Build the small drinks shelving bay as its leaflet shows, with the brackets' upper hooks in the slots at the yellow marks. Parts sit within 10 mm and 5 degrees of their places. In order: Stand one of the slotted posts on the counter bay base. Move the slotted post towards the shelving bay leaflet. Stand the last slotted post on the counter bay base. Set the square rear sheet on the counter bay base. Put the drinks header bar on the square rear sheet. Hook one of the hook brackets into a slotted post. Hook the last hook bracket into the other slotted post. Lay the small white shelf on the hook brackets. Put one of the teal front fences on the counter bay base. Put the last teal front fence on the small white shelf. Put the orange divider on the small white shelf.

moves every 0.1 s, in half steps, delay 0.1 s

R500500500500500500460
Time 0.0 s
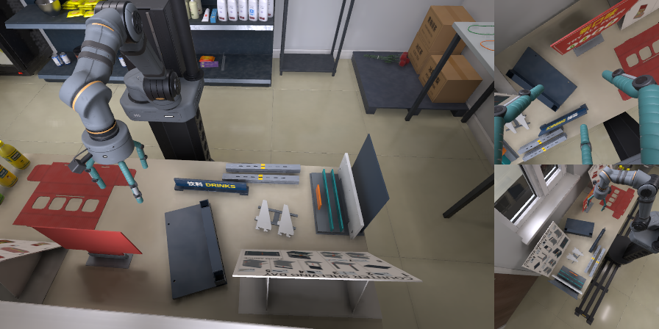C553 R412655352493599490402492484128e418573418

R516502501506494502460
R540502502518484507460
R570506501526476509460
R594510503526474509460
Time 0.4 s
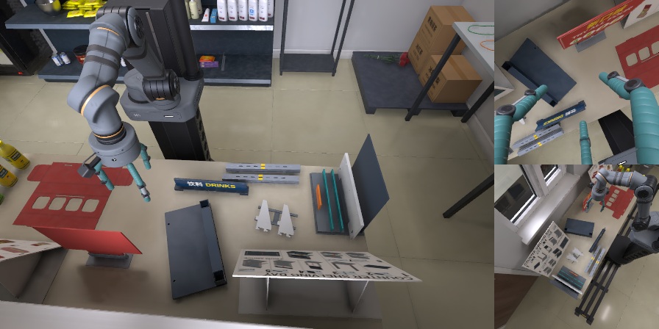C553 R418655352490600498404490476112e420575414

R604514507524474507460
R607516515524472505460
R605520521522470503467
R601522529520468501500
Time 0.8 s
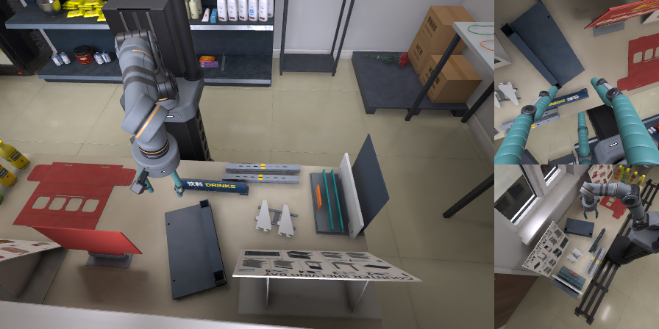C553 R441659355483598514411491454076e431583401

R596526539516466499500
R592530546510466496500
R590532552504464494500
R585534556500464492500
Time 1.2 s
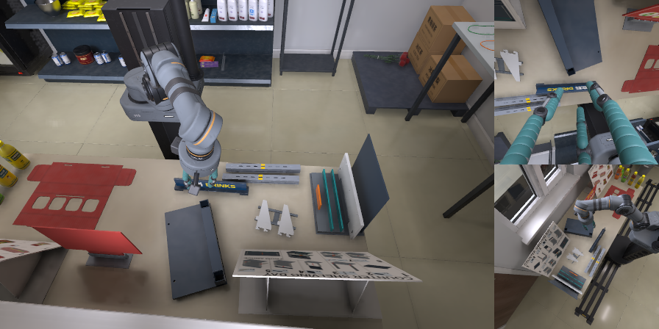C553 R462665364479596519426497432057e444591399

R579536560498466490500
R575538564495466488500
R571542565493466488500
R569546565493466488500
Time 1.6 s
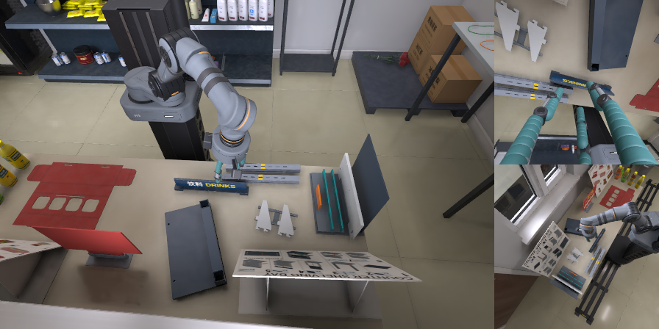C553 R479674377481598512448500415057e454588410

R567552563493466486500
R565558563495466484500
R559564563495466484500
R551570557495468484500
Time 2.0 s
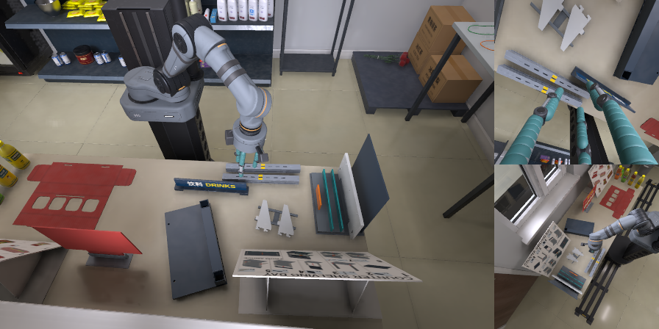C553 R494686392489599504472500404057e461586423

R540570544497470486500
R525566529499472486500
R511544513498480490500
R502518502
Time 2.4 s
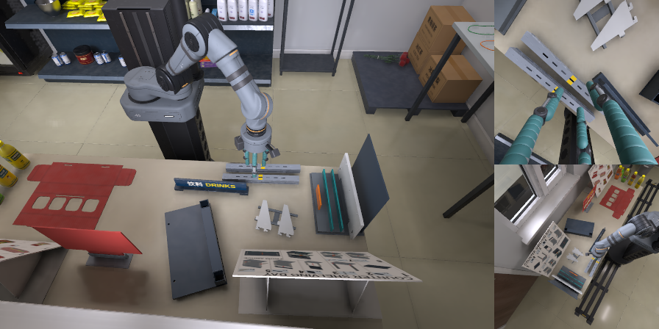C553 R502701401499600500494500400057e467588428

hold
hold
hold
hold
R502522502500500498500
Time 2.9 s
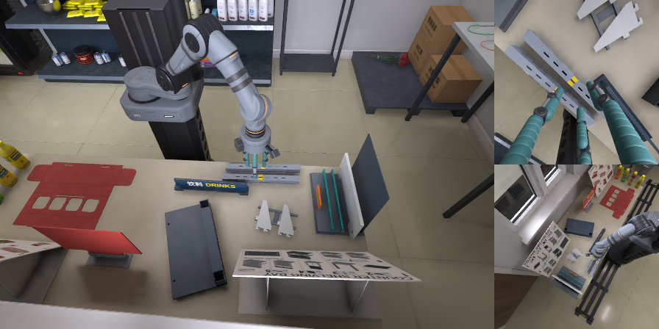C553 R502702401500600500495500400057e467588428

R502544502
R502554502
R502554502
R500550502
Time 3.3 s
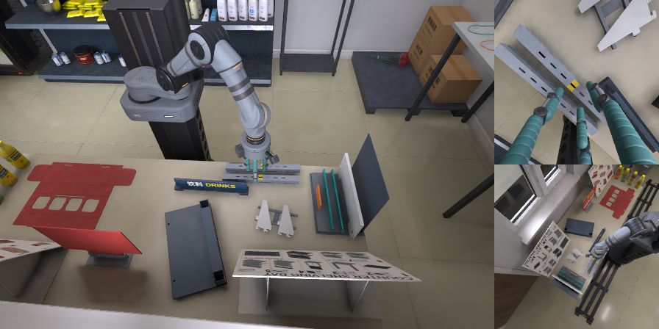C553 R502711401500600500495500400057e470592426

R500540500500500498500
R500522500
hold
hold
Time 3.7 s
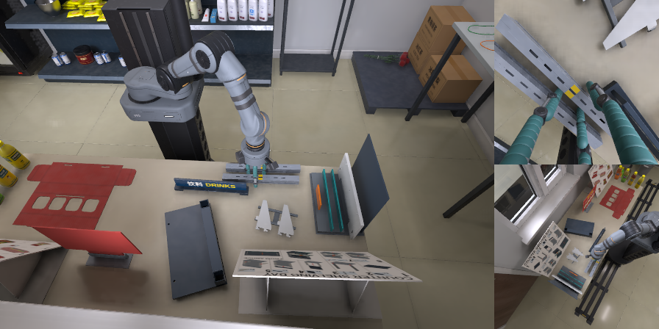C553 R502719401501600500496500400057e473597423

hold
hold
R500500500500500500460
R500500500500500500460
R500500500500500500460
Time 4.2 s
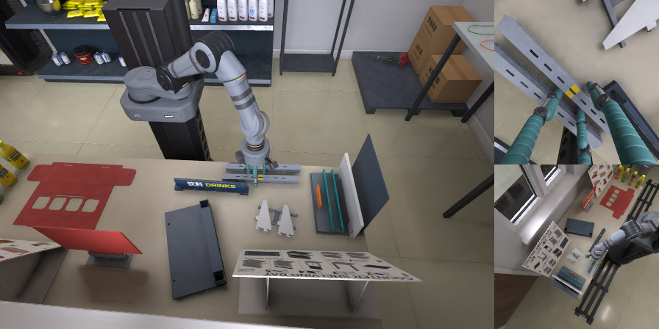C553 R502718402501600500496500400056e473597423

R500500500500500500460
R500500500500500500460
R500500500500500500490
R500500500500500500490
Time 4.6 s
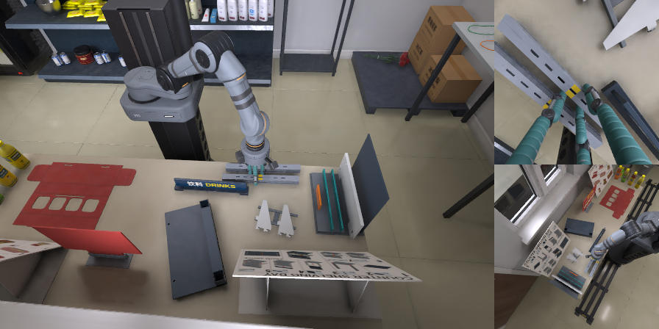C553 R502718402501600500496500400040e473597423

R500500500500500500490
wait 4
R500474500
R500446500500500498500
R500420500502500490500
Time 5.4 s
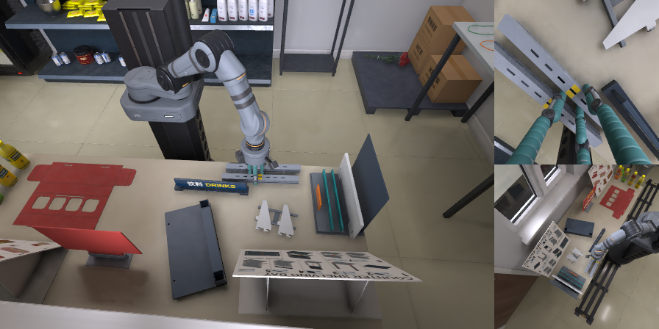C553 R502717402501600500496500400039e472596424

R498402498509500480500
R499398488513502473500
R497400478514502469500
R496410468514502467500
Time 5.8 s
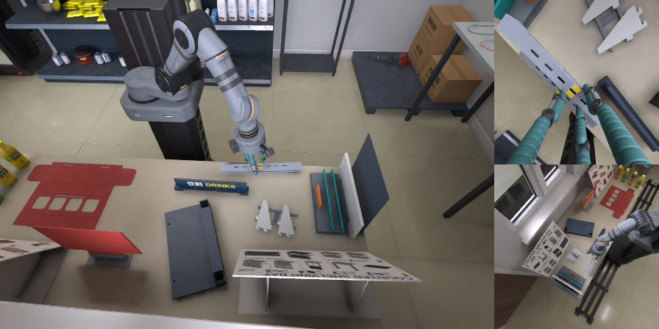C553 R502697401514599505496506400039e459583426

R494418460512500465500
R492428454510498464500
R490438449508498464500
R490448451506496462500
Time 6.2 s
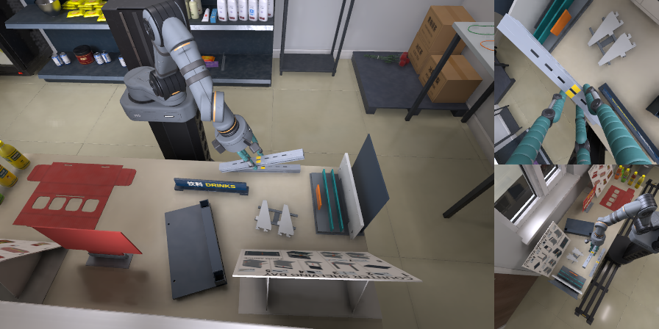C553 R500679393538591514499515401039e443577421

R492456456504496462500
R492466462504496464500e466508458
R492474468502496464500e470514457
R493480472502496464500
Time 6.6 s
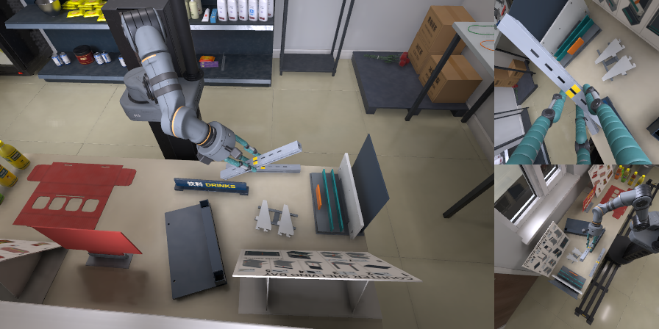C553 R498670383561577519508518402039e433577412

R493484474500496464500
R493486478500496464500
R495488482500496464500
R495490484500496464500
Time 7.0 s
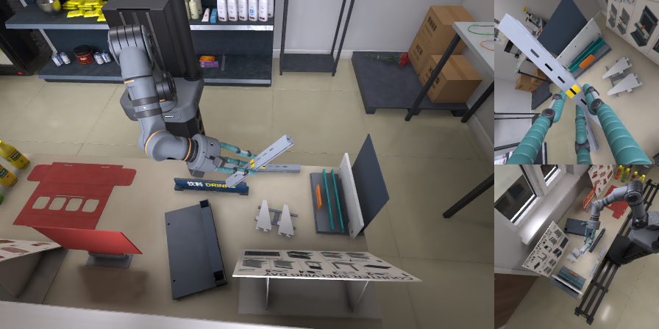C553 R497666378579557522516515402039e427582401

R493494484500496466500
R493496484500496466500
R495498484500496464500
R493502484500498464500
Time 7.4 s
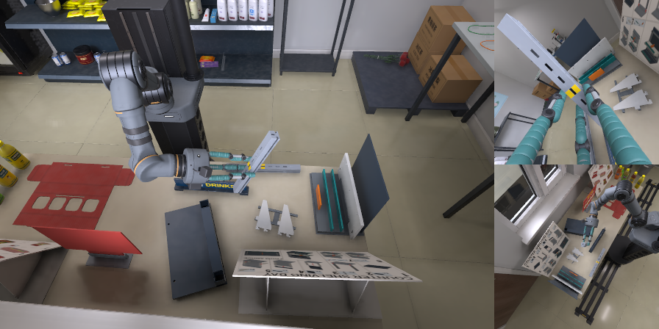C553 R496665374591533525523510403039e422591388

R491506482500498466500
R491512480498498466500
R491518480498498468500
R495514486501498480500
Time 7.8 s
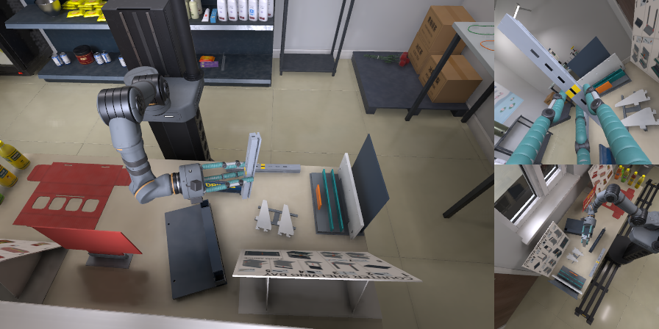C553 R494667370596508527527502404039e419607375

hold
R500496502500502502500
R500496502
hold
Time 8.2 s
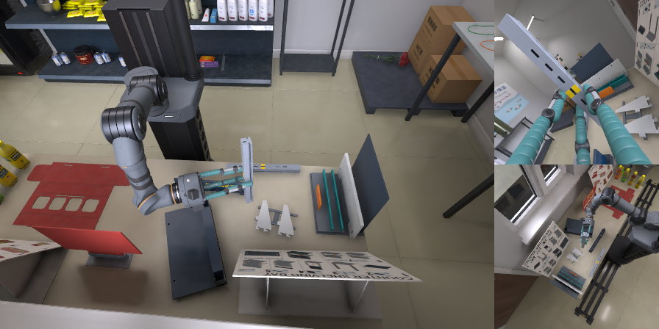C553 R494668368596500528528500404039e418614371

B500499500
B500492500
B500478500
B500462499
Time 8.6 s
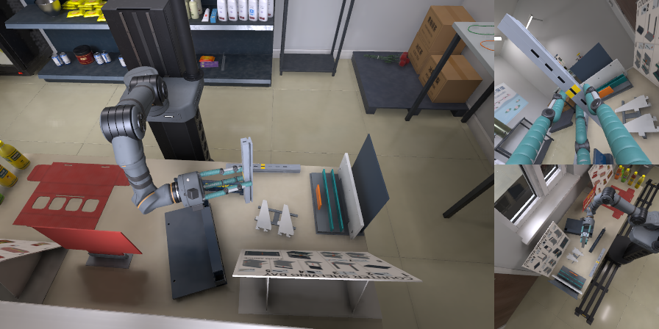C553 R493669368596500527527501404039e417614371

B500451499
B500446499
B500445499
B500451499
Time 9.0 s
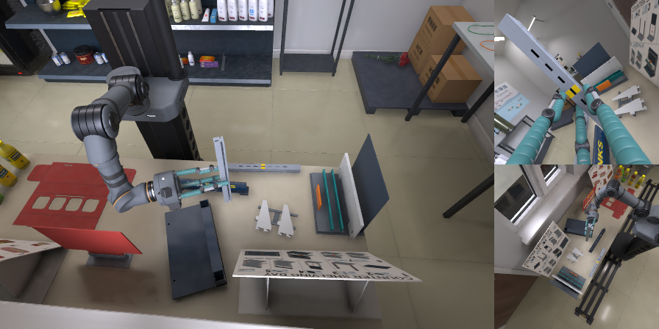C553 R472669369596500527527501404039e397614372

B500461499
B500475499
hold
hold
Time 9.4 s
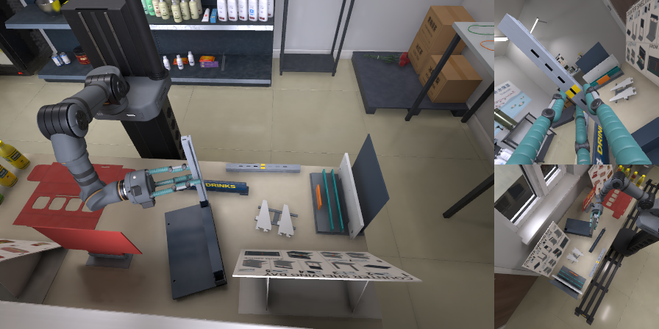C553 R453668371596500527527501404039e378614374

hold
hold
R496496500500500498500
hold
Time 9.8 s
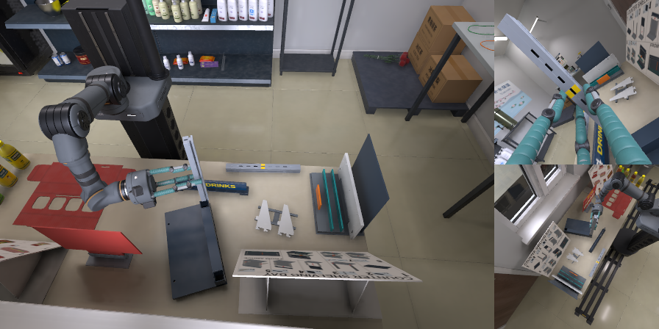C553 R455669371596500527527501404039e379614374

hold
R496512496
R492526492
R490530490
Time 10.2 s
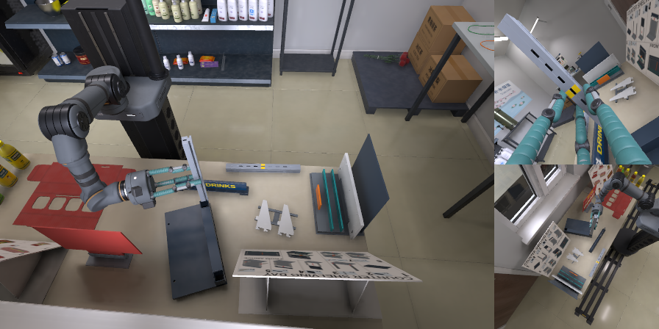C553 R454670370596500527527501404039e379615373

R492528492
R496516496
R498504498
hold
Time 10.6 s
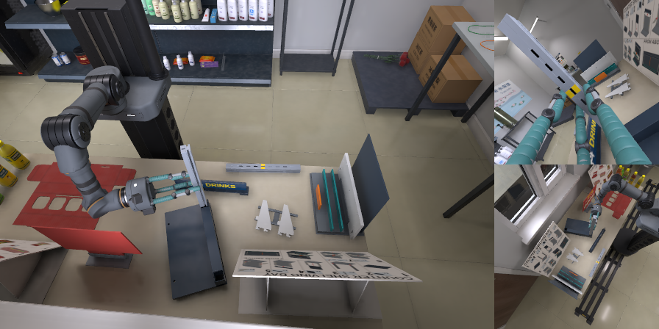C553 R453676369596499527527501404039e378621371

hold
R500508506
R500516510500498498500
R500516506
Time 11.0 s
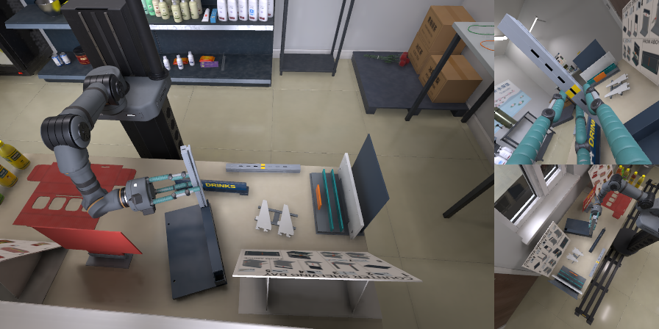C553 R452676369596500527527500404039e378621371

R498514502
hold
R500502500500500500500
hold
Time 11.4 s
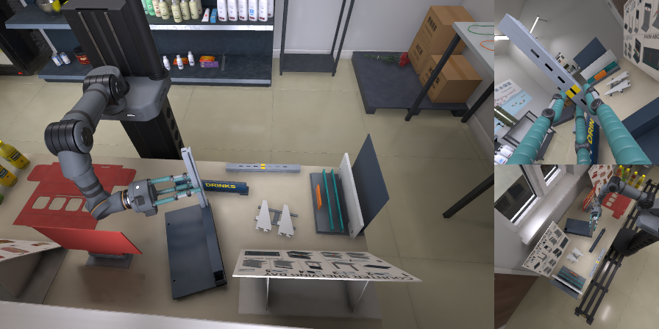C553 R452679370596499528528500404039e378625370

hold
R500510500
R498524500
R498532500
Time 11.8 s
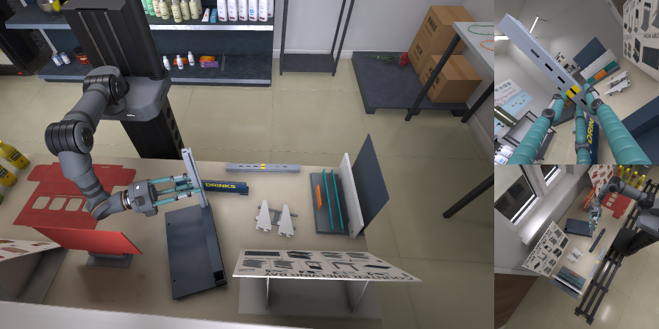C553 R452680370596499528528501404039e378626370

R500532500502502500500
R500526502
R500518502
R500508500500500500500
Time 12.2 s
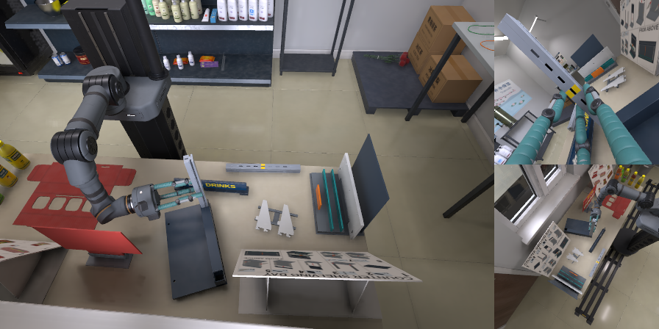C553 R452687370596498528528501404039e378633368

R500502500
hold
hold
R500502500500500500518
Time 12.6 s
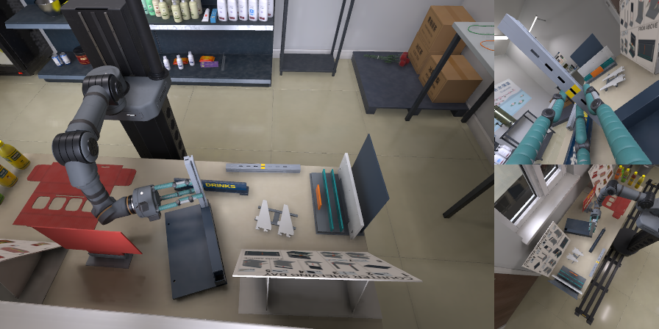C553 R452688370596498528528501404039e378634368

hold
hold
hold
hold
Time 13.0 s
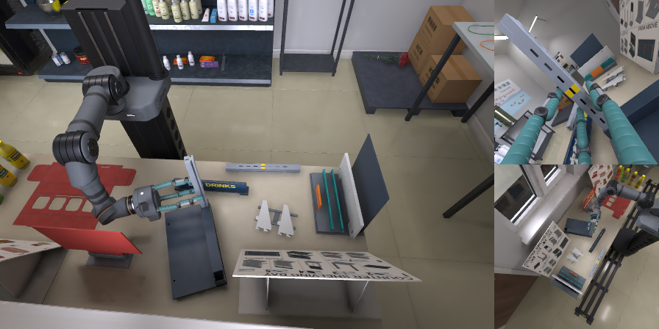C553 R452689370596498528528501404057e378634368

hold
R490500498
R476500493
R461500488
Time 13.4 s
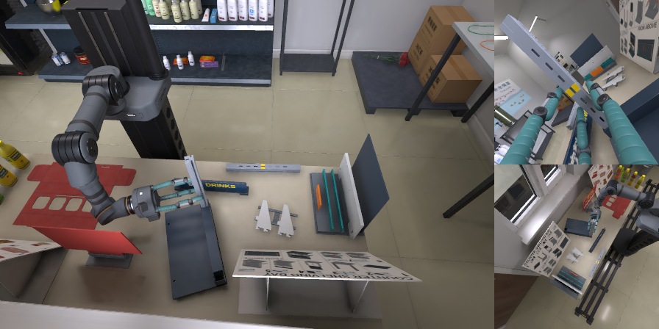C553 R451689370596498528528501404057e377634368

R447500485
R447500485
R459502488
R474502493
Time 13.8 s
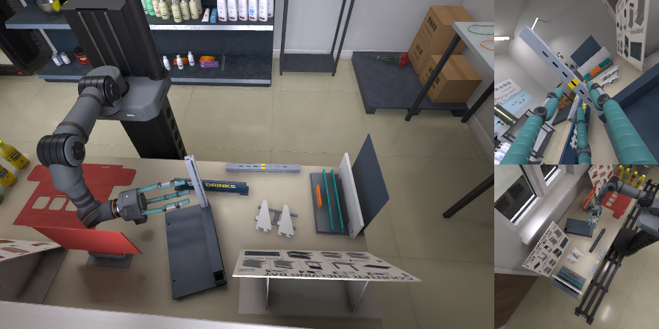C553 R440689366596498527527501404057e368634366

hold
hold
R500500500
hold
R495498514500496500500
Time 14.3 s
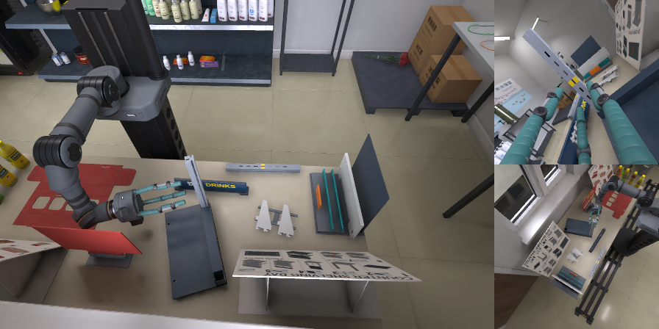C553 R438689366596498528528501404057e365635366

R490496540498486500500
R481488565494478502500
R470476585492472504500
R462466592492468504500
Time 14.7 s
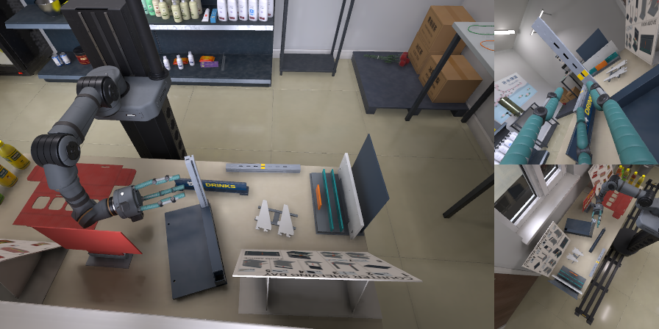C553 R435688374593500536536499407057e365632366

R458458592490466506500
R460458580488464507500
R463462568488464507500
R467466555488464507500
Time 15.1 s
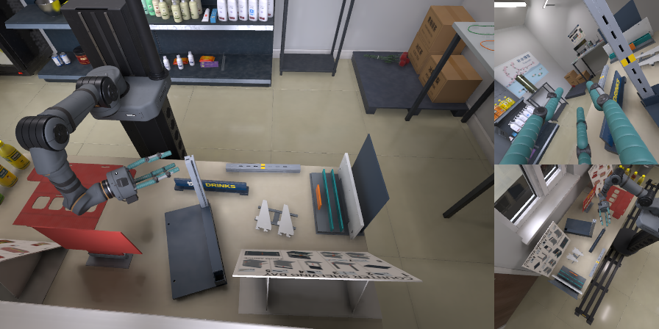C553 R427679393582508556557494418057e365617369

R470470543488464509500
R470476535490464510500
R473480527490464510500
R473482519490464510500
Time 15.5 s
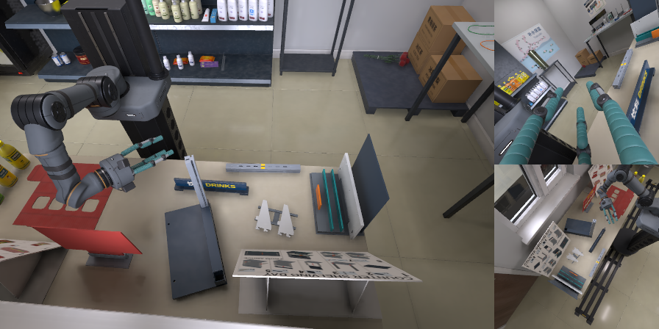C553 R419673403564520574577492436057e369605375

R473484515490466510500
R476486509490466510500
R478488505490466510500
R478492501490466508500
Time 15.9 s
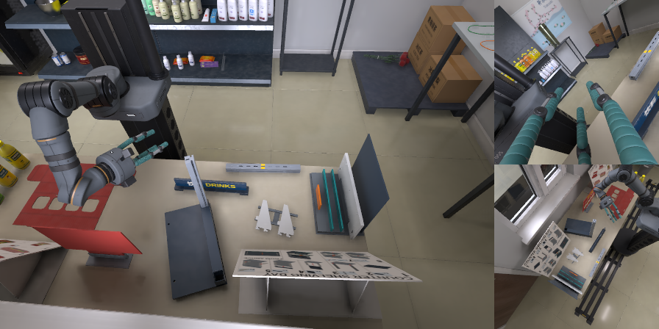C553 R413669406541532586591494459057e375600379

R478492497490466508500
R480494495490466508500
R482494495490466508500
R482496493490466506500
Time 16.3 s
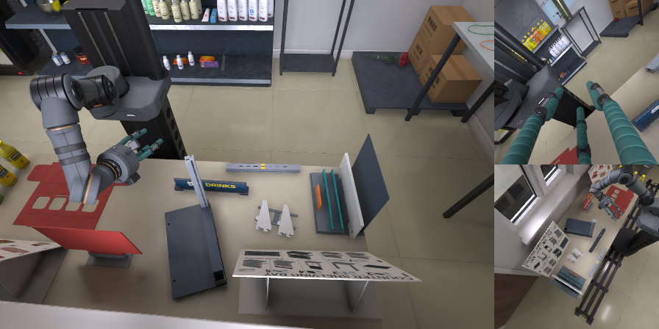C553 R409667405516542590599498484057e382598381

R482496489490466506500
R484498489488466505500
R487498487488464505500
R487498487488466503500
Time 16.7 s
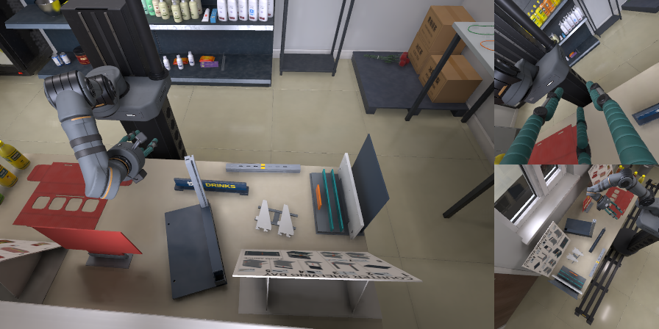C553 R405666402491550586600502510057e389598384

R489500487488466503500
R489500485488466503500
R491500486486466503500
R493500486486466501500
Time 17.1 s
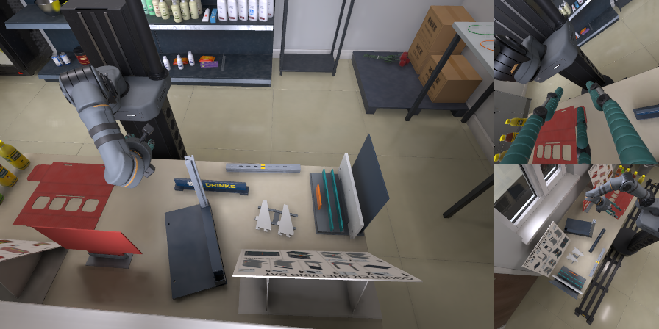C553 R402666399468558575593507535057e396598388

R495500484486466501500
R497502484486466501500
R499502484486466501500
R499502486484466499500
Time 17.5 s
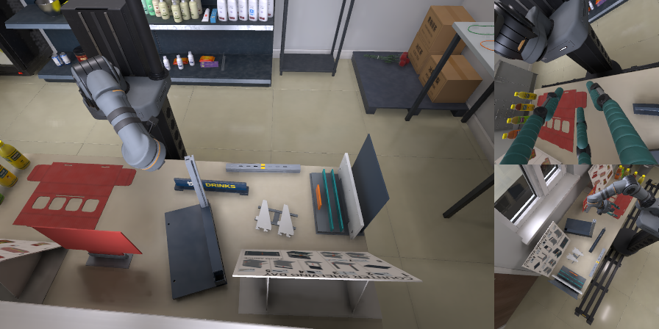C553 R401666396450565558581513557057e403595395

R501502486484466497500
R503502486484466497500
R505504484484468499500
R509504486484468499500
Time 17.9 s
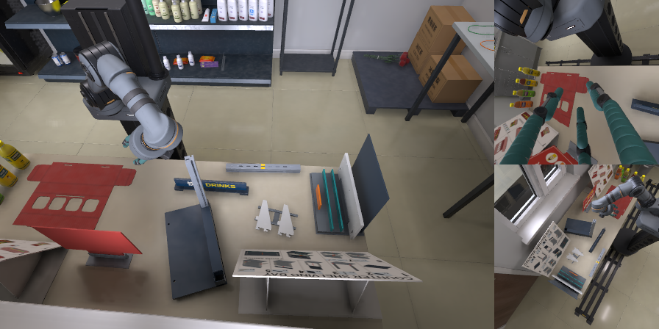C553 R402666392439571535564519574057e406591403

R509502486484468497500
R511502486484468495500
R513504489484466495500
R515506489484466497500
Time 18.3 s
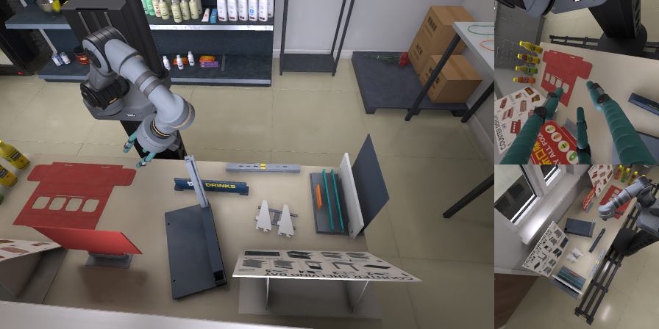C553 R404667389435575510545528585057e407586412

R517506489484468497500
R519506489486468495500
R519506489486468495500
R520506491484468495500
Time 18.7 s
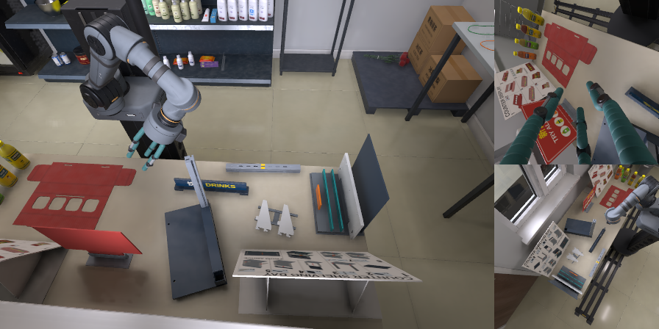C553 R407669387437576484523538590057e407583420

R524506491484468495500
R526506491484468493500
R527508489486468495500
R529508489486466495500
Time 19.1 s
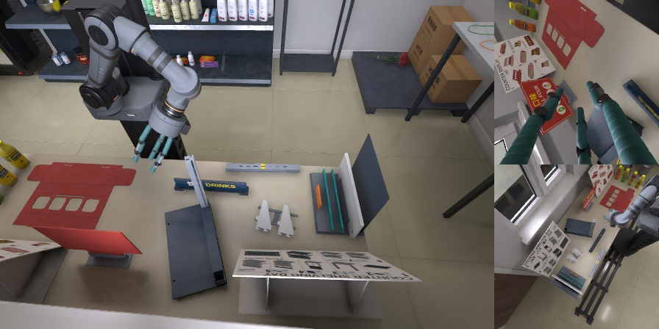C553 R413670385447575460503548587057e406580427

R532510492486466495500
R534510492486468495500
R539510490486468495500
R539510490486466497500
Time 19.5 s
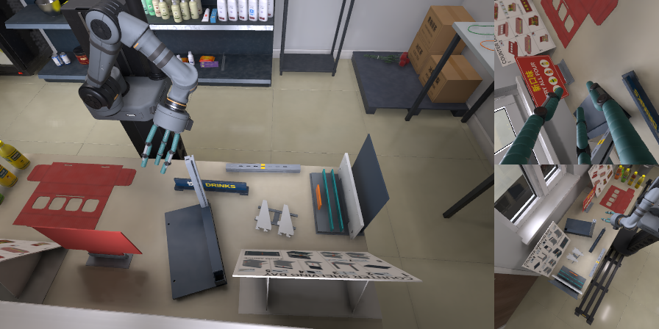C553 R420672383462571440483558580057e405579433

R541512490486466497500
R543512488486466497500
R545512486488466497500
R547512488488466497500
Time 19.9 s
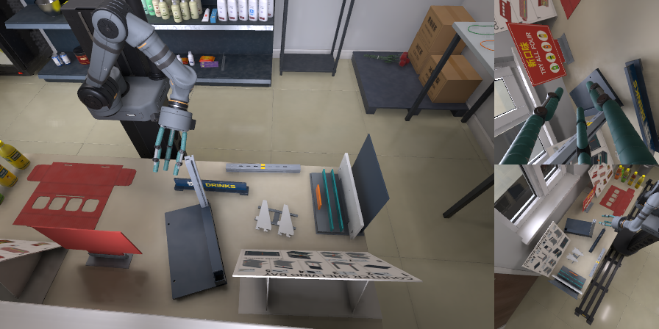C553 R429675381481564425465567566057e407581436

R547510490488466497500
R550510492488464499500
R548508494488466501500
R546506500490466502500
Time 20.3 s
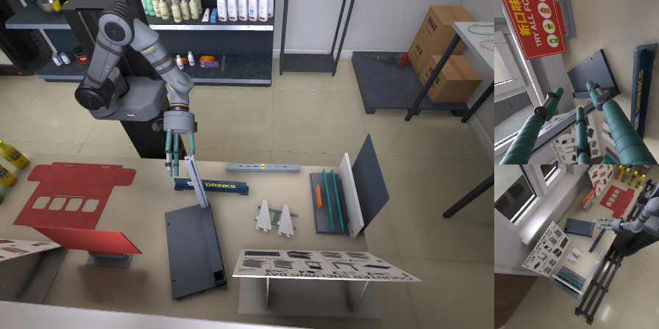C553 R440677378503556418450572548057e408584438

R544504504490466502500
R532502506492474500500
R514502503
R504500500500496500500
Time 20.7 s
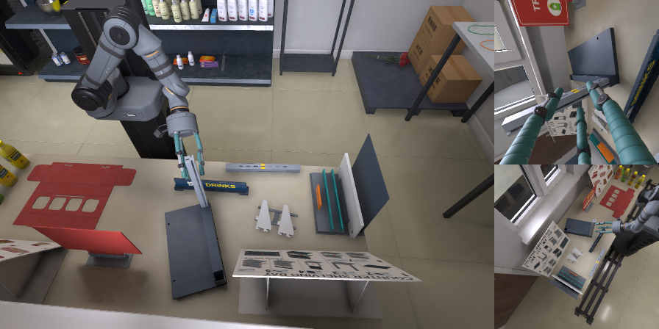C553 R449678379522550416441575529057e409587439

hold
hold
R507510484
R514522469500500498500
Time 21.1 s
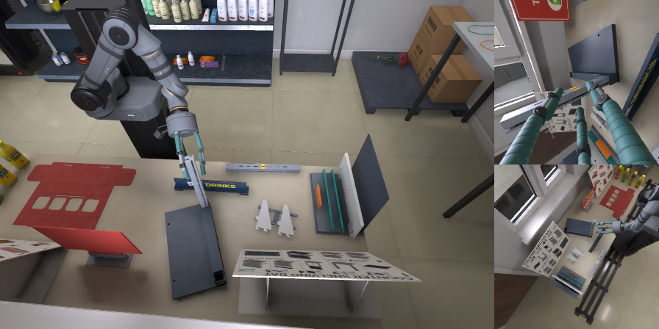C553 R449678379523550417440575528057e409587439

R516528459
R516526459500498498500
R514522463
R509518470
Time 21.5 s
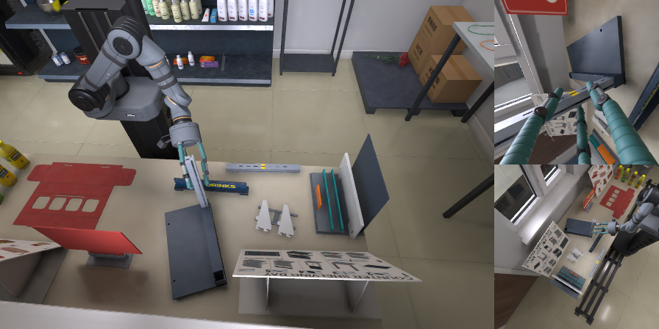C553 R453684371524550417441575528057e412592433

R505510482
hold
hold
hold
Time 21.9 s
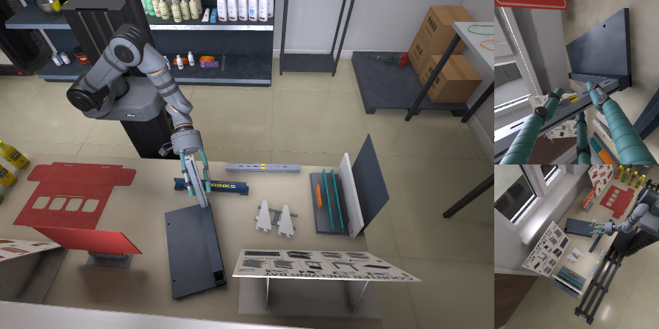C553 R454686367524550417441576528057e413595430

R500502500
R500502500500500500460
R500500500500500500460
R500500500500500500460
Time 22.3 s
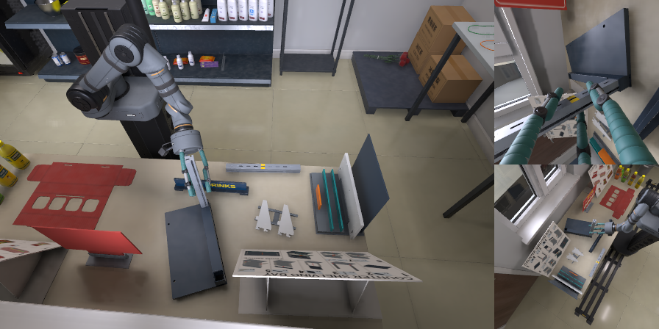C553 R454686367524550417441576528056e413595430

R500500500500500500460
R500500500500500500460
R500500500500500500490
R500500500500500500490
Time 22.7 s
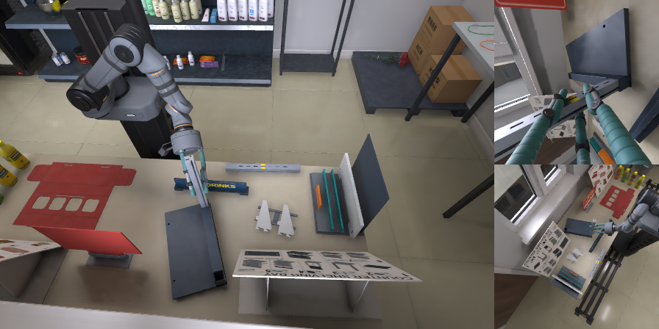C553 R454686367524550417441576528039e413595430

R500500500500500500490
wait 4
R500472500
R500442500
R500420502
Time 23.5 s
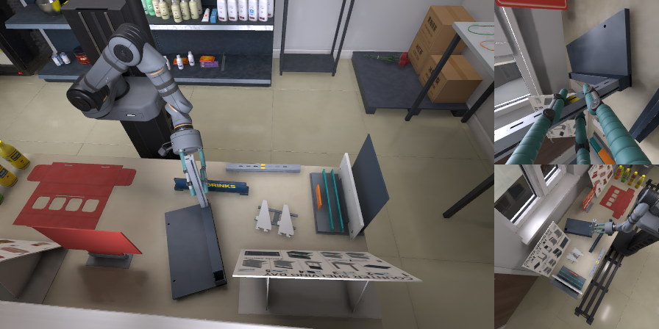C553 R454684367524550417441575528039e412593430

R500412498
R509414480500500500500
R518424455
R524452427
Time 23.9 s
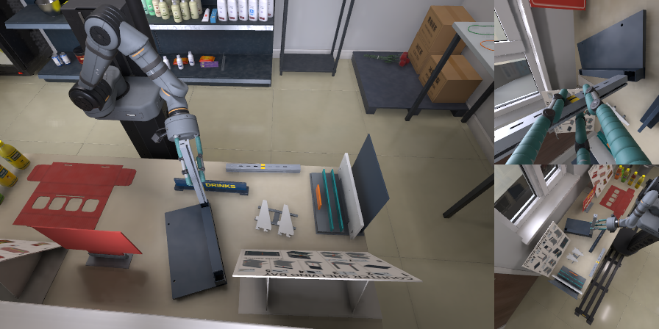C553 R455666365524551417440575528039e401581431

R526478407
R527494397
R525502395
R523508397
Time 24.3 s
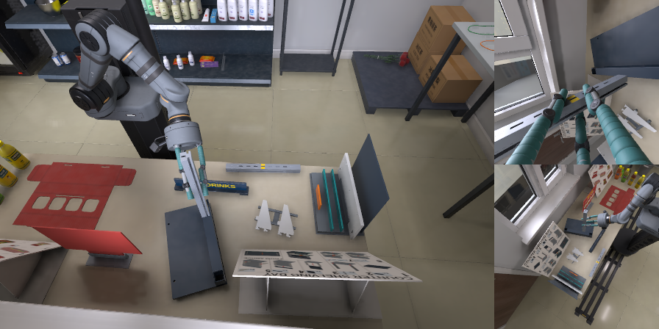C553 R460660346523551417440575529039e401583422

R521510397
R521514397
R523520399
R524532411
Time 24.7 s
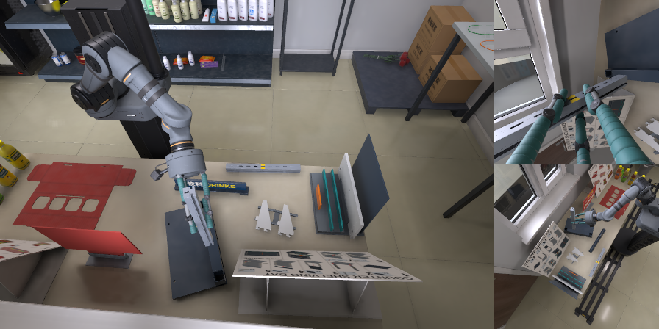C553 R465663323523551417440575529039e406591409

R524544425498498500500
R519544447
R514536467
R509520486
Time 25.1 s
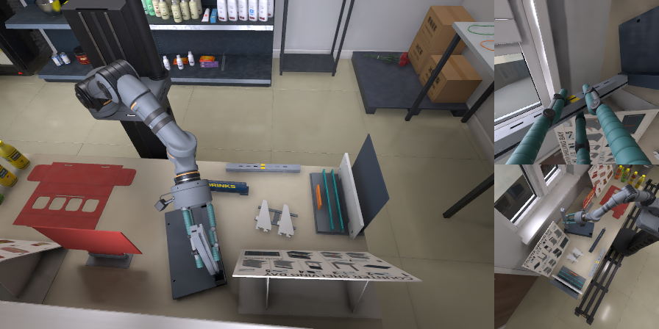C553 R470671306523551417440574529039e412603398

hold
hold
hold
R504506502
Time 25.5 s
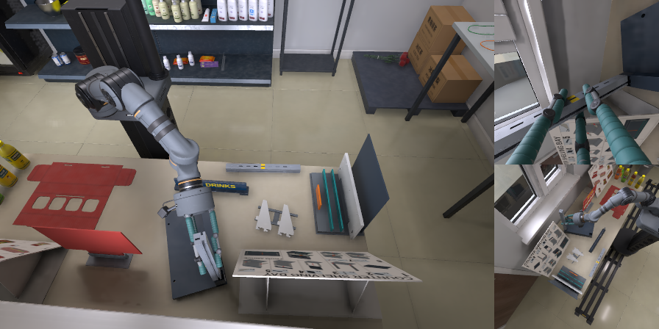C553 R471674304524550417440575528039e413607397

R508512504500498498500
R506512504
R500508502
hold
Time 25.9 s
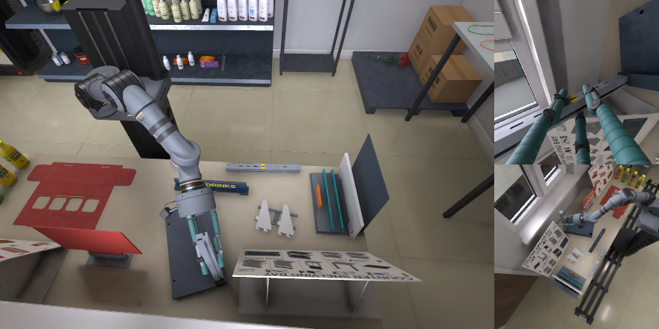C553 R472676304525550417440575527039e414608396

hold
R500498500
hold
R500500502
R500510502
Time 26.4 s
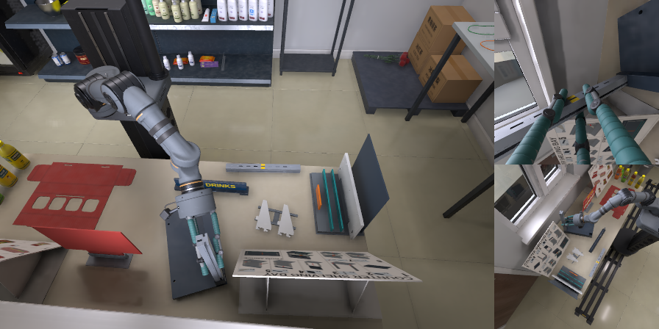C553 R472677304525550417440575527039e414609396

R500522502
R500530500
R500532500
R500526502
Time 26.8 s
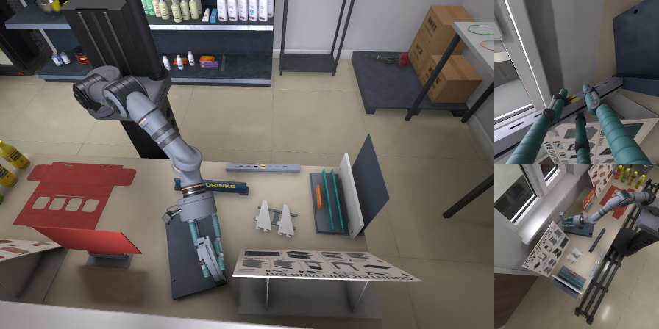C553 R472683304525550417440575528039e414612395

R500516502
R500508502500502498500
hold
hold
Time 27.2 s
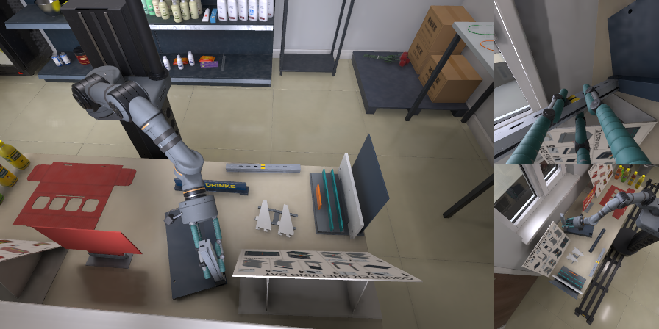C553 R472686304525550417440575528039e415615395

hold
R500500500500500500518
hold
hold
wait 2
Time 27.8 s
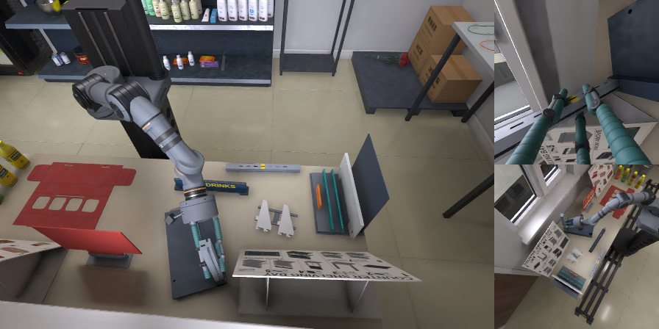C553 R472686304524550417440575528039e415615395

hold
hold
hold
R498496508
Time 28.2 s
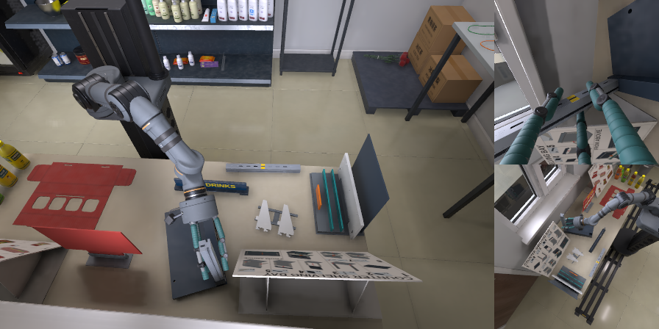C553 R472686304524550417440575528057e415615395

R493488520e495474512
R490480534
R488474545
R486474543500500500500
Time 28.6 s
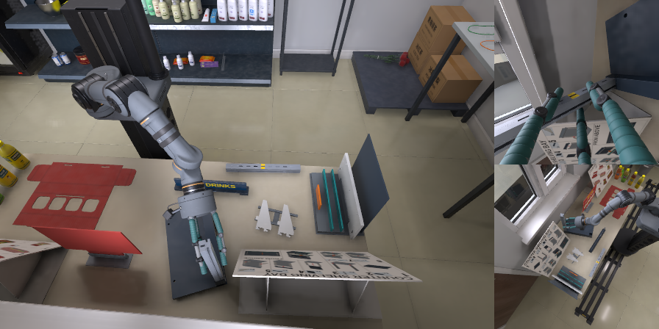C553 R471684308525550417440576527057e414611397

R488478535
R493488524
R498496510
hold
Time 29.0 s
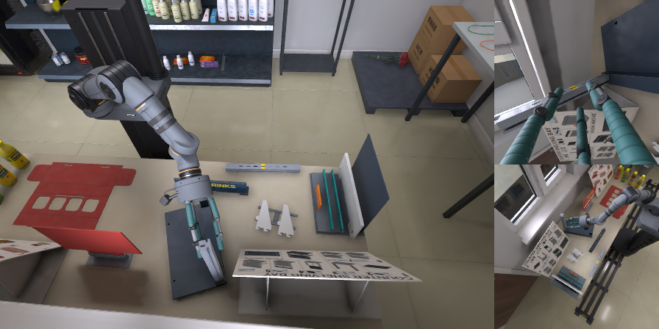C553 R469679316525549417441576527057e411604402

R500500500
hold
R498496504504506496500
R495490512510518490500
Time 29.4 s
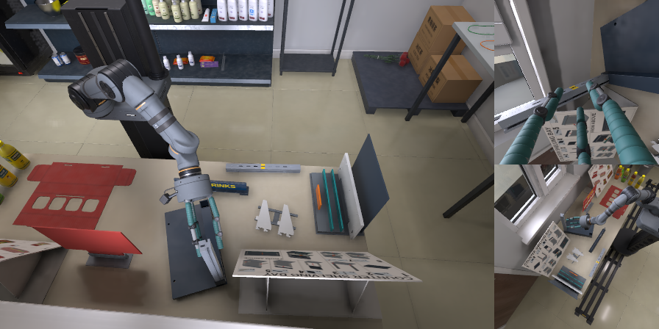C553 R468679317525550417441576528057e411604402

R495488518515526487500
R497492522517528487500
R499496522519530489500
R501496522519530489500
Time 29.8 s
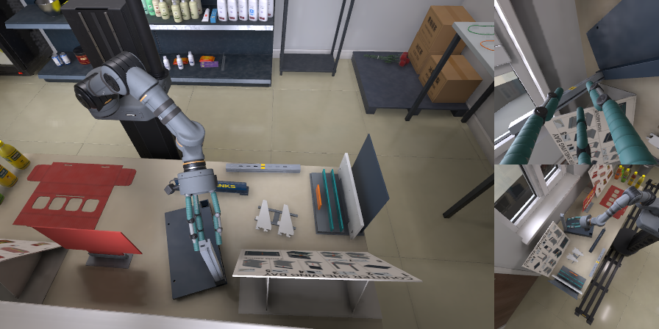C553 R467677321514558419456576547057e415600405

R505498526517530487500
R505500528517530487500
R506500532517528489500
R508502536517528489500
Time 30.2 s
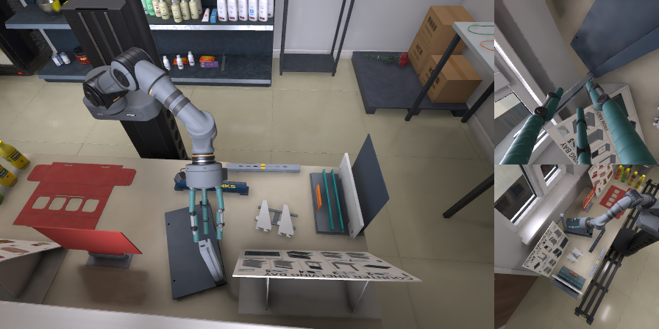C553 R468676326503567426476572565057e420599408

R512504541517530489500
R512504545517530489500
R515506553517528487500
R517506559517528485500
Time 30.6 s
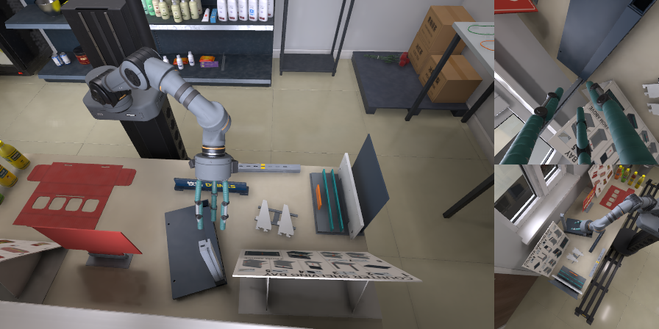C553 R471677336494577436498564577057e426601411

R521508563517528487500
R525512569517528487500
R528516575517528487500
R530516580517530487500
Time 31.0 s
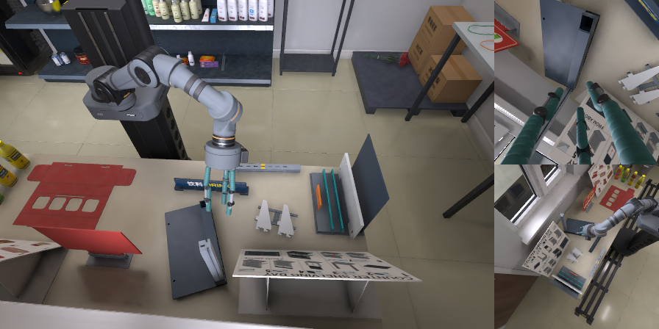C553 R476679351490585449522552582057e431602415

R532518584517528487500
R536522588517528487500
R538524590517530487500
R540524590517530487500
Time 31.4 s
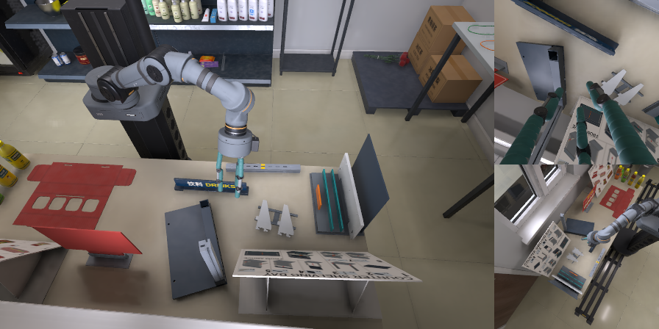C553 R483684370490592462545538580057e437605420

R540526590517528489500
R542528590519528489500
R544530590519530489500
R544532588517530489500
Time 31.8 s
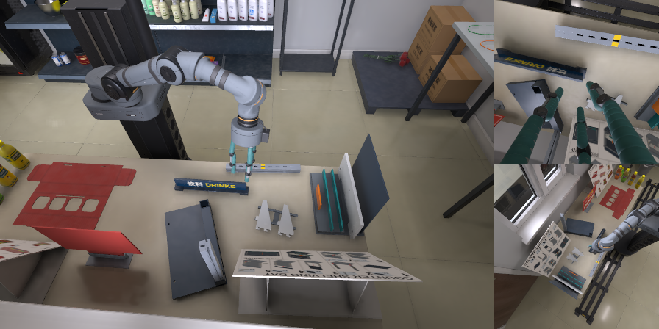C553 R492690390491597477566523572057e443609426

R544534588517528489500
R542536582519528489500
R539536572521528489500
R531536556519526489500
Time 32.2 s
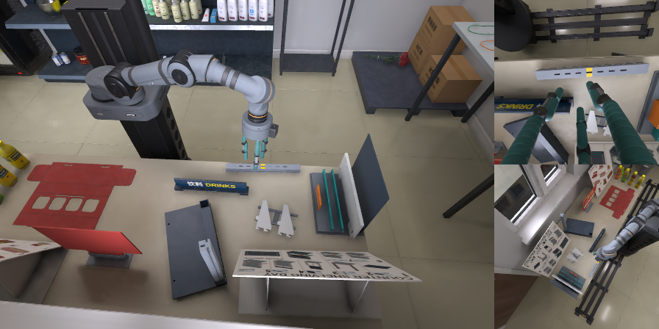C553 R502697409495600492582509557057e449615431

R520528535515520489500
R509512512
R502500500502502498500
hold
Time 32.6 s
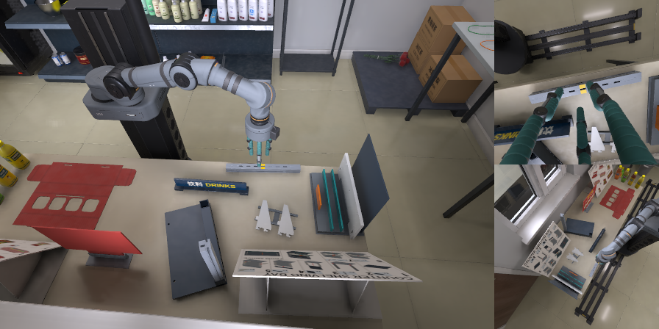C553 R505702416500600500588500547057e449618432

hold
R498522498
R496546498500498498500
R496558498
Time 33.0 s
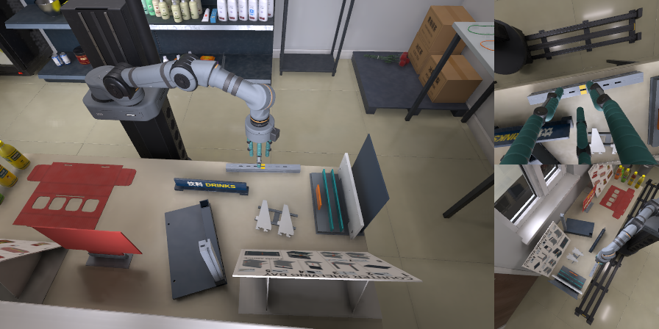C553 R505705416500600500588500548057e450618431

R500554498
R500548498
R502538500
R500522500
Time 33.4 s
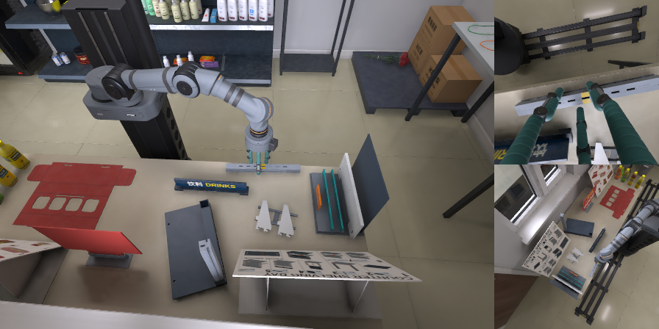C553 R505717415500600500588500548057e450624430

hold
hold
hold
R500500500500500500460
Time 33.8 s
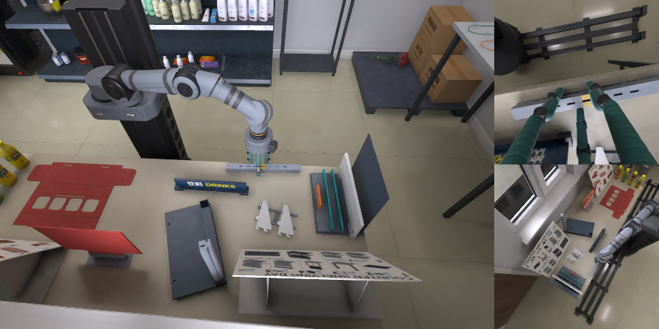C553 R504718415500600500588499548057e450625430

R500500500500500500460
R500500500500500500460
R500500500500500500460
R500500498500500500460
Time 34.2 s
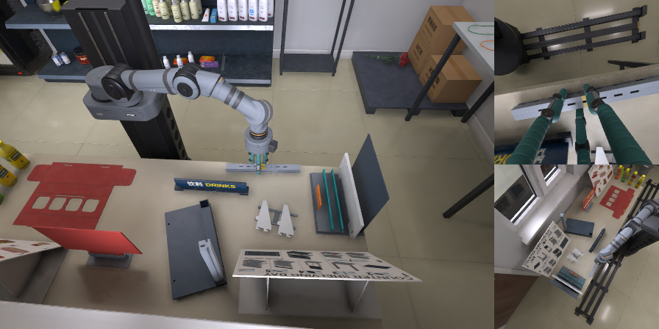C553 R504718416501600500588499548040e450625430

hold
hold
R500500500
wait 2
R500476500
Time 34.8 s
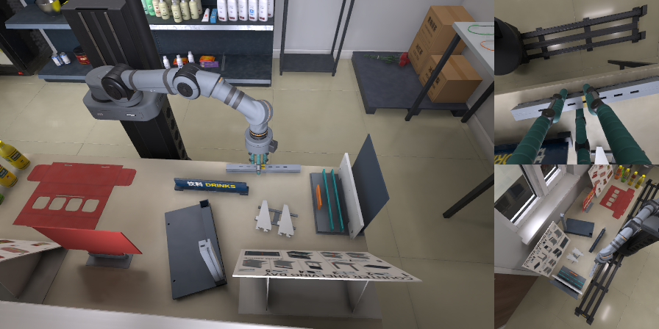C553 R505718415500600500588499548039e450625430

R498448500500500498500
R494424496504496492500
R484412489513492485500
R473410473519492479500
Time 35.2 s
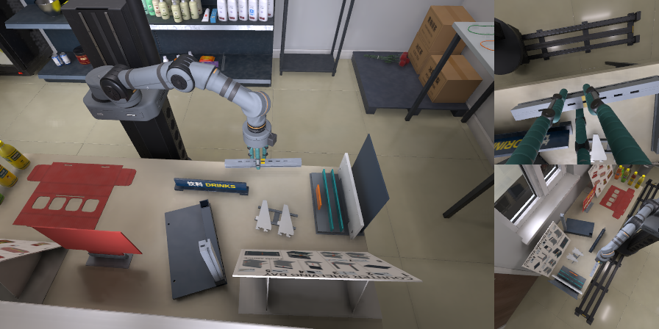C553 R504707415504600503586495550039e447618429

R464414460521490477500
R454422454523490475500
R448426451523490473500
R442432449521492471500
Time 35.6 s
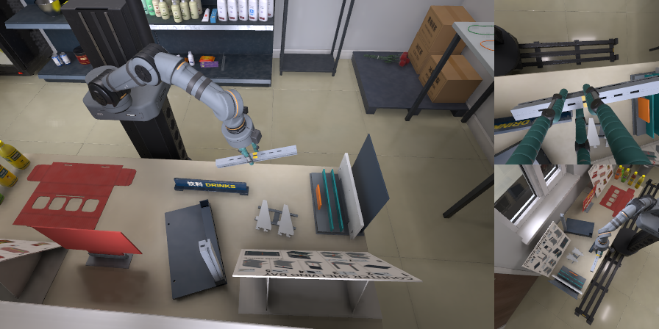C553 R495689406522596519579471554039e430602417

R440436451519494471500
R436442455518496469500
R436448457514496467500
R438454461512498467500
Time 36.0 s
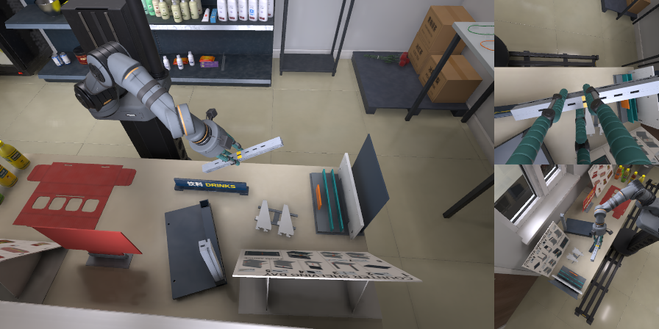C553 R482677396542585533567447552039e408594405

R442458463510498466500
R448466465506500466500
R451472468504500466500
R457476472502502466500
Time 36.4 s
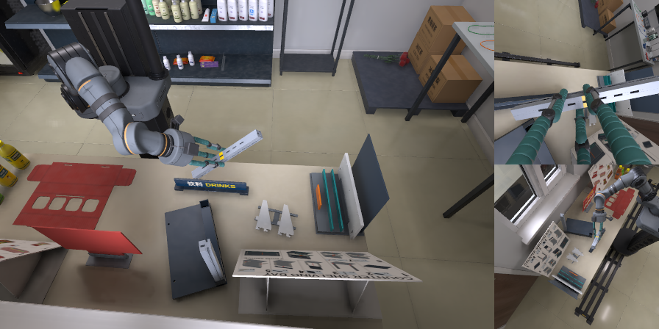C553 R470669388562569537550429550039e389590399

R463480474502502466500
R467486476500504466500
R471490479500504464500
R477492481500504466500
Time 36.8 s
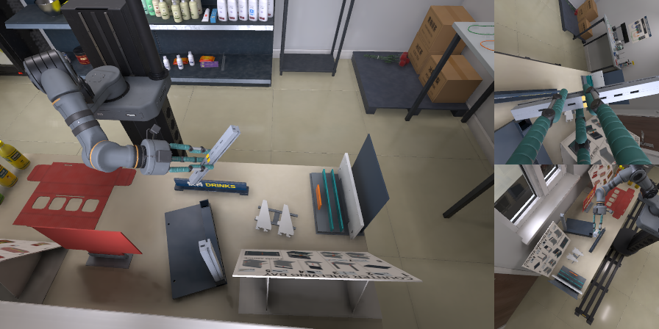C553 R462665383579550536530418549039e376591394

R481494481500504466500
R485496483500504466500
R487498483500506466500
R487502481500506466500
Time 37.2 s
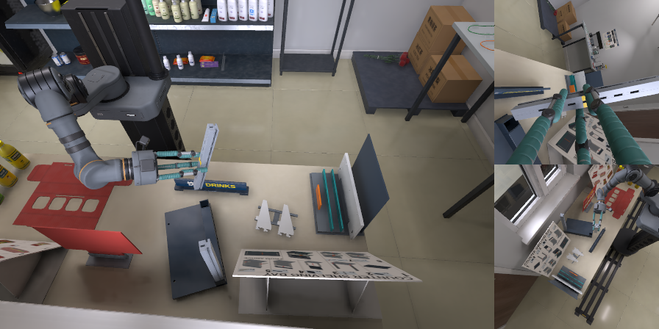C553 R458664379590527533508413548039e369599388

R487508479500506466500
R483526469499506470500
R484542465501504476500
R485546469501504486500
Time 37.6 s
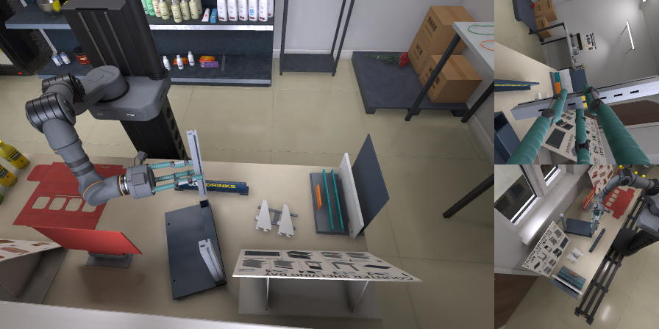C553 R455668373596504529489413548039e367614381

R491542480
R496522490
R500506498
hold
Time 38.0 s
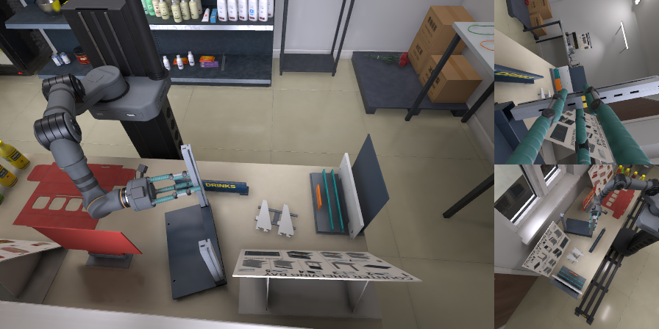C553 R453676369596500528486413548039e366626377

hold
hold
R498498500500500498500
R498502502500498498500
R496512506502496498500
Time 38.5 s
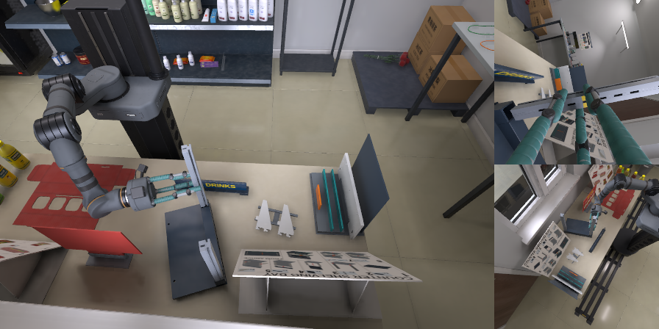C553 R453676369596500528486413548039e366625377

R496516506
R498516504
R500508502
hold
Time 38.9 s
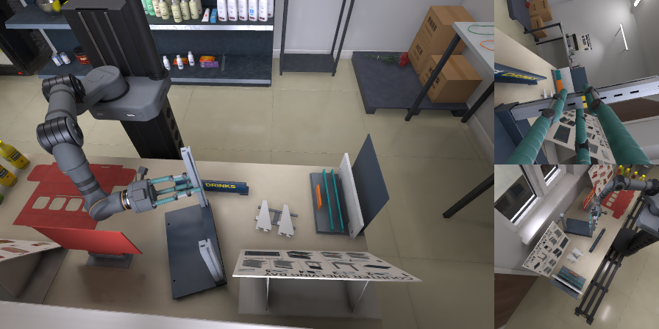C553 R452679370596499529485413547039e367629376

R500500500
hold
hold
R500510500
R500524502
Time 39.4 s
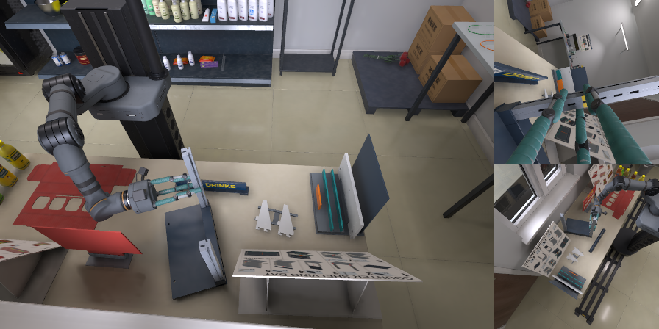C553 R452680370596499529485413547039e367629376

R500532502
R500532502
R500526500
R500520500500500500500
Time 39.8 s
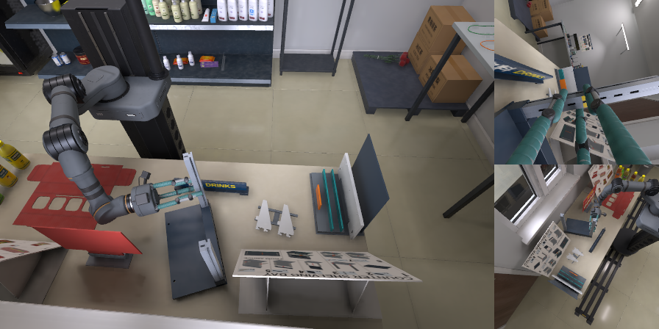C553 R452686370596499530485413547039e367635375

hold
hold
R500500502
hold
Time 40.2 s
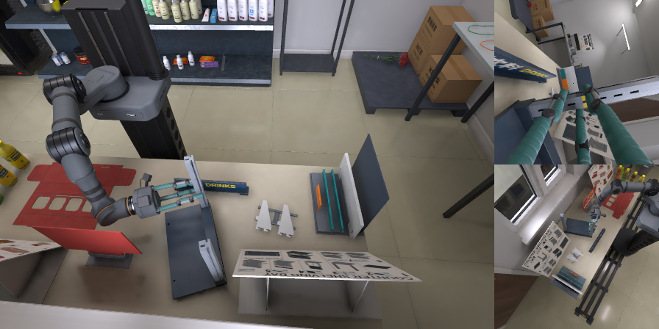C553 R452689370596499530485413547039e368638375

R500502500500500500518
hold
hold
hold
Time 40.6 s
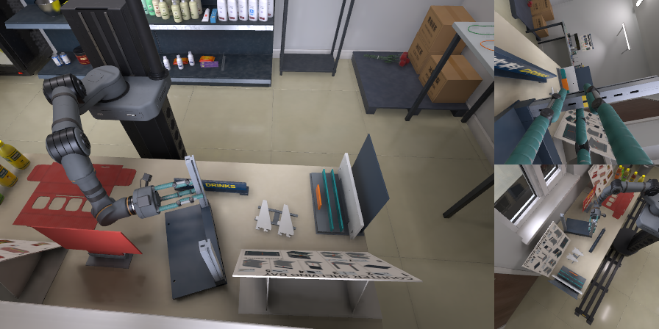C553 R452689370596499529485413548046e368638375

hold
hold
R498500500
R484500495
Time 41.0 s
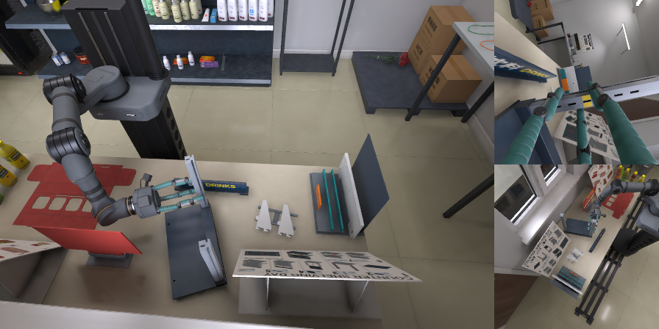C553 R452689370596499529485413547057e368638375

R468500490
R453500486
R447500483
R453500486
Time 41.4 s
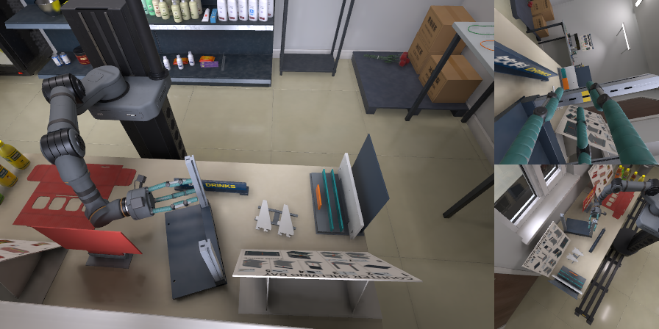C553 R446689369596499529485413547057e363638374

R463500488
R480500495
hold
hold
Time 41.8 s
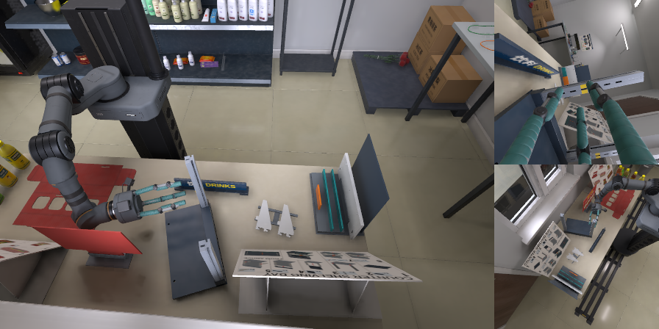C553 R438689366596499529485413547057e356638373

hold
R500500500
hold
R500502508494496504471
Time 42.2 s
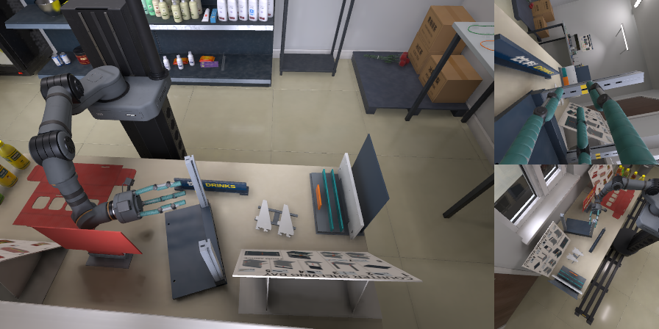C553 R438689366596499529485413547057e356639373

R497504522485492513500
R494502532479490521500
R492500534475488525500
R494498532475488525500
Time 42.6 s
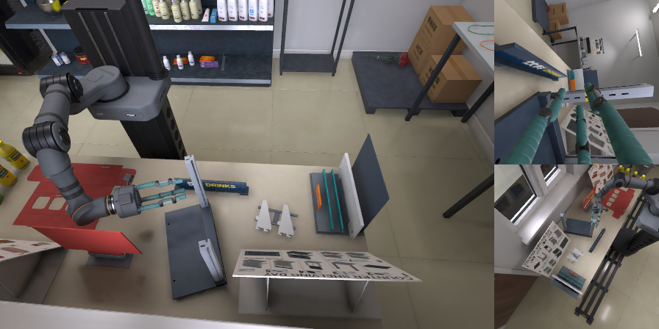C553 R437690371593514534491418557043e356631374

R497496530477486525500
R497496528477486523500
R499494526477486523500
R501494524477486523500
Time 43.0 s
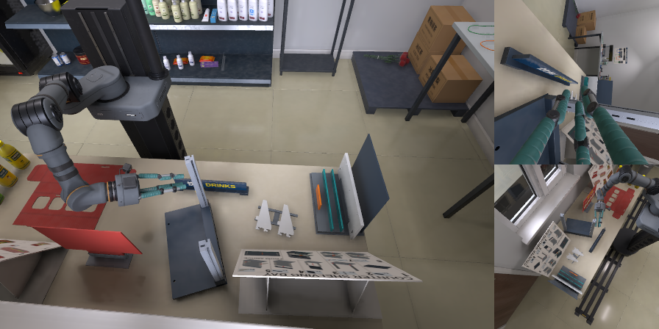C553 R436689377585537538499430571028e358615380

R503494522475486523500
R503494522475486525500
R503492520477486523500
R505492518477488523500
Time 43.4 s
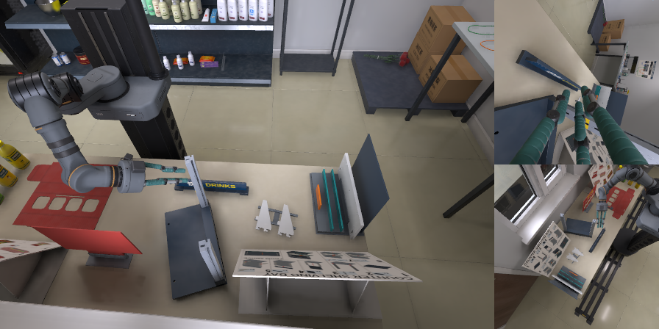C553 R437687382573558537502445583028e362602388

R505494516475488523500
R505492516475486523500
R505492516475486523500
R505494512475486523500
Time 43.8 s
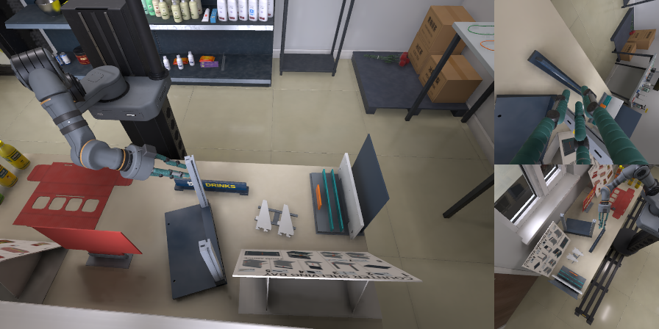C553 R438685386558576530502462592028e366591397

R506494510475488521500
R506494508473488521500
R506494510473488521500
R508492508473488521500
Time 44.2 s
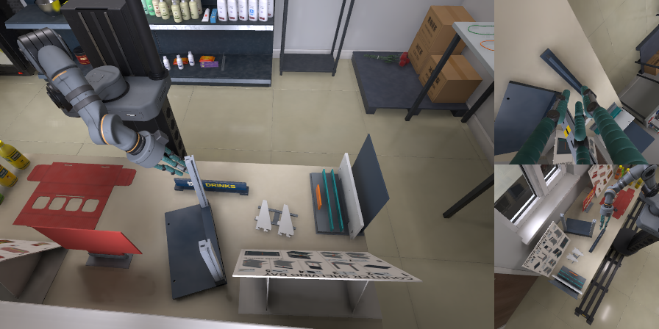C553 R439684388543589518497482598028e371584406

R510492506473488521500
R512490505473488521500
R514490505471490521500
R520486507471490521500
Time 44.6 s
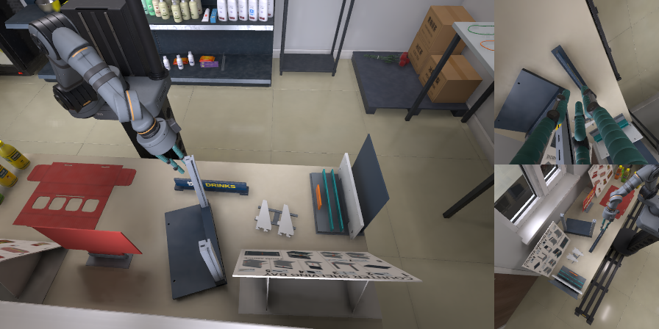C553 R441682389529596502490502599028e378579414

R528480509469490519500
R532476510469490519500
R535470514469490519500
R543464514469490519500
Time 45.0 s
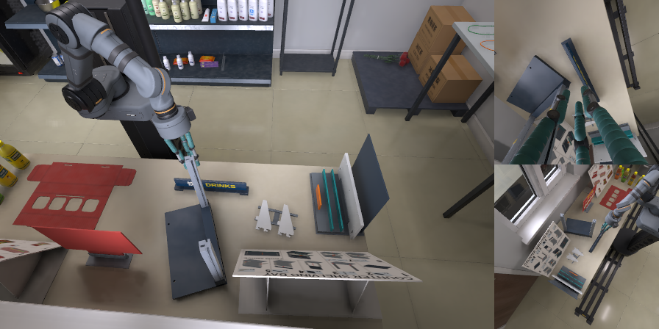C553 R448677391517597481480522596028e386576422

R549460514469490519500
R554456511469490519500
R556452509469490519500
R560448503469490519500
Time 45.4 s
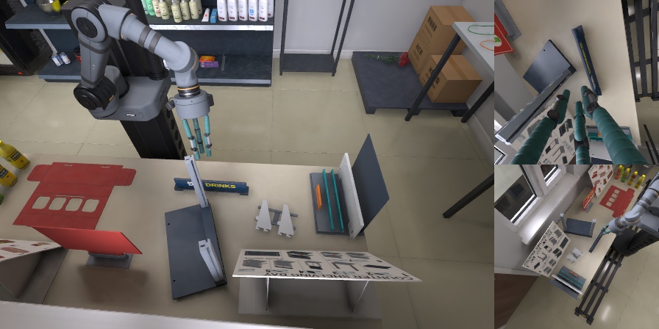C553 R459667394507591460469540586028e398577431

R562446497469490519500
R557448491469490519500
R547454484471492517500
R529470485479494511500
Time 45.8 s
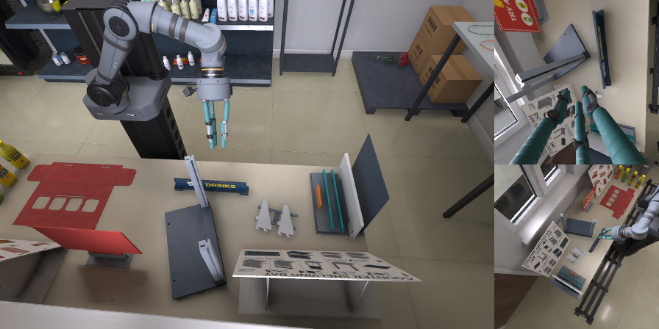C553 R472655393500581441457553573028e413580438

R510488492490498506500
R500498496
hold
hold
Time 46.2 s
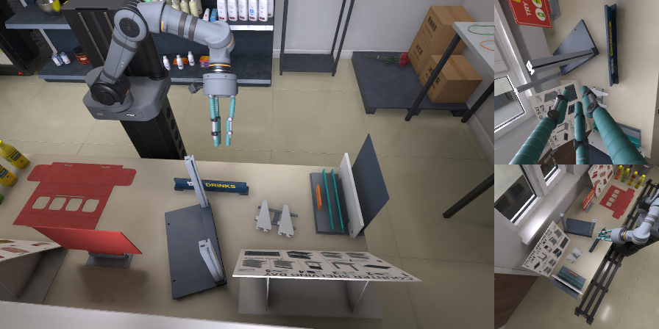C553 R475652391498577436454556569028e419582441

hold
B500501500
B500505500
B500513500
R502502500 B500522500
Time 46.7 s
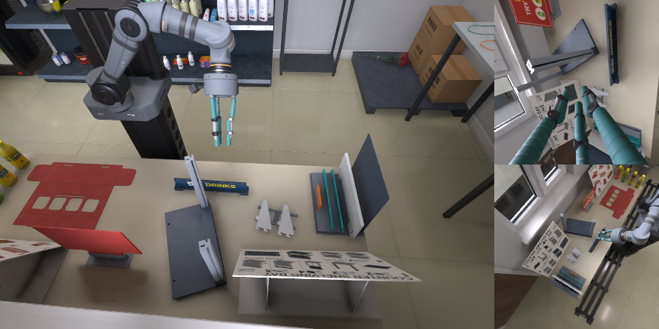C553 R476652391498577436454557568028e419582441

B500530500
B500538500
B500545500
B500552500
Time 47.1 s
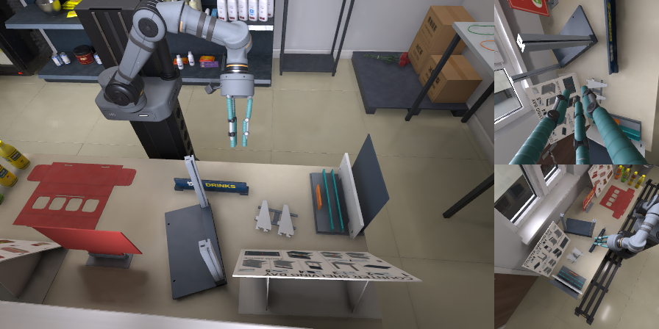C553 R490652390499577436454556568028e432582440

B499557500
B499562500
B500564500
B500567500
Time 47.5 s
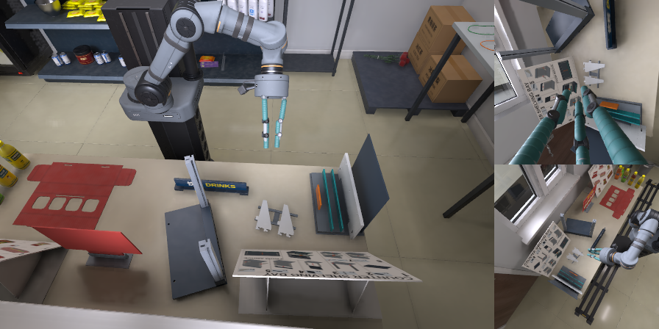C553 R517652389498577436454556568028e457582438

B500569501
B499569501
B499567500
B500565500
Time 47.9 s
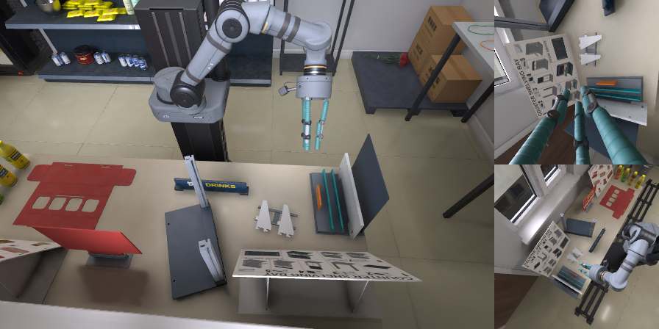C553 R548652387498577436454556568028e487582436

B500562500
B500557500
B500551500
B500545500
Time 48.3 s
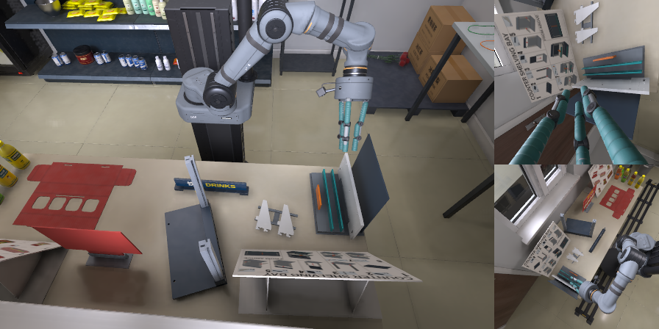C553 R574652384498577436454556568028e515582434

B500538500
B500530500
B500521500
B500513500
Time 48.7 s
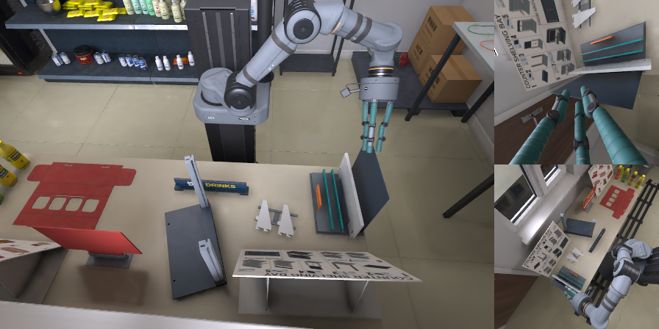C553 R590652383498577436454556568028e532582433

hold
hold
hold
hold
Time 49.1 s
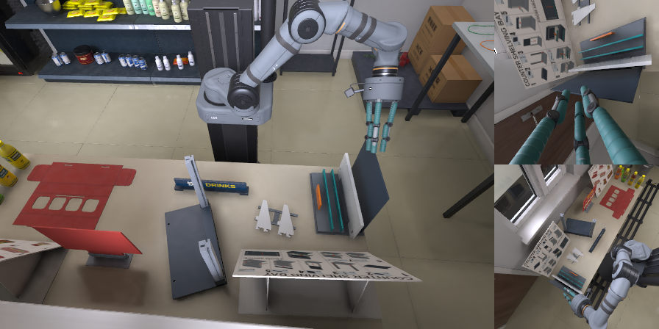C553 R591652383498577436454556568028e535582433

hold
R509518488
R513534477
R512544469500500502500
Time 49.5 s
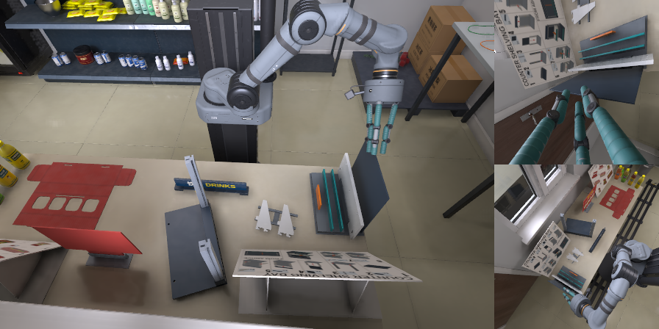C553 R593655382498577436454556568028e536583432

R508542468
R503536470
R499530476
R499516486
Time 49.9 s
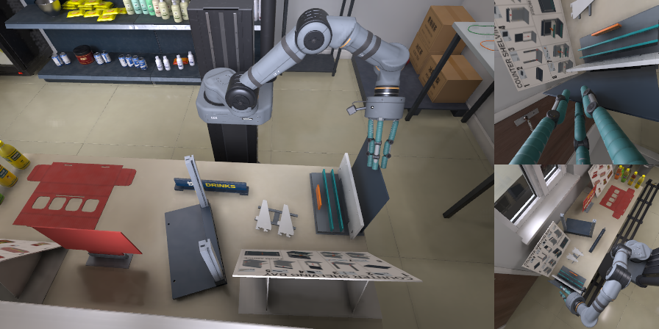C553 R594663375497576436453556568028e540588428

hold
hold
R500500500
R500502500500500500472
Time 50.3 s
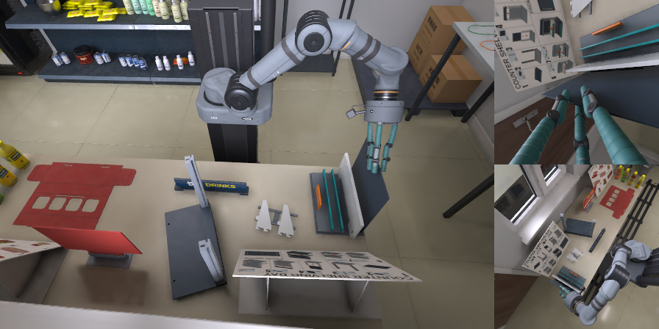C553 R594665374498577436453556568028e540588427

R500500500
hold
hold
hold
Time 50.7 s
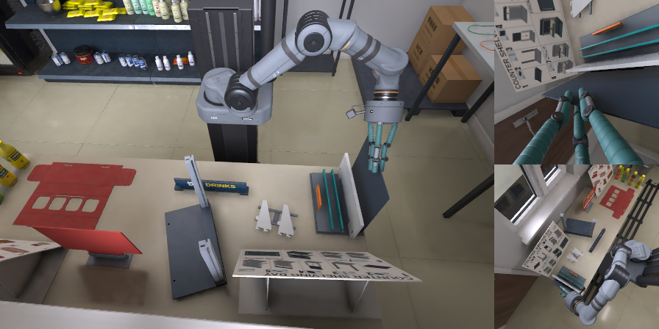C553 R594665374498577436453556568013e540588427

hold
hold
hold
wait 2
R500474500
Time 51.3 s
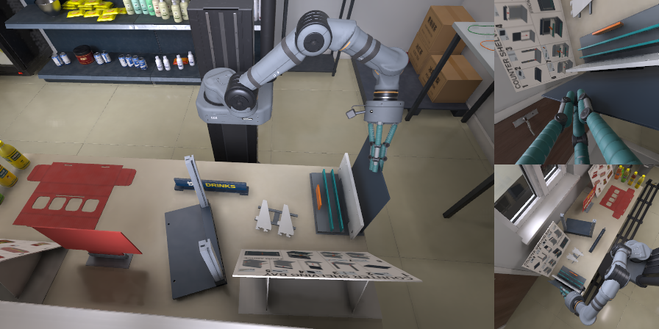C553 R594665374498577436453556568009e540588427

R500444498500500498500
R498418494498498492500
R493406486495496484500
R478408467493494476500
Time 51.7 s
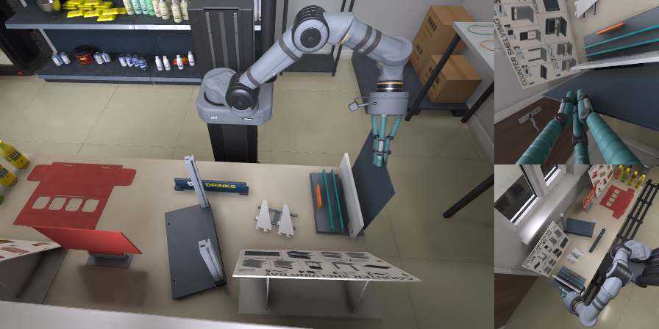C553 R594654373500577436454557568009e536584428

R462416450491492470500
R449424441492490466500
R441428443494490466500
R437430443494490468500
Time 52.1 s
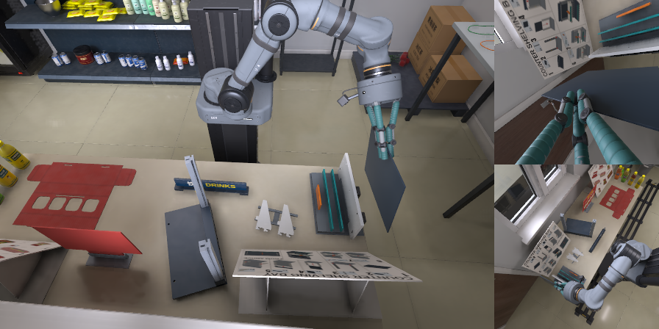C553 R587636363521570432464570561009e514575424

R435434443493490470500
R433434445493490470500
R430434449491490470500
R426434452491490472500
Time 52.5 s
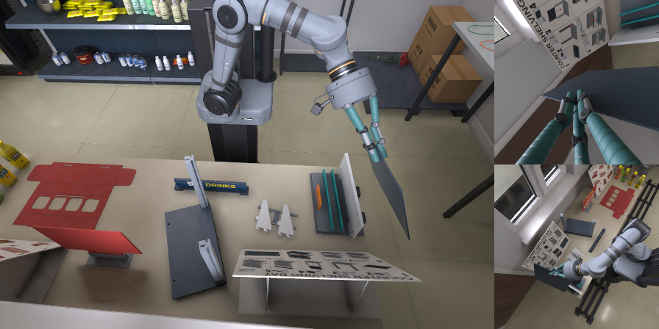C553 R573621351543559431478580555009e486569423

R426434458491492476500
R422434462493494480500
R417438468493496484500
R411436470492500490500
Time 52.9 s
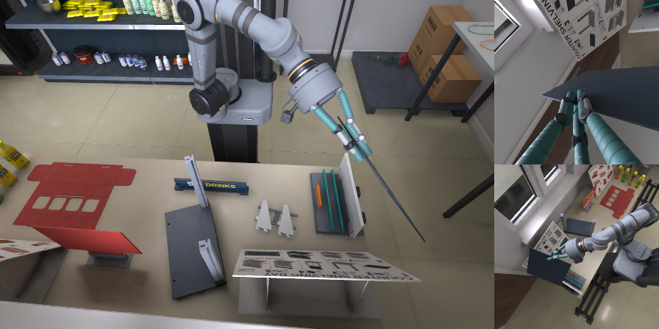C553 R556607341558546432490586550009e465568426

R405438475494502494500
R405444483496502500500
R400448487496504504500
R400454495498504510500
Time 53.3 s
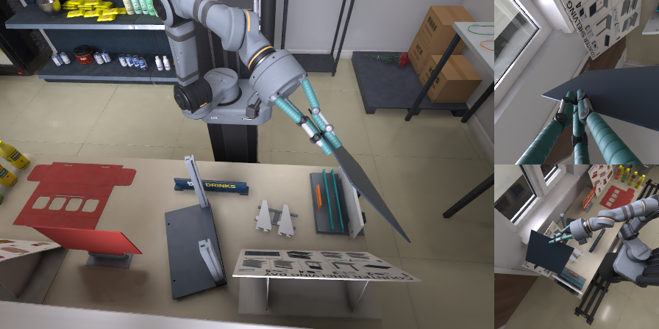C553 R535594336559541431493588546009e451568430

R398458501499506516500
R396462505499506520500
R396466507501504524500
R395470509501504528500
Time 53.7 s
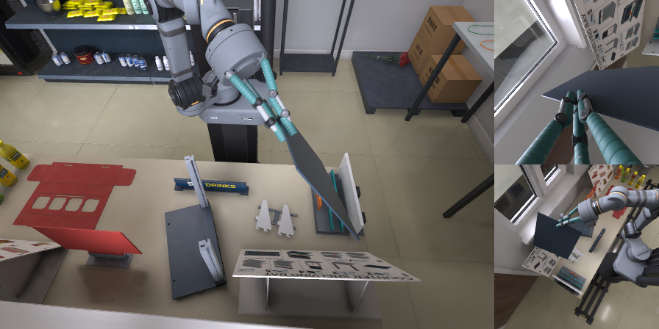C553 R513585336551548429483587547009e444568436

R393472511500502532500
R399478511502500532500
R405484509502498534500
R416490506502496536500
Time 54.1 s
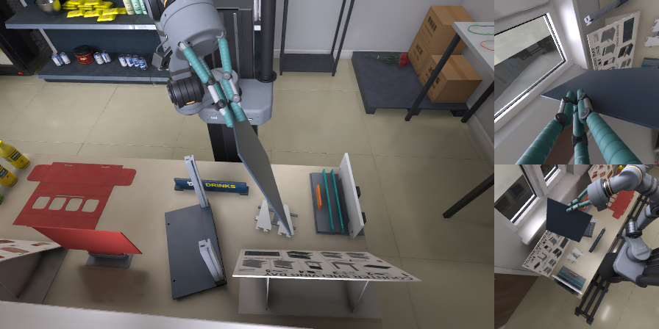C553 R490579339538561430463579549009e442568436

R426498504504494534500
R438512497504494534500
R446526489503494530500
R457534482501496518500
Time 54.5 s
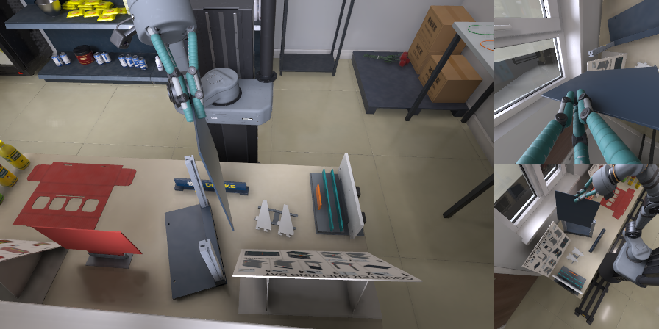C553 R473579340524571434441565548009e444568429

R465534478502500508500
R481520487
R494506496
hold
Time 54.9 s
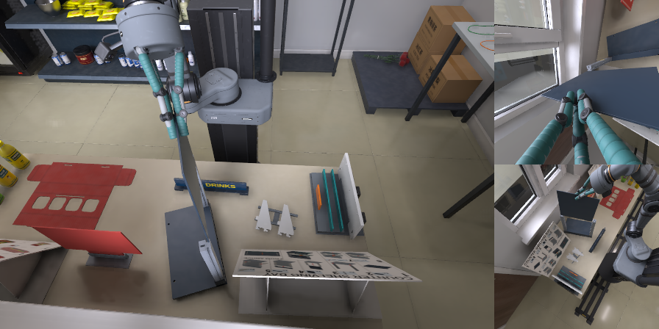C553 R466586336519574435434559548009e442569429

R500498502498500500500
hold
hold
R500504498502498500500
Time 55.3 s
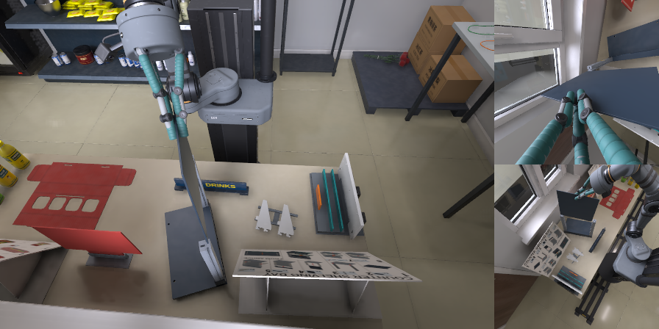C553 R466586336519573435434559547009e442569430

R500508494504498500500
R498510494
R498510500
R498504510500500500500
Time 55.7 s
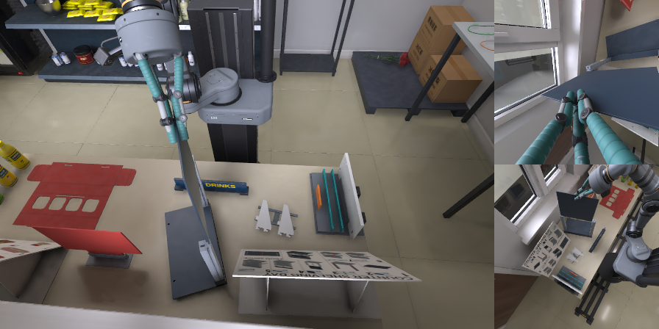C553 R466587335519575436434558548009e442569428

R495500516
R495500512
R498500508500498500500
R496498506
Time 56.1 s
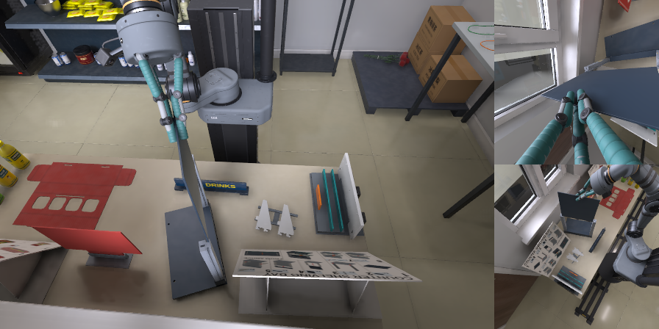C553 R465588337519575436434558548009e441568431

R494498502500498500500
R492498500500498500500
R492498502500498500500
R496498508
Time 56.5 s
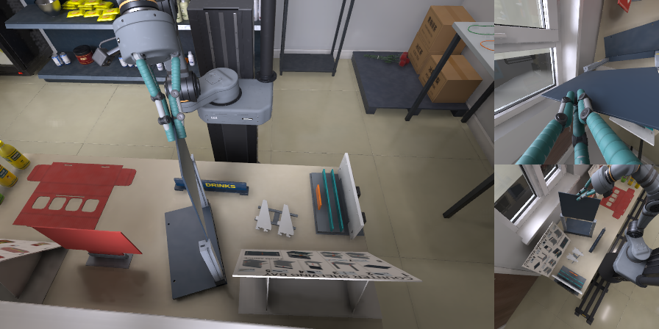C553 R464588338520575437433558547009e440569431

R501498514
R503500514502500500500
R504502508
R504506496506500502500
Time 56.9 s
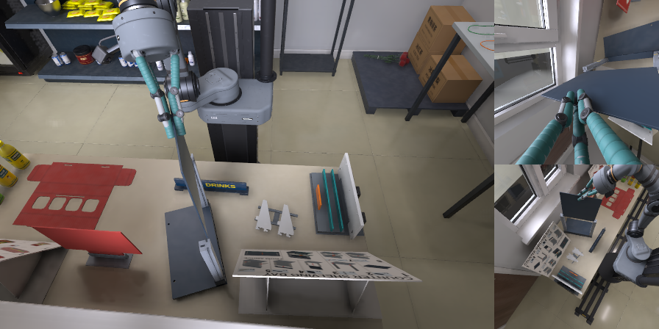C553 R463588340521575437433558547009e440568433

R505506488508500502500
R505506484506502502500
R505504486
R502498492
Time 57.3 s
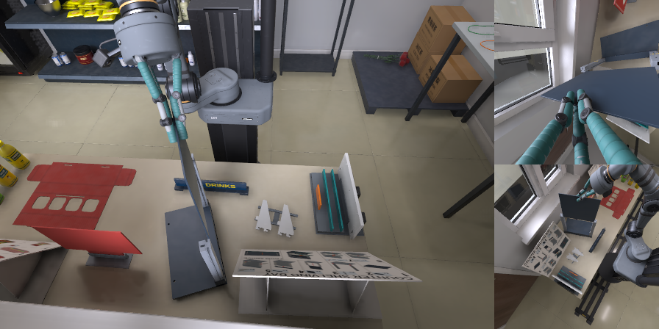C553 R464590338519578440432555549009e442569428

R500498496
R496498498500502500500
R494498498500504500500
R494498498
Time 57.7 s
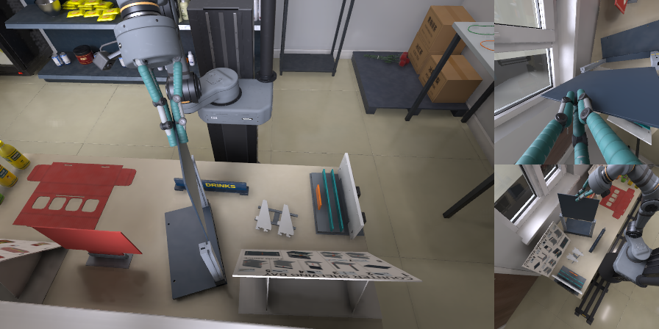C553 R464590336519578440433554550009e442569426

R494498498498502500500
R498504500
R506508500500498500500
R506506502
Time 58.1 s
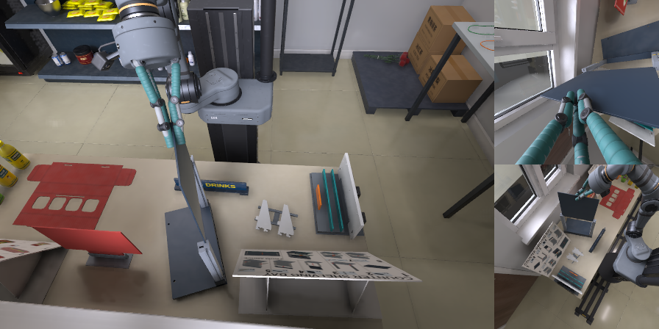C553 R463590336518577439434555551009e442569427

hold
hold
hold
hold
R500524500
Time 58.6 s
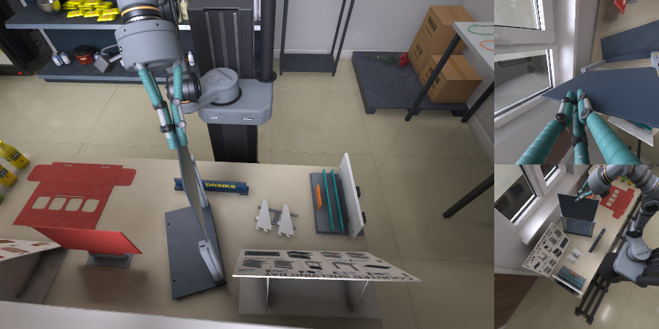C553 R464591336518578440433555550009e442569427

R500548500
R500560502
R500568502
R500578502
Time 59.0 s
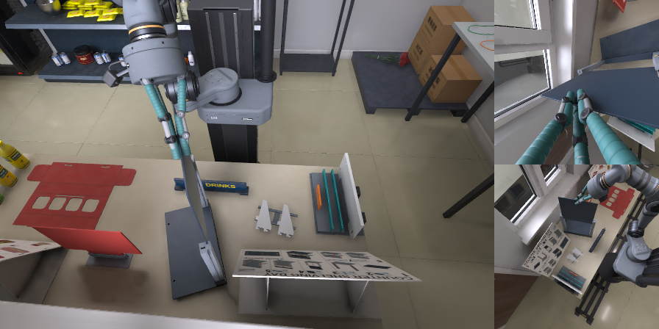C553 R464600335518577439433555550009e440568433

R500586502
R500588502
R500586502
R500588502
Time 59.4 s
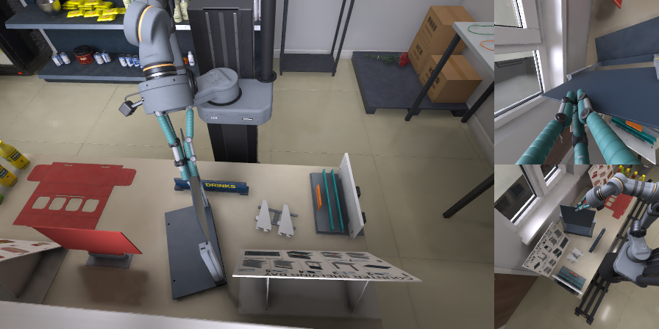C553 R465619335519577439433555550009e437568437

R498590502
R498588502
R500586502
R500574502
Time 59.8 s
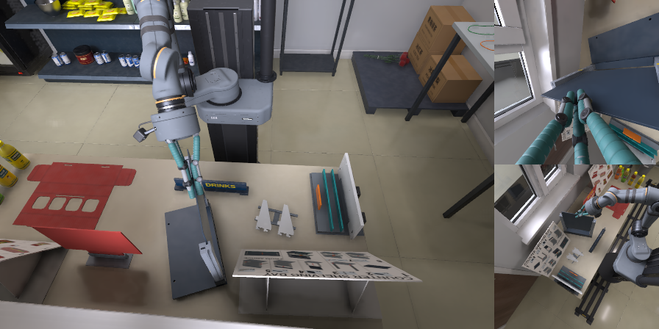C553 R465639335519577439433555550009e437569436

R500560502
R498542502
R498528502
R500512502
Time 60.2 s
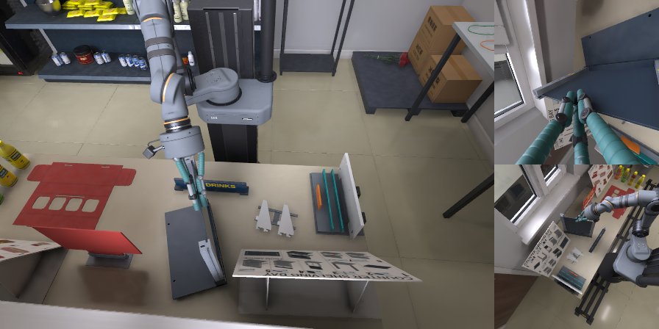C553 R465653335519577440433555550009e438570432

R500504502
hold
hold
R500502500502500500519
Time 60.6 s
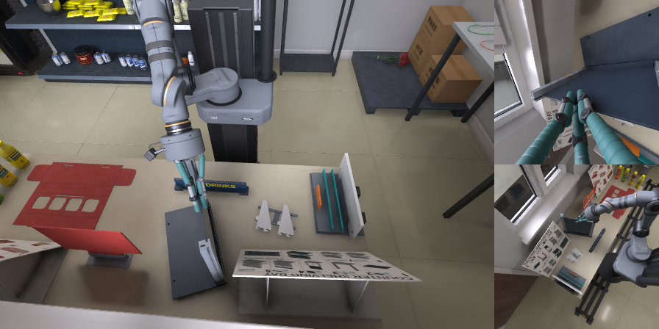C553 R465654335519577439433555550009e438570431

hold
hold
hold
hold
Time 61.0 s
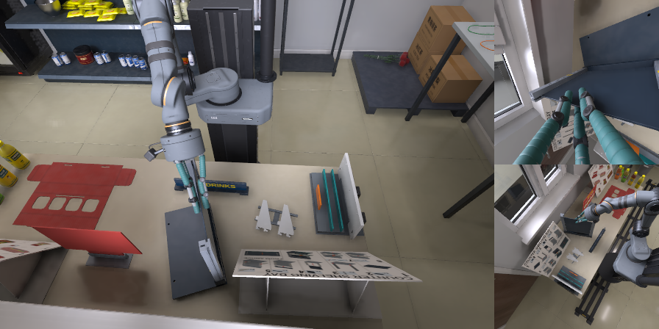C553 R465655335519578440433555550021e438570431

hold
R498494506
R495482514
R493470524
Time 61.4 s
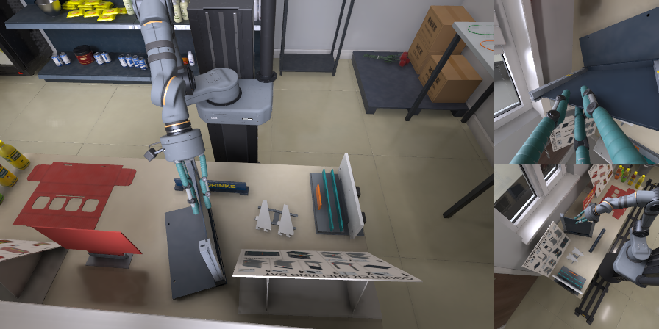C553 R465654336519578440433555550028e438570432

R493462530
R493464530
R493470526
R495480516
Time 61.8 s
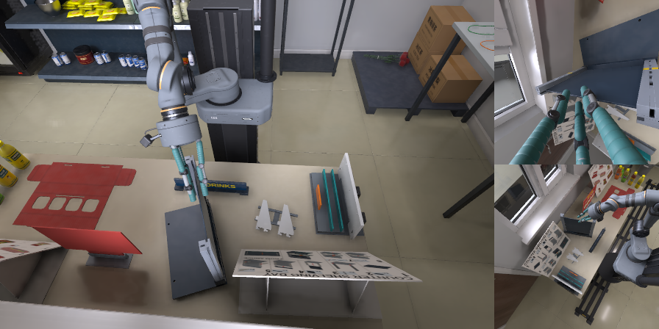C553 R463646341519578440433555550028e435568440

hold
hold
hold
hold
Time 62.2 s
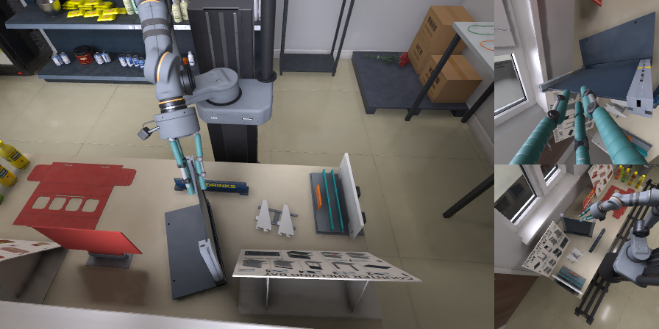C553 R462644343519578440433555550028e435568443

R499486512508510496505
R501476524514520495500
R507482522518526495500
R511494517520530495500
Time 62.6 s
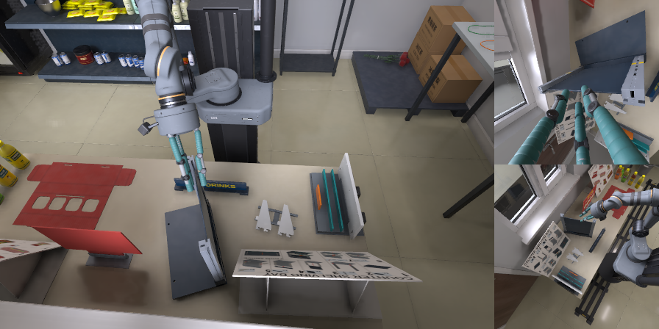C553 R462641346516580443438553558033e435568444

R517502513518532497500
R521504517516532499500
R523506521514534499500
R523508523510534500500
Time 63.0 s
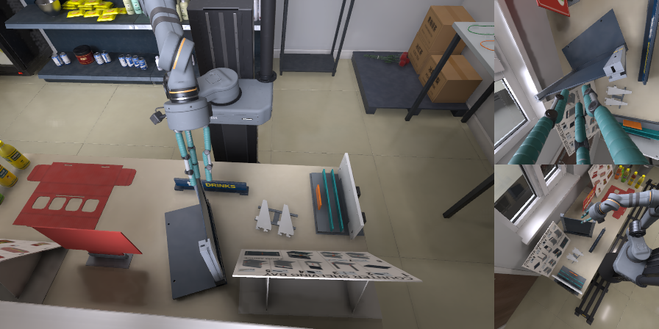C553 R466641350506587452456546577033e438568440

R523512525508534502500
R523514527508534502500
R521516527506536502500
R519518527504536502500
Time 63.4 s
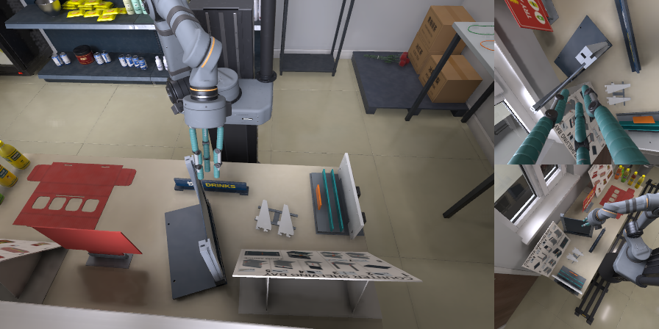C553 R471643355494590457478540589033e443568436

R517522529502536502500
R515522529500536502500e523506477
R513524527500536502500e525508477
R511528531500536502500e531506479
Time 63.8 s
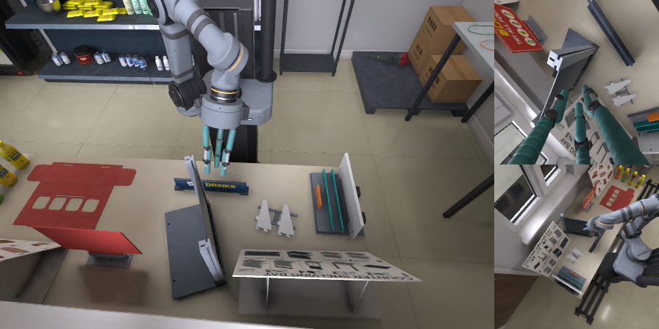C553 R475647361481590462502539592033e448568432

R515530527500534502500e533508482
R513534527500534502500
R507538530498536502500
R507540530498536502500
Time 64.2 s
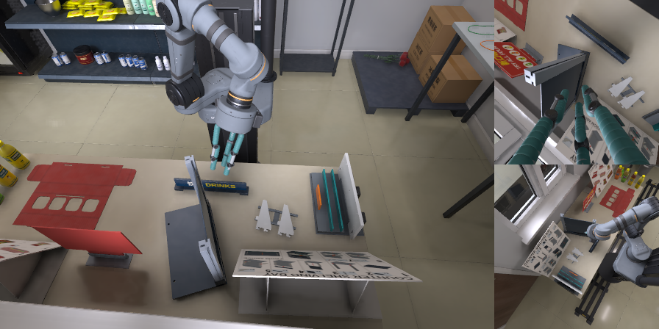C553 R477654368470590468527540588033e455570427

R507544530500534502500
R504550532500534502500
R502554532500536502500
R498560534500536502500
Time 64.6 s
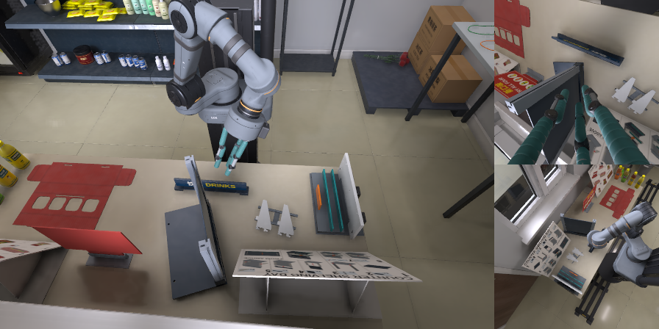C553 R478664375460589476548542577033e464573423

R494566536500536502500
R488574537502536502500
R484578539504534502500
R478578539506534502500
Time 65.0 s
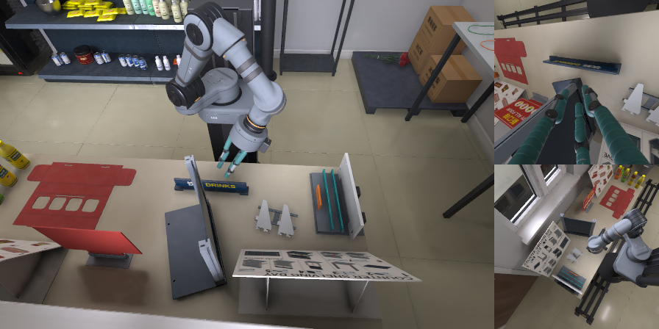C553 R477679383453587488567544560033e473578417

R474568533504530500500
R475554523504526500500
R485528511504516500500
R496508502
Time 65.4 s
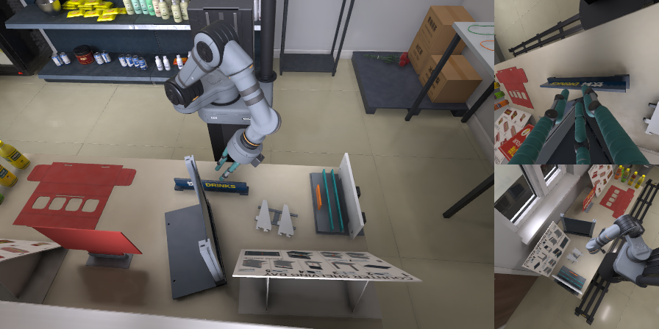C553 R472695390450586503578544545033e478586411

hold
hold
R488518497
R478538495498498498500
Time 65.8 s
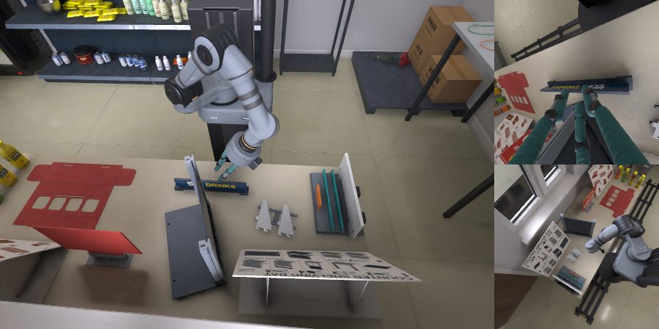C553 R471696390450586505579543543033e477587410

R472546497
R472544499
R476540499e494528494
R482534501e496526496
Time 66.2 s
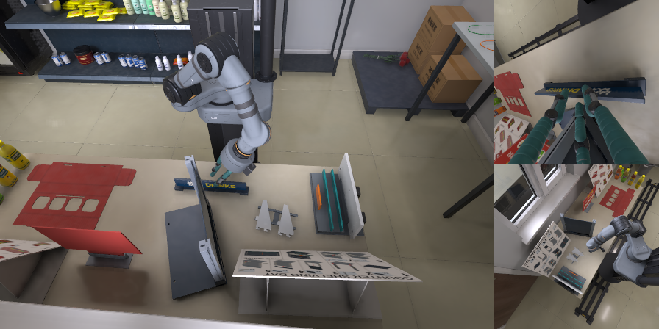C553 R465705389450587504579543543033e477591407

R490518502
hold
R500500500
hold
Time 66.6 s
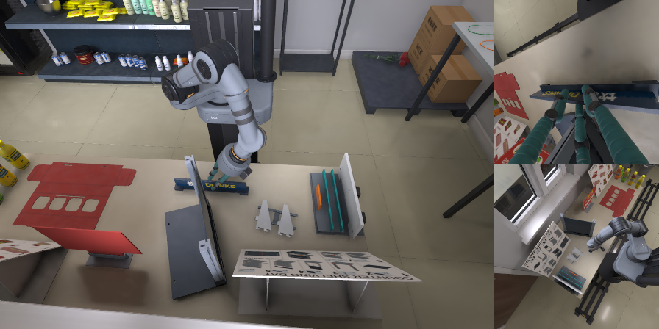C553 R463710389451587504579543544033e477594407

R500500500500500500467
hold
hold
hold
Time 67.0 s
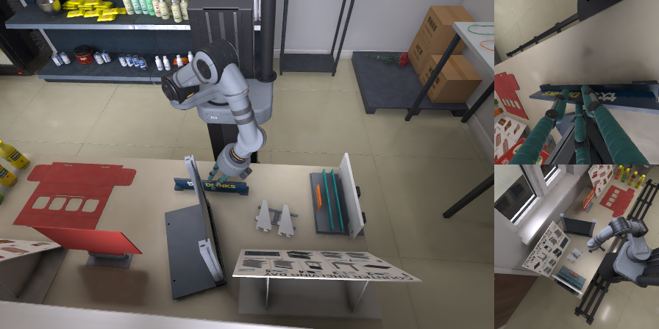C553 R463710389451587504579543544029e477594407

hold
hold
hold
hold
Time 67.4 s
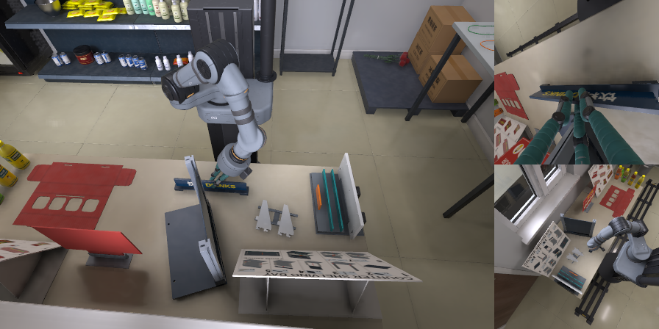C553 R463710389451587504579543544015e477594407

hold
hold
R500474500
R498446502502496500500
R492422506508486500500
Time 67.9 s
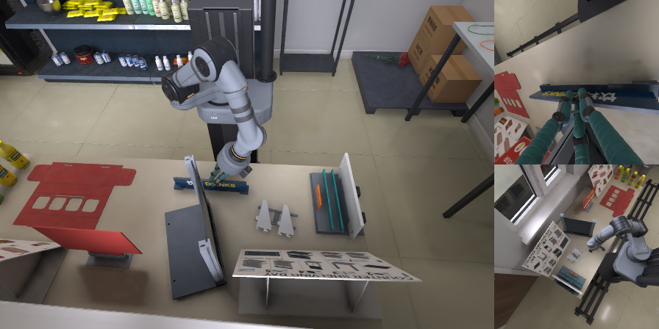C553 R463706389451587504579543544015e476593407

R484408509514476503500
R473402511516472503500
R465404514516470503500
R457408514518468503500
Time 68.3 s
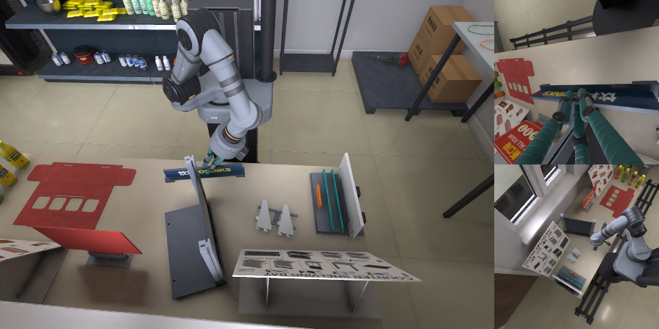C553 R459685391451587502569537562015e466580416

R458412508518468503500
R458416500518468501500
R460420494516468501500
R463422488516468503500
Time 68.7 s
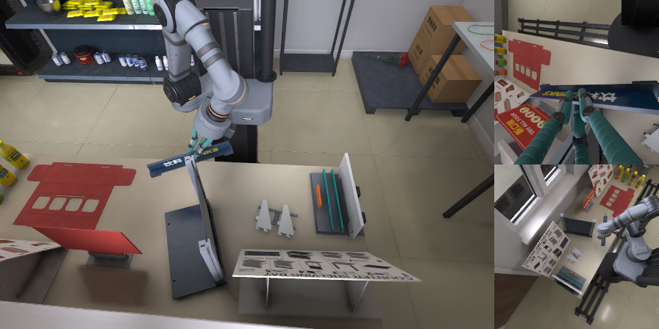C553 R449666392452587501551528581015e452571427

R465424480514468503500
R469428471512466503500
R474430465512466503500
R480428455510464502500
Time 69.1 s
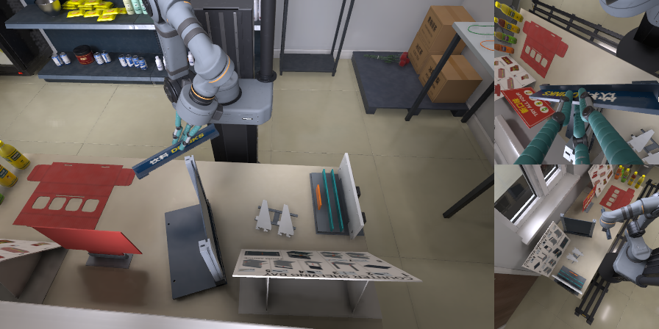C553 R442650388452588497528519594015e444568435

R484432449508464502500
R491436443504464502500
R499440442500464500500
R505444440498464498500
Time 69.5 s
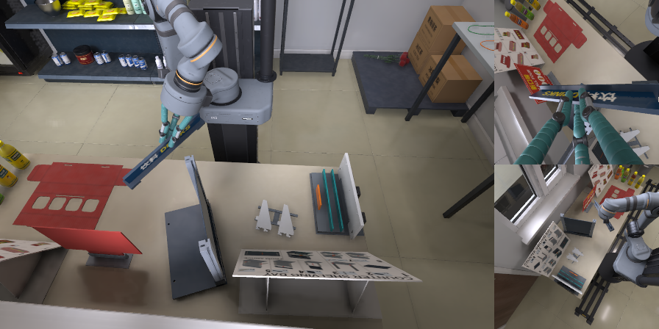C553 R439635376455588489501513599015e442568435

R511448442496464496500
R517456445494464494500
R521462447492466492500
R522466451492466490500
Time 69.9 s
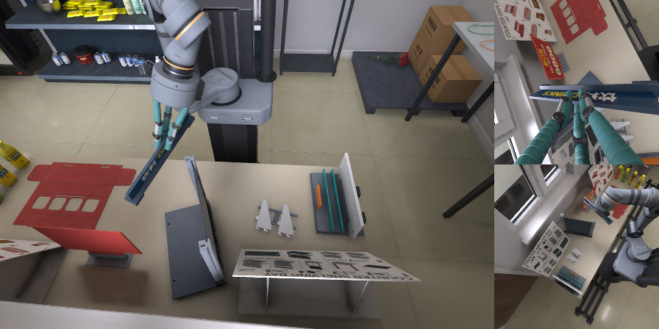C553 R442624364464590476475516596015e443568434

R524472457493466488500
R526478461491468488500
R530482463491468486500
R532488465491468484500
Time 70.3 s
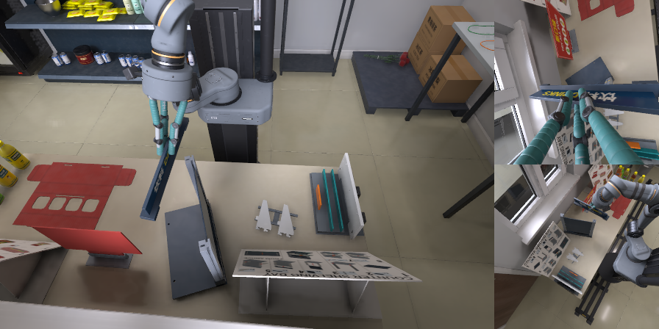C553 R448619354480591464453524585015e442568434

R530494467489468483500
R529502471489470485500
R531510473489470485500
R531526473489472485500
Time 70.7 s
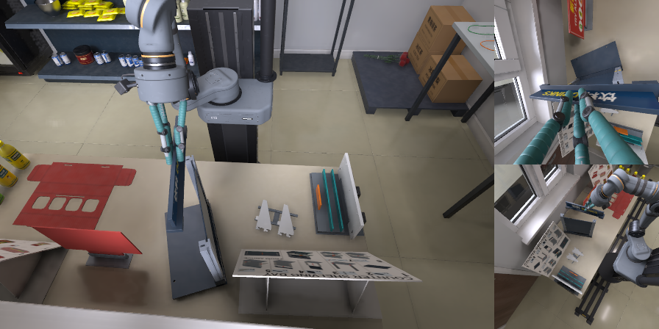C553 R455619347501590456438535570015e439568435

R529542475491478488500
R525546479494488492500
R521540483
R514524491500498500500
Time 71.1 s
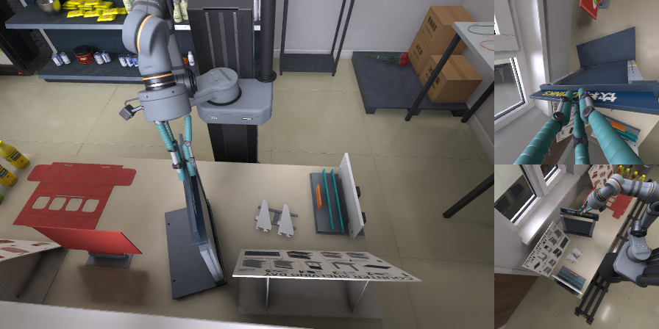C553 R460627342514586452431543558015e437568436

R506508500
R500500504
hold
hold
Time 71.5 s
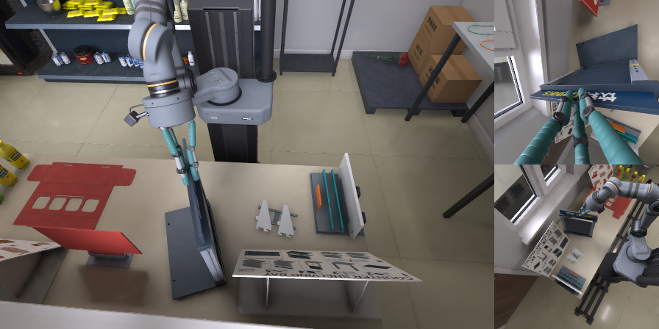C553 R462629341514587452431543558015e438569434

R500500500
R500504498
R500510496
R500514494
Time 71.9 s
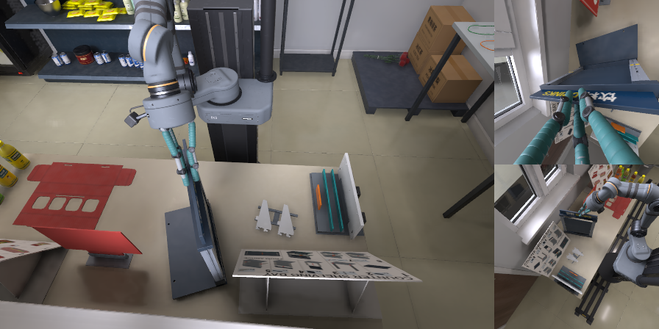C553 R462630341514587452431543558015e438569434

R500514496
R500508500
R500502502
hold
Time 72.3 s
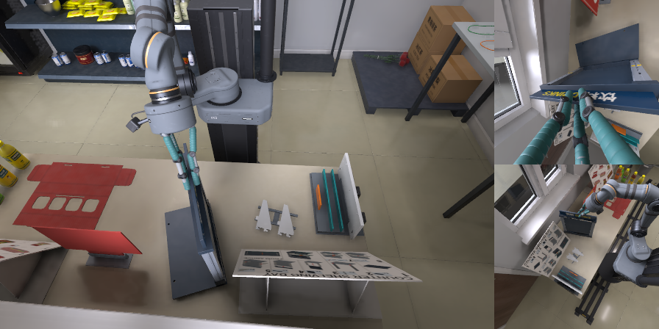C553 R462633340514587452431543558015e438569433

hold
R500508500
R500516500
R500512500
hold
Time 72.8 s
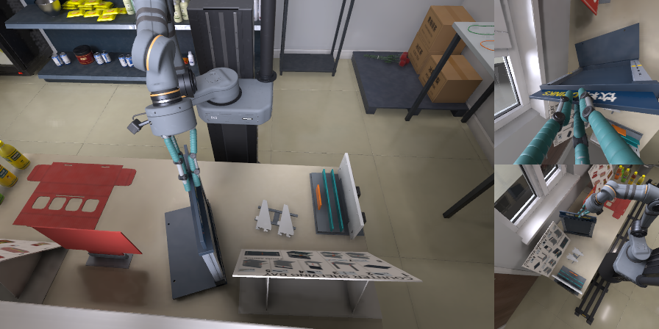C553 R462635340514587452431543558015e438569433

hold
hold
R500502500500502500518
hold
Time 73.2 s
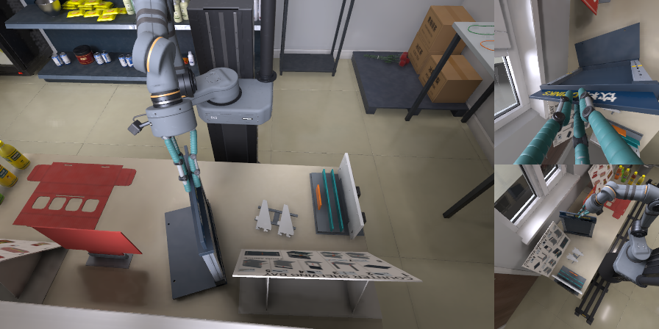C553 R462635340514586452431543558015e438569433

hold
hold
hold
hold
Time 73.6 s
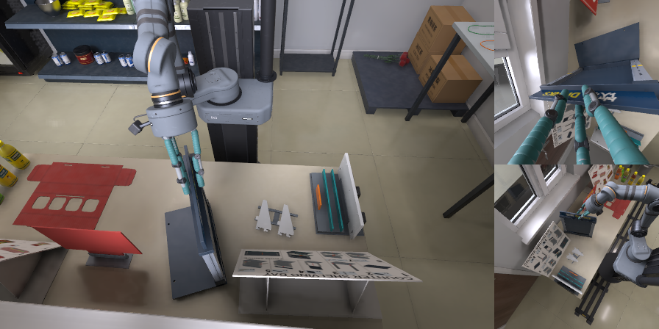C553 R462635340514586452431543558033e438569433

R500498502
R498488506
R495474514
R495460522
R495454526
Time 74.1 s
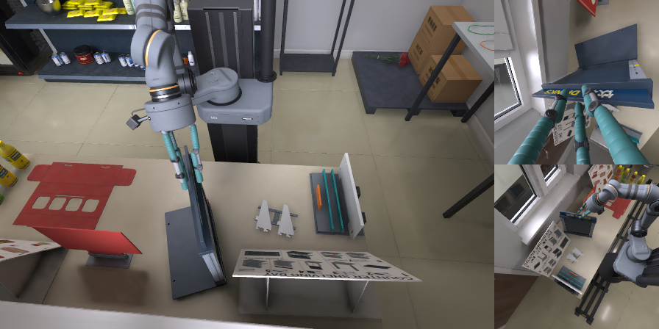C553 R461631342514586452432543558033e437569435

R495462522
R495472516
R498484508
hold
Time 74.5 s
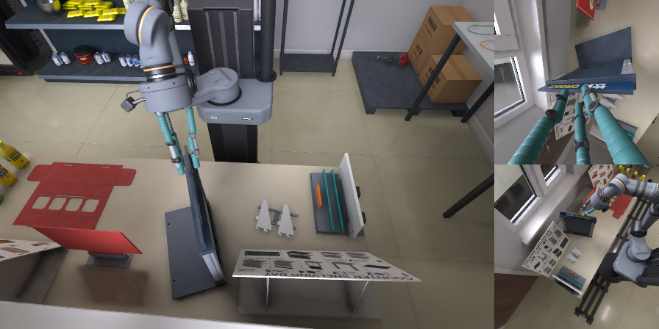C553 R460624347514586451432544558033e437568440

hold
hold
R509484512506506498526
R525472523512512497500
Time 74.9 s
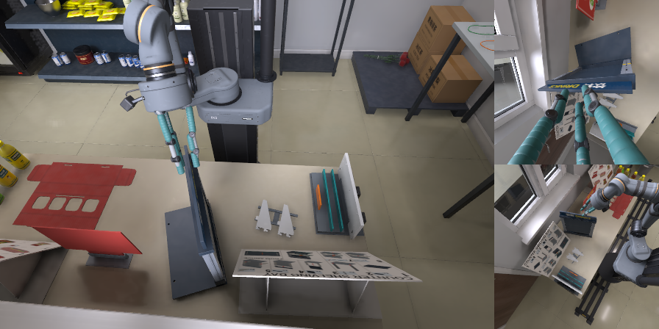C553 R460623347513587452432543559033e437568440

R553492525516520495500
R577526524520526493500
R581556522520528493500
R575574522520530495500
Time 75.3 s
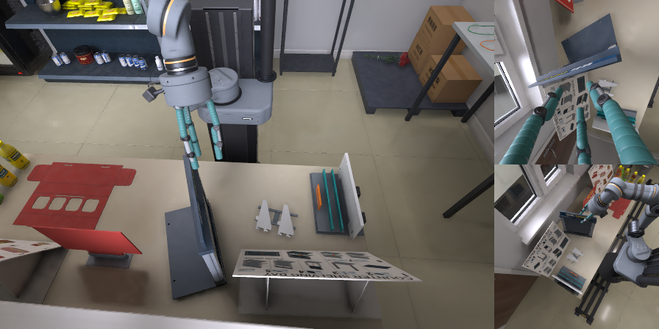C553 R473624352511592462445538575059e441568435

R565580521520530495500e530510461
R559584519518532495500
R553590519516532495500
R551592516514532495500
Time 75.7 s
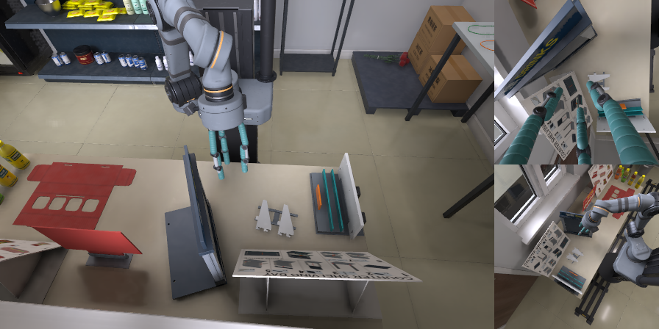C553 R487643357506596473466527590059e448570427

R547592512514532497500
R545592512514534497500
R546594510514534497500
R544596510512534497500
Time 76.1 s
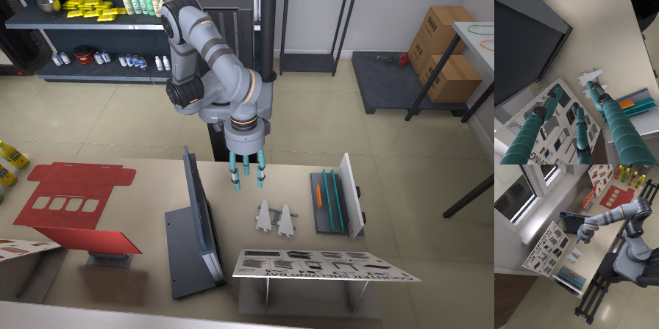C553 R498664360502599483491517598059e458573417

R542596510512534497500
R539596512512534497500e548548454
R537596512512534497500
R533594512510534496500
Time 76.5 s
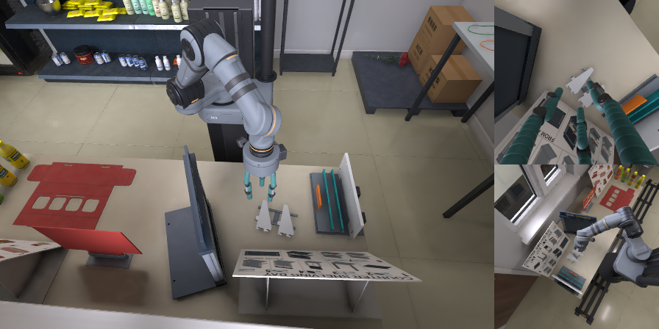C553 R507686362499600493517507598059e470582407

R526580509508530498500
R516564509506526498500
R508534504504516496500
hold
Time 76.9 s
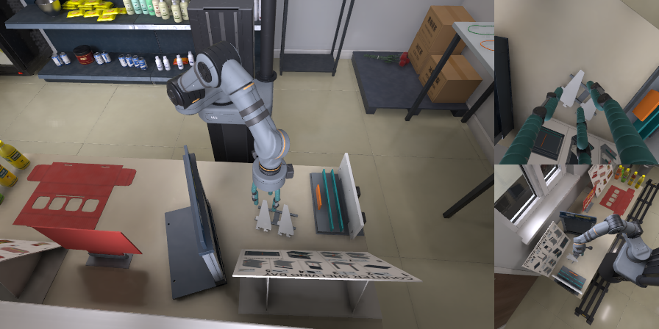C553 R512702365499600500538500593059e479592399

R498500500
hold
R500504500
R500520498
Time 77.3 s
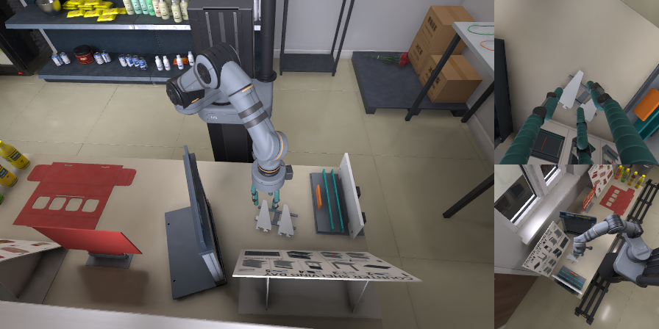C553 R511702365500600500539500592059e479592398

R500540498500498502500
R500552498
R500554496498500500500
R500548498
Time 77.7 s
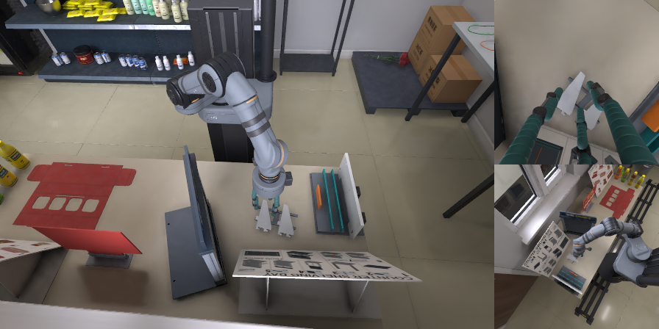C553 R512712365499600500538500593059e481597396

R500538500
R500520500
hold
hold
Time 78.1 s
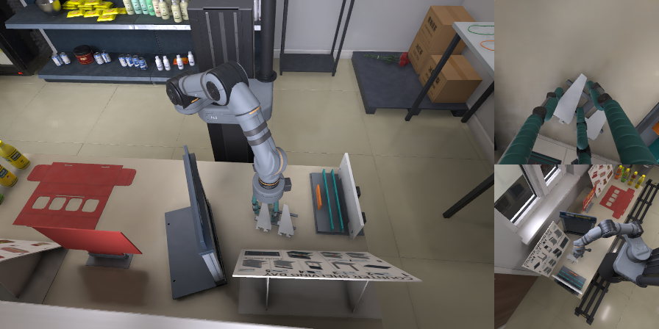C553 R512718364499600500538501592059e483602394

hold
R500502500
R500502500500500500460
R500500500500500500460
R500500500500500500460
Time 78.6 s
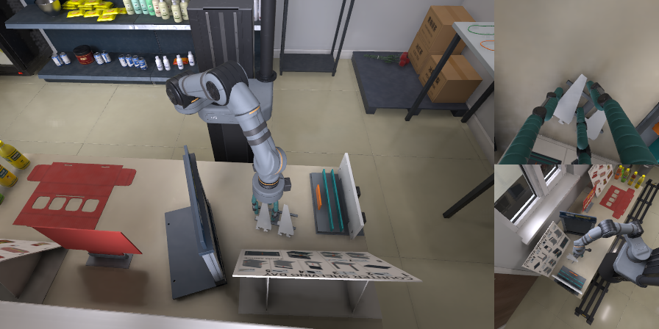C553 R511718364499600500538501592058e483602394

R500500500500500500460
R500500500500500500490
R500500500500500500490
R500500500500500500490
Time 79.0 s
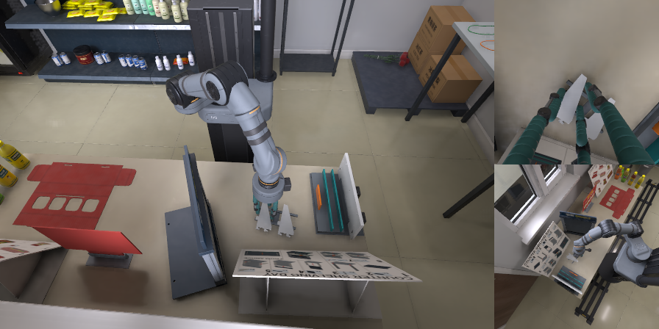C553 R511718364499600500538501592048e483602394

hold
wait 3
R500474500
R498446502502504498500
R496424508506516496500
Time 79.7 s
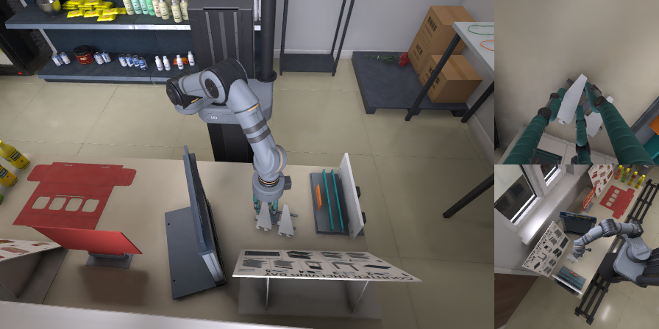C553 R512714364500600500538500592048e482600394

R492412510510526494500
R490402502514528493500
R486396493514528491500e453462510
R486392489515530489500e454470508
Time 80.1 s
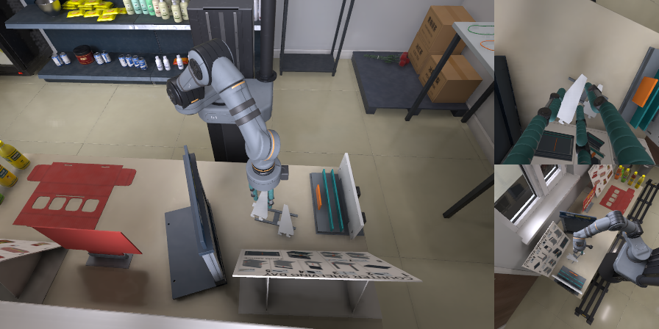C553 R509694365506600507555491583048e475589398

R487394485515530489500
R487396481517528489500
R487400481519528489500
R489406481519530487500
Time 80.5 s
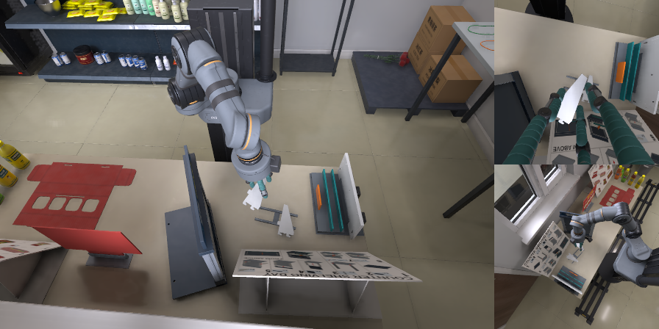C553 R506671362517597516570477567048e465583399

R489414483519530487500
R489424483519530487500
R491432484521528487500
R489440485521528487500
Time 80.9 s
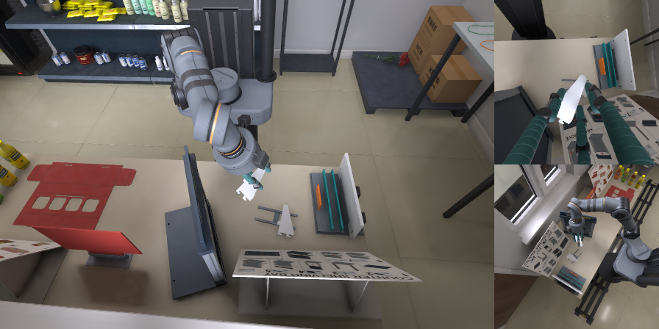C553 R503653358531592524580461546048e460581397

R489444485521528487500
R489448487521528487500
R489454487521528487500
R489458487521528487500
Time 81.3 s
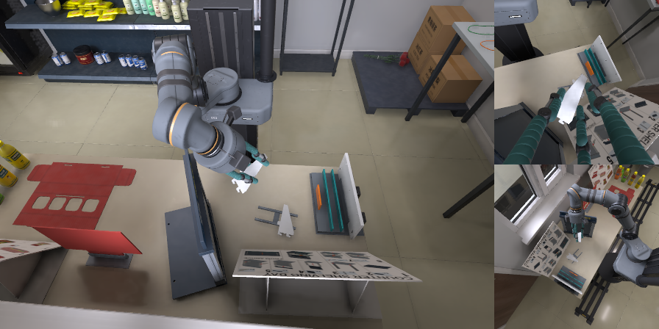C553 R501641356545584529583448521048e455582392

R487460487521528487500
R484462489521528487500
R482464489523528487500
R481464487523528487500
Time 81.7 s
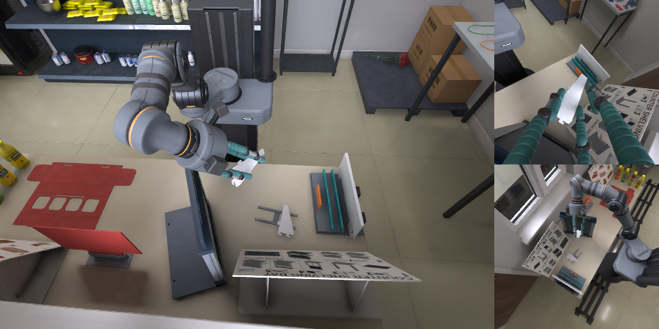C553 R498632353560574531579439494048e450584389

R481466485521528487500
R479466485519528487500
R477466487519528487500
R475466485521528487500
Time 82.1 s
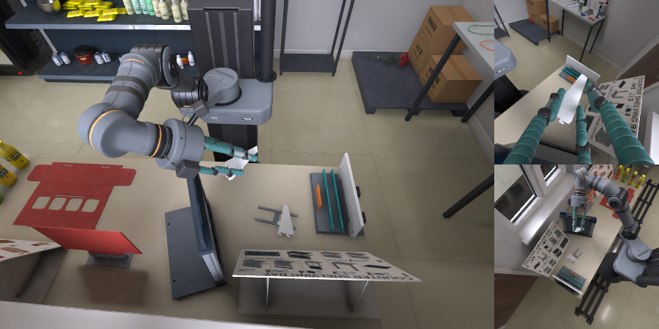C553 R493624350573563527569435468048e443585388

R473468483521528489500
R471468483519528489500
R469468482519530487500
R467468480519530487500
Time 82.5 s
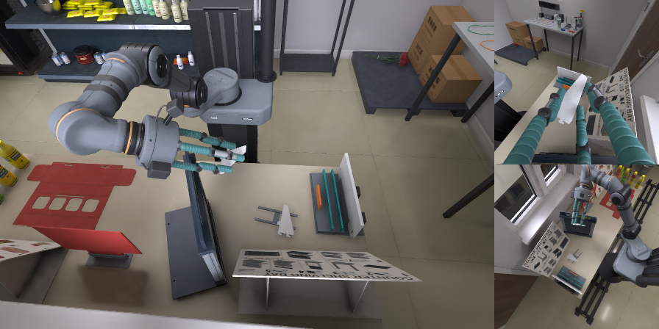C553 R487617346583552519553436444048e436585390

R465468478517530487500
R463468478517530487500
R461470480517530489500
R459472478515530489500
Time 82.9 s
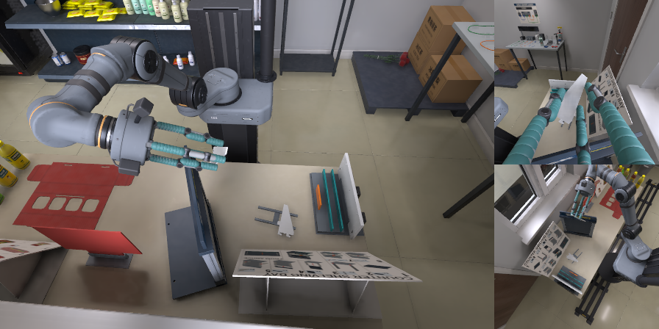C553 R479610341591542505531441426048e430583394

R459474476515530487500
R455476474515532485500
R453478474513532487500
R453480476513530487500
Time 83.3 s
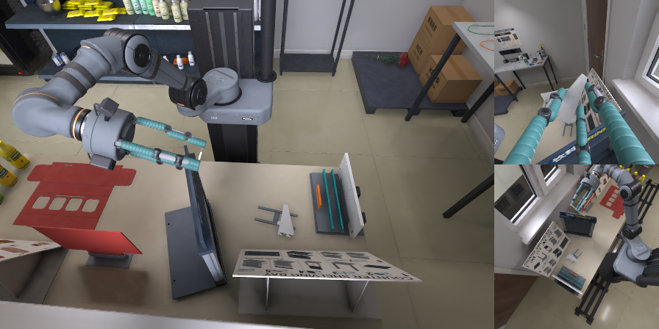C553 R469605336594532487506448415048e426581398

R453484474513530485500
R449492472511532484500
R449498474511532484500
R451504476511532484500
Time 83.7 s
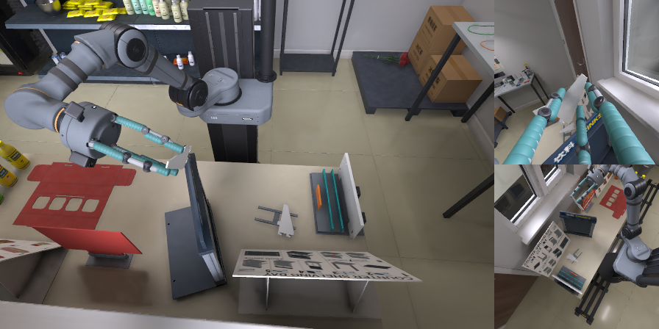C553 R458602330592524468480457412048e423579403

R451510474509532484500
R453522474509532484500
R455534474509532482500
R459546476509532482500
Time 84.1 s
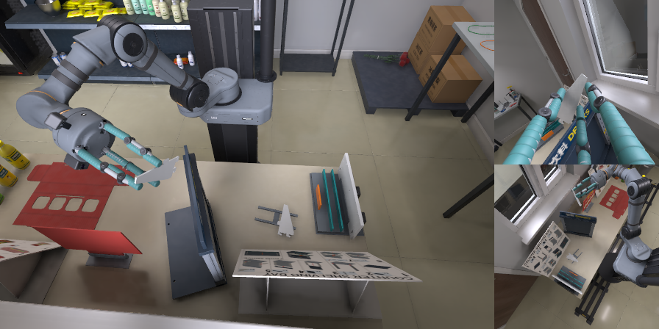C553 R448605324584515448454467417048e422578407

R463560476509530482500
R471576479507530482500
R475592479507530482500
R485600481507528482500
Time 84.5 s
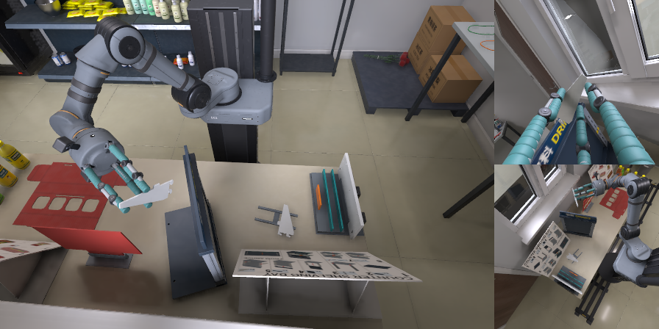C553 R440620319571506430432480430048e420579406

R491604484507524484500
R497606488507522486500
R502606490507520488500
R507606488507518488500
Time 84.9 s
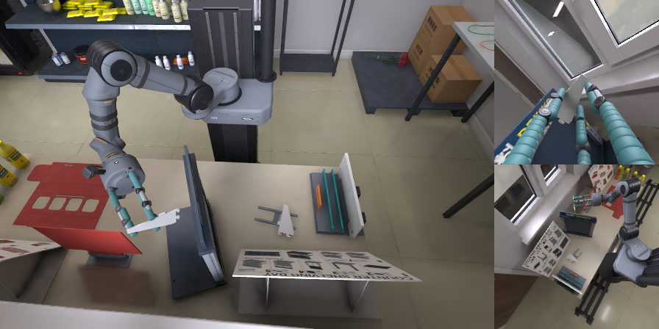C553 R438643315557501418418492443048e414588397

R509608488507518488500
R511608488507518488500
R511606488507520488500
R511604486507522488500
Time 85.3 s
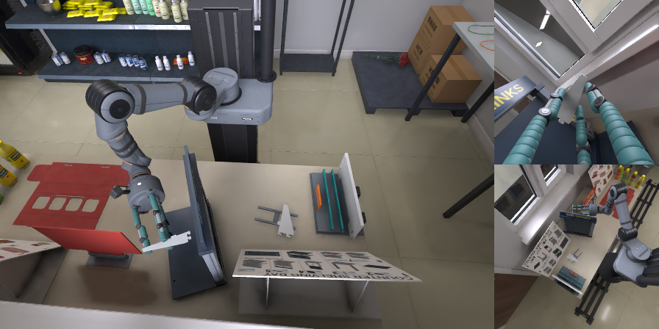C553 R440667313545499411411502455048e409606384

R513598481507522486500
R518572467507520488500
R522542455506516492500
R528516455504508496500
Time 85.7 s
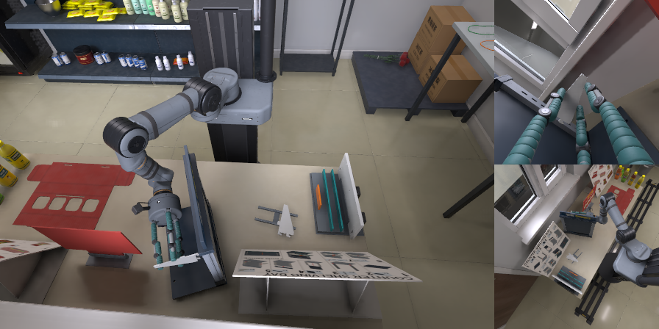C553 R444686307531499405406513470048e414627372

R526502463
R515498479
hold
hold
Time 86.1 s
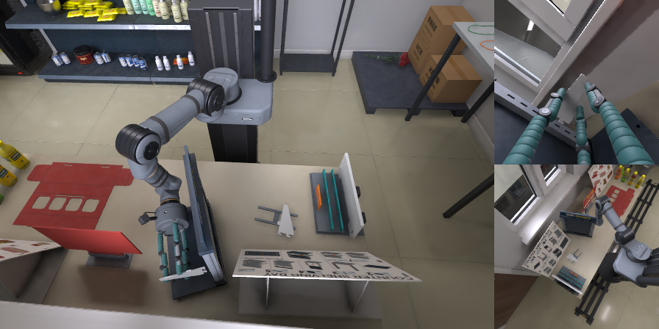C553 R448687300528500404405514472048e423628367

hold
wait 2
R510500504498500498500
R518502507498500496500
R520502507
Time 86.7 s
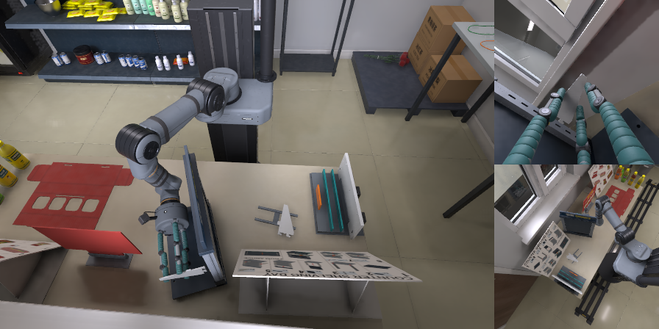C553 R449687301528499404405514472048e424629367

R514502505
R508500498
R508500494
R506500496
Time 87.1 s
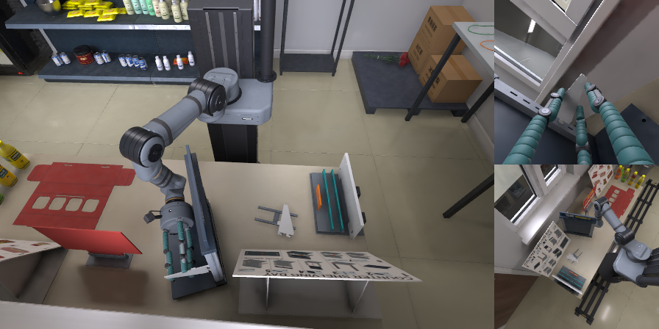C553 R451688301528499404405515472048e426630366

R502498500
hold
hold
hold
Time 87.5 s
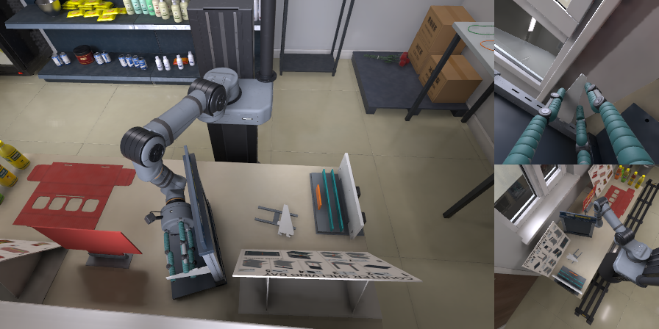C553 R452688301529499404405515472048e427630366

R504500500
R506502502
R506504502
R504506502
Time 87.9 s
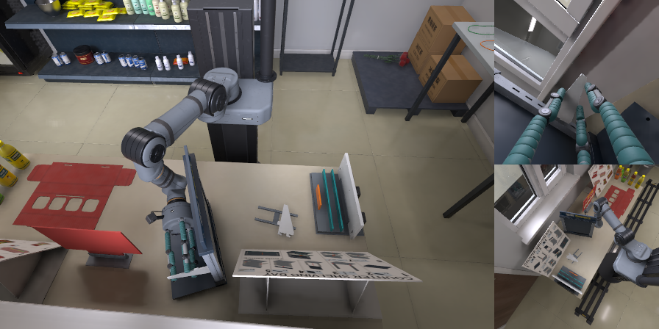C553 R453688301528499404405515472048e427630365

R502508500
R500508500
R500506500
hold
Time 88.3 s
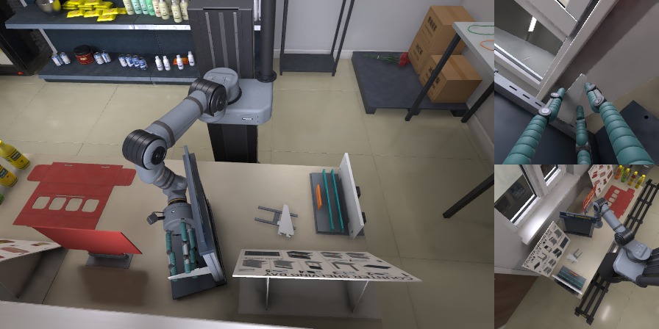C553 R453689302528499404405515472048e427632365

hold
hold
R502502500500500502511
hold
R502500500500500500500
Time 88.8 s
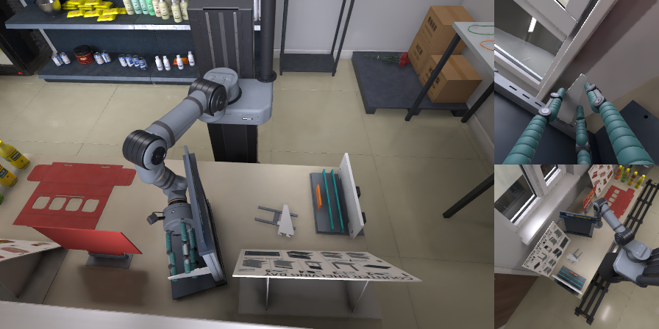C553 R453689302528498404405515472049e427632365

hold
R496498502
R481498511
R467498522
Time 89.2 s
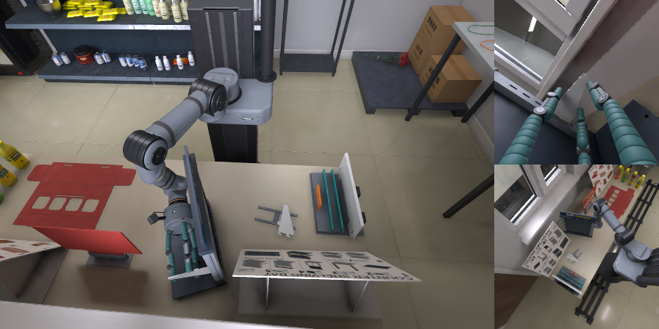C553 R453689302528499404405515472059e427632365

R458494538e445498521
R458490550e437498527
R464490550
R476492541
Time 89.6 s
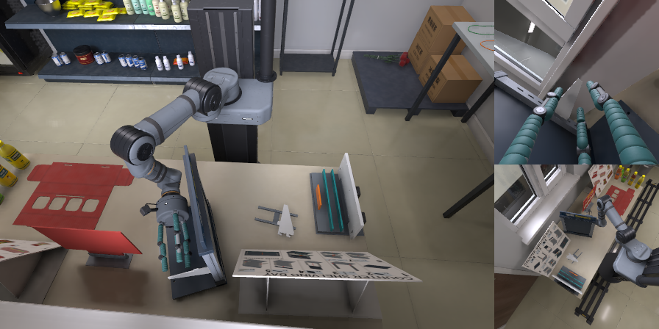C553 R445688310528499404405515472059e416631370

R489496521
hold
hold
hold
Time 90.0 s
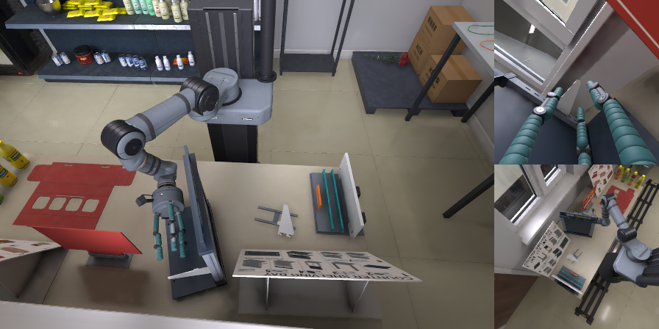C553 R442687315528499404405515472059e410631374

R504480504502486506500
R510458508503474512500
R510434508503468516500
R512418507503468516500
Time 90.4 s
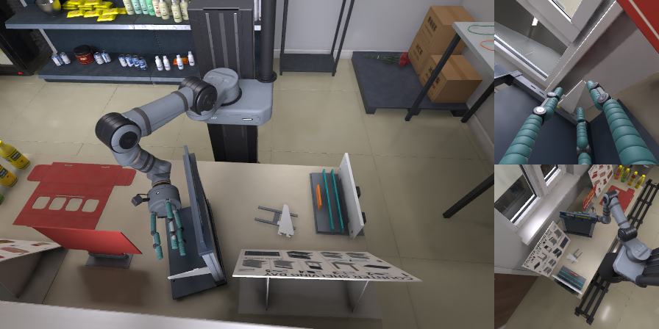C553 R442683316537501407408511463059e408624377

R512408505503470516500
R512400505503470516500
R514398503503470516500
R514396503501470516500
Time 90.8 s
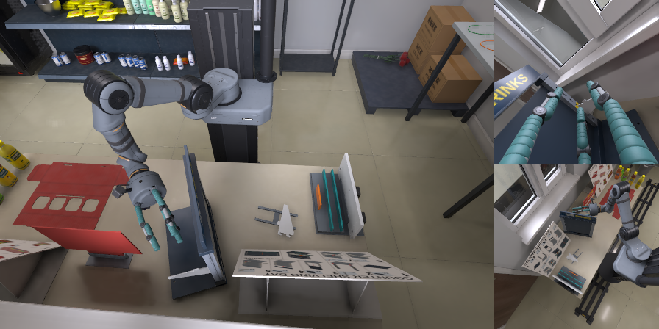C553 R445663317557510419418501443059e411598388

R516398503501470514500
R518402503501470514500
R520408505501470516500
R522412507501468516500
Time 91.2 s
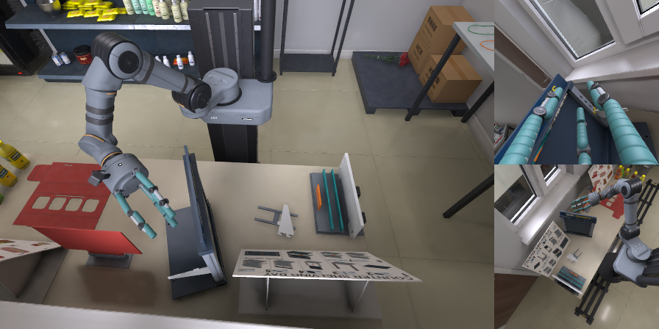C553 R448641318572520434434493425059e420583399

R524420509501468516500
R525430511501470516500
R529440513503472516500
R533448516503472518500
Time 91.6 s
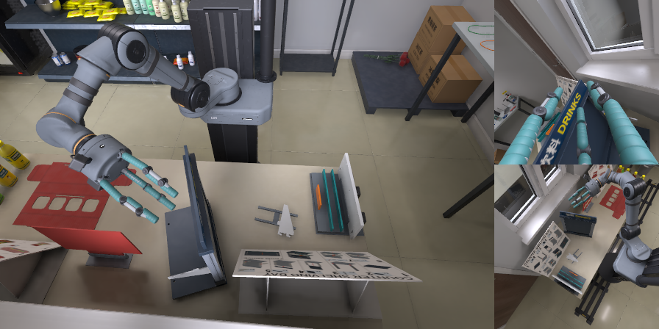C553 R453623320582532453455487412059e424580402

R537456518503472518500
R541468520505472518500
R547480522507474520500
R555490525509476522500
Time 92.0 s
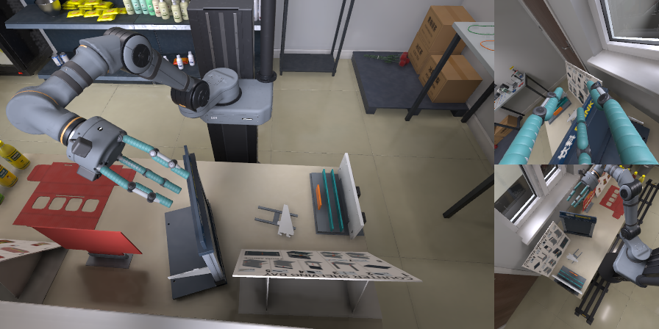C553 R461613324584547472477485404059e426582397

R563506527509476524500
R569520529509478524500
R575534530511480525500
R581548532509480526500
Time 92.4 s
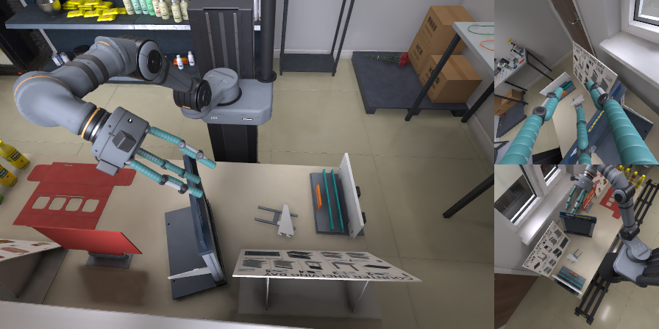C553 R474614330576564490496489401059e435582392

R581558532507480526500
R577564532505482524500
R571568527501482524500
R567572527499482524500
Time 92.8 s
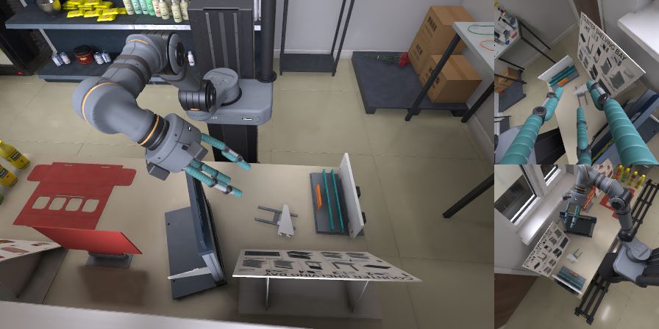C553 R492626337563577504512495401059e449579392

R565576527497484522500
R561578527495484520500
R555580529493484520500
R553584529493484520500
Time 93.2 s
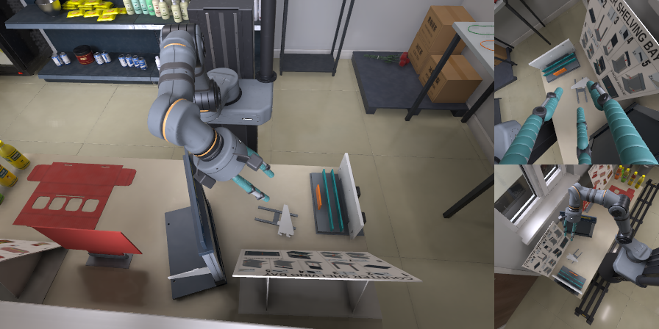C553 R506643343549587510526496403059e462577394

R549584528493484520500
R545586528493486520500e542502502
R541588530491486520500
R537588530491486518500
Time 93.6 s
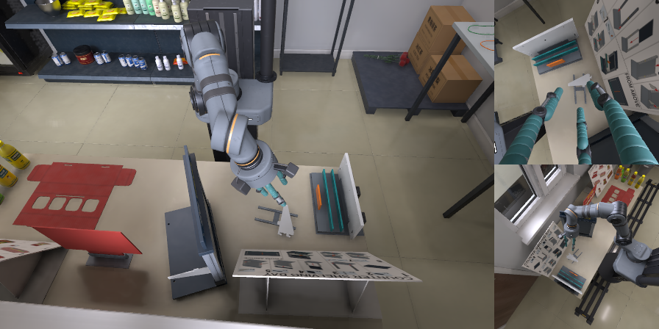C553 R518663349534593510538496408059e473577395

R537590530491486518500
R535594528491486520500
R531594528491486520500
R527592525489484521500
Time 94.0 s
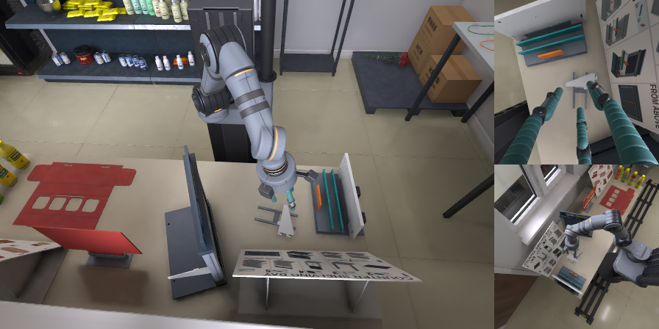C553 R526683356519598507548497413059e485579393

R521578517489482523500
R516562509489484523500
R508534502491490514500
hold
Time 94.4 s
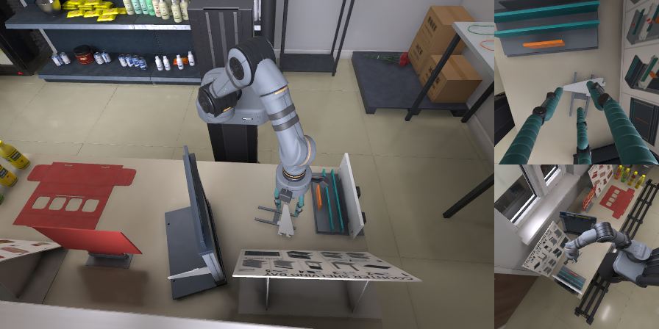C553 R531701360502600501559500420059e501586391

hold
hold
R500522498
R498544496
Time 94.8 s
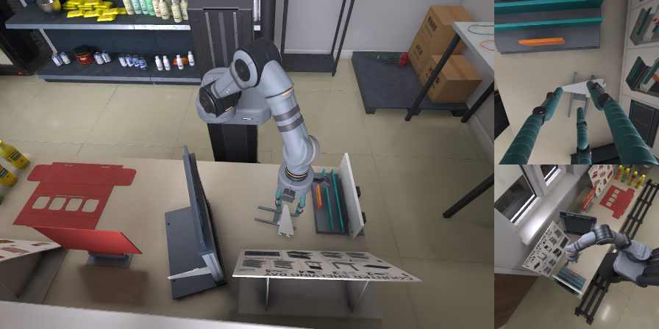C553 R531702360500600500561499421059e502586391

R496554494
R498554496
R500548498500502500500
R500538500
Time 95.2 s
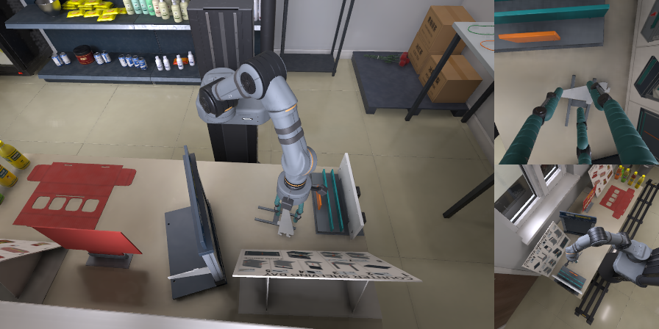C553 R531713359500600500561500421059e506592386

R500522500
hold
hold
hold
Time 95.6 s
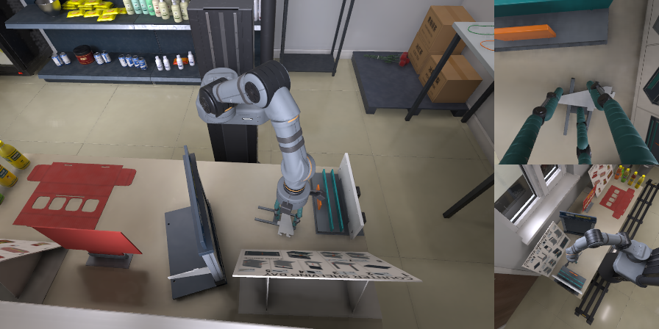C553 R531719359500600500560500420059e508596384

R500500500500500500460
R500500500500500500460
R500500500500500500460
R500500500500500500460
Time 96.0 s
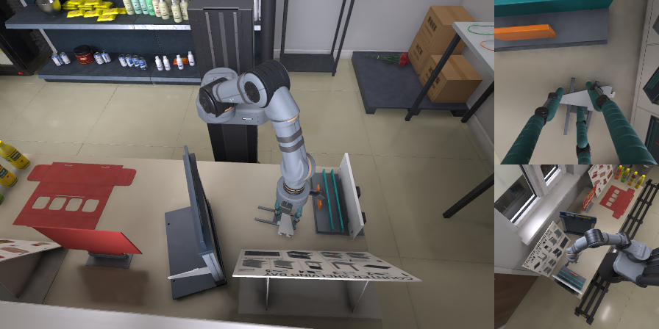C553 R531718359500600500560500420051e508596384

R500500500500500500490
R500500500500500500490
R500500500500500500490
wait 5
R500474500
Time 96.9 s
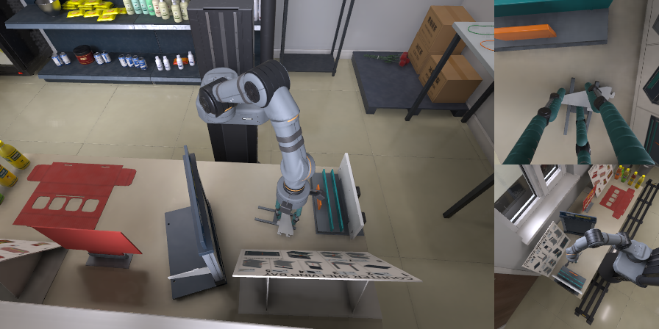C553 R530718359500600500560500420048e508596384

R500448500502504500500
R494434498504516500500
R490434492508528500500
R489432483510534500500
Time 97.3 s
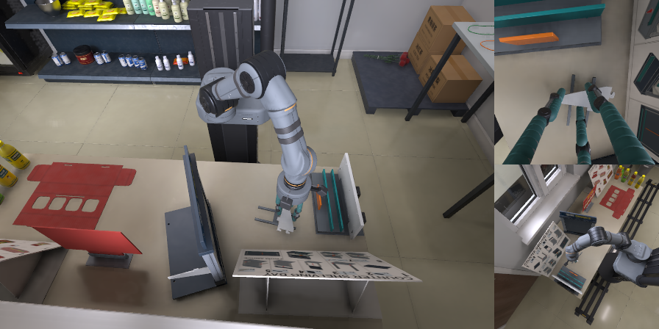C553 R530709359500600501556501417048e504590387

R487430479510536500500
R487424477510536498500
R487422473510536496500
R487422469512534497500
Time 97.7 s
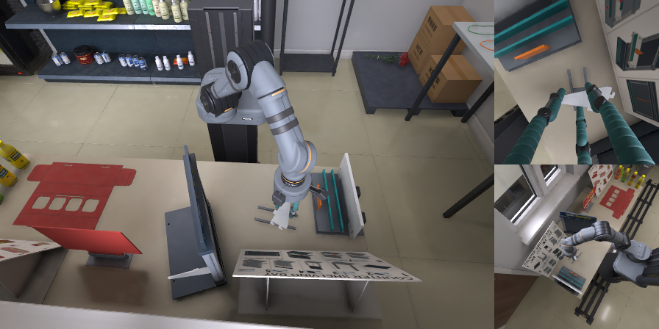C553 R527693355502600508532507405048e498585388

R487424469512534497500
R487424471512534497500
R487428473512534495500
R487430473512534493500
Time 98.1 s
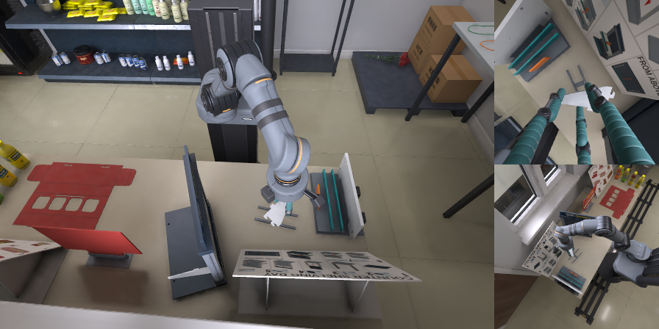C553 R524676349509598516506515401048e492584387

R487434473512534493500
R487438475514534493500
R489444479514532493500
R487446481512532491500
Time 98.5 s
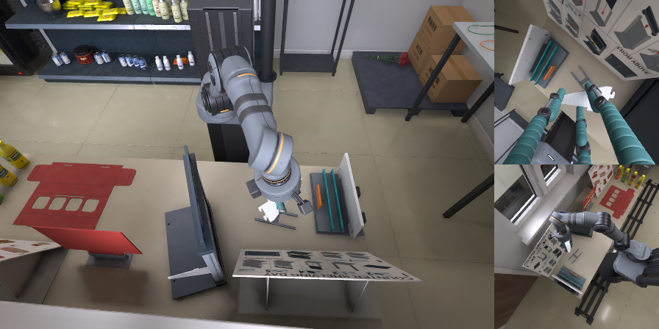C553 R521660343519596521481525405048e487586383

R485448483514532491500
R485448485514532491500
R485452487515532489500
R482456489515532489500
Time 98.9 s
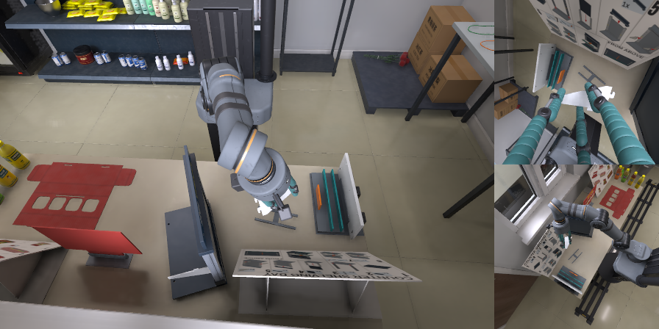C553 R518648339531592525461536415048e482588378

R481456489515532489500
R480456491515532489500
R480458493515532489500
R478460495513532489500
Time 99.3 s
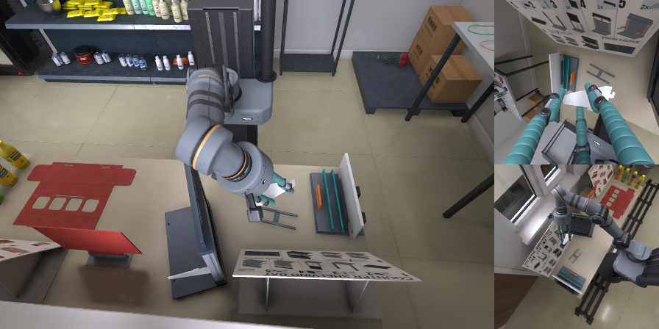C553 R514638337545586525445549432048e474590376

R476462495513532489500
R472462495515530489500
R470462495515530489500
R468464494515532487500
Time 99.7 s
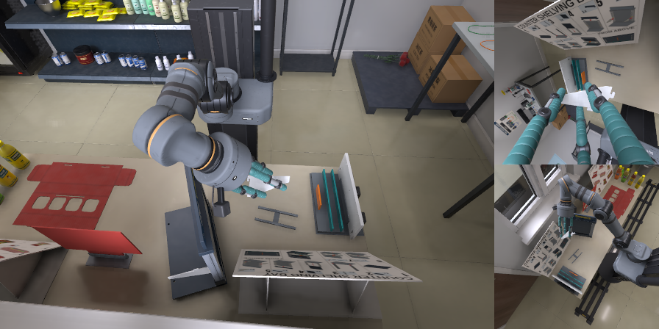C553 R509630336558579521436560452048e466588377

R464464496513532487500
R460464498513530489500
R458464496512530491500
R454466494513532489500
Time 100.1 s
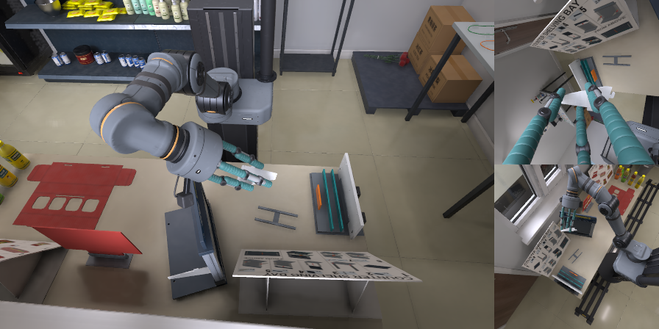C553 R501622335569571513433570475048e459585382

R448466496513532489500
R444468495511532488500
R440470493511532488500
R434472493509532486500
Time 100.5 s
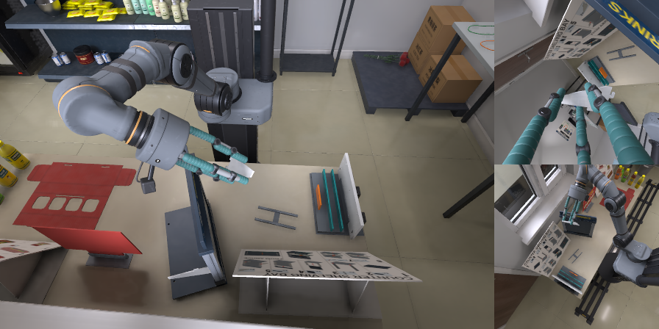C553 R490614334577564500436577498048e451582388

R430474493507534486500
R426480492507534486500
R424486494507532486500
R422492494505532486500
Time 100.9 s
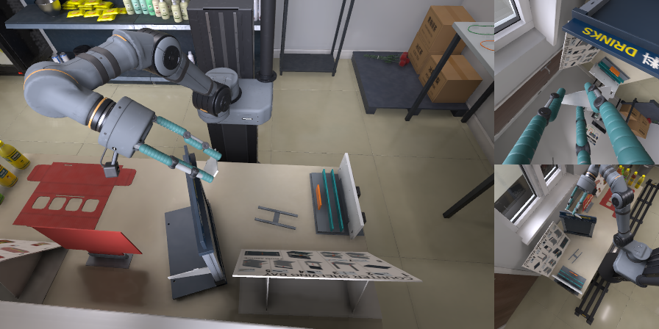C553 R474608332581556483447583518048e444580394

R420498496503532486500
R422508500501532484500
R422516502499532482500
R424528504499532482500
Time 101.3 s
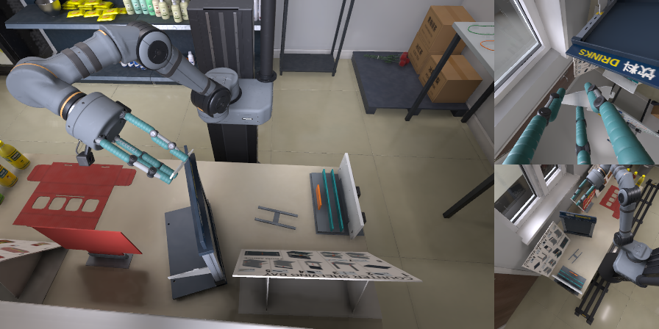C553 R457608331581546464464588532048e437579401

R428538509499530482500
R431548515499530482500
R433560519499530482500
R439572523499528480500
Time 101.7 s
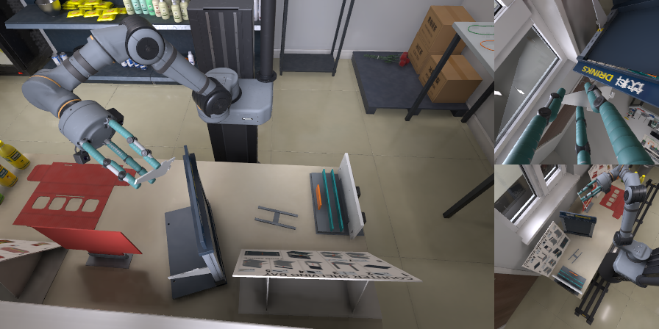C553 R440616333576533444486592536048e432579407

R445580525499528480500
R453586530499526480500
R460592534501524482500
R466594534501524482500
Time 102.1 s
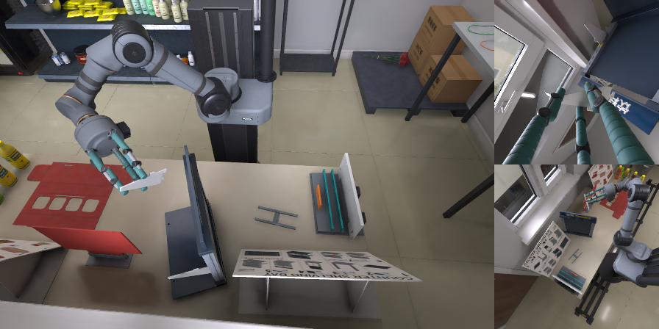C553 R428634339567520428509593534048e423584411

R472594535501522482500
R478596537501520484500
R482600539501520484500
R488598539503520484500
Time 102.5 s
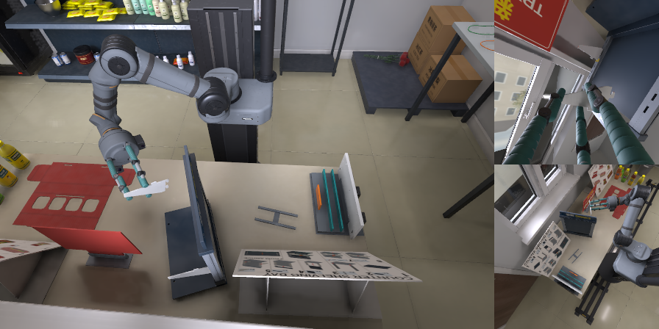C553 R422655346555510417528591530048e409596415

R492596540503522482500
R496594540503524480500
R504588540503524480500
R520566535503522480500
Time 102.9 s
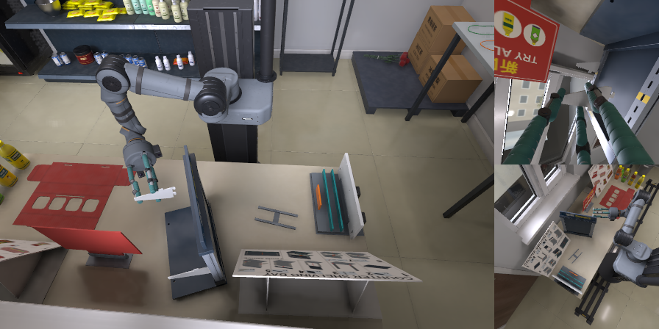C553 R420677355541503409546586523048e396616424

R535542530505518482500
R545520522504510490500
R543504514e513510523
R526500507e510500508
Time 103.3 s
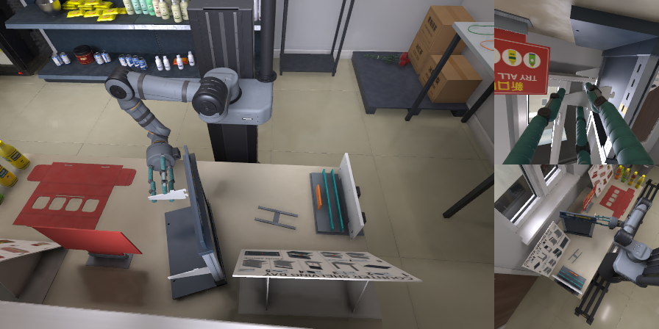C553 R426687362527500404559579516048e393630436

Re502498500
hold
hold
hold
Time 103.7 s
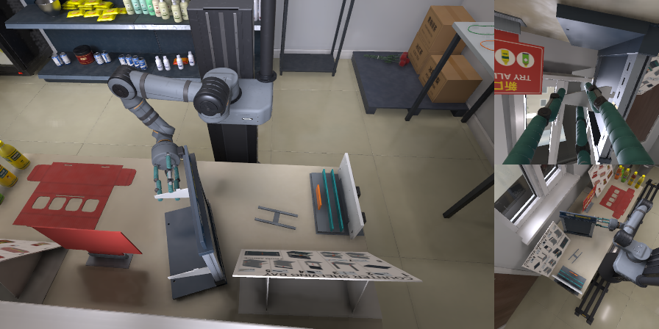C553 R430687363528500404559579517048e394630437

hold
R508502502500500496500
R516504505502498494500
R514504505
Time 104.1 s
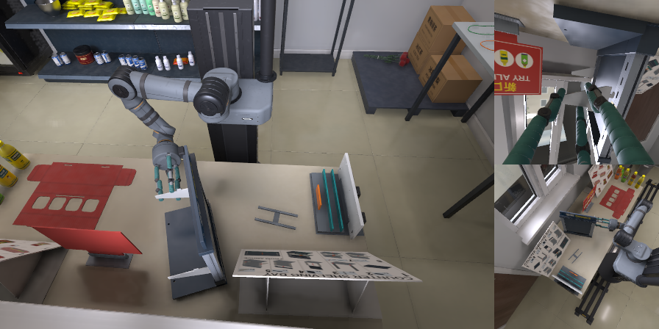C553 R431688363528500404560578518048e394630437

R510502502
R508500498500500498500
R506500494
R506498496
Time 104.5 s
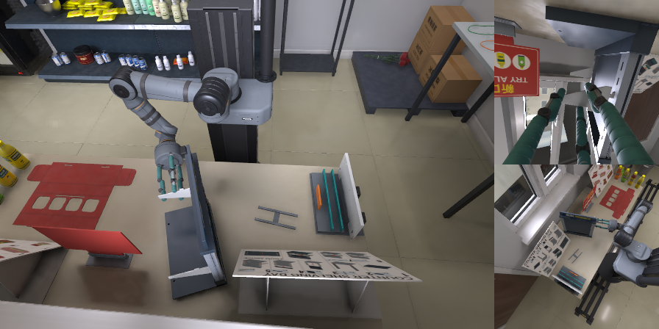C553 R433688364528501404561577518048e394631438

R504500500
hold
hold
R500498500
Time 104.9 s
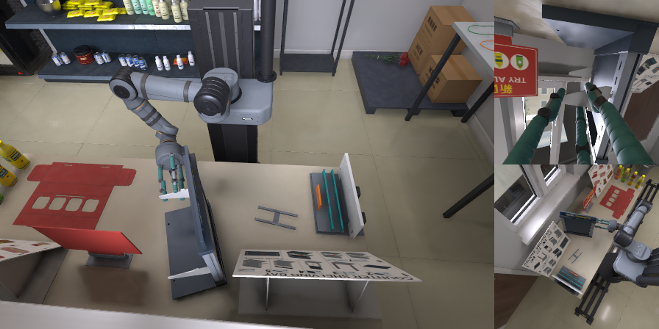C553 R433688363528500404561577519048e394632438

hold
hold
R504500502
R506500504
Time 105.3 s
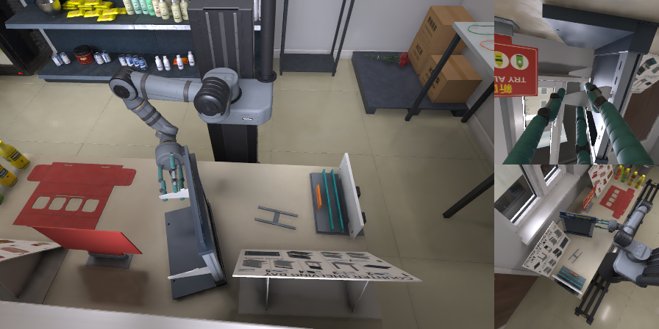C553 R433688363528501404561577519048e394631438

R506504504
R502506502
R500508500
R500508500
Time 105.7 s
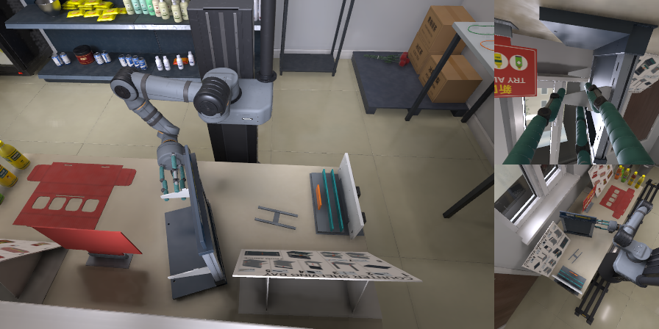C553 R434689364528500404562577518048e394633439

R500506500
hold
hold
hold
R500500500500500500511
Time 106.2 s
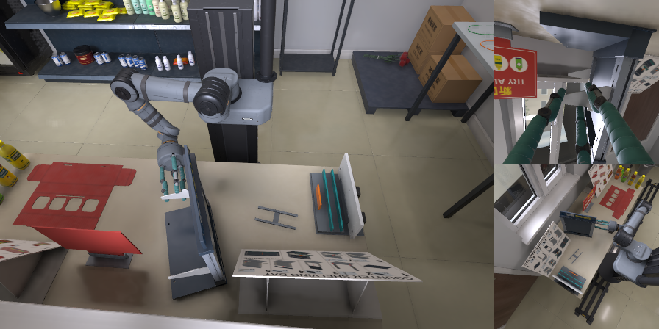C553 R434690364528500404561577519048e394634439

hold
hold
hold
hold
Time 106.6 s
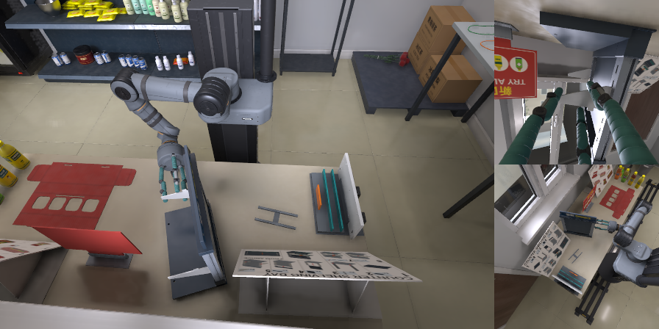C553 R434690364528500404561577519059e394634439

hold
R494498502
R480498507
R465494512
R451490516
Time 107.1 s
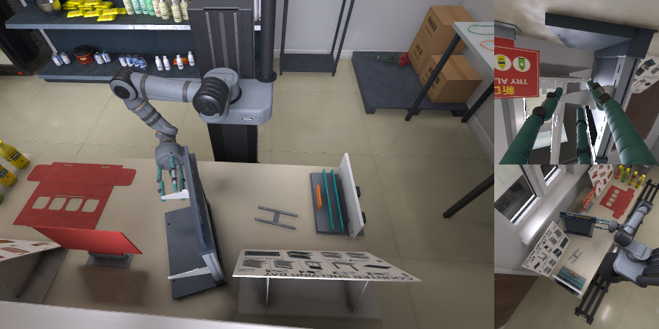C553 R431690365528501404561577519059e393633439

R451488514
R461488512
R476492507
R490496504
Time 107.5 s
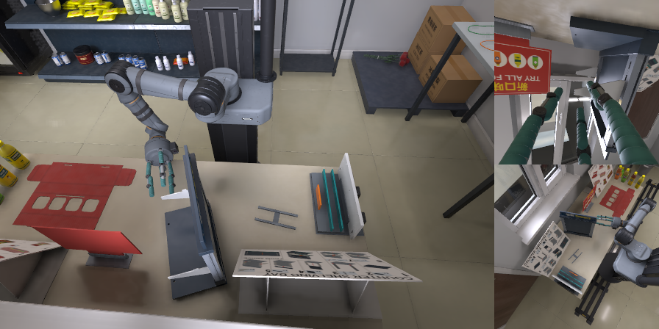C553 R422687368529501404561577519059e391629441

hold
R500500500
hold
hold
R504490504492486506473
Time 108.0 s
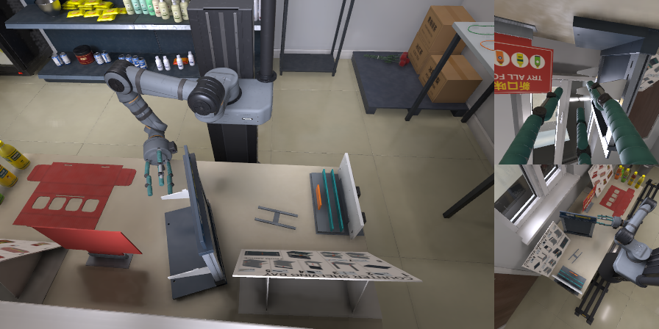C553 R421687368528501404561577519059e391628442

R508480508483474511500
R509472514481470513500
R515464521483468513500
R521456525483468515500
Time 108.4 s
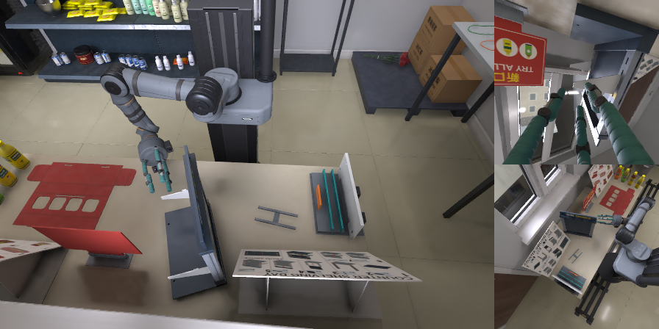C553 R423683370543494410553582520045e388628438

R525452525483470515500
R527452527483472515500
R531450528485470517500
R531450528485470519500
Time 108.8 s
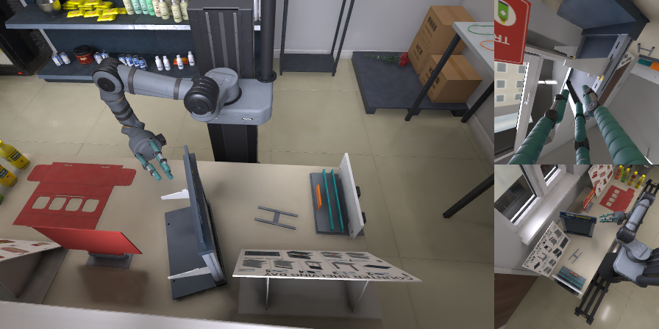C553 R428673376564492424537590521032e387620433

R533452526485470519500
R535454524487470519500
R537456522489470521500
R537458520489470521500
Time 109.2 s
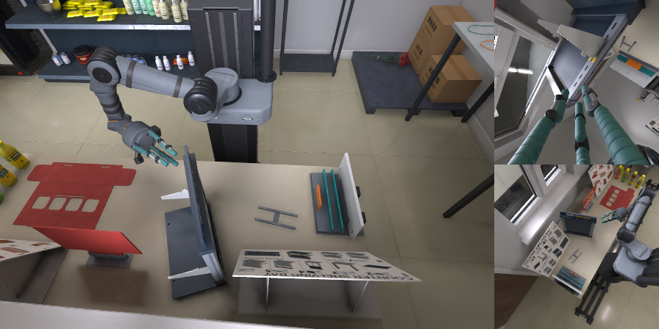C553 R434663382580497441518597519032e391608427

R539460520489470521500
R539464518491470520500
R537468516491470520500
R537468514491470522500
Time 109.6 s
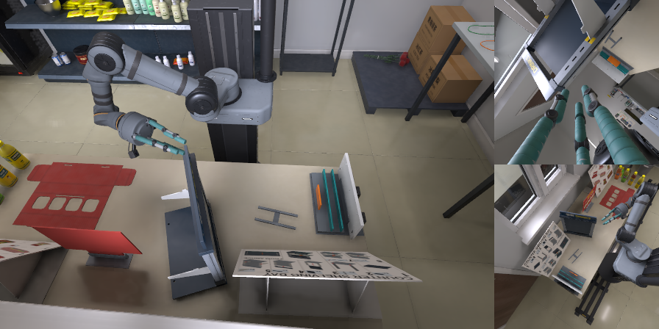C553 R442654386591509460497599514032e401594421

R537470512493470522500
R537474512495470522500
R536476510495470522500
R534478510495470522500
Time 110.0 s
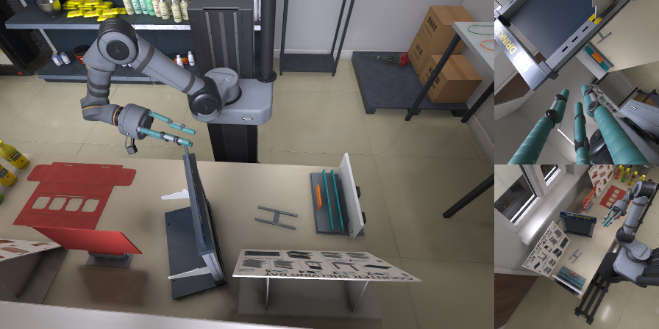C553 R450647389595524480476597506032e415583416

R534480510495470522500
R534482510495468522500
R534484508495468520500
R532486506495470520500
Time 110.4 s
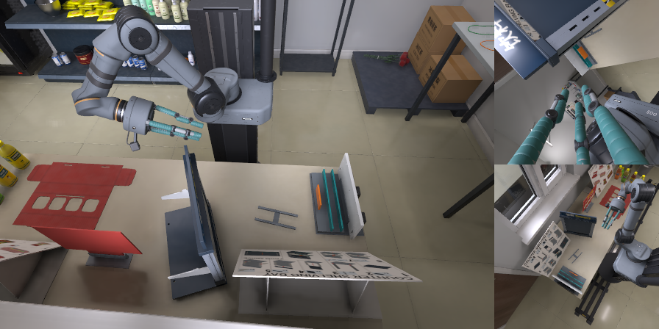C553 R457643391591541501459591495032e431576413

R530486505495470520500
R530488505495470520500
R530490503497470520500
R530492503497470520500
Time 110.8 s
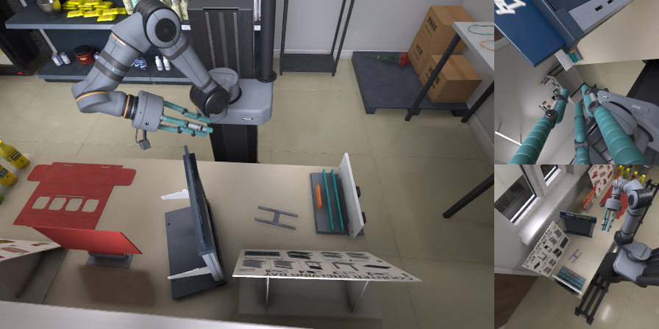C553 R464640392580556519447583481032e445572413

R530492501495470518500
R528492501493468518500
R528494501493468518500
R528494499493468518500
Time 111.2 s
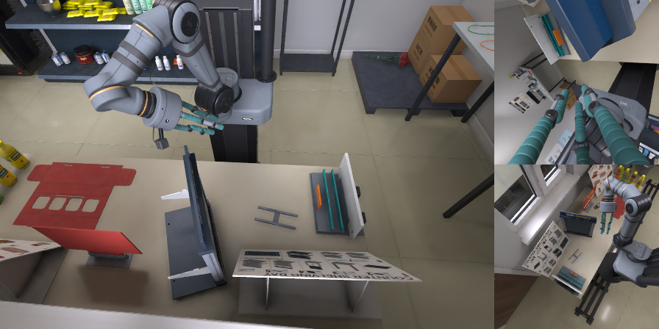C553 R471638393564569535442573464032e457570413

R528496499493470518500e552498502
R528498499493468518500
R530498499493468518500
R528498497491468518500
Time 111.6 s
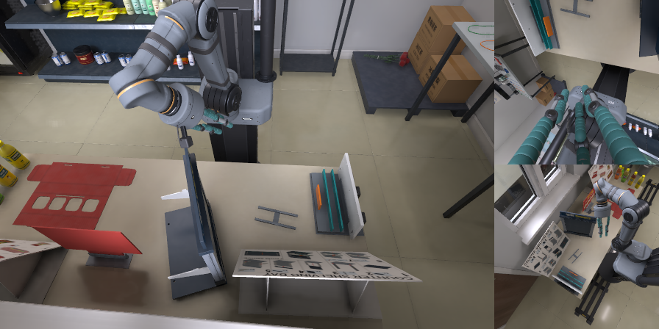C553 R477637392544578544443562446032e468569414

R528500497489468516500
R532500498489468514500
R532502496489468516500
R532502494489468516500
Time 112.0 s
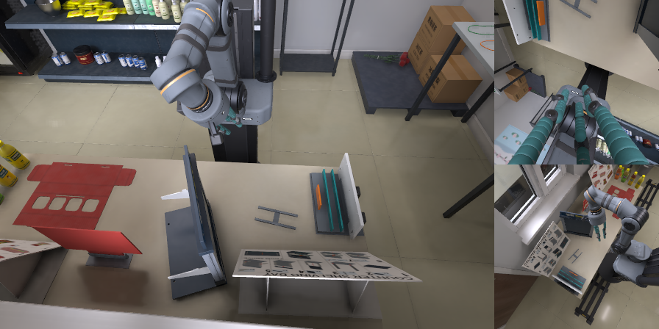C553 R484636392522586546452550428032e477569416

R532502496489466514500
R534504496487466511500
R534506494485468511500
R536508494485468513500
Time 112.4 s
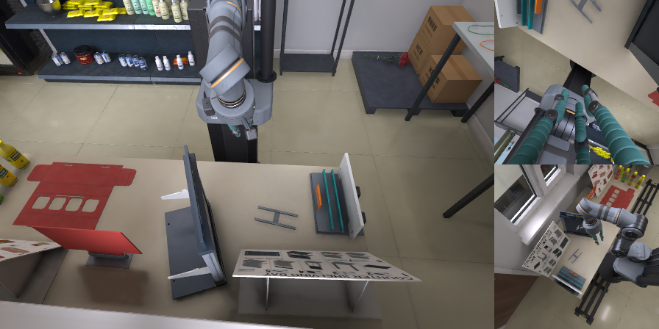C553 R491637390501591541467539414032e486569419

R538508494485468511500
R540508494485468511500
R540510494485468511500
R542512494486466509500
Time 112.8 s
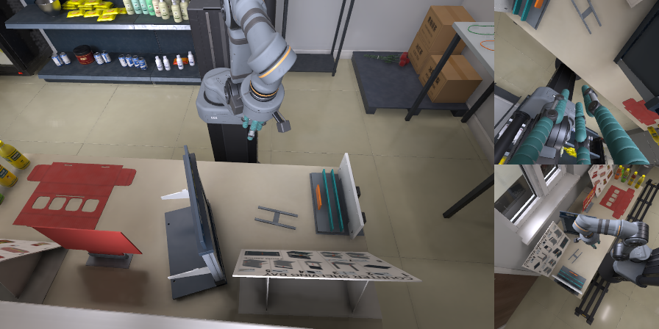C553 R500639389483594529487527405032e494569424

R544512494484466509500
R546514494484468509500
R550516494484468509500
R552518492484468507500
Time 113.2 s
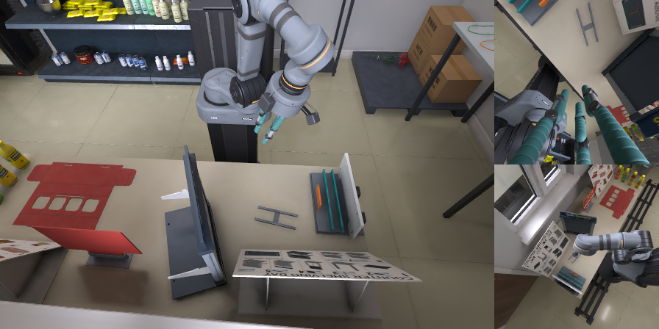C553 R510642388470595512510515402032e501568429

R552518494484468507500
R554520497484468507500
R558524497484466507500
R562526495484466507500
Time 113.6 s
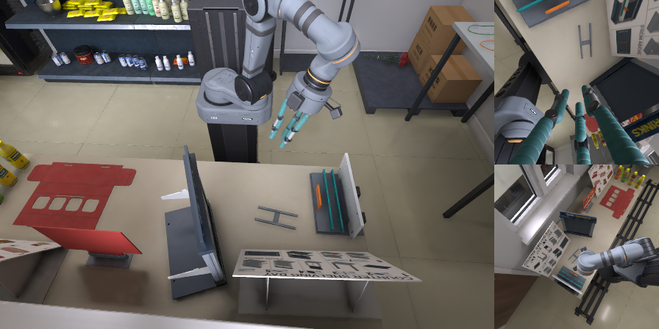C553 R522646386463593492534505406032e508569434

R564528495484466507500
R566532497484466507500
R566534497484466507500
R568538497486466507500
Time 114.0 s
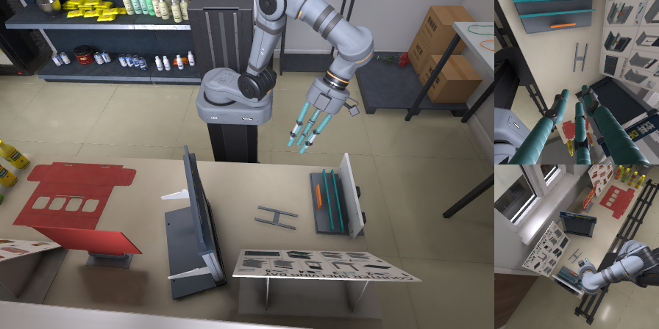C553 R536652385462588470557497418032e517570438

R570540497486466507500
R572544497486466507500
R576548500488464507500
R576550500490464506500
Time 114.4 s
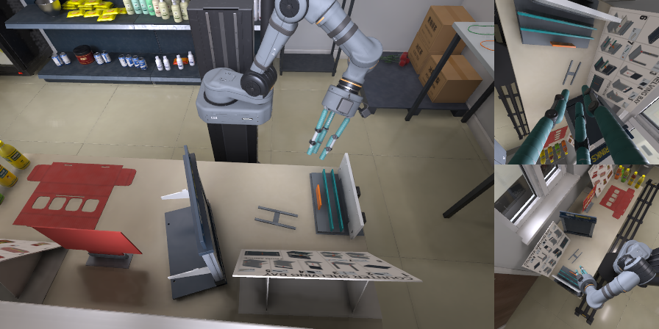C553 R552662385466581452576494436032e529573441

R574552498490464506500
R574554498490462508500
R572554497492462508500
R568550497494462506500
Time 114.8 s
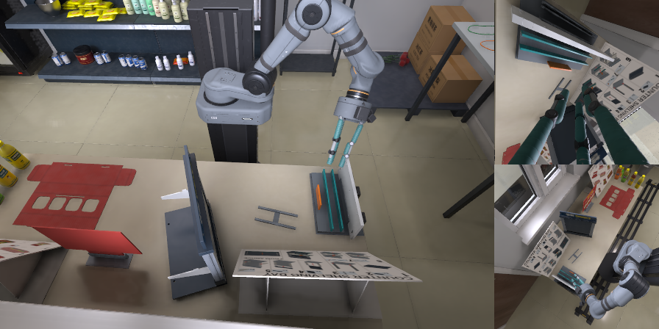C553 R569673385477574437591495460032e543579443

R558544497496464506500
R548536496498464506500
R538526498500466504500
R520514499500478502500
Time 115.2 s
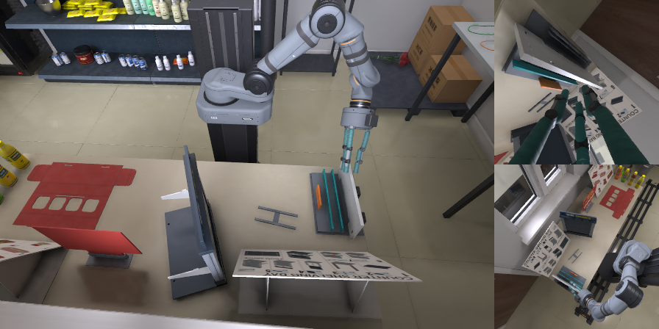C553 R583683385491571430599499486032e552585444

hold
hold
hold
hold
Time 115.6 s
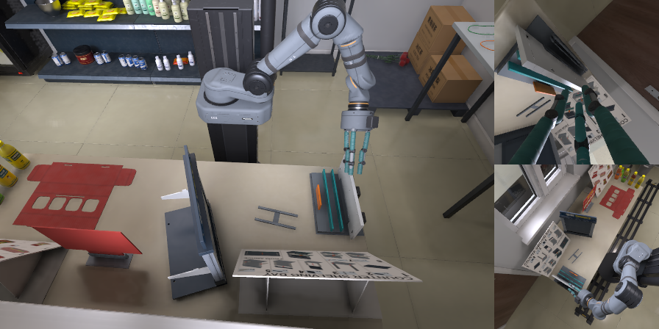C553 R585685385497571429600500496032e552586444

hold
R498498498
hold
R498500498
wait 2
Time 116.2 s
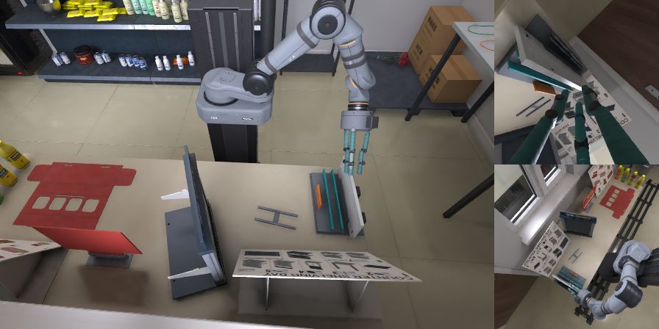C553 R585685385497571429600500496032e552585443

hold
R501518482500498500500
R502538462498498498500
R500548452
R500546454500498498500
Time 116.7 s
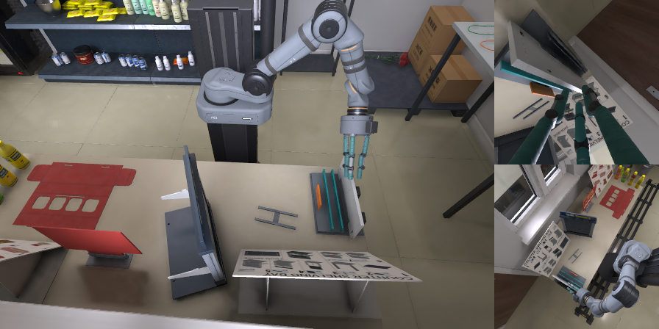C553 R585689381498570429600500497032e554588440

R500538460
R499530470
R501518484
hold
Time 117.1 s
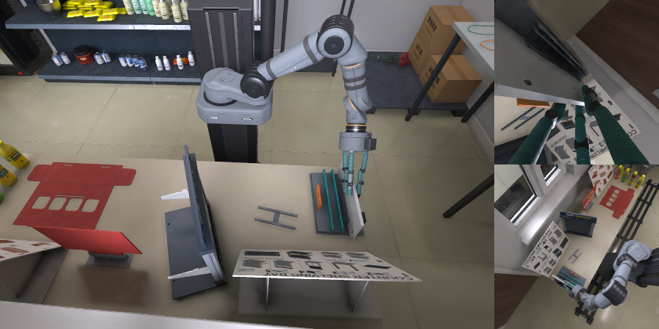C553 R585698372498570429600499497032e557595432

hold
hold
hold
hold
hold
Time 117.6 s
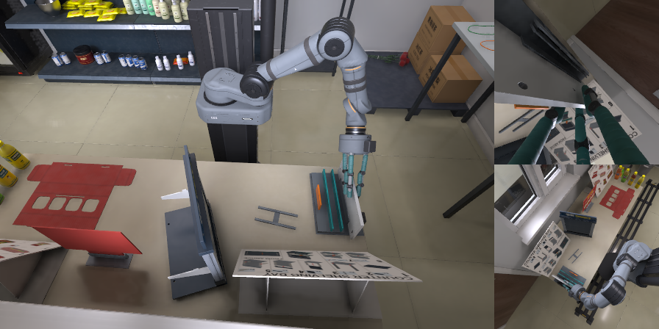C553 R585699372499570429600499497032e557595432

hold
hold
R502500500500500500468
hold
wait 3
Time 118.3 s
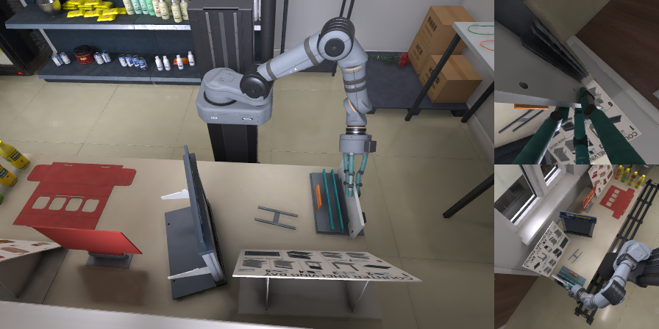C553 R585699372499570429600499497019e558595432

hold
hold
hold
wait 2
R500474500
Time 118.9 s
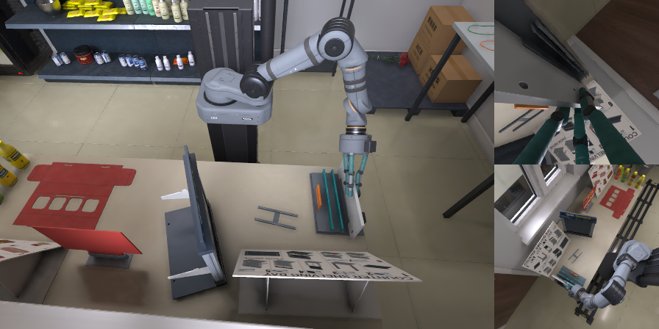C553 R585699372499570429600499497018e558595432

R500444500
R492418498506500496500
R480406491510500490500
R457406476515502489500
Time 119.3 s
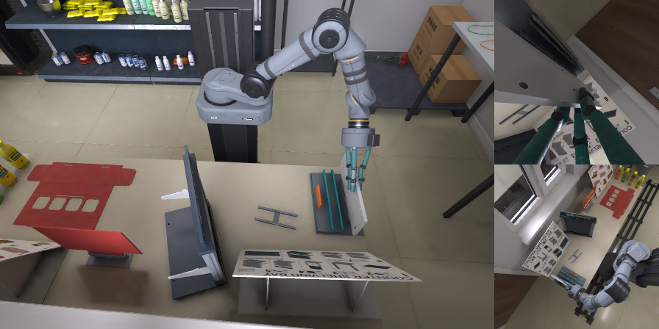C553 R585688372500572431600499498018e551588433

R440416465515502489500
R432428457515504489500
R428432453515504487500
R424438448515504487500
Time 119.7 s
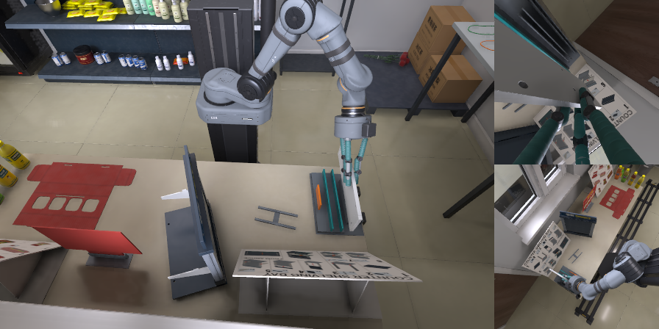C553 R573670365506579440599490496018e528574431

R422442446513504487500
R423444444513504483500
R423444444513504481500
R421446444511504481500
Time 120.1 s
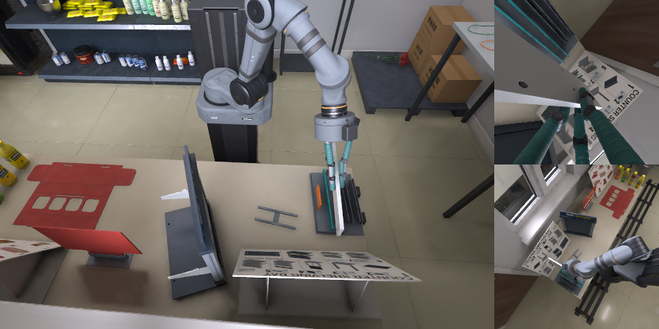C553 R557658354514585449598480492018e506569427

R421448444509504476500
R418448446509506472500
R414448448509506470500
R412448454506506468500
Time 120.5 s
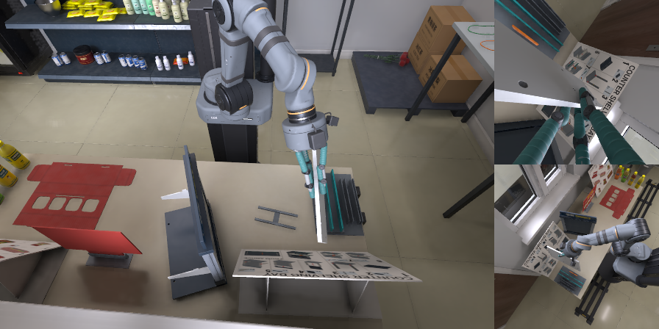C553 R539647342527586456593465487018e487568422

R412450460504508466500
R410450466502508464500
R407448472500506462500
R403450477498506462500
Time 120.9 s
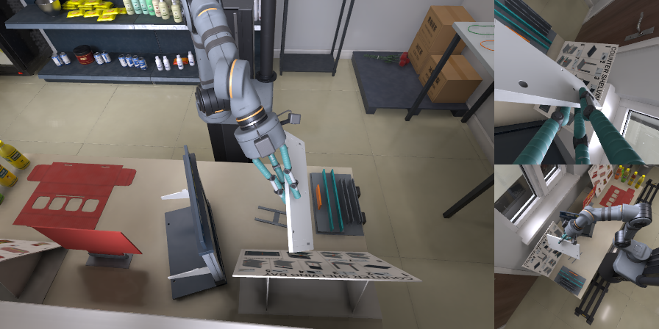C553 R520637333545579458580444481018e467568419

R401450483496506462500
R400452489496506464500
R400454493494506464500
R398456495492504464500
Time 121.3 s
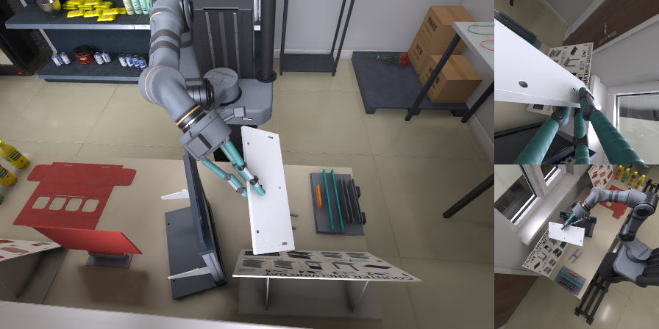C553 R499627329564562455561423480018e450569421

R396460499492504466500
R396464503491504470500
R396470507491502470500
R395476509491502472500
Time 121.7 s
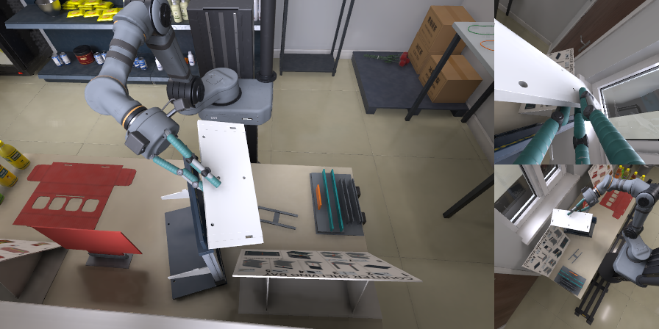C553 R476618329576541450539409484018e435570421

R393486509493502472500
R395498511493500474500
R393510511491500478500
R400530507491500480500
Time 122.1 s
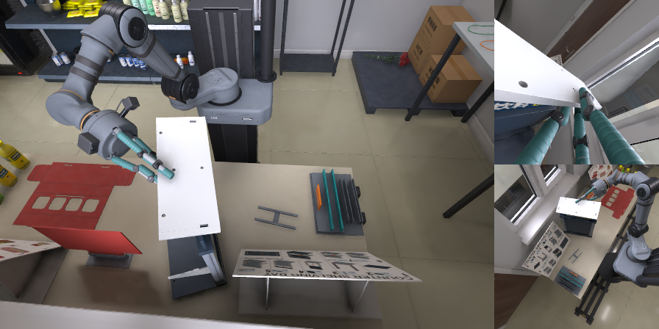C553 R452615331583521448519402490018e418576417

R412550506493498482500
R430572501495498486500
R446590495496498490500
R468598490498498492500
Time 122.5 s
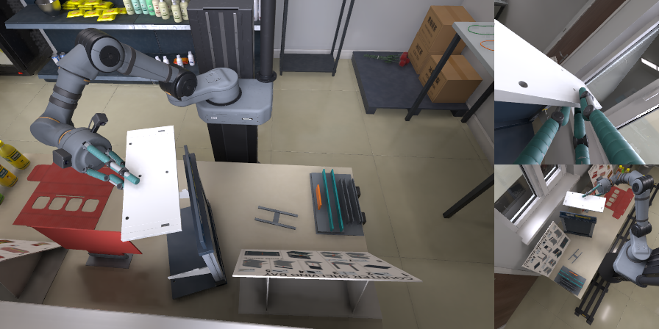C553 R432626333586507449506400497018e400590410

R485604487498498494500
R499606484
R507606484500500498500
R517602485500498498500
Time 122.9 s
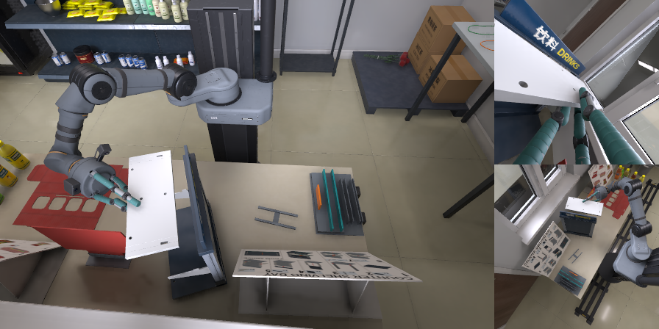C553 R428649330587501451501400499018e391608401

R525598485
R533582488500500500500
R532562492
R530546495
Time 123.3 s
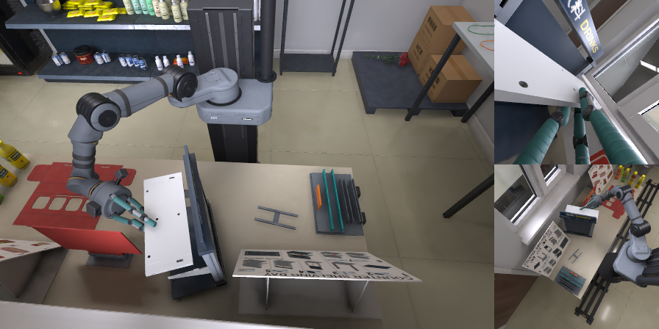C553 R432670327588500452500400501018e390625393

R524538497
R514522499
hold
hold
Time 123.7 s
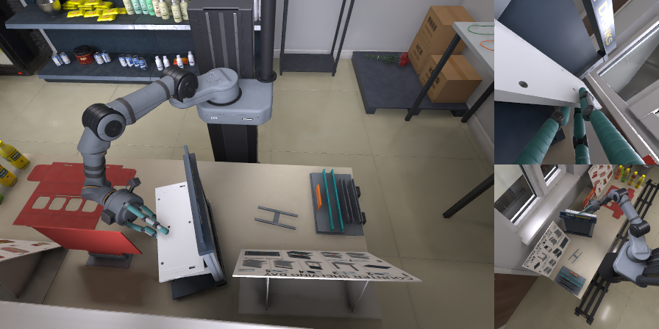C553 R437679326587500452500400501018e392630390

hold
R504508500502498494500
R506520502504496490500
R504522502
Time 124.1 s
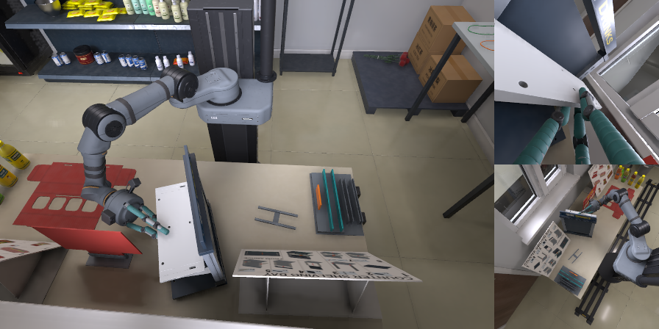C553 R438679326588500452500400500018e392631390

R502514500500500496500
R500506502
hold
hold
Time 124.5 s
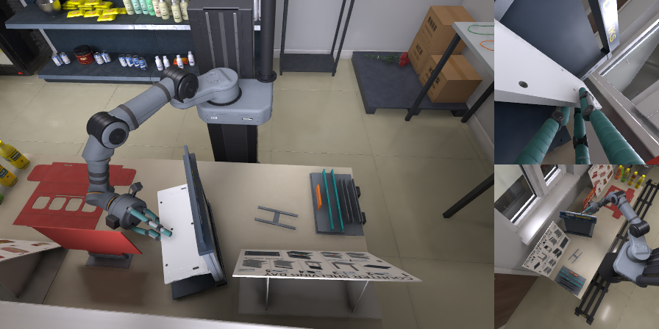C553 R439683326589497454496400499018e392637389

R500496500
hold
hold
R500504500
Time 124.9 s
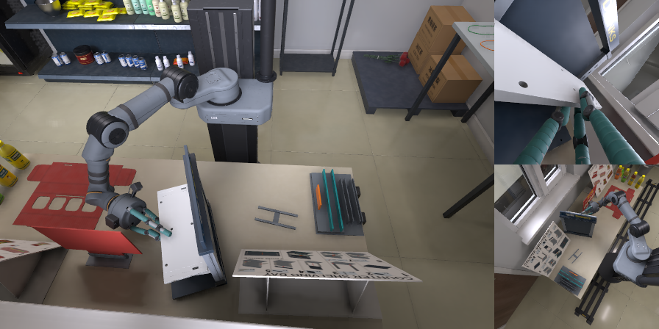C553 R438683326588498453497400499018e392636389

R500508500502500498500
hold
hold
hold
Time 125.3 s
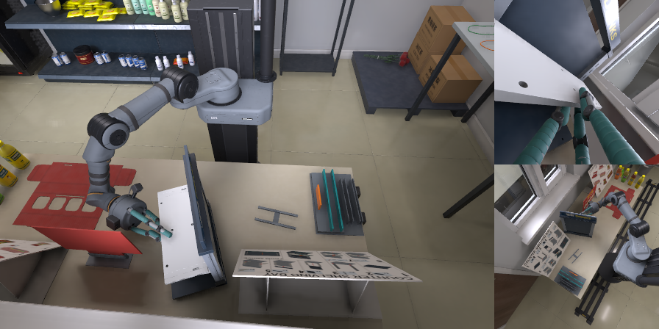C553 R438684326588498453496400498018e392638389

hold
R500500500500500500514
hold
hold
hold
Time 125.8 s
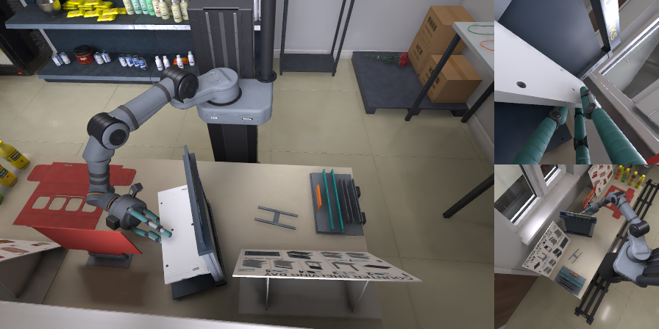C553 R438684326588498453496400498028e392637389

R498500502
R481502511
R461502520
R443502529
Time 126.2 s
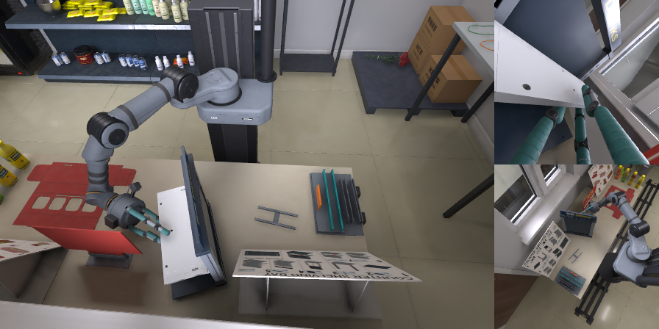C553 R436685328588498453496400498032e391638389

R438502535
R442502531
R453500524
R475500513
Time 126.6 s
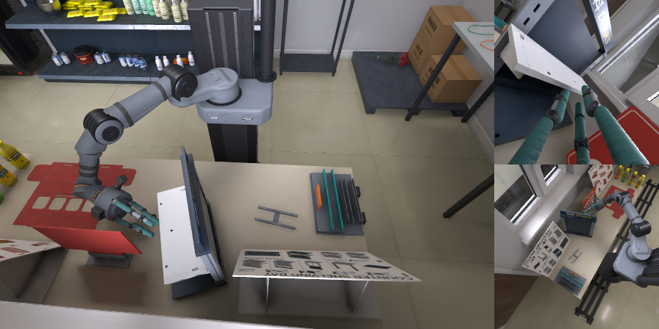C553 R423685334588498453496400498032e384641397

hold
R502500500
hold
R498498502500500502491
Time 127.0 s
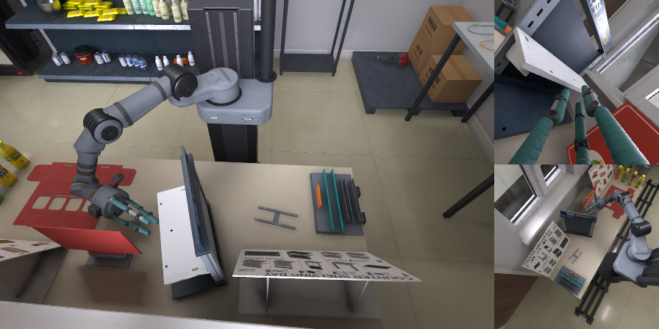C553 R421685335588498453496400498032e382642399

R485488515501500516500
R474474531505498528500
R474450547508500534500
R481432557512500537500
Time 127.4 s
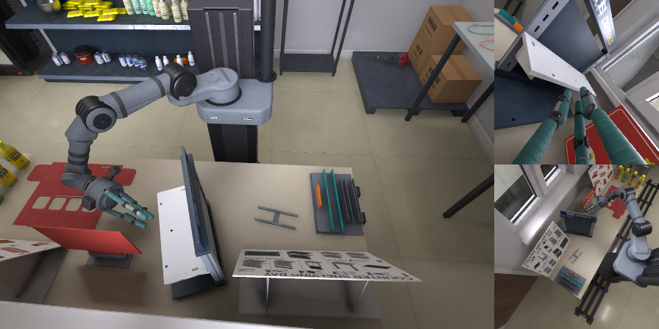C553 R417681340588511454511401496023e380632401

R495422566514500535500
R507422570516498533500
R520426575519496531500
R532434580521494531500
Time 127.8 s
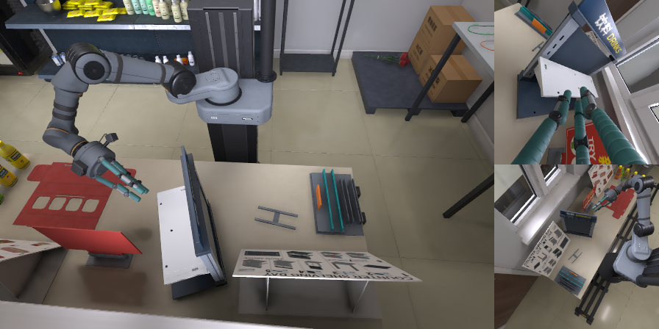C553 R416664354580539455536408485023e387599415

R548444580523490527500e587410570
R558454579525488523500e587430564
R566464577525484521500e584446552
R577474572525478519500
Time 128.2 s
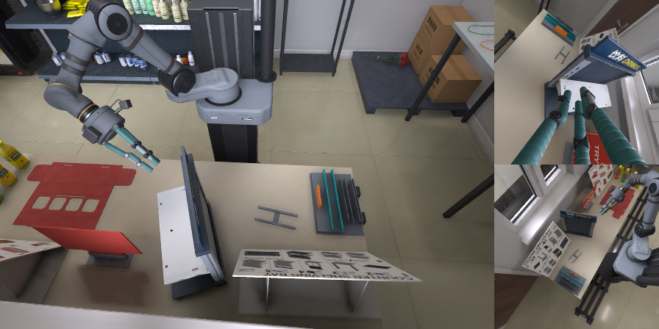C553 R426652372571562467556422473023e406577431

R581484566525474517500
R579490560523470515500
R576496552519468513500
R572500545518466511500
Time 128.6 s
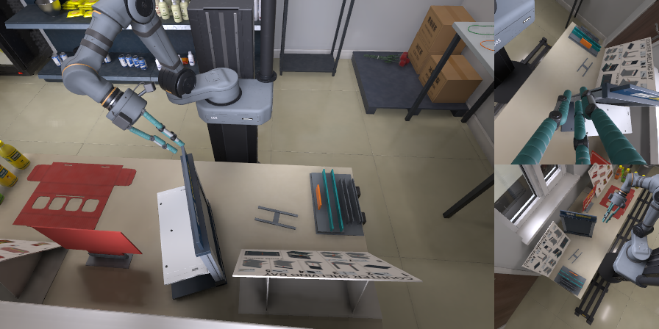C553 R443649386565575491571435473023e422570439

R568502539514464509500
R566504533512462509500
R563506529508462510500
R559508523506464510500
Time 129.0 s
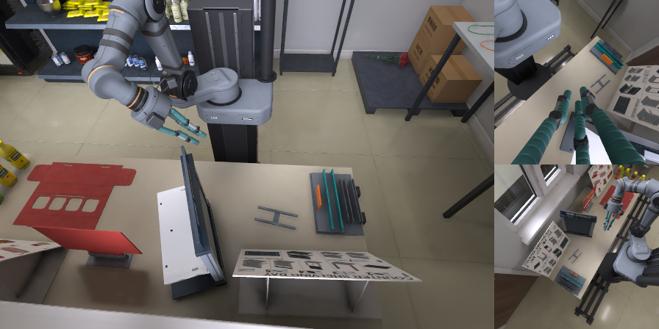C553 R458650394557581514582444488023e430569437

R557508521502464510500
R553510517500464510500
R553510513498464510500
R552510510496466510500
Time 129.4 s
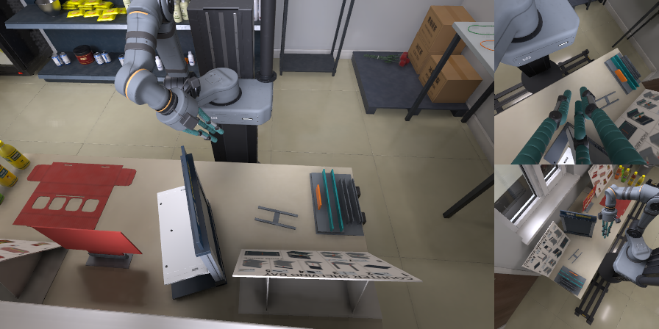C553 R470652398544585529587451511023e437568433

R550510508494466508500
R550510506492466510500
R550512504490466510500
R550512502490466510500
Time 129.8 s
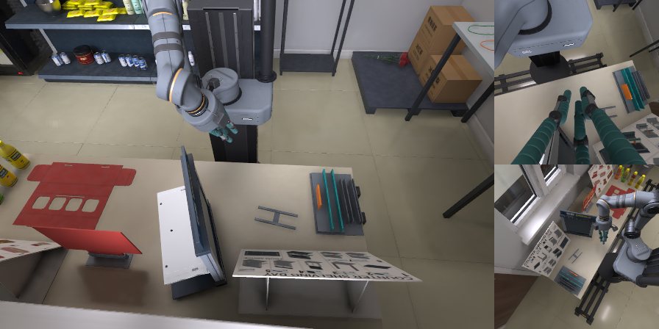C553 R481654400529590534584459537023e445568429

R548512500488468509500
R550512498486470509500
R550512498484468509500
R550514498484468509500
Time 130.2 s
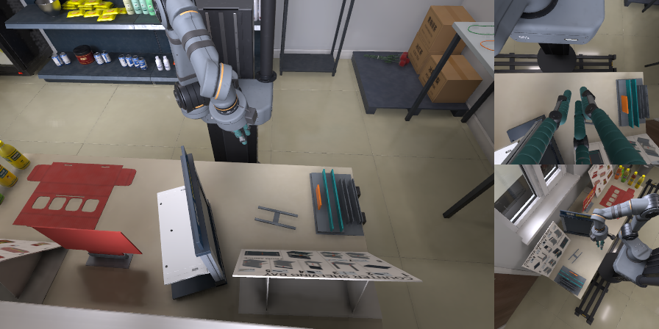C553 R493657400513594530574471560023e452568426

R550514496482470509500
R552514496480470509500
R554516497480472509500
R554518497480472509500
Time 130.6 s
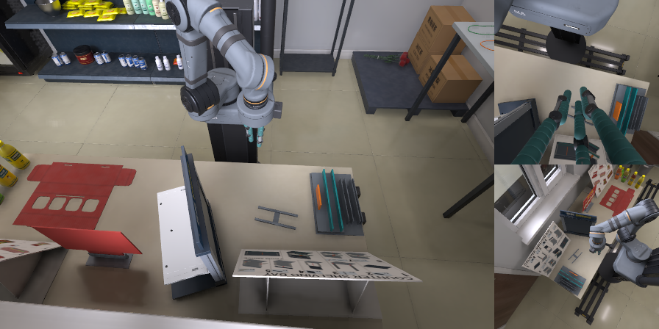C553 R504660399500598517559486579023e461568424

R554518497480472509500
R556520497478472509500
R560522497478472509500
R562524499477472511500
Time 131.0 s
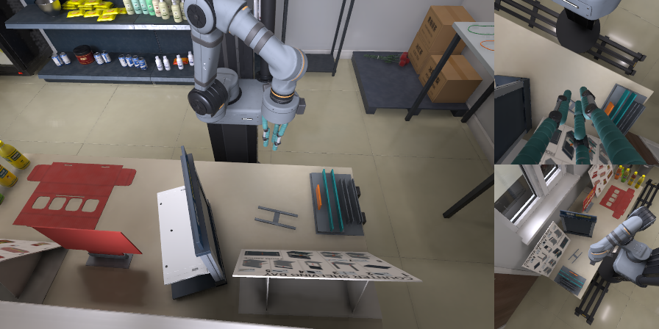C553 R517665398490600500541504591023e473569422

R564524499477472511500
R566526501478472509500
R568530503478472509500
R570534507476472509500
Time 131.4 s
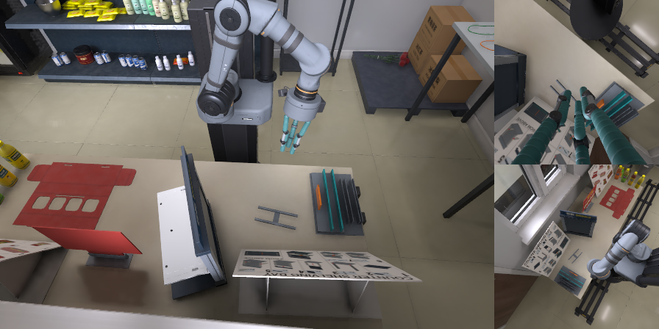C553 R531671399484597481520523595023e489571423

R574540510477472511500
R576542512477472511500e593540528
R579548516479472511500e594546535
R579552522480472509500
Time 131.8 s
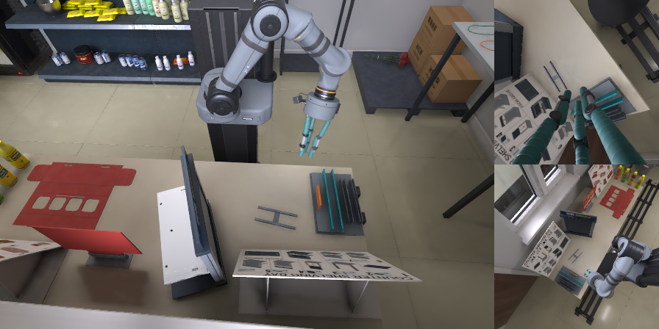C553 R548680401482590460497540592023e511577428

R585556526482470509500
R583558528484468509500
R577558528486468509500
R571554529486466509500
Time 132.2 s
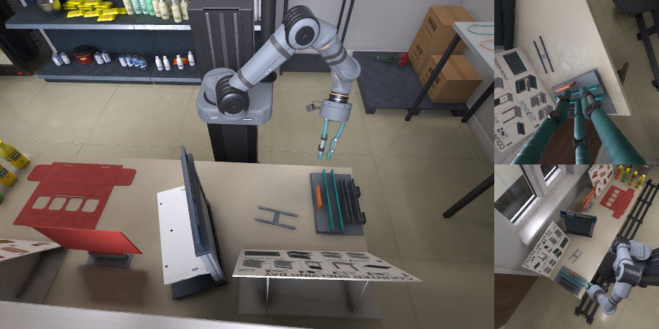C553 R566692407485582445473550582023e533590438

R559544529488464509500
R541530522492468508500
R519514511498480504500
hold
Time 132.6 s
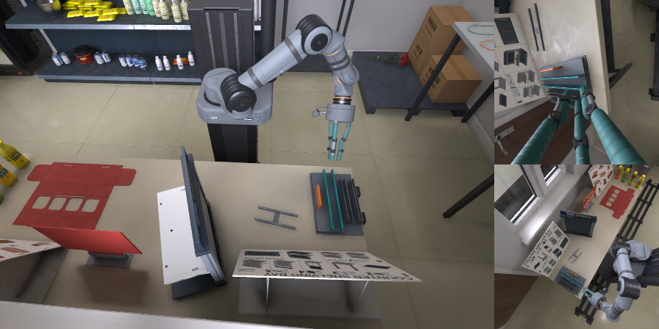C553 R578701413494576436451554569023e544600448

hold
R500500500500500498500
hold
hold
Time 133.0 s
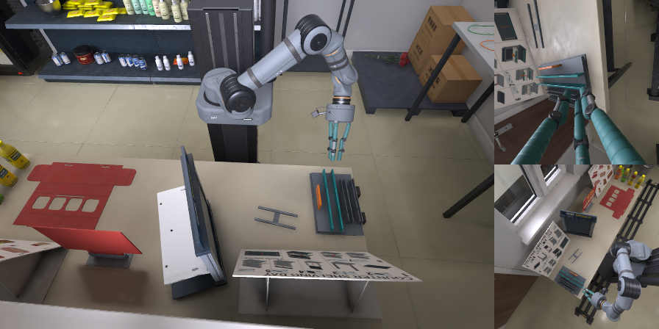C553 R578701413495576436450554568023e544600448

R499518484
R498536468498502500500
R496544460
R498544464
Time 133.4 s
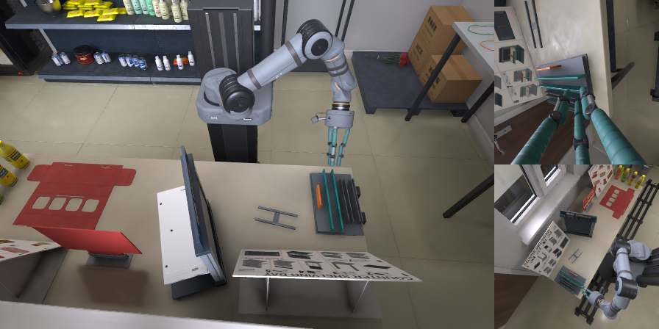C553 R577706408494576435451555568023e546603447

R496540468
R497530474
R499516484
hold
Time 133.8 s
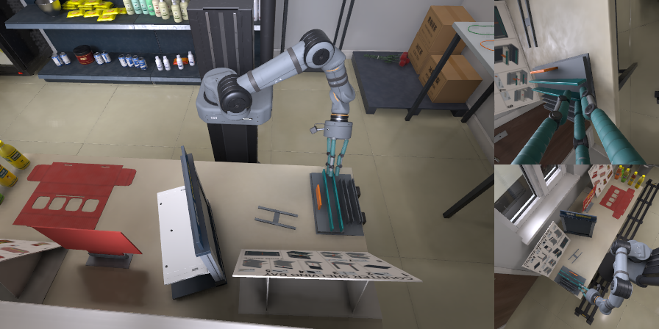C553 R577713403494576435451555568022e548609443

hold
R501510488500500500478
hold
R500510490498500500500
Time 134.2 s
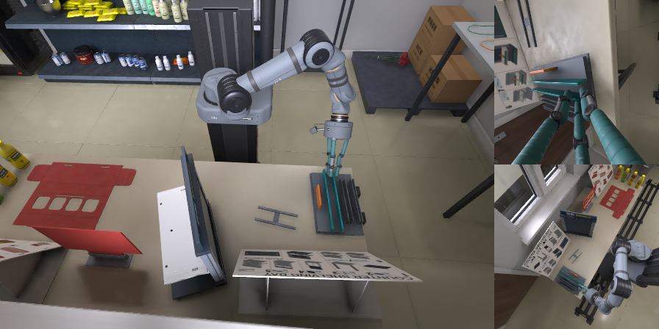C553 R577713403494577436451554569018e548608442

hold
hold
hold
hold
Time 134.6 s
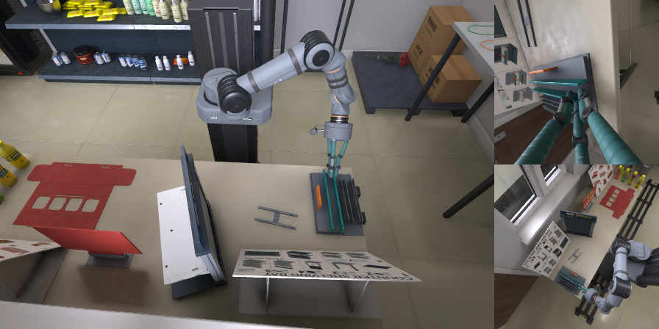C553 R577714402494576435451554568012e548609442

hold
R500478496
R498448496496498500500
R492418498486494497500
R486402503478488497500
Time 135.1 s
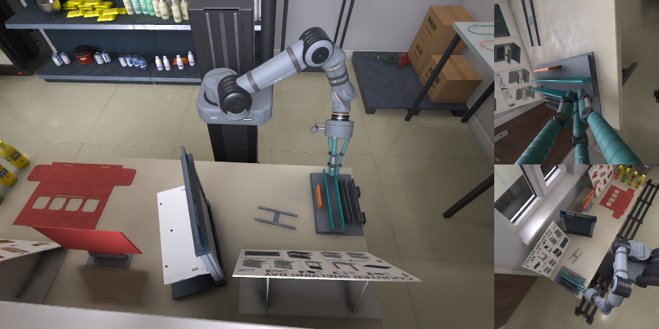C553 R577709402495576435451555568012e545605442

R480394505474488497500
R476394503476490497500
R474394503478490497500
R474392503478490499500
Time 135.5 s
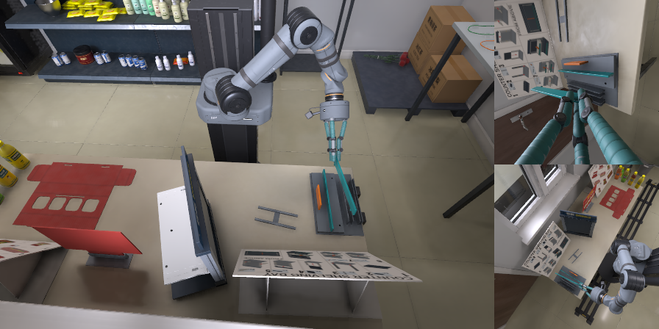C553 R573686402505565424447566553012e534592446

R474390505476490499500
R474394503476490499500
R474394499476488499500
R472392495474488501500
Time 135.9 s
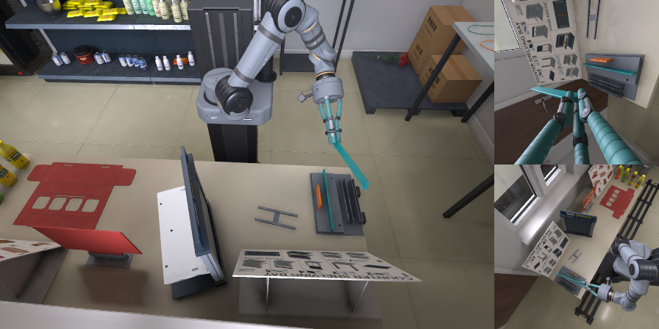C553 R567662403513552416445574537012e521581448

R471394489472486503500
R473398483472486505500
R475420475478490507500
R477448471484494509500
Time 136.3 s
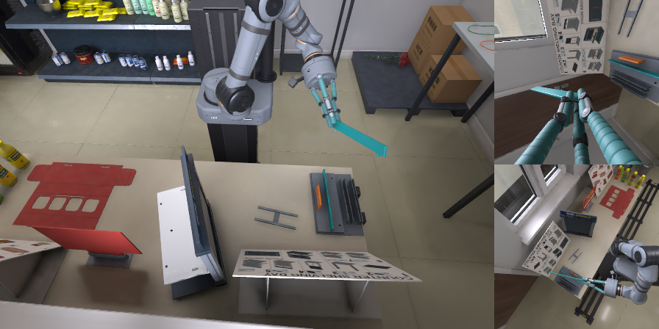C553 R561639401523536410440579517012e506573444

R487474481490498508500
hold
hold
hold
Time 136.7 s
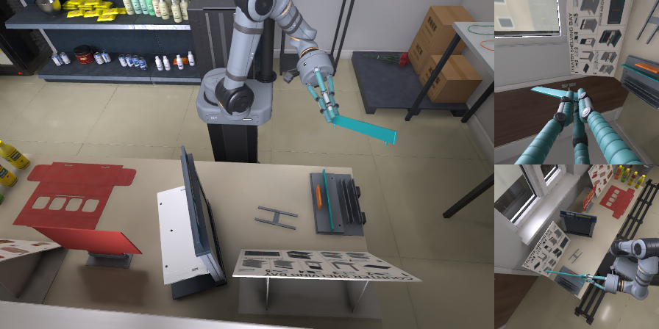C553 R558632397524531408436577509012e502571441

B500499500
B500495500
B500489500
B500481500
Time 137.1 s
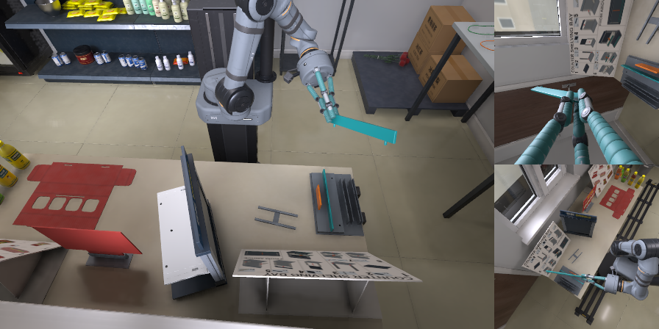C553 R557632397524531408436576509012e501571441

B500472500
B500464500
B500458501
B500452501
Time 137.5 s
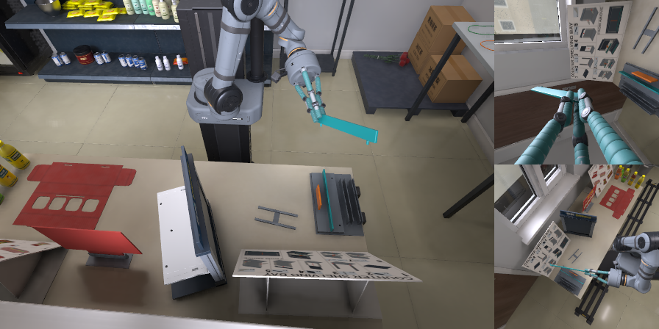C553 R546632398523531408436576509012e490571442

B500446501
B500442500
B500438500
B500435501
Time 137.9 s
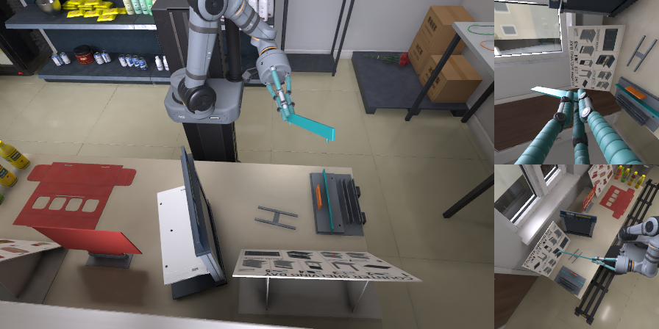C553 R522632400524531408436576509012e466571444

B500433501
B500431501
B500430501
B500431500
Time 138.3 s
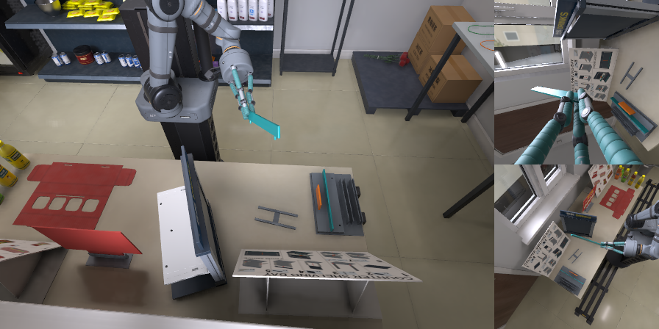C553 R493632402524531408436577509012e437571446

B500433500
B500436501
B500439501
B500443501
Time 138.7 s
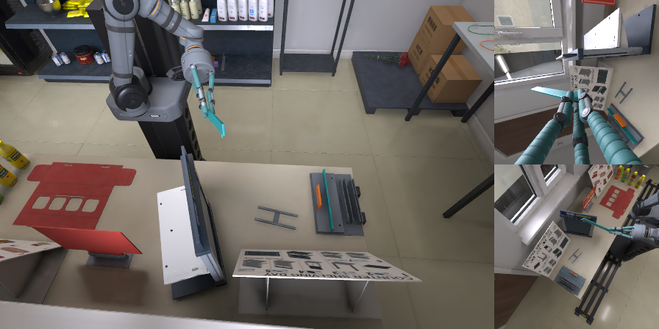C553 R463632404524531408436577509012e407571448

B500448500
B500453500
B500460500
B500468501
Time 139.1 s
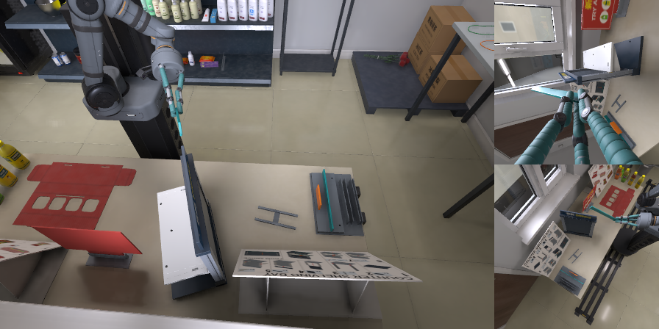C553 R439632406525531408436577509012e383571450

B500475501
B500483500
B500490500
hold
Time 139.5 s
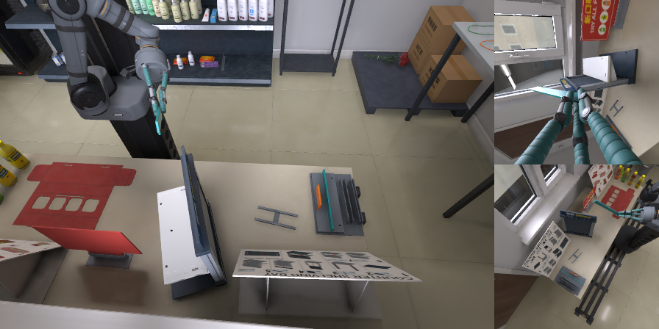C553 R428632407525531408436577508012e371571451

hold
hold
hold
hold
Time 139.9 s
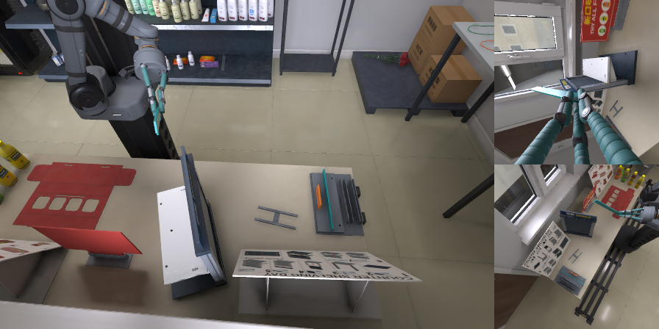C553 R427632407525531408436576509012e371571451

R487502479504502508500
R474510457509506516500
R463524440517510517500
R457540438523510517500
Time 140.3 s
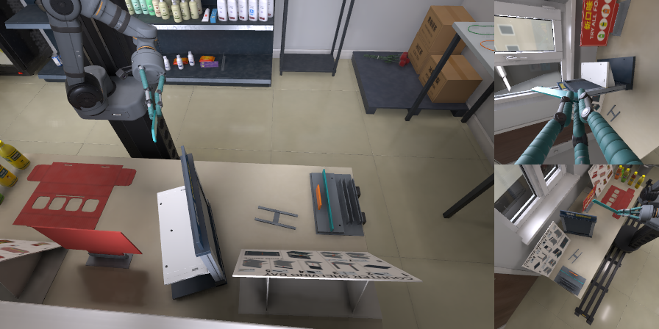C553 R425633402520535409432572512012e368570448

R457556438527510513500
R457566440530510507500
R463576442528506503500
R471582445524504499500
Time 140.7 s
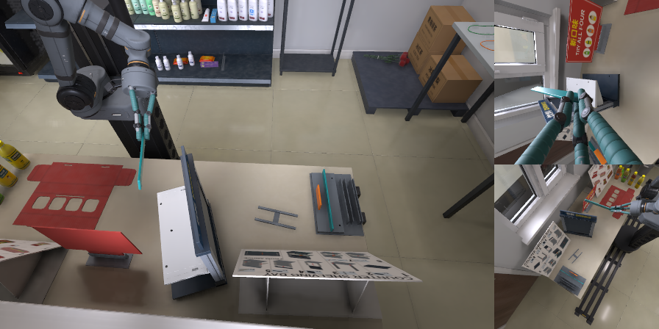C553 R415645388508554416426560532012e362570441

R478586449522502497500
R486590453518500495500
R494594456514500493500
R502594458512500491500
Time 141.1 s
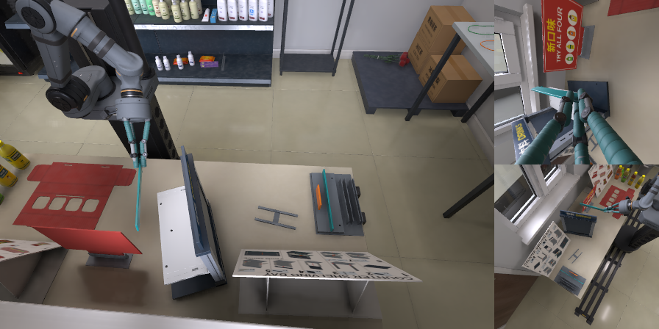C553 R410664376507567426428555543011e364573434

R508596458512498491500
R512594459510496492500
R516594461510496490500
R522592461510498490500
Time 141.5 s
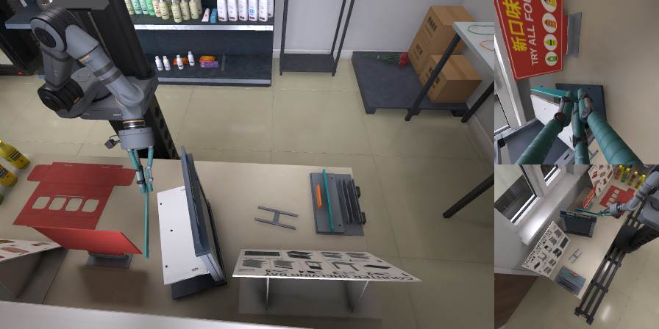C553 R412686366511573432430554547012e373582425

R530580459508498490500
R536566458506498492500
R534548466504498494500
R527532473
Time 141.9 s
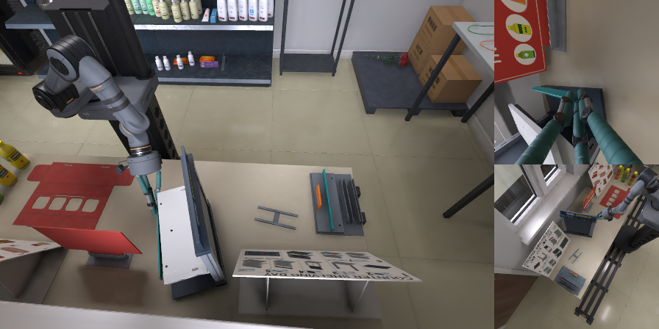C553 R417704357515577438433554551012e379595414

R517514487
R508504496
hold
R502498502498498500500
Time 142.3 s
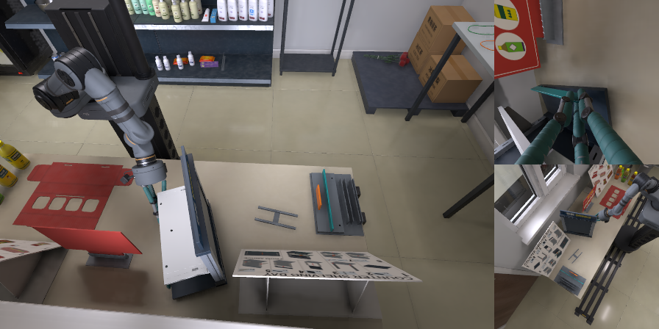C553 R421709353517577439434555551012e382600411

hold
R500500500
R500502500
R506508500498500500500
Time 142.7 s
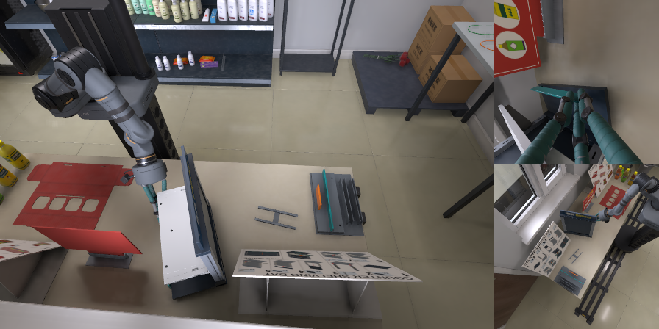C553 R421708353517577438433555550012e382600411

R510514500496498498500
R508514500
R504512500
hold
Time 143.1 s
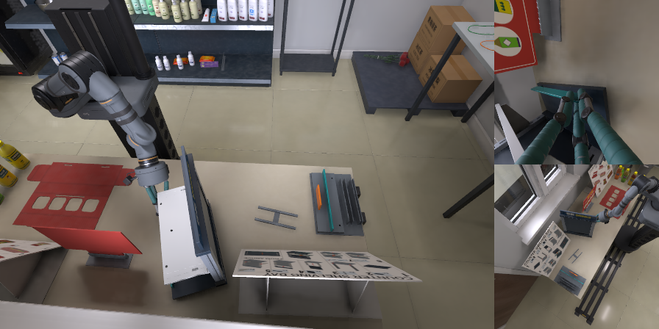C553 R422711353518576437433557549012e383603411

R500504500
hold
hold
R500506500
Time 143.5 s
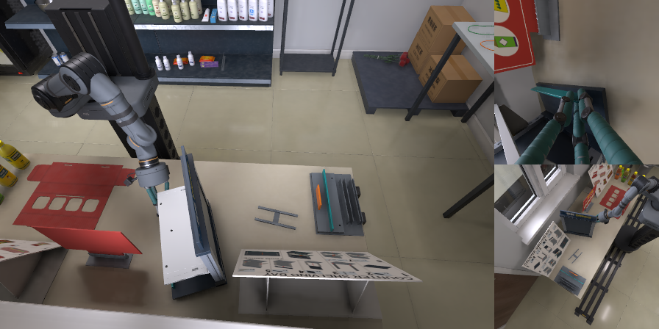C553 R422712353519576437433557548012e383604411

R500510500500500502500
R500508500
hold
hold
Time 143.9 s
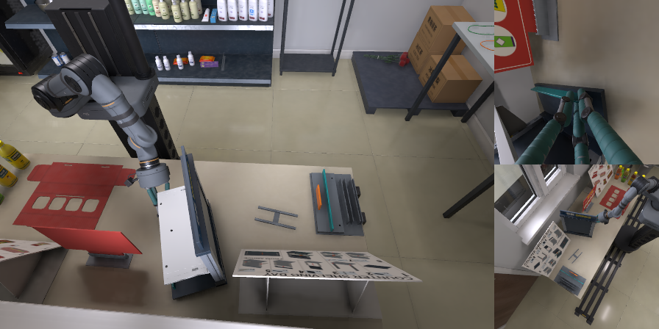C553 R422713353518576437433556548012e384605411

R500502500500500500511
hold
hold
hold
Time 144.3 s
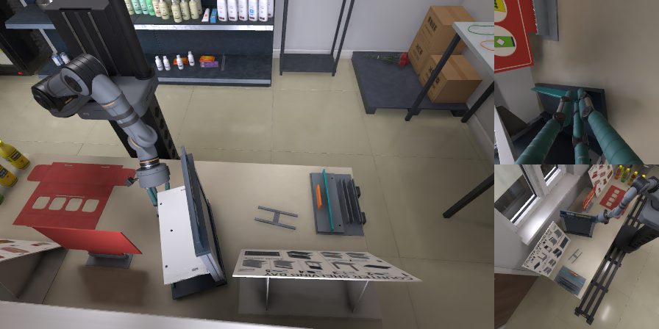C553 R422713353518576437433556548016e384605411

hold
hold
R498494506
R495478518
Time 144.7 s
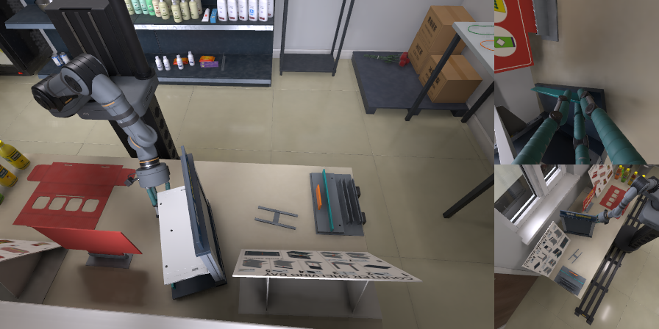C553 R422713353518576437433556549022e384605411

R493464530
R490460532
R493472524
R498488510
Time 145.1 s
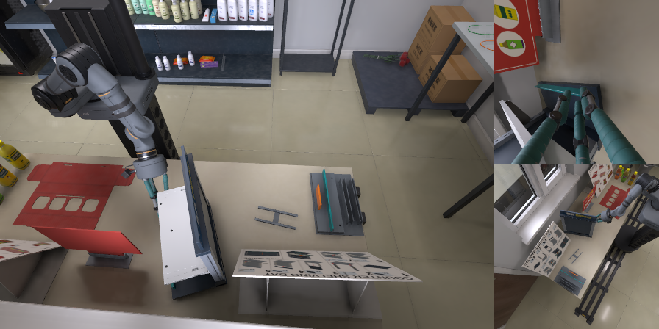C553 R421706359518576437433556548023e381598415

hold
hold
hold
hold
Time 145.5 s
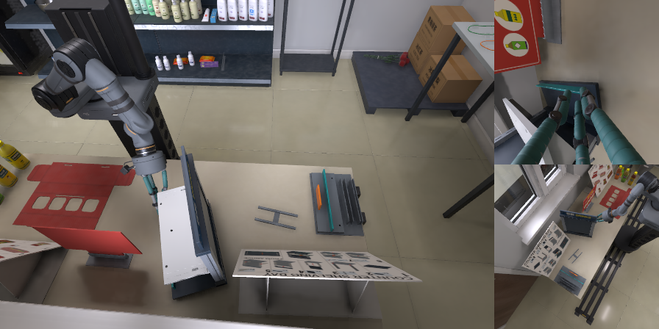C553 R420705360518576437433556548023e380596416

hold
R502500500
hold
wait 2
R499490520502506500500
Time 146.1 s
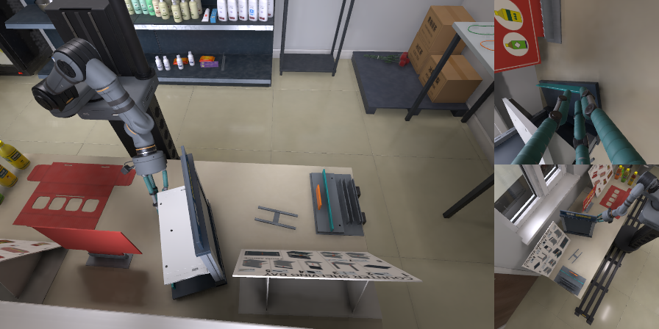C553 R421705360518576437433556548023e381596416

R502482542504512500500
R523484563504516502500
R547492572506520502500
R567492567508520502500
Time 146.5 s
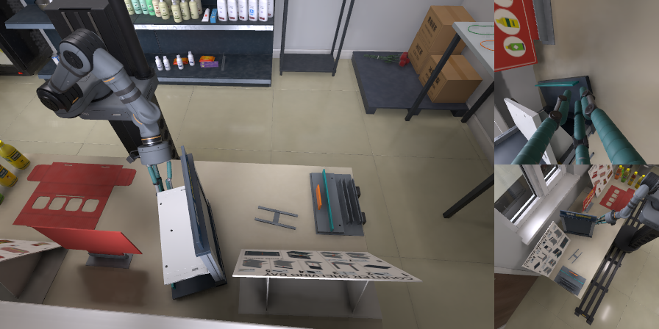C553 R424702370512578438438554556023e385593421

R579486558508518502500
R588482548508516502500
R590482542508516502500
R592482536510514502500
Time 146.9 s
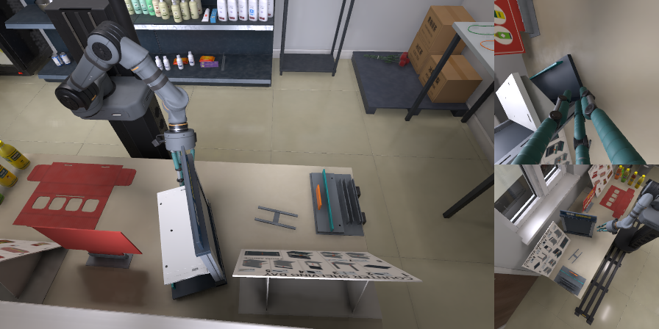C553 R441699382503582442445550567023e400592429

R595482531508510502500
R593486524506508500500
R591490522506506500500
R575494516506504500500
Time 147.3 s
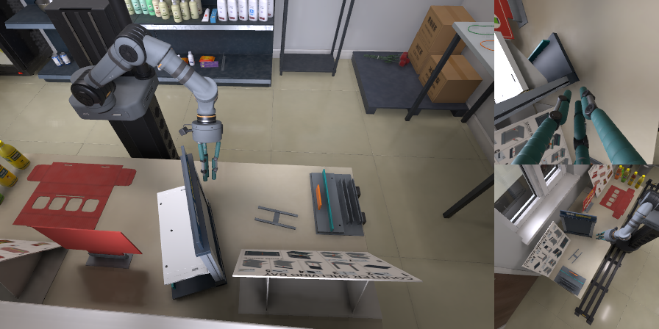C553 R462695389496585448451544575023e415596434

R556498509
R530498501500500498500
hold
hold
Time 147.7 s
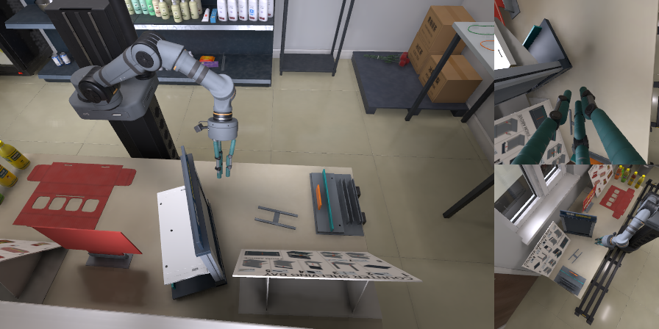C553 R472695391495587450452541577023e424603436

hold
B500501500
B500506500
B500516500
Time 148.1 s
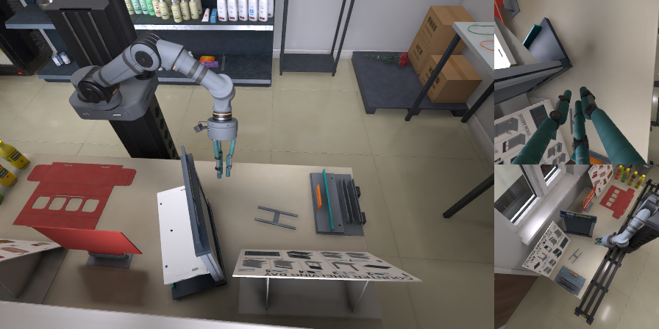C553 R472694391496586450452542577023e424602436

B500528500
B500538500
B500547500
B500554500
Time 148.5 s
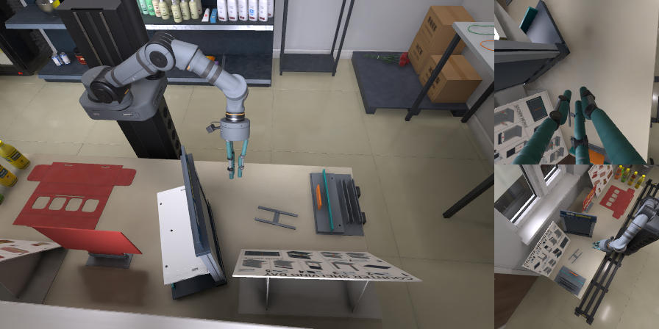C553 R485694390496586450452542577023e435602435

B500560500
B501563500
B501564500
B500564500
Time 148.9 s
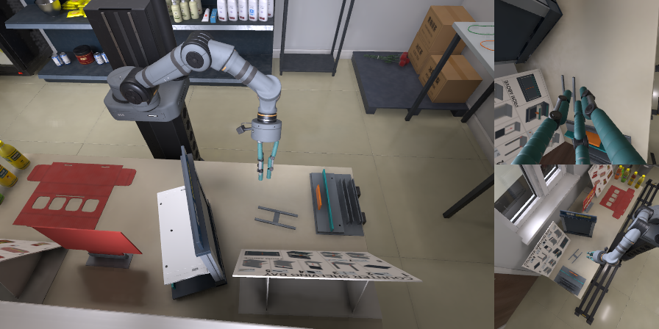C553 R513695388496586450452542577023e461602433

B500561500
B500558501
B500552501
B501543500
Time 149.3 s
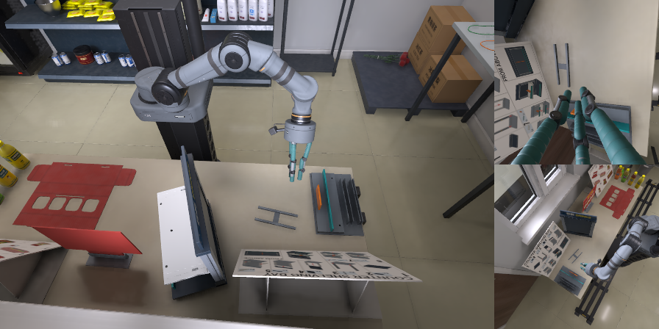C553 R539695386496586450452542577023e488602431

B501533500
B500523500
B500512500
hold
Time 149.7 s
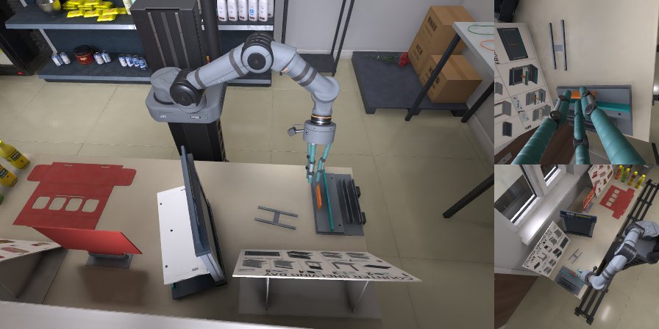C553 R553695385495586450452542577023e504602430

hold
hold
hold
hold
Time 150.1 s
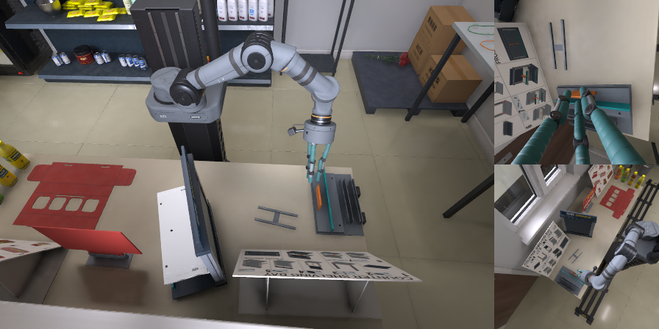C553 R552694385496586450452542577023e504602430

R518502503
R538502504502502500500
R558508505
R566516503500500498500
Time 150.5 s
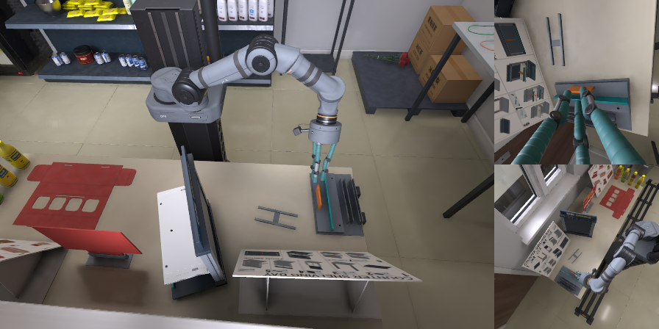C553 R558695386495587451452541578023e507605431

R552520498498498496500
R532522494
R514514493
hold
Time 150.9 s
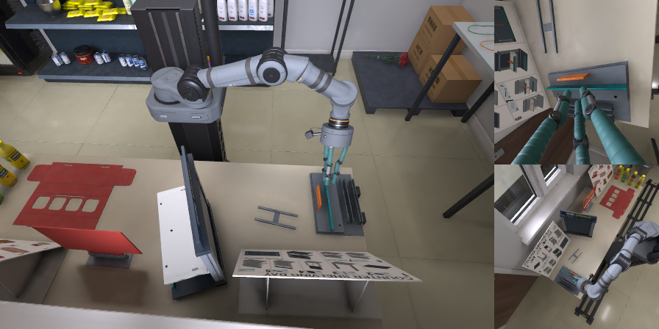C553 R568699385496587451452542577023e515615432

hold
hold
hold
hold
hold
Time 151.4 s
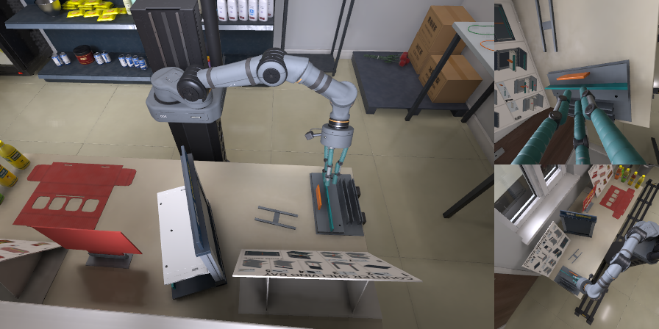C553 R568699385497587450452542577023e515616432

R498500502
hold
R500500500
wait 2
R498518490500500498500
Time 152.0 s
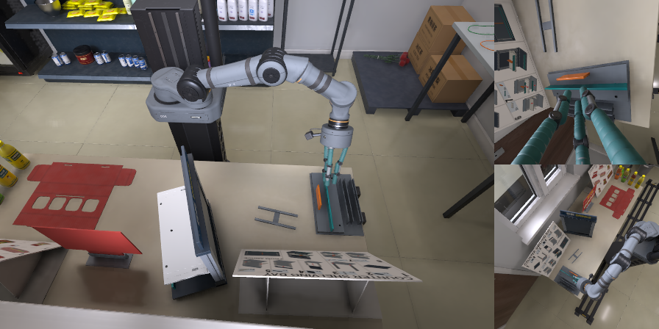C553 R568699385497587450452542577023e515616432

R497536480
R497544472500500498500
R499542472500498496500
R499540476
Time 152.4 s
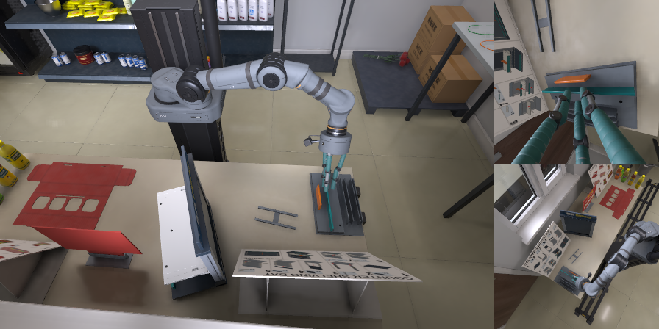C553 R568706382498587450453543577023e516619430

R499532482
R500516490
hold
hold
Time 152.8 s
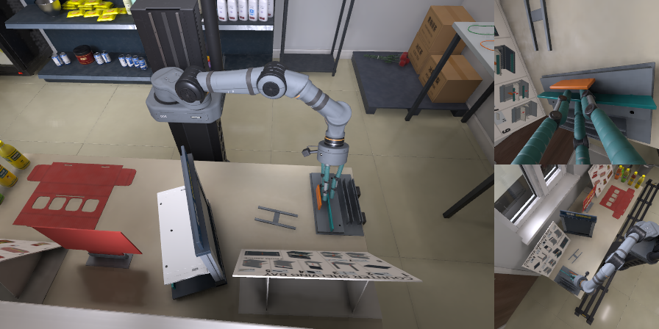C553 R567713377499587450453543577023e516624427

R500500500
R500502500500500500477
R500500500
hold
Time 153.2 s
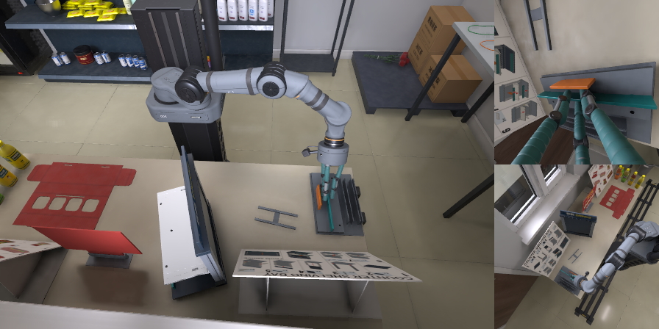C553 R567713377499587450453543577021e516624427

hold
hold
hold
hold
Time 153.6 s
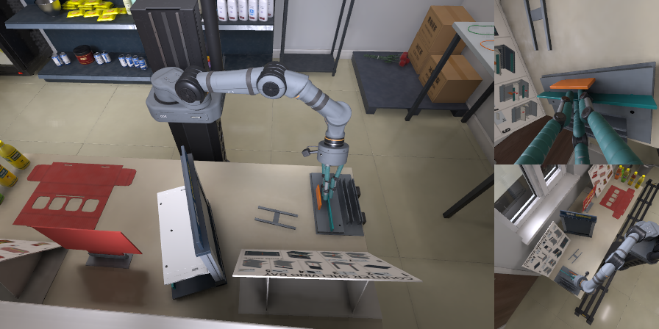C553 R567712377499587450453543577012e516624427

hold
R500474500
R498446498500500498500
R488424489500500492500
R475412481499498484500
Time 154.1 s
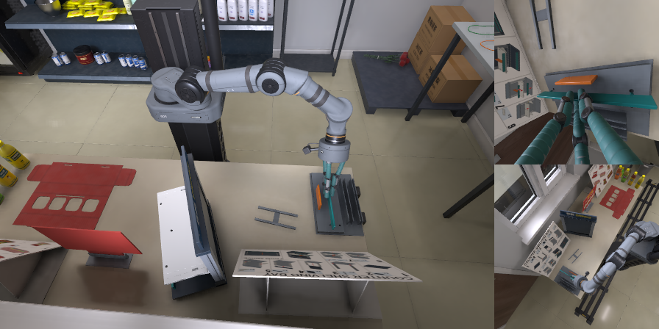C553 R568707377500587450453544577012e514619427

R457412476499496482500
R441416475501498482500
R433420475501498482500
R429426475501498482500
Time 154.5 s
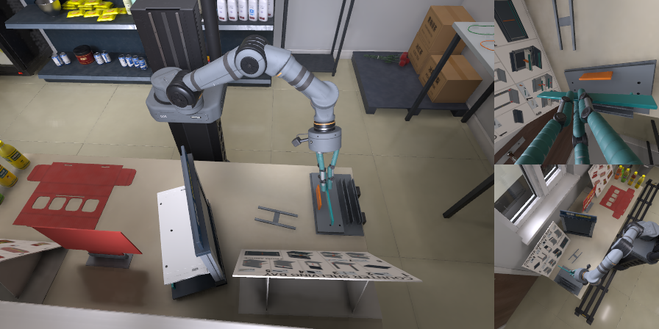C553 R559688373513585449458551575012e497599423

R427430474501498482500
R427430474501498482500
R427430474499498482500
R425430474499498482500
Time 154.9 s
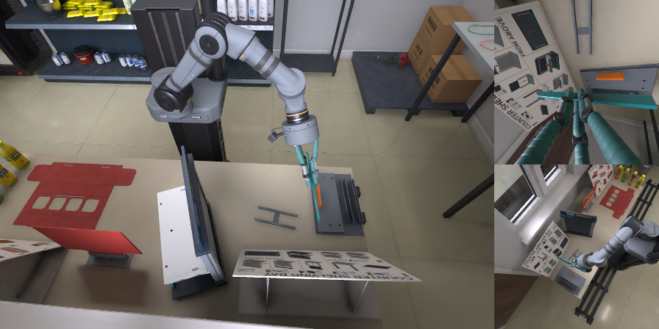C553 R543671367527582449464557574012e473583420

R425432474499498482500
R425432472499500482500
R427432472499500482500
R427432472499500482500
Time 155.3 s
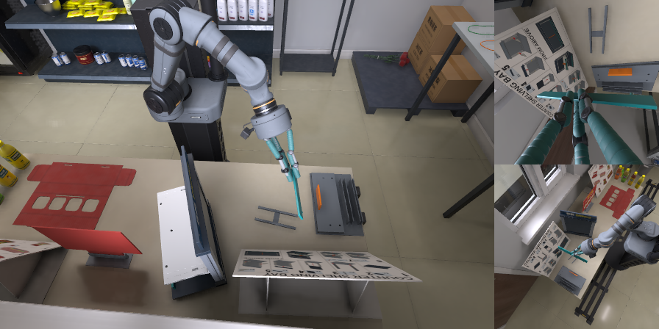C553 R527655361540576449472563572012e448573420

R425432470499500482500
R423432470499500484500
R423434470499502486500
R423436470499502486500
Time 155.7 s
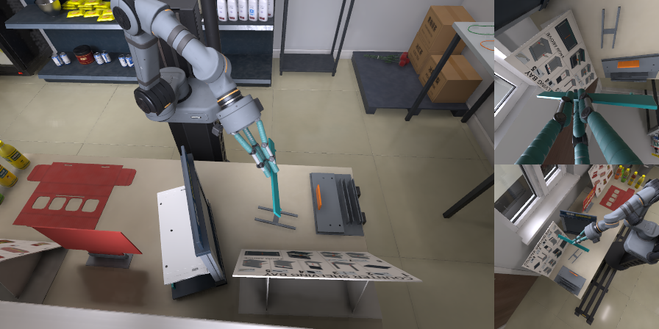C553 R510640355550569448481567571012e426569424

R421436470499502488500
R417438470500502490500
R417442472
R415446470500500498500
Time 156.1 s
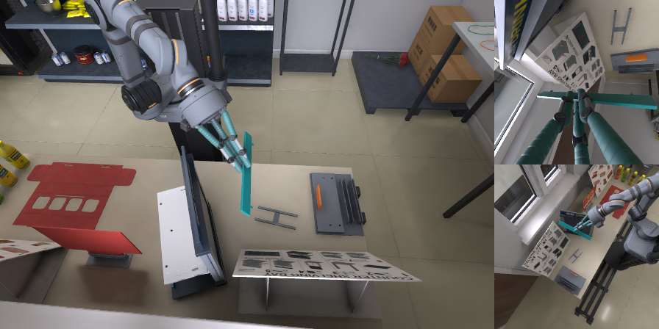C553 R492626349554564446489569571012e409568428

R411452470
R405460469500502504500
R403470469500500510500
R401482467499498514500
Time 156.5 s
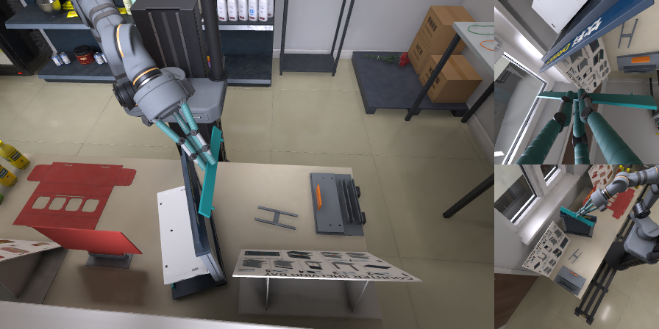C553 R472616343554565446489569572012e399568432

R401502467499496518500
R401522469499494524500
R411544472499492528500
R419566472499490530500
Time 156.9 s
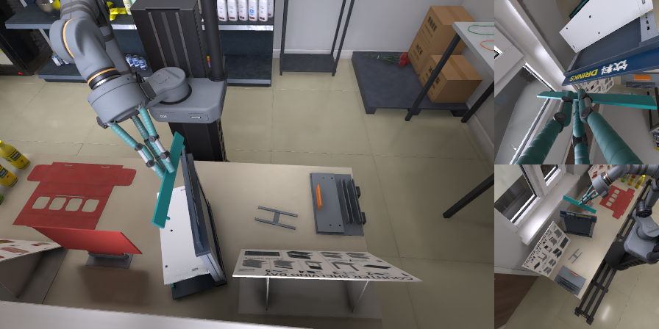C553 R450615336547571448477567571012e395569430

R435582477499488528500
R449592484499488528500
R463598488499490526500
R472602491499490526500
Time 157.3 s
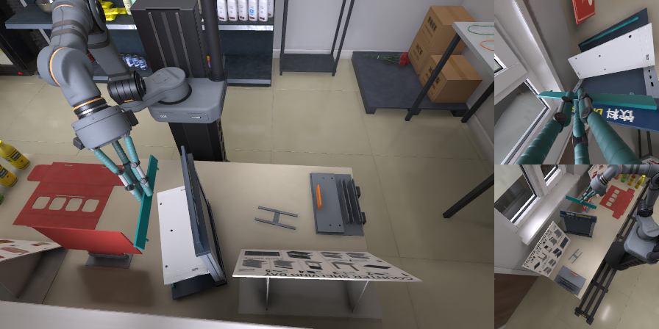C553 R435633331535580451457560567012e394571424

R480604495499488526500
R486602499499488526500
R496598504499490524500
R504586504499492520500
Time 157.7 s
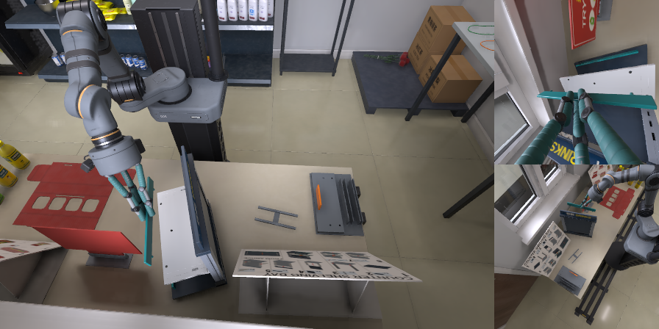C553 R430656329524585453440551562012e396573418

R510568502499494512500
R512548501
R506524500
R502506500
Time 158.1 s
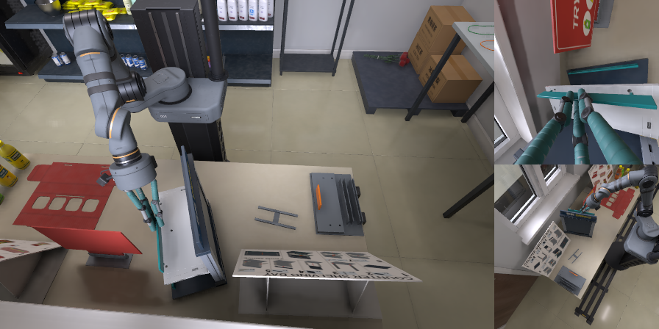C553 R432671329518587453433545559012e401576411

hold
hold
R500504498
R500510496
R500510496
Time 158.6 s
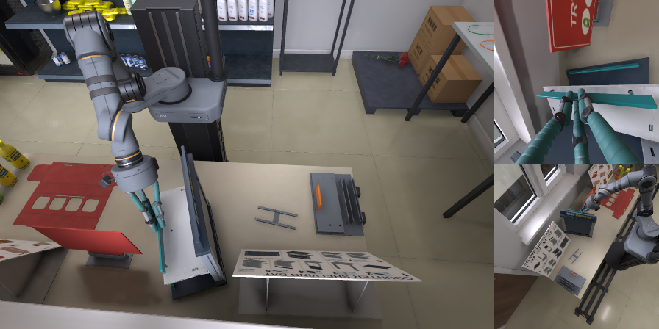C553 R432673329518587453433545559012e401577411

R500508500
hold
hold
hold
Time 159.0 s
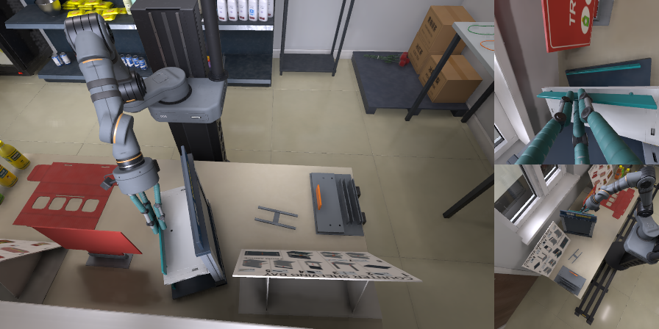C553 R432674329518586453433546559012e401577410

R500506498
R500512498
hold
hold
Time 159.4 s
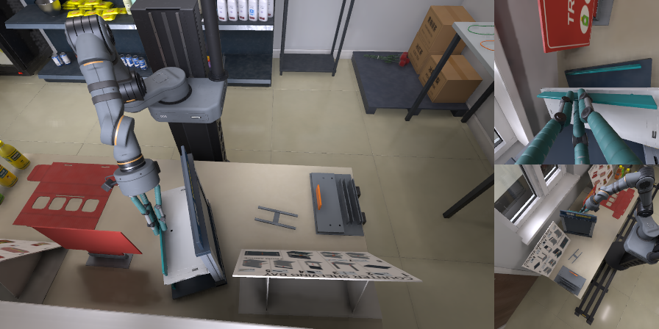C553 R432676329518587453433545559012e402578409

hold
R498500500500500500511
hold
R500500500
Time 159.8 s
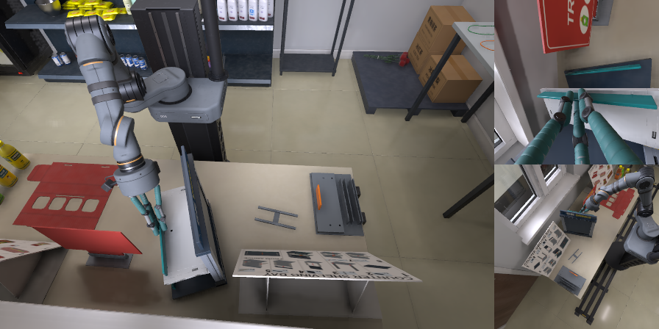C553 R432676329518587454433545559015e402578409

hold
R500490506
R495472516
R491458524
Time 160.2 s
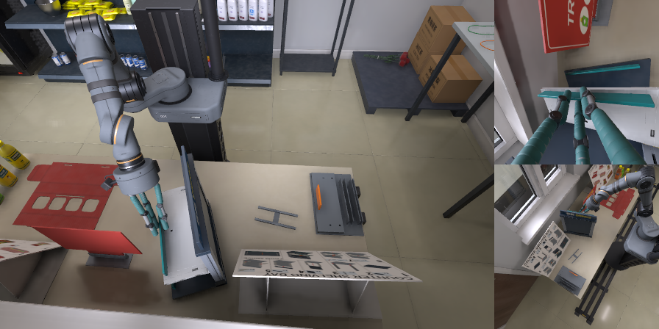C553 R432674330518587453433545559023e401577409

R491456524
R493468518
hold
hold
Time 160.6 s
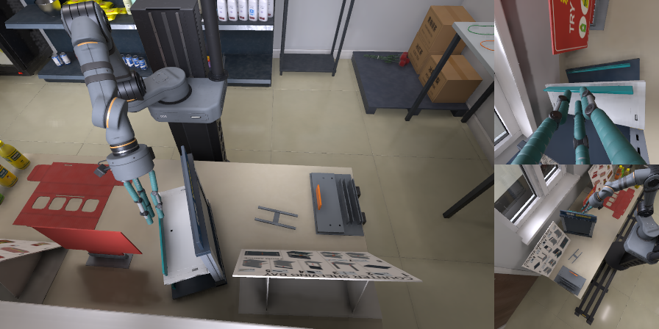C553 R430666334518587453433546559023e399574417

hold
hold
R504480500502514494500
R508460502505526486500
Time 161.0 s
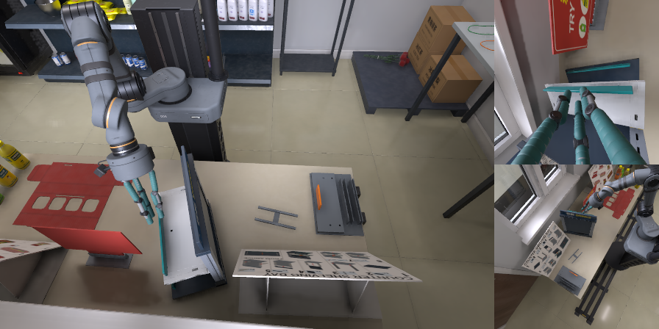C553 R430666334518587454434545560023e399574417

R514442503505532482500
R520430503505532482500
R526422503505532484500
R530418503505532484500
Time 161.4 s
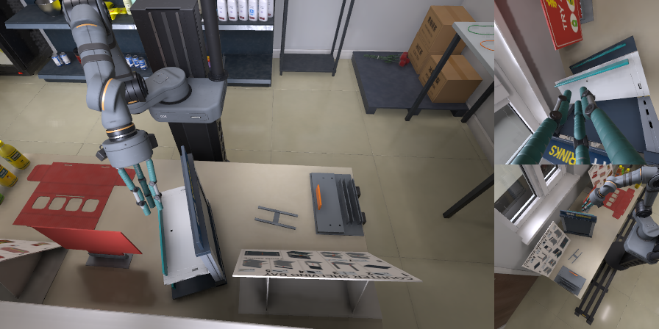C553 R434652335518586452457550575023e399571422

R532420506505532482500
R534424506505532482500
R536428506505532482500
R540436508505530484500
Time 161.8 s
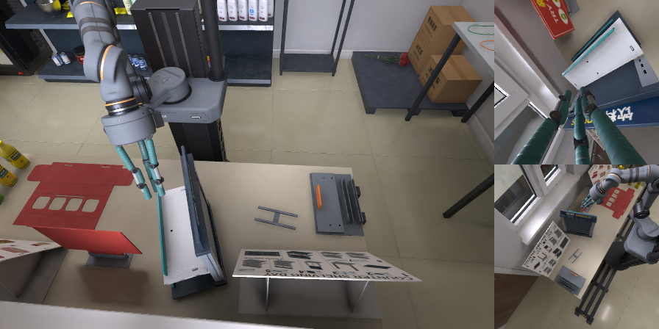C553 R441634336517585451484552584023e402569426

R542444508505530484500
R544452510505532482500
R544460510505532482500
R545466512505532482500
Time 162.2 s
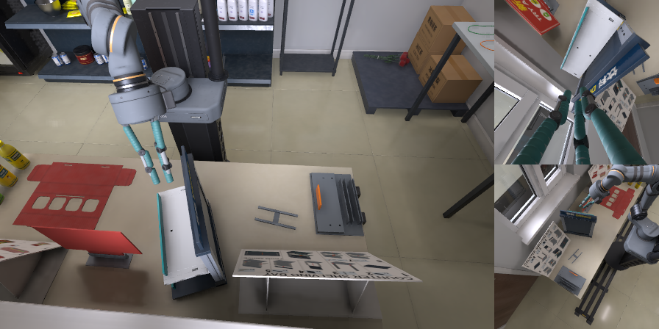C553 R450622338517585450512548587023e406569426

R547474514505532482500
R547482514505530482500
R549488516505530482500e520502493
R549494516505532482500
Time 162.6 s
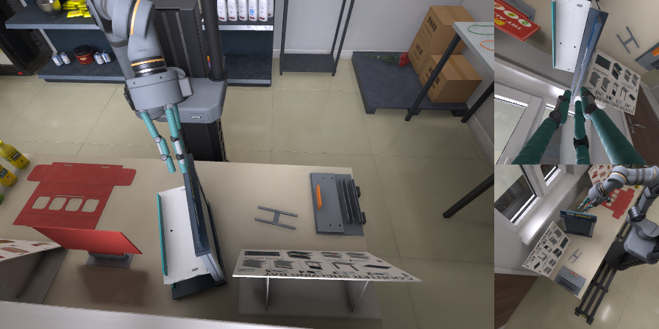C553 R460617342517585449539542582023e412569425

R551502518505532482500
R555508521505532482500
R557516523505530482500
R557522523505530482500
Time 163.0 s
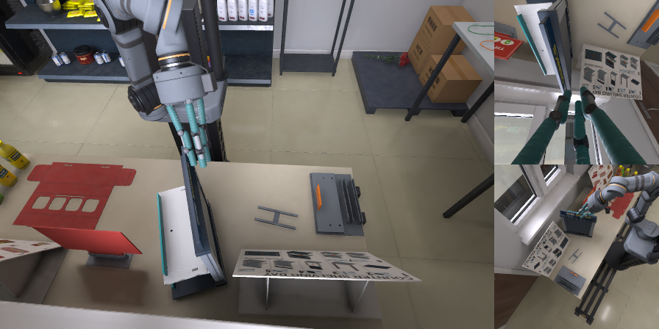C553 R472618346516584449563531571023e418569424

R557524523505532482500
R561528525505532482500
R563532525505530482500
R563536527505532482500
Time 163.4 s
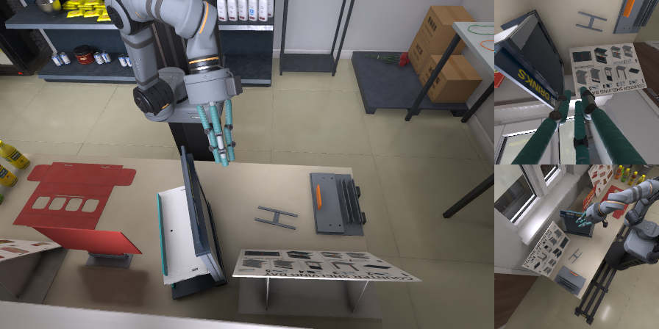C553 R485623351515584448582519555023e425569424

R561538527505532482500
R561540527503532482500
R561540527503532482500
R559542527505532482500
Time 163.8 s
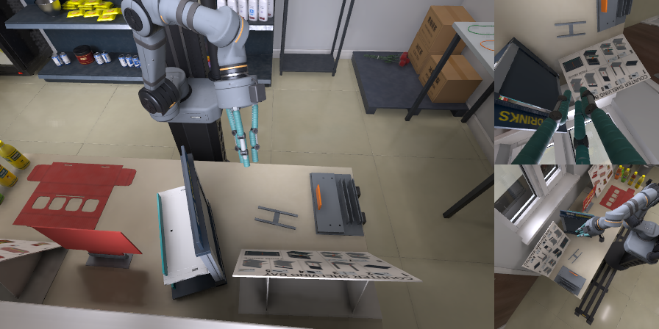C553 R499632357513584447594506533023e435570423

R559544527505532482500
R559546527505532482500
R561548527503532484500
R563550527503532484500
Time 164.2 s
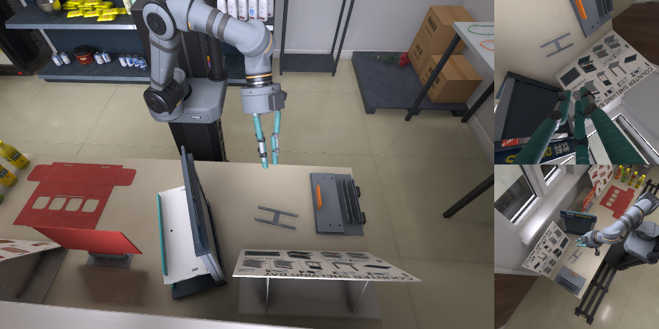C553 R512642363511584447599493509023e447572422

R563552527503534484500
R563556527505534482500
R565558527503532482500
R565562529503532484500
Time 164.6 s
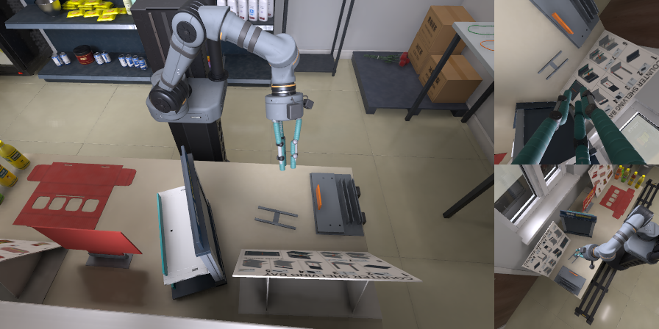C553 R526654369507585448597481482023e463578423

R567566531503532484500e574550504
R569568529503532484500
R567570527503532484500
R567574529501532484500
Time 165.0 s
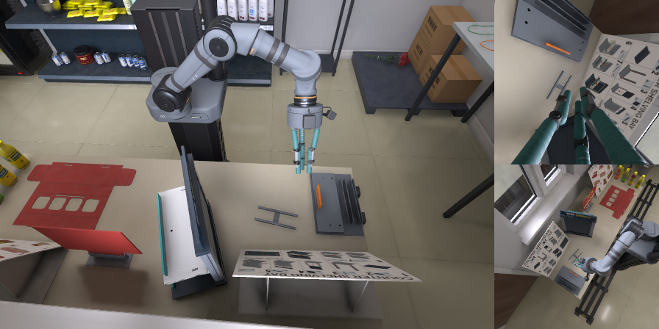C553 R541669376503586448586471458023e480588424

R567576529501532484500
R563574525501532484500
R555570523501532484500
R547562520501532484500
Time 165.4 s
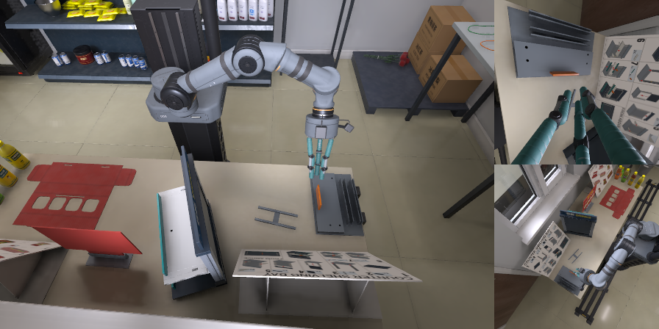C553 R555686382499586449569463438023e498603427

R535552516501532482500
R522540509501530484500
R508520502500518490500
hold
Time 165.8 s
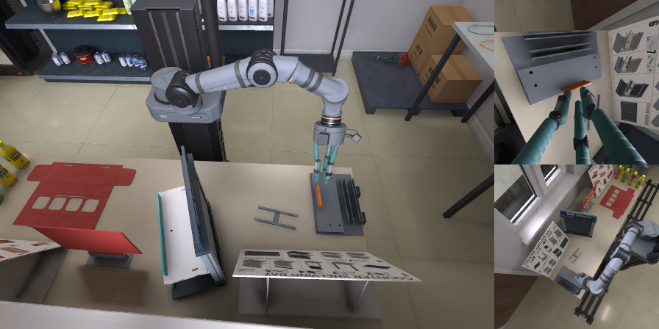C553 R561697385497587450548458423023e507615429

hold
R500500500
R500504498
R498518490500500498500
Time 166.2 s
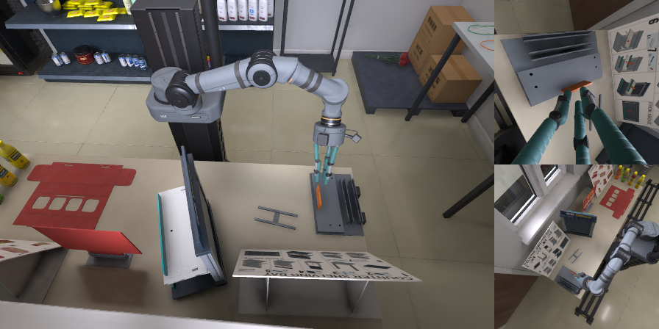C553 R562697385498587450548457423023e507615429

R497534480
R497544474500498498500
R499546474
R499542478
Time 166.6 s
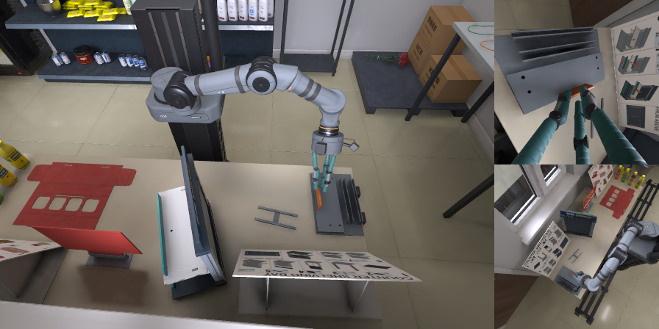C553 R561705381499587450548457424023e507619426

R499532480
R500518490
hold
hold
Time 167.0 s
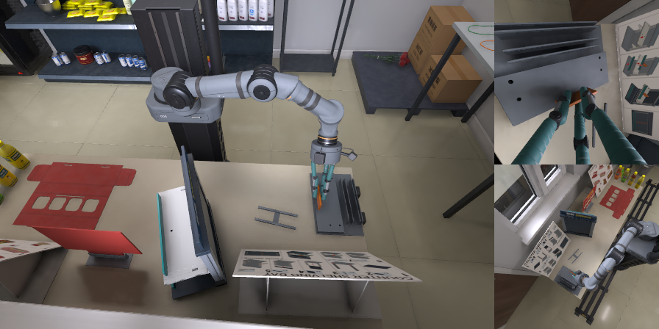C553 R561711378499587450548457424023e508624424

hold
R500500498498500498477
hold
R500500500500500500500
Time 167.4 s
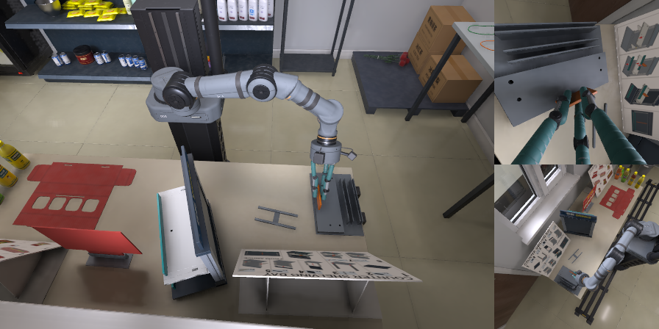C553 R561711378500586449547455424021e507624424

hold
hold
hold
hold
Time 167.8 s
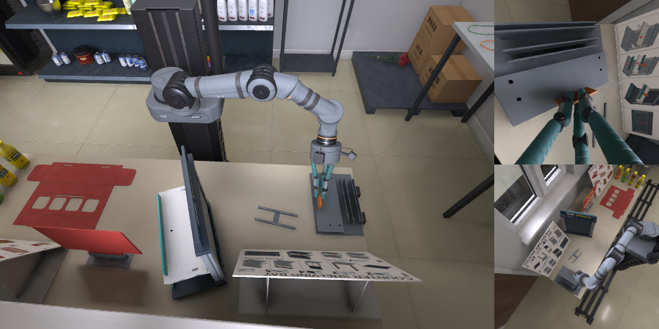C553 R561711378499586450547456424012e507624424

hold
R502474500500498500500
R500448498500496500500
R490424494500484500500
R473416485500474502500
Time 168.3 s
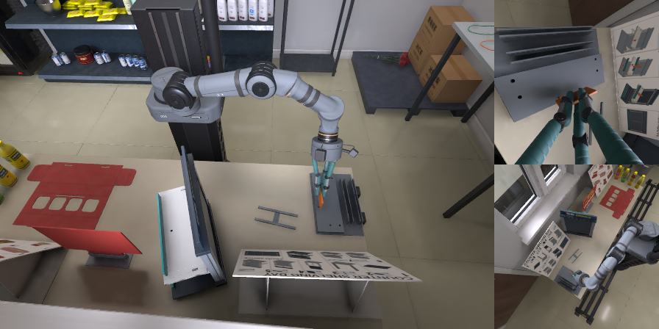C553 R561705378500586450548456424012e506620424

R457412476500472504500
R447416471500472504500
R441420471500474504500
R437422471500474504500
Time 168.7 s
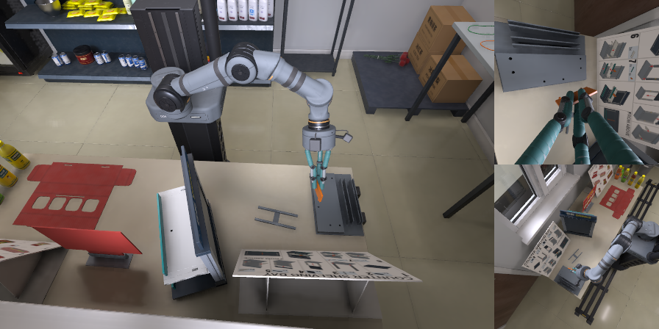C553 R553686373510586450564456437012e491603420

R435424471502474504500
R435424471502474504500
R435424473500476504500
R433424475500474504500
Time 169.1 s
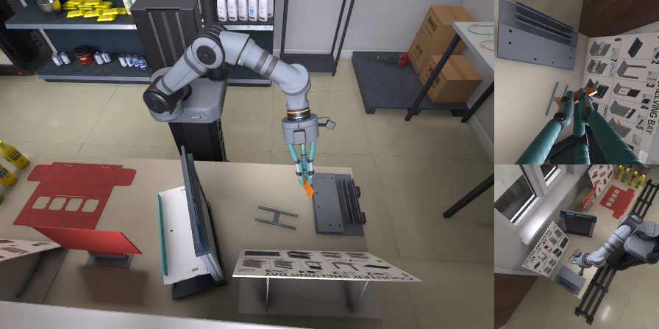C553 R539669367518586452576457451012e471588417

R433426479502474504500
R433426479500476502500
R433426479500476502500
R433426483500474502500
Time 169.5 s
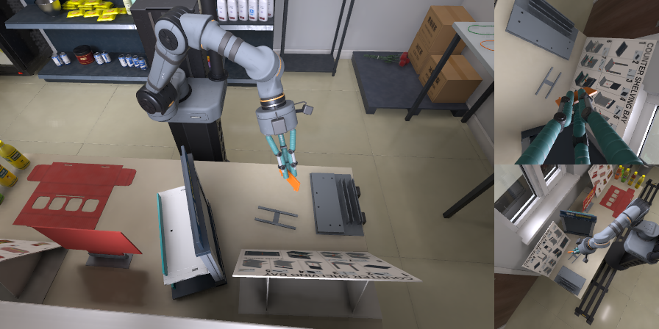C553 R524652361526586456585458468012e451578416

R429426483500476502500
R427430482500478502500
R427430482500478502500
R425432480500478500500
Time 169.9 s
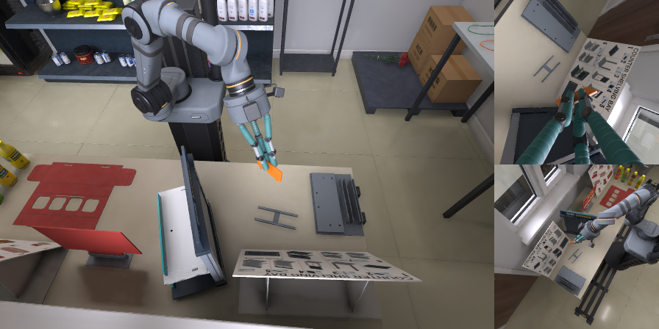C553 R509636358533586460590458485012e434572418

R421438480500480500500
R417442478500482500500
R415446476498482498500
R413454474498484498500
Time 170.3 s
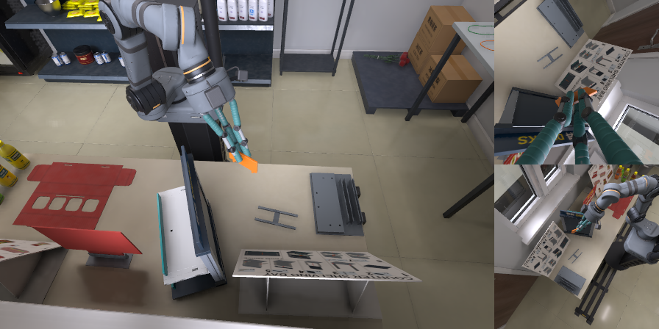C553 R491622353539585465591458499012e421570420

R409462472500484498500
R407470468500484498500
R406482463498484498500
R406494459498482498500
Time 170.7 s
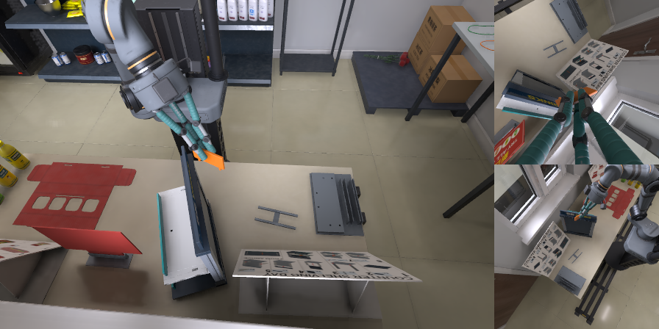C553 R471613347545584470589457512012e411570418

R408508458500480498500
R412524456500478498500
R420544456500474498500
R430560459500468500500
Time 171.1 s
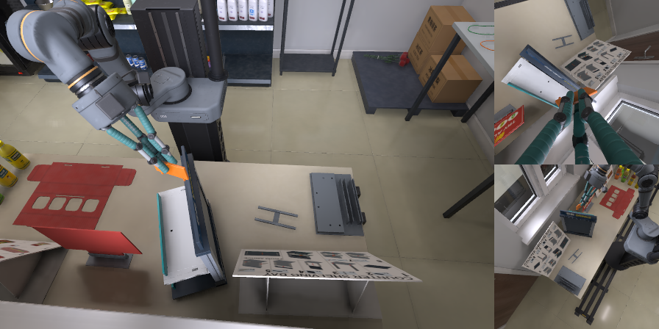C553 R451614338550583477586455525012e402574409

R452576466502466502500
R473590475502466502500
R493598486502466502500
R504602494502468502500
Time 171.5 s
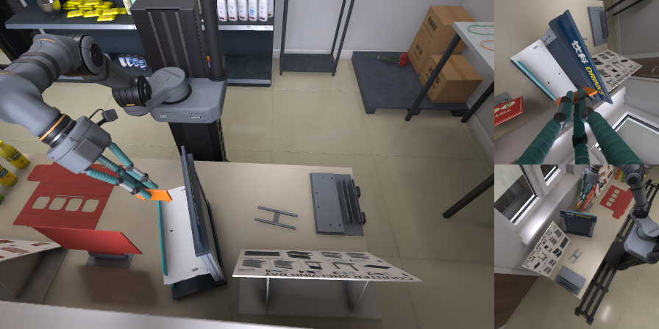C553 R439631331554584492577455545012e396583394

R518602501502468502500
R524600507502468502500
R522590509502472500500
R516582507502478500500
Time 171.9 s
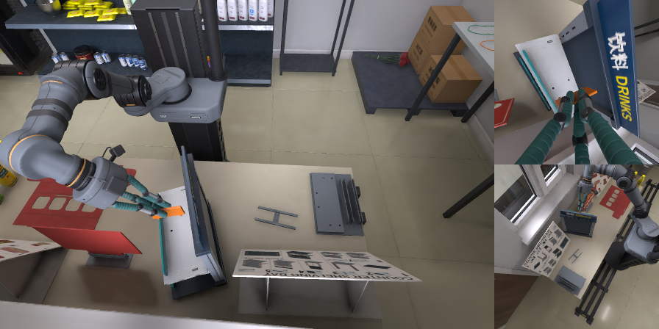C553 R442653331553584508563454562012e398592384

R508566504502488500500
R504550502500496502500
R500526500
hold
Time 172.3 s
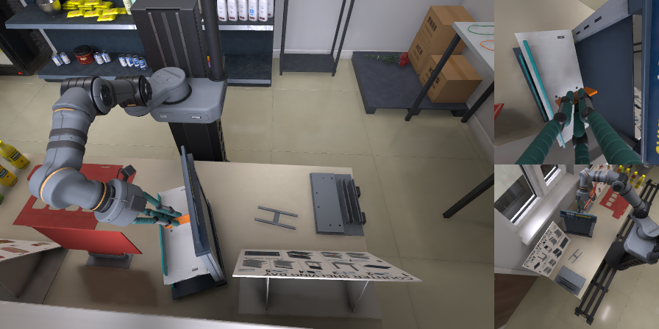C553 R445669332552584515556453568012e400599379

R498498500500500500500
hold
hold
R498508498e496510498
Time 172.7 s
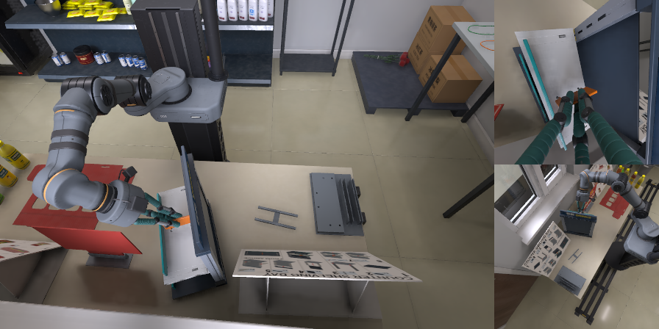C553 R445670332552584515556453568012e400599379

R496514498e494514498
R496514498
R500510500
hold
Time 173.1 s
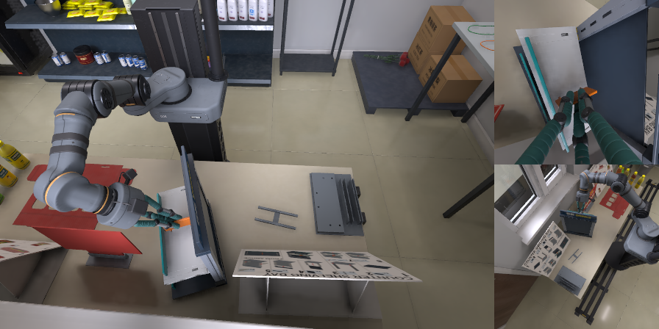C553 R444672332552584515556453568011e399601379

R500502500
hold
hold
R500506500500498500500
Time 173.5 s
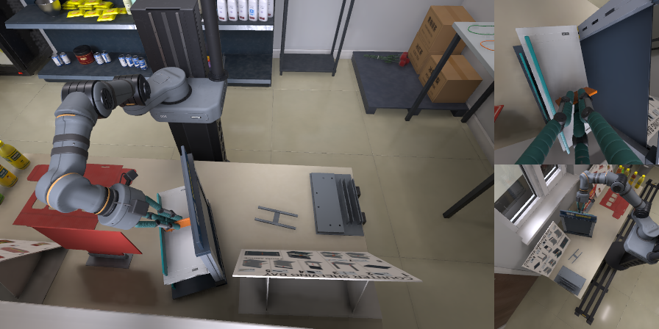C553 R444673332552584515556453568012e399601379

R500510500
R500508500
hold
hold
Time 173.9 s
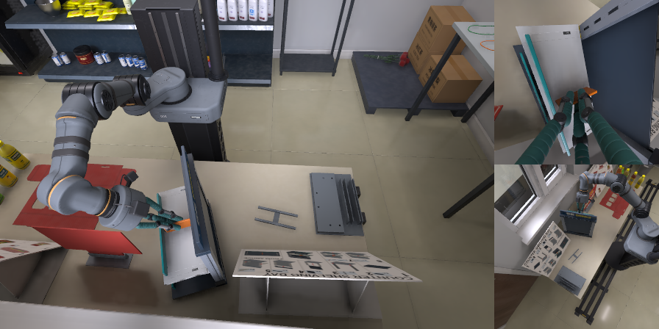C553 R444674332552584515556453569011e399602378

R500502500500500500513
hold
hold
hold
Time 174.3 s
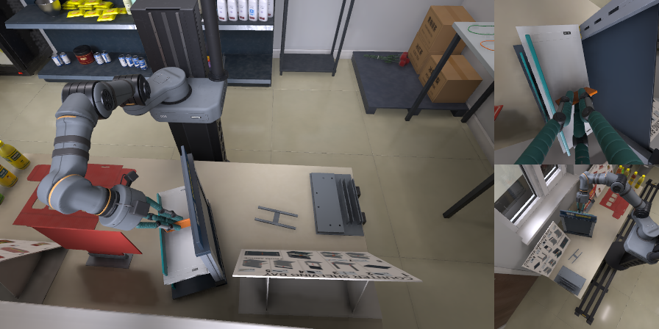C553 R444674332552584515556454569016e399602379

hold
hold
R494490498
R482472495
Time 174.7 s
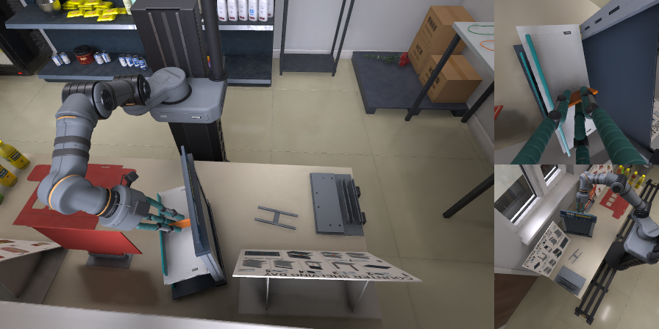C553 R444674332552584515556453569025e399602378

R472454493
R466444490
R463440488
R459434488
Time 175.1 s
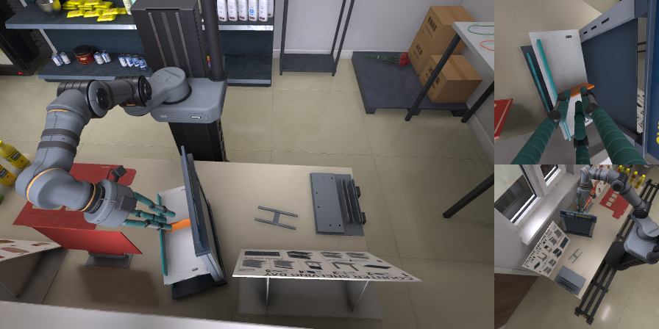C553 R439665330552584515556454569025e397600378

R461434488
R466444490
R478464495
R492486498
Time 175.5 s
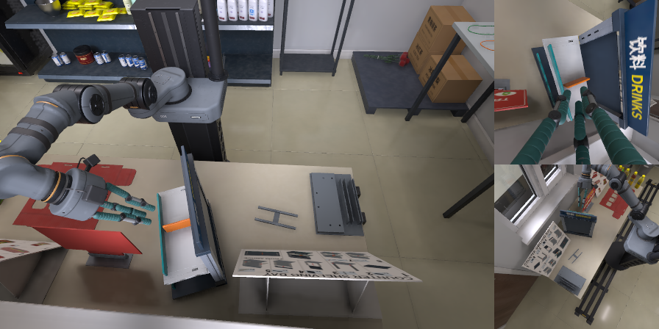C553 R430651327552584514556454569025e395601374

hold
hold
hold
hold
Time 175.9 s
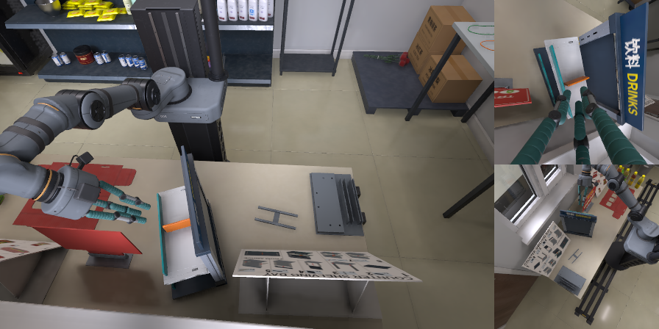C553 R429649327552584515556454569025e396603373

hold
hold
hold
hold
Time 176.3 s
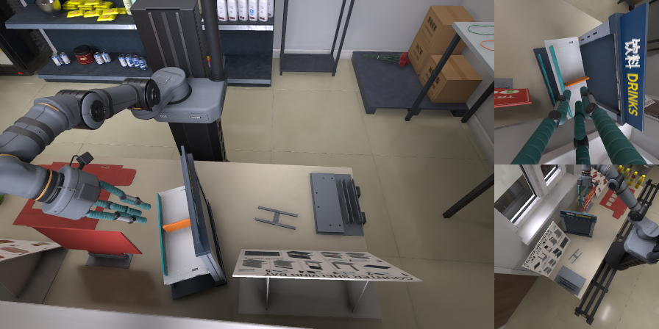C553 R429649327552584515556454569025e396603372

hold
hold
hold
hold
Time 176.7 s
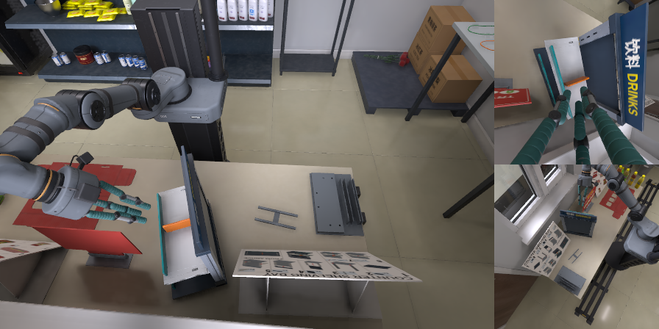C553 R429649327552584515556453569025e396603372

done
